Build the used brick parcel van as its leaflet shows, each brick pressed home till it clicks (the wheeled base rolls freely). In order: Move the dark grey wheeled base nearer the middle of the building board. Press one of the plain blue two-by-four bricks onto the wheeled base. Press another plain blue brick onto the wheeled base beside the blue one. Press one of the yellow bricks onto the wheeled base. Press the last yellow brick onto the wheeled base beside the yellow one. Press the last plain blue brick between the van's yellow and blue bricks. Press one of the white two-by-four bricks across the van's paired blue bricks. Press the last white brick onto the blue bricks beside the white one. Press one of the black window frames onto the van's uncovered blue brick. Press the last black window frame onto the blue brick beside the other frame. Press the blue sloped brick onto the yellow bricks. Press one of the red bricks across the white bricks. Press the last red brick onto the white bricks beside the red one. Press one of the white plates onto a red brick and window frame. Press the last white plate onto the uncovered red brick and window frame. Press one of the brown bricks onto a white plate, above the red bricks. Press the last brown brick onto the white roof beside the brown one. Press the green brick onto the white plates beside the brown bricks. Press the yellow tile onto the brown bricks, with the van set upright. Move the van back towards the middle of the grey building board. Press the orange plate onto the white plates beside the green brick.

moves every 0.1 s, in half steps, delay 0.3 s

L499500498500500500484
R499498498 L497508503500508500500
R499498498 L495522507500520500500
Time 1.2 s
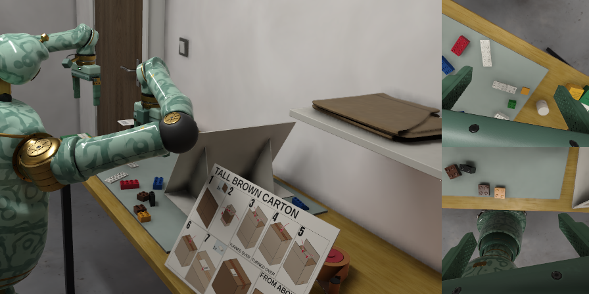C520 R460626584500600500572500431110e483590518 L392618674500600501427500568110e322582674

L494538511500532500500
L489550515500544500500
L487560519500554500500
L487568522499560498500
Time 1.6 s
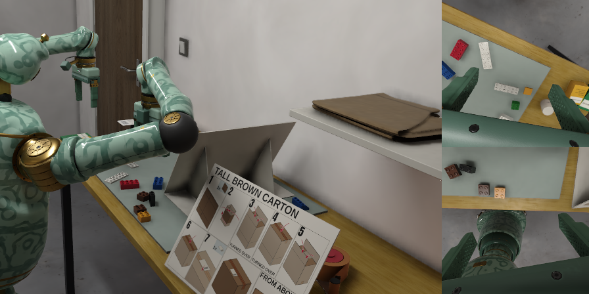C520 R460626584500600500572500431110e483590518 L392621675500600501434500575094e321584675

L487572522500562500500
L486574523500564500500
L484574522500564500500
L484574522500564500500
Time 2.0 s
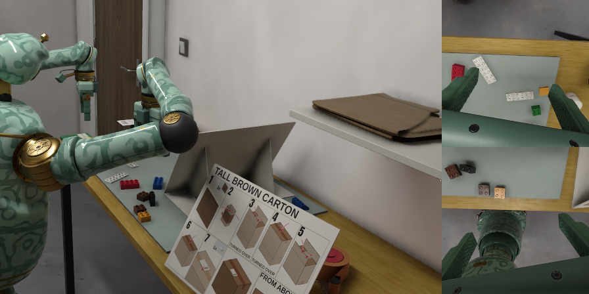C520 R460626584500600500572500431110e483590518 L389635679501600500469500595094e319596679

L487574522500564500500
L487572522500564500500
L487572522500564500500e486568496
L486572523500564500500
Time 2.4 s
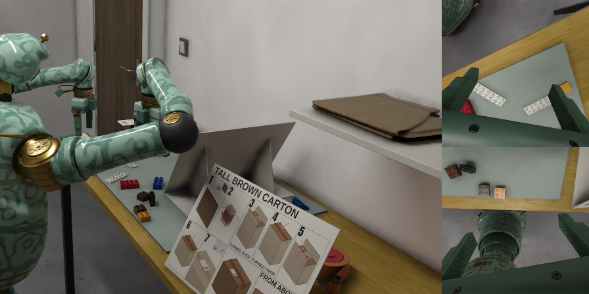C520 R460626584500600500572500431110e483590518 L387649684500600500511500599094e316610681

L486574523500566500500
L486574523502566499500
L486572520502564499500
L486572520500564500500
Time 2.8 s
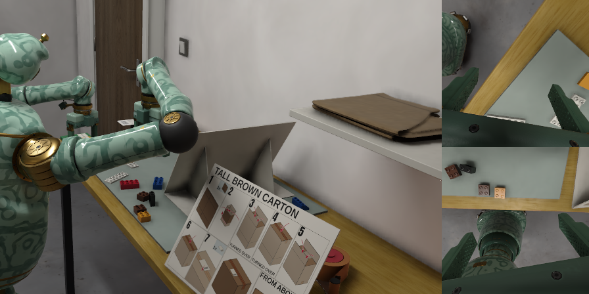C520 R460626584500600500572500431110e483590518 L384667689500600499561501579094e313624680

L487572522500564500500
L486574523502566499500
L487570522502562499500
L485584519498558504500
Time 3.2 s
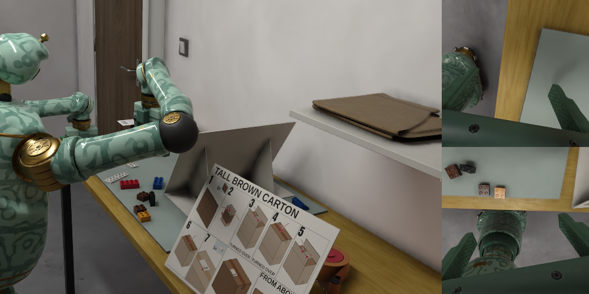C520 R460626584500600500572500431110e483590518 L381683694499600499591501542094e311635678

L483602514496552511500
L505506509498500501500
hold
hold
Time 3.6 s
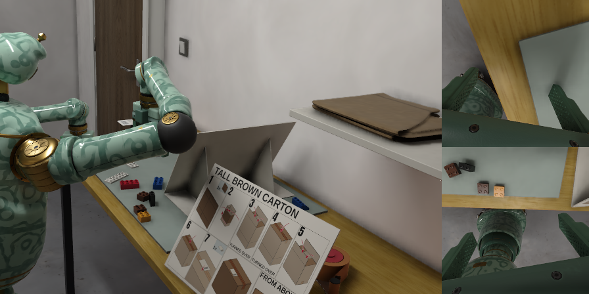C520 R460625583500600500572500431110e483590518 L380688699508600502599492507093e308641675

L499504496
hold
L500504497
hold
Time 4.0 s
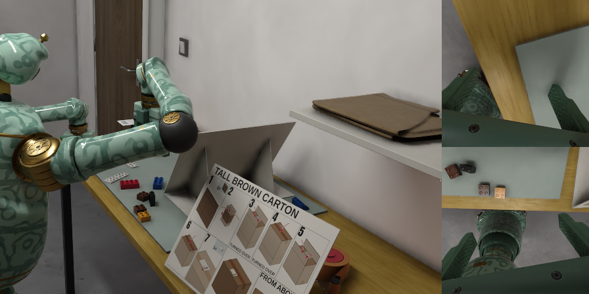C520 R460626584500600500572500431110e483590518 L381688700509600501599491507094e307641675

L499500498
hold
L499498498
L497480497499500508500
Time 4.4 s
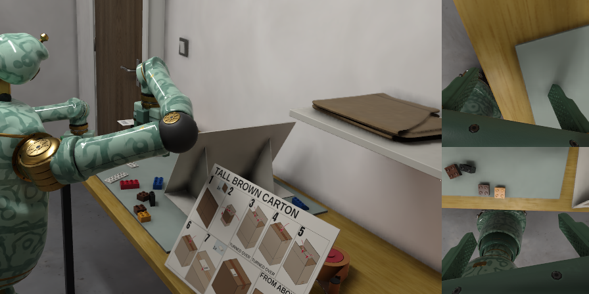C520 R460626584500600500572500431110e483590518 L381688700508600501599492507094e308641676

L496454498499500517500
L497436500500500516500
L499434498
L496450501498512501500
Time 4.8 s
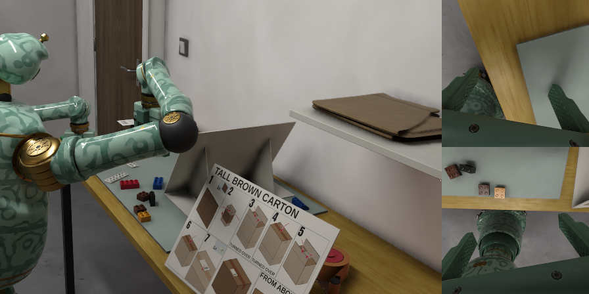C520 R460626584500600500572500431110e483590518 L380685700504600501600496507094e309640676

L491474505497528500500
L491488505497532500500
L491492505498530501500
L493494504500524500500
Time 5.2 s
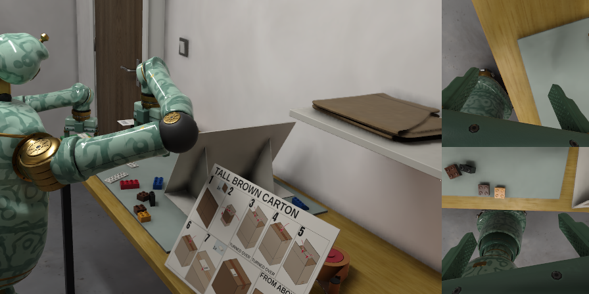C520 R460625584500600500572500431110e483590518 L380674700499600501600501504094e312633679

L494496502500514500500
L497498500500506500500
hold
L499500498
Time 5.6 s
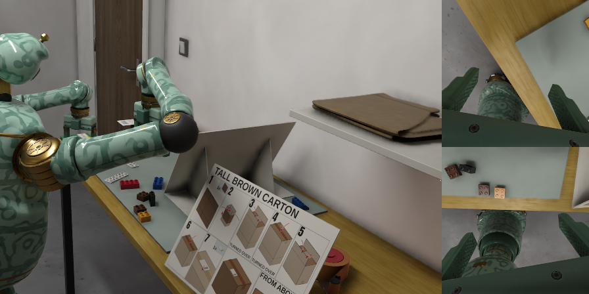C520 R460626584500600500572500431110e483590518 L378672701499600500598502480094e311632679

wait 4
L499498498
hold
hold
hold
R499494498e497492497 L499494498e499494498
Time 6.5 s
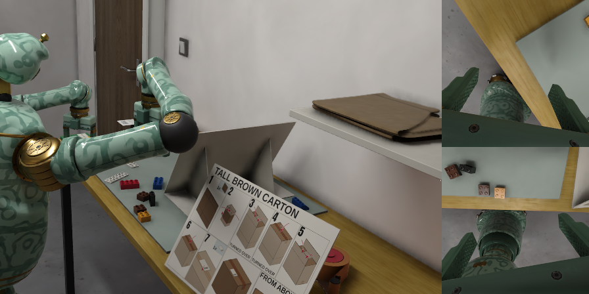C520 R460626584500600500572500431110e483590518 L378672701498600500598502479094e311632679

R497482497e493478495 L499482498e497478497
R497468497502500499500e491464492 L497468500e498462494
R497458497e488452492 L497456500e498450491
R499450498e486446493 L500448497e498444491
R499448498e485446495 L500446497502500499500e499444493
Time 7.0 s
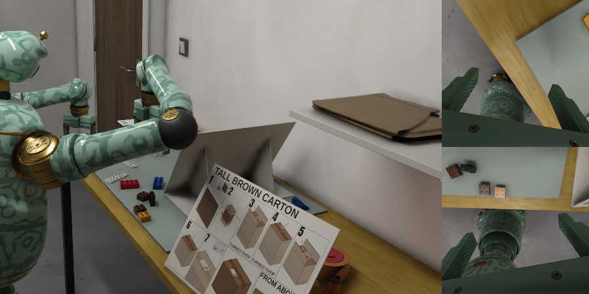C520 R460623584500600500572500431110e483588517 L378669701498600500598502479094e311630678

R499454498e488450495 L499454498e499452493
R499458498e489454494 L500458500e501456492
R500458500e489454496 L500458500e503456492
R500458500e489454496 L500458500e503456492
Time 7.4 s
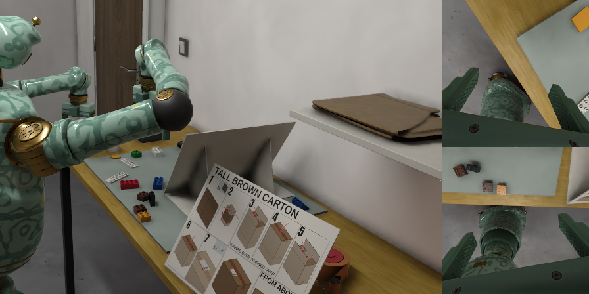C520 R460612584500600500572500431110e480577516 L377658701499600501598501479094e311619677

R500458500e489454496 L499458498e502456493
R500462500e492458497 L499462498e502460493
R500462500e492458497 L500462500e503460492
R499460498e492454497 L500460500e503456492
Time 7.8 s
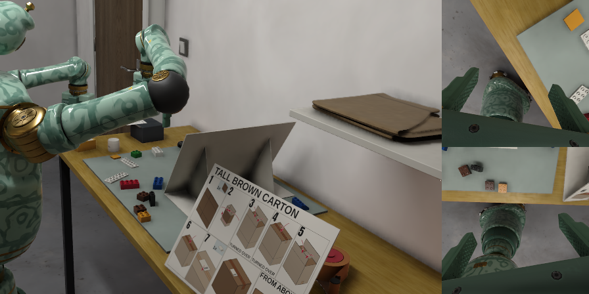C520 R460603584500600500572500431110e477566515 L377649701499600501598501479094e311609675

R499458498e490452495 L499458498e503454492
R500458500e490452498 L499458498e503454492
R501460502e490452498 L500460500497500500500e505454493
R501468502e493458498 L500468500e505460493
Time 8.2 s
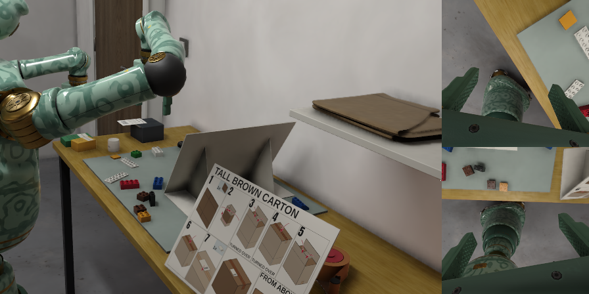C520 R460596584501600500572500431110e475557514 L377642701499600501598501479094e312600673

R500480500500500500500e496470498 L500480500500500500500e502472493
Re497484500
R500498500
hold
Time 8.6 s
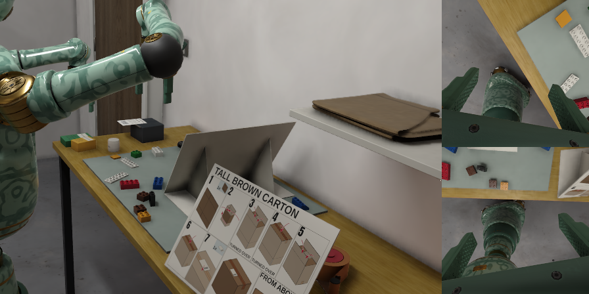C520 R460587584501600500572500431110e474547514 L377633701499600500598501479094e313590672

hold
hold
hold
B501502498
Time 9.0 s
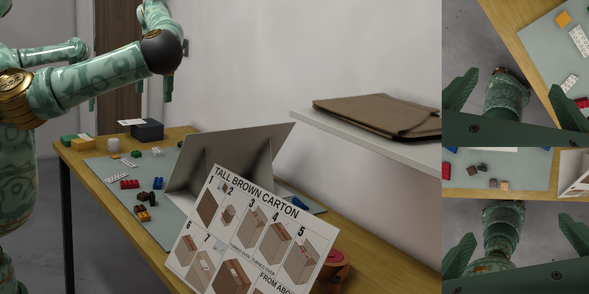C520 R460587585500600500572500431110e473545514 L378633701499600500598501479094e313589671

B503505495
B506508492
B509511489
B511515485
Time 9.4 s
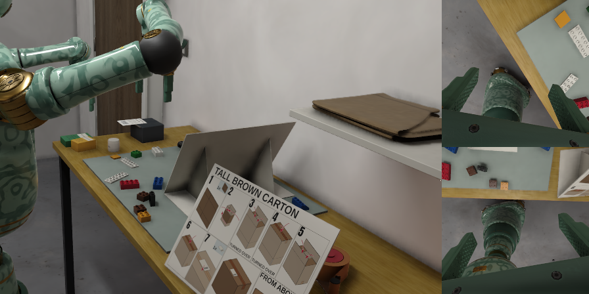C520 R460587584500600500572500431110e473545514 L378633702499600500598501478094e313589672

B513518482
B515521479
B517523477
B520525474
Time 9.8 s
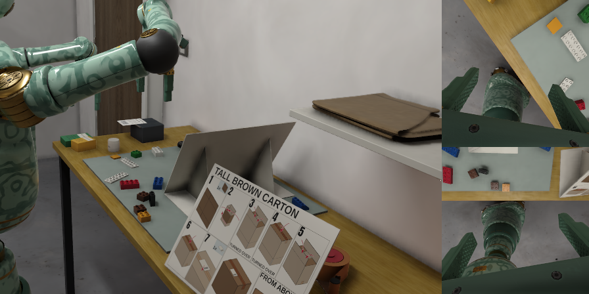C520 R461587587500600500569500428110e471545515 L383633707499600500597501475094e316589679

B522527471
B523530469
B524532468
B525533466
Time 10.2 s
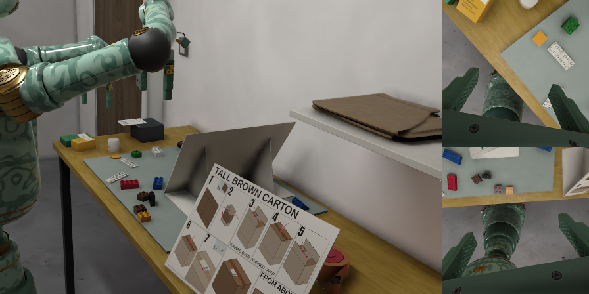C520 R461587591501600500564500423110e467545519 L393633717499600500595501468094e323589693

B526534464
B528536463
B529537462
B529537461
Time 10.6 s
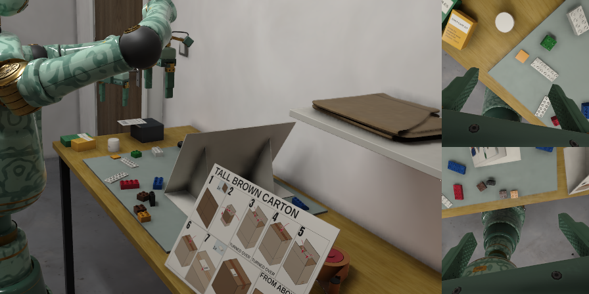C520 R463587597501600500557500418110e461545524 L405633728499600500591501460094e335589711

B529537461
B529538461
B528537462
B528536462
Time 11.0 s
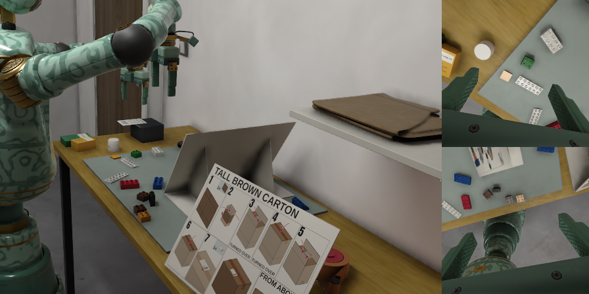C520 R466587604500600500546500411110e456545531 L425633741499600500586501448094e352589732

B528536463
R500500497 B527535464
B526533466
B524531468
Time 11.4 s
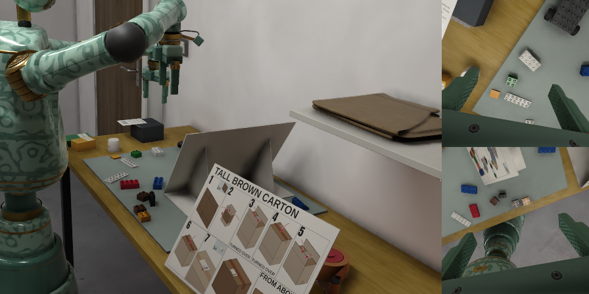C520 R469587610500600500535500406110e451545539 L445633751499600500579501439094e371589750

B523530469
B521528471
B520526474
B518523477
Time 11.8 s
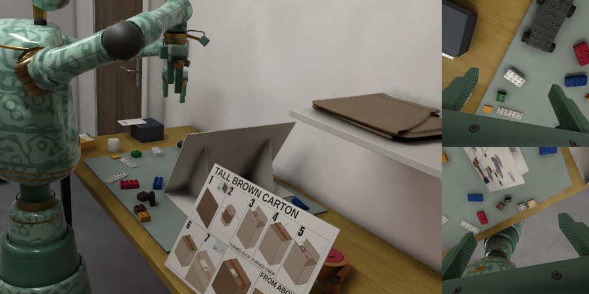C520 R472587615500600500527500404110e447545547 L461633757499600501573501432094e390589765

B515520479
B513518482
B511515485
B508512488
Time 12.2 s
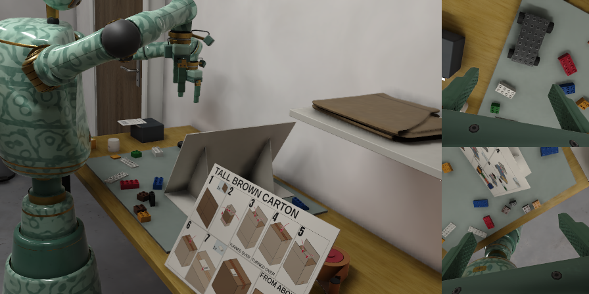C520 R476587619500600500519500402110e445545553 L476633762499600501567501426094e405589775

B506508491
B504505495
hold
hold
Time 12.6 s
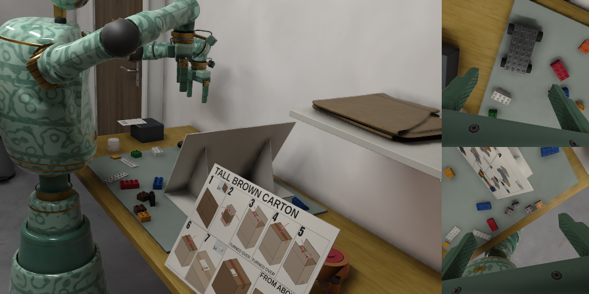C520 R478587621500600500514500401110e444545556 L485633764499600501564501423094e415589780

hold
hold
hold
L502530499499500498500
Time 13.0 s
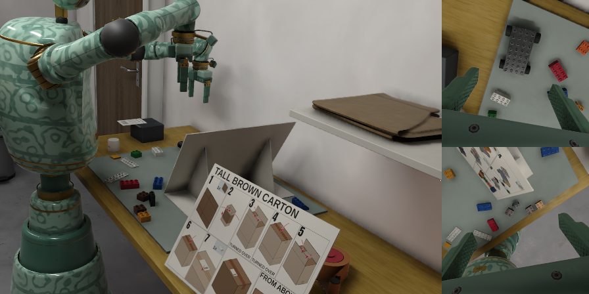C520 R478587621500600500513500401110e444545557 L486633764499600501563501422094e417589781

L502562499
L503594497
L503610495
L502606496
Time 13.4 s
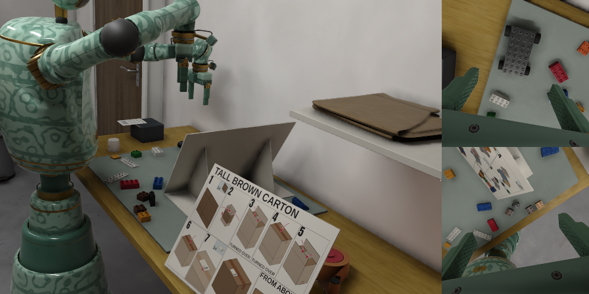C520 R478587621500600500514500401110e444545557 L486635764499600500563501423094e416590781

L503584497
L502556499
L500532497
L499514498
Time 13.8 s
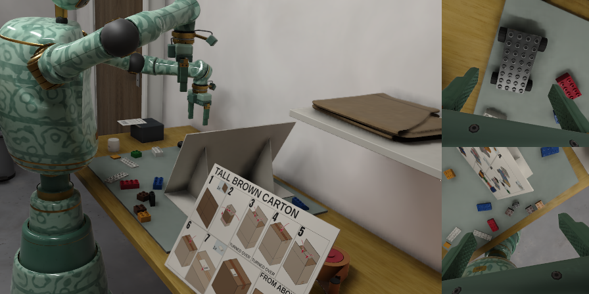C520 R478587621500600500514500401110e444545557 L487659763499600500563500422094e416601777

hold
hold
hold
hold
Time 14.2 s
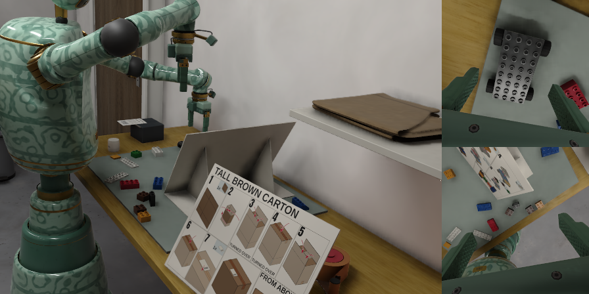C520 R478587621500600500514500401110e444545557 L487666763500600500563500422094e416605775

L496524495
L493550492
L493564492500502500500
L496562495
L497546497
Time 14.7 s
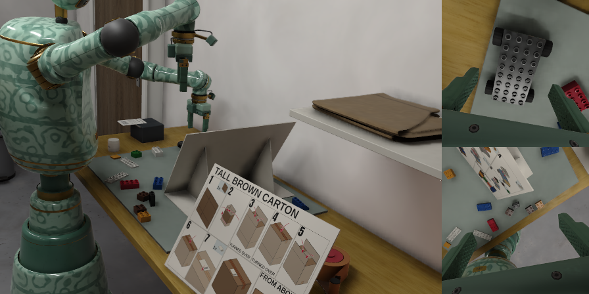C520 R478587621500600500514500401110e444545557 L487669762500600500563500422094e416606775

L499526498
L499512498
hold
hold
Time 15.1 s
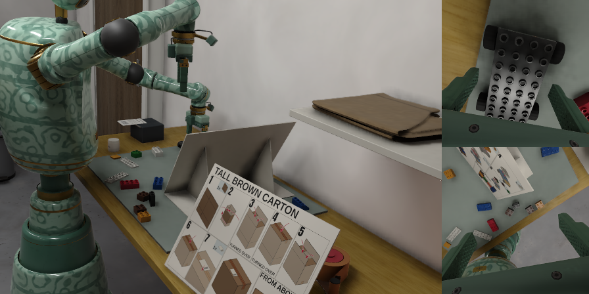C520 R478587621500600500514500401110e444545557 L486681761500600500562500422094e416611772

L498498501500500500460
L498498501500500500460
L500498500500500500460
L500500500500500500460
L500500500500500500490
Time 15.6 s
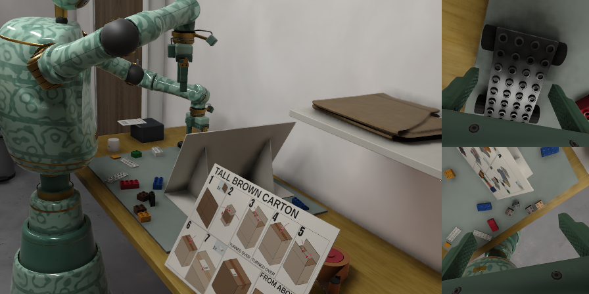C520 R478587621500600500514500401110e444545557 L486682761500600500562500422087e416612771

L500500500500500500490
L500500500500500500490
hold
hold
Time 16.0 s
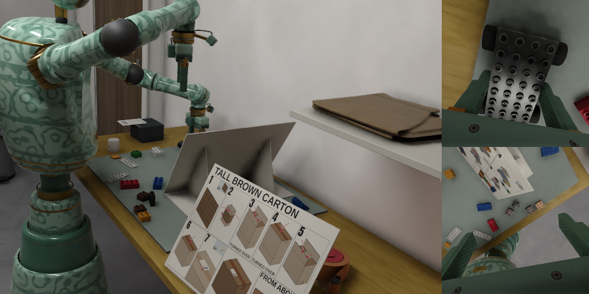C520 R478587621500600500514500401110e444545557 L486682761500600500562500422063e416612771

hold
hold
hold
L499470498
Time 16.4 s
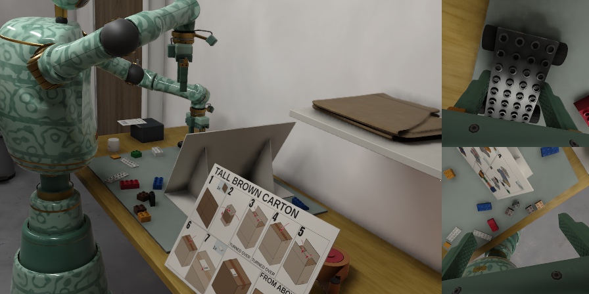C520 R478587621500600500514500401110e444545557 L486682761500600500562500422063e416612771

L498444494500498500500
L484446469500490500500
L467466438500482500500
L455486412500474500500
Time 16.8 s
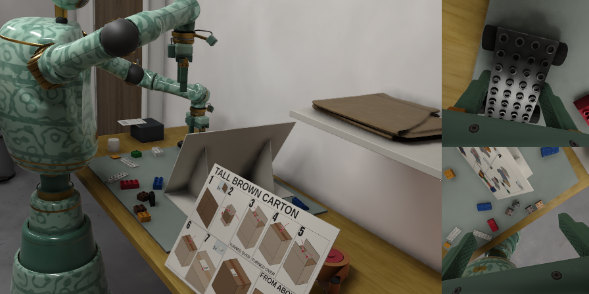C520 R478587621500600500513500401110e444545557 L486682761499600500562500422063e416611772

L446498393500468500500
L443506383498466501500
L443510383500464503500
L443510383500464503500
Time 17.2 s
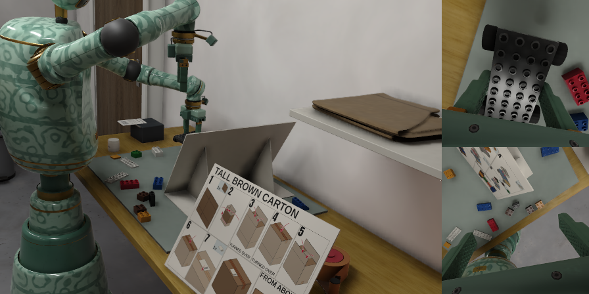C520 R478587621500600500513500401110e444545557 L480672749501600500572500430063e412609776

L444510384500466500500
L446512390500468500500
L451514399500470500500
L460516418498476501500
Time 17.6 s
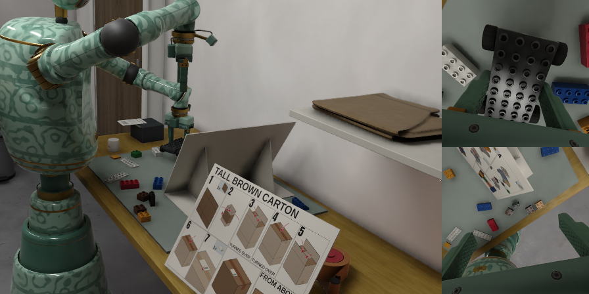C520 R478587621500600500513500401110e444545557 L469673728500600500586500449063e413613773

L469516440498482501500
L480514462500488500500
L490512479500494500500
L496508493
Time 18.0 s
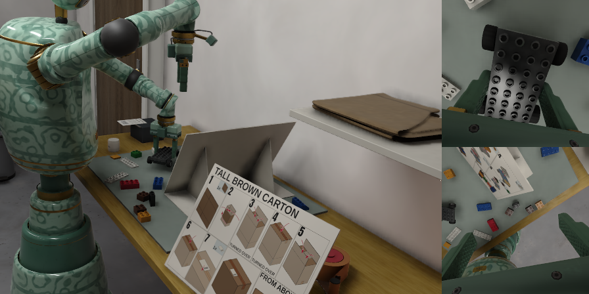C520 R478587621500600500514500401110e444545557 L458677704500600500596500471063e418617764

hold
hold
hold
L499502498
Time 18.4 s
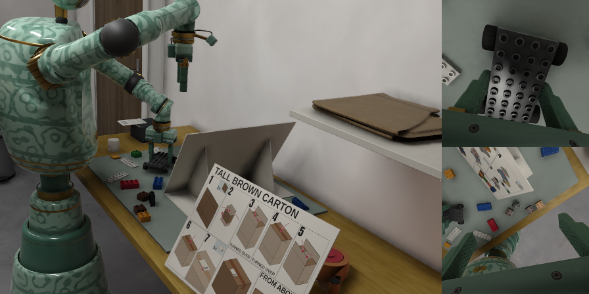C520 R478587621500600500514500401110e444545557 L455679698500600500597500477063e419620761

L500508500
L498510501
L498510501
L500508500
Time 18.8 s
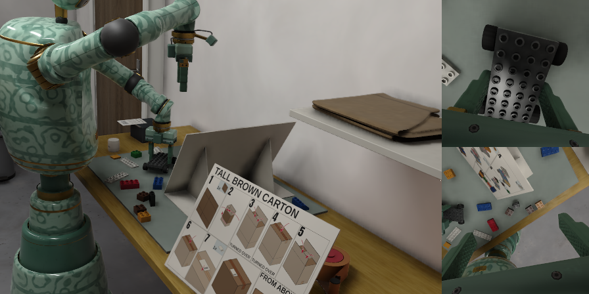C520 R478587621500600500514500401110e444545557 L455680698500600500597500477063e419620761

L500506500
hold
L500506503
hold
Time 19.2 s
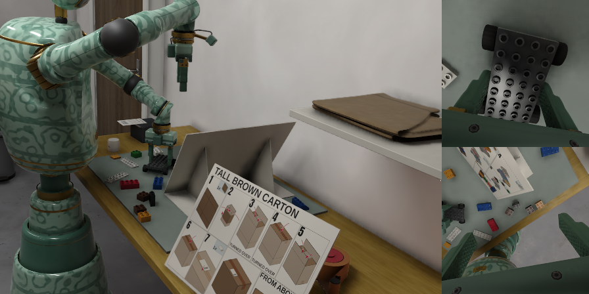C520 R478587621500600500514500401110e444545557 L455682698500600499597500477063e418621761

hold
hold
L500502500
L500498500500500500500
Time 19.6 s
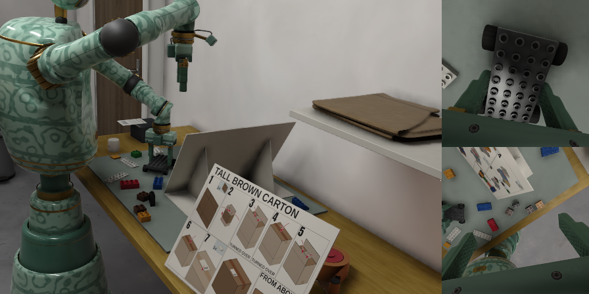C520 R478587621500600500514500401110e444545557 L455682698500600499597500477063e418621761

hold
L498498501500500500520
hold
hold
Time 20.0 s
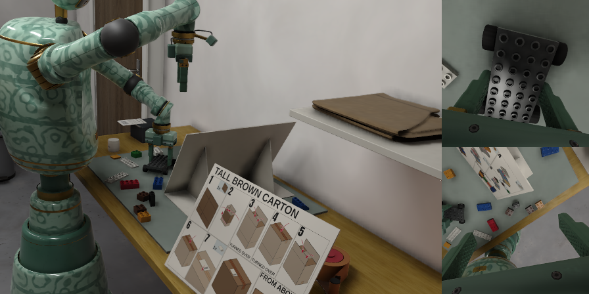C520 R478587621500600500513500401110e444545557 L455682698500600499597500477063e418621761

hold
L500496500
L500472500
L500448497500504500500
L503448482500516500500
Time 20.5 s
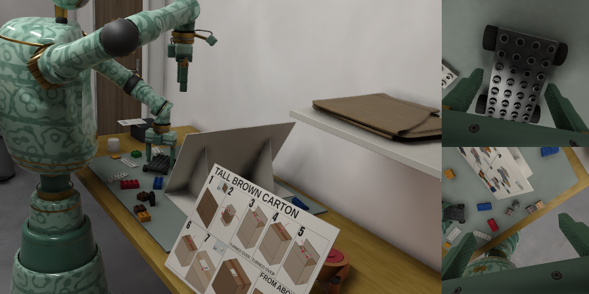C520 R478587621500600500514500401110e444545557 L455682698500600499597500477083e418621761

L505462466500532500505
L508474451500546500500
L509484444501554502500
L510492441500558500500
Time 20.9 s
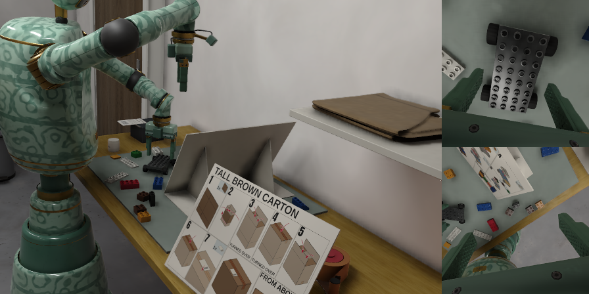C520 R478587621500600500514500401110e444545557 L455673697500600499596500472083e421617762

L510494438500560500500
L511494440500560500500
L511494440500558500500e517510443
L508496440499558498500
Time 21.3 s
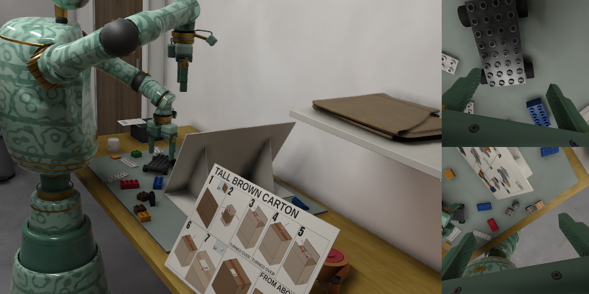C520 R478587621500600500514500401110e444545557 L457670685500600500578500438088e428616752

L510498441499558498500
L509498444499554498500
L509500450500550500500
L506504458500542500500
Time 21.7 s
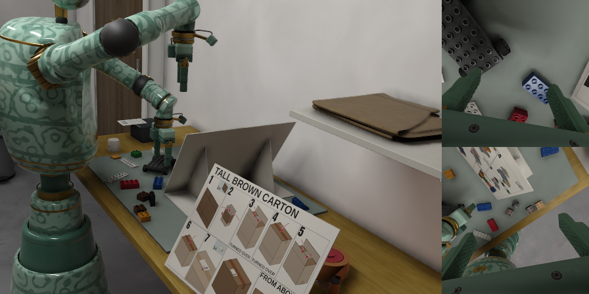C520 R478587621500600500514500401110e444545557 L459669674499600500549501413088e432617739

L504508468499532498500
L503510479499520498500
L502510490499510498500
L500508497
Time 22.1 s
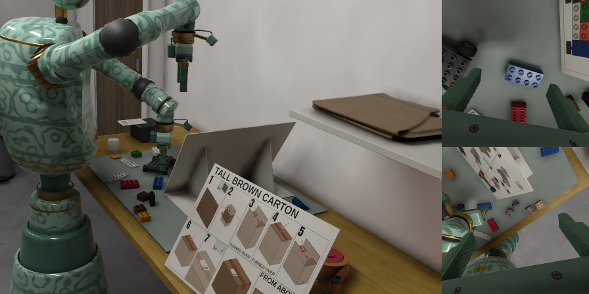C520 R478587621500600500514500401110e444545557 L461669661500600501508501400088e434618728

hold
hold
hold
L489518496
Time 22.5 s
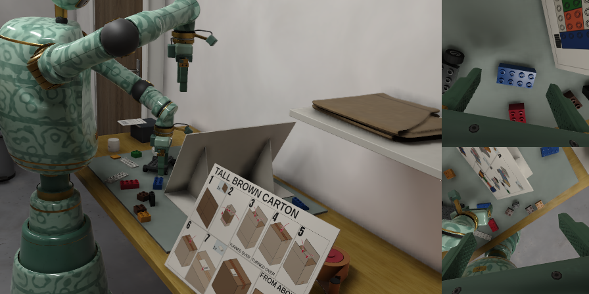C520 R478587621500600500514500401110e444545557 L461671658500600500498500400088e433619725

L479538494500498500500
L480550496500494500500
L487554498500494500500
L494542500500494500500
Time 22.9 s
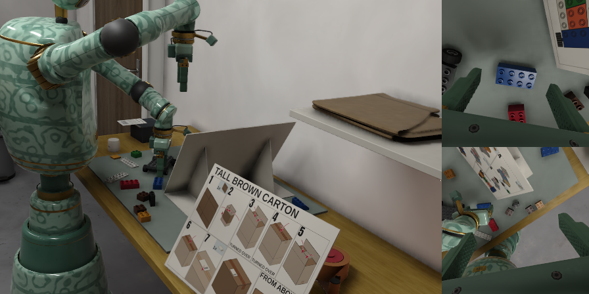C520 R478587621500600500514500401110e444545557 L461673658500600500498500400088e433620725

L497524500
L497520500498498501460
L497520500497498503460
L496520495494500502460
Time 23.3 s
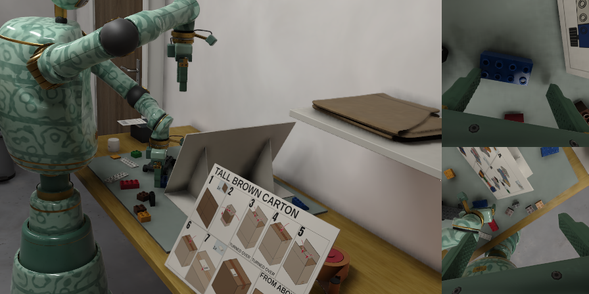C520 R478587621500600500514500401110e444545557 L458682657501600501502501400088e429625724

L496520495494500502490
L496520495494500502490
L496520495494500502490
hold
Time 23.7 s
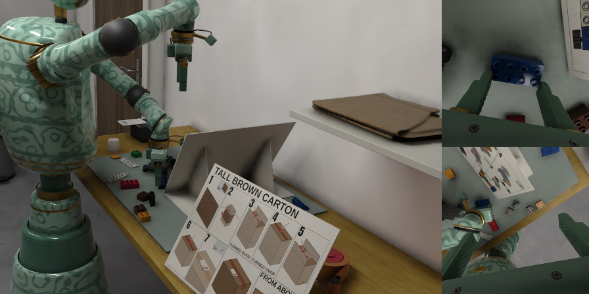C520 R477587621501600500514500401110e444545557 L458682658501600503503503400060e430624723

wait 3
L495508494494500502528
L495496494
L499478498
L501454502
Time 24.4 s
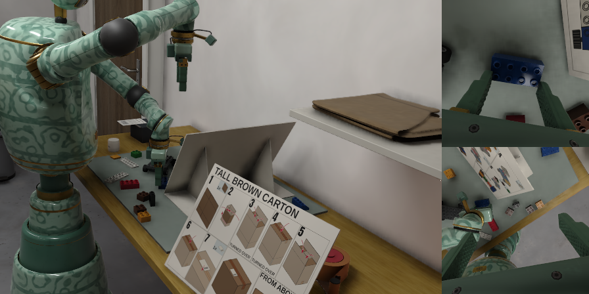C520 R477587621501600500514500401110e444545557 L458682658501600503503503400061e430624723

L511444504497498500500
L521448506498494501500
L529464506500492500500e513482499
L532484506500492500500
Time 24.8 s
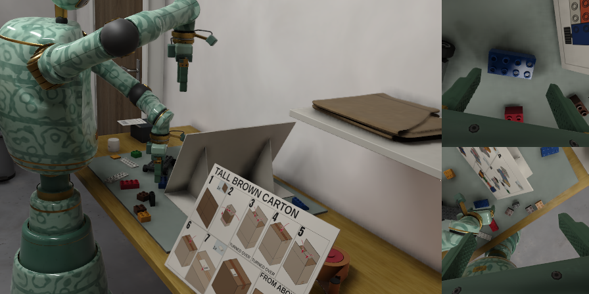C520 R478587621500600500513500401110e443545557 L458676657500600500503500400088e431622725

L521500506500494500500
L508508503
hold
L500502500
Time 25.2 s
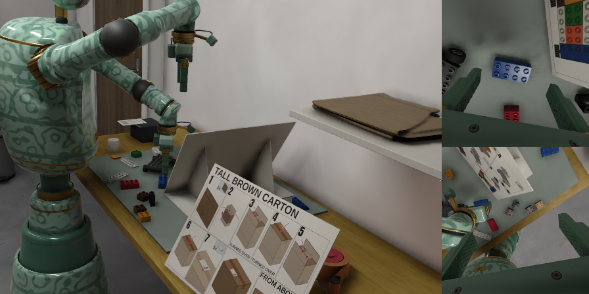C520 R478587621500600500513500401110e444545557 L464670659500600500509500400088e434618725

hold
hold
L489520502
L480540504
L483552505
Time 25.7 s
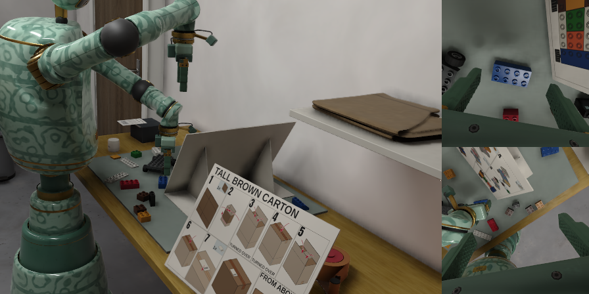C520 R478587621500600500514500401110e444545557 L465671659500600500509500400088e434619725

L490554504
L496542501
L499524498
L499510498
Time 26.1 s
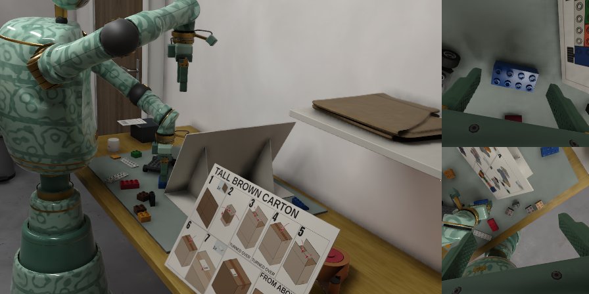C520 R478587621500600500514500401110e444545557 L462680660500600500509500400088e431623725

hold
L498500501
L498500501500498500460
L500500500500500500460
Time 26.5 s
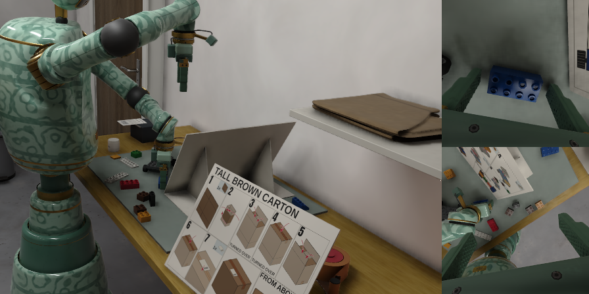C520 R478587621500600500513500401110e444545557 L462685659500600500509500400088e429625724

L500498500500500500460
L500498500500500500490
L500500500500500500490
L500500500500500500490
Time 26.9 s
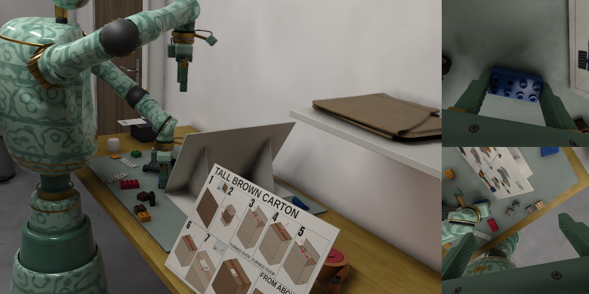C520 R478587621500600500514500401110e444545557 L462685660500600500509500400063e429625724

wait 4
L498470501
L498442504
L498444525500506500500
L498460552500510500500
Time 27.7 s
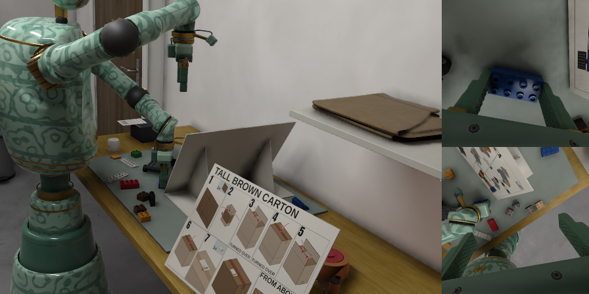C520 R478587621500600500514500401110e444545557 L462685660500600500510500400062e429625724

L496472578501516502500
L495480595501520502500
L493488602500522503500e470496587
L495492603498522501500e463498585
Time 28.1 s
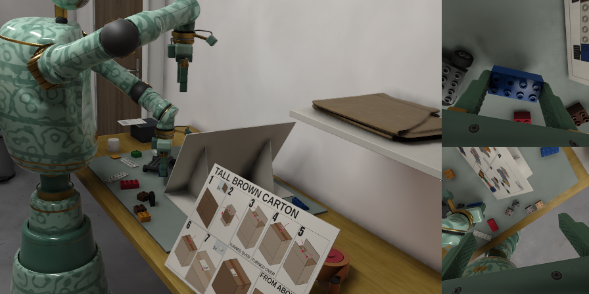C520 R478587620500600500513500401110e443545557 L462674665501600500506500400062e431621732

L493496599501520502500e462496578
L495500589501518502500
L497504572500516500500
L498508555500512500500
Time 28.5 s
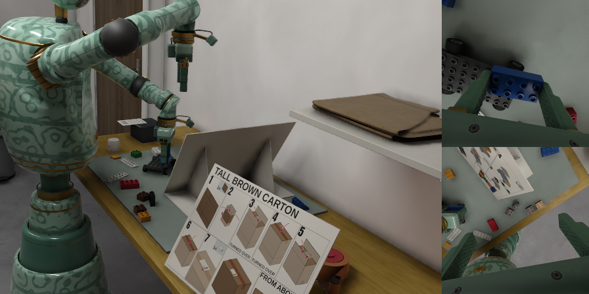C520 R478587621500600500514500401110e444545557 L461671683500600499492499400062e426620750

L498508534
L497510518503504500500
hold
L500502503500500500500
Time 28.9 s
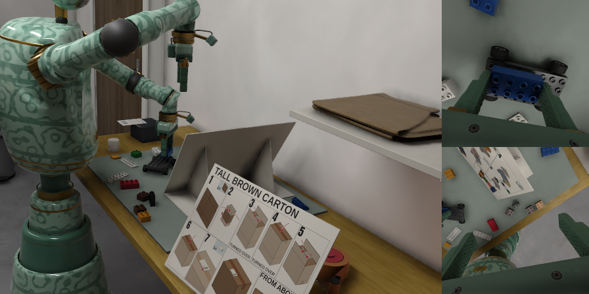C520 R478587621500600500513500401110e444545557 L460672702500600499478499402062e419619762

L500500500
hold
hold
hold
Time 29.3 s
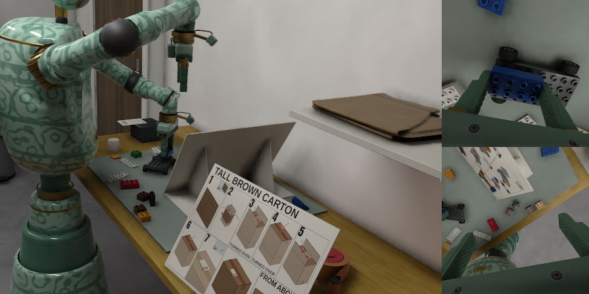C520 R478587621500600500513500401110e444545557 L460673705500600500477500403062e417619763

hold
L500498497
hold
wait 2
L498506501
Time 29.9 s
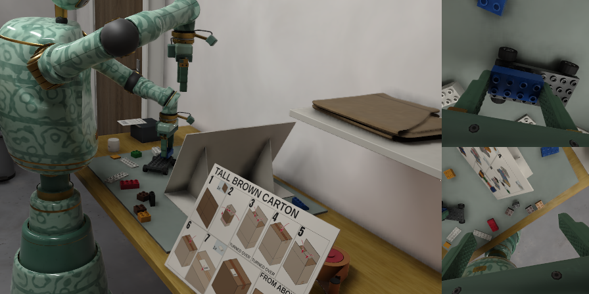C520 R478587621500600500514500401110e444545557 L460673704500600500477500403062e418619763

L498512501
L500512500
L500508500
L500506500
L500504500
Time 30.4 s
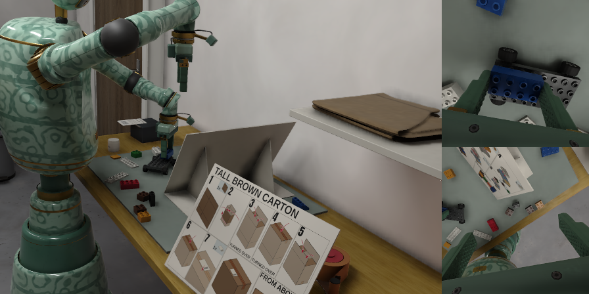C520 R478587621500600500514500401110e444545557 L460675704500600500477500403062e417620763

L500502500
L502502499
L498504501
L496504501
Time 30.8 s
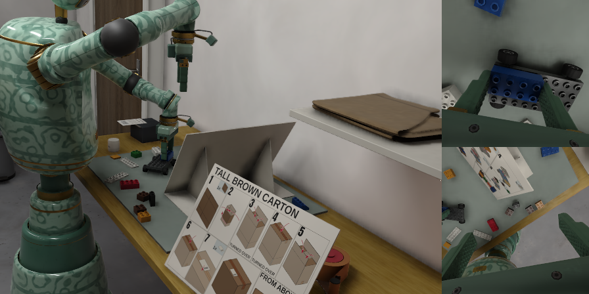C520 R478587621500600500514500401110e444545557 L461676704500600500477500403062e417620762

L496504501
L498508501
L498514501
L497524503
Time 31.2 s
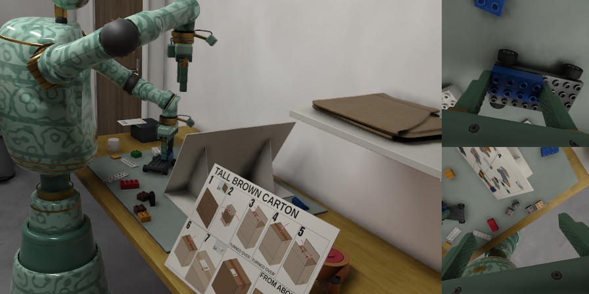C520 R478587621500600500514500401110e444545557 L461676704500600500477500403062e417620763

L495532504501500502500
L494536505501498504500
L494534505
hold
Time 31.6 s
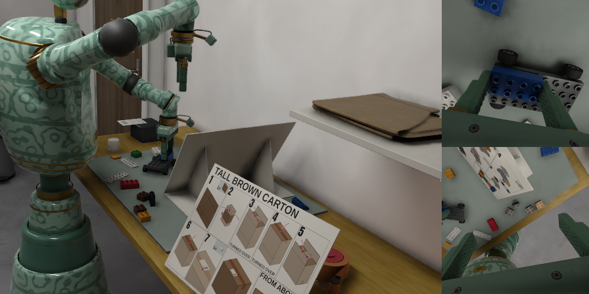C520 R477587621501600500514500401110e444545557 L461676704501600500477500403062e417621762

hold
hold
hold
L497516503501500502500
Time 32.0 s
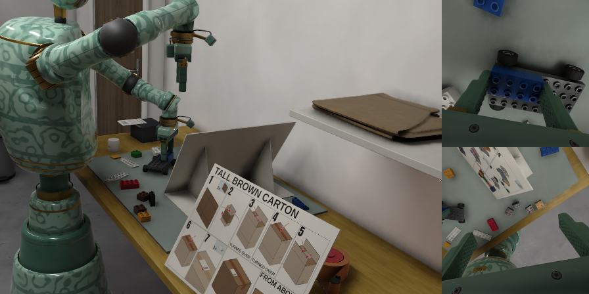C520 R477587620501600500514500401110e444545557 L461677704500600500477500403063e416621762

L498502501500500500500
L500498500
L499498498500500500512
hold
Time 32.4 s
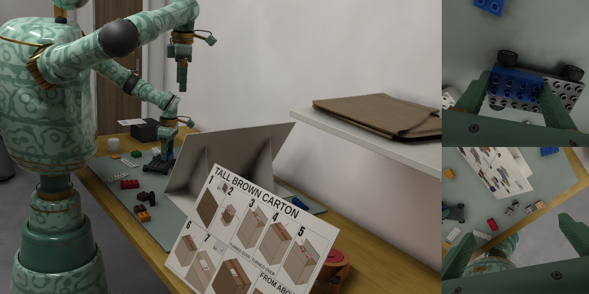C520 R478587621500600500513500401110e444545557 L461677705500600500477500403062e417621762

hold
hold
L500496500
L500478500
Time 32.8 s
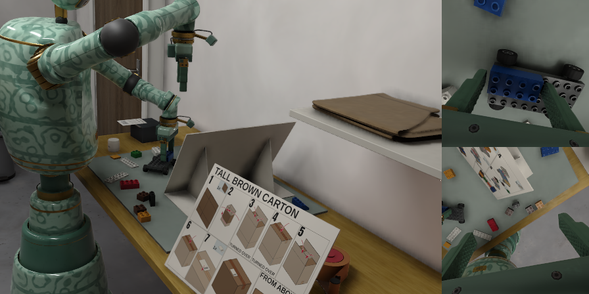C520 R478587621500600500513500401110e444545557 L461677704500600500477500403074e417621762

L501458502500498500500
L511458504500484500500
L524468506500468500513
L535480509500452500500
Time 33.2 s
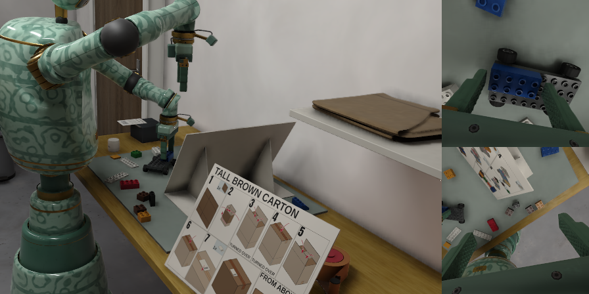C520 R478587621500600500514500401110e444545557 L461675704500600500477500403074e417620763

L542488511500444500500
L543494513502440499500
L543498513502440499500e514496485
L545500511500440500500
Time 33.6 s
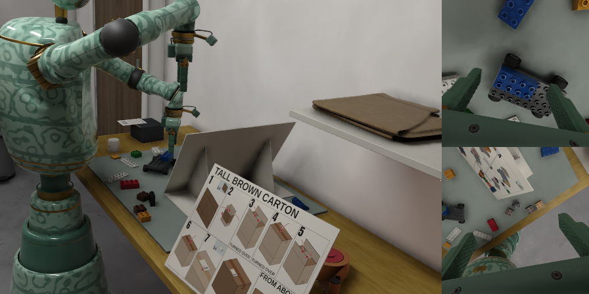C520 R478587621500600500514500401110e444545557 L465668706500600500499500400087e421615763

L543500513500438500500
L543500513502440499500
L543500513502440499500
L542502511502444499500
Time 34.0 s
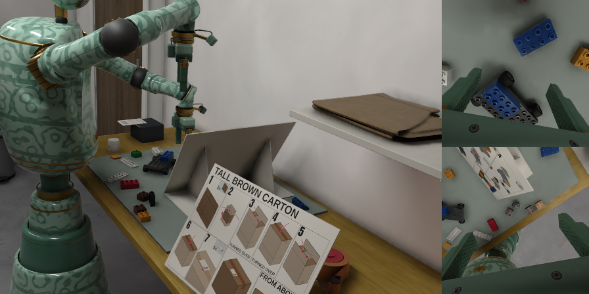C520 R478587621500600500514500401110e444545557 L476668709499600500548500412087e424613760

L539504511502450499500
L529508509502458499500
L522510507499466498500
L514512504499480498500
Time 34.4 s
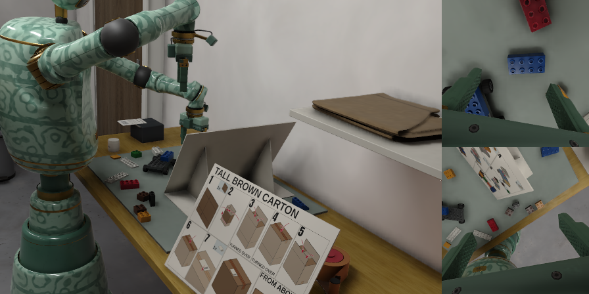C520 R478587621500600500514500401110e444545557 L486668711499600500581501441087e428611757

L507512502500490500500
L501508502502496499500
hold
hold
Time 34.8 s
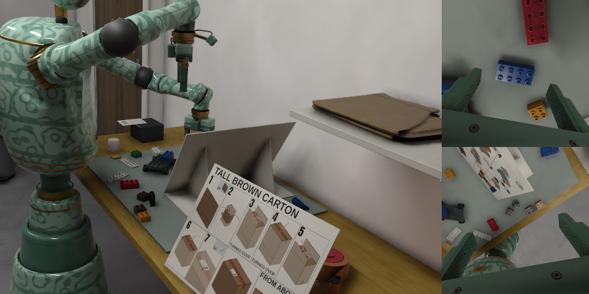C520 R478587621500600500514500401110e444545557 L490671712500600500591500459087e430611754

L500498500
L499502498
L496520490
L493540483500498500500
L494550487
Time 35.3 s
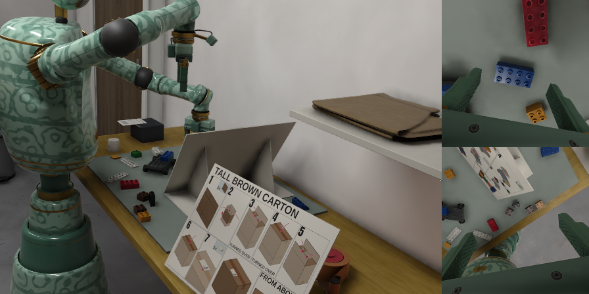C520 R478587621500600500514500401110e444545557 L490671713500600500592500460087e430611753

L496554493500498500500
L497542497
L499524498500498500500
L498510501
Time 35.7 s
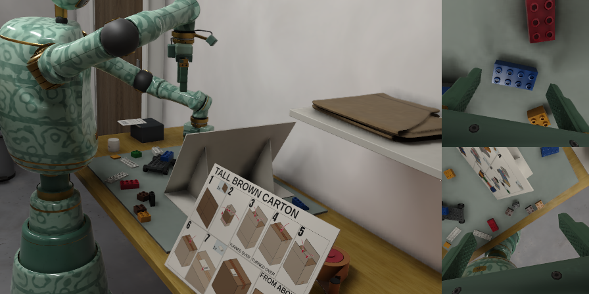C520 R478587621500600500513500401110e444545557 L489678710500600500592500461087e429615750

hold
hold
L500498500500500500460
L500498500500500500460
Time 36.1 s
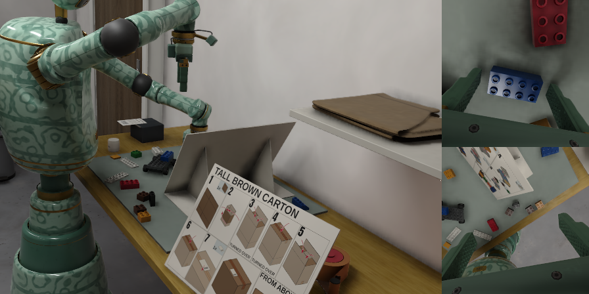C520 R478587621500600500514500401110e444545557 L489685710499600500593501463087e429617748

L500498500500500500460
L500500500499500498490
L499500498499500498490
L497498500500500500490
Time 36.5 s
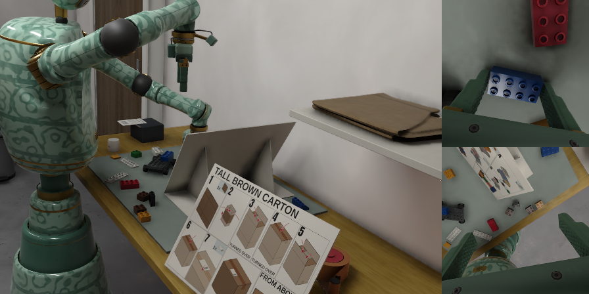C520 R478587621500600500514500401110e444545557 L489685710500600500593501463063e429617748

hold
L500500500
L500500500
hold
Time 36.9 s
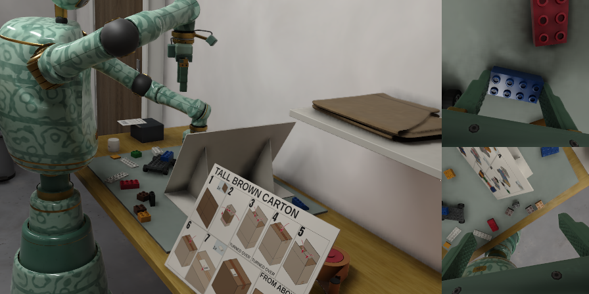C520 R478587621500600500514500401110e444545557 L489685710500600500593500463063e428618748

hold
R492482494500510500460 L500470500
R484468485500520500460 L497440500500502500500
R472468474500534500462 L489428499500512500500
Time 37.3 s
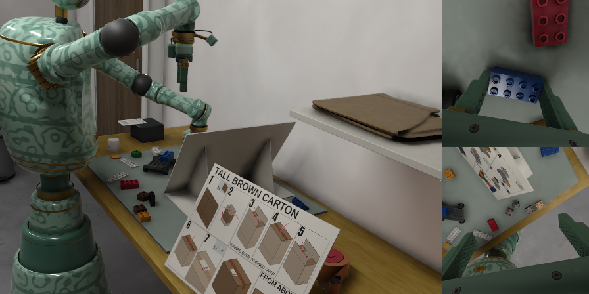C520 R478587621500600500514500401110e444545557 L489685710500600500593500463063e428618748

R464480465500548500500 L476432497500526500500
R457490457500558500500 L462446496500542500500
R454494453500562500500 L449466494500556503500
R452498451500564500500 L442482495500564503500
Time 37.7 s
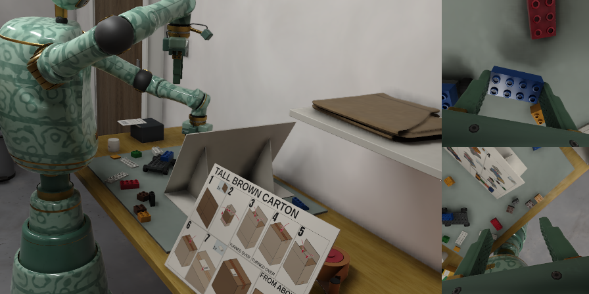C520 R475582618500600500499500400063e441543555 L488675710500600500591500459063e429614752

R452504451501566502500 L441490493500564503500
R454520453500566503500 L441496493498564501500
R455542454498562501500 L444498493498564501500
R463574464498552501500 L444498493500564500500
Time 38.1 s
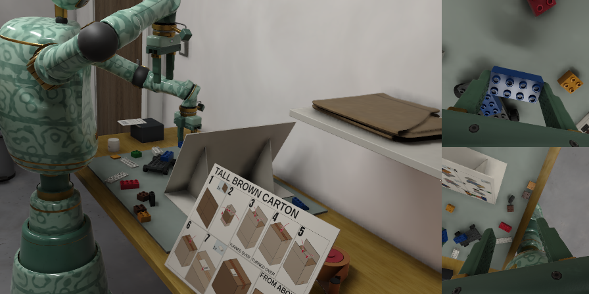C520 R464581606501600500449500414055e433546545 L477666709500600500565500424063e426612759

R472600474500538500500 L444498493501562502500
R483616483500522500500 L448500495500560503500
R491618492501510502500 L452502497498554501500e478514511
R496618498 L459506496498544501500
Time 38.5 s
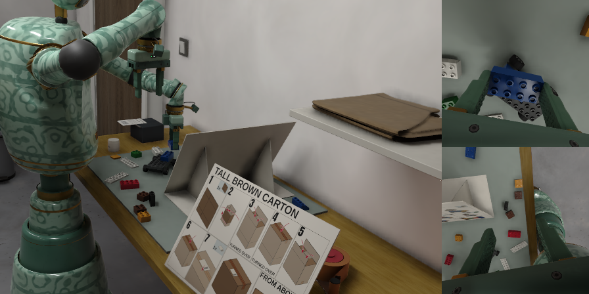C520 R456593598500600500418500442055e425556536 L465666707501600500523500403063e421613765

R498618501 L469510498500534500500
R498620501 L479512497500522500500
R498618501 L489512499500512500500
R500618500 L494508500
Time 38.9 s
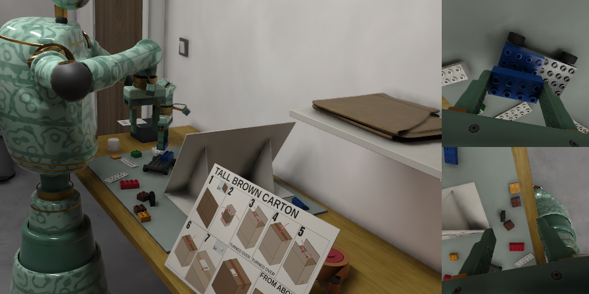C520 R454619596500600500414500449055e421567531 L455667706500600500485500401063e416616768

R502618499e518530511
R500612500e522526513
R500604500
R502584499
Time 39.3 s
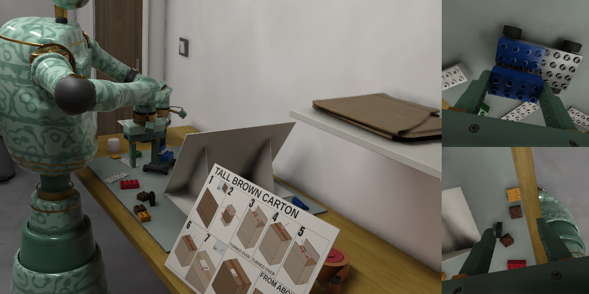C520 R454646596499600500414499449055e422575531 L453669706500600500477500403063e414617768

R502564499
R500542500
R500524500
R500510500
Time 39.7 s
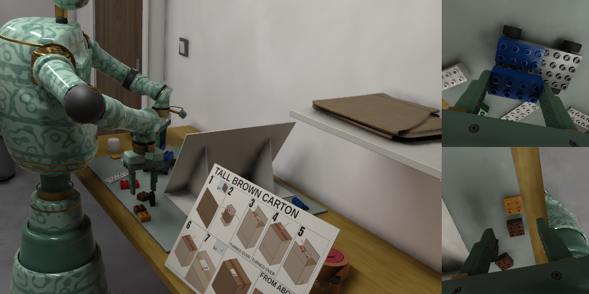C520 R454666596500600500414500448055e427581534 L453669706500600500477500403063e414617768

hold
R500500500
hold
L500500500
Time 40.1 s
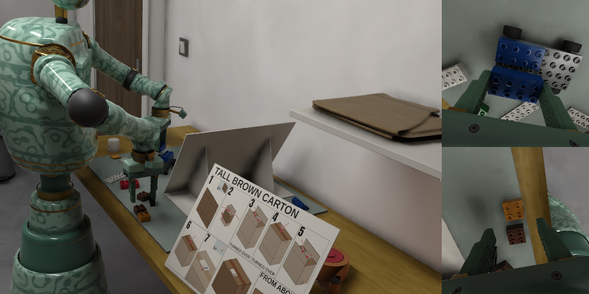C520 R454671596500600500414500448055e428584535 L453669706500600500477500403063e414617768

L498504501
L497512503
L497526503
L500534500
L502526499
R500498500500502500500 L503512500
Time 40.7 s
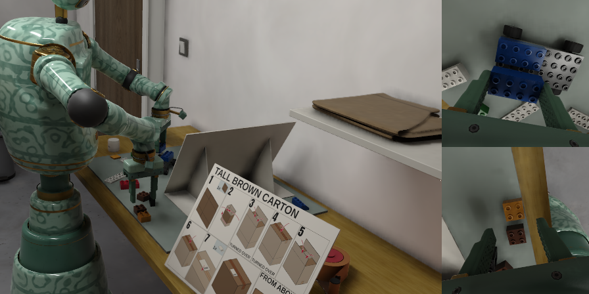C520 R454671596500600500415500448055e428584536 L453670707500600500477500403063e414618768

L503504500500500500500
L502504499
hold
L500502500
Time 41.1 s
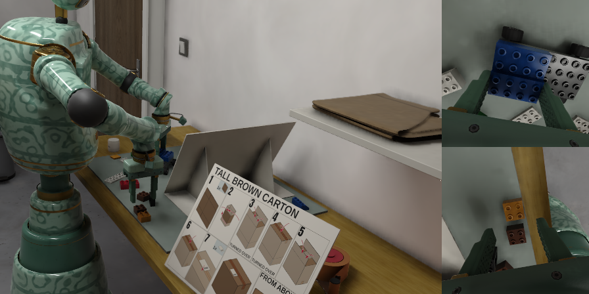C520 R454671596500600500414500449055e428584535 L453676707500600500477500403063e412621767

L498502501
L494502502
R500500500 L496502501
L498506501
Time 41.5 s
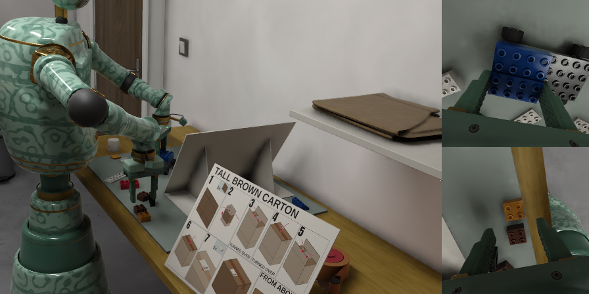C520 R454671596500600500414500449055e428584535 L453676706500600500477500403063e413621767

L498512501
L497522503500500503500
L497530503
L495536504
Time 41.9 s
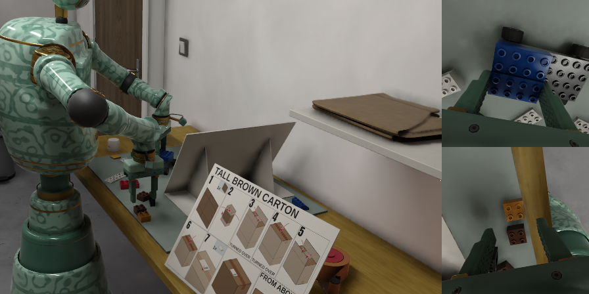C520 R454671596500600500414500449055e428584536 L453676707500600500477500403063e412621767

L495532504501498502500
hold
hold
R507520496 L497514503501500502500
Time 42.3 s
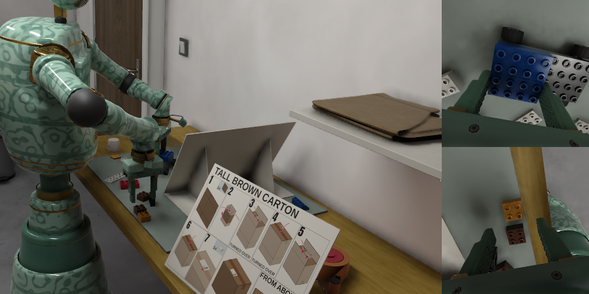C520 R454671596500600500414500449055e428584536 L453677706500600500477500403063e412621766

R512542492500502500500 L500502500500500500500
R510554494500504500500 L499498498
R503552497500506500500 L499498498500500500512
R500540497
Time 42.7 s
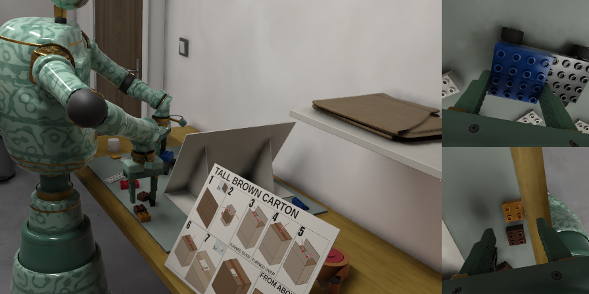C520 R454673596500600500414500449055e429584536 L453677706500600500477500403062e412621767

R499524498499504498500
R500510500
hold
R500500500
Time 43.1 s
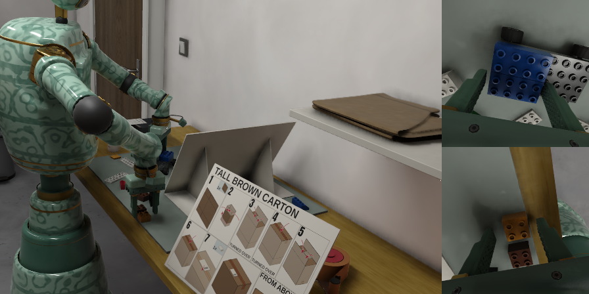C520 R455683595500600500412500452055e431589538 L453677706500600500477500403075e412621767

R498500501500500500460 L500500500
R498500501500500500460
R500500500500500500460
R500500500500500500490
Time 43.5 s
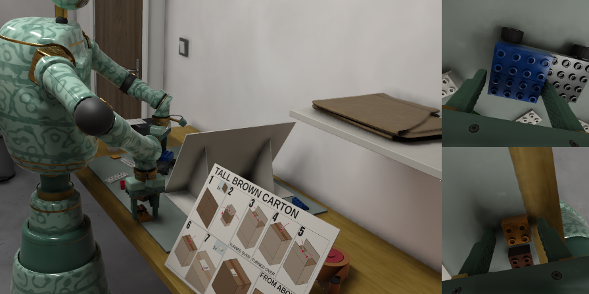C520 R455685595500600500412500453055e431590539 L453677706500600500477500403074e412621767

R499500498500500500490
R500500500500500500490
hold
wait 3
R500470500 L500474500
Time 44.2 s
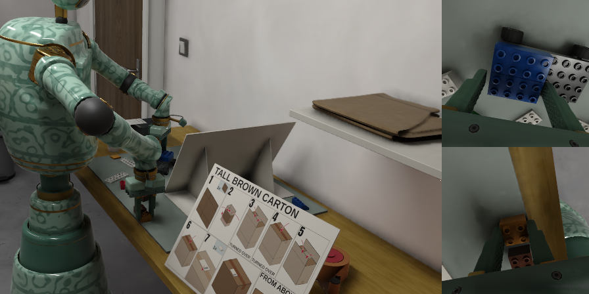C520 R455685595500600500412500453030e432590539 L453677706500600500477500403074e412621766

R498440501 L500448503
R498422501 L498434515
R497416505501498502500 L494430532
R500402521501494502500 L494420553e487450546
R500394540500488500500 L493414568
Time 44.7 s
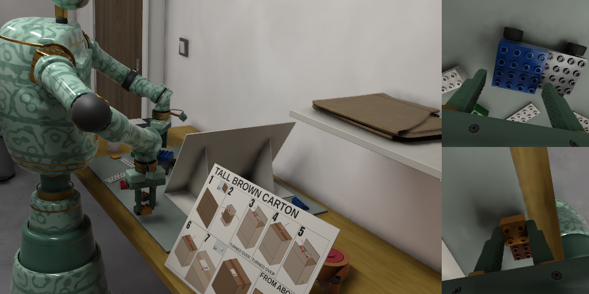C520 R455677595500600500412500453030e430587537 L453670707501600500477500403074e414618768

R500404567498482501500 L491418572
R498426592498476501500e576470556 L491426569
R501456611500470500500e592480581 L496442559
R503480619500468500500e594492598 L497458548
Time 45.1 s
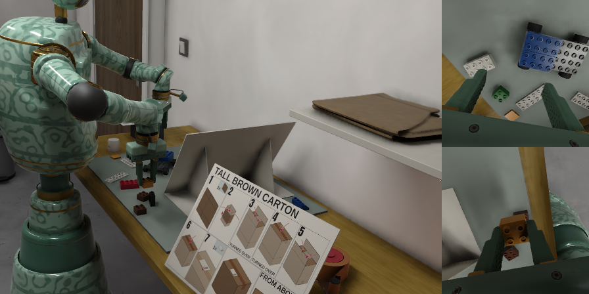C520 R456656601501600500415501448030e428580535 L452653719501600500477500403074e412607777

R502492623501466502500e588498612 L496478532
R502498623503466500500 L496494520
R502500623502466499500
R500500625502466499500
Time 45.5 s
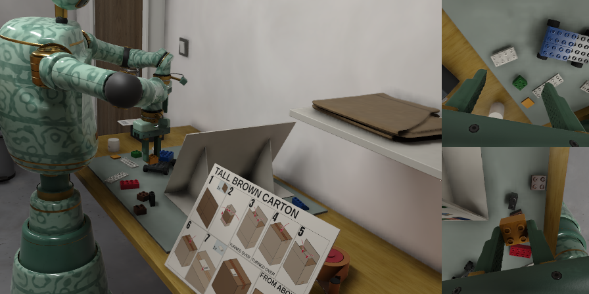C520 R456648625500600499429499430030e447575551 L451642730501600500477500403074e406597786

R502500626503466500500
R503504625503466500500
R503516622503468500500
R501530616503470500500
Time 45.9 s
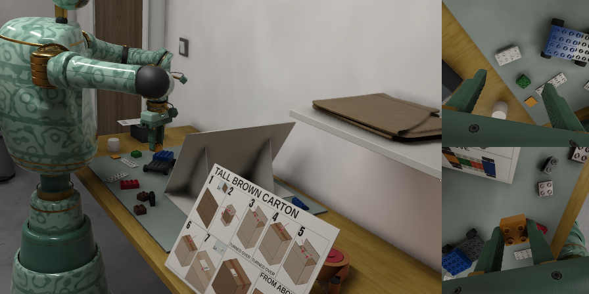C520 R456647651500600499449499414030e461575578 L451642732500600500477500403074e404597787

R501554598502474499500
R502572572502480499500
R503572543502488499500
R502562520502494499500
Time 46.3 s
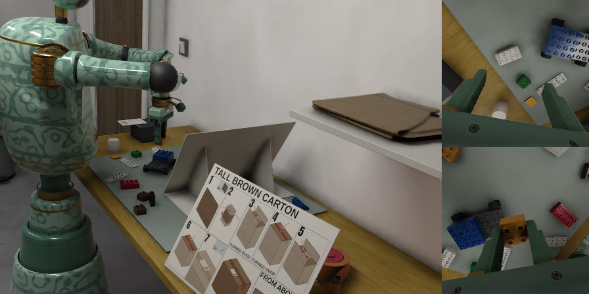C520 R456652677499600499470499405030e464578604 L451642732500600500477501403074e404597787

R501546507
R500528500
R500512500
hold
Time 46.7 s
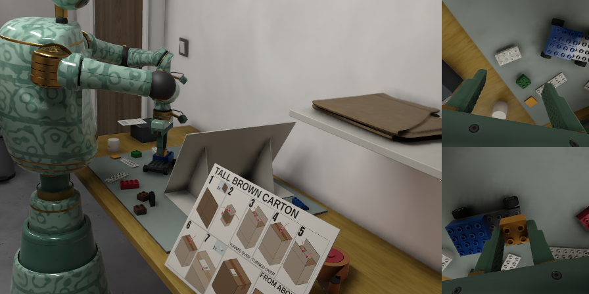C520 R457666685500600499478499403030e462586616 L451642732500600500477500403074e404597787

hold
hold
R494506505
R489514509500502500500
R491526508
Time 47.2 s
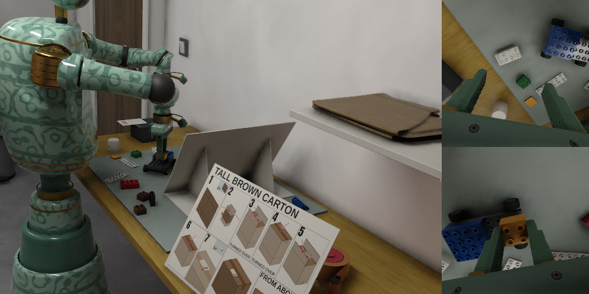C520 R457669686500600500478500403030e461589617 L451642732500600500477500403074e404597787

R497534503
R499526498
R500512497
R500506500
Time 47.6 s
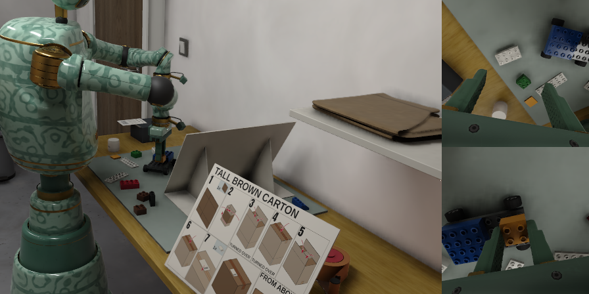C520 R455672687500600499477500403030e461591619 L451642732500600500477500403074e404597787

R500506500
hold
R500504497500502500500
R499504498e497510497
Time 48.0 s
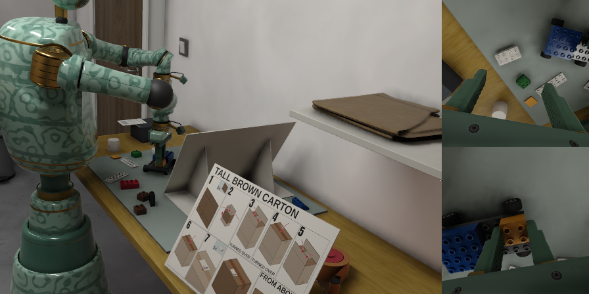C520 R456676687500600500477500403030e460594619 L451642732500600500477500403074e404597787

R494504500500500500500
R497506500
R499508498
R500514497
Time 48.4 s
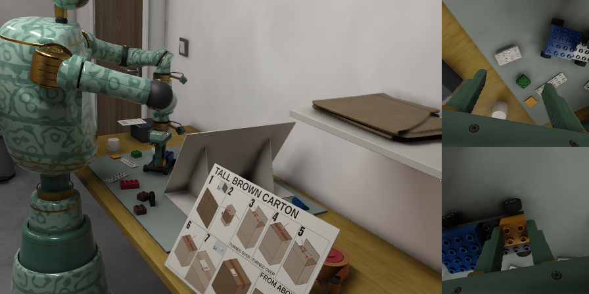C520 R456676687500600500476500403030e460594619 L451642732500600500477500403074e404597787

R500522494
R499526493497500500500
R499530493
R499532493
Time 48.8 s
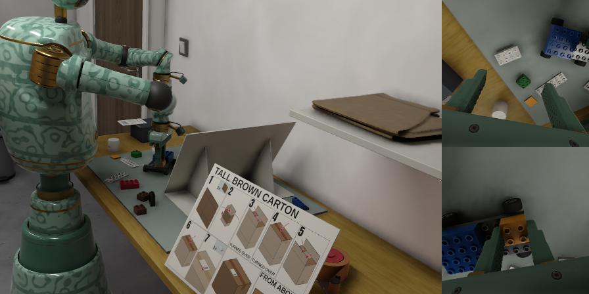C520 R455677687500600500476500403031e460595619 L450642732500600500477500403074e404596787

L501500502498500501500
hold
L504500502
hold
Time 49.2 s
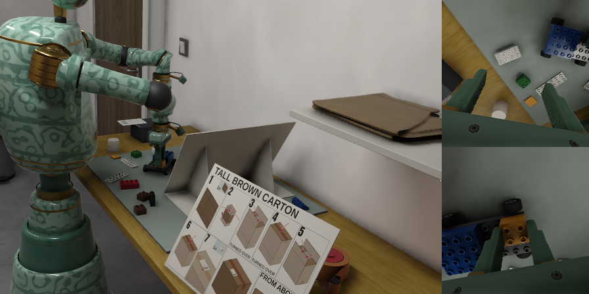C520 R455677687501600500476500403031e459595619 L450641732500600500477500403074e404596787

R500530494
R500516497498500501500
R500502500500500500500
R500500500
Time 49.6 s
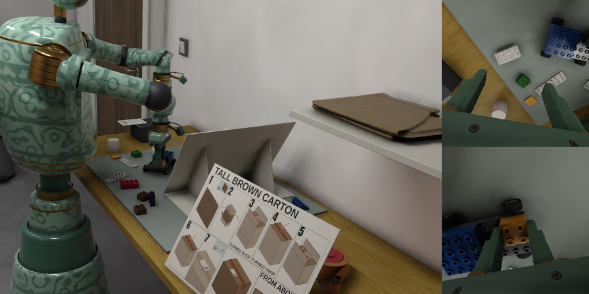C520 R455677687501600500476500403030e459595619 L450642732500600500477500403074e404597787

R500498500500500500512
hold
hold
hold
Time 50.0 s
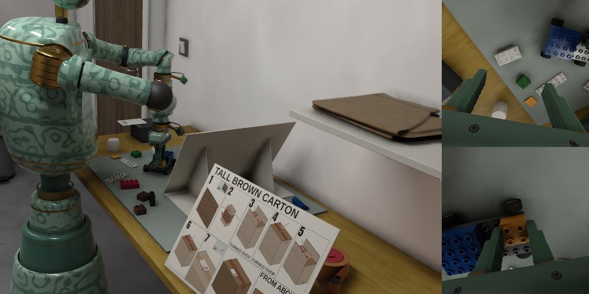C520 R455677687501600500476500403030e460595619 L451642732500600500477500403074e404597787

R500496500
R499478498
R496458493 L500502497500500500481
R490452464500502500500 L514508485500496500500
R482456431 L529518472500490500500
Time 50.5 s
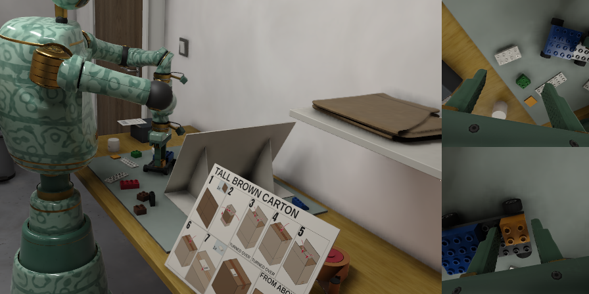C520 R455676687501600500476500403042e460595619 L451642732500600500477500403074e404596787

R474470400501504502500 L547528456502486499500
R469484386500506503500e508488394 L559534446502482499500
R473496399e499500408 L568540438500478500500
R477506422498504501500e495500430 L575544431500476500500
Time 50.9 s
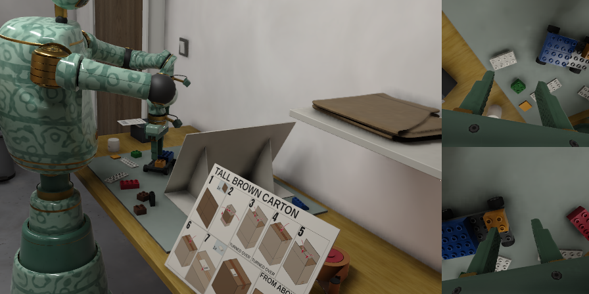C520 R453666677501600500475501403042e463588611 L455644728500600500482500402055e407598784

R483512451e494502457 L578548429502476499500
R492514473 L580548427500476497500
R498510489 L580548427500476497500
L578546429500476497500
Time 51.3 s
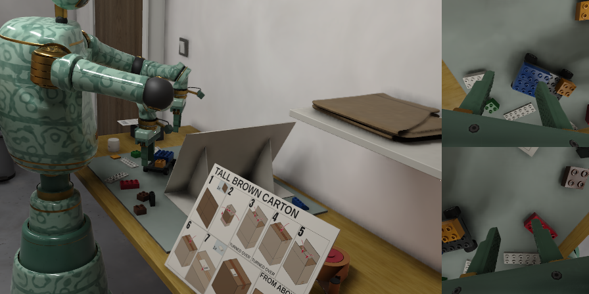C520 R447666658500600501472501404042e463586591 L470653714499600500498500400055e421604771

L574544433500476497500
L569540439500478497500
L556532451499484496500
L542524460499488496500
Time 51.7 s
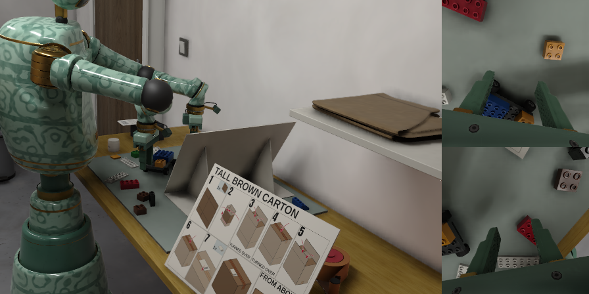C520 R447668655500600500472500404042e462587589 L487664699498600500516501401055e432610750

L529514475500490497500
L519508486500494497500
hold
L502500499
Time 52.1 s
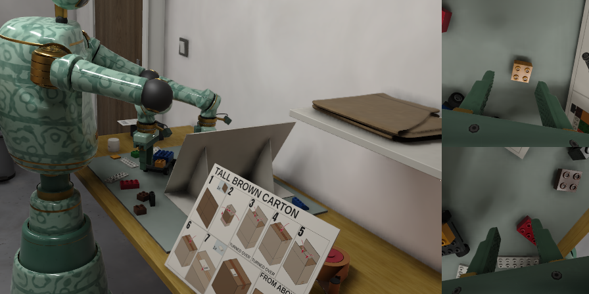C520 R447668655500600500472500404042e462587589 L498670689499600500527500404055e438610731

hold
L500500500
hold
hold
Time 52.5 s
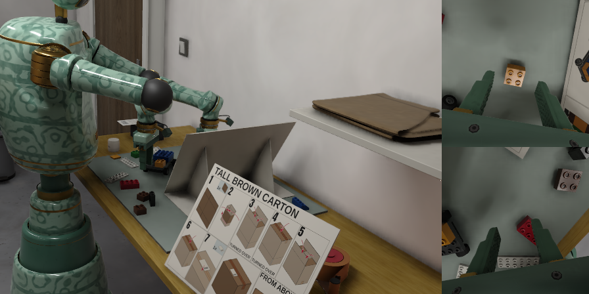C520 R447668655500600500472500404042e462587589 L499671688500600500529500404055e439609727

L490518495
L479540492500498500500
L481554493
L489554496
L496542498
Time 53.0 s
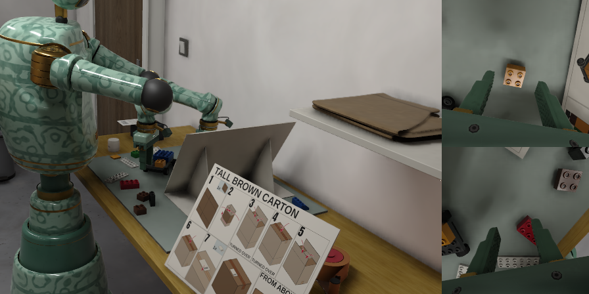C520 R447668655500600500472500404042e462587589 L499673687500600500529500404055e438610727

L499524498
L500510500500498500500
hold
hold
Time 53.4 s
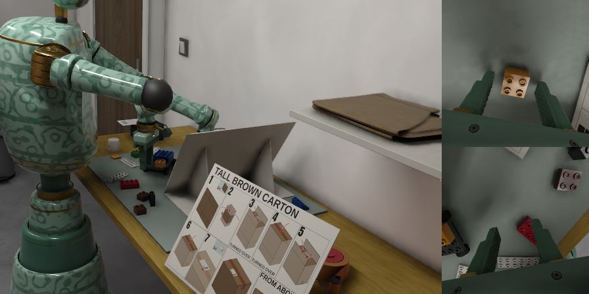C520 R447668655500600500472500404042e462587589 L496684686500600500529500404055e436614724

L498498501500500500460
L498498501500500500460
L499500498500500500460
L499500498500500500490
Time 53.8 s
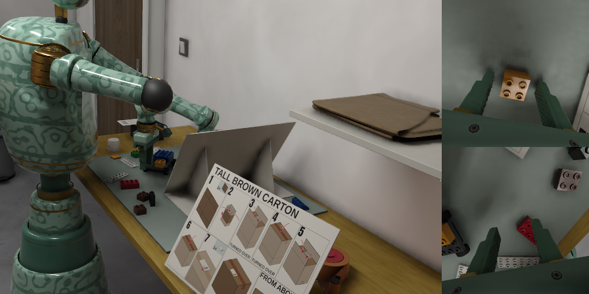C520 R447668655500600500472500404042e462587589 L496685686500600500530500405055e436615724

L500500500500500500490
L500500500500500500490
hold
hold
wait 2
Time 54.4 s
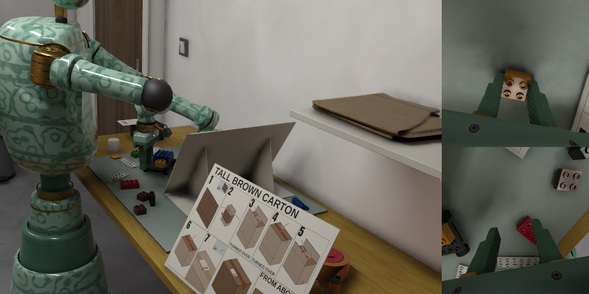C520 R447668655500600500472500404042e462587589 L496685686499600500530500405030e436615723

R500492479500510500540 L498486501
R502484453500520500540 L497470500499502498500
R502476429500528500532 L483450499499506498500
R503470412500536500500 L462438499500512500500
R505466400500542500500 L429442501501522502500
R507462390500546500500 L401454502501532502500
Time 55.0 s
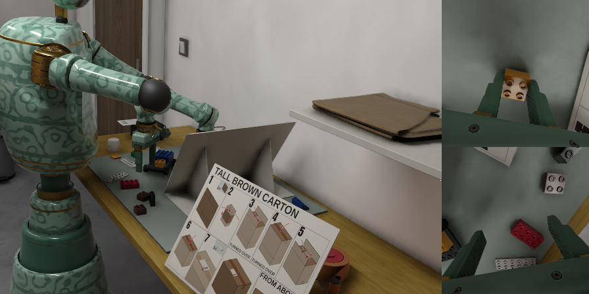C520 R447666649500600500462500407082e461586583 L496681686500600500529500404030e436614726

R515462386498550501500 L385468502500538503500
R523460387498554501500 L382478502500538503500
R534460390497556500500 L387486501501536504500
R544460395497558500500 L395492502501534504500
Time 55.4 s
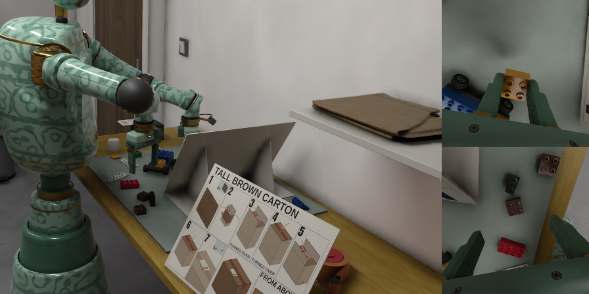C520 R449658626500600501435501424088e452581560 L480669687502600500511500401030e433615740

R555460399498562501500 L413500501500528503500
R566460405498564501500 L432504501500522503500
R575466413497564500500 L456508501500514503500
R583474425497566500500 L477512501500508503500
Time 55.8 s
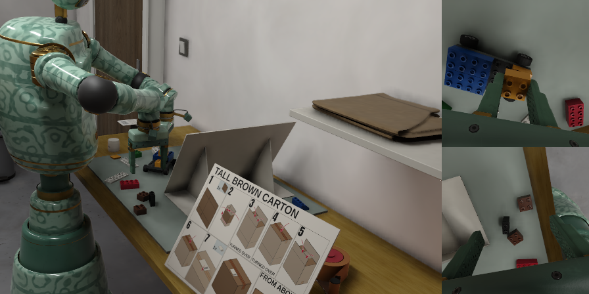C520 R457650603500600501409500457088e434576539 L457667687501600500485500401030e427617752

R594486447500566500500 L492508499
R603502469500566500500
R607522492497566500500
R606536506497566500500
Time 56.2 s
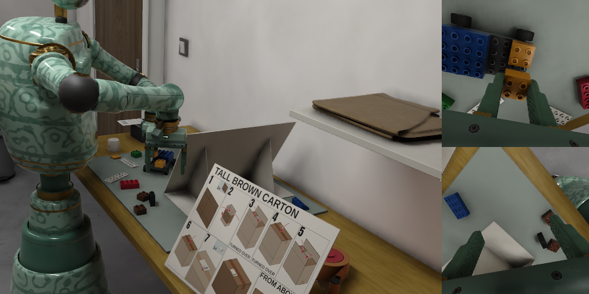C520 R473643586500600501400500505088e424574533 L448669687500600500476500403030e423618756

R600550508499566498500
R592560505499566498500
R577566499499566498500
R561564497499566496500
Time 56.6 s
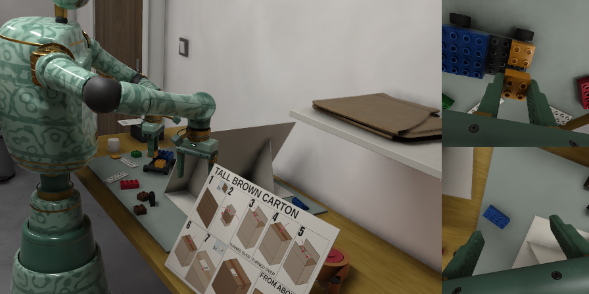C520 R495649584499600500414499551088e436576541 L449669687500600500476500403030e423619755

R541552498499562496500
R523540502499558498500
R511534504499548498500
R507532502499536498500
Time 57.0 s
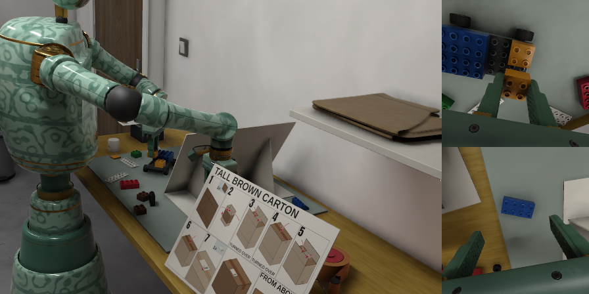C520 R510662584499600500449499586088e447584552 L449669687499600500476500403030e423619755

R506526500499520498500
R501520502500510500500
hold
R500502500
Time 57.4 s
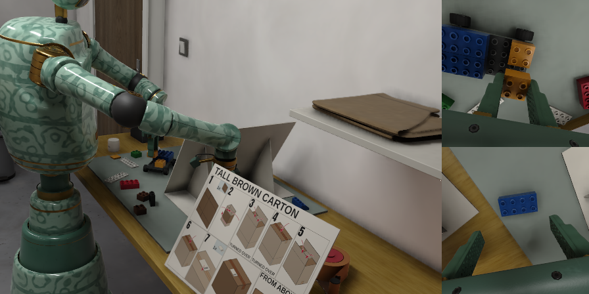C520 R513669584499600500477500597088e449590557 L449669687500600500476500403030e423619755

hold
hold
L497506500502498499500
L496514498
L496528498
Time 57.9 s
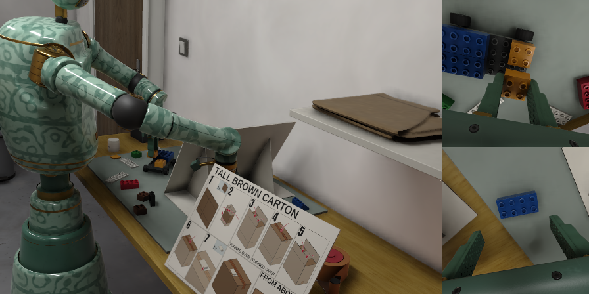C520 R513671584499600500481500598088e450591558 L449669687499600500476500403030e423619755

L497534500
L500524500
L503512500
L504506499
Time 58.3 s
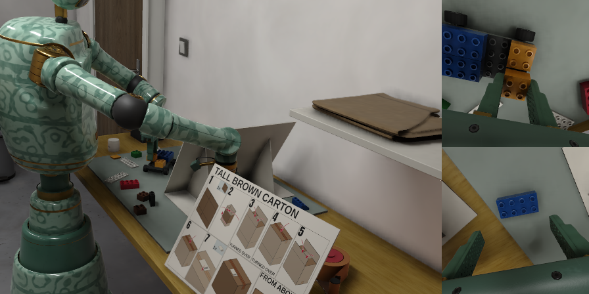C520 R513671584499600500481500598088e450591558 L448672687500600500477500403030e422621755

L502504499
L502502499
L500502500
L498502501
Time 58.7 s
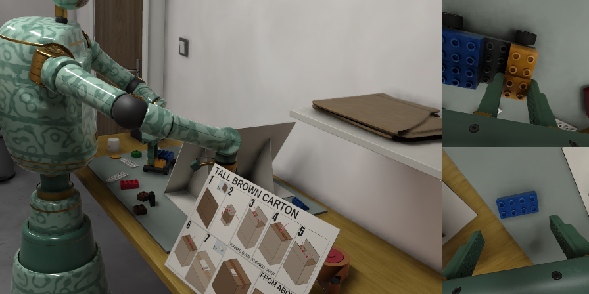C520 R513671584499600500481500598088e450591558 L449676687500600500477500403030e421623754

L494504502
L496504501
L498506501
L498514501
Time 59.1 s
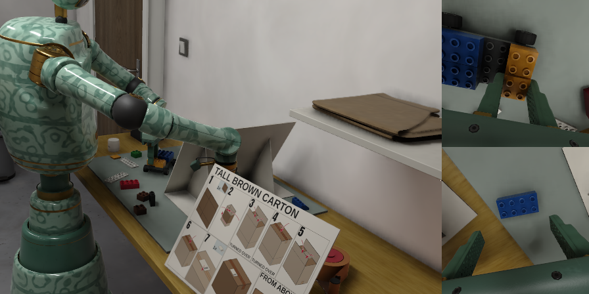C520 R513671584499600500481500598088e450591558 L449676687500600500477500403030e421623754

L497522503501500502500
L495528504
L495532507501500502500
hold
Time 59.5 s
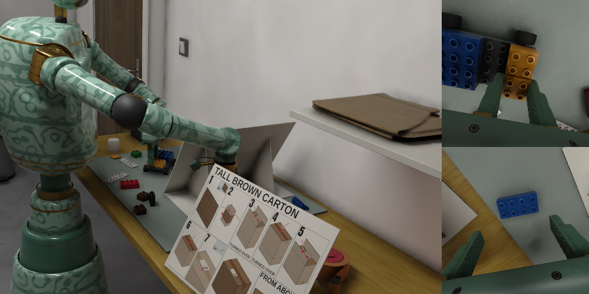C520 R513671584499600500481500598088e450591558 L449677687500600500477500403031e421623754

L495532507
hold
hold
R491520505 L497516503501500502500
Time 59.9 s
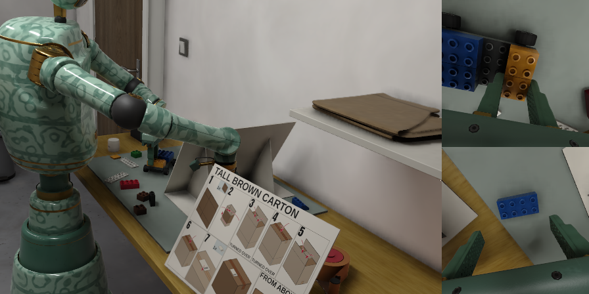C520 R513671584500600500481500598088e450591559 L449677687500600500477500403031e420623754

R481540509500502500500 L498502501500500500500
R481552506 L499498498
R487554503499504498500 L499498498500500500512
R493542501
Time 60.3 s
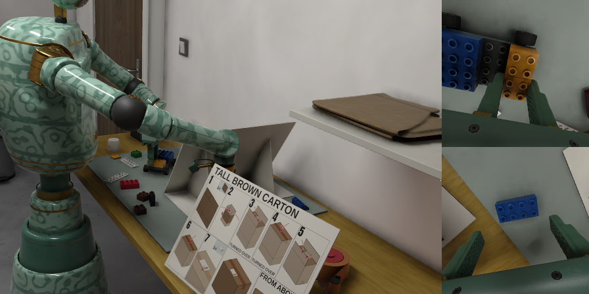C520 R512675585499600500481500598088e449592558 L449677687500600500477500403030e420623754

R498526501502502499500
hold
R498502501500500500500
hold
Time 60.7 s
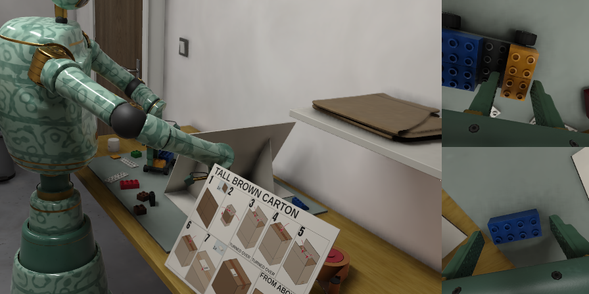C520 R509684585500600500483500599088e449598560 L449677687500600500477500403042e421623754

R499500498500500500460
R500500500500500500460
R500500500500500500460
R500500500500500500460
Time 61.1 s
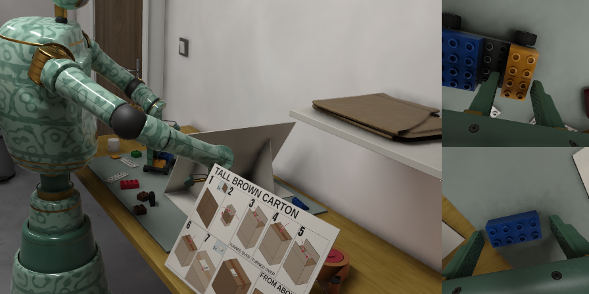C520 R509685586500600500484500599088e449598560 L449677687500600500477500403042e421623754

R499500498500500500490
R497498500500500500490
R498498501500500500490
R500500500
R500500500
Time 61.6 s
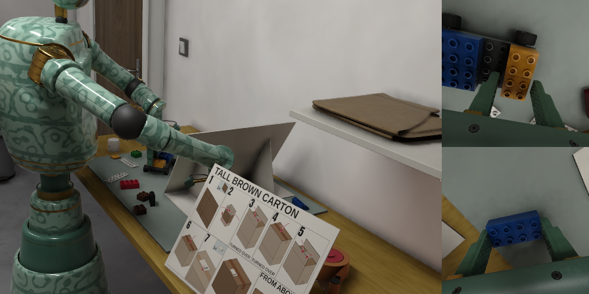C520 R510685586500600500484500599062e449599560 L449677687500600500477500403042e421623754

hold
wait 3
R498486501 L500476500
R494470500e500476484 L498452504e514480509
R475454493500494500500 L491442524
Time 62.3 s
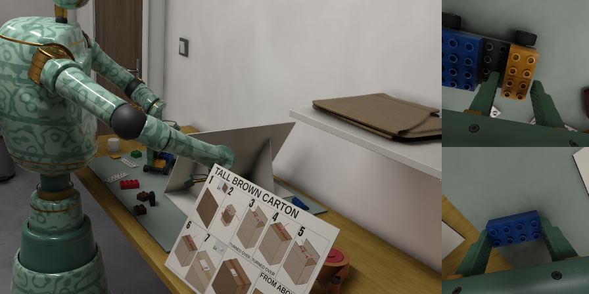C520 R510685585500600500484500599062e449598560 L449677687500600500477500403042e421623754

R447444488500488500500 L486444547
R418438482500482500500 L478440572
R398436478501478502500 L471440589
R395426480501480502500 L468442600
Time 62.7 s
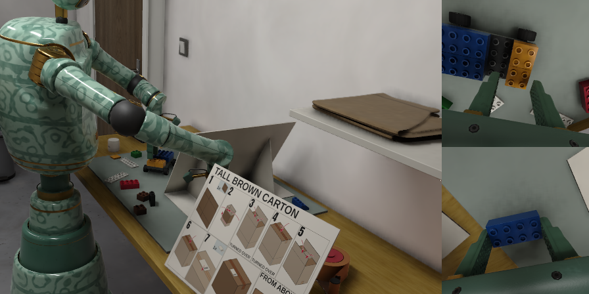C520 R508680585500600500482500598062e447594556 L448669689500600500477500403042e422619757

R402414488500482503500 L468446603
R412408500500484503500 L468448603
R421406516500482503500 L468448603e416448571
R433414548500474503500 L468452597500500503500
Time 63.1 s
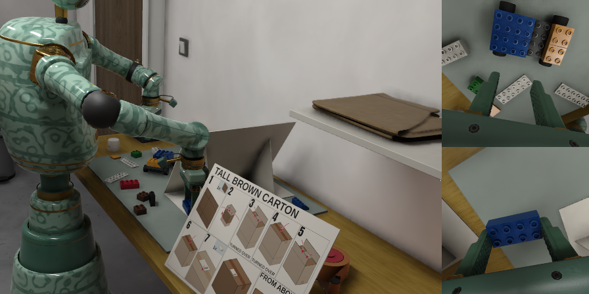C520 R488666580501600500468500595062e433584539 L443656707501600500477500403042e415608774

R442430577500464503500 L471458589
R440460595500454503500 L478470578
R435486602501448502500 L483480560
R447496613501446502500e575496552 L488492537
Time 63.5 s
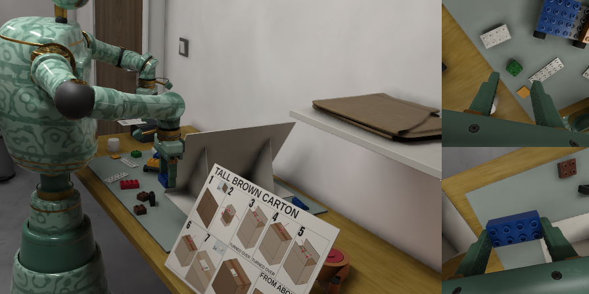C520 R472646584501600500454500589062e422577532 L436646728501600500477500403042e398597790

R466498622501446502500 L493502522
R480500629501450502500
R481500631501454502500
R481500631502460499500 L498500501
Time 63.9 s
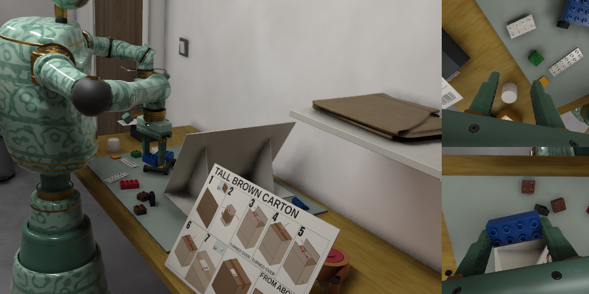C520 R460641603500600500429500571062e433576538 L433641741500600500477500403042e385589796

R481500631502464499500 L497498500
R482504628503470500500
R480516626503474500500
R482544616503478500500
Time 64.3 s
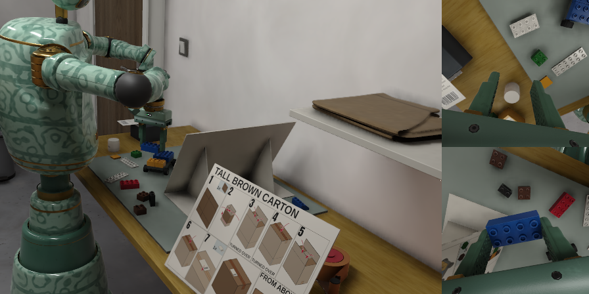C520 R455641633500600499408500538062e454577561 L433642743500600500477500403042e383589796

R485570604502482499500
R489582600502488499500
R496578602503494500500
R506560604503502500500
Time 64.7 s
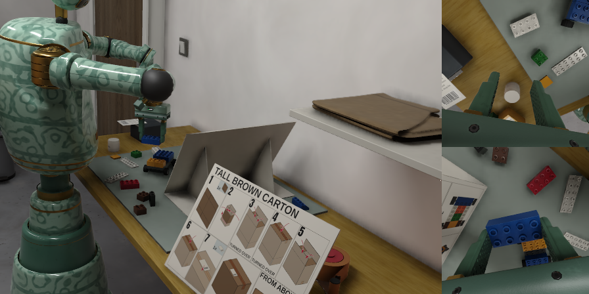C520 R451646660500600499402500519062e463580588 L432642743500600500477500403042e383589796

R515542602502510499500
R517532586502512499500
R514526565502510499500
R507522539
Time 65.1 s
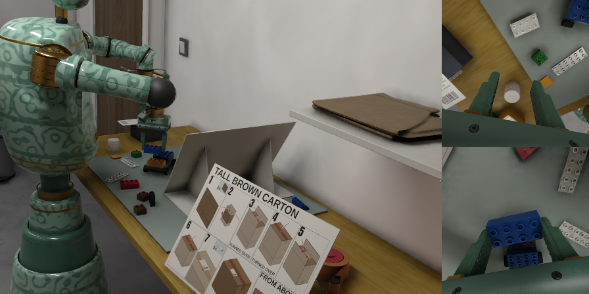C520 R451662681499600499401500515062e462591610 L432642743500600500477500403042e383589796

R503518519502504499500
R501510507
hold
R500500500
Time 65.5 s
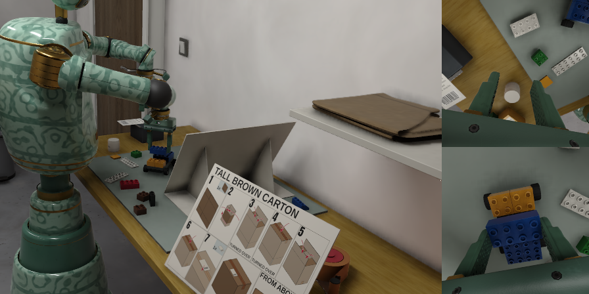C520 R453667695500600499402500521062e458595624 L432642743500600500477500403042e383589796

hold
R500500500
R500504500496500501500
R498508501490502504500
R498512501487502503500
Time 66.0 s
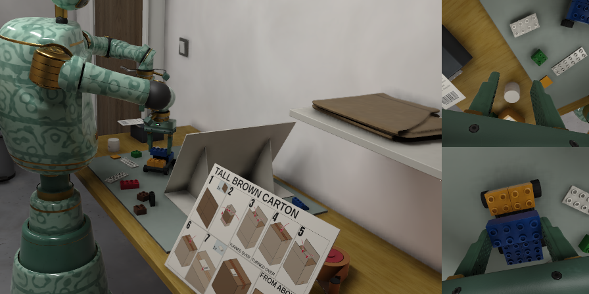C520 R454669696500600500403500522062e458596625 L432642743500600500477500403042e383589796

R498514501487500503500
R500510500493500501500
R500506500497500500500
R500504500
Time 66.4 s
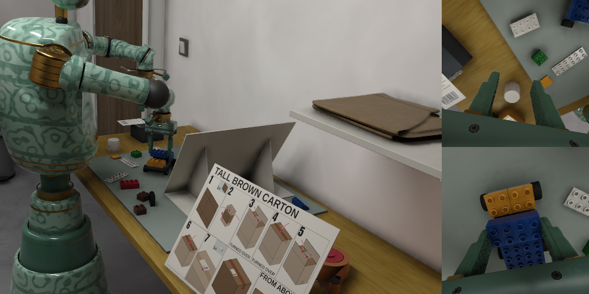C520 R454671696498600492403500523062e456596629 L432642743500600500477500403042e383589796

R500502503
R500504503506500498500
R498506501513500497500
R499508498516500497500
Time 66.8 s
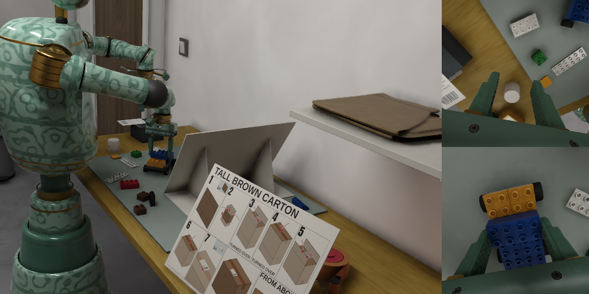C520 R454673696498599490403500523062e455597632 L432642743500600500477500403042e383589796

R499510498511500498500
R499510498507500499500
R500508500
R500506500
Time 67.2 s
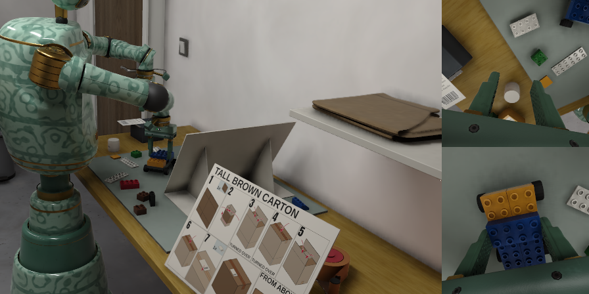C520 R454674696500600498403500523062e456599628 L432641743500600500477500403042e383589796

R500506500
R502504499
hold
R499502498 L500500500
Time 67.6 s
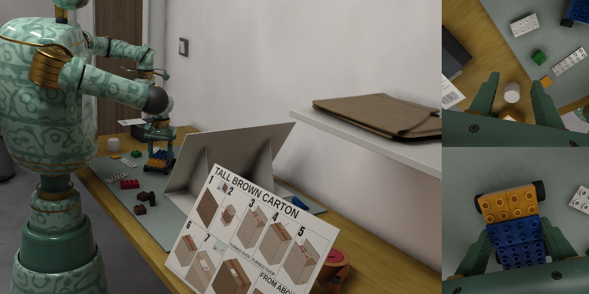C520 R454676697500600500403500523062e456600626 L432642743500600500477500403042e383589796

R496502498
R499504498
R500506497
R500514497497500500500
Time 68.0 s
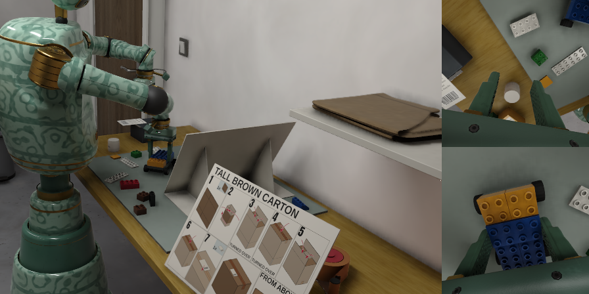C520 R454676697500600500403500523062e456601626 L432642743500600500477500403042e383589796

R499522496
R499530493
R499536490
hold
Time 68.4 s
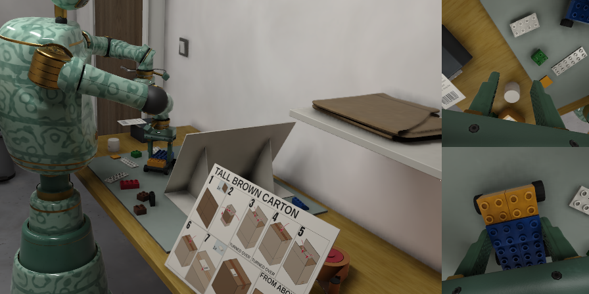C520 R454676697500600500403500523062e456601626 L432641743500600500477500403042e383589796

R499532493
R500532494
hold
hold
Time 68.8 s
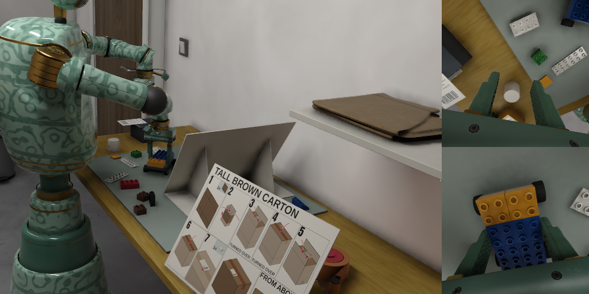C520 R454677696501600500403501523063e456601626 L432641743500600500477500403042e383589796

R500516497 L506506500500488500513
R500502500500500500500 L508512501500472500500
R500500500 L510518499500460500500
R500498500500500500512 L510522496502450499500
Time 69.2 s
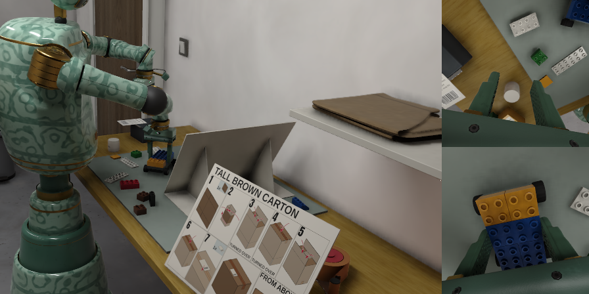C520 R454677696501600500403501523063e456601626 L432642743500600500478500402043e383589796

L510526496502442499500
R500496500 L513528497500436500500
R500476500 L514530498500434500500
R502456496 L514532498502434499500
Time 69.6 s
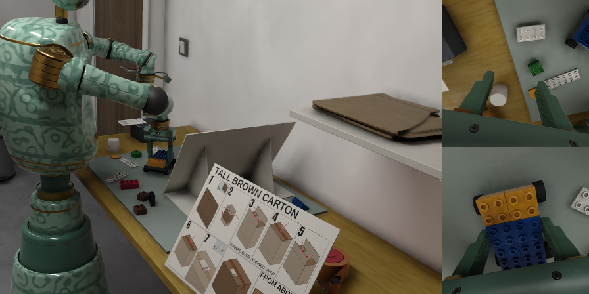C520 R454677696501600500403501523075e456601626 L434646742500600500510500401055e385591796

R516450478 L513530497502434499500
R534456460 L513530497500432500500
R550470445e520480440 L514530495500434500500
R558484436e516490436 L513530497502434499500
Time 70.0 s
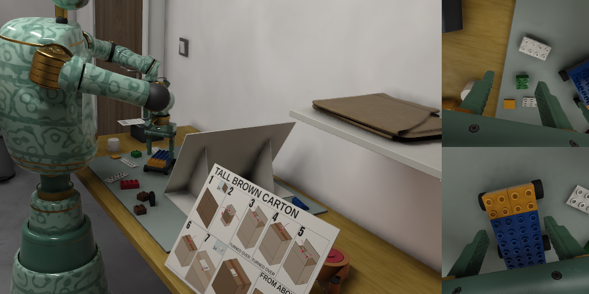C520 R454671696501600500403501523074e457598625 L438653742500600500556500417055e387594794

R554498440 L513530497502434499500
R541506453 L514530498502432499500
R524512473 L514530498500432500500
R511512488 L513530497500434500500
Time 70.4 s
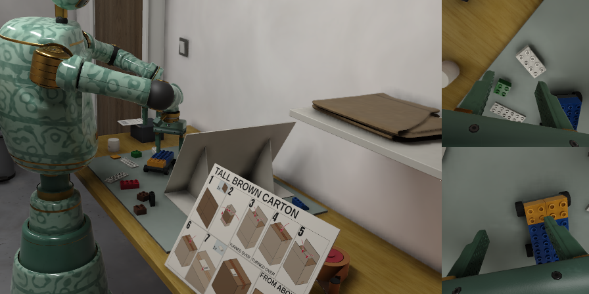C520 R464666685501600500403501523074e461593614 L440659741500600500586500449055e389597793

R503508495 L511528498500438500500
L511526498502444499500
L509520498502454499500
L506516498500464500500
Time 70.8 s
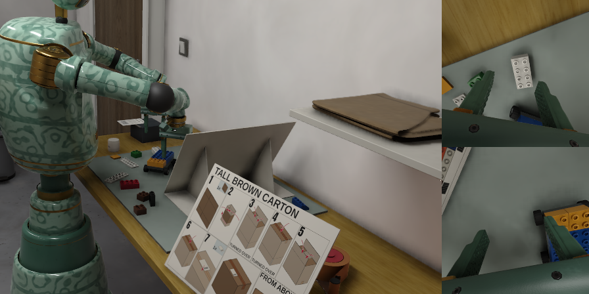C520 R470668678500600500403500523074e462593608 L444666741500600500600500503055e392600791

L504510499500476500500
L503506500500486500500
L502502499500494500500
hold
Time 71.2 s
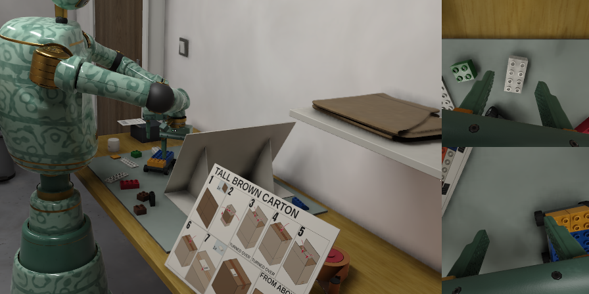C520 R470668678501600500403501523074e462594608 L446671740500600500594500535055e393603789

hold
hold
L502520490
L505542482
L505552485
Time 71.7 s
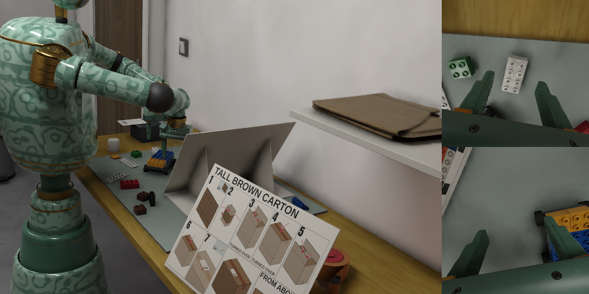C520 R470668678501600500403501523074e462594608 L446671740500600500592500539055e394603789

L503552492
L500542497
L499526498
L499510498502500499500
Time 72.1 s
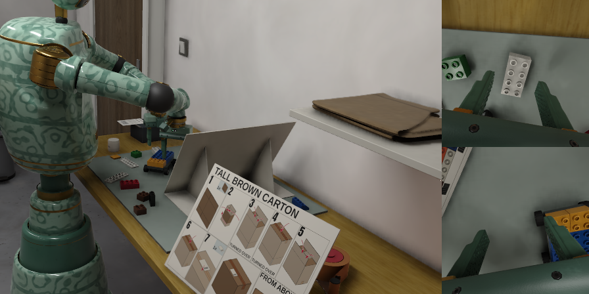C520 R470668678501600500403501523074e462594608 L447678738500600500592501538055e396608786

L499502498
hold
L500500500500500500460
L500500500500500500460
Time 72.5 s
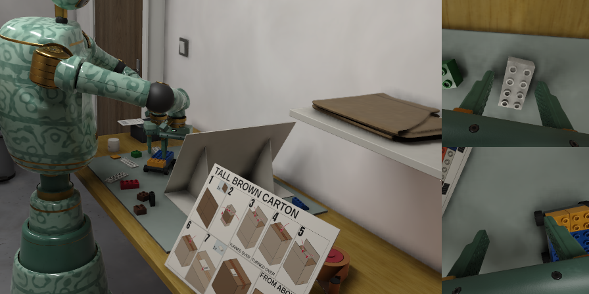C520 R470668678501600500403501523074e462594608 L447685737500600500592500539055e396611785

L500498500500500500460
L499498498500500500469
hold
hold
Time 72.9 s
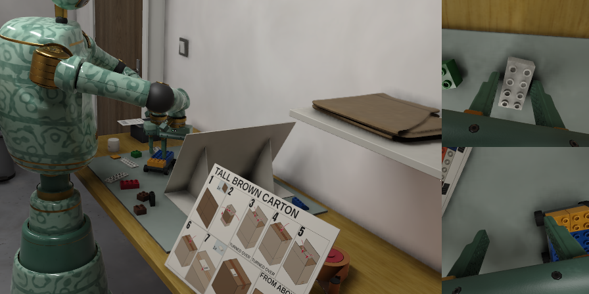C520 R470668678501600500403501523074e462594608 L447685737500600500592500538031e396611785

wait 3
R520478472 L500470500
R543456443 L500442497500498500500
R554446428 L507440483500484500500
R554450428 L512454465500468500500
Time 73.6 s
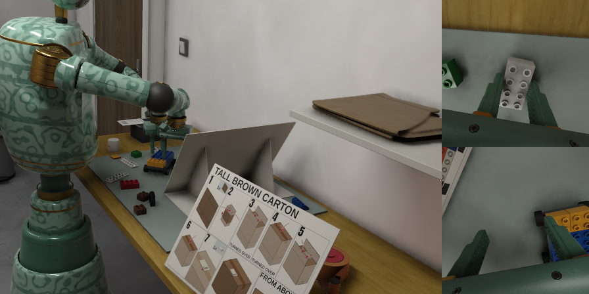C520 R470668678500600500403500523074e462594608 L447684737500600500592500538030e396611785

R543468446 L519464452500452500500
R526488466 L524470442500444500500
R512500484498500501500 L527476439500440500500
L527480439500440500500
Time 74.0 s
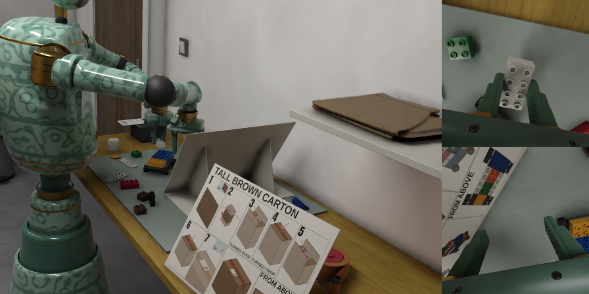C520 R482657663501600500403501523074e463586595 L449673732500600500585500553030e399607785

L524484442500442500500
L519488446500446500500
L516494457500456500500
L512498468500468500500
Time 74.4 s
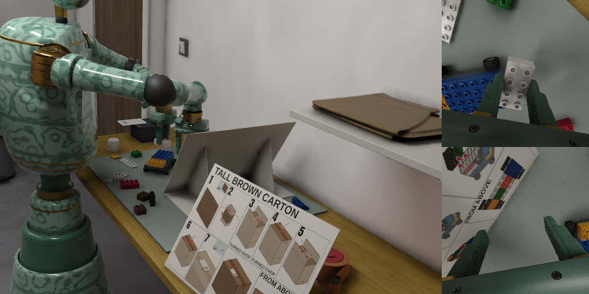C520 R485657660500600500403500523074e463584592 L455668719500600500554500584030e410608778

L507504478500480500500
L505508488500488500500
L502506496
L499502498
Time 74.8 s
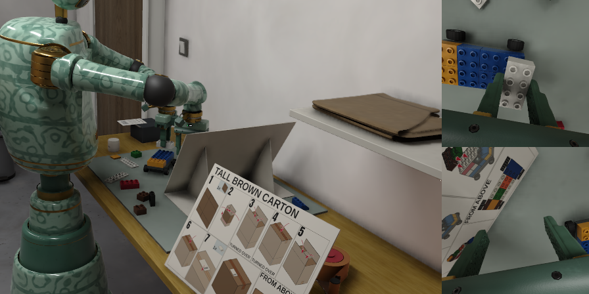C520 R485657660500600500403500523074e463584592 L458667710500600500527500596030e418608772

hold
hold
L497506500502498499500
L494514500
L497512500500498500500
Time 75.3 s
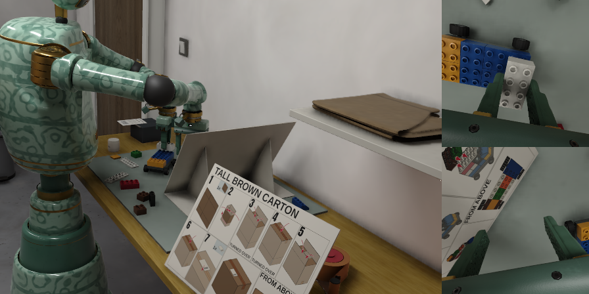C520 R484657660500600500403500523074e463584592 L458668709499600500523500597030e419609770

L497508500
L499506498
L500504500
L501502502
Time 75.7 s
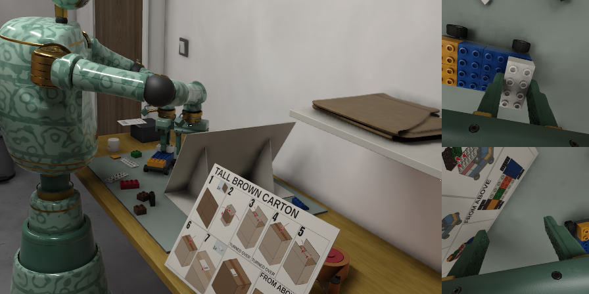C520 R484657660500600500403500523074e463584592 L458671710500600500522500598030e418610770

L503502500
L498502501
L496504501
L497504500
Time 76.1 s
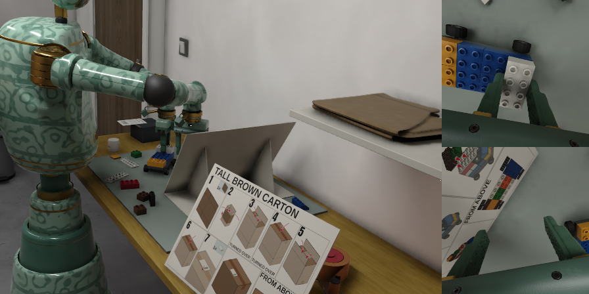C520 R484657660500600500403500523074e463584592 L458671710499600500522500598030e418610770

L498506501
L498514501
L497524503
L495532504501500502500
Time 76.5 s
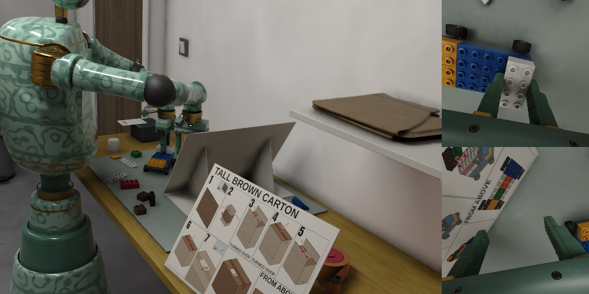C520 R484657660500600500403500523074e463584592 L458671709500600500522500598030e418611770

R501500502 L494536505
L494534505
hold
hold
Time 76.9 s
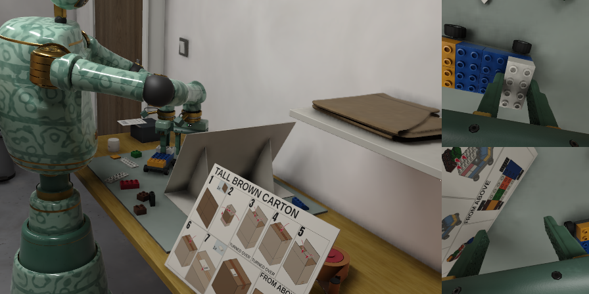C520 R484657660500600500403500523074e463584592 L458672709500600500522500598031e417611770

R501478502 L497516503
R500454503 L498502501500500500500
R497432503 L499498498
R494416500500502500500 L499498498500500500512
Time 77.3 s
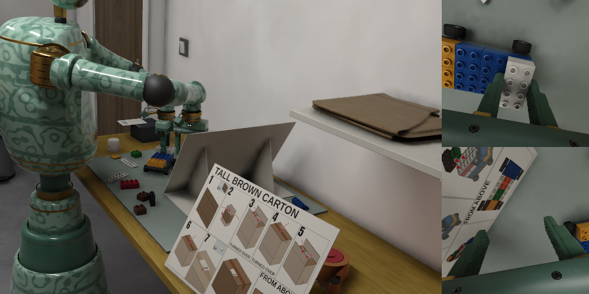C520 R484656660500600500403500523074e463584592 L458672710501600500522500598031e417611770

R493400498
R493392501500502500500 L499494498
R491396502 L500476500
R491404502 L501456504500498500500
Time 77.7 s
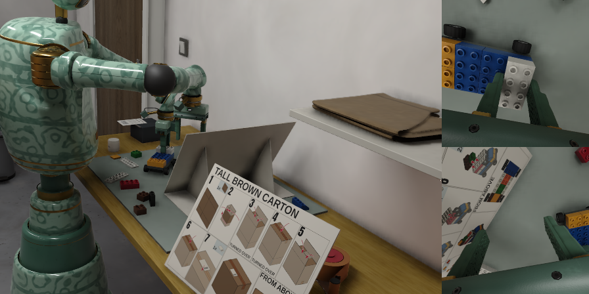C520 R483641660500600500403500524074e464576591 L458672710501600500522500598043e418611770

R494422500500502500500 L507456529500490500500
R497440500 L514470559500478500540e478480533
R497460500 L521486588500466500540
R497476503 L524498604500460500540
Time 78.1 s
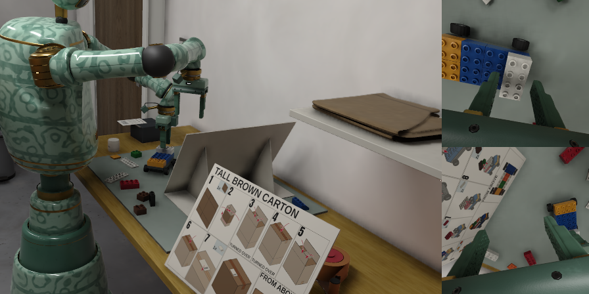C520 R482619660500600500403500524074e463563590 L458666710501600500520500598042e418608771

L528504611500458500511
R499498498 L529506613500458500500
L528506611500458500500
L527508612500456500500
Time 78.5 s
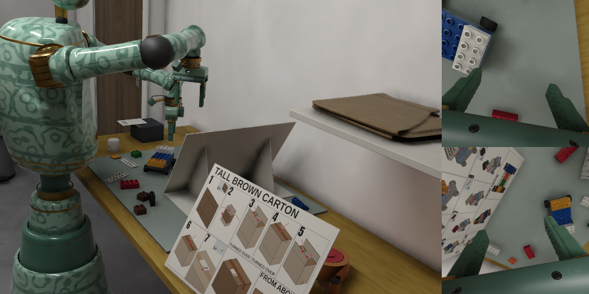C520 R481611661500600500403500525074e461557590 L463664730500600500495500600088e412604779

L527508612502456499500
L528508611503458500500
L527508604502460499500
L525510595502464499500
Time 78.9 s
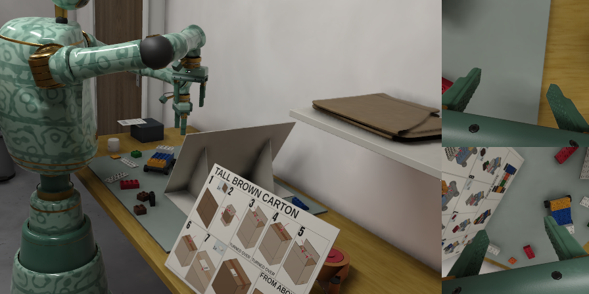C520 R481611660500600500403500525074e461557590 L470666755500600499463501593088e405601785

L519514576502472499500
L515514556502478499500
L509514535502486499500
L505512517
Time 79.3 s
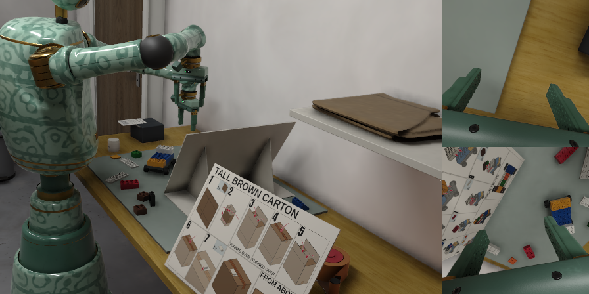C520 R481611660500600500403500525074e461557590 L475668776500600500438500579088e404600786

L502508506500498500500
hold
hold
hold
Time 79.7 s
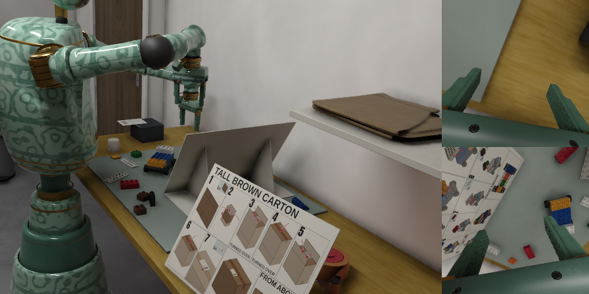C520 R481611660500600500403500525074e461557590 L477671783500600500432500573088e406601785

hold
B502496498
B506490494
B510482489
R503500495 B514475485
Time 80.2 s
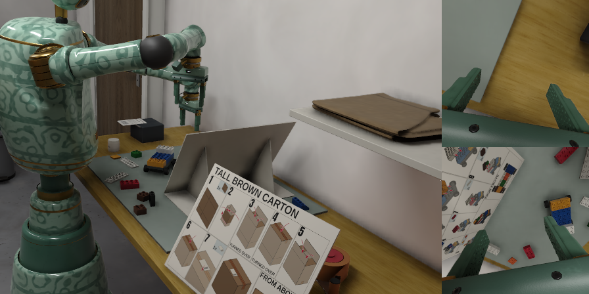C520 R481611660500600500403500525074e461557590 L478671783500600499432500573088e406601784

B517468482
B520464480
B522460477
B523457475
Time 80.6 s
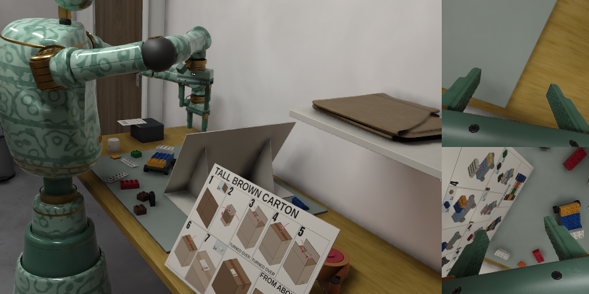C520 R487611648500600500404500529074e464557580 L488671771500600499434501575088e415601777

B523455475
B523456475
L497498500 B523458476
B521461477
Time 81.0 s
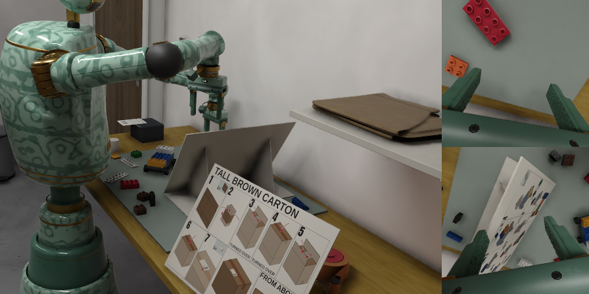C520 R498611624500600500406500535074e470557558 L507671746500600499440500580088e434601757

B519465480
B516471483
B513477486
B509484490
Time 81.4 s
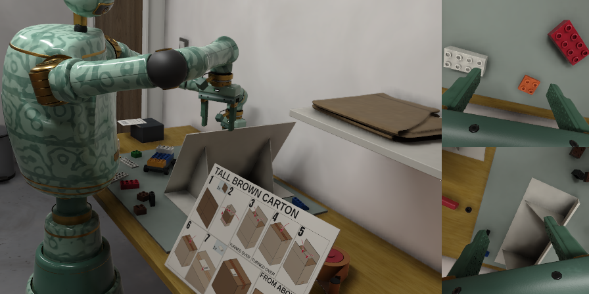C520 R507611598500600500409500542074e474557534 L525671719500600500446500584088e453601735

B505491495
hold
hold
hold
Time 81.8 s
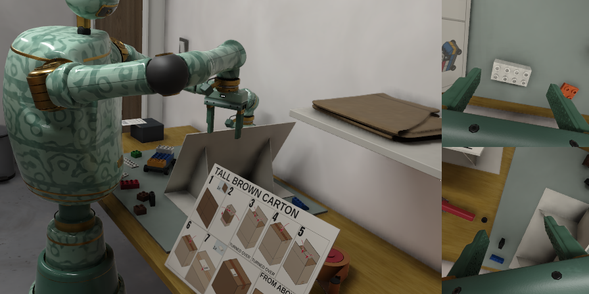C520 R511611584500600500411500545074e476557520 L533671705500600500449500586088e463601722

hold
hold
hold
hold
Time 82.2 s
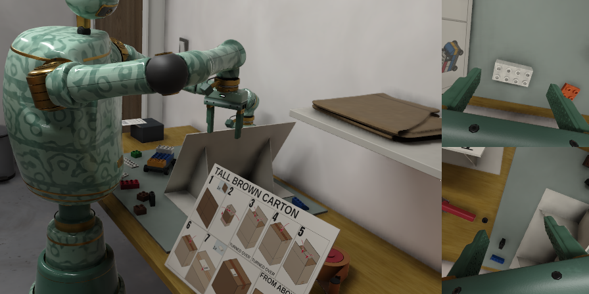C520 R511611584500600500411500545074e476557519 L533671705500600499449500586088e464601721

L507520505
L514542507
L512554505
L507552502
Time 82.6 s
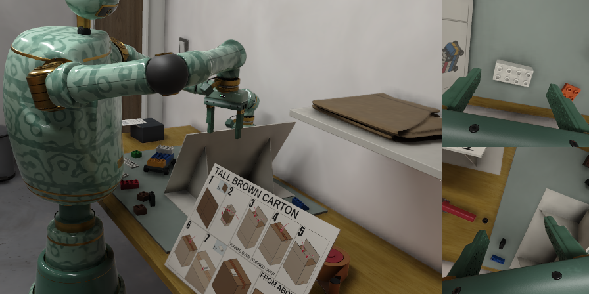C520 R511611584500600500411500545074e476557519 L533672705500600500449500586088e464601721

L501540502502502499500
L498524501
L498510501
hold
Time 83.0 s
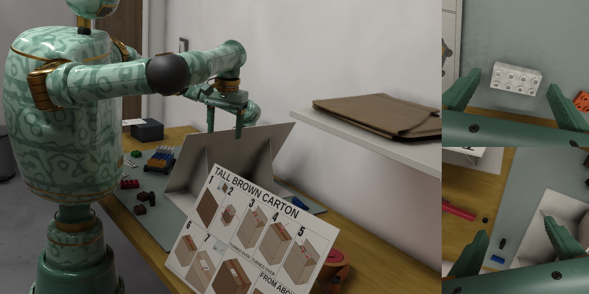C520 R511611584500600500411500545074e476557519 L536683706499600499449500586088e467606715

hold
L499498498500500500460
L499498498500500500460
L500498500500500500460
L500500500500500500490
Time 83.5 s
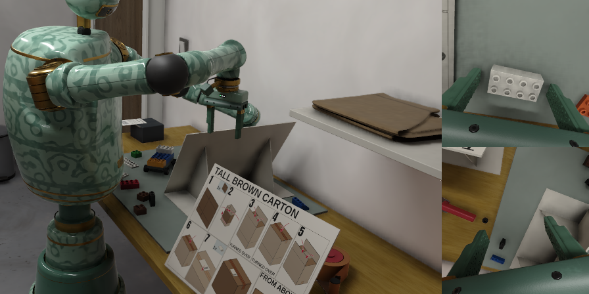C520 R511611584500600500411500545074e476557519 L536685706500600500450500586088e467607714

L500500500500500500490
L500498500500500500490
hold
hold
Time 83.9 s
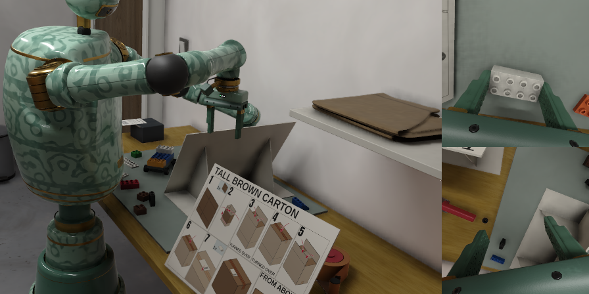C520 R511611584500600500411500545074e476557519 L536685706500600500450500586062e467607714

L497500500
hold
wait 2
L500470500
L499440493
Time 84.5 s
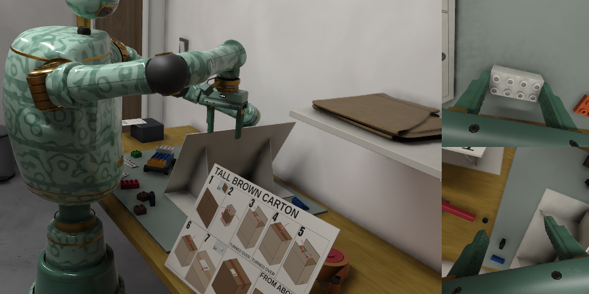C520 R511611584500600500411500545074e476557519 L536685706500600500450500586062e467607714

L492422464
L483422429500502500500
L482436415
L483458419500502503500
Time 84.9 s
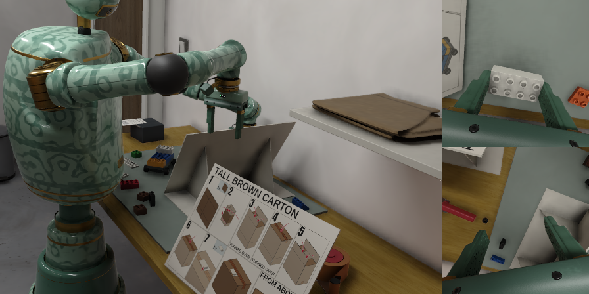C520 R511611584500600500411500545074e476557519 L535677704500600500449500586062e466605717

L487484440
L492502464
L495506486
hold
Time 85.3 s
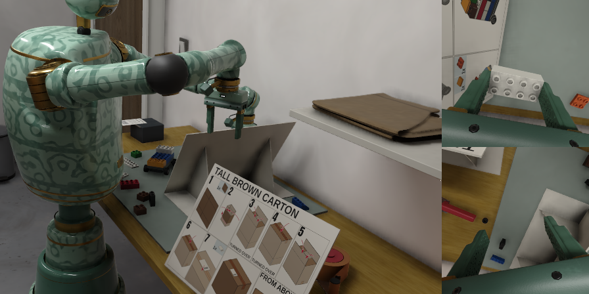C520 R511611584500600500411500545074e476557519 L532665690500600501450500587062e466600719

hold
hold
B500500502
B499500510
B498499521
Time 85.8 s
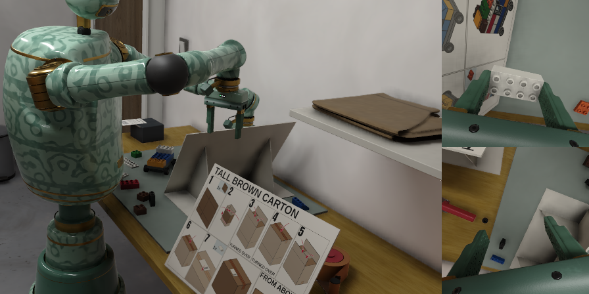C520 R511611584500600500411500545074e476557519 L531666685499600500451500587062e467601718

B497499532
B496499542
B495499552
B494498560
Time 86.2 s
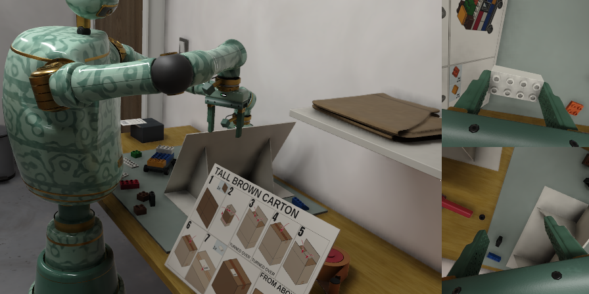C520 R511611589500600500409500541074e478557521 L527666690499600500447500585062e463601720

B493498567
B493498572
B493498576
B493498578
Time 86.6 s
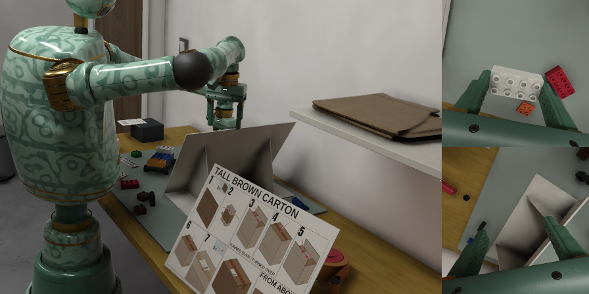C520 R510611607500600500403500526074e488557534 L510666710499600500434500575062e444601728

B492498579
B492498579
B493497577
B493497573
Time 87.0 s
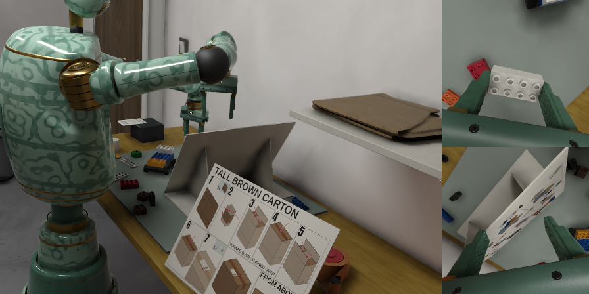C520 R505611629500600500400500506074e499557556 L484666730500600500420500560062e412601734

B493498566
B494499560
B495499552
B496499543
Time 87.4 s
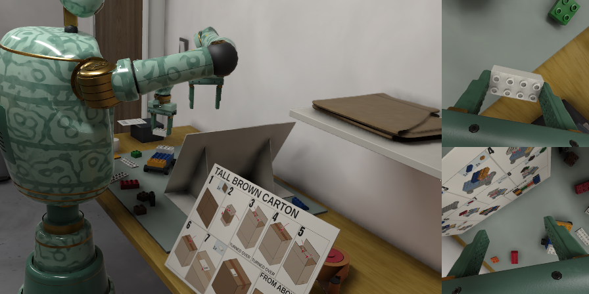C520 R493611654500600500402500481074e505557579 L447666746500600500408500538062e380601733

B497499532
B498499521
B499500510
hold
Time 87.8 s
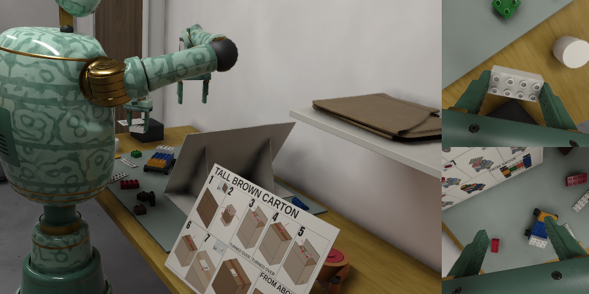C520 R482611668500600500406500466074e506557597 L423666752500600500403500524062e357601728

hold
hold
hold
hold
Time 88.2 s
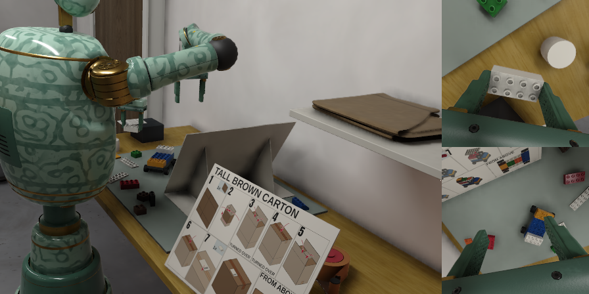C520 R481611670500600500407500464074e506557601 L419666752500600500402500522062e352601727

R518500484500500500481 L513496481
R540500467500502500500 L528494459
R562500449 L545492439
R576502438500504500500 L556492424
R590502429 L564490412
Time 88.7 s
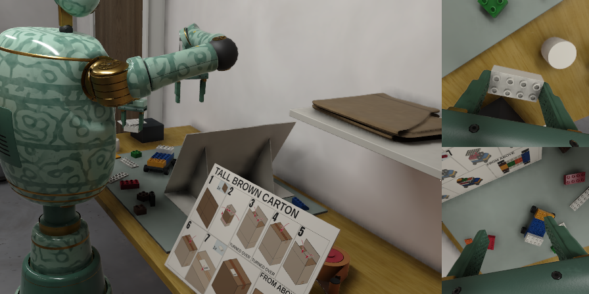C520 R481611670500600500407500464074e506557599 L419666752500600500402500521062e352601727

R597502423498504501500 L569490405
R599504419498504501500 L573488401
R600504420500504500500 L572490400
R600502420499504498500 L569492405
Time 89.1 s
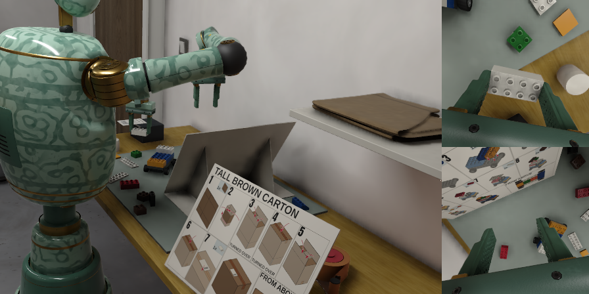C520 R498612656500600501406500466055e512558584 L431664735500600500402500522062e360602726

R600506420499504498500 L561496415
R597518426499504498500 L551500431
R593534430499506498500 L539504447
R581564440499506498500 L524508466
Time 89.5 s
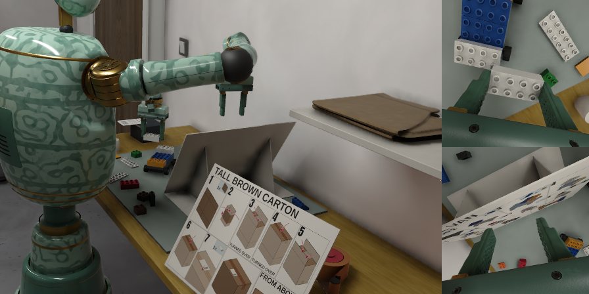C520 R520613639499600500405499469055e515559566 L447662714499600500402500521062e375603723

R568588451499506498500 L513510481
R562600456
R562604456502506499500
R562602456502506499500
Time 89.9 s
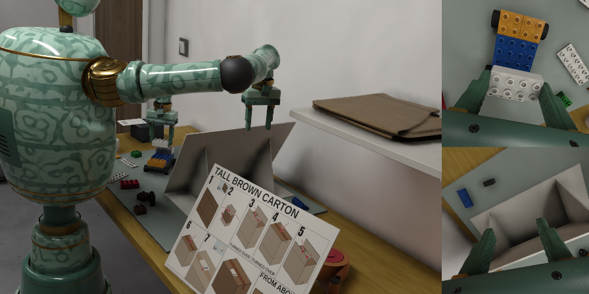C520 R540621624499600500404499473055e515563555 L455663702500600500402500521062e385604719

R559602459
R544602483500492497500
R525598510500482497500
R510582526499476498500
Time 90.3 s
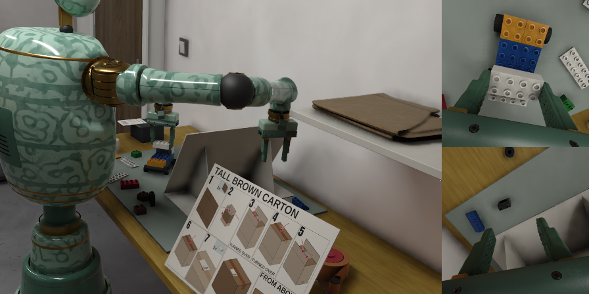C520 R554643614499600500403499476055e515573553 L456664701500600499402500522062e385604718

R501564528502478499500
R497542524502484499500
R498524515502490499500
R498510507
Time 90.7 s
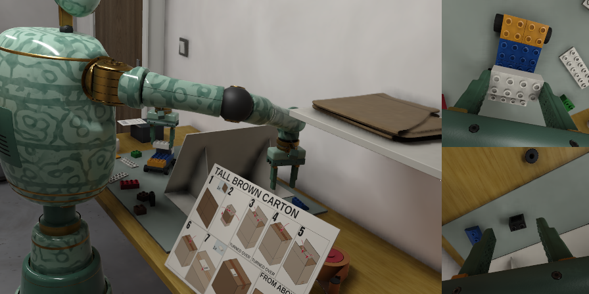C520 R560661613499600500405499469055e516583561 L456664702500600499402500522062e385604718

R497502503500498500500
hold
hold
hold
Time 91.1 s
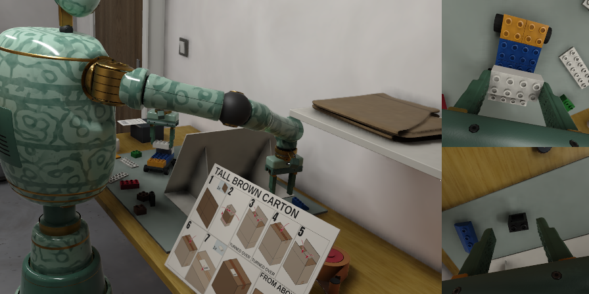C520 R560670617500600500409500458055e515587566 L456664702500600499402500522062e385604718

hold
R500498500
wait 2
L502504499502500499500
L502512499
L502524499
L500530500
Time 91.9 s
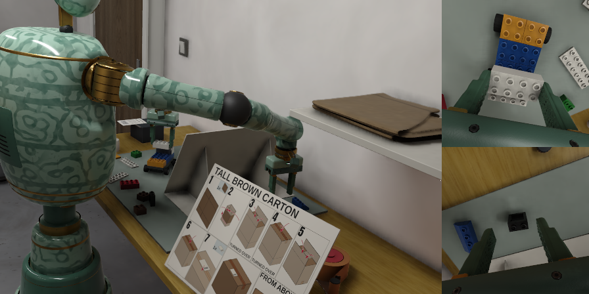C520 R560670617500600500409500458055e515587566 L456664702500600499402500522062e385604718

L501524502
L501512504
L501506504
L500506503
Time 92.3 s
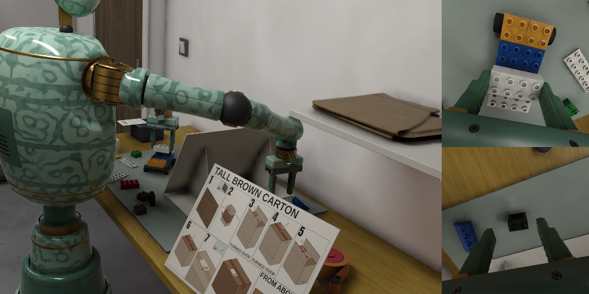C520 R560670617500600500409500458055e515587566 L457669701500600500402500521062e386607717

hold
L500502500501500502500
L497502500
L496504501
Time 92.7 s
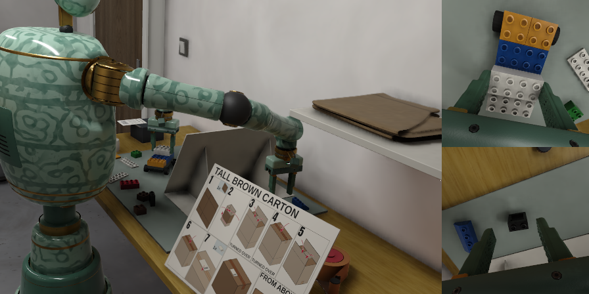C520 R560669617500600500409500458055e515587566 L457671702500600500402500522062e386608717

hold
L500506500
L499514498
L496522498
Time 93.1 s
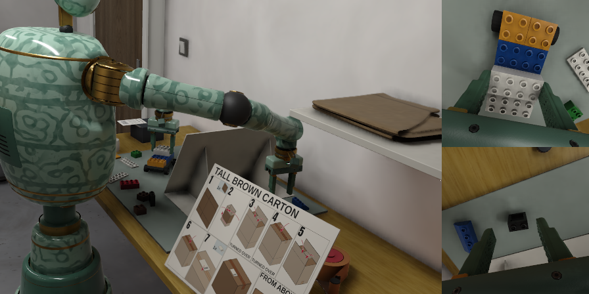C520 R560670617500600500409500458055e515587566 L457671702500600500402500522062e386608717

L493530498
R501500502 L493536498500500503500
L492534499
hold
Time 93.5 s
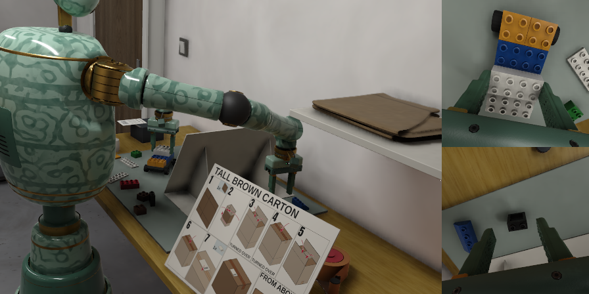C520 R560669617500600500409500458055e515587566 L457671702500600501402500522062e386608716

hold
R496514514500502500500 L496516501
R491530524 L499502498500500500500
R493542519500504500500 L500498500
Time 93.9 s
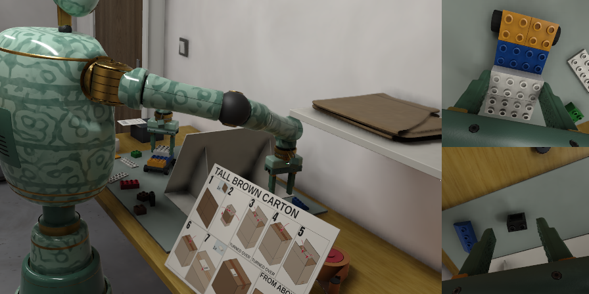C520 R560669617500600500409500458055e515587566 L457672702500600501402500522063e386609716

R497542508500506500500 L499498498500500500512
R497534500
R499520498502504499500
R500510500 L500500500
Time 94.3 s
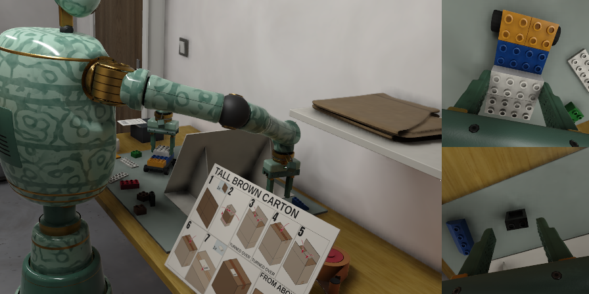C520 R559674620499600500409500459055e515591570 L457672702500600501402500522062e385609716

R500502500
hold
R499498498499500498460
R500498500499500498460
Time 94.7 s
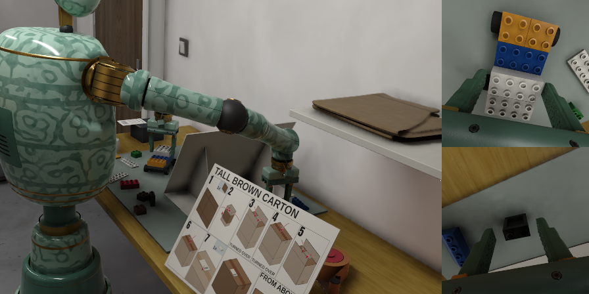C520 R559680620500600501407500463055e514594572 L457672702500600501402500522074e385608716

R500498500500500500460
R500500500500500500490
R499500498500500500490
R497500500500500500490
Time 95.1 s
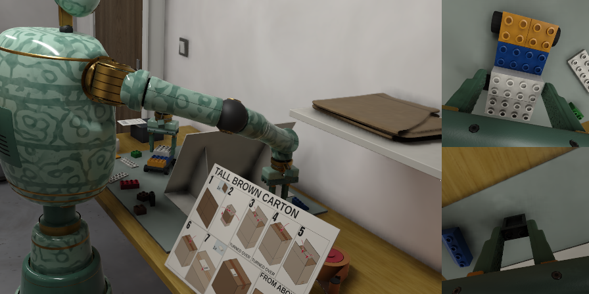C520 R559680620500600500407500463031e514594572 L457672702500600501402500522074e386609716

hold
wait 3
R500470500 L500476500
R500440497500502500500 L499456496500502500500
R507422486500516500500 L498456467500512500500
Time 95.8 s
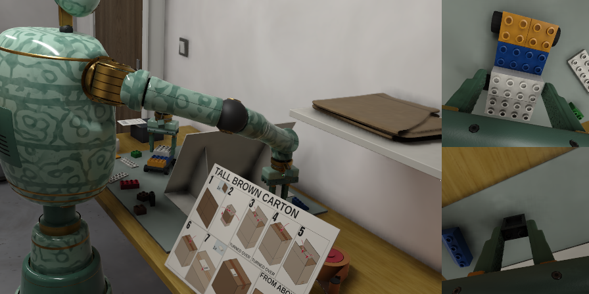C520 R558680620500600500407500463031e514594572 L457672702500600501402500522074e386609716

R513416475501530502500 L497468433500526500464
R516400473501538502500 L499482402500538500500e525506483
R507386478498538501500 L499496384500544500500e536516474
R480382496498518501500 L495504376498548501500e543518465
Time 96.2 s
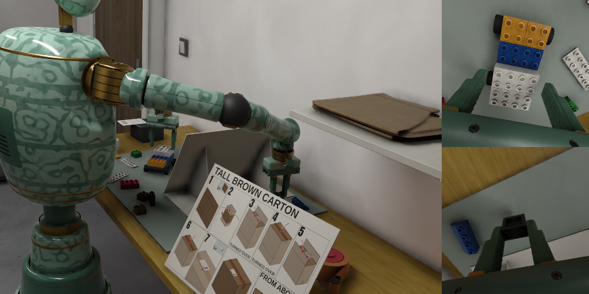C520 R559670620501600500406501467031e515588567 L456665699500600501403500525074e386605718

R451392508498492501500 L495504376498548501500e548516461
R433408484500480500500 L497504375498548501500e551516452
R422424454498476501500 L497506375500548500500e553518445
R416430462500474503500 L498506374500548500500e554518440
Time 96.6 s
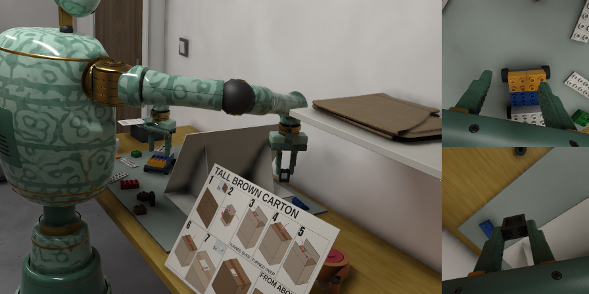C520 R560647616500600500401500489031e516576559 L456664676500600501416500554046e393607713

R414430496500474503500 L497506378498546501500e553516433
R421422534498476501500 L496508386498544501500e547516429
R428414558498480501500 L497510396497540500500
R432410565500482503500 L497512415499534498500
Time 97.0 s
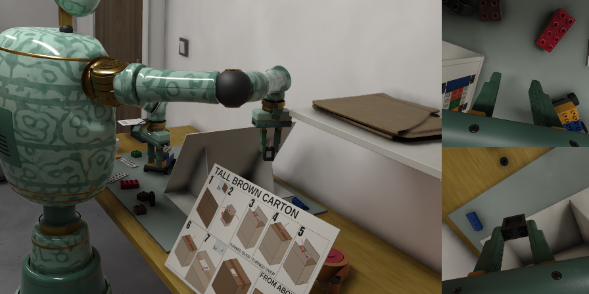C520 R544629610501600501404501473031e513568544 L455665649500600501441499580038e405611701

R433414569500484503500 L499514435500526500500
R426436576500478500500 L498514459500516500500
R418460585500470500500 L498512480
R412482591500468500500 L498508494499502498500
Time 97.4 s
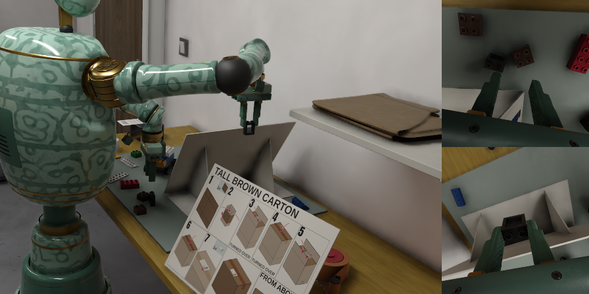C520 R529611620500600500409501459031e513560548 L454667626500600500467500594038e413614686

R410498592501466502500
R413524586501464502500
R422548581501464502500
R429572573501464502500
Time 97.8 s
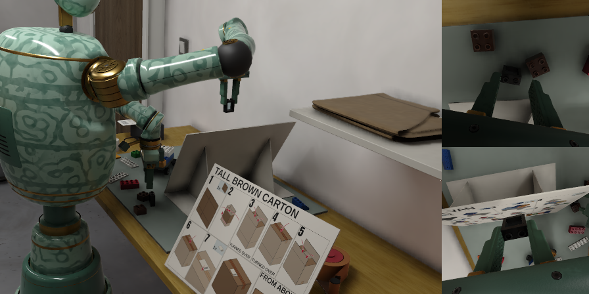C520 R512601637501600500419500442031e513553565 L454670620500600501474499597038e415616681

R433586569503466500500
R436592567503470500500
R436592567501472502500
R435594565501474502500
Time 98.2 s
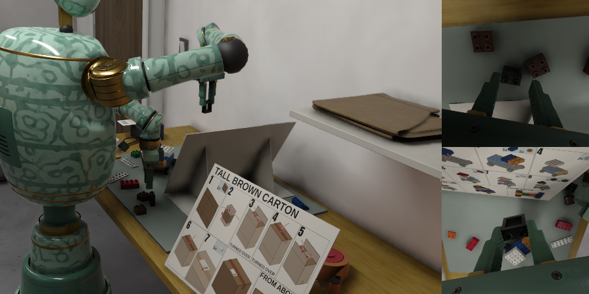C520 R494610655500600499437499422031e512556584 L454670620500600500475500597038e415616681

R438594565503478500500
R438594565503484500500 L500500500
R438590565502486499500
R441580570502484499500
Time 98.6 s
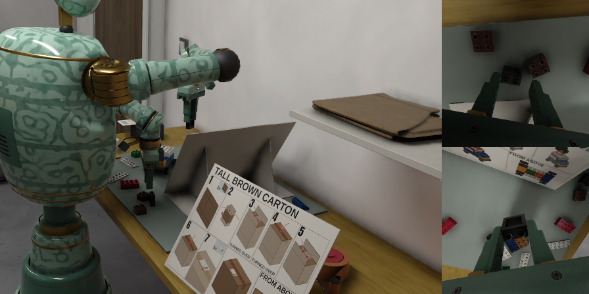C520 R482627668500600499453499412031e507566602 L454670620500600500475500597038e415616681

R448566572503480500500
R459552562503480500500
R471542549502482499500
R484530530502488499500
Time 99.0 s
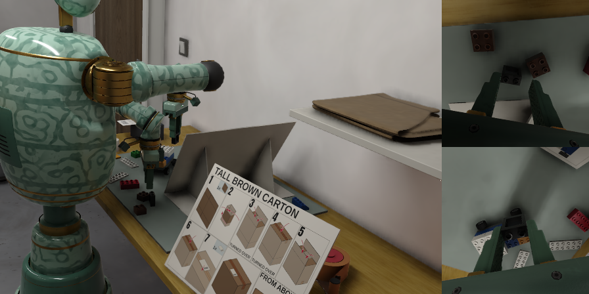C520 R467649684500600499466499406031e496578619 L454670621500600500475500597038e415616681

R495522512
R501512502
R503506500
hold
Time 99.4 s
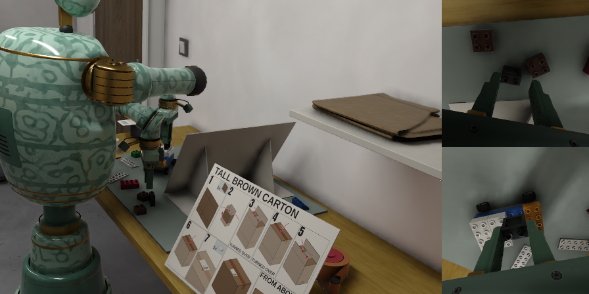C520 R460658694500600499478499402031e484584628 L454670621500600500475500597038e415616681

R500500500
R499500498
R495504494
R491512492
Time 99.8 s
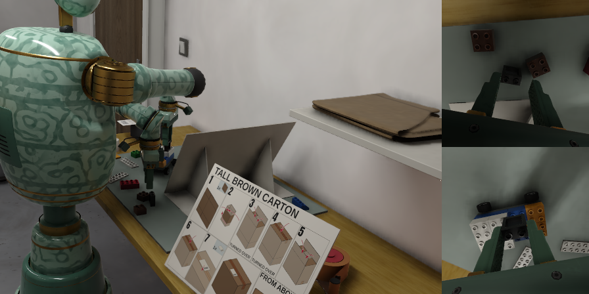C520 R460659695500600500478500402031e484585629 L454670621500600500475500597038e415616681

R493524495500502500500
R496532498
R498526501
R498512504
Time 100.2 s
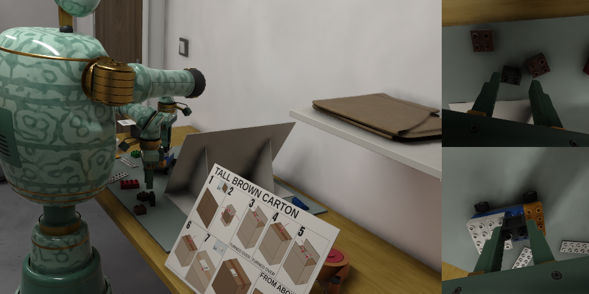C520 R459661694500600500478500402031e484586628 L454670621500600500475500597038e415616681

R498504507
R498504504
R501504502
R504502499
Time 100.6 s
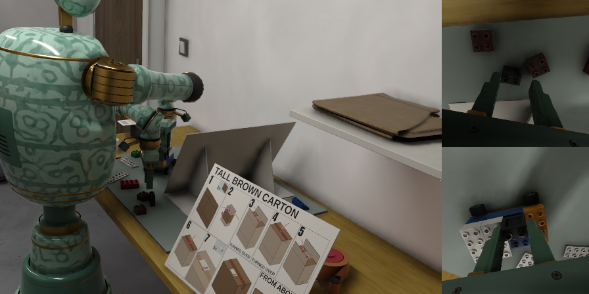C520 R458666694500600500478500403031e482589629 L454670621500600500474500597038e415616681

hold
R506504498
R503504497
R499504498
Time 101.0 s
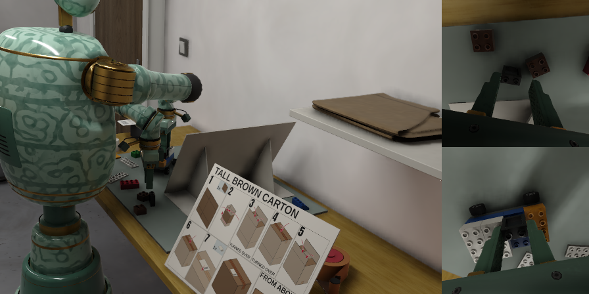C520 R458666695500600500478500402031e481590629 L454670621500600500475500597038e415616681

R497502500
R494502500
R497504500
R500506497
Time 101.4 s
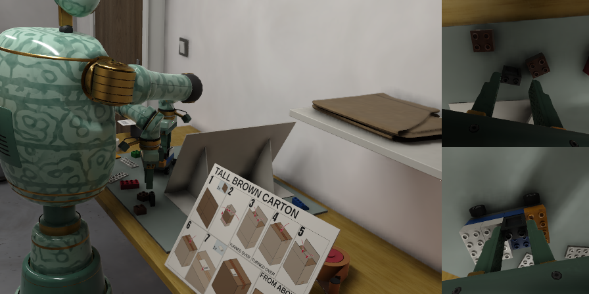C520 R459667695500600500478500403031e482590629 L454670621500600500475500597038e414616681

R500510497
R499516496500500500500
R500518494
R499522493
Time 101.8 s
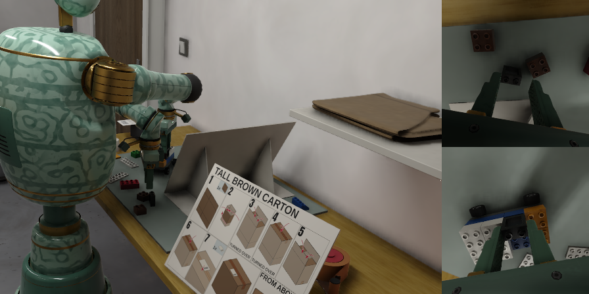C520 R459667695500600500478500403031e481590629 L454670620500600500475500597038e415616681

hold
hold
hold
R499512498 L513512502
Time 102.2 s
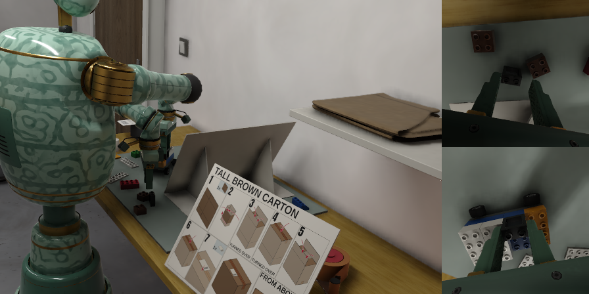C520 R459667694500600500478500403031e482590629 L454670620500600500475500597038e414616681

R499502498 L524526500498498501500
R499500498 L517536498
R499500498500500500512 L507540499500496500500
L500532500
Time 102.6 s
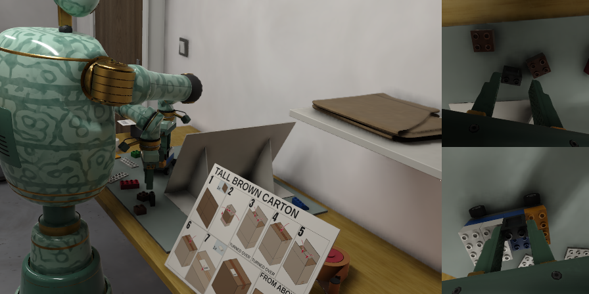C520 R459667694500600500478500403031e482590629 L454670620500600500475500597038e414617681

L499518498
L499508498
L500502500
hold
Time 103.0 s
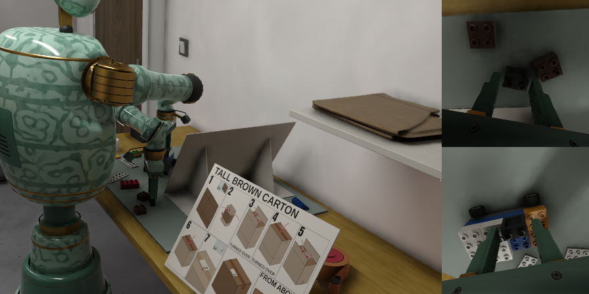C520 R458668694500600500478500403043e482590629 L458679620499600500472500596038e413620678

L500500500500498500461
hold
hold
hold
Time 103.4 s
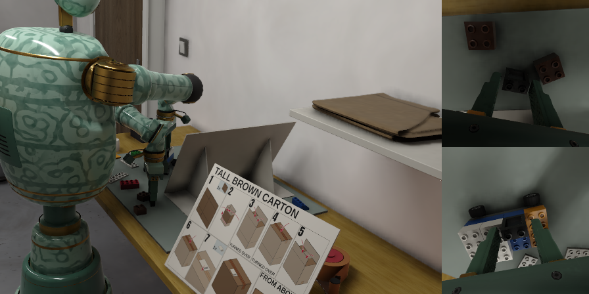C520 R458668694500600500478500403043e482590629 L458680620500600500472500596038e413621677

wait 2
R500474500
R503450497
R517438486
R533436471500504500532 L499494498
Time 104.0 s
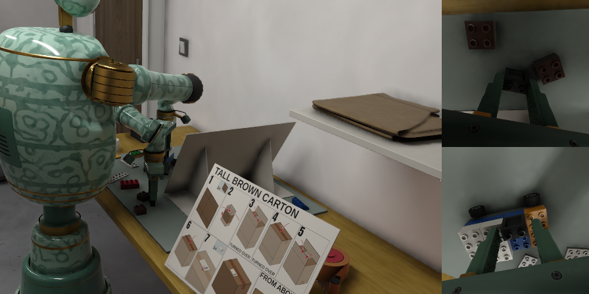C520 R458667694500600500478500403043e482590629 L458680620500600500471500596031e413621677

R559434451500506500500 L500470500
R577434436500508500500 L500446506500502500500e510476515
R584434426498510501500 L497442527500506500500e502474533
R584436426498510501500 L492450555500510500500e492474552
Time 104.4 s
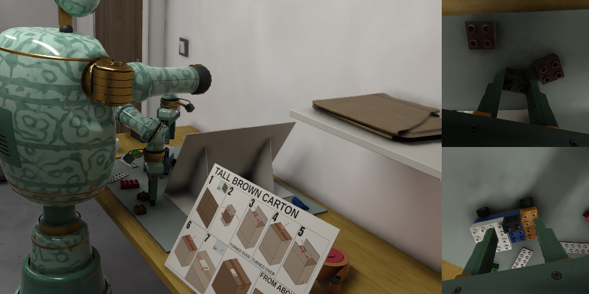C520 R464654690501600500476501403065e488582625 L457679620500600500471500596031e413621677

R587436429498510501500 L489460584500516500500e477476571
R587436429498508501500 L486466603501520502500e464478580
R587436426498508501500 L484468612500522503500e454480581
R584436426497510500500 L485470614500522503500e447480576
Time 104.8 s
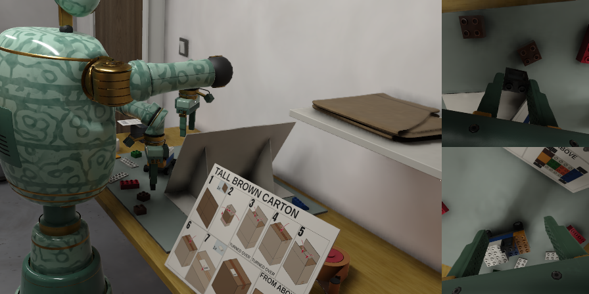C520 R482640675500600501470501405075e503572609 L457667628501600500477501597031e413616685

R586436428499510498500 L484472615500524500500e443480568
R586436428499510498500 L484474615500524500500e441482563
R587442424498508501500 L484476615501522502500e441482554
R589448422498506501500 L484476612501522502500e443482547
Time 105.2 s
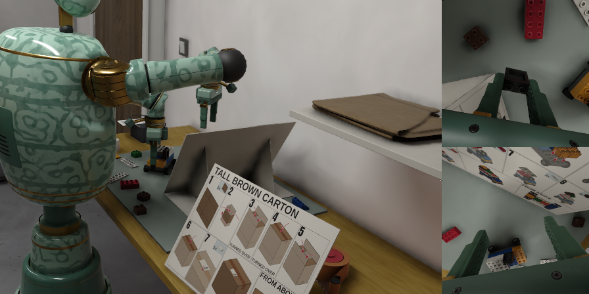C520 R498628661500600501464500407075e512563590 L454661649500600499491501600031e403611702

R589462417 L487476607500520500500e446486539
R588476409499498498500 L488482598500518500500
R590490408499496498500 L489490581500516500500
R591504412499492498500 L490496562503512500500
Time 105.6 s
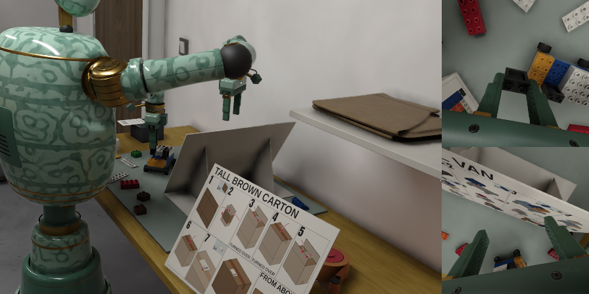C520 R519614643500600501459501409075e514557572 L451655677500600500510500599031e390607714

R586542428499484498500 L495502539503508500500
R577576446499478498500 L497506521500504500500
R577596457499474498500 L499506508
R575600464497472497500
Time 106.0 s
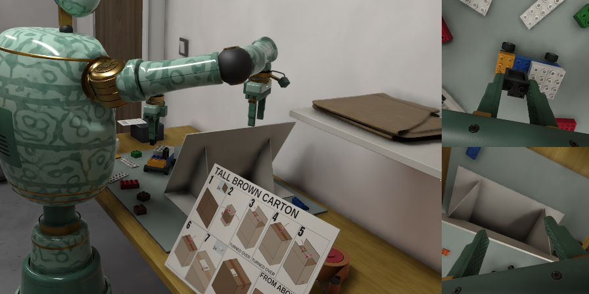C520 R538613625500600501463501407075e514557556 L449653693500600500521500598031e382606719

R577602473498468491500 L499500498
R576604487498462483500
R570604513500460473500
R560602538501458465500
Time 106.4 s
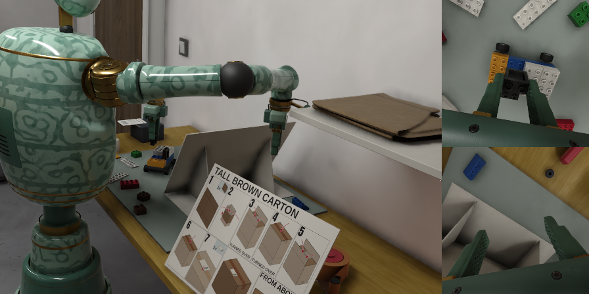C520 R552631617500600500479500402075e515566555 L449654695500600500522500598031e380606720

R547594557503460458500
R538582565507462457500
R529566560511468464500
R519552549510474472500
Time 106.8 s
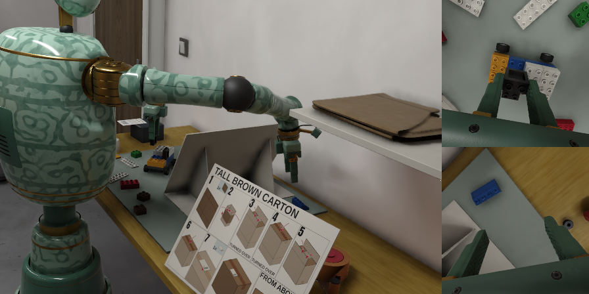C520 R569656620520598502512500401075e516576562 L449654695500600500522500598031e380606720

R513534533507482481500
R506520522505490488500
R502508511503496495500
hold
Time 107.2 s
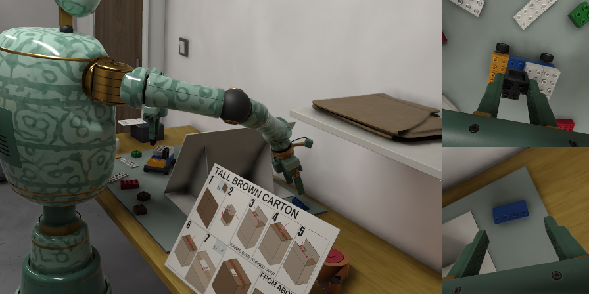C520 R575669631541590514533500406075e515586569 L449654695500600500522500598031e380606720

hold
hold
L500504500
L500510500500498500500
L500522500
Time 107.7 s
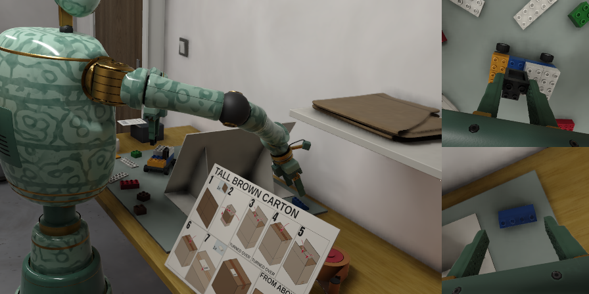C520 R575671633543588517536500407075e515589570 L449654695500600500522500598031e380607720

L500532500
L500540500
L499540498
L498528501
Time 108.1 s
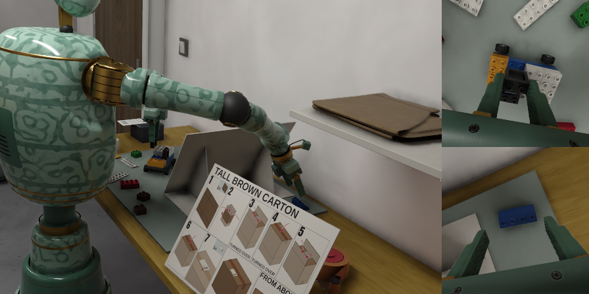C520 R575671633543588517536500407075e515589570 L449658695500600500521500598031e380608719

L497512505
L497506505
L498506504
L501504502
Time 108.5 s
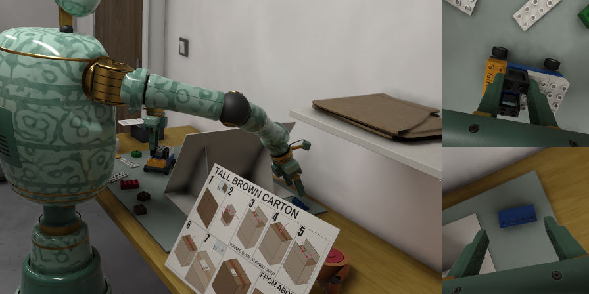C520 R575671633543588517536500407075e515589570 L449665695500600500521500598031e379613717

hold
L503500497
L504500499
L500500500
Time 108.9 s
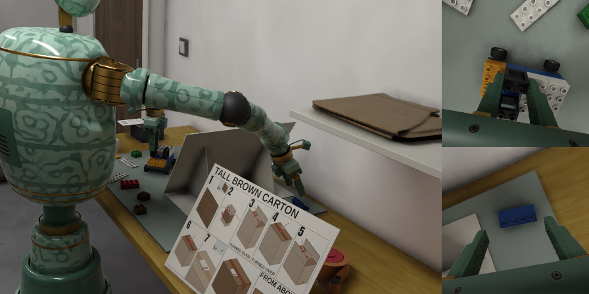C520 R575671633543588517536500407075e515589570 L449666696500600500521500598031e379613717

L497500500
L494500500
L493502501
L496502501501500502500
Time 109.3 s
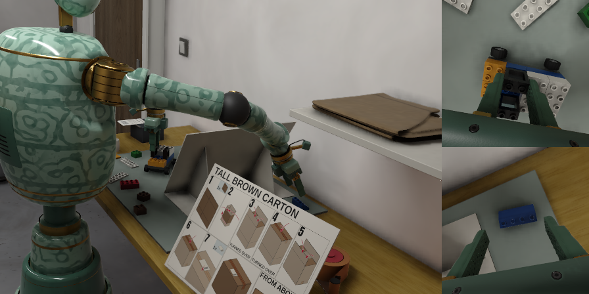C520 R575671633543588517536500407075e515589570 L449666696500600500521500598031e380613716

L500504500
L502510499
L497516497e499514490
L495518497
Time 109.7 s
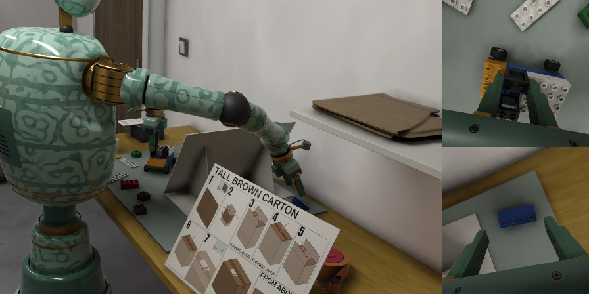C520 R575671633543588517536500407075e515589570 L449666696500600500521500598031e379613717

L493520498
R500500500 L493522498498500504500
hold
hold
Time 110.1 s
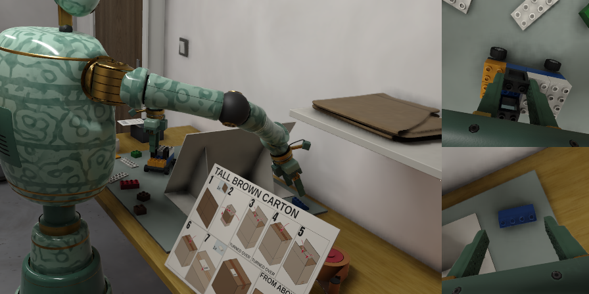C520 R575671633543588517536501407075e515588570 L449667696500600501521499598031e379615715

hold
R517518507 L497510500498500501500
R529538512499500498500 L500500500500500500500
R522552510
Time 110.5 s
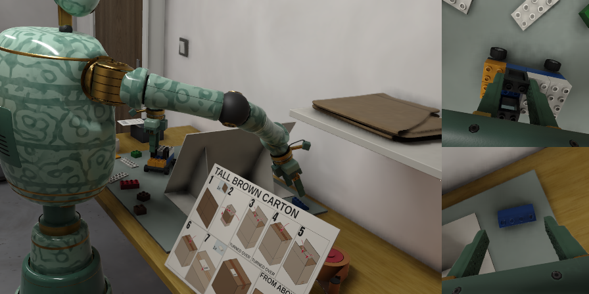C520 R575671633543588517536501407075e515589570 L449667696500600501521499598031e379615715

R511554504 L500498500500500500512
R504544499
R500528500
L499500498
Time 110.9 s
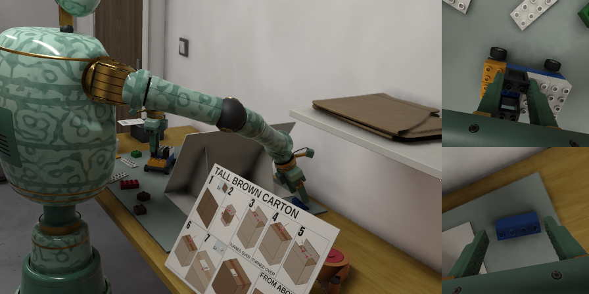C520 R579680635544588517536500407075e513595577 L449667696500600501521499598031e379614716

R500502500
hold
R499500498500502500460
R499500498500502500460
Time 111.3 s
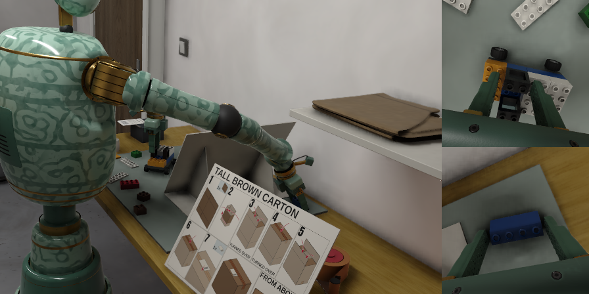C520 R580685635544588517536500407075e510600581 L449667696500600501521499598043e380614716

R498498501500500500460
R500498500500500500490
R500498500500500500490
R499500498500500500490
hold
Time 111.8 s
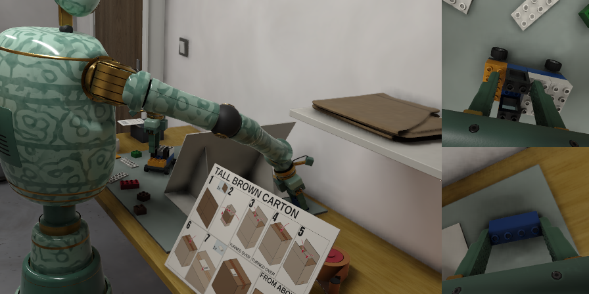C520 R580685635544588516535500406063e510600581 L449667696500600501521499598043e380614716

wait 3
R500486500 L500476500
R496470498500498500500 L500452500
R477460489500494500500 L500450500498500501500
R453460477500490500500 L499462498
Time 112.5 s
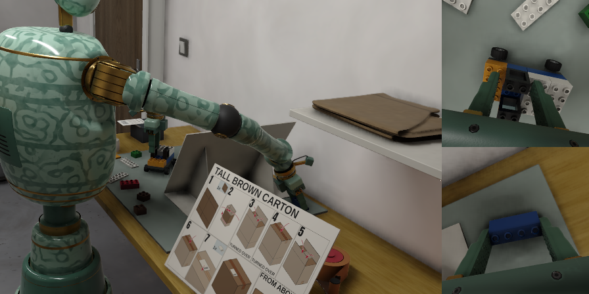C520 R580685635544588516535500406063e510600581 L449667696500600501521499598043e380614716

R430462466501486502500 L499478498500500500500
R412466457501482502500
R402470455501480502500
R401474454500480503500
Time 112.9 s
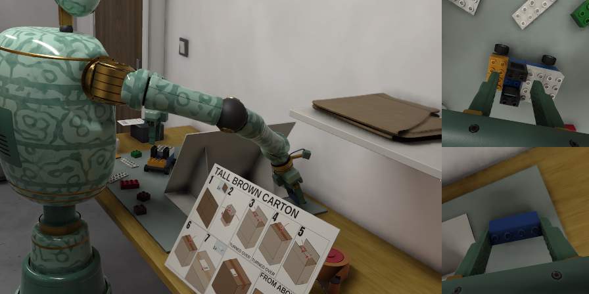C520 R575678633544588518539500408063e514592572 L449658696499600500521500598043e381609718

R408478456498480501500
R416484459498482501500
R431490467501486502500
R445496474501488502500
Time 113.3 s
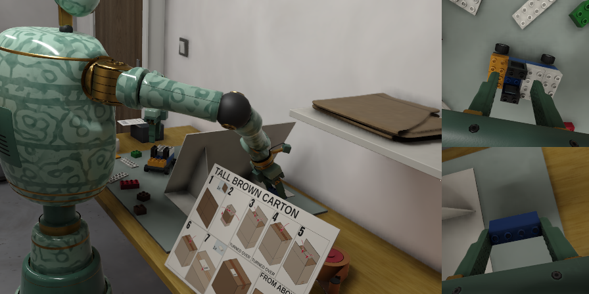C520 R556671623541588524551500414063e514584551 L449657696499600500521500598043e381608719

R464504483498492501500
R481508490
R493506495500498500500
R497502500
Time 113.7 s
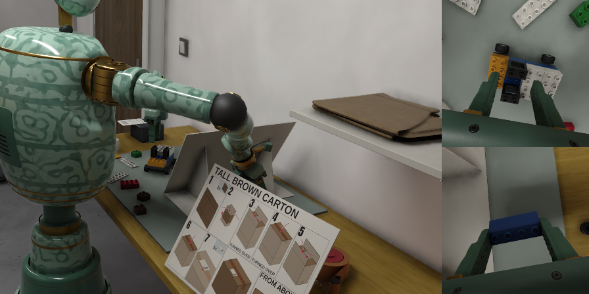C520 R541669616537588529561500420063e511582538 L449657696499600500521500598043e381608719

hold
hold
hold
B500504495
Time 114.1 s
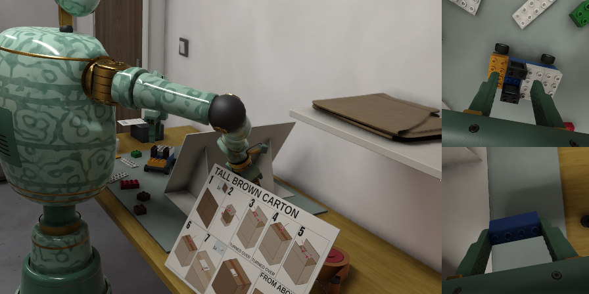C520 R539670615537588529562500422063e510583537 L449657696499600500521500598043e381608719

B499511486
B499520475
B499528465
L497498503 B499535456
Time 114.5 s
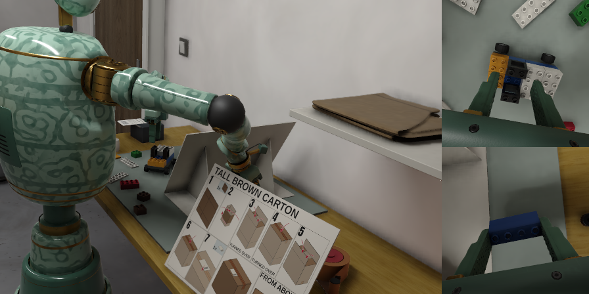C520 R538671614537588529561500421063e510583537 L450657696499600501522500598043e381608719

B499541448
B499547440
B499551434
B500555429
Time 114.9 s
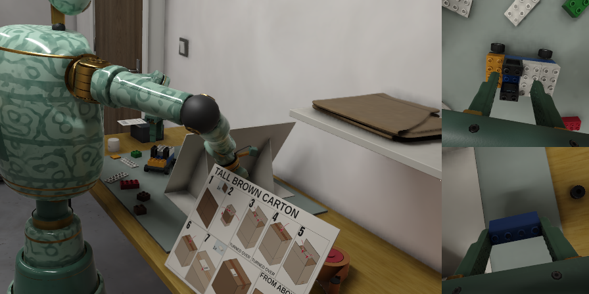C520 R531670607540588526554500416063e495583533 L451657697499600501531500595043e385608727

B500558426
B500561424
B500560424
B500560424
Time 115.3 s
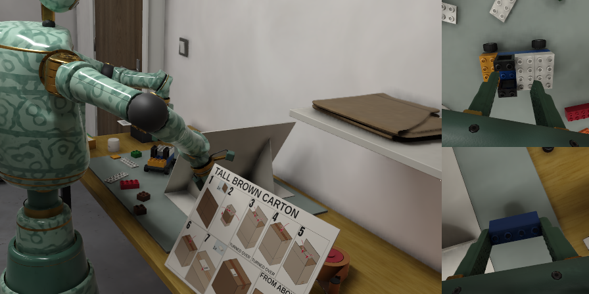C520 R512670594544588516534500406063e465583529 L454657699500600501551500586043e394608741

B500557427
B499555430
B499551435
B499546441
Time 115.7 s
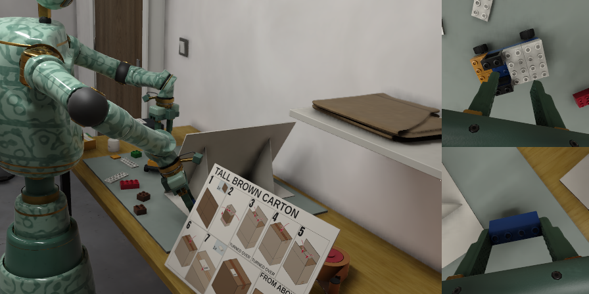C520 R493670586547588507514500401063e429583533 L457657701500600501568500574043e409608755

B499539450
B499533458
B499527467
B499519477
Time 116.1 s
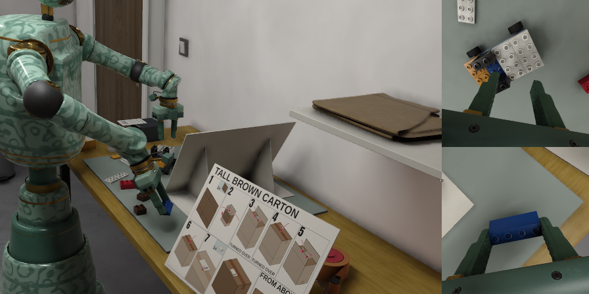C520 R471670582547588497493500400063e400583543 L460657702500600501582500557043e424608764

B499510487
hold
hold
hold
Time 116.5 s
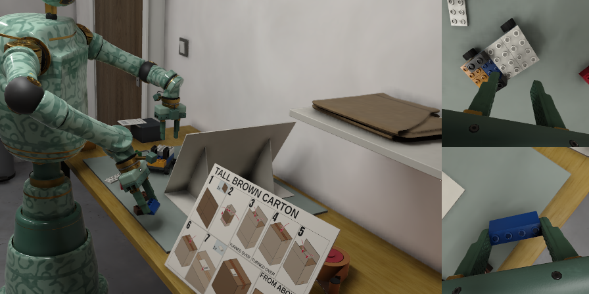C520 R462670582547588492484500401063e386583550 L462657703500600501587500550043e433608768

hold
hold
hold
R499500498
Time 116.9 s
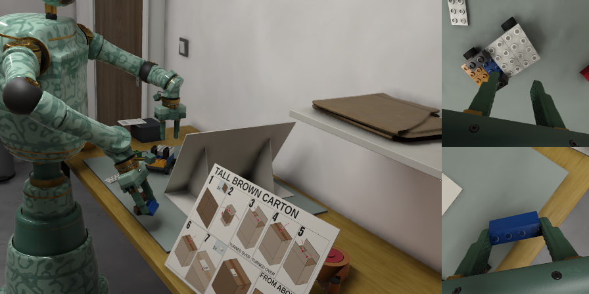C520 R461670582546588492483500401063e385583551 L462657702500600501587500550043e433608768

hold
hold
R501506504500514500500
R504514507500532500500
R505524509498548501500
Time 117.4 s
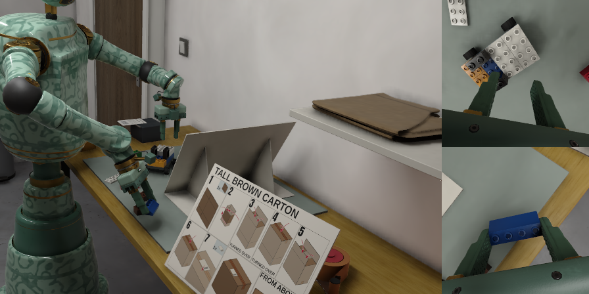C520 R461670582546588492483500401063e385583551 L462657702500600501587500550043e433608768

R506528513498558501500
R505530514500564500500
R505530514499564498500
R503526513498556501500
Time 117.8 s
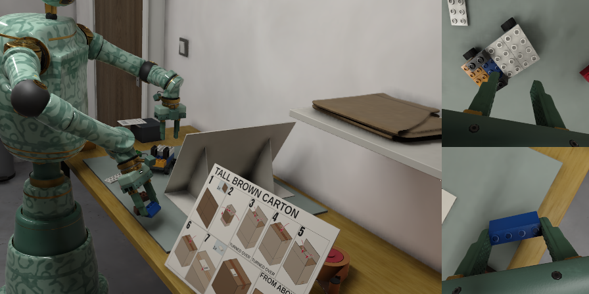C520 R462673583543588483463500407063e390585553 L462657702500600501587500550043e433608768

R502520511500544500500
R499514508500530500500
R500508506500516500500
R500502503500506500500
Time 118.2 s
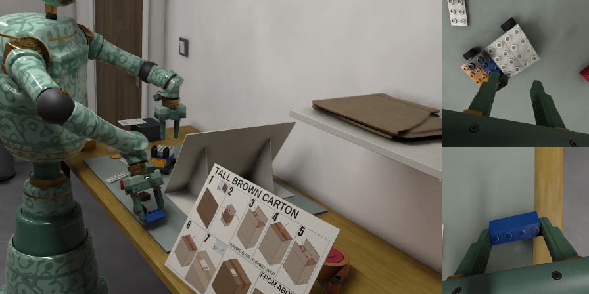C520 R463680586531588465426500433063e402592562 L462657702500600501587500550043e433608768

R498500501500502500500
hold
hold
R500506500
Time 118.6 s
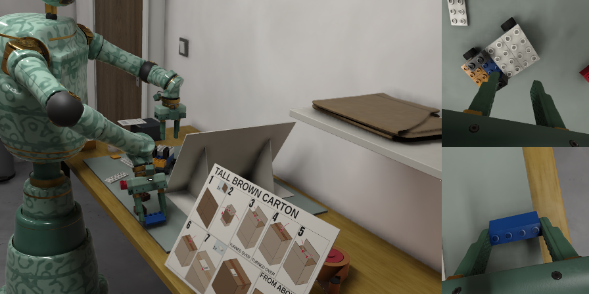C520 R463682587526588461416500445063e406594565 L462657702500600501587500550043e433608768

R500512500
R500512500
R500508500
R500508500
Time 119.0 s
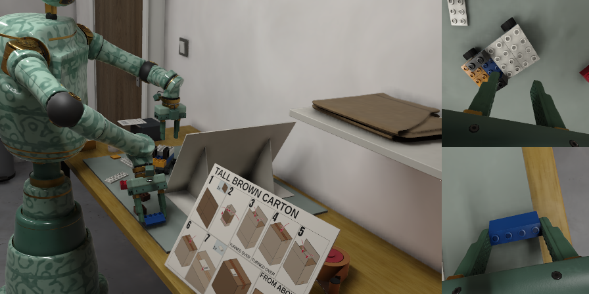C520 R463683587525588461416500446063e406594565 L462657702500600501587500550043e433608768

R499508498
hold
hold
R500500500
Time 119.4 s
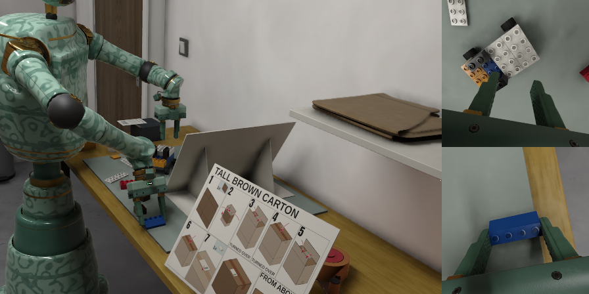C520 R463685587525588461416500446063e406596566 L462657702500600501587500550043e433608768

R500498500
hold
R500498500500500500512
hold
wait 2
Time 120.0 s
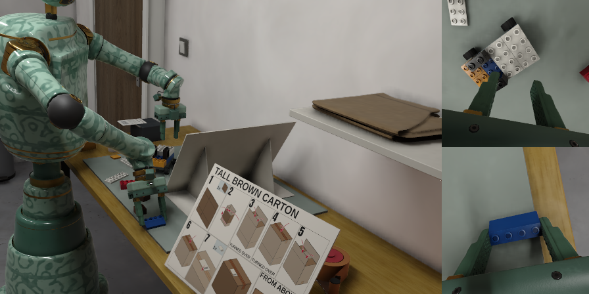C520 R463685587525588461416500445063e406596566 L462657702500600501587500550043e433608768

R498496501
R498472501
R497448500504500502500
R497448503523502514500
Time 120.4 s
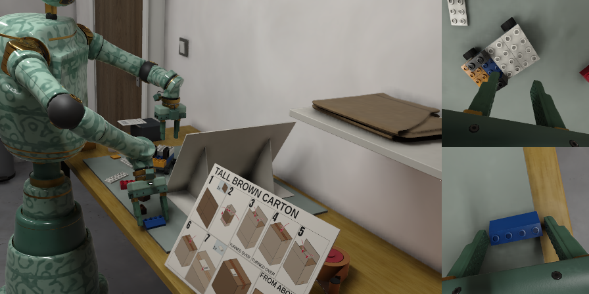C520 R463685587525588461416500445075e406596566 L462657702500600501587500550043e433608768

R494462505542502530513
R495470507547500533500
R498474507544500526500
R498480507531502518500
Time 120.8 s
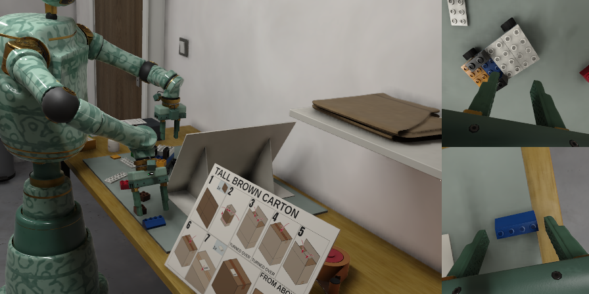C520 R463677588521592467416500446075e404591563 L462657702500600501587500550043e433608768

R498488504518502511500
R498494501508500506500
R498498501
hold
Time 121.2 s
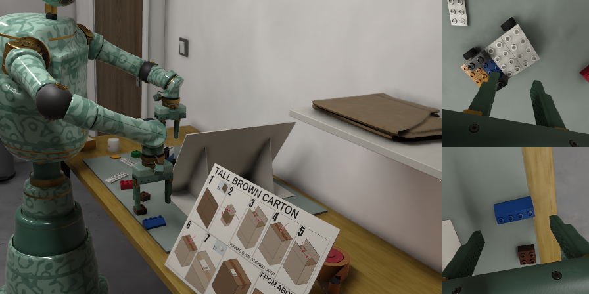C520 R462672589501600498416500446088e401588560 L462657702500600501587500550043e433608768

hold
hold
R503520495
R506544489
R505556490
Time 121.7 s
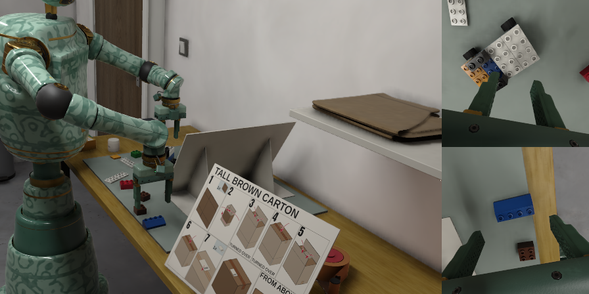C520 R462671589500600500416500446088e401588560 L462657702500600501587500550043e433608768

R502554493
R500540497
R500524500500498497500
R498510501
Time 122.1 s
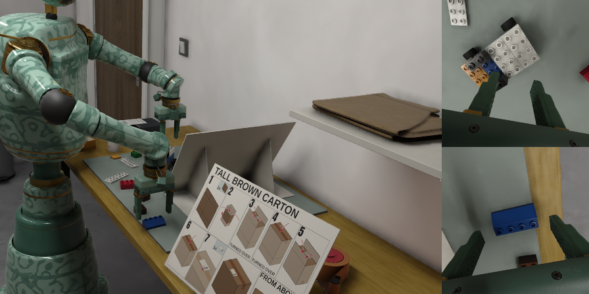C520 R463679588499600500416499446088e403592562 L462657702500600501587500550043e433608768

R500502500500500500500
hold
R500500500500500500460
R497500500500500500460
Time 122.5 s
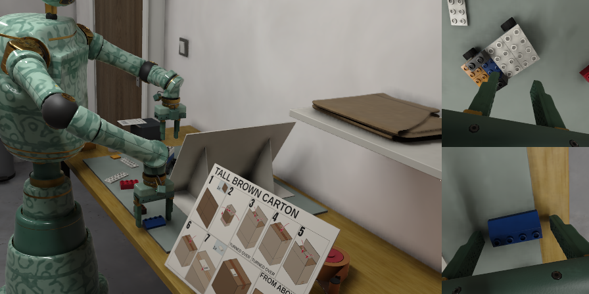C520 R463685587500600500416500445088e403595563 L462657702500600501587500550043e433608768

R497498500500500500460
R500498500500500500460
R500498500500500500490
R498500501500500500490
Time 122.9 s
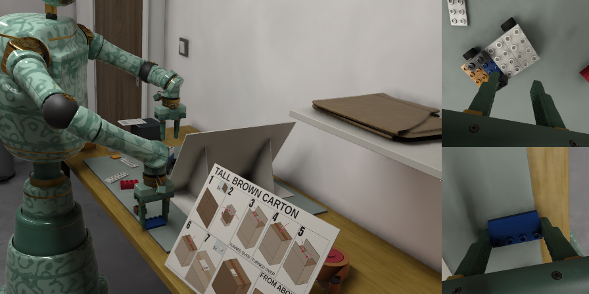C520 R463686587500600500416500446063e404595564 L462657702500600501587500550043e433608768

R498500501500500500490
hold
R500498500
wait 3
R500470500 L492482515
R495442504 L486464533
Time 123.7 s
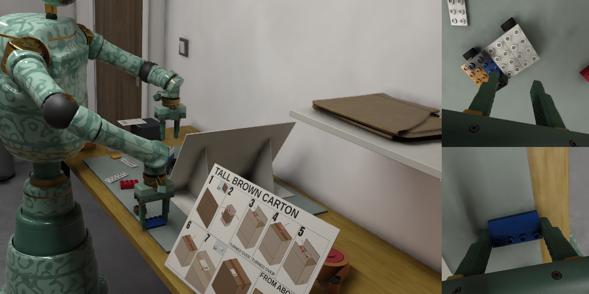C520 R463685587500600500416500446062e404595564 L462657702500600501587500550043e433608768

R486436526 L480446550
R473446551 L475434562
R461454577 L471422573
R452460597 L468416579
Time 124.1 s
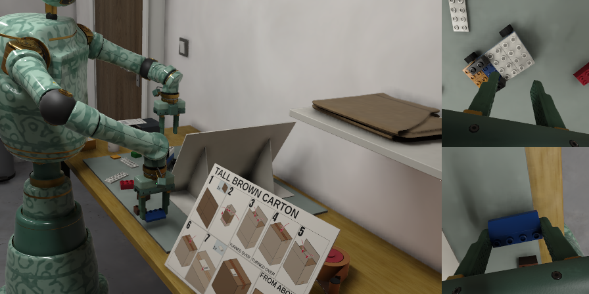C520 R463678588500600500416500446062e403592562 L460652707500600501587500550043e433605772

R452466609500502500500 L469418577498500501500
R458470613501508502500 L471426573e462454563
R470472617501516502500 L475440562e464462550
R481476618501522502500 L480458550
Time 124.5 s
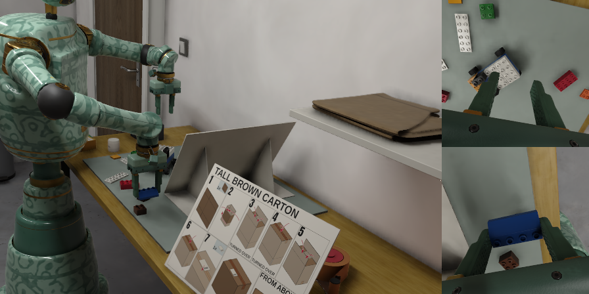C520 R454668606500600500416500446062e402588560 L454636722501600500587499550043e429593787

R491480620500528500500 L486476533
R498482622500534500500 L492492521
R505484621500538500500
R509486620502538499500
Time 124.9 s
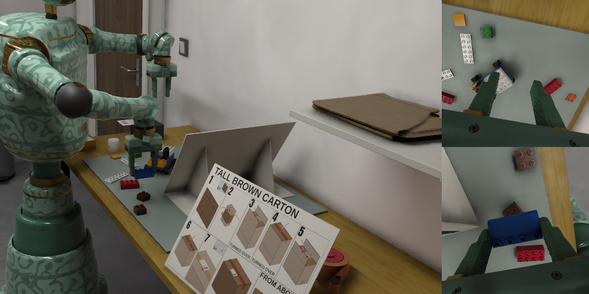C520 R449663628500600500411500455062e411589568 L450625734501600500587500550043e421585799

R510486621502540499500
R509486620502540499500 L497498500
R507490614502538499500
R506492604502534499500
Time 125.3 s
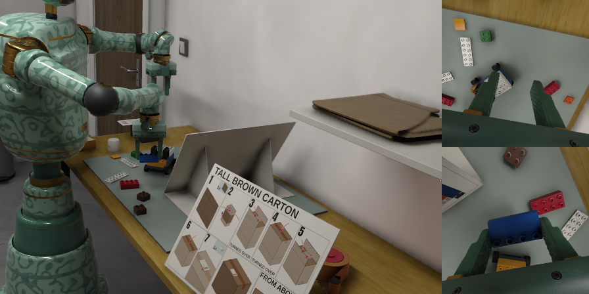C520 R450659657500600499401500484062e424592587 L449624736500600500587500550043e419584801

R507498587502528499500
R507502566502522499500
R503508540502514499500
R502510520500508500500
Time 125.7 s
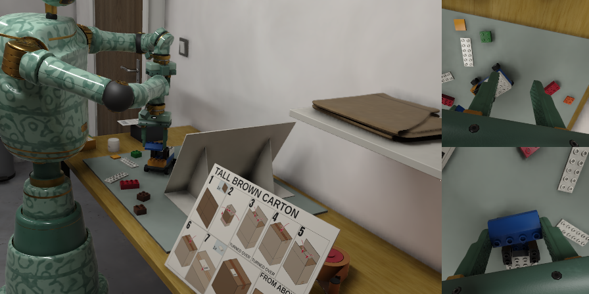C520 R451657681500600500401500511062e432595609 L449624737500600500587500550043e419584801

hold
R500502500
L500500500
hold
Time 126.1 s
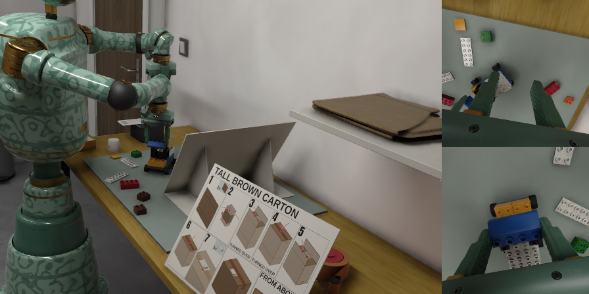C520 R452659689499600500402500521062e433597619 L449624736500600500587500550043e419584801

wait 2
R502506499
R504514499502502499500
R503526500
R500534500
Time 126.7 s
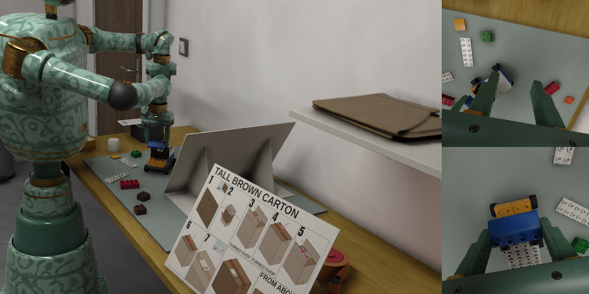C520 R452659689500600500402500521062e433597619 L449624737500600500587500550043e419584801

R497540500
R499540498
R500528503
R501514504
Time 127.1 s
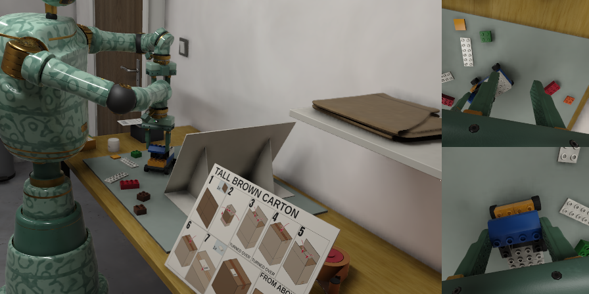C520 R453665689500600500402500522062e432600619 L449624736500600500587500550043e419584801

R500506506
R500506503
R501504502
R503502500e498508504
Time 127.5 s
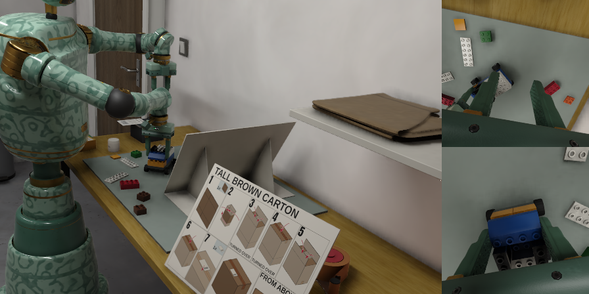C520 R453671689500600500402500522062e430603621 L449624736500600500587500550043e419584801

R500502500
R496502498
R497504497
R499506498498500501500
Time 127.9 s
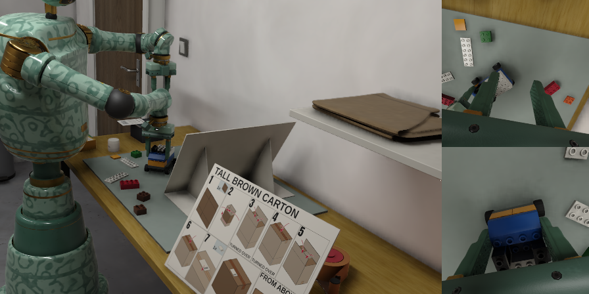C520 R453672690500600500402500522062e430604621 L449624737500600500587500550043e419584801

R500514497
R499522496
R498530491497500500500
R496532490
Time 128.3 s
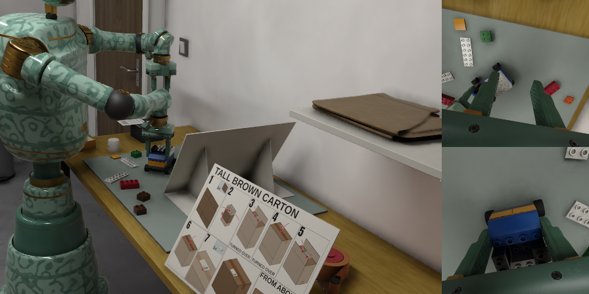C520 R453672690500600500402500522062e430604621 L449624736500600500587500550043e419584801

R498532491
hold
R498532494
hold
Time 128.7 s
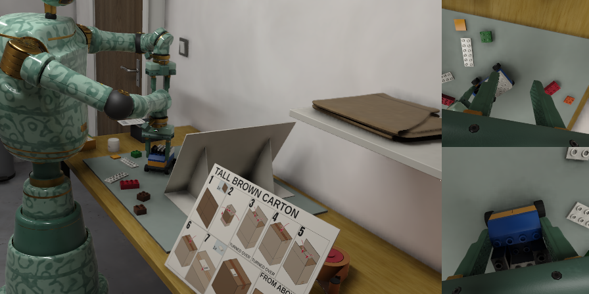C520 R453673690500600500402500522063e430605621 L448624736500600500587500550043e419584801

hold
hold
hold
R499516496498500501500
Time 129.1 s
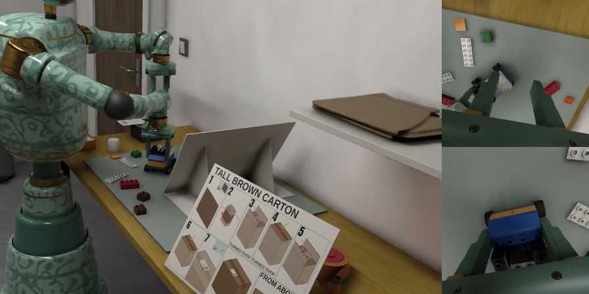C520 R453673690501600500402501522063e430605621 L448624736500600500587500550043e419584801

R500502500500500500500
R500498503
R501498502500500500512
R500498500
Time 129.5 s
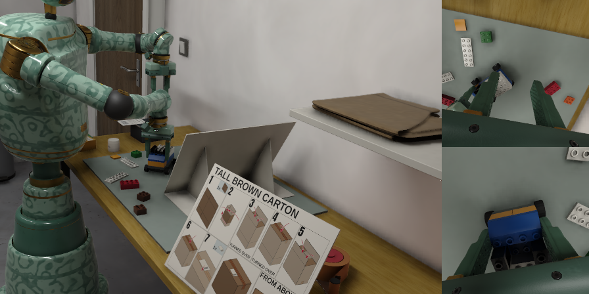C520 R453673689501600500402501522062e430605621 L449624736500600500587500550043e419584801

hold
hold
R499496498
R499478498
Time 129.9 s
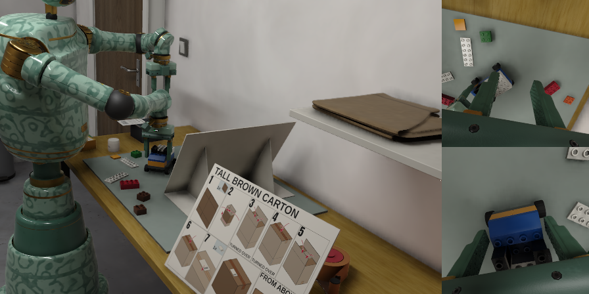C520 R453673690501600500402501522074e430605621 L449624737500600500587500550043e419584801

R500458500501500502500
R498450501
R499448498
R509440489
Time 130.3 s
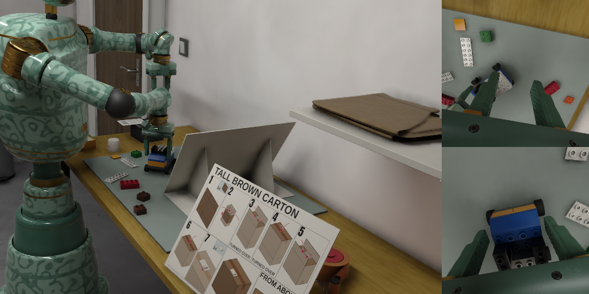C520 R453669690501600500402501522074e430603621 L449624737500600500587500550043e419584801

R524430479 L497500497500502500513
R536418468e510452478 L496510480500512500500
R545410460e509446474 L494522460500522500500
R551406455e507438475 L491532441500534500500
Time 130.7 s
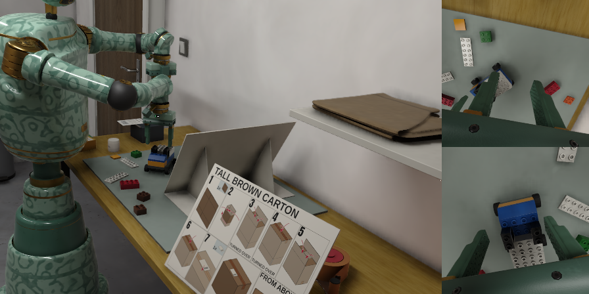C520 R454657688500600501402500522074e433596619 L449624737500600500587500550045e419584801

R553406454e504436478 L489540427500546500500
R553408454 L487548413500554500500
R553410454 L486554406500558500500
R551414455 L485556401499560498500e531566411
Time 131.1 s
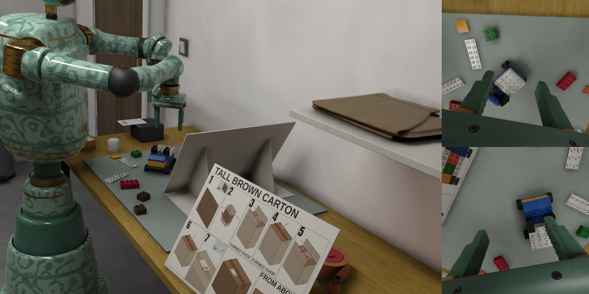C520 R464638680500600501402500522074e435584613 L447629727500600500595500531056e424588796

R547422459 L484556400499560498500e522572406
R539438466 L485556401499560498500
R532454472499500498500 L485556401498560501500
R521474482 L485556401498560501500
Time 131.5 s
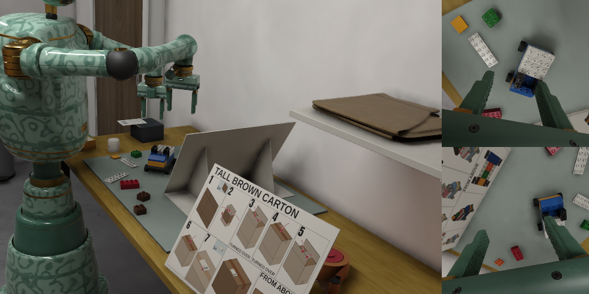C520 R476619670500600501402499522074e434571610 L444641706500600501599500488056e432600779

R514490488 L487556400499562498500e481566400
R506500495 L485556401499560498500e469566397
R502500499 L485554401499560498500e460560400
L485552407499556498500
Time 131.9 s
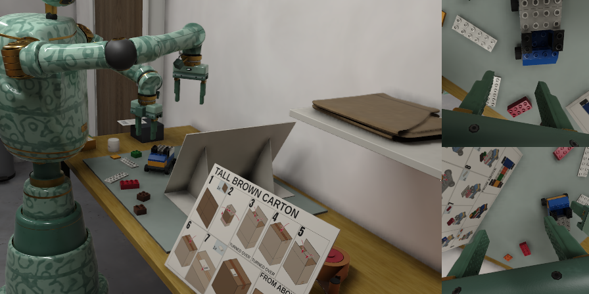C520 R481610665500600500402500522074e434564610 L441652687499600501587501451056e433613758

L487548416497552500500
L490540431497544500500
L494530447499534498500
L497520466499522498500
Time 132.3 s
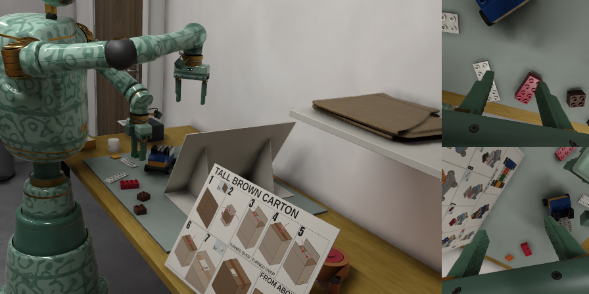C520 R482610664500600500402500522074e434563610 L438664666499600501558501418056e426625736

L498512480499512498500
L498506491
hold
hold
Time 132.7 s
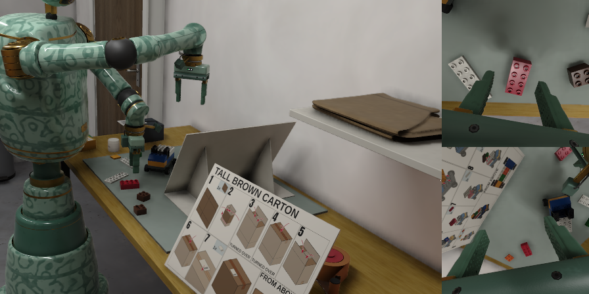C520 R482610664500600500402500522074e434563610 L436671654499600501533501406056e420628724

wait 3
L501498502
hold
hold
L498500501
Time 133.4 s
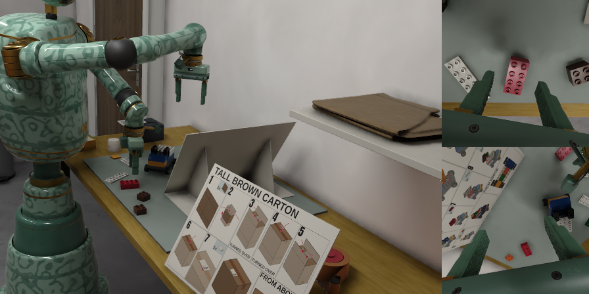C520 R482610664500600500402500522074e434563610 L436671653500600500532500405056e420628723

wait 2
Le524478509
Le549450516
Le559434515
Le553428509
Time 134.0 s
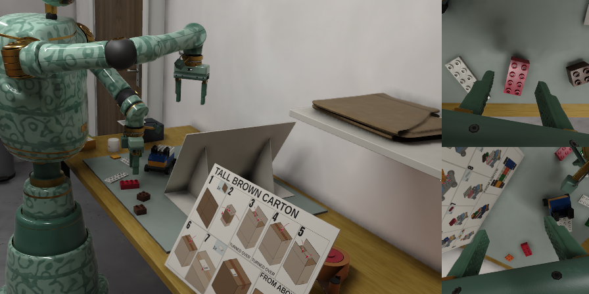C520 R482610664500600500402500522074e434563610 L436671653500600500533500405056e420628723

Le548424503
L502496499e540422497
Le535420491
Le528418486
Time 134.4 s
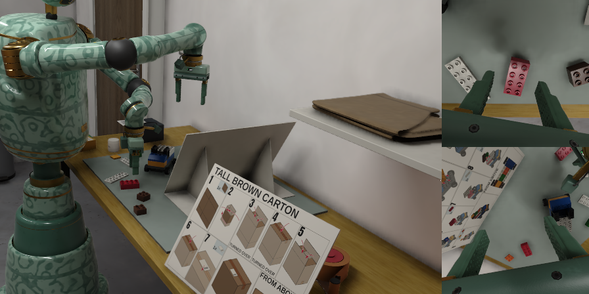C520 R482610664500600500402500522074e434563610 L436672653500600501532500405056e431616726

Le520424483
L501496502
hold
hold
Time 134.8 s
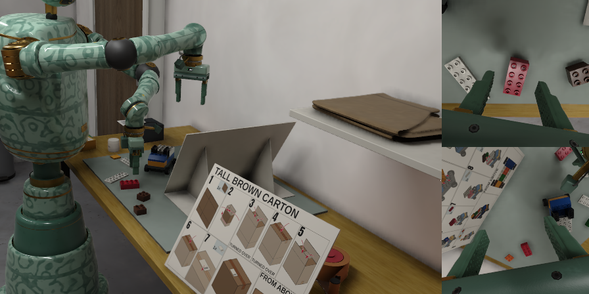C520 R482610664500600500402500522074e434564610 L436671653500600500532500405056e438599723

hold
hold
L488520492499500498500
L478540487e487522482
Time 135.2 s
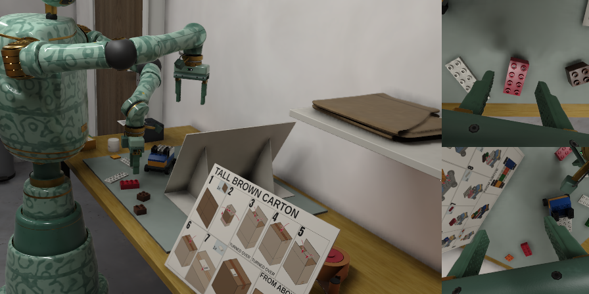C520 R482610664500600500402500522074e434563610 L437671653500600500532501405056e439593722

L479552489e484530482
L488554492e484534488
L493544498
L497526500
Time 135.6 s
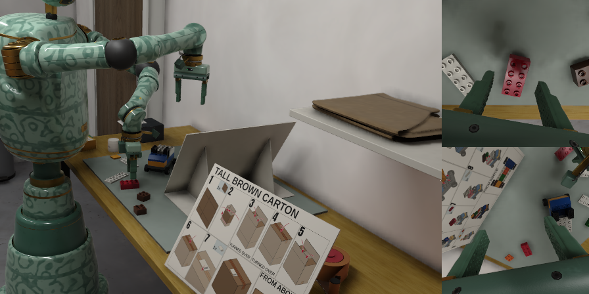C520 R482610664500600500402500522074e434563610 L434676652500600500532500405056e438596720

L498510501
hold
hold
L500500500500500500460
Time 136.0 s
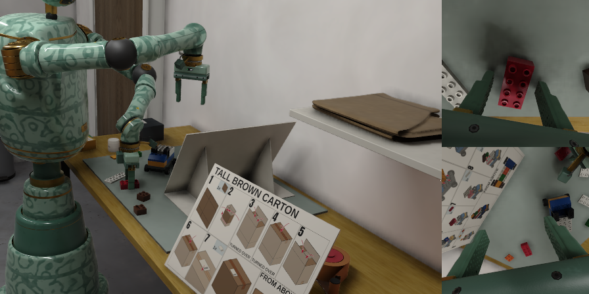C520 R482610664500600500402500522074e434563610 L433685651500600500532500405056e435602718

L500500500500500500460
L499498498500500500460
L499498498500500500490
L500498500500500500490
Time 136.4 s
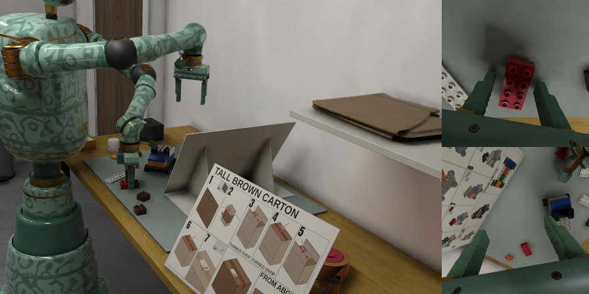C520 R482610664500600500402500522074e434563610 L433685651500600500532500405052e435602718

L498500501500500500490
hold
hold
hold
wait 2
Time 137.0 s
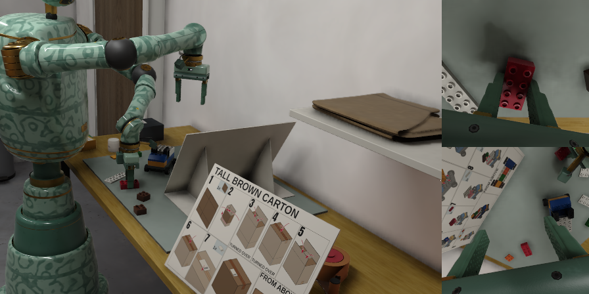C520 R482610664500600500402500522074e434563610 L433685651500600500532500405030e435602718

L500470500
L500440500
L501426504500496500500
L505422512500492500500
L516420534500482500500
L527422556501472502500
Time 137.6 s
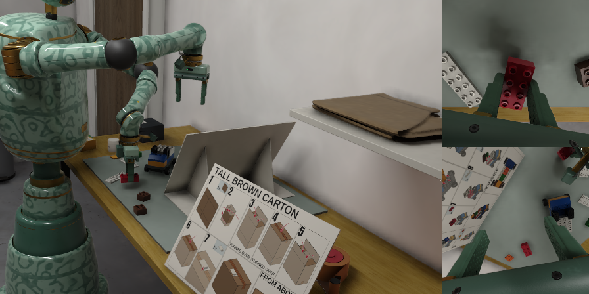C520 R482610664500600500402500522074e434563610 L433677651500600500532499405030e437598719

L539442578501460502500
L546464592501452502500
L549482598501448502500
L550492600501446502500
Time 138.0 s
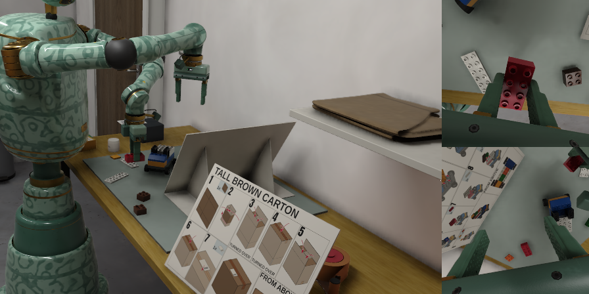C520 R482610664500600500402500522074e434563610 L437661660501600499547499412030e442586727

L550498600500446500500
L549498598500448500500
L546498595500450500500
L541500586503454500500
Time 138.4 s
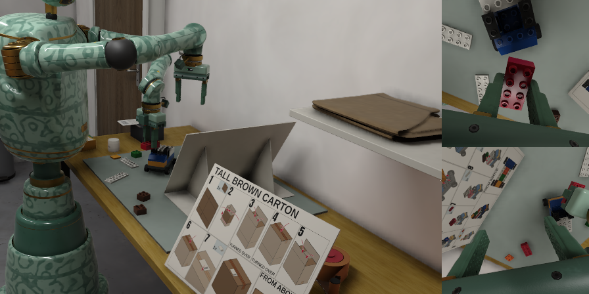C520 R482610664500600500402500522074e434563610 L448657681500600499577500436030e444579747

L534504569503462500500
L526508551500472500500
L518512532500484500500
L509512516502492499500
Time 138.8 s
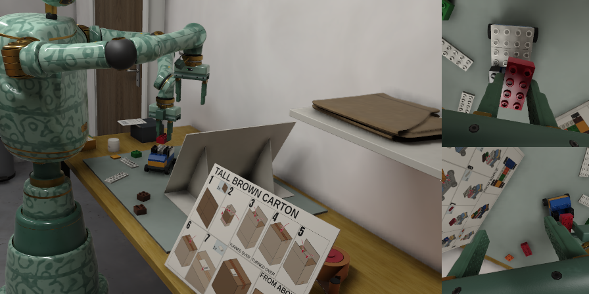C520 R482610664500600500402500522074e434563610 L458657700500600500595500467030e442577765

L502506506
hold
L497500500500500500500
hold
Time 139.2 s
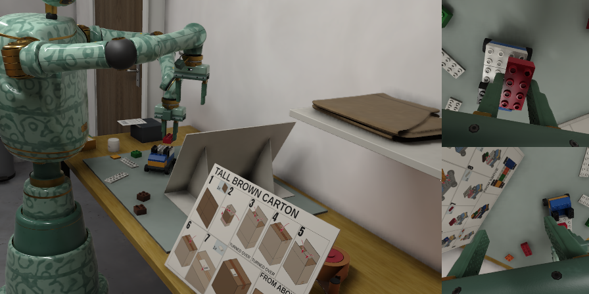C520 R482610664500600500402500522074e434563610 L462659706500600500598500478030e440578770

hold
L500498500
L498502501
L495506504500498500500
L494516502e500504500
L496530501e502512493
L499530498
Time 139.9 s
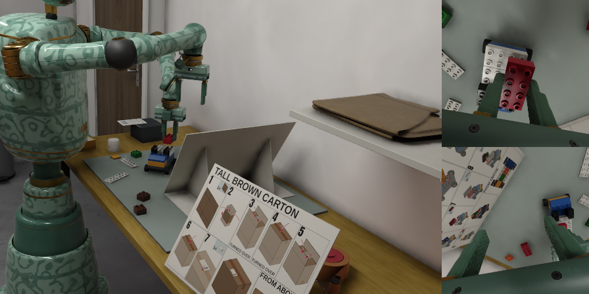C520 R482610664500600500402500522074e434563610 L462660706500600500598500479030e440578770

L499518496
L499508496500500500500
L497506497
L500504497
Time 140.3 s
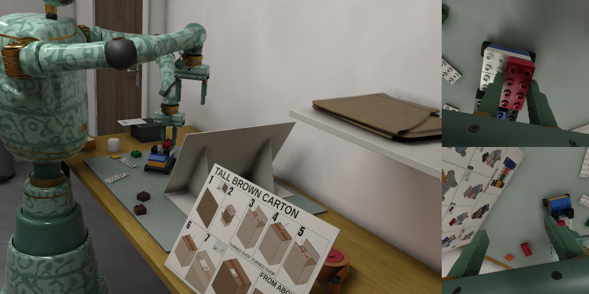C520 R482610664500600500402500522074e434563610 L461666706500600500598500479030e440580770

hold
L500500500
L496502501
hold
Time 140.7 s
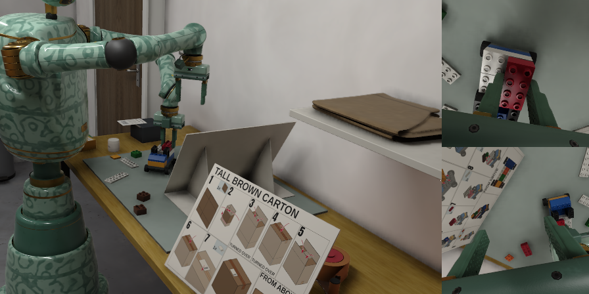C520 R482610664500600500402500522074e434563610 L461667706500600500598500479030e440582769

L498504501
L498508501501500502500
L498516504
L498524507
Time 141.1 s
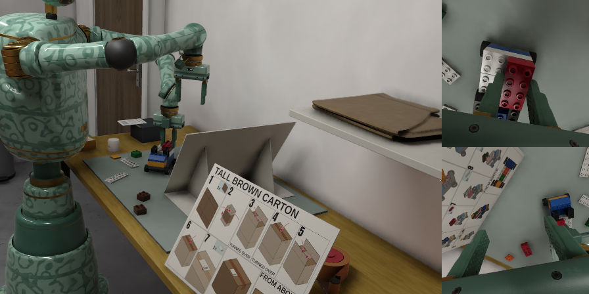C520 R482610664500600500402500522074e434563610 L461667706500600500598499479030e440582769

L497532508501500502500
L495534510
hold
hold
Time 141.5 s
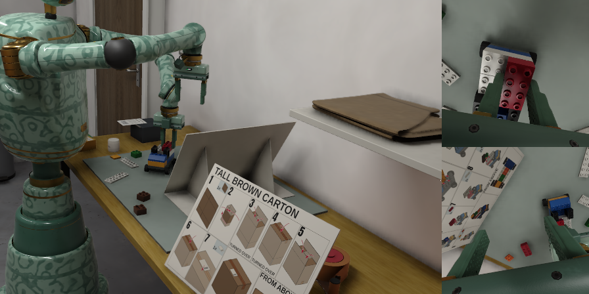C520 R482610664500600500402500522074e434563610 L461668706501600500598499479031e440582769

hold
hold
L497514503501500502500
L498502501500500500500
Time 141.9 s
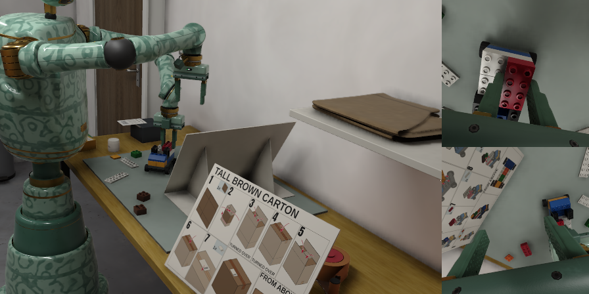C520 R482610664500600500402500522074e434563610 L461668706501600500598499479031e440582769

L499498498
L499498498500500500512
hold
hold
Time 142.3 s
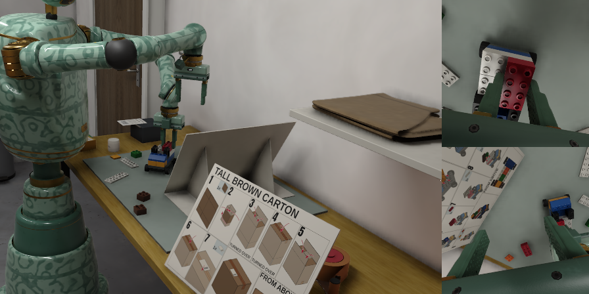C520 R483610664500600500402500522074e434564610 L461668707501600500598499479030e440582769

hold
L500496500
L500474500
L500452500501498502500
L507438505501488502500
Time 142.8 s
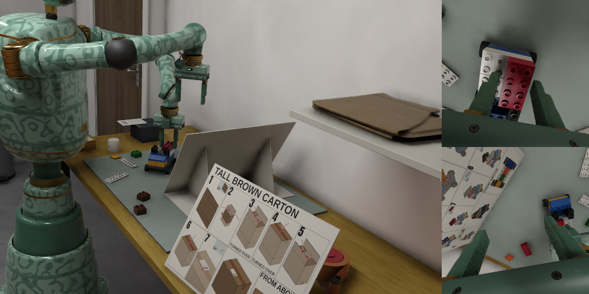C520 R482610664500600500402500522074e434563610 L461668706501600500598499479042e440582769

L518436511498474501540
L531450521500458500540
L541468525500444500529
L545484530500438500500
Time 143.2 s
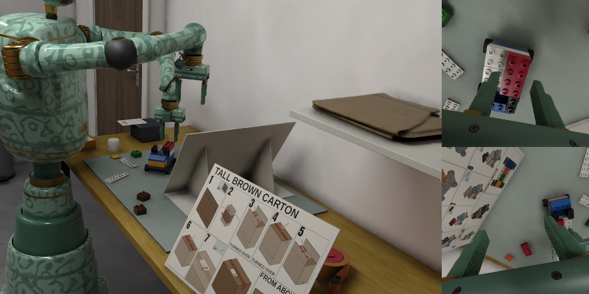C520 R482610664500600500402500522074e434563610 L462659707500600500599500483042e440577770

L546494531500436500500
L546498529500438500500
L546498529500436500500
L546500529502436499500
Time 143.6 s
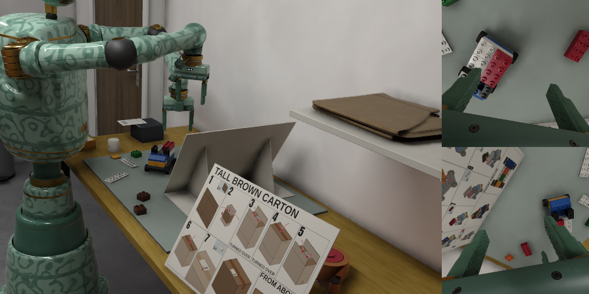C520 R482610664500600500402500522074e434563610 L470651712500600500598500521088e439571773

L546500529502438499500e504490489
L545500530500438500500
L545500530500438500500
L546510529502438499500
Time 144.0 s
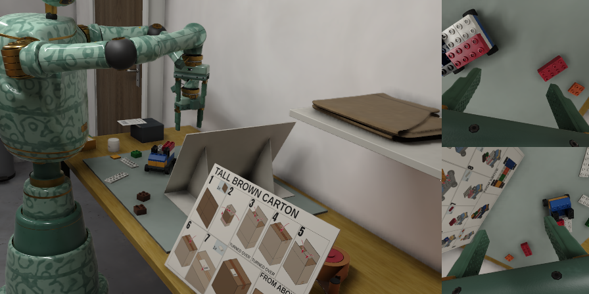C520 R482610664500600500402500522074e434563610 L479651717500600499580500559088e439570772

L545522527502440499500
L538548525500446500500
L531568521502456499500
L520570514502472499500
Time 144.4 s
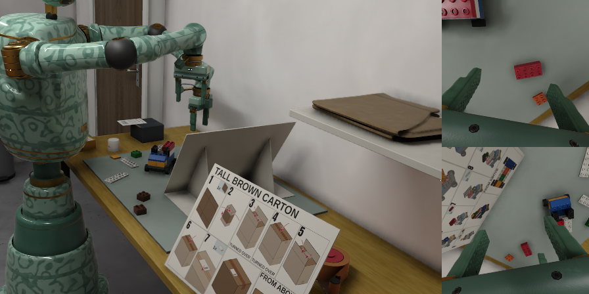C520 R482610664500600500402500522074e434563610 L491652724500600500539500592088e440570769

L508560506500488497500
L501542502
L500524500500500500500
L500510500500500500500
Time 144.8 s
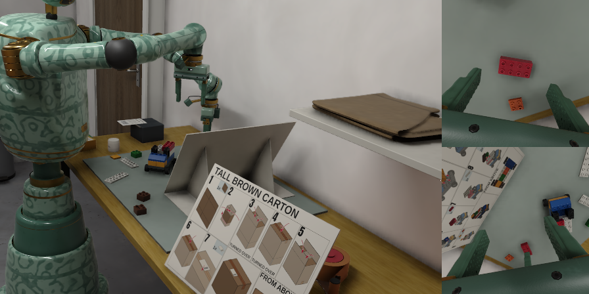C520 R482610664500600500402500522074e434563610 L498665729499600500507500600088e442579764

hold
hold
hold
hold
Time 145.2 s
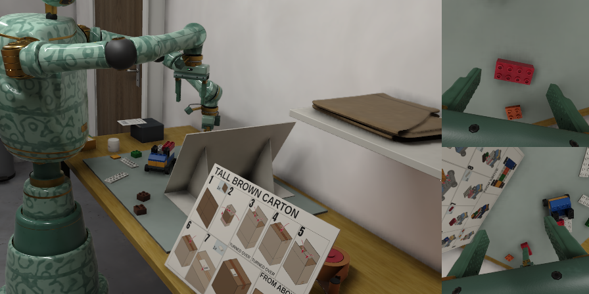C520 R482610664500600500402500522074e434563610 L498671729500600500505500600088e442584762

L497516500
L496536498500498500500e501518486
L496546498500496500500
L499542498
L499532498500498500500
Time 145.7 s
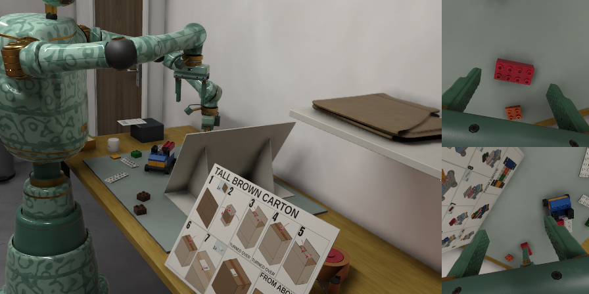C520 R482610664500600500402500522074e434563610 L498672729500600500506500600088e442585762

L499520498500498500500
L498508501
hold
hold
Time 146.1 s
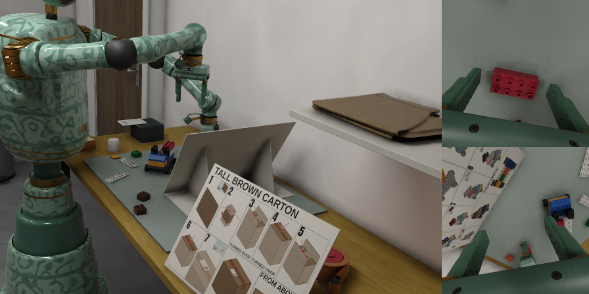C520 R482610664500600500402500522074e434563610 L498681729499600500503500600088e442591758

L500498500502500499460
L500498500500500500460
L500500500500500500460
L498500501500500500490
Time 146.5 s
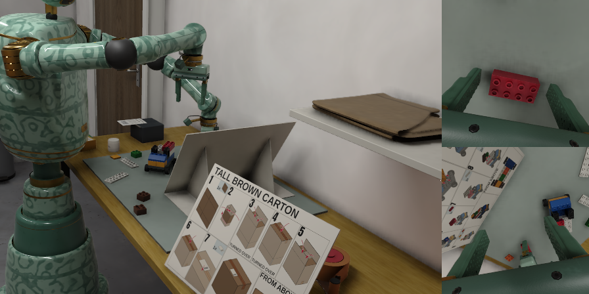C520 R482610664500600500402500522074e434563610 L498683729500600500503500600088e442592758

L497500500500500500490
L499500498499500498490
hold
hold
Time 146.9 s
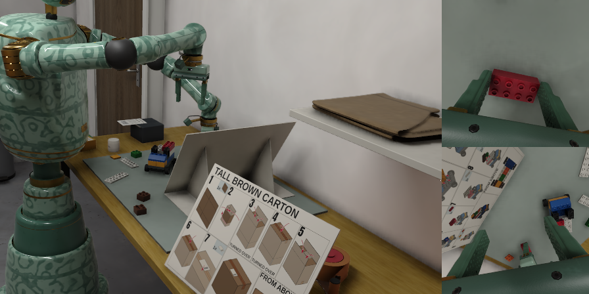C520 R482610664500600500402500522074e434563610 L498683729500600500503500600062e442592758

hold
hold
L500470500
L500440500
L497422500500504500500
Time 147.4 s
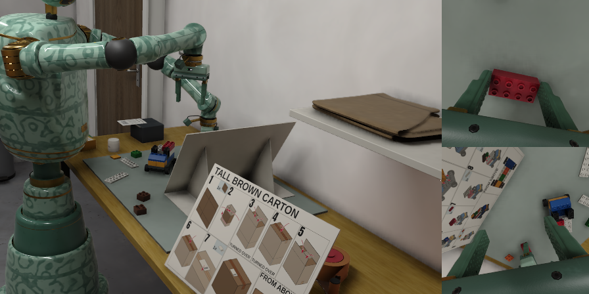C520 R482610664500600500402500522074e434563610 L498683729500600500503500600062e442591758

L492418497501512502500
L485414492501532502500e497440524
L477422489500550503500e493442525
L473446487498560501500
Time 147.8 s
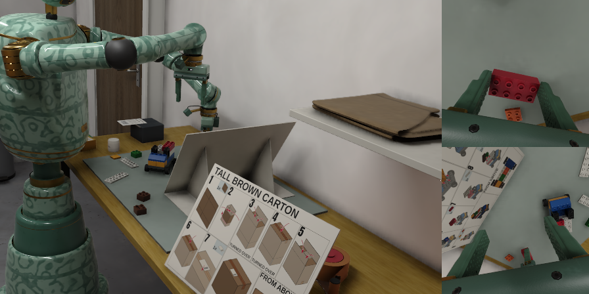C520 R482610664500600500402500522074e434563610 L497670729501600500505500600062e442584763

L471472485498564501500
L471488485500566500500
L470494484500566500500
L468498485500566500500
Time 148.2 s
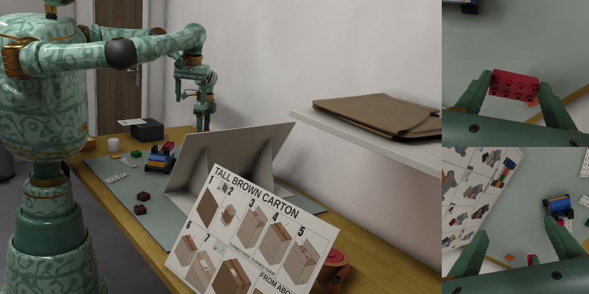C520 R482610664500600500402500522074e434563610 L492656726500600500541500591062e441573768

L471498485500564500500
L471498485500564500500
L471498485501564502500
L471498485500564503500e497500505
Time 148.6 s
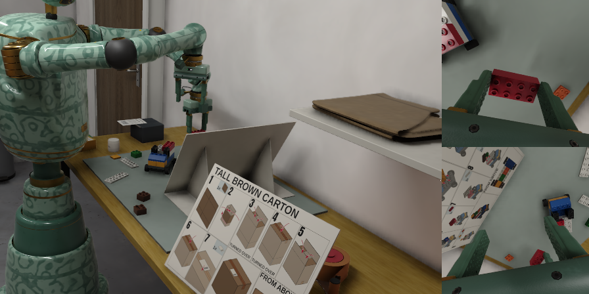C520 R482610664500600500402500522074e434563610 L486655723501600500580500560062e439574772

L471498485498564501500
L471496485500564500500
L470496487500566500500
L471498485498566501500
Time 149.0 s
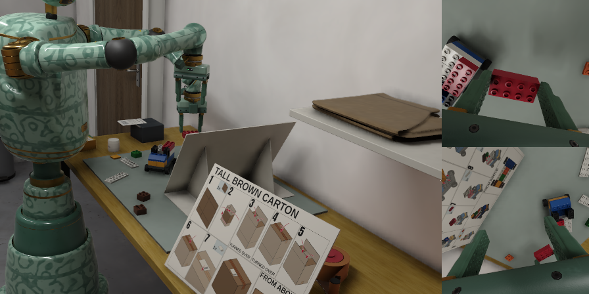C520 R482610664500600500402500522074e434563610 L480655720500600500599500516062e439575774

L470498484498564501500
L470498484500564500500
L471496485500564500500
L471498485500564500500
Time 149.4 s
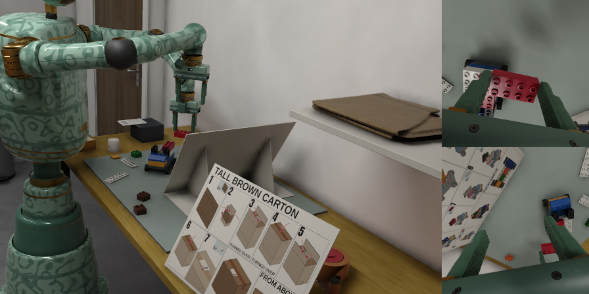C520 R482610664500600500402500522074e434563610 L475655717500600500596500473062e438576775

L471498485498564501500e498502504
L470498487498564501500
L471496485500564500500
L471498485500566500500
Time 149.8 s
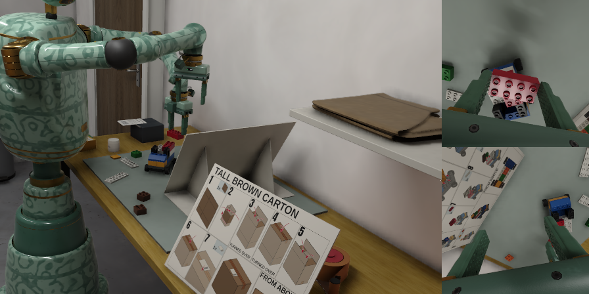C520 R482610664500600500402500522074e434563610 L468654713500600500568500427062e438578776

L471498485500560500500
L482498492500536500500
L495500497498512501500
L500500500498502501500
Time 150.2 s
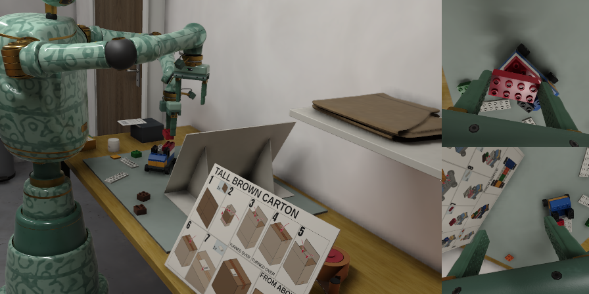C520 R482610664500600500402500522074e434563610 L462654711500600500532500405062e438579776

hold
L497498500500504500500
L488500495500524500500
L481502490500542500500
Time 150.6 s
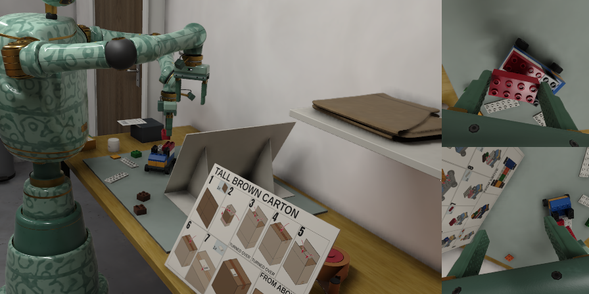C520 R482610664500600500402500522074e434563610 L460654710500600500515500401062e437580776

L479506489500544500500
L482510492500534500500
L488512495500522500500
L495510497499512498500
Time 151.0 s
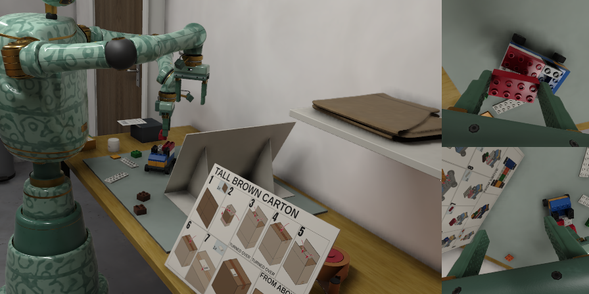C520 R482610664500600500402500522074e434563610 L458654708500600500495500400062e437581776

L496508498500506500500
L497502500500502500500
hold
hold
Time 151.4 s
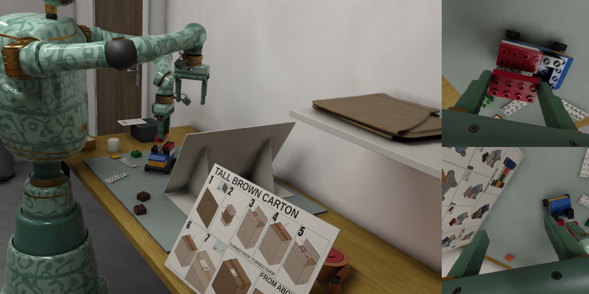C520 R482610664500600500402500522074e434563610 L456657707500600500480500402062e437584776

L498504501
L498512504
L498524504
L500532500
L500524497
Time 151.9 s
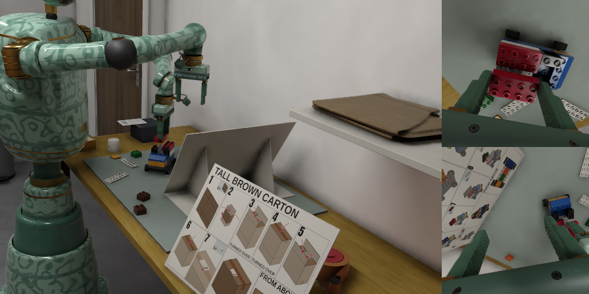C520 R482610664500600500402500522074e434563610 L456657707500600500479500402062e437584776

L500512494
L500506494
L500506494
L503504497
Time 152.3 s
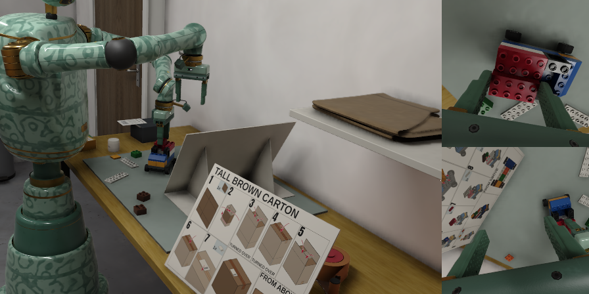C520 R482610664500600500402500522074e434563610 L456663708500600500479500402062e437588775

L503502500
L498504501
L495504504
L498504504
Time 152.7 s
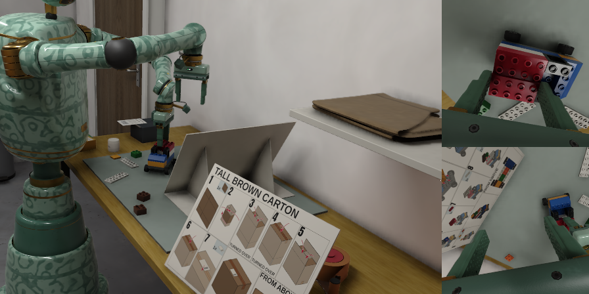C520 R482610664500600500402500522074e434563610 L456664706500600500479500402062e437589774

L501506502
L500508500
hold
L501510502
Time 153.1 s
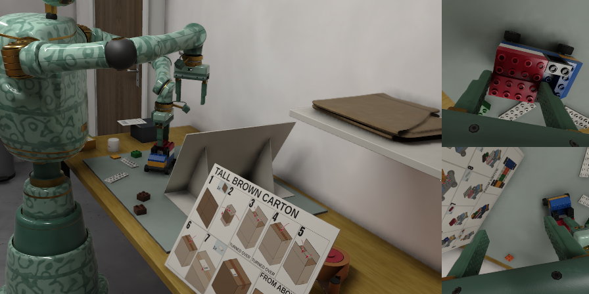C520 R482610664500600500402500522074e434563610 L456664707500600499479499402062e437589775

hold
hold
hold
L500502500
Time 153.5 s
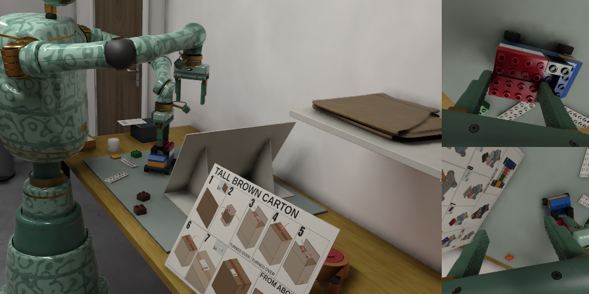C520 R482610664500600500402500522074e434563610 L455664706500600499479499402062e437589774

L500500500500500500500
L500498500
L498498501500500500512
hold
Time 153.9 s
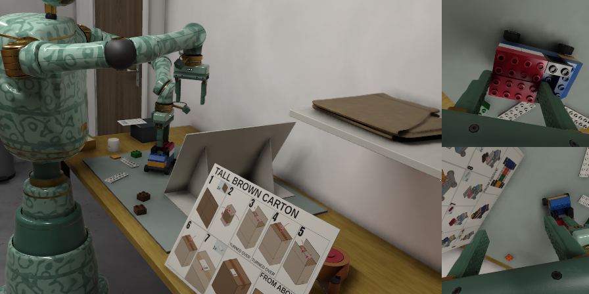C520 R482610664500600500402500522074e434563610 L456664706500600499479499402062e437589774

hold
L500500500
L500498500
L499488498
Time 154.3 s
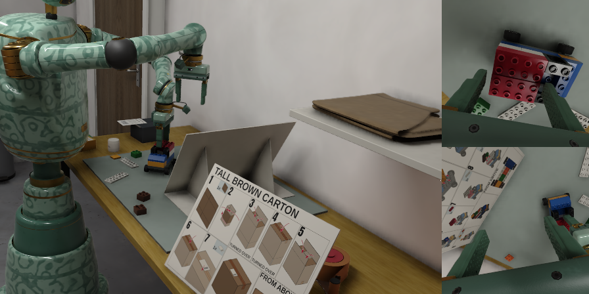C520 R482610664500600500402500522074e434563610 L455664706499600499479499402074e437589774

L497480500
L490482501
L486488502
L489492502
hold
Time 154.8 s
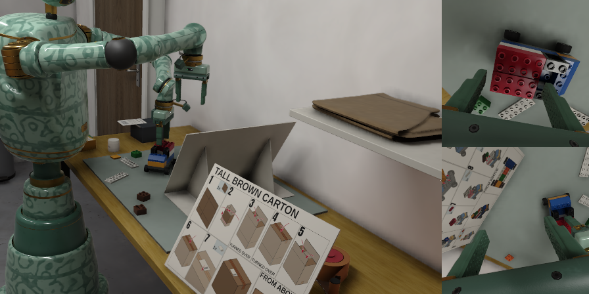C520 R482610664500600500402500522074e434563610 L455662706500600499479499402074e437588775

hold
L499500498500500500460
L499500498500500500460
L500500500500500500460
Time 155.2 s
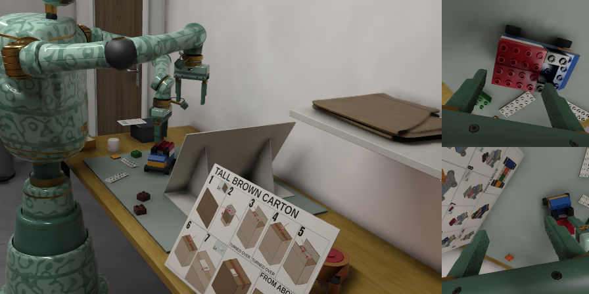C520 R482610664500600500402500522074e434563610 L453660707500600499479499402074e437586775

L500500500500500500466
hold
hold
hold
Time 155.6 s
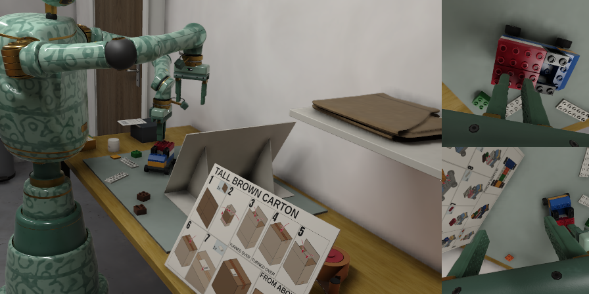C520 R482610664500600500402500522074e434563610 L454660707499600499479499402004e437587775

L497504500
L497510500
L500512500
L500510500
L498514501
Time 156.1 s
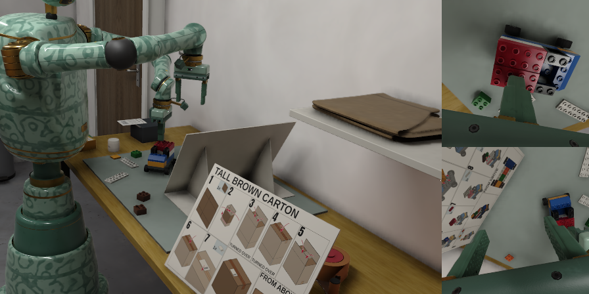C520 R482610664500600500402500522074e434563610 L453661707499600499479499402000e437587775

L495520504
L495528507
L497534508
L497532508
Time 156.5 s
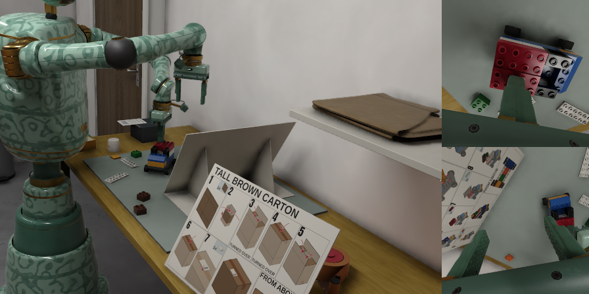C520 R482610664500600500402500522074e434563610 L454663706500600499479499402000e437588775

L495532507
hold
hold
hold
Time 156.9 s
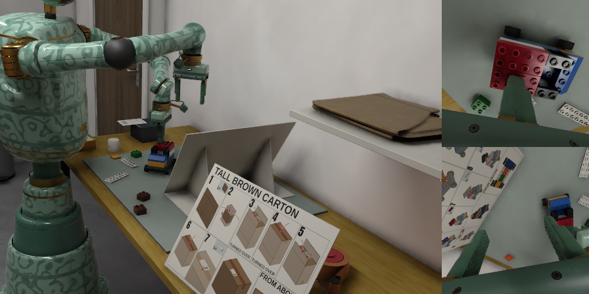C520 R482610664500600500402500522074e434563610 L453663707501600499479499402000e437589775

hold
L497514503
L498498501
L499490498501500502500
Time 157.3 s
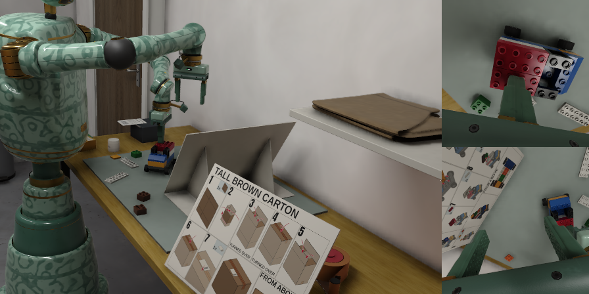C520 R482610664500600500402500522074e434563610 L453663707501600499479499402000e437589775

L496480495
L486460483500504500500
L474446467500508500540
L454452442500512500540e521462455
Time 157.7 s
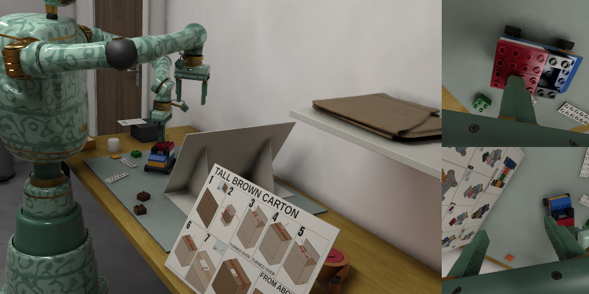C520 R483610664500600500402500522074e434563610 L454662707500600500479500402000e437588775

L436466418500518500540
L428482406500520500540
L427496404500520500540
L427512407500520500540
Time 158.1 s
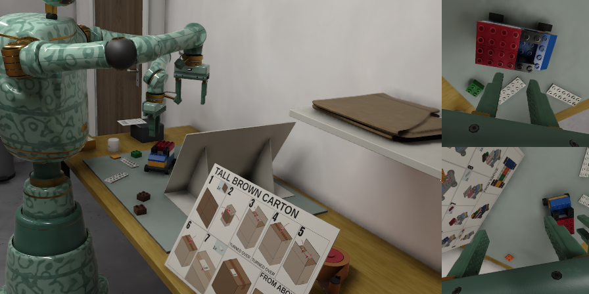C520 R482610665500600500402500522074e434563610 L446653697500600500472500404042e440582770

L428528412500520500500
L441548427500516500500
L456566443498512501500
L473568466497508500500
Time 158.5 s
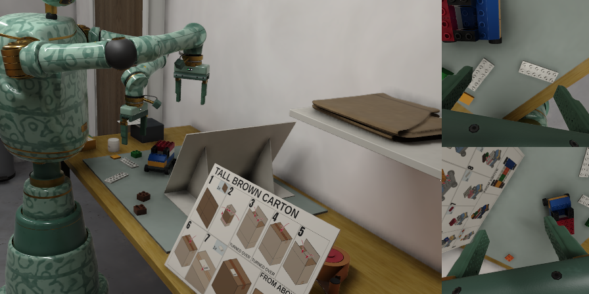C520 R482610664500600500402500522074e434563610 L430653677500600500458500409110e444581749

L487560485
L493542495500502500500
L497526500
L500512500
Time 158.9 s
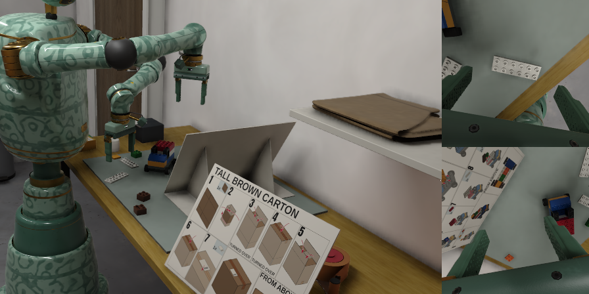C520 R482610664500600500402500522074e434563610 L421666667500600500451500413110e442591734

hold
hold
hold
L493522504
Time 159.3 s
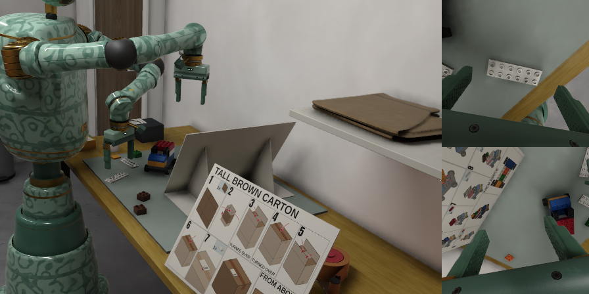C520 R482610664500600500402500522074e434563610 L421671666500600501450500413110e441595733

L487546506
L485558508
L488558505
L494548502
L496534501
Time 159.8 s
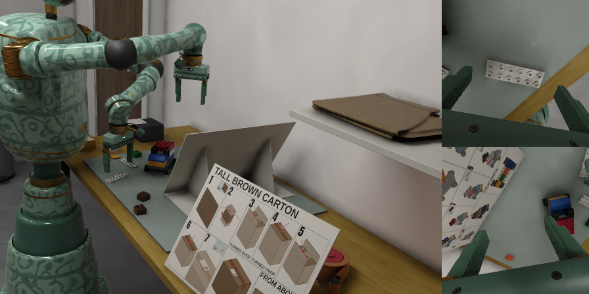C520 R482610664500600500402500522074e434563610 L420674667500600500450500413110e440599733

L498518501
hold
hold
L500502500502500499500
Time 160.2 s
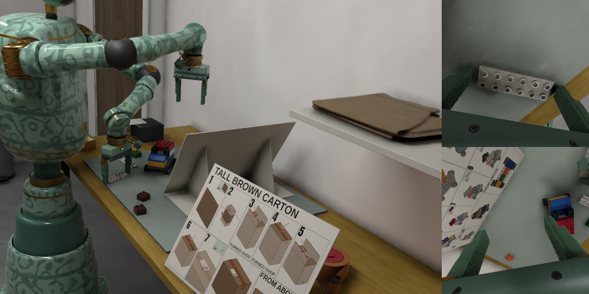C520 R482610664500600500402500522074e434563610 L418686667500600500450500413110e437606733

hold
L500500500
L500496500502500499460
L500496500502500499460
L498498501500500500460
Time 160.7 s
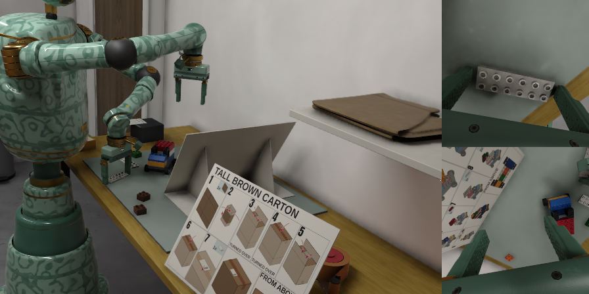C520 R482610664500600500402500522074e434563610 L418687667500600499450499413110e437607733

L498498501500500500490
L500498500500500500490
L500498500500500500490
hold
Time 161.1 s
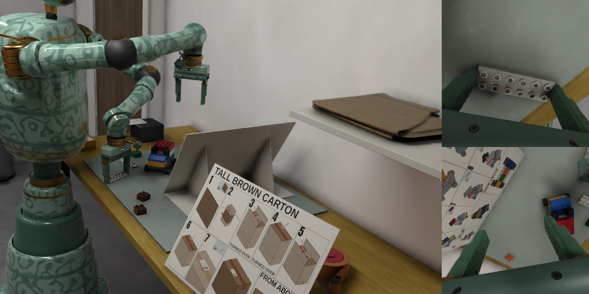C520 R482610664500600500402500522074e434563610 L418686667500600500450500413095e437606733

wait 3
L500470500
L500440500
L504426505500498500500
L512422511
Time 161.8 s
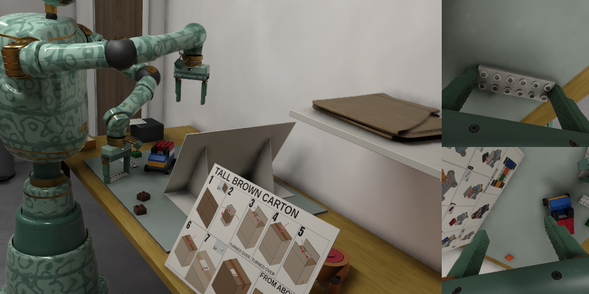C520 R482610664500600500402500522074e434563610 L418686667500600500450500413095e437606733

L534420526501492502500
L555424545501488502500
L571442560501484502500
L582464569500482500500
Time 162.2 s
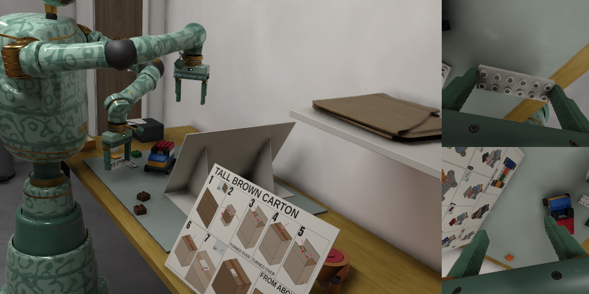C520 R482610664500600500402500522074e434563610 L420672669500600499451499413095e441596735

L589480571500480500500
L589490571502480499500
L583496568502482499500
L577498563500484500500
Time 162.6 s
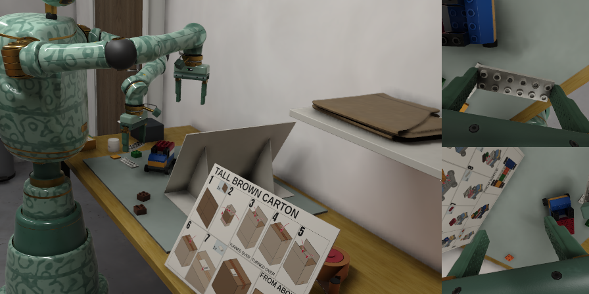C520 R482610664500600500402500522074e434563610 L434659680500600499461499408095e444585750

L562502552500486500500
L546508540502490499500
L530510525502494499500
L516510512
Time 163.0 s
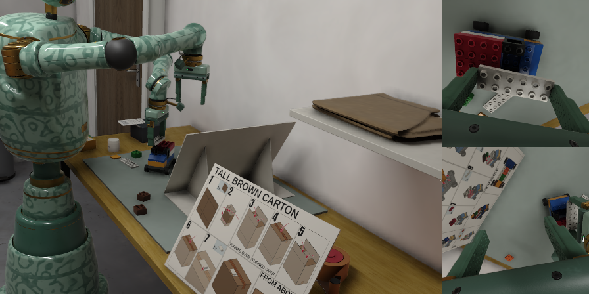C520 R482610664500600500402500522074e434563610 L453658695500600500474499404095e441584764

L504506505500498500500
hold
hold
L500500500
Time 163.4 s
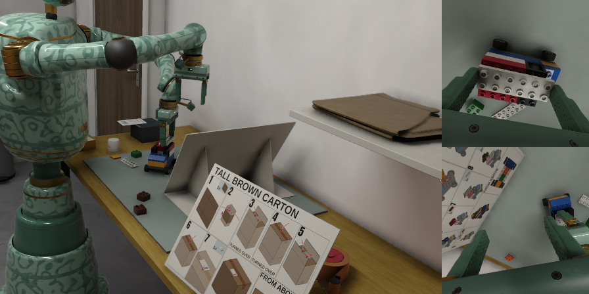C520 R482610664500600500402500522074e434563610 L460660701500600500479500402095e440585768

hold
L498506501
L497512503
L497512503
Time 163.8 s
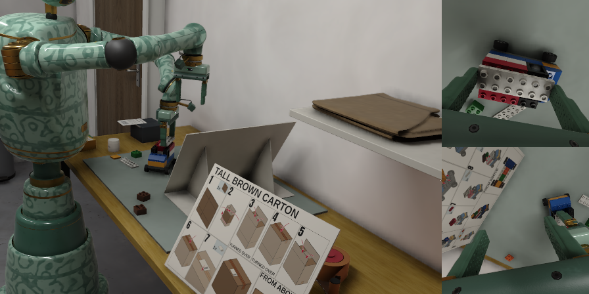C520 R482610664500600500402500522074e434563610 L461660701500600500479500402095e440585768

L496508501
L497506500500502500500
L497504500
L500502500
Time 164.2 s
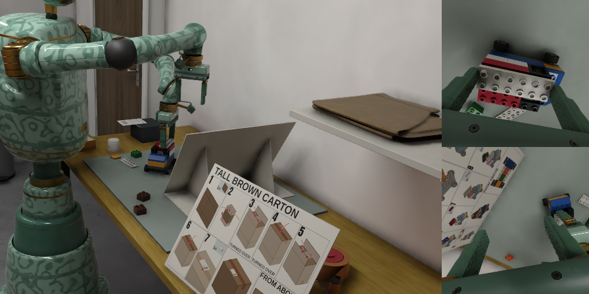C520 R482610664500600500402500522074e434563610 L460662702500600500479500402095e440586768

L503502500
hold
L503502500
hold
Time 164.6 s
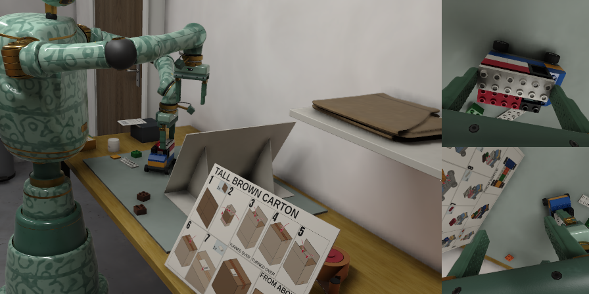C520 R482610664500600500402500522074e434563610 L460663702500600500479500402095e440587768

L498502501
L496502501
L496504501
L497504500
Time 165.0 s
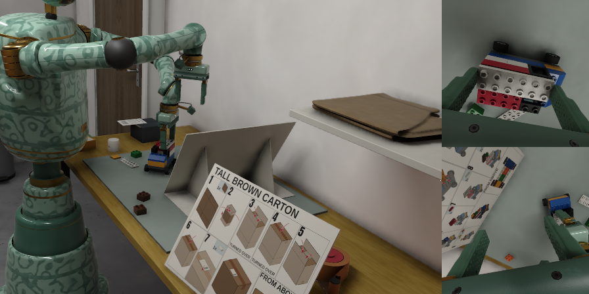C520 R482610664500600500402500522074e434563610 L460663702499600500479500402095e440587768

L498506501
L498514501
L498524504
L497532505501500502500
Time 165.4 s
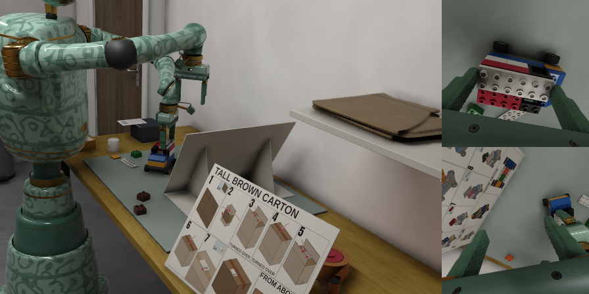C520 R482610664500600500402500522074e434563610 L460663702500600500479500402095e440587768

L497540508
hold
hold
hold
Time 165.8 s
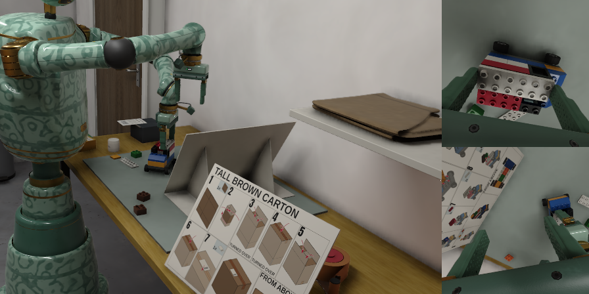C520 R482610664500600500402500522074e434563610 L460664702501600500479501402095e440587768

L495530504
hold
hold
hold
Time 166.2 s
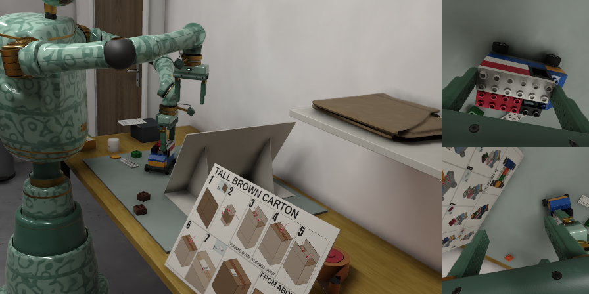C520 R482610664500600500402500522074e434563610 L460665702501600500479500402095e440588768

hold
L498514504501500502500
L498502501500500500500
L500498500
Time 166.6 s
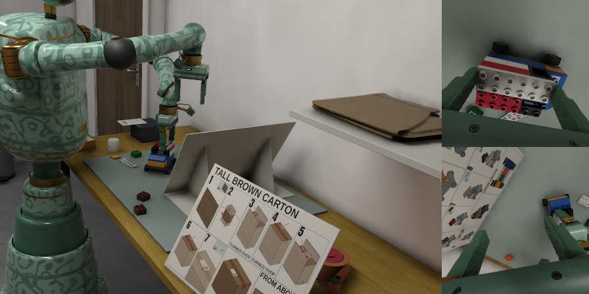C520 R482610664500600500402500522074e434563610 L460665702501600500479500402095e440588768

L500498500500500500512
hold
hold
hold
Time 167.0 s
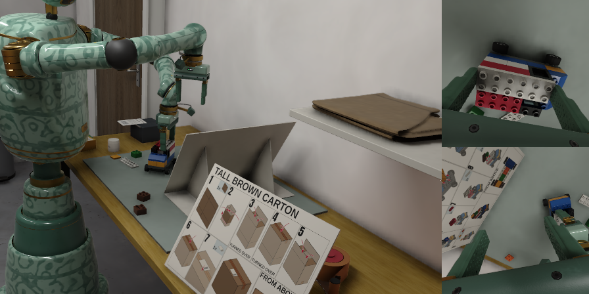C520 R483610664500600500402500522074e434563610 L461665702500600500479500402095e440588768

L499498498
L497482500
L496460501500498500500
L486444502500490500500
L471440504500478500500
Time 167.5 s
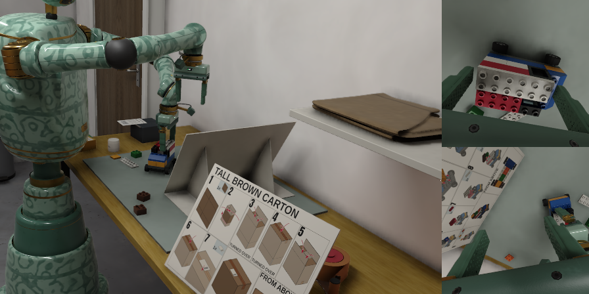C520 R482610664500600500402500522074e434563610 L460664702500600500479500402107e440588768

L448450508500460500500
L428468512501446502500
L420484514501440502500
L418498513501438502500
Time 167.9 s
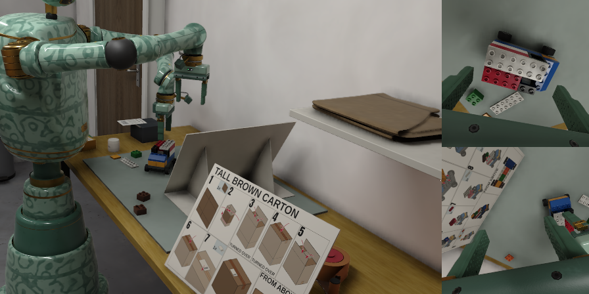C520 R482610664500600500402500522074e434563610 L456653703501600500491500400107e440581771

L418516513501436502500
L421534513501440502500
L435556511500452500500
L453574510500464500500
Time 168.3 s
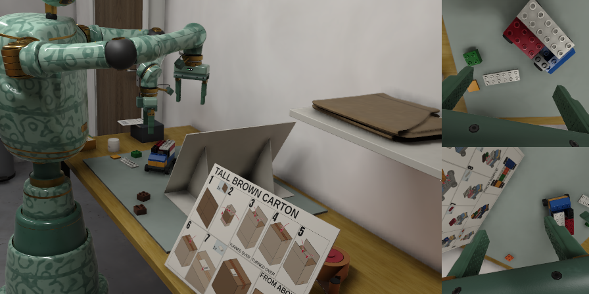C520 R482610664500600500402500522074e434563610 L439650706501600500535500406107e438575775

L471572507501478502500
L486560502500490500500
L494540500
L497524500500500500500
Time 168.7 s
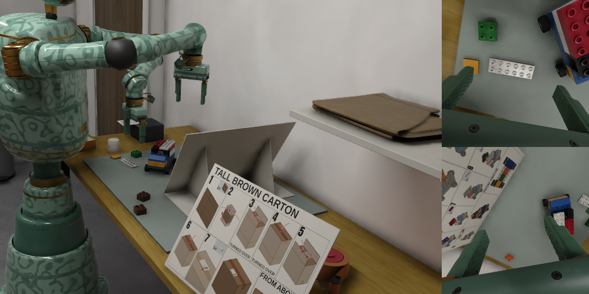C520 R482610664500600500402500522074e434563610 L428661708501600500562500421107e438581775

L498510501
hold
L500500500
hold
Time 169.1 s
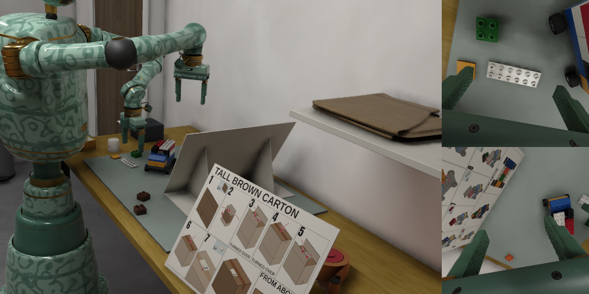C520 R482610664500600500402500522074e434563610 L426671708500600500565500424107e438588774

L497502497
L489520491
L483542483
L487556485
L492558494
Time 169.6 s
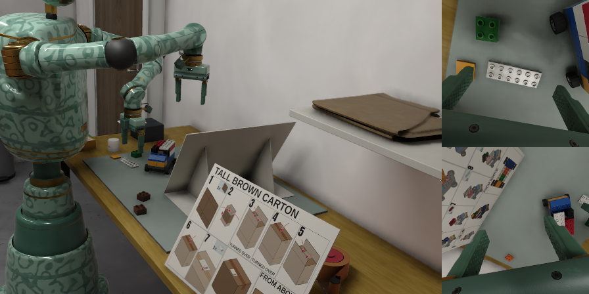C520 R482610664500600500402500522074e434563610 L426672708500600500565500424107e437588774

L496548498
L497534500
L500518500
L500506500500502500500
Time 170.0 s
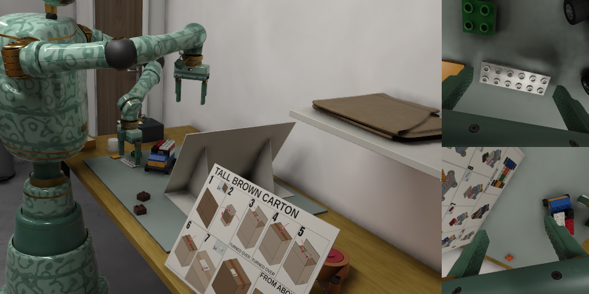C520 R482610664500600500402500522074e434563610 L423682705500600500565500424107e437597770

hold
hold
L499500498
L499496498501500502460
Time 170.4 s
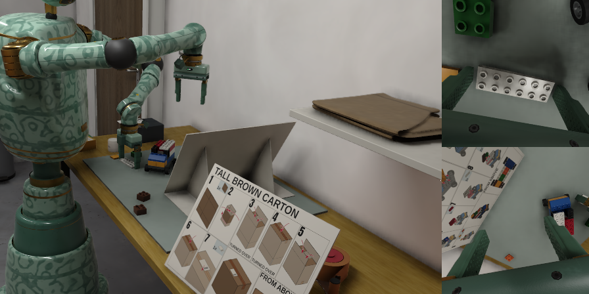C520 R482610664500600500402500522074e434563610 L423687705500600499565499424107e436600769

L499496498501500502460
L500496500500500500460
L498498501500500500490
L498500501500500500490
L499500498500500500490
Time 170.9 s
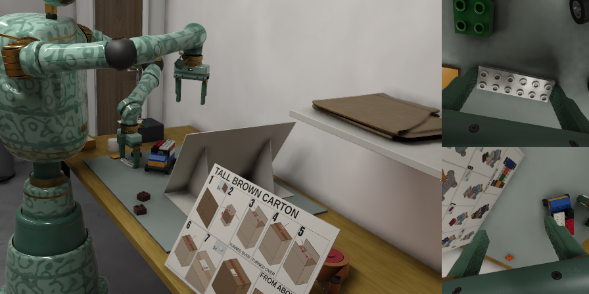C520 R482610664500600500402500522074e434563610 L423687705500600500565500424095e436600769

hold
L500498500
hold
hold
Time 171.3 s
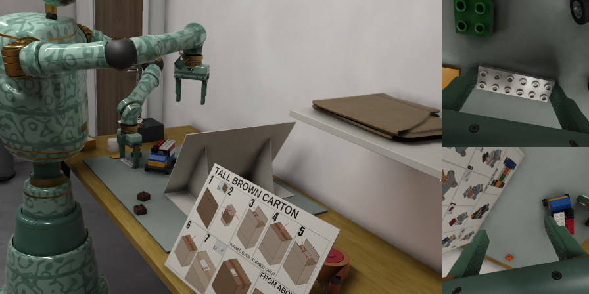C520 R482610664500600500402500522074e434563610 L423686705500600500565500424095e436600769

hold
R491484487500496500481 L497484500
R481470472500490500500 L497468500
R468468448500482500500 L499460498
R455478428500474500500 L502456499
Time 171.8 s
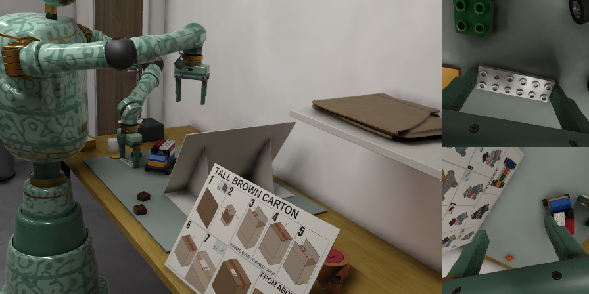C520 R482610664500600500402500522074e434563610 L423686705500600499565500424095e436600769

R447488409500466500500 L504440499501504502500
R439494400498464501500 L513422499501512502500
R436498397500462503500e443502398 L536412498500532500500
R436498397500462503500e436508402 L556418497500552500500
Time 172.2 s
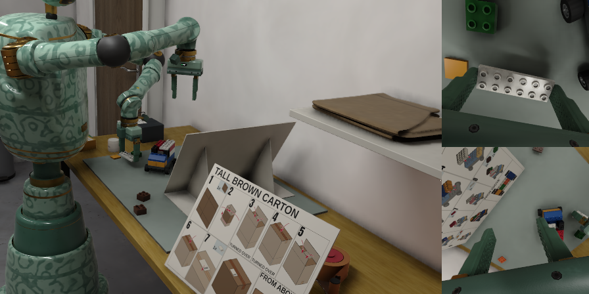C520 R476605654501600500400501509055e430560598 L423678705500600499565499424095e438594770

R438506395498462501500e427506407 L571442496500562500500e499464508
R439516400498462501500 L575468495500566500500e498492507
R444538408500466503500 L572488498500564500500e500504500
R451560420498470501500 L567494497500560500500
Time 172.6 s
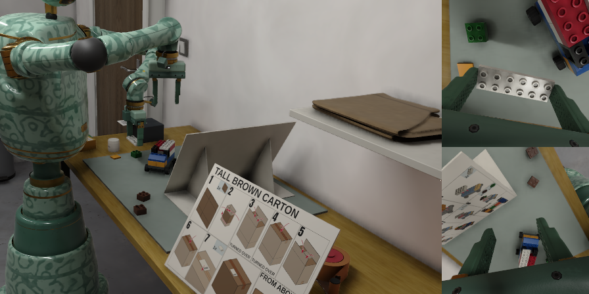C520 R463604632500600500402501481055e417560576 L430661705500600500546500411095e439581772

R463588439498478501500 L556502497500550500500
R474604461500486500500 L543506497499538498500
R487614479500492500500 L527510500499524498500
R495616494 L514512501500514500500
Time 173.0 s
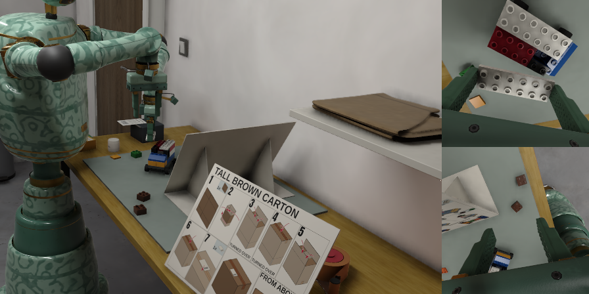C520 R453610614501600500409501459055e401564559 L444657704500600500506500400095e439580773

R497618500 L506508500500506500500
R500616500
R500610500500500500500 L498500501
R498600501
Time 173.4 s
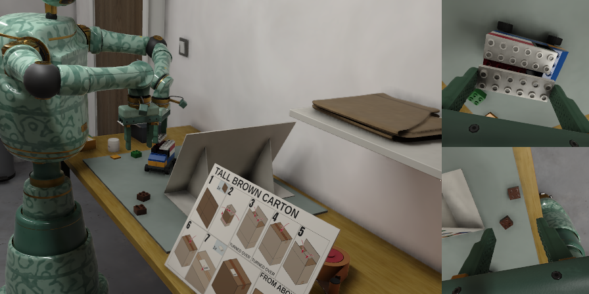C520 R448636607500600500413500450055e396575556 L453659703500600500480500402095e439583772

R500582500
R500564500
R500540500
R500522500
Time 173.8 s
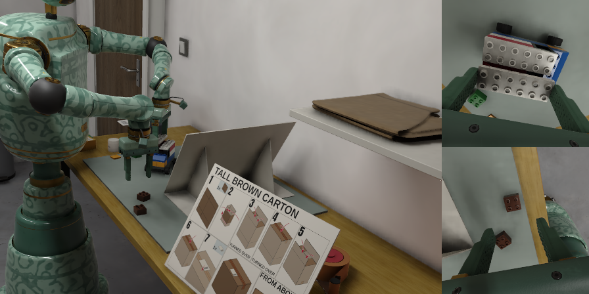C520 R448660607500600500413500450055e398585558 L453659703500600500479500402095e439583772

R500510500
hold
hold
hold
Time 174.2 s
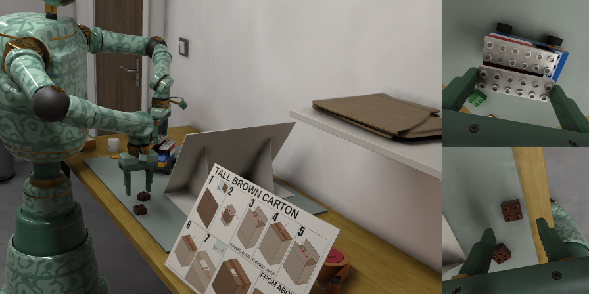C520 R448671607500600500413500450055e399590559 L453659703500600500479500402095e439583772

L497506503
L494512502500502500500
L494514502
L498512501
L500510500
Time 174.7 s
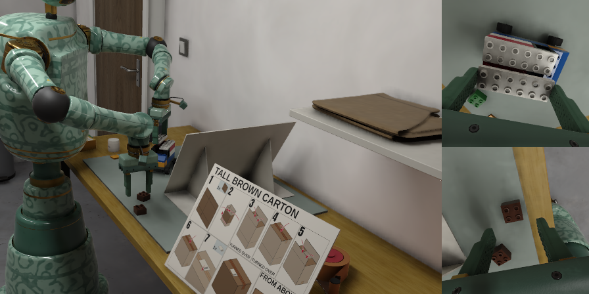C520 R448671607500600500413500450055e399590559 L453660704500600500479500402095e439583772

L500506500
L500504500
L500504500
L500502500
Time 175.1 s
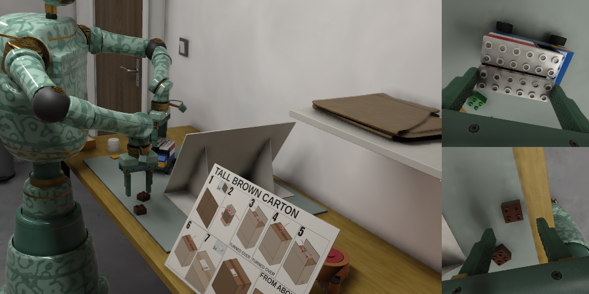C520 R448671607500600500413500450055e399590559 L452663704500600500478500402095e439585772

L503502500
hold
L503502500
hold
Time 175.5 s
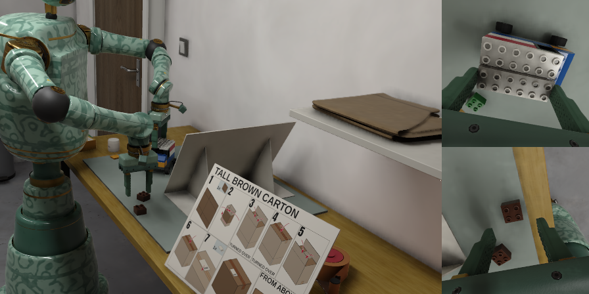C520 R448671607500600500413500450055e399590559 L452663704500600500478500402095e439586772

L500502500
L496502501
L496504501
L498504501
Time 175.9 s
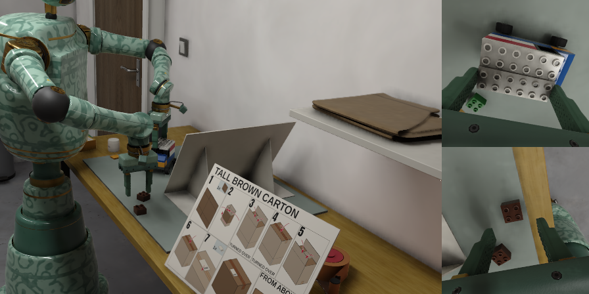C520 R448671607500600500413500450055e399590559 L453663704500600500478500402095e439586771

L498506501
L500514503
L498524504
L497532505501500502500
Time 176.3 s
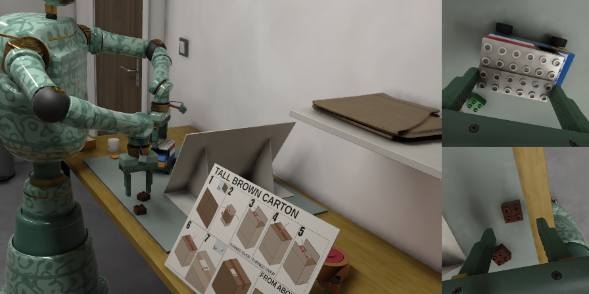C520 R448671607500600500413500450055e399590559 L453663704500600500478500402095e439586772

L495538507
R501500502 L495534507
hold
hold
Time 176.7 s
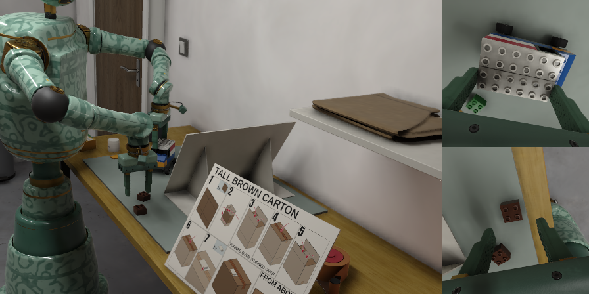C520 R448671607500600500413500450055e399590559 L453664704501600500478500402095e439587771

hold
R509522498 L497516503501500502500
R514544495 L500502500500500500500
R513556497500502500500 L499498498
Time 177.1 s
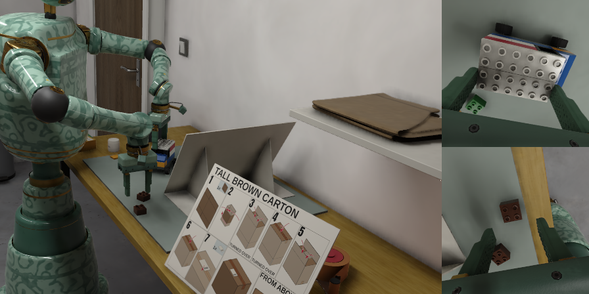C520 R448671607500600500413500450055e399590559 L453664704501600500478500402095e439587772

R506554498 L500498500500500500512
R500540497500502500500
R500524500
R498512501
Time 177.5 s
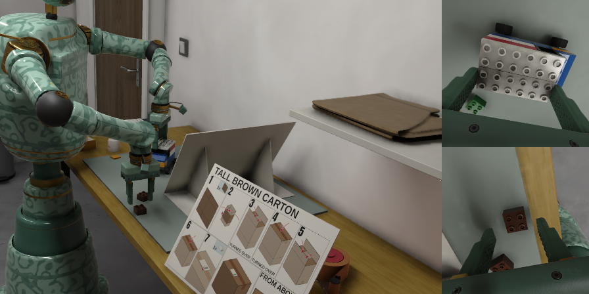C520 R450677606500600500413500451055e401594561 L453664704501600500478500402095e439587772

hold
hold
R500498500500500500460 L499500498
R500498500500500500460
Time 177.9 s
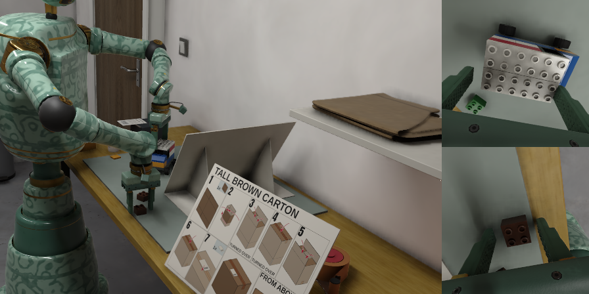C520 R450686606500600500412500452055e402597563 L453664704501600500478500402107e439586772

R500498500500500500460
R500500500499500498490
R500500500499500498490
R498500501500500500490
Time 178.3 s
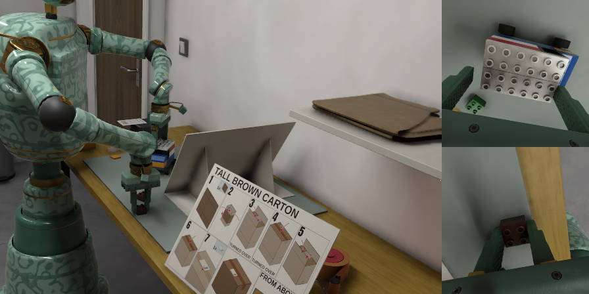C520 R450685606500600500412500452031e402597563 L453664704501600500478500402107e439587772

hold
hold
hold
hold
R500470500 L498482501
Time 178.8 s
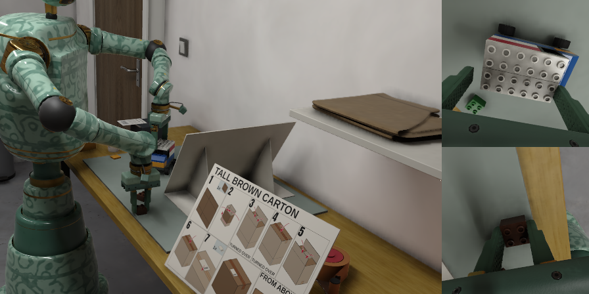C520 R450686606500600500412500452030e402597563 L453664704501600500478500402107e439587772

R500440500 L496462501
R498422501 L490440504
R498418510500498500500 L480422507
R502414533500492500500 L468402509
R506418561501486502500 L460390511
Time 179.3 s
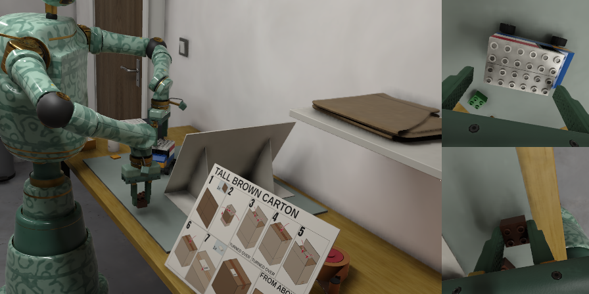C520 R451677606500600500412500452030e401594561 L452659704501600500478500402107e439584772

R509444593500480503500 L454386514
R512474611498474501500 L452386515
R515490620500472500500 L452386515500500503500
R513494621502472499500 L452386515
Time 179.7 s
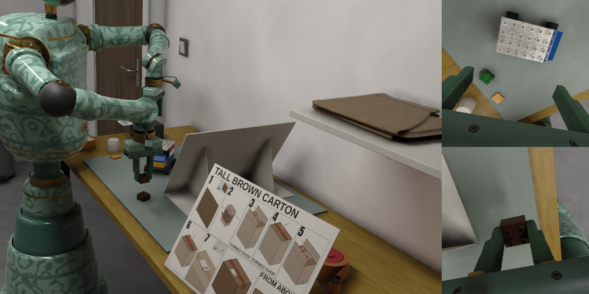C520 R452660615500600500416500445030e403586561 L445638706501600500478500402107e437571777

R510494621502472499500 L452392515
R512494620502472499500 L455400513
R515494620502472499500 L462420512
R516494622502472499500 L470438508
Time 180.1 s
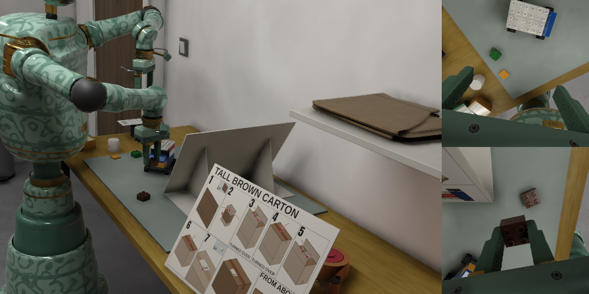C520 R454657641500600500429499429030e419586576 L435613710501600499479500402107e431554782

R513494621502472499500 L478464506
R513494621502472499500 L486482505
R513494621502472499500
R515492620502472499500
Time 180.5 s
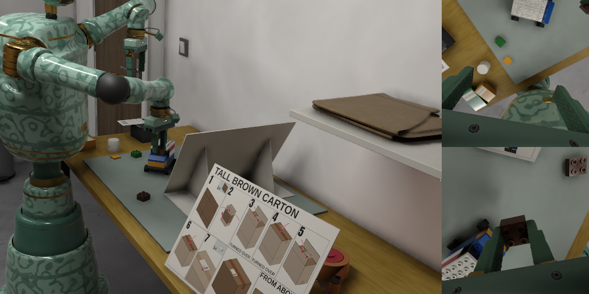C520 R457656667500600500446499416030e431586598 L428598712501600500479500402107e424542785

R514494613502472499500e499504615
R513496603502476499500e490506607
R510502584502480499500e485508593
R508508564502484499500
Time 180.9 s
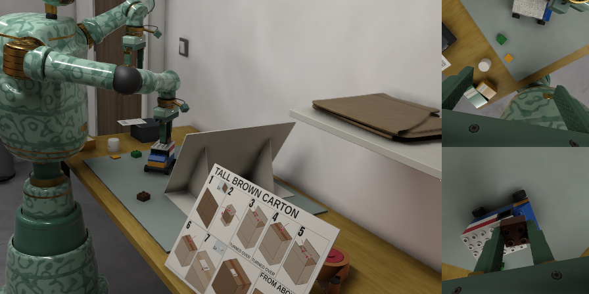C520 R460655693500600499465499406030e435585623 L427597713500600500479500402107e423540785

R506514537
R505516517502496499500
hold
hold
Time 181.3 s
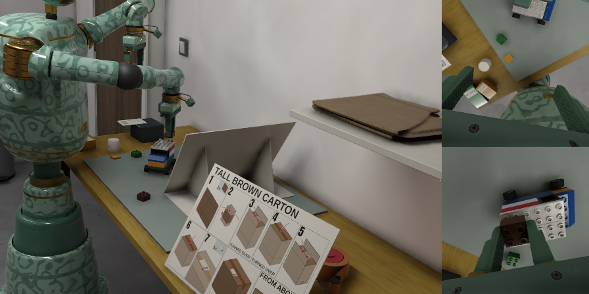C520 R462656710500600500478500402030e432587644 L427597713500600500479500402107e423540785

hold
hold
R496506495500502500500
R495510494
R496508495
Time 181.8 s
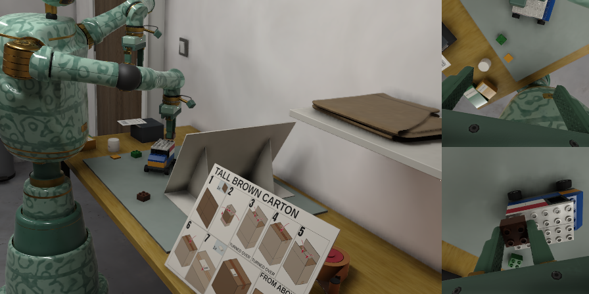C520 R462657712500600500479500402030e431588647 L427597713500600500479500402107e423540785

R497504497
R499504498
R500504500
R500504500
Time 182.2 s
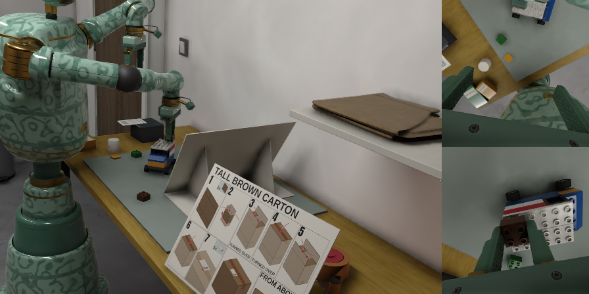C520 R462659711500600500478500402030e431589646 L427597713500600500479500402107e423540785

R499504498
R502504499
hold
R498502501
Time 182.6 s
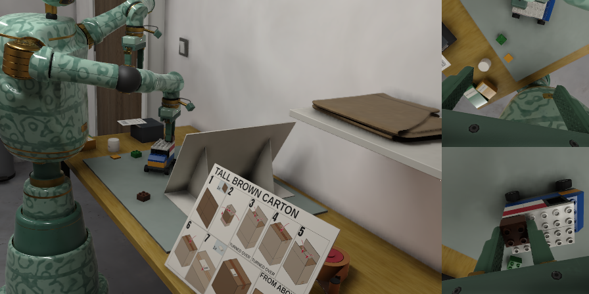C520 R461660711500600500478500402030e431589646 L427597713500600500479500402107e423540785

R496502501
R497502500
R499504498498500501500
R500512497
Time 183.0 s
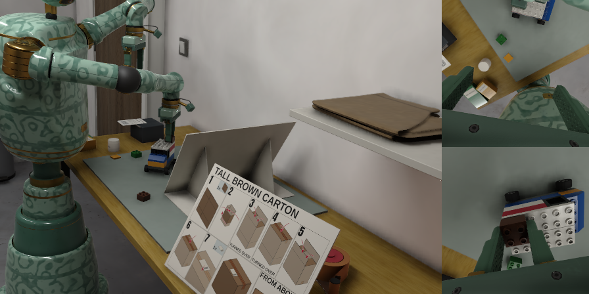C520 R461660711500600500478500402030e431590646 L427597713500600500479500402107e423540785

R499520498
R497526497
R499528496497500500500
R499530496
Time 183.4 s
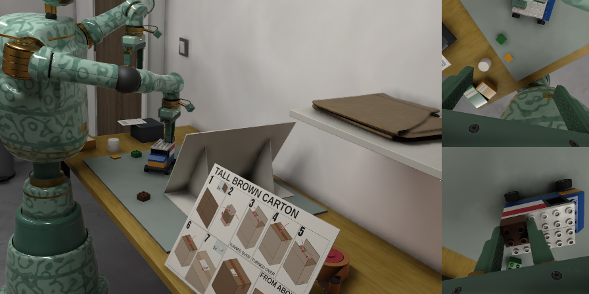C520 R461661711500600500478500402031e431590646 L426597713500600500479500402107e423540785

hold
hold
hold
hold
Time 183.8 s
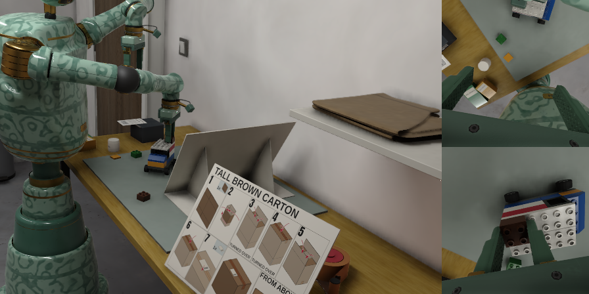C520 R461661710500600500478500402031e431590647 L426597712500600500479500402107e423540785

hold
hold
hold
R499514498
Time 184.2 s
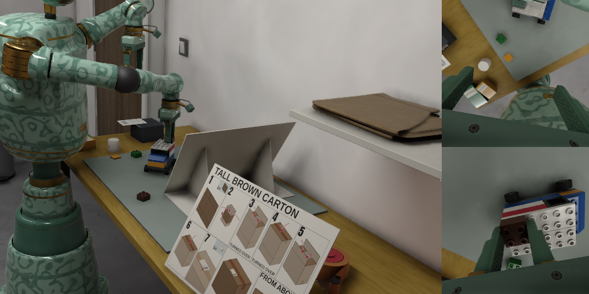C520 R461661710500600500478500402030e431590647 L426597713500600500479500402107e423540785

R500502500500500500500
R500498500
R500498500500500500512
hold
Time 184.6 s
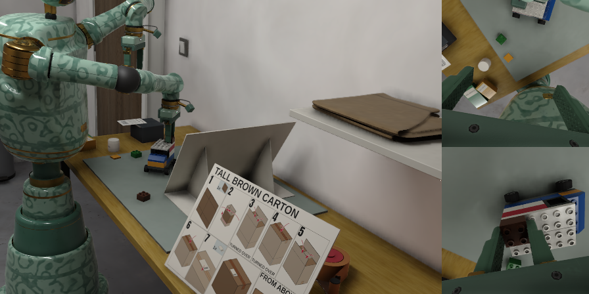C520 R461661710500600499478499402030e431590647 L426597713500600500479500402107e423540785

hold
hold
R500496500
R499476498
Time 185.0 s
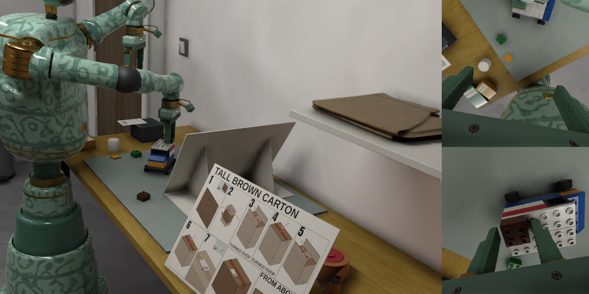C520 R461661711500600499478500402042e431590646 L427597713500600500479500402107e423540785

R497452497
R494438478500504500500
R490438453501508502513
R484450418501512502500
R478466389500516500500e514482376
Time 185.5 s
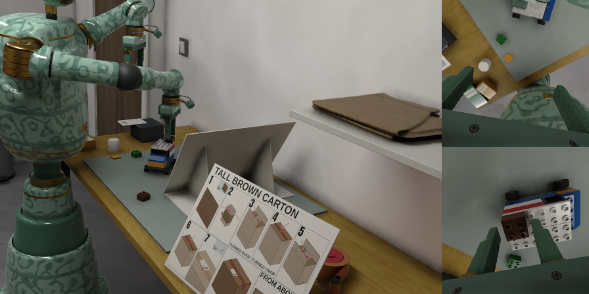C520 R462658710501600500478500402042e432587645 L427597713500600500479500402107e423540785

R474482374500518500500e502494365
R473494369500520503500e490498368
R472500371500520503500e479498372 Le497494500
R472502371498520501500e468496379
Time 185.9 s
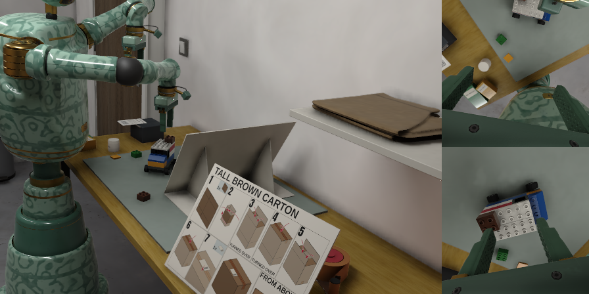C520 R459646698501600500471500404055e436580625 L427597713500600500479500402107e423540785

R472504371498518501500e457498381
R473510372500518503500e447504387
R476528378500518503500e440512398
R476550388498518501500e440522417
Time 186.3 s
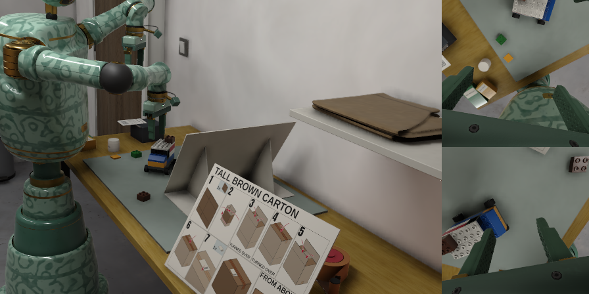C520 R453644667501600501456501410055e431579597 L427597713500600500479500402107e423540785

R480574414498514501500e450536440
R487588440498508501500
R492582467498504501500
R495566486
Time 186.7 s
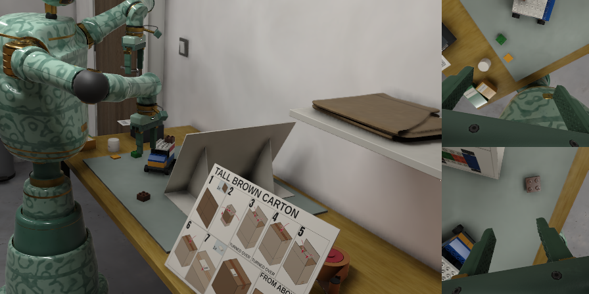C520 R448650641501600501445501417055e419581575 L427597713500600500479500402107e423540785

R498544494
R497526497
R499512498
hold
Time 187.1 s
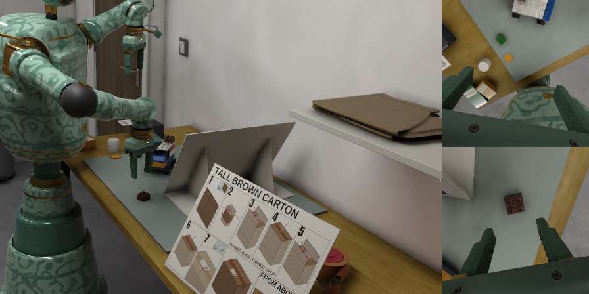C520 R447668632500600500442500419055e414590571 L427597713500600500479500402107e423540785

hold
hold
R507520496500502500500
R515542492
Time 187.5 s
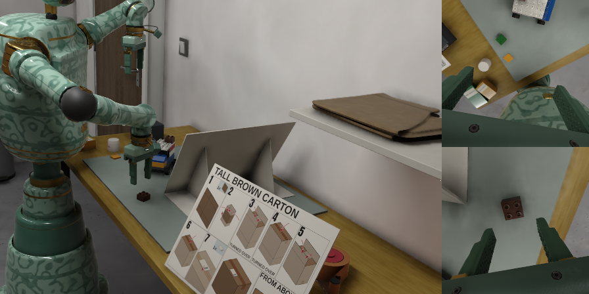C520 R446671632500600500442500419055e413592571 L427597713500600500479500402107e423540785

R512554492
R506554495499502498500
R502542499
R500526500
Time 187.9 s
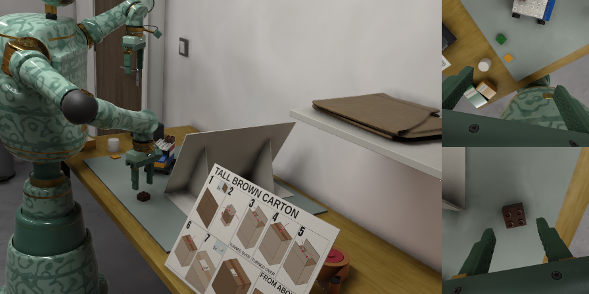C520 R448677631500600500441500419055e414594572 L427597713500600500479500402107e423540785

hold
R499502498
R499500498500500500460
R500500500500500500460
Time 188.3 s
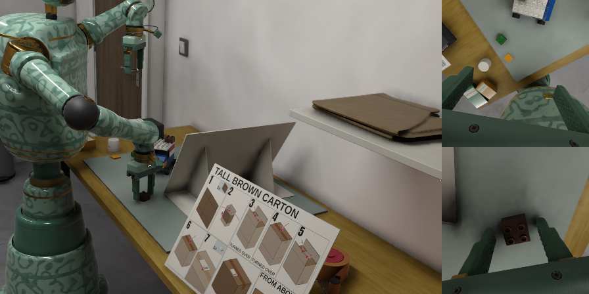C520 R449685631500600500440500420055e414599575 L427597713500600500479500402107e423540785

R500500500500500500460
R498498501500500500490
R498498501500500500490
R500500500500500500490
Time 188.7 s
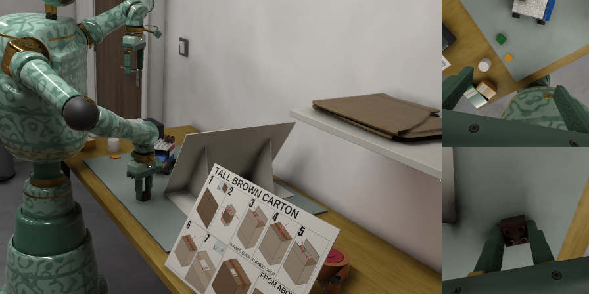C520 R449685631500600500440500420031e414599575 L427597713500600500479500402107e423540785

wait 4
R498486501
R498468501500504500500
R502446499500516500500
R502430499500530500500
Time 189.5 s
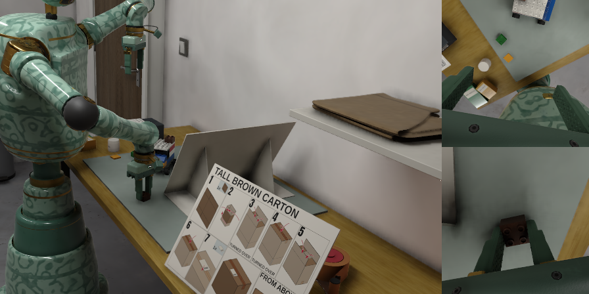C520 R449685631500600500440500420030e414599575 L427597713500600500479500402107e423540785

R503420500500546500500
R503418500500556500500
R504422502501558502500
R504430499501554502500
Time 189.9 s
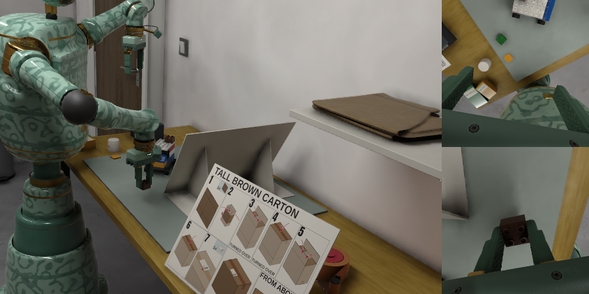C520 R449673631500600500428500431030e413594572 L427597713500600500479500402107e423540785

R504444499500544500500
R503456500500534500500
R501472502498522501500
R500482500498514501500
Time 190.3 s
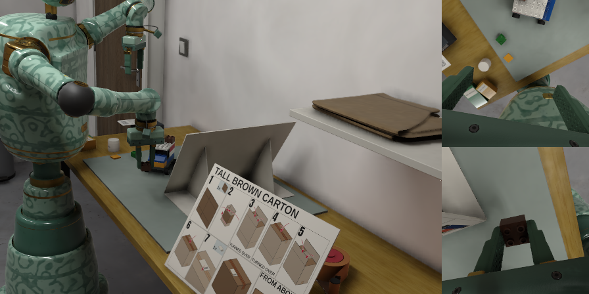C520 R450657630500600500406500466030e412588569 L427597713500600500479500402107e423540785

R500492500
hold
hold
hold
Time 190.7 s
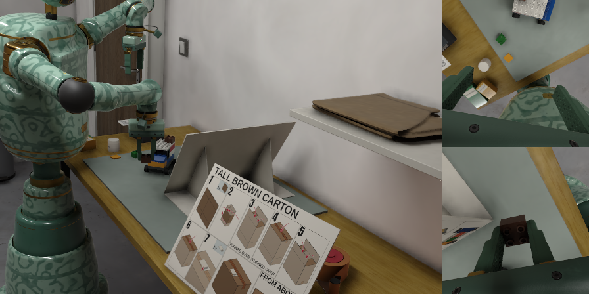C520 R451651631500600500402500480030e413585569 L427597713500600500479500402107e423540785

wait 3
B500499502
B500497506
B500495513
R499500498 B499492521
B499489529
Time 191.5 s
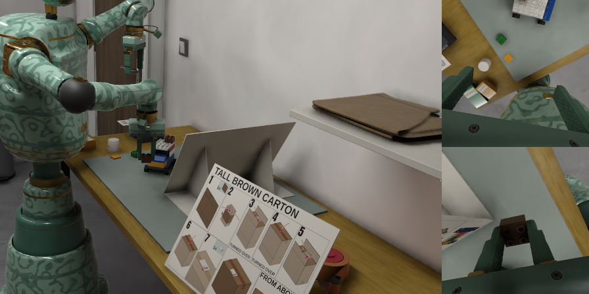C520 R451651631500600500402500480030e413585569 L427597713500600500479500402107e423540785

B499486535
B499484541
B499482548
B499480554
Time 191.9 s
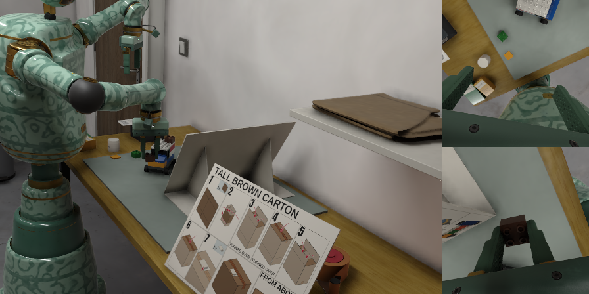C520 R454651634500600500404500473030e419585570 L424597714500600500486500401107e416540786

B499477559
B499475563
B499473568
B499472572
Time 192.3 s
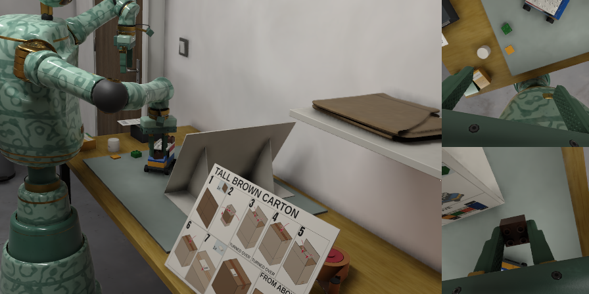C520 R459651642500600500409499459030e434585573 L418597717500600500501500400107e400540787

B499471576
B499470579
B499468582
B499467583
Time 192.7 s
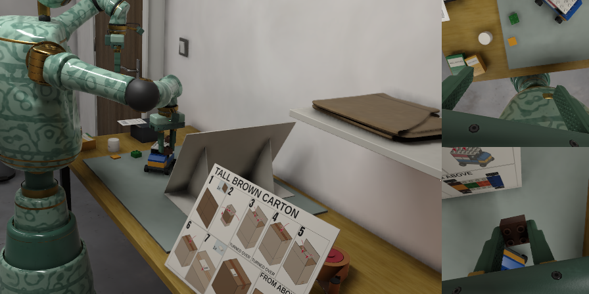C520 R465651652500600500418500443030e454585581 L410597718500600500519500402107e378540783

B499467584
R500500500 B499468584
B499467585
B499467584
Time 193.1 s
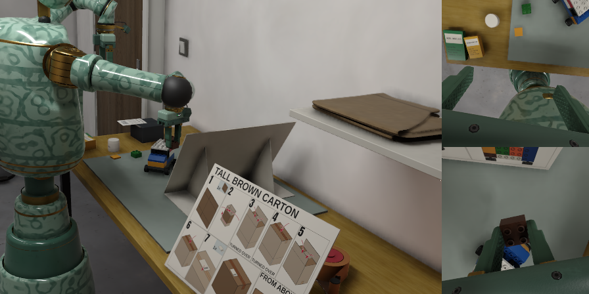C520 R468651667500600499434499425030e475585595 L399597718500600500542500409107e352540774

B500468582
B500469579
B499470577
B499472574
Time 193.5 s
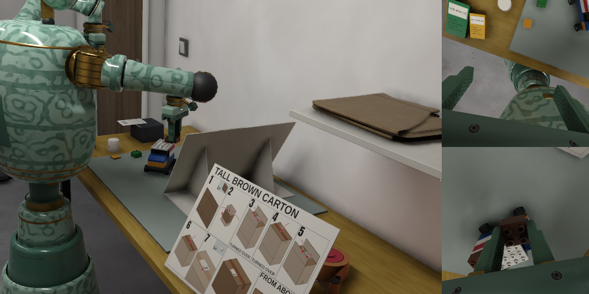C520 R468651684500600499455499411030e493585616 L389597715500600500564500423107e329540757

B499473570
B499475565
B499476561
B499478556
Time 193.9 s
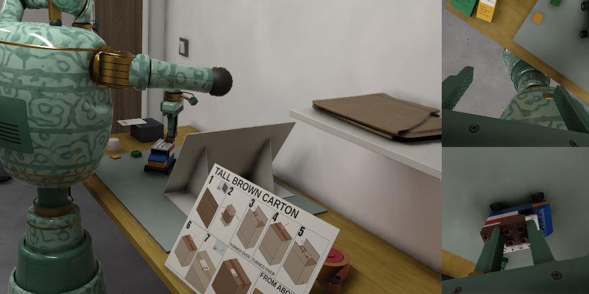C520 R464651700500600499480499402030e505585638 L379597710500600500581500442107e312540737

B499481550
B499484543
B499486537
B499488530
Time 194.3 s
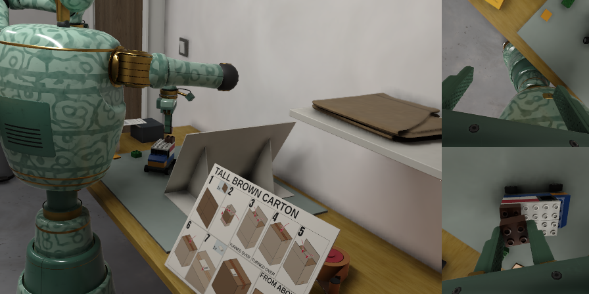C520 R459651710500600499498499400030e510585657 L373597705500600500590500457107e302540719

B499491523
B499494516
B500496509
hold
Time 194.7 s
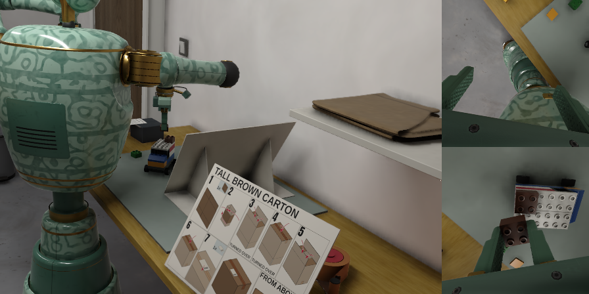C520 R455651715500600500508500400030e511585669 L370597701500600500594500467107e298540707

hold
hold
hold
R499500493500514500500
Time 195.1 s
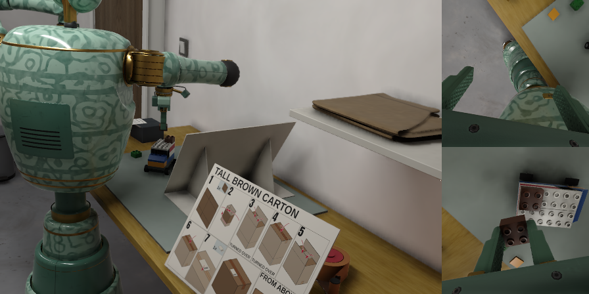C520 R454651717500600500510500401030e511585673 L370597701500600500595500469107e297540704

R498504486500530500500
R498506483501538502500
R498504483501536502500
R497502487500528500500
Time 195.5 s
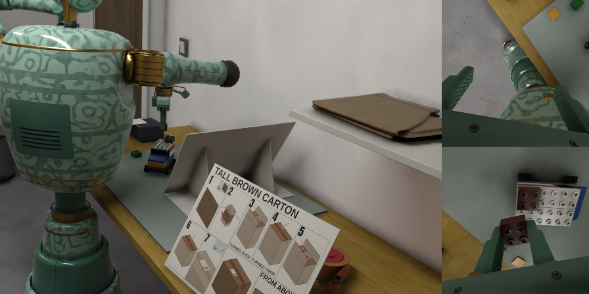C520 R454651716500600500503500400030e512586672 L370597701500600500595500469107e297540704

R498502491499518498500
hold
hold
hold
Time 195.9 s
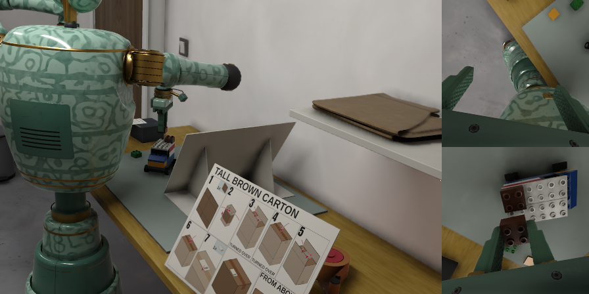C520 R453652713500600500479500402030e513588670 L370597701500600500595500469107e297540704

R496506495
R493516495
R495528497
R499534498501500502500
R502524499
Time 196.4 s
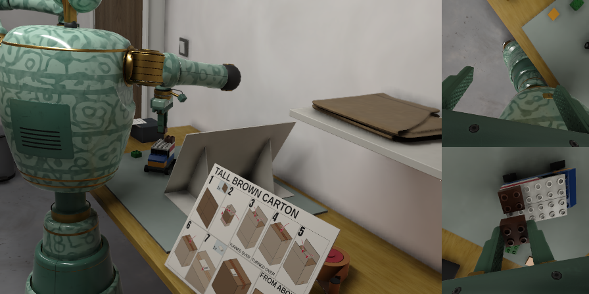C520 R453653712500600500478500403030e513589671 L370597701500600500595500469107e297540704

R504512499
R504506499
R503504497
R502502499
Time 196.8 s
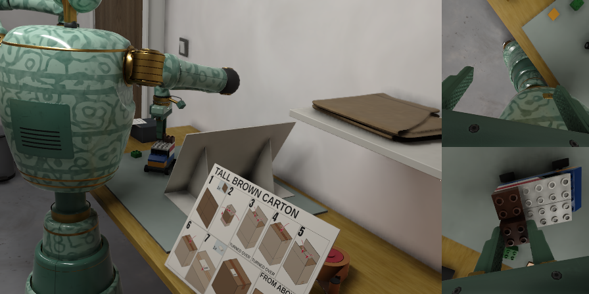C520 R453659712500600500478500403030e512592670 L370597701500600500595500469107e297540704

R502502499
R497502500
R494502500
R497502500
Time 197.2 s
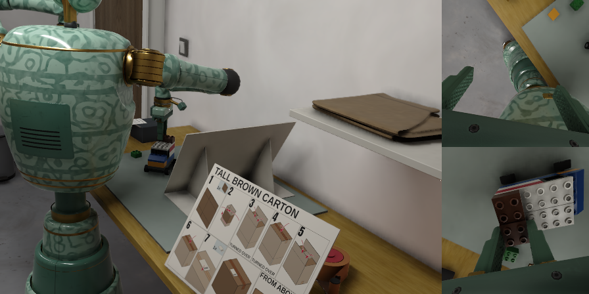C520 R453660712499600500478500402030e512592670 L370597701500600500595500469107e297540704

R502504499
R503512497
R502520496499500498500
R502526496
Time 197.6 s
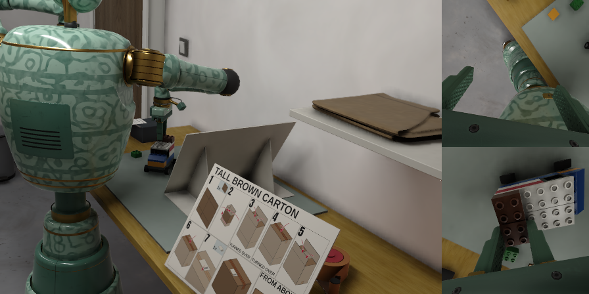C520 R453660712500600500478500402030e512592670 L370597701500600500595500469107e297540704

R503530495497500500500
hold
R503532495
hold
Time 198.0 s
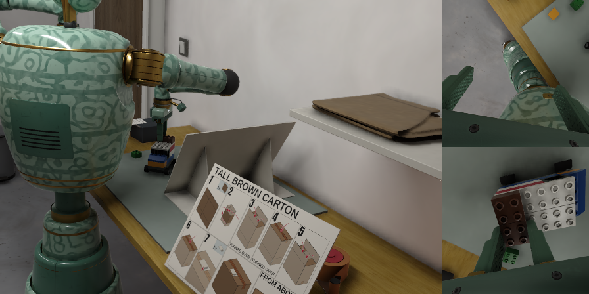C520 R453661712500600500478500402031e512593670 L370597700500600500595500469107e297540704

hold
hold
R502516496500500500500
R500502497
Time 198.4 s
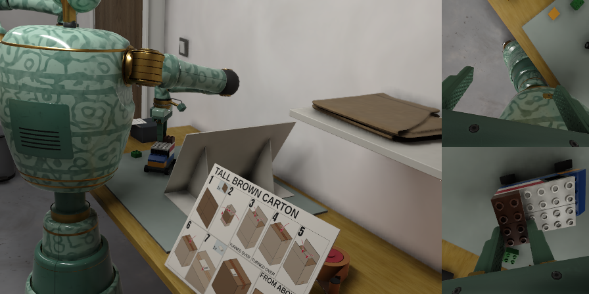C520 R453661712500600500478500402031e512593670 L369597700500600500595500469107e297540704

R500500503
R500498500500500500512
hold
hold
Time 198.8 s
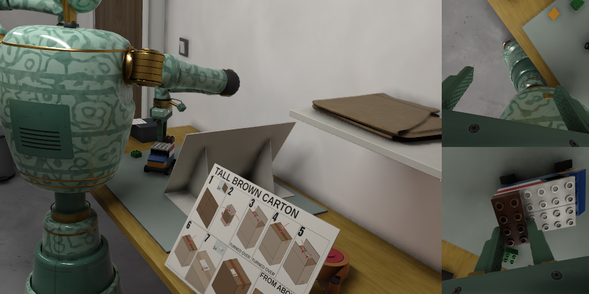C520 R453661711500600500478500402030e512593670 L370597701500600500595500469107e297540704

hold
R500496500
R499478498
R496460501500502500500
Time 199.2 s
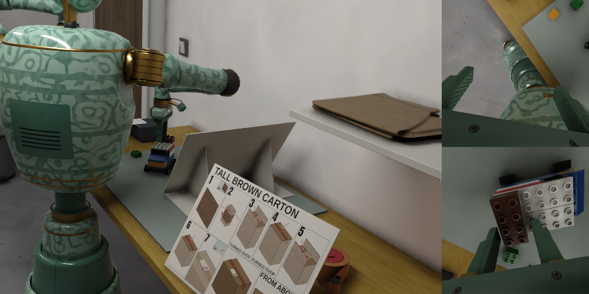C520 R453661711500600500478500402042e512593670 L370597701500600500595500469107e297540704

R475472514500514500500
R453498528500526500513
R434526540500536500500
R423544546500542500500
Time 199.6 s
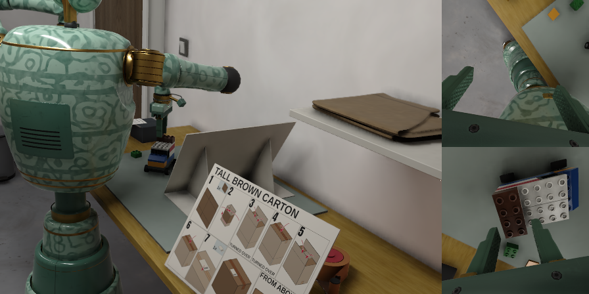C520 R452656712500600501476501403042e512590670 L370597701500600500595500469107e297540704

R423548543500542500500
R429546538500540500500
R443540532503532500500
R456532525503524500500
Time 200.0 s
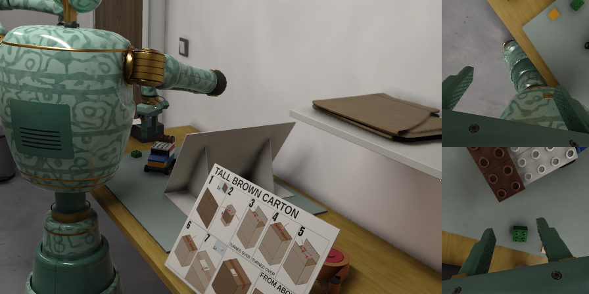C520 R438662721500600500451500413055e501596680 L370597701500600500595500469107e297540704

R470520518501516502500
R482512510501510502500
hold
hold
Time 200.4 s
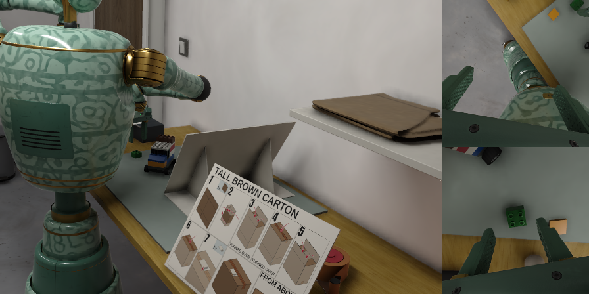C520 R426670727500600500433500426055e488603687 L370597701500600500595500469107e297540704

hold
R503522500500500500500
R504544499
R504556499500502500500
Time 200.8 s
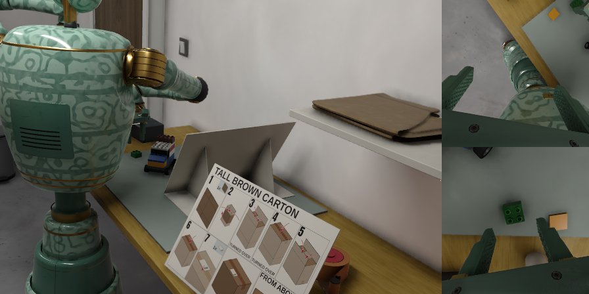C520 R425671728500600500431500428055e485605687 L370597701500600500595500469107e297540704

R502554499
R502540499500502500500
R502524499
R500510500
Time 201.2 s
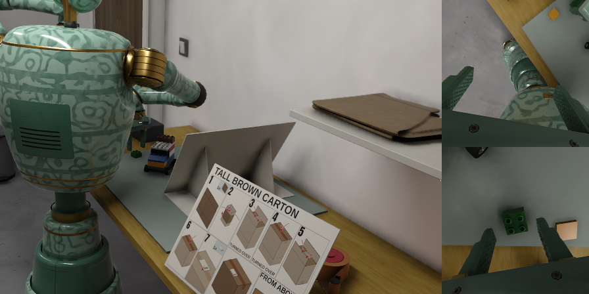C520 R425680728500600500430500429055e484609686 L370597701500600500595500469107e297540704

hold
hold
R500500497500500500460
R500500497500500500460
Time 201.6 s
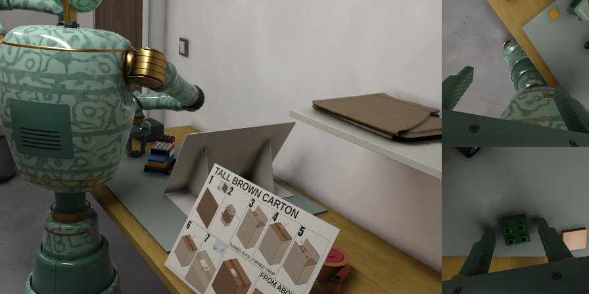C520 R426685728500600500429500429055e482612685 L370597701500600500595500469107e297540704

R500500500500500500460
R500498500500500500490
R500498500502500499490
R500500500502500499490
R500500500500500500500
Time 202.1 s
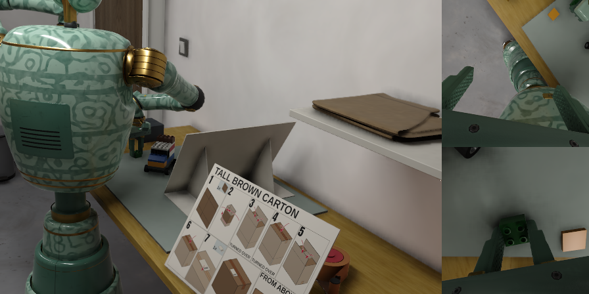C520 R426685728500600500429500429031e482612685 L370597701500600500595500469107e297540704

hold
hold
hold
hold
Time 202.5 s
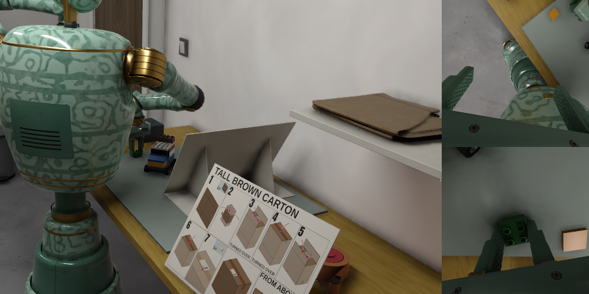C520 R426685728500600500429500429030e482612685 L370597701500600500595500469107e297540704

R499470498e508492501
R499440498
R502424499
R503422497500502500500
R508410493500508500500
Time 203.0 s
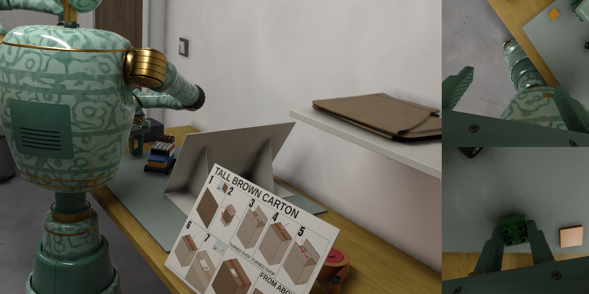C520 R425681728500600501429500429030e483611685 L370597701500600500595500469107e297540704

R517400486498516501500
R530404474497530500500
R544418462497544500500
R553446454499552498500
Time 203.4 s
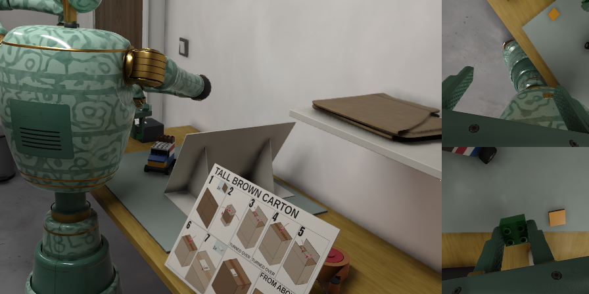C520 R427663727500600501427501432030e488602687 L370597701500600500595500469107e297540704

R559474449499558498500
R560492447500560500500e558514444
R560500447498560501500e554520440
R557506450497556500500e546518441
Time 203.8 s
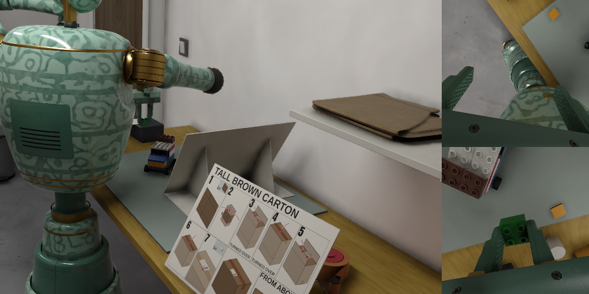C520 R436648719500600501409500460030e498595683 L370597701500600500595500469107e297540704

R552510457499552498500
R543516465500542500500
R532522472500530500500
R520522483499518498500
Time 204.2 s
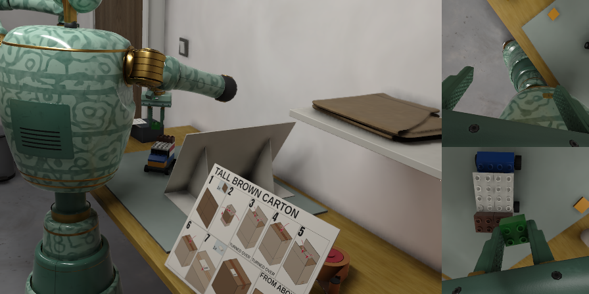C520 R449648708500600500400500502030e510598670 L370597701500600500595500469107e297540704

R508516493499508498500
R500508497
R499502498
hold
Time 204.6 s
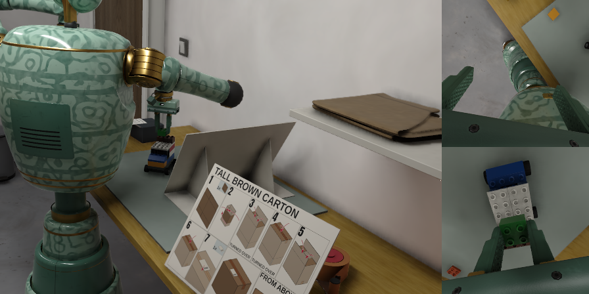C520 R455652703500600500402500522030e515600662 L370597701500600500595500469107e297540704

hold
R503506500
R503512500
R502524499501502502500
R500532500
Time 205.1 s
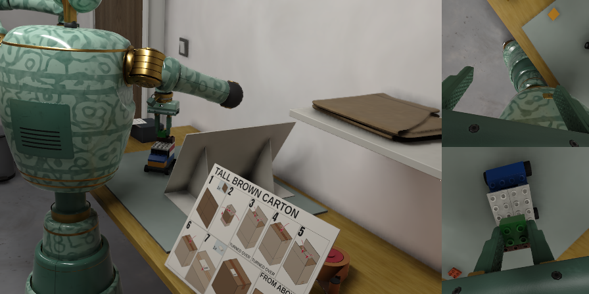C520 R455653703500600500402500522030e515601661 L370597701500600500595500469107e297540704

R501524502
R501512504
R501506504
R500506503
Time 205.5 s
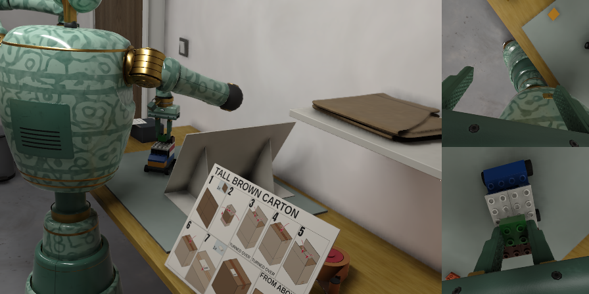C520 R455658703499600500403499523030e515603660 L370597701500600500595500469107e297540704

R503504500
hold
R500500500
R496502501
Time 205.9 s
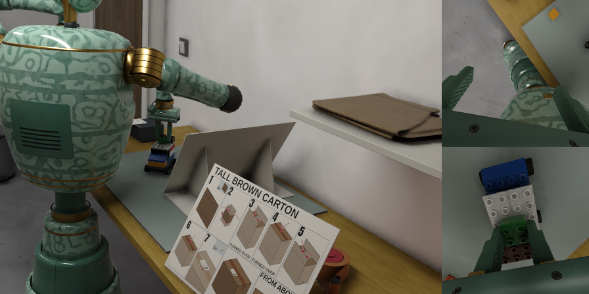C520 R456660704499600500403499523030e515604660 L370597701500600500595500469107e297540704

R497502500
R500504497
R502512496
R502520496499500498500
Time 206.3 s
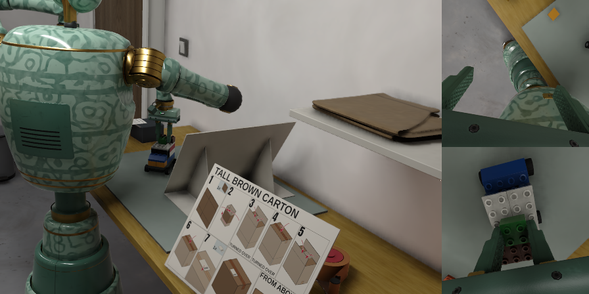C520 R456661704500600500403499523030e514604660 L370597701500600500595500469107e297540704

R503526495
R503530495497500500500
R503532495
hold
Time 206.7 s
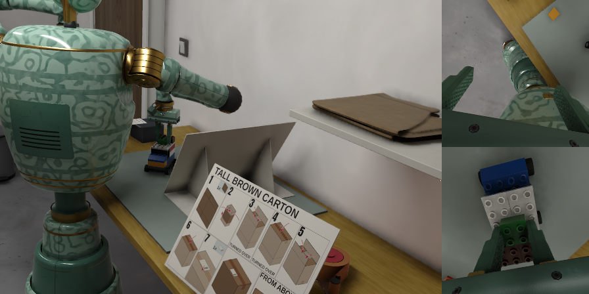C520 R456661704499600501403499523031e514605659 L370597701500600500595500469107e297540704

hold
R503516497500500500500
R500502497
R500500500
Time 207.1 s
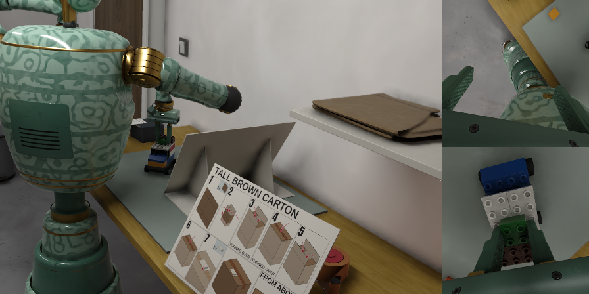C520 R455662703500600500403499523031e514605659 L369597700500600500595500469107e297540704

R500500500500500500512
hold
hold
R500498500
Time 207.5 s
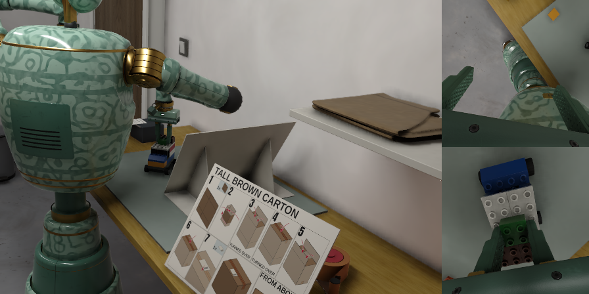C520 R456662703500600500403499523030e515605659 L370597701500600500595500469107e297540704

R500494500
R499476498
R496458501500498500500
R474464510500486500500
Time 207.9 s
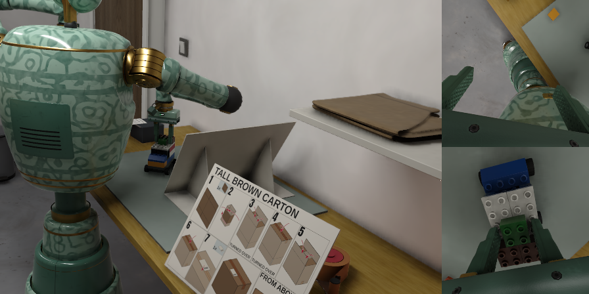C520 R456662703500600500403500523042e515605659 L370597701500600500595500469107e297540704

R448486519500472500513
R424508529500460500500
R413522534500454500500
R406530535500450500500e430502572
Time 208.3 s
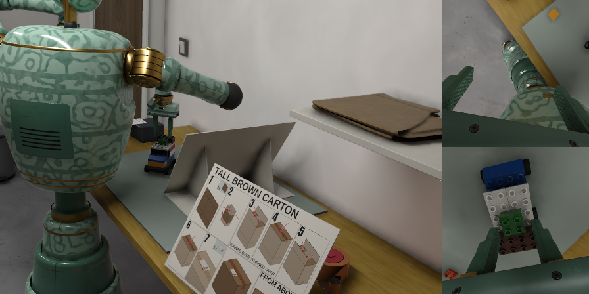C520 R455656704500600501402499521042e514602662 L370597701500600500595500469107e297540704

R406534535500450500500
R407550534498450501500
R414556535498450504500
R423552533498454504500
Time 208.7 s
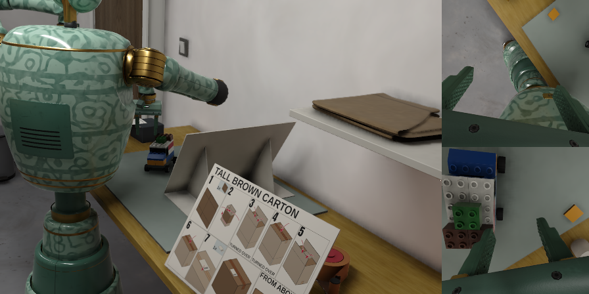C520 R438657710500600501400500491056e501602678 L370597701500600500595500469107e297539704

R426540530498458504500
R432524522500464503500
R446518518501472502500
R467512513503482503500
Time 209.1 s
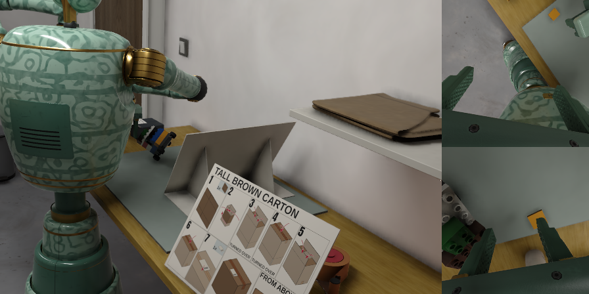C520 R416666719501600500413501451055e482604689 L370597701500600500595500469107e297540704

R483508507501490502500
R491504502
hold
hold
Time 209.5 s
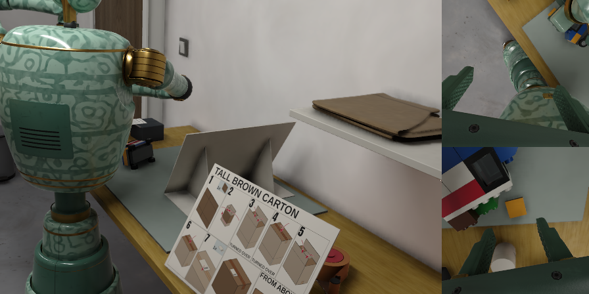C520 R405670723501600500424500435055e471605693 L370597701500600500595500469107e297540704

hold
hold
hold
R506522492
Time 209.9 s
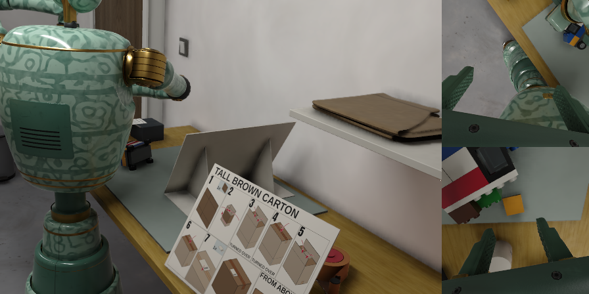C520 R403671723500600500426500432055e469605693 L370597701500600500595500469107e297540704

R511546488
R511558488
R509558489
R505548493e498516491
R502534499e495506497
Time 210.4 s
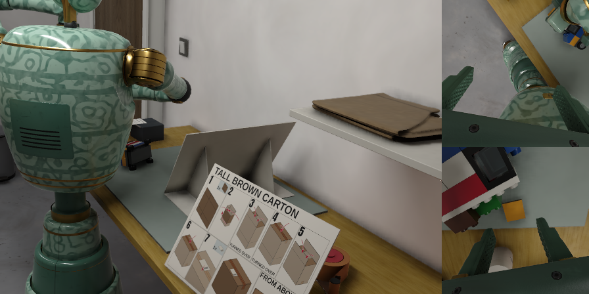C520 R405676722500600500426500432055e470608692 L370597701500600500595500469107e297540704

R500516500
hold
hold
R500504500
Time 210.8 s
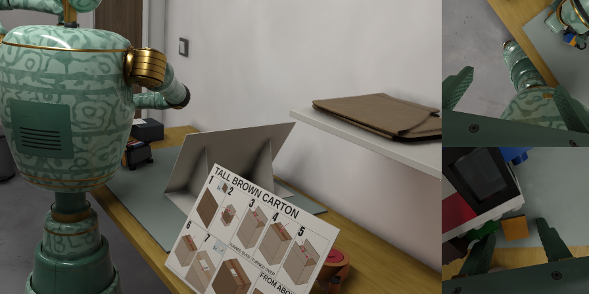C520 R406686721500600500426500433055e469612690 L370597701500600500595500469107e297540704

R500506500
hold
hold
R502500499
R502496499500502500460
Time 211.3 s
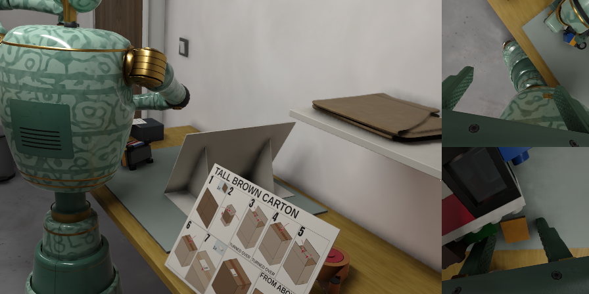C520 R406687721500600500426500432055e469612690 L370597700500600500595500469107e297540704

R499494498500502500460
R499496498500500500461
hold
hold
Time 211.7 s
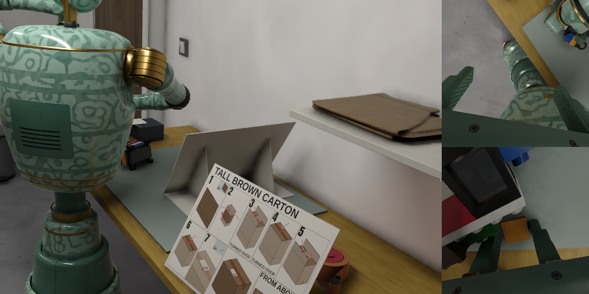C520 R406687721500600500426500433031e469612690 L370597701500600500595500469107e297540704

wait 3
R500484500
R502468499
R506446498500498500500
R516426497500494500500
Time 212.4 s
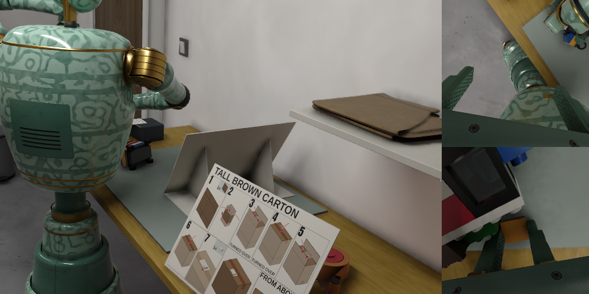C520 R406686721500600500426500433031e469612690 L370597701500600500595500469107e297540704

R537414494500486500500
R563412487500480500500
R586424483500472500500
R602442480497466500500
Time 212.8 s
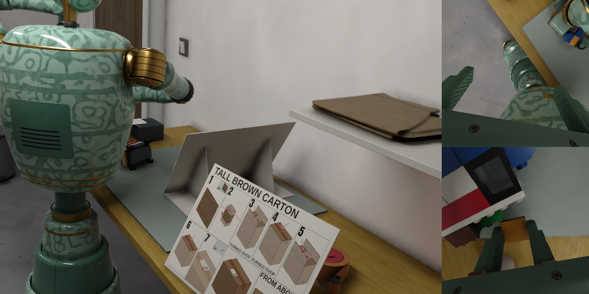C520 R407675721500600501427500431031e473606692 L370597701500600500595500469107e297540704

R611458478497464500500
R612468476499462498500
R608474477499462498500
R599480480499466498500
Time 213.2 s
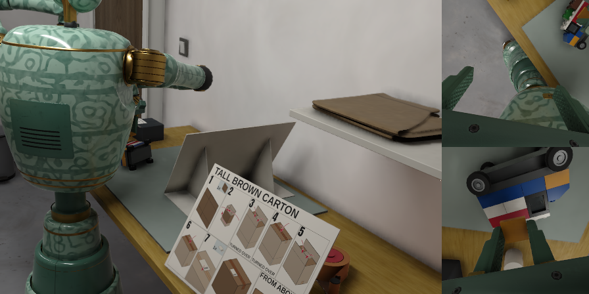C520 R424659718499600501442500419031e491593688 L370597701500600500595500469107e297540704

R582488484499472498500
R563494487499478498500
R540502491500486500500
R523508496500492500500
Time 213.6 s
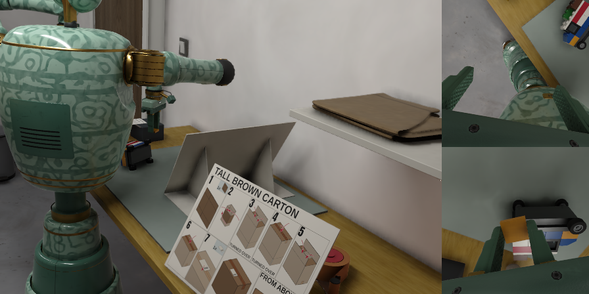C520 R447654713499600501466500406031e509585676 L370597701500600500595500469107e297540704

hold
hold
hold
R514494498 L508516503494490502503
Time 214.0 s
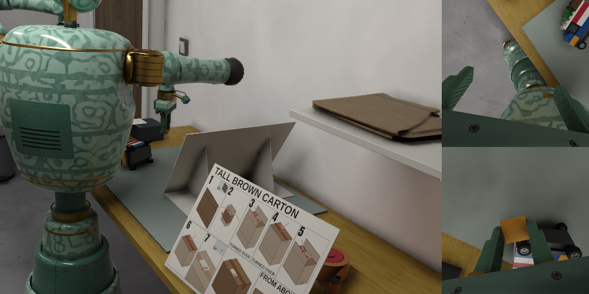C520 R457654711499600500477500403031e515583669 L370597701500600500595500469107e297540704

R530488495 L519536510487480503500
R546484495 L532556515480470504500
R553482494 L537568518476462503500
R556480494 L545580521472454501500
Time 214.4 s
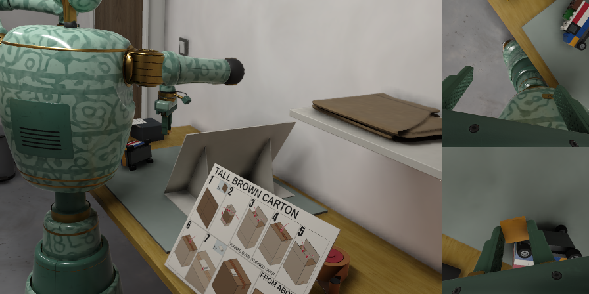C520 R458654711500600500477500403031e516582668 L370598701500600499596500472110e298540705

R557478492 L549588523467450499500
R557478492 L552590526468450496500
R556480494 L555590526468448494500
R553482494 L556590528470448489500e517580520
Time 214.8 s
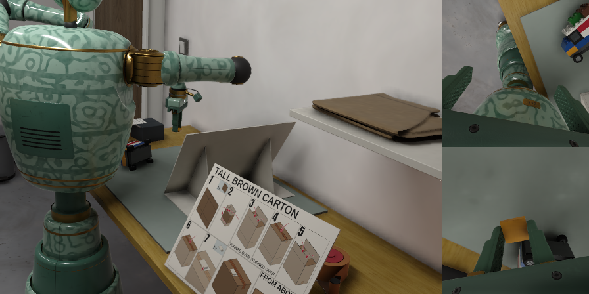C520 R469650710499600500477500403031e521580660 L378612705500598480600500499110e306549713

R547482493 L558588529471448485500
R537486494 L559586531471448483500
R526490496 L559586531473448481500
R513494499 L556582531477450480500
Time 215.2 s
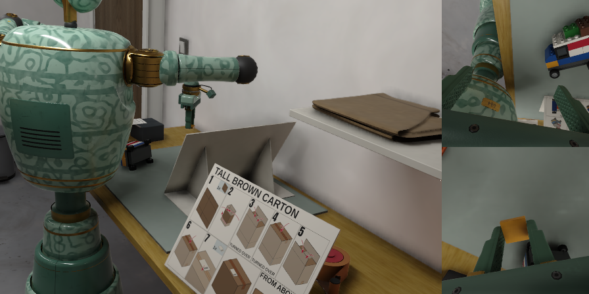C520 R481646709499600500477500403031e525577651 L390632711515590459593501536110e313566719

L552576532482454479500e501582489
L542562527486462481500e501566486
L533548522491470484500
L523530514495478488500
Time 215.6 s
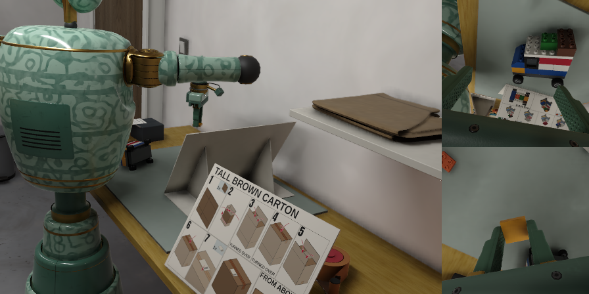C520 R487643708500600500477500403031e526576647 L403650717542577452574501567110e315586719

L514516509496486493500
L505506506
hold
hold
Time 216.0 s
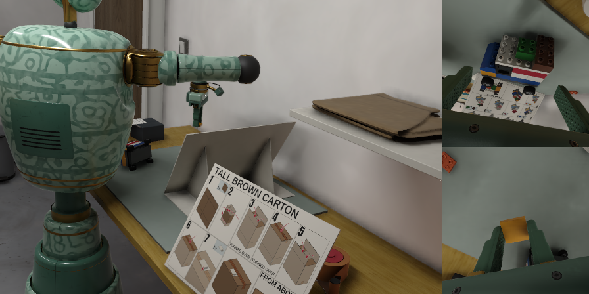C520 R487643708500600500477500403031e526576647 L411661721561567457557501582110e316598717

hold
hold
L509508495
L518520490
L524530487
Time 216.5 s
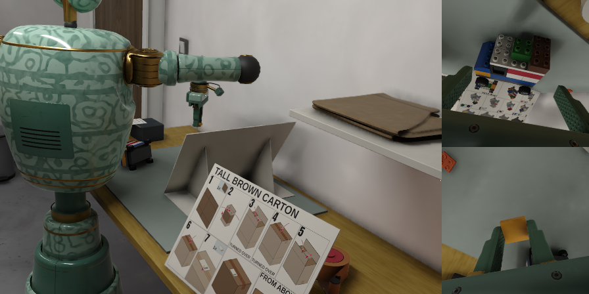C520 R487643708500600500477500403031e526576647 L411662722563566458555500584110e316599716

L525532489
L524530487
L521528487
L519524489
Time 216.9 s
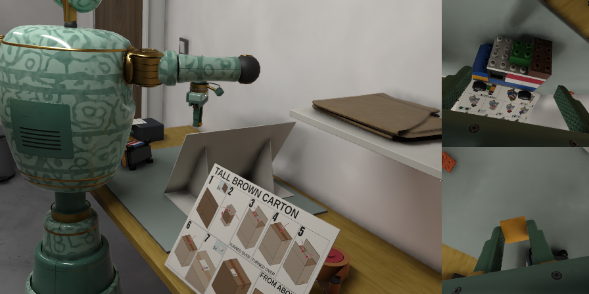C520 R487643708500600500477500403031e526576647 L414666721563566458555500583110e319602716

L516518488
L512512492
L509510492
L506506495e508496503
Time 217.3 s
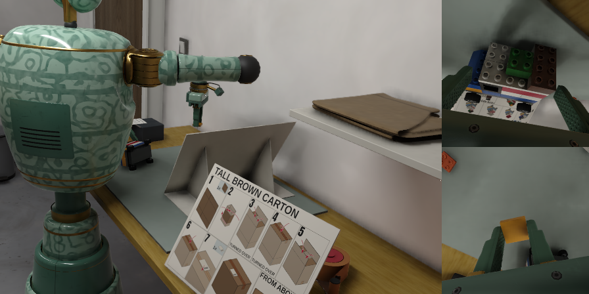C520 R487643708500600500477500403031e526576647 L419672718563566458555500583110e324606715

L503504497e505494503
Le501498502
hold
L502498499501500502460
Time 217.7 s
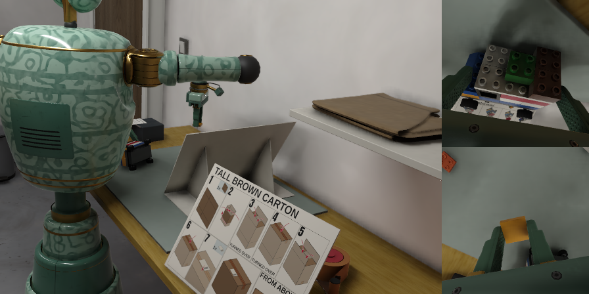C520 R487643708500600500477500403031e526576647 L422675716563566458555500584110e326607715

L502498499501500502460
L499500498500500500460
L499500498500500500490
L499500498500500500490
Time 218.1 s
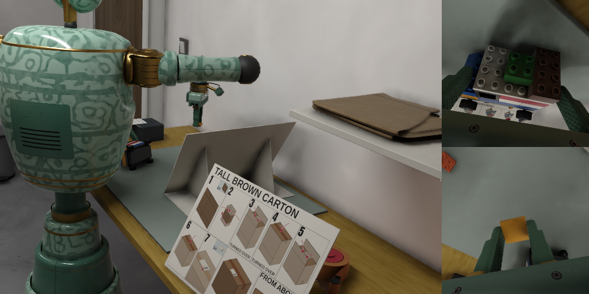C520 R487643708500600500477500403031e526576647 L422675717563566459555500584100e326607715

L500500500500500500490
hold
hold
hold
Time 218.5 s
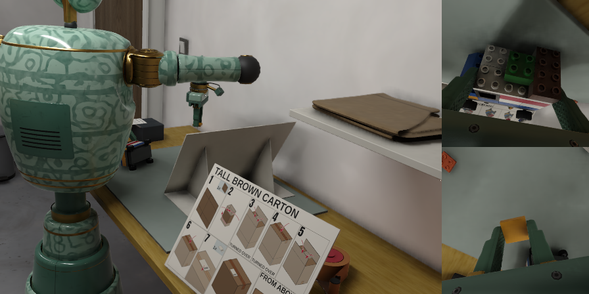C520 R487643708500600500477500403031e526576647 L422675717563566459555500584095e326607715

hold
L500492500
L500486500
L502476499504508505500
L504472499508518509500
L507472499513526515500
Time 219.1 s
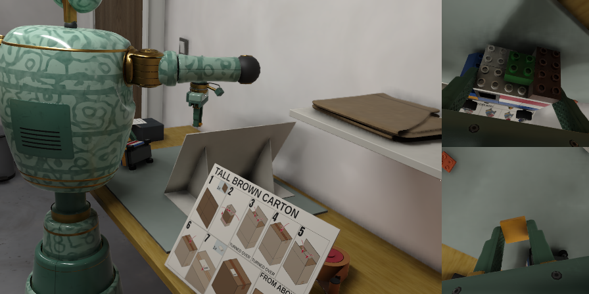C520 R487643708500600500477500403031e526576647 L422674717562566459555500584095e326607715

L510476499516532518500
L510474499518536521500
L510472496521538521500
L510472496524538519500e565448504
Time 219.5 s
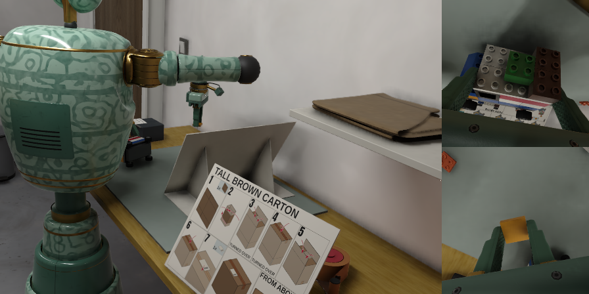C520 R487643708500600500477500403031e526576647 L423670717553573456564499577095e331600718

L513474497524540516500e560452498
L513474497526540514500e557458495
L512476495527540513500e550460493
L512478495529540509500e546460492
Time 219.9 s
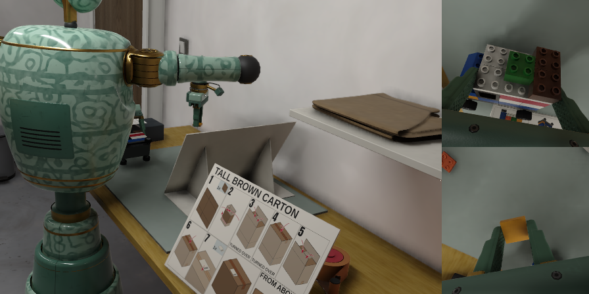C520 R487643708500600500477500403031e526576647 L425664716525588459585500553095e345590720

L510480494529538509500
L512482492529538506500
L510484494530540503500
L509486492530540501500
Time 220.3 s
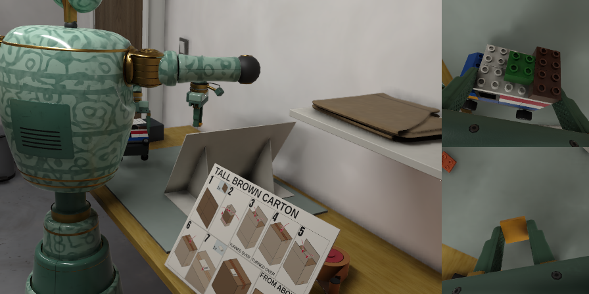C520 R487643708500600500477500403031e526576647 L428660715507597475597500525095e356581718

L509488492531540499500
L511490491530538498500
L509492489530538495500
L508496491530540492500e509474495
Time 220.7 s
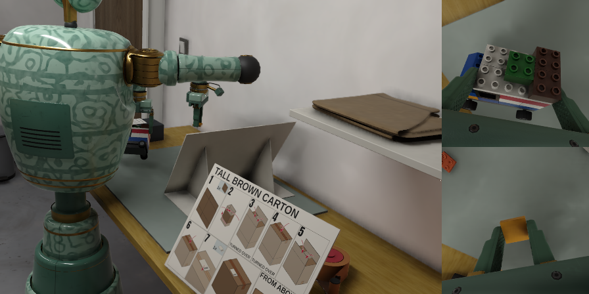C520 R487643708500600500477500403031e526576647 L430657714500600497600500495095e362574716

L506498492529540491500e503480497
L506500492528538489500e496492501
L505502490526538488500
L503504492527540485500
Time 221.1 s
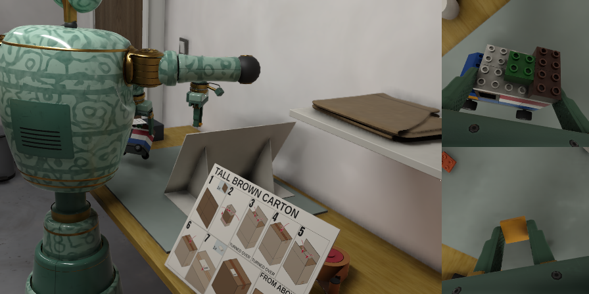C520 R487643708500600500477500403031e526576647 L432656712508598520594500465095e365569715

L503506492527540482500
L503508492524540479500
L503510492521540479500
L505512493520538477500
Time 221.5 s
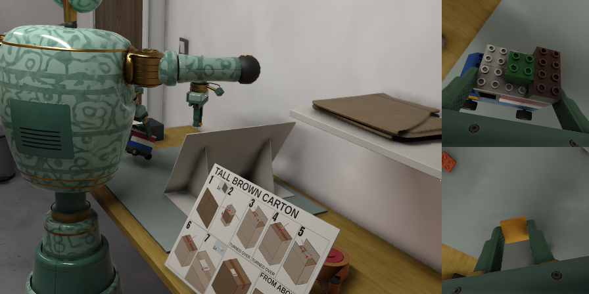C520 R487643708500600500477500403031e526576647 L433657710526590534580500440095e363569716

L505516493519538476500
L502514493517536477500
L500514494513532478500
L500510497508524482500
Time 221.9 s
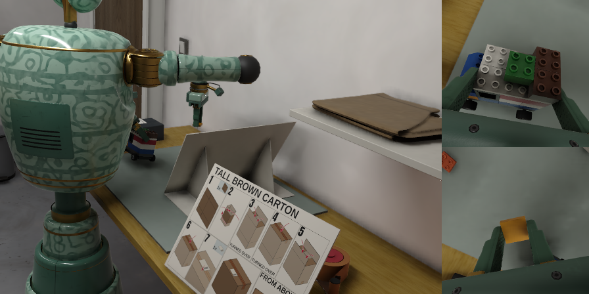C520 R487643708500600500477500403031e526576647 L435659709551578536559499419095e355576719

L499508498508516488500
L500502500505508493500
hold
hold
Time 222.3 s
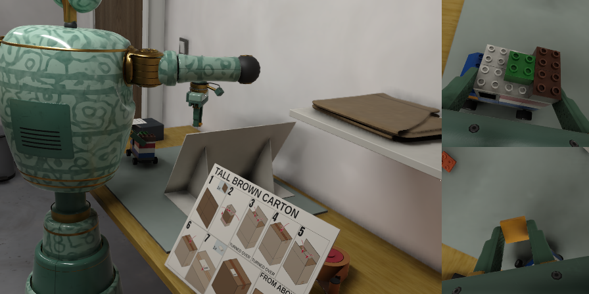C520 R487643708500600500477500403031e526576647 L435662707569566529540499408095e345585720

hold
L500504500
L500508500
L499510498
L499508498
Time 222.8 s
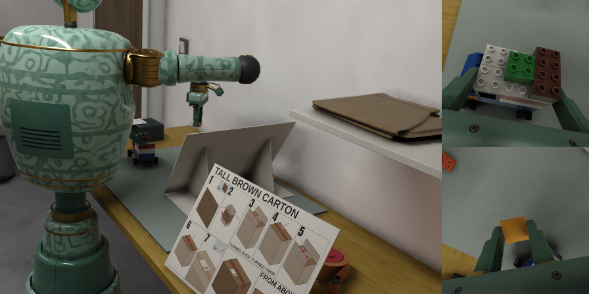C520 R487643708500600500477500403031e526576647 L435663707571565528538500407095e343587720

L499506498
L500506500
L500506500501500502500
L500508500
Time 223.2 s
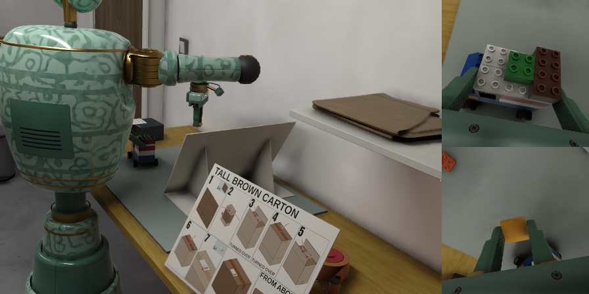C520 R487643708500600500477500403031e526576647 L435665707571564528538499407095e343589720

hold
hold
L500502500
L500500500500500503515
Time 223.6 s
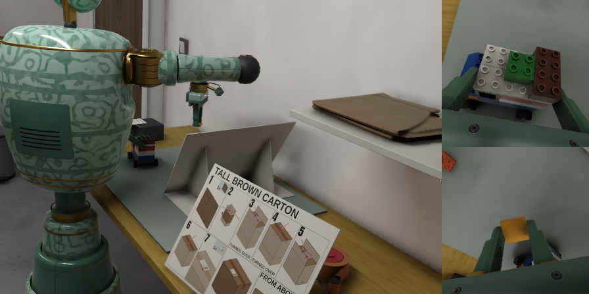C520 R487643708500600500477500403031e526576647 L435665707572563529537499407095e342590720

hold
hold
hold
hold
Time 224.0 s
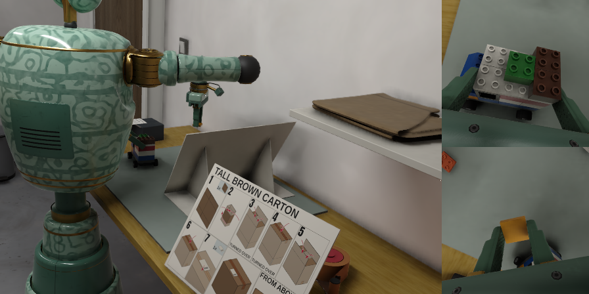C520 R487643708500600500477500403031e526576647 L435665707572564528537499407105e342589720

hold
L495488497
L486476493
L479464492
L477456489
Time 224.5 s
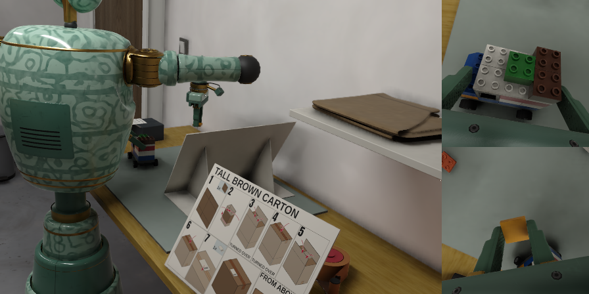C520 R487643708500600500477500403031e526576647 L435665707571564528537500407110e343589720

L475448490
L474446488
L473444487
R496500498 L470446489500500503500
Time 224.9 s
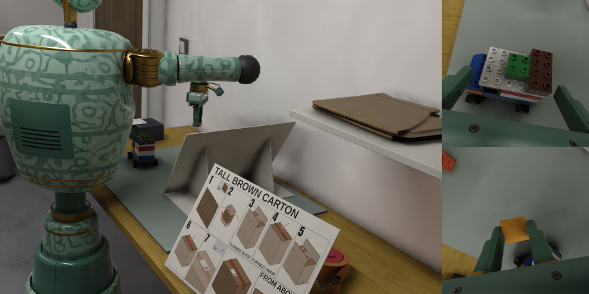C520 R487643708500600500477500403031e526576647 L431658706571564528537500407110e339584721

R478504496502492499500 L466462501497500508500
R455508494502484499500 L458478513493500517500
R430514492500474500500 L443484526488500526500
R411518490498468501500 L430480532485500534500
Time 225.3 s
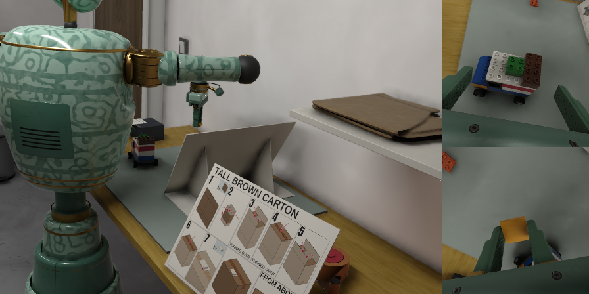C520 R487643708500600500477500403031e526576647 L425646703571565529537500407110e334573722

R396520487500462500500 L417476536483500541500
R392520486500460500500 L413474537482500543500e548330421
R414516487500470500500 L430474532486500533500e565358416
R444512491500480503500 L450478528491498524500e544418441
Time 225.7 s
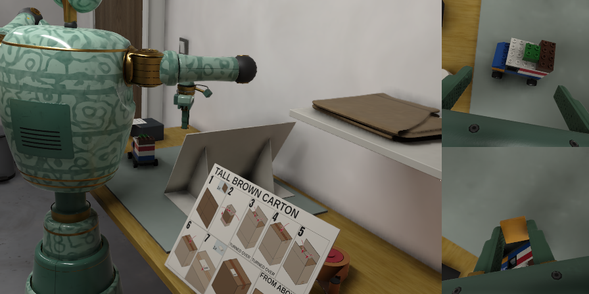C520 R473646707500600500495500400031e523578655 L413642708558578523537500407110e330553719

R459508493500484503500 L460486521493498522500e509464471
R461506495500486500500 L463488519493500519500e485488489
R459506496500486500500 L458488518490500519500e460504506
R452510494500484500500 L439486521487500527500e426528522
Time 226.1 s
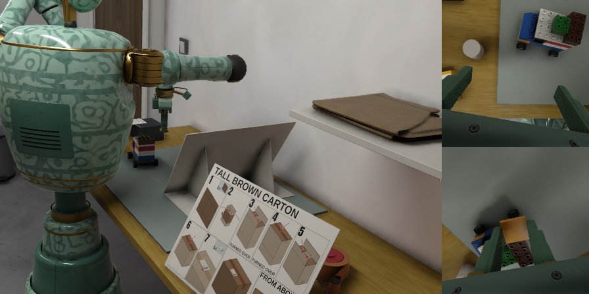C520 R455650704500600500518500402031e516580667 L398637715537592515537500407110e337526705

R447512494500482500500 L425482526485500534500e416544526
R456508496500484500500 L429486525484502533500e438540520
R475504498501490502500 L445492522487502527500e468530515
R490500498 L467500513492500518500e484522512
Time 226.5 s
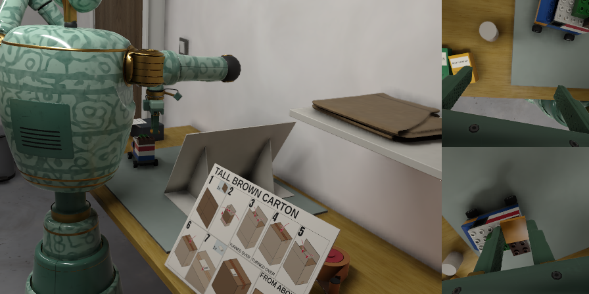C520 R446652703500600500529500404031e511581674 L388634720521597509538501407110e328527706

L481506506496500511500e492516509
hold
hold
hold
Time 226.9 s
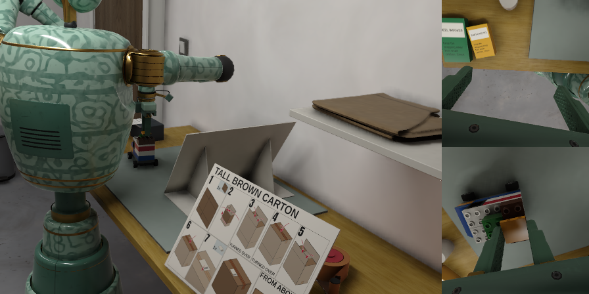C520 R439654702500600501537501407031e507583678 L376632725502600500537499407110e319534709

R502500499
hold
hold
R496508498
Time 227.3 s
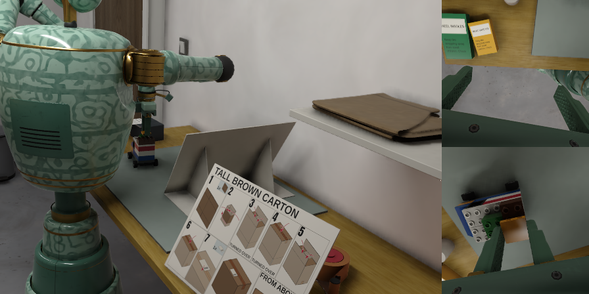C520 R439653702500600501537501407031e507583678 L375633726500600500537500407110e319535710

R495516497
R496514498500498500500
R500508500
R500504500500500500500
R499504498
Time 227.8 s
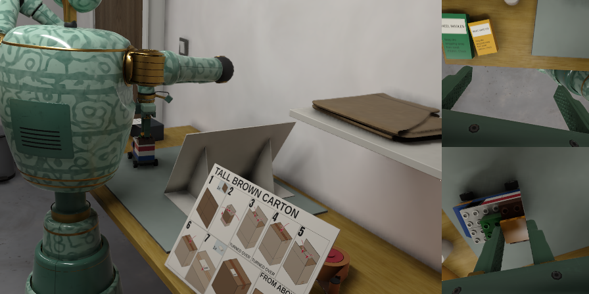C520 R439655702500600500536500407031e506584679 L375633726500600500537500407110e319535710

hold
R499502498
R502502499
R506502500
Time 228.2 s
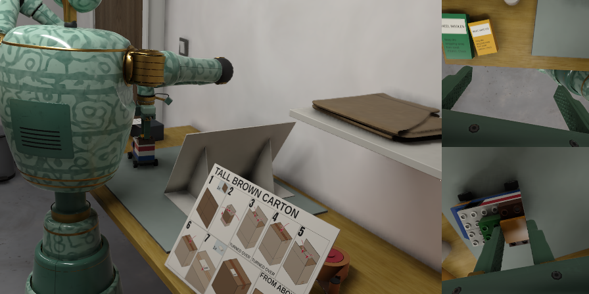C520 R439657702500600500537500407031e506585679 L375633726500600500537500407110e319535710

R503502500
R499504498 L500500500
R499508498
R500512497
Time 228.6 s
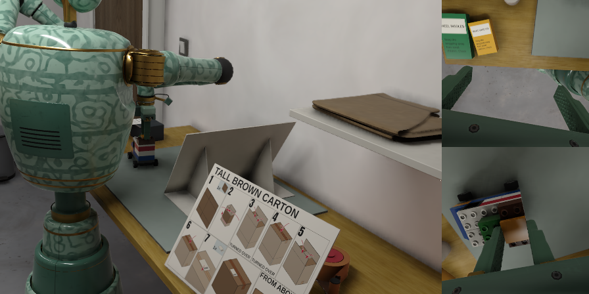C520 R439657702500600500537500407031e506585678 L375633725500600500537500407110e319535710

R502516496497500500500
R502520496
hold
hold
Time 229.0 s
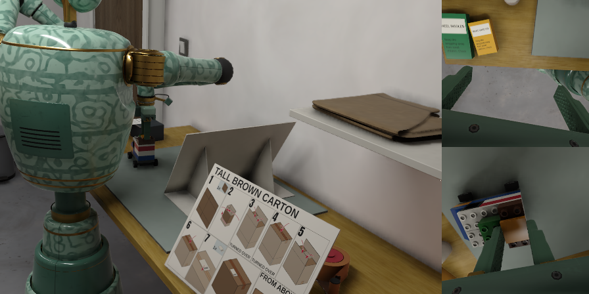C520 R439657702500600501537501407031e506585678 L375633725500600500537500407110e319535710

R500510497497500500500
R499502498500500500500
R499500498
R499500498500500500512
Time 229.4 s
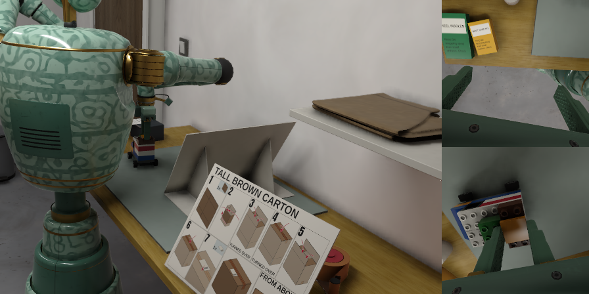C520 R439657703500600502537502407031e506585678 L375633725500600500537500407110e319535710

hold
hold
hold
R500498500
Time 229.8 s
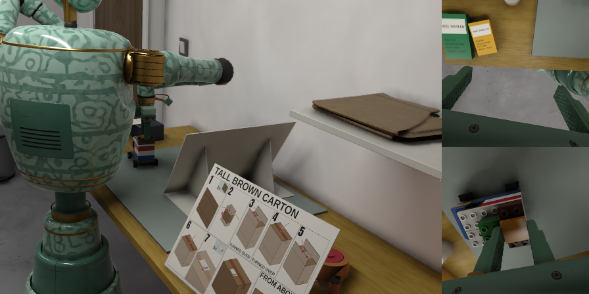C520 R439657703499600502537502407043e506585678 L375633726500600500537500407110e319535710

R500490500
R500480500
R498482501
R498488504
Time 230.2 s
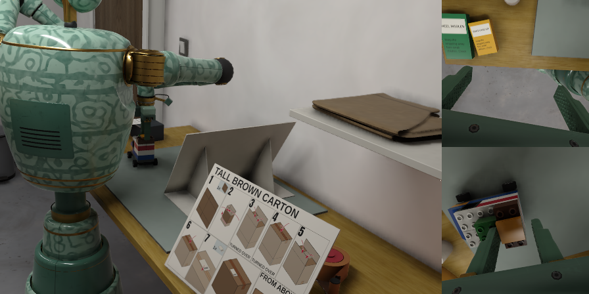C520 R439657703499600502537502407043e506585678 L375633726500600500537500407110e319535710

R498494504
hold
hold
R499500498500500500460
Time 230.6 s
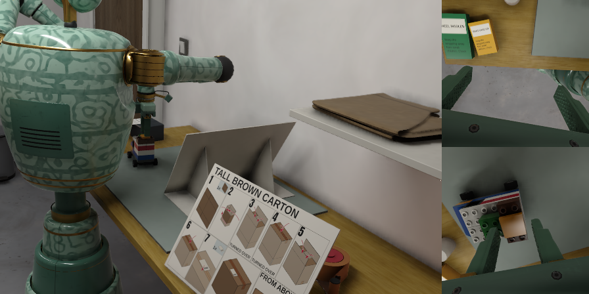C520 R438654703499600502537502407043e506583679 L375633726500600500537500407110e319535710

R499500498500500500460
R500500497500500500471
hold
hold
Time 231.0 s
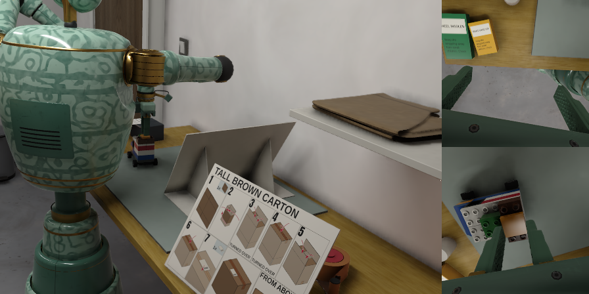C520 R438654703499600502537502407014e506583679 L375633726500600500537500407110e319535710

R500504500
R500510500
R500512500
R500510500
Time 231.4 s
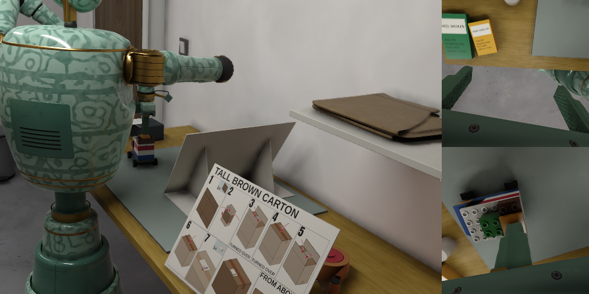C520 R438654703499600502537502407000e506583679 L375633726500600500537500407110e319535710

R500512497
R502518496
R503524495
R503526497
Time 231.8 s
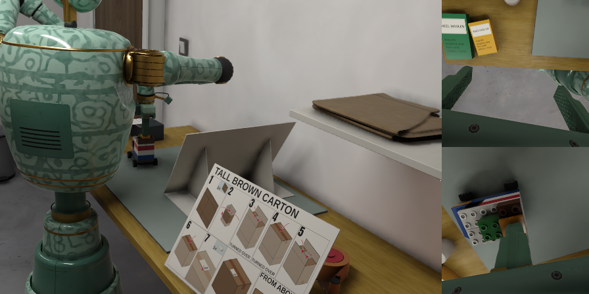C520 R438656703499600502537502407000e506584679 L375633726500600500537500407110e319535710

R505526496
hold
hold
hold
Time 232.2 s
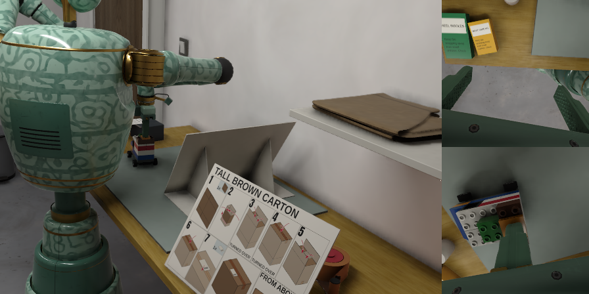C520 R438657703499600503537503407000e506585678 L375633725500600500537500407110e319535710

hold
hold
hold
R500500500
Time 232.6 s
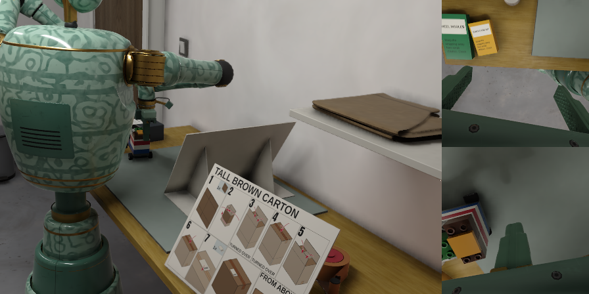C520 R439660703499600502537502407000e506587678 L375633726500600500537500407110e319535710

hold
hold
hold
hold
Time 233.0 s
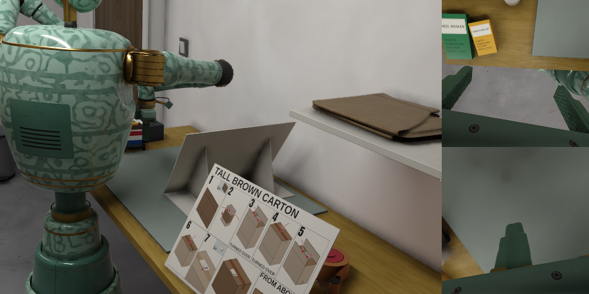C520 R439660703499600502537502407000e506587678 L375633726500600500537500407110e319535710

Le490510504
Le471536512
L499500498e456560520
Le452574521
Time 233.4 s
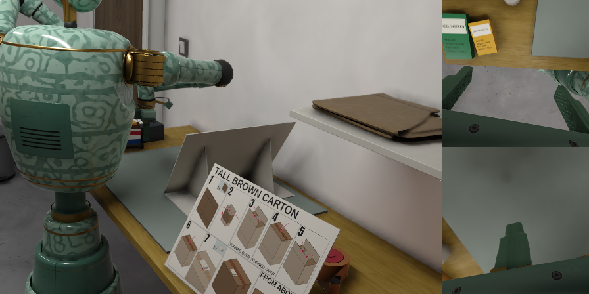C520 R439660703499600502537502407000e506587678 L375633726500600500537500407110e319535710

Le455580518
L499502498e464586516
Le472582514
Le478584508
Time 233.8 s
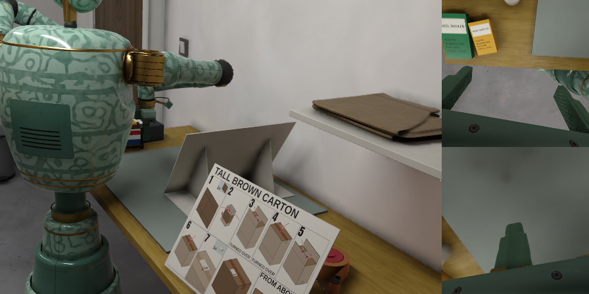C520 R439660703499600502537502407000e506587678 L375633726500600500537500407110e311546713

Le484586506
Le491580502
Le497578500
Le502562499
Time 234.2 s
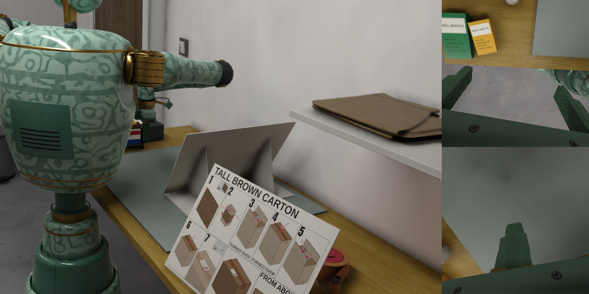C520 R439660703499600502537502407000e506587678 L375633726500600500537500407110e304564716

hold
hold
hold
R521502506499500498540 L514502509502486499480
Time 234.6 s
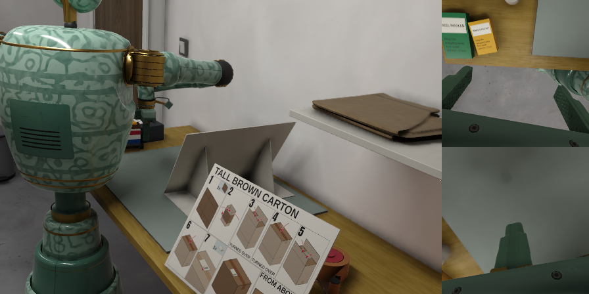C520 R439660703499600502537502407000e506587678 L375633726500600500538500407110e303580716

R544506514496500498540 L528506523503468497500
R568508523497502500540 L544510536503450497500
R584510530500502500523 L557512543503438495500
R597512535 L565514550506434495500
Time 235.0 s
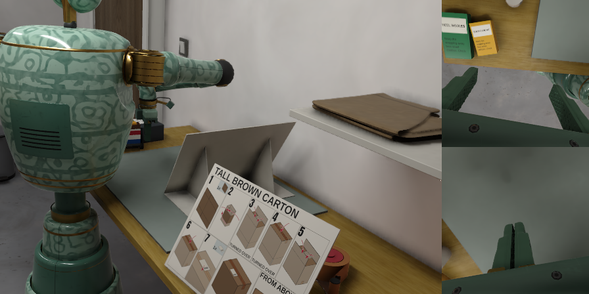C520 R442661704500600501537501407017e507586678 L377634727501600501544500410090e304581716

R607514537 L569516554509432495500
R611514539 L573516559509432495500
R611514539 L573518559509432498500
R611514539 L571520557509432498500
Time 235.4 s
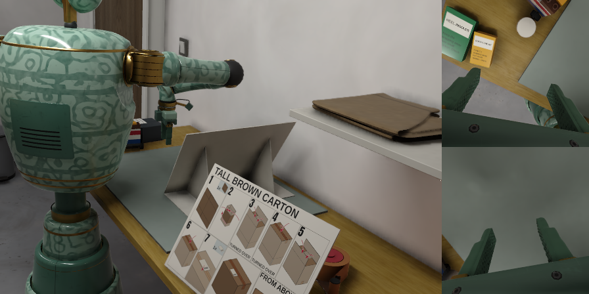C520 R458663709500600500536500407056e515585669 L387636735503600503575500434090e314580720

R614514539 L568522557511432498500
R611514539 L562528552510432499500
R610514537 L554534546510436499500
R604514537 L538536531508446501500
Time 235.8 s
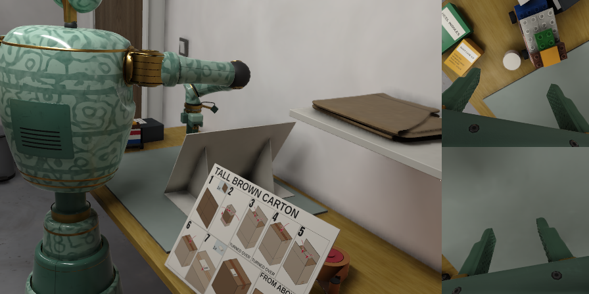C520 R482666718500600500536500407056e520584661 L403640748501600510598501479090e332580722

R594512535 L521536518507460502500
R578508528 L509528508506478500500
R558506521 L503518503
R537504515 L500508500
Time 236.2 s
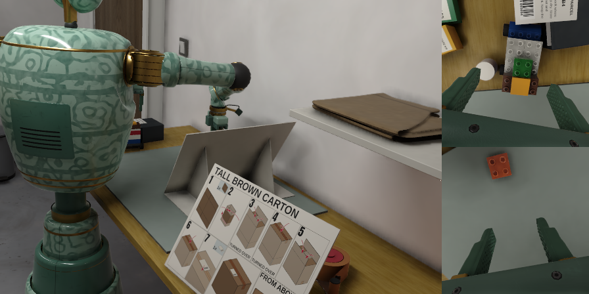C520 R506669726499600500536500407056e520585660 L414647757495599515597501525090e351583719

R521502508 L499502498500500500500
R510500502
hold
L500498500
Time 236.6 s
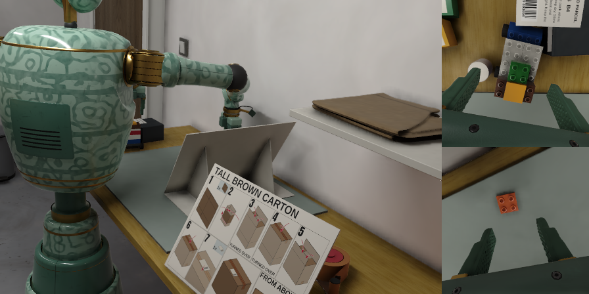C520 R520671731499600500536500407056e518587664 L416652758494598516594500535090e354586718

hold
L500500500
R500498500500502500500 L504510507
L506522513
L505538509502498499500
L501550504
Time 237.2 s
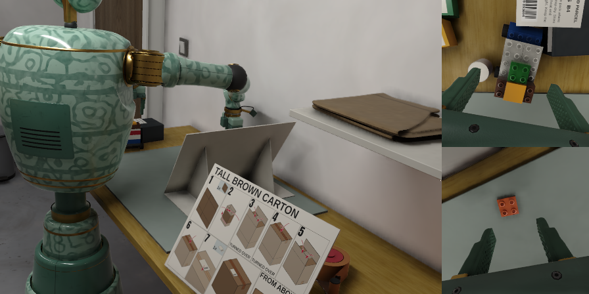C520 R521671731500600500536500407056e517587664 L415652759493598516594501535090e355586718

L498554501
L499552498500500500500
R499500498 L500544497
L499534498
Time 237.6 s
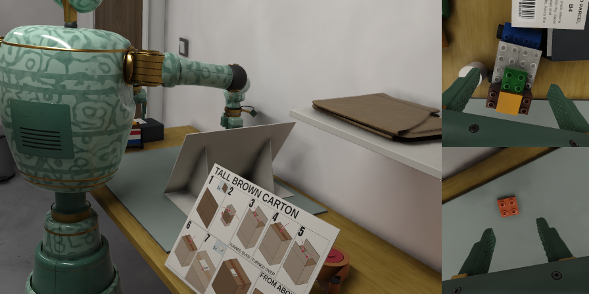C520 R521671732500600500535500406056e517587664 L417660761494598516593500536090e358591716

L498524501
L500516500
hold
hold
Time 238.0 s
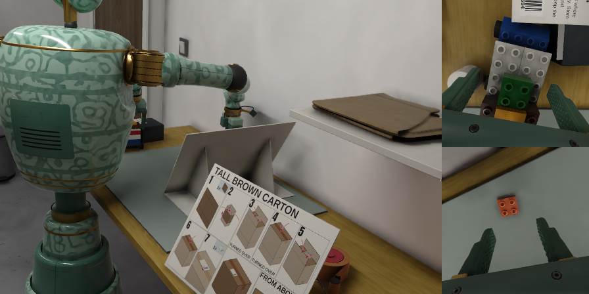C520 R521671731500600500535500406056e517587664 L416669761494598516593500536090e361596713

L499498498500500500460
L499500498500500500460
L499500498500500500460
L502500499502500499460
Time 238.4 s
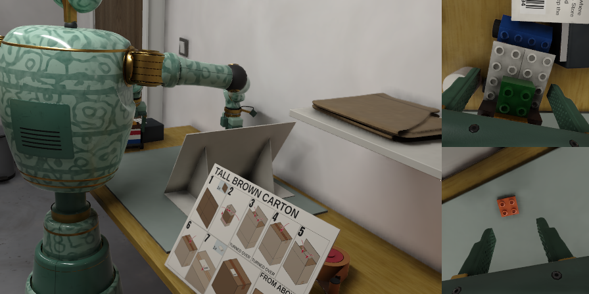C520 R521671731500600500535500406056e517587664 L417672761494598516593500536090e362598713

L500498500500500500460
L500500500500500500460
hold
hold
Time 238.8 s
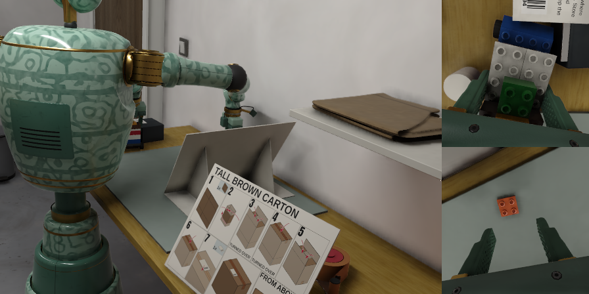C520 R521671731500600500535500406056e517587664 L416672761494598516593500536063e362598713

hold
hold
L502496496
L503492492
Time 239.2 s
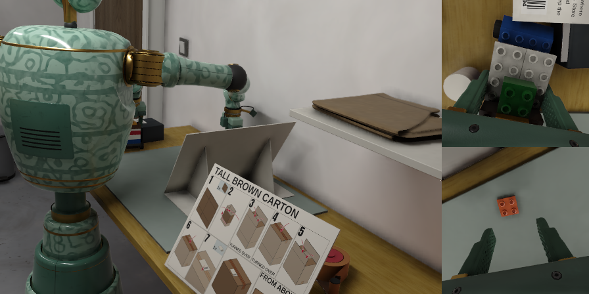C520 R521671731500600500535500406056e517587664 L416672761494598516593500536063e362598713

L505488488
L507486481
L510484475
L512484471
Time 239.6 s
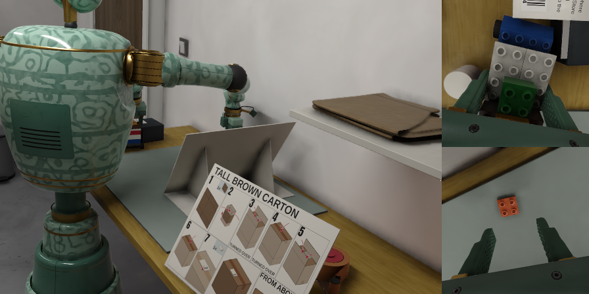C520 R521671732500600500535500406056e517587664 L417671760494598516593500536063e361597713

L517486464
L521486457
L528484444e507484502
L533482431
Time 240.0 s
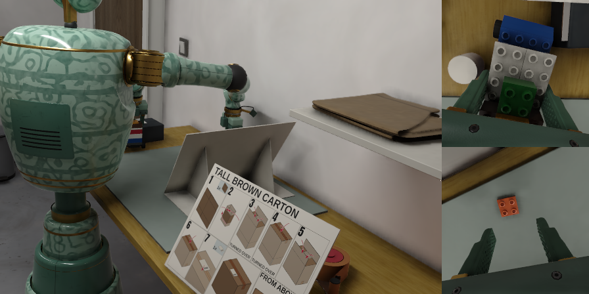C520 R521671731500600500535500406056e517587664 L419668755494598517593500536063e359596714

L538482419
L539486408
L535490403
L532494403
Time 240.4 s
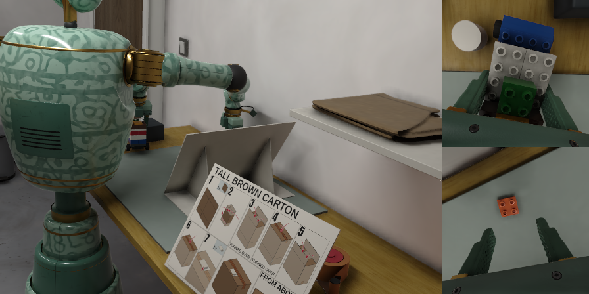C520 R521671732500600500535500406056e517587664 L425666743494598517593500536063e360593715

L529498408
L527502415
L523508432
L519512449
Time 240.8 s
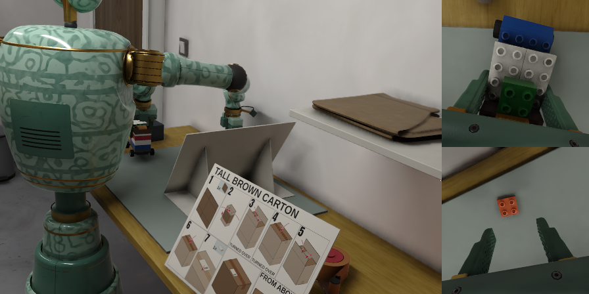C520 R521671731500600500535500406056e517587664 L433664721494598517593500536063e365592713

L511512467
L507506481
L502502490
hold
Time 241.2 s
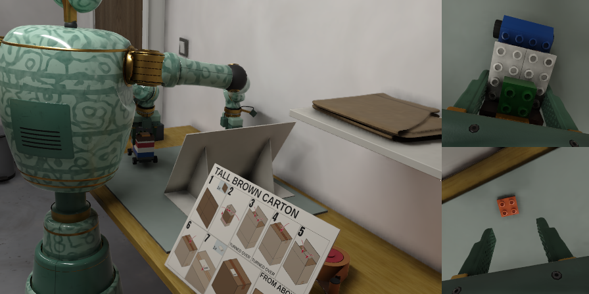C520 R521671731500600500535500406056e517587664 L437666708494598516593500536063e371592710

hold
hold
L500502500
L500508500
L500510500
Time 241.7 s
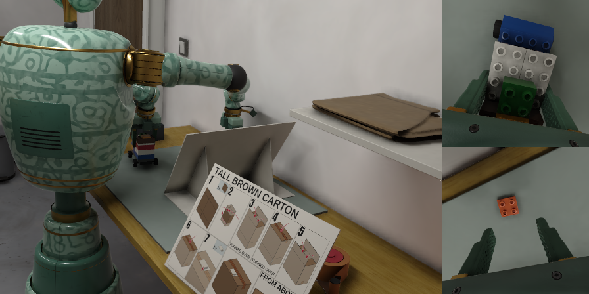C520 R521671731500600500535500406056e517587664 L438667705494599516593500536063e372593709

L499508498
L499504498
L499502498
L500500500
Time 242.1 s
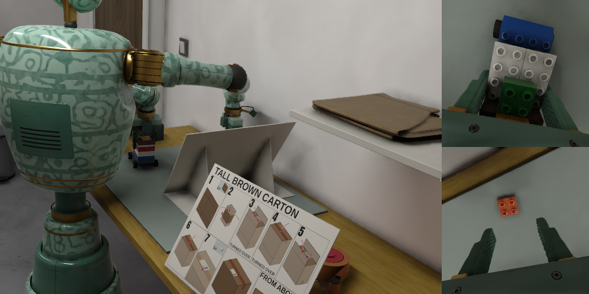C520 R521671731500600500535500406056e517587664 L438669706494599516593500536063e372594708

L500500500
hold
hold
L500498500
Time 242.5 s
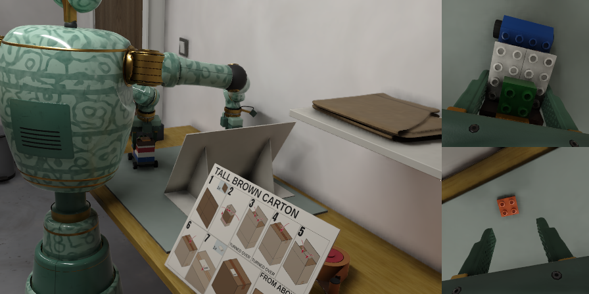C520 R521671731500600500535500406056e517587664 L438669706494599516593500536063e372595708

L500498500500500500538
hold
hold
hold
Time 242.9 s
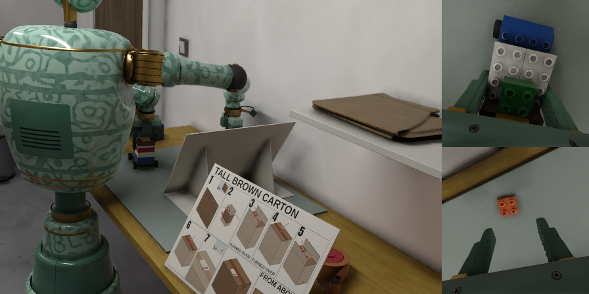C520 R521671731500600500535500406056e517587664 L438669706494599516593500536063e372595708

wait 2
R507522508 L499480498
R512544516 L499458498
R512558516 L500440500
R508558512 L498432501
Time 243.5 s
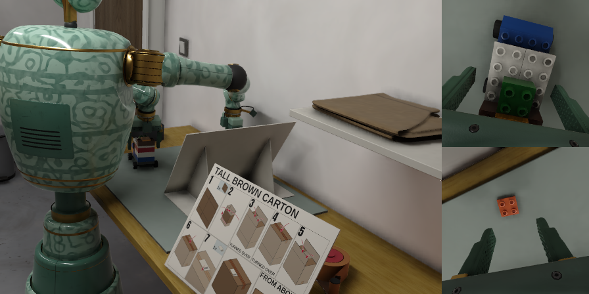C520 R521671731500600500535500406056e517587664 L438669706494599516593500536101e372595708

R505548506500502497500 L500432500
R501532502 L500440500
R500516500 L500454500
L500470497
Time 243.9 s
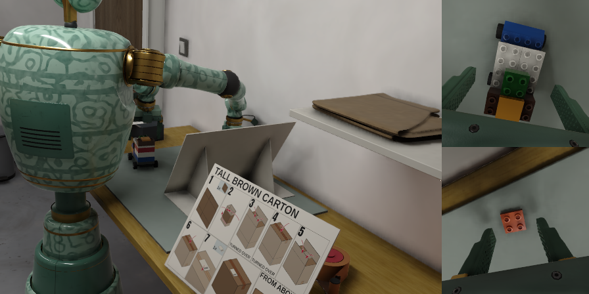C520 R523681734499600500535500406056e511595670 L438660706494599516594500535101e371587710

R500502500 L499486498
L500496500
R500502500500500500500
hold
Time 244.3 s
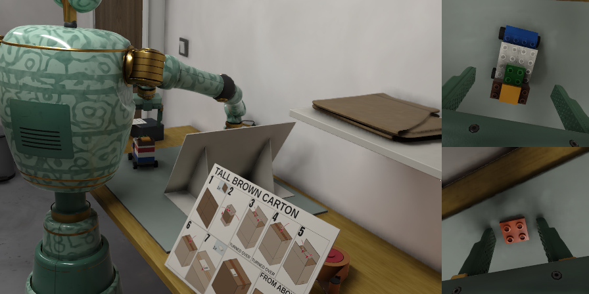C520 R523687735500600500534500406056e509598672 L438648705494599516594500535101e371581712

hold
R500498500
R500496500500500500460
R500494500500500500460
R500496500500500500460
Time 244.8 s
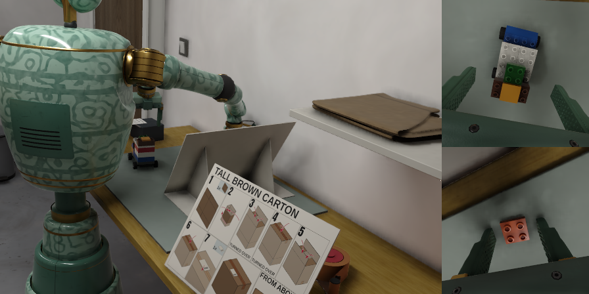C520 R523687735500600500534500406056e508598672 L438647706494599516593500535101e371580712

R499498498500500500490
R499498498500500500490
R500498500500500500490
hold
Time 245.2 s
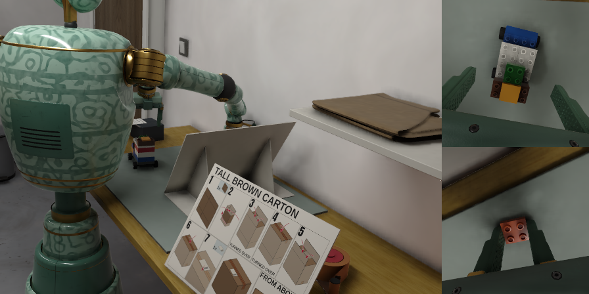C520 R523686735500600500534500406031e509598672 L438647706494599516593500536101e371580712

hold
hold
hold
hold
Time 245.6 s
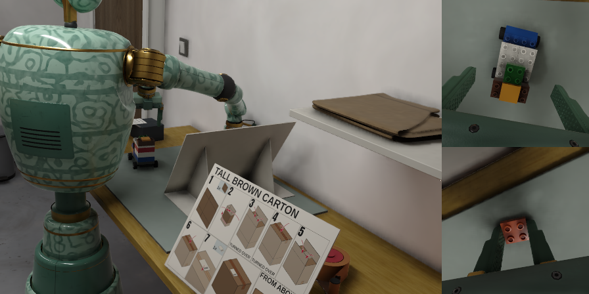C520 R523686735500600500534500406031e509598672 L438647706494599516593500536101e371580712

R499486498 L479492503
R499468498 L454484508497500500500
R499440498 L431476512495500497500
R495418497500502500500 L415470516492500497500
R479396494500510500500 L401464518492500497500
R462388490500518500500 L391462518490500498500
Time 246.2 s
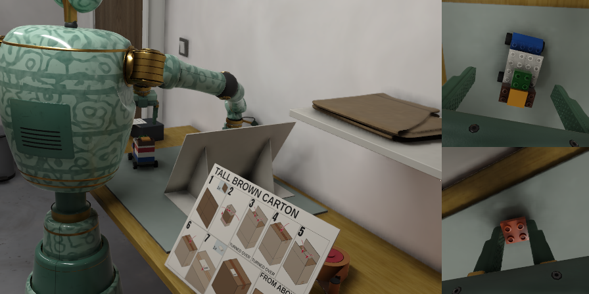C520 R523683735500600500534500406031e510595671 L434646707494599515593500536101e367579714

R435400483498532501500 L387460519490500498500
R408422477498546501500 L384462519490500498500
R390452474498556501500 L391466518490500498500
R377476472498560501500 L401470518492500499500
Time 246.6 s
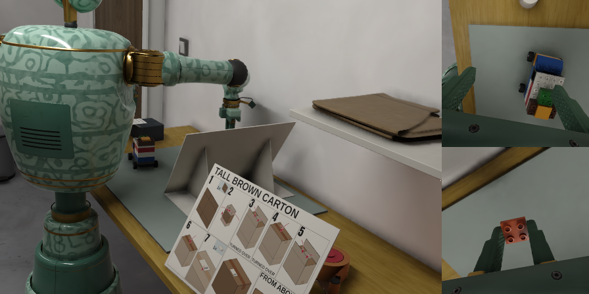C520 R518660734501600501525501403031e518583665 L410638711497600509593499536101e344574721

R373490470498564501500 L418478516492500499500
R373494470500564503500 L435488511
R373496470500564503500 L458498507497500500500
R373494470498564501500 L477504504
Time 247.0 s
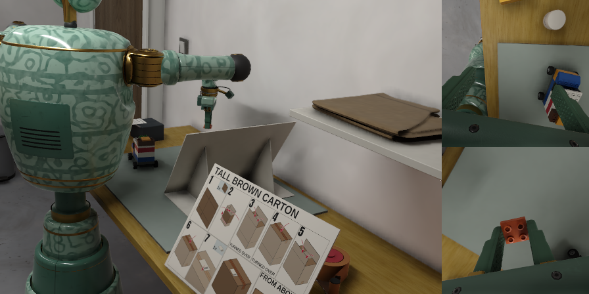C520 R494651728501600500484500401031e520578662 L388631716500600503593499536101e318570721

R373494470498562501500 L490506501498500501500
R375494469500562500500
R383496472501560502500
R393500474500556503500
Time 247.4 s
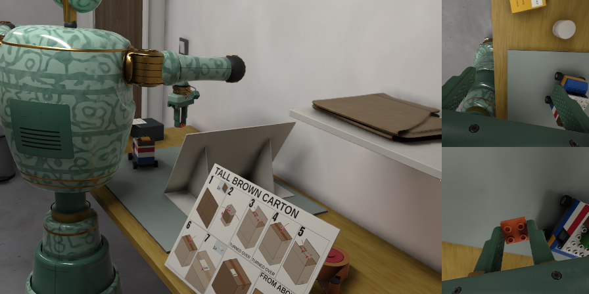C520 R466650722500600500440500420031e516580668 L380631717500600500593500535101e308571718

R412504479498546501500
R433508484500534500500
R460510490500522500500
R481512493500512500500
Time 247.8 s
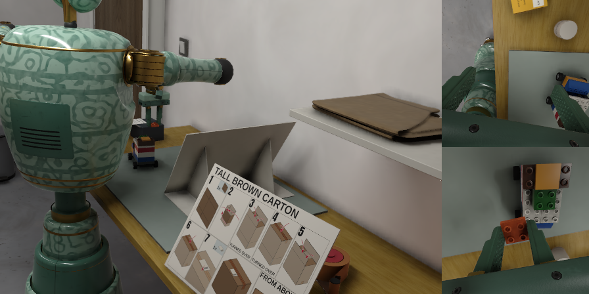C520 R442650716500600500413500452031e506585678 L380631717500600500593500535101e308571718

R492508497
hold
hold
hold
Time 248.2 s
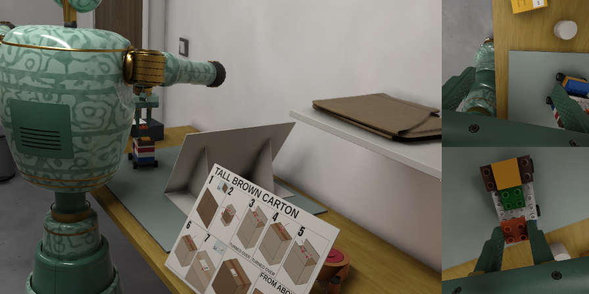C520 R434652714500600500406500465031e500589683 L380631717500600500593500535101e308571718

R499506498
R497516500500502500500
R499522498
R500522500
R500526500
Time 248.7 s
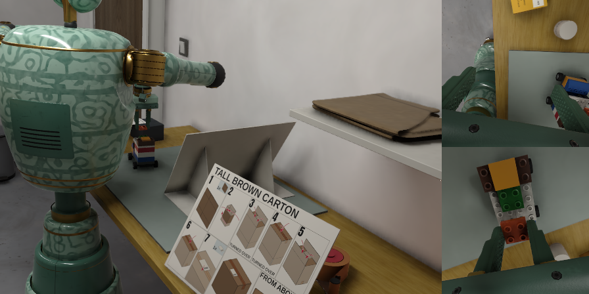C520 R434653714500600500406500465031e500589683 L380631717500600500593500536101e308571718

R499528498
R502520496
R503510495
R503506495
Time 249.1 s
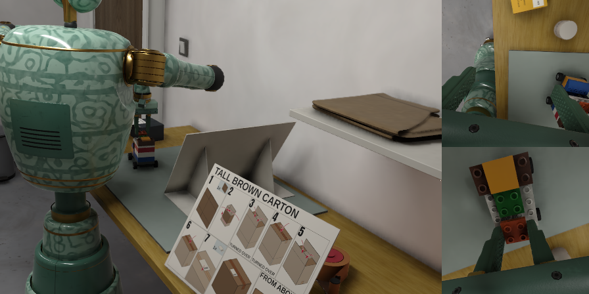C520 R433659714500600500406500465031e499592683 L380631717500600500593500536101e308571718

R500504494
R497504497
hold
R502500499
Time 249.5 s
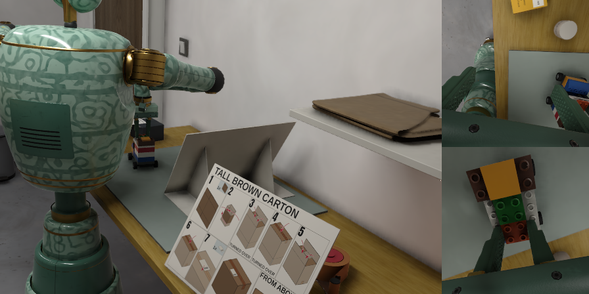C520 R434661714500600500406500465031e499594682 L380631717500600500593500536101e308571718

R506500500
R503500500
R499502498
R499508498
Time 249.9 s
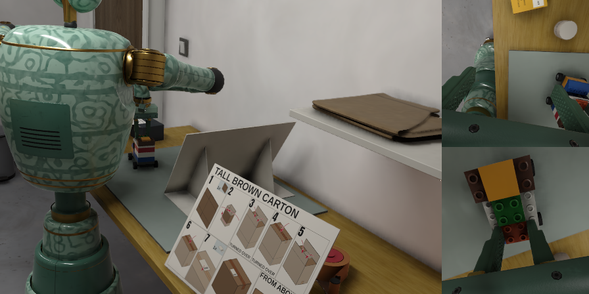C520 R434662713500600500406500465031e499595682 L380631717500600500593500536101e308571718

R501510502
R501514502
R503518500
R503520497
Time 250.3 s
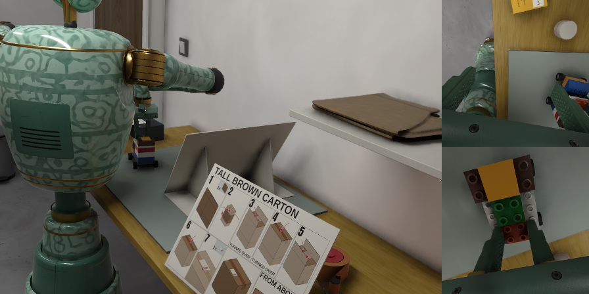C520 R434662713500600500406500465031e499595682 L380631717500600500593500536101e308571718

R503520497
hold
hold
R502510499
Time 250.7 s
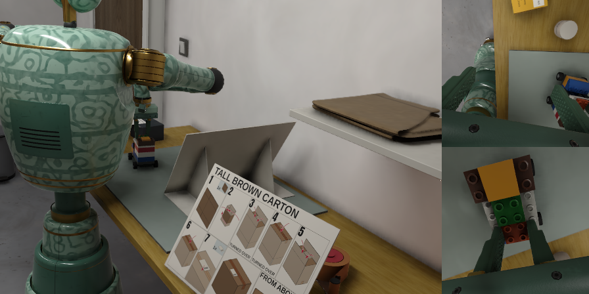C520 R434662714500600500406500465031e499595682 L380631717500600500593500536101e308571718

R500500500500500500500
R500498500
R500498500500500500512
hold
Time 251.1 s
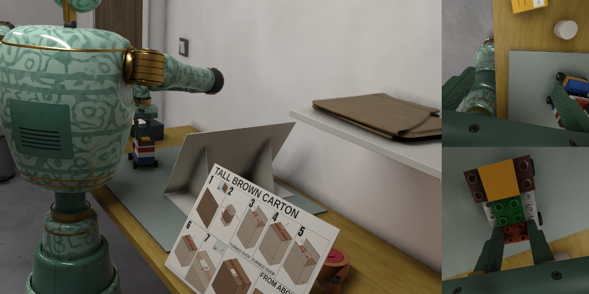C520 R434662714500600500406500465031e499595682 L380631717500600500593500536101e308571718

hold
hold
R500498500
R499486498
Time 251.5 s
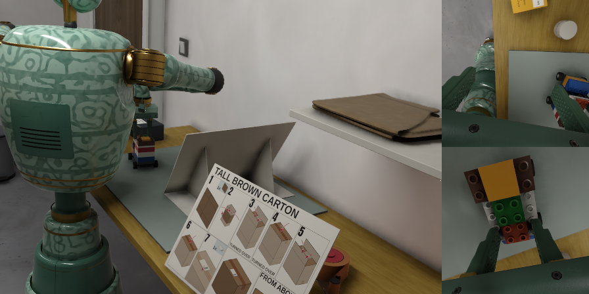C520 R434662714500600500406500465043e499595682 L380631717500600500593500536101e308571718

R499476498
R500478500
R500486503
hold
hold
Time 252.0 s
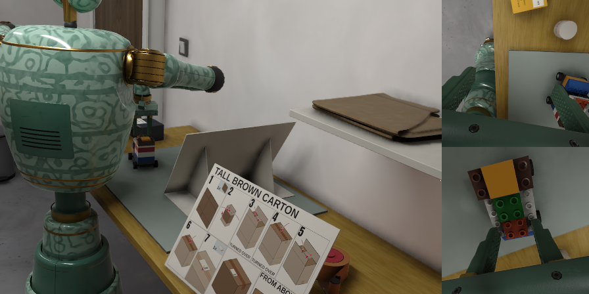C520 R434659714500600500406500465043e499593683 L380631717500600500593500536101e308571718

hold
R500498497500500500460
R500498497500500500460
R500500500500500500467
R500500500
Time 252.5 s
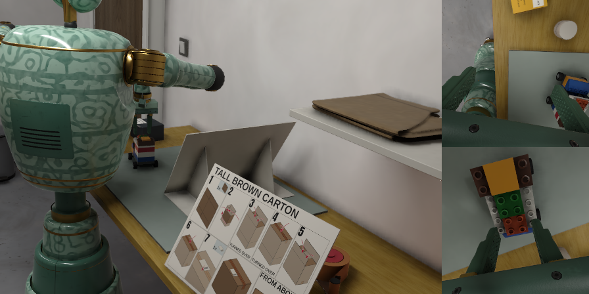C520 R434658714500600500406500465043e499592683 L380631717500600500593500536101e308571718

R499502498
R499508498
R500512500
R502510499
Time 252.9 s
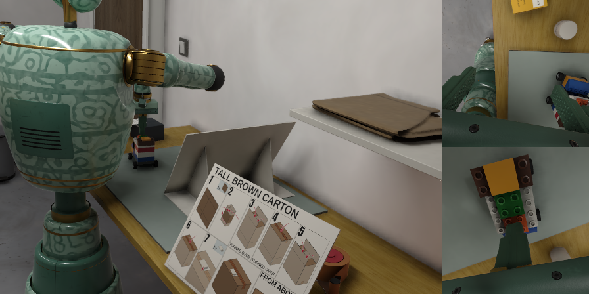C520 R434657714500600500406500465000e499592683 L380631717500600500593500536101e308571718

R502512499
R503516497
R503522495
R505526496
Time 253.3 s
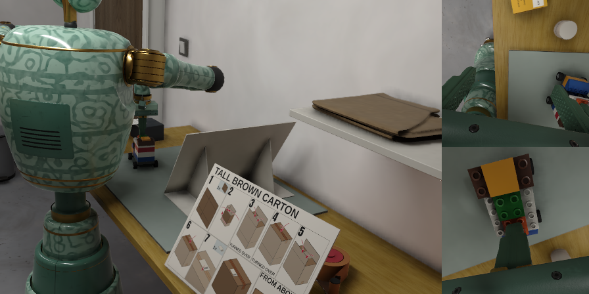C520 R434659714500600500406500465000e499593683 L380631717500600500593500536101e308571718

R505528496
R505530496
hold
hold
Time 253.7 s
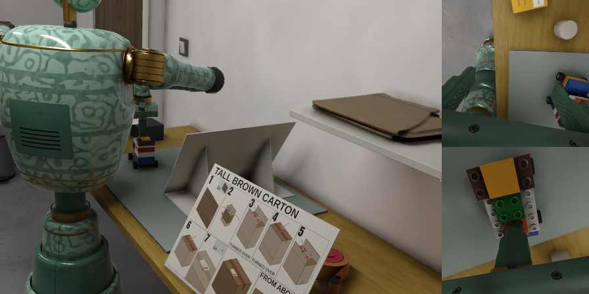C520 R434660714500600501406500465000e499594682 L380631717500600500593500536101e308571718

R503512497
R502496499
R500480503
R498464501
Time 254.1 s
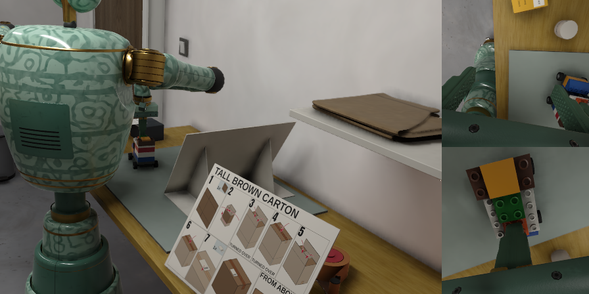C520 R434660714500600501406500465000e499594682 L380631717500600500593500536101e308571718

R499450498
R502440499500500500540
R512422505500500500540
R529406515500500500540
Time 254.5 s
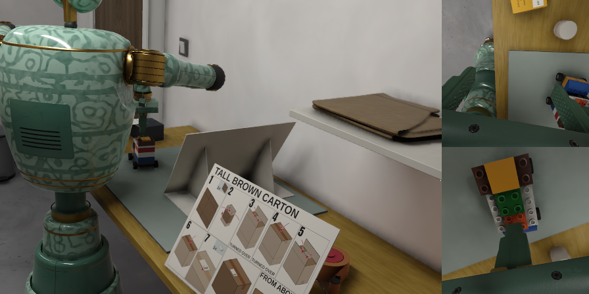C520 R434655714500600500406500465000e500592683 L380631717500600500593500535101e308571718

R558412529500500500540
R577428539500500500540
R567452534500500500529
R540472521
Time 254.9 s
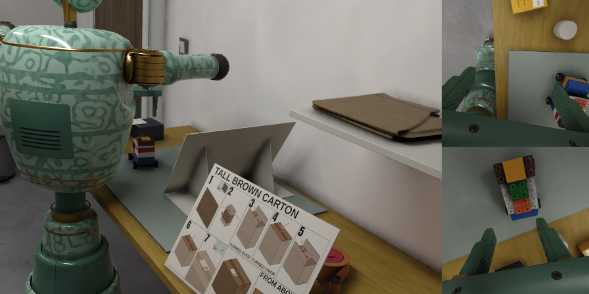C520 R437640716500600500406500465054e502582682 L380631717500600500593500536101e308571718

R516488510
R504496502
R502500499
hold
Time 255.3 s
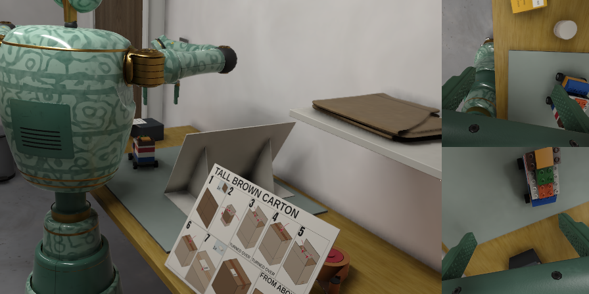C520 R450629723499600501406500465110e508574677 L380631717500600500593500536101e308571718

hold
hold
hold
hold
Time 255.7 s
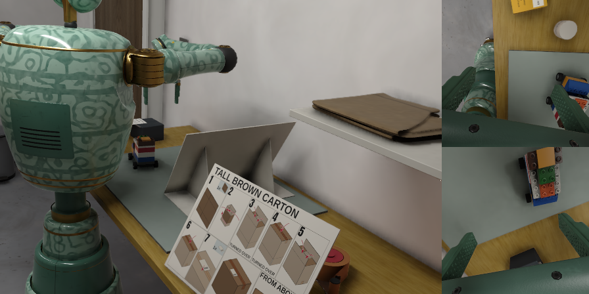C520 R451628723500600501406500465110e508574677 L380631717500600500593500536101e308571718

hold
hold
hold
hold
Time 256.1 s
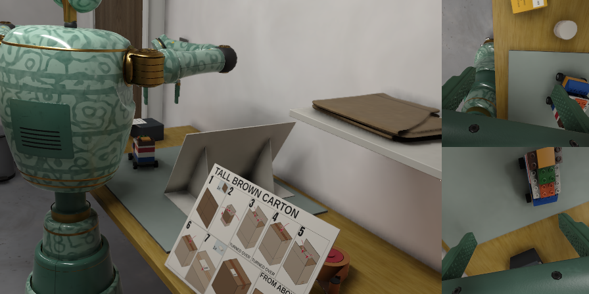C520 R451629723500600501406500465110e508574677 L380631717500600500593500536101e308571718

done
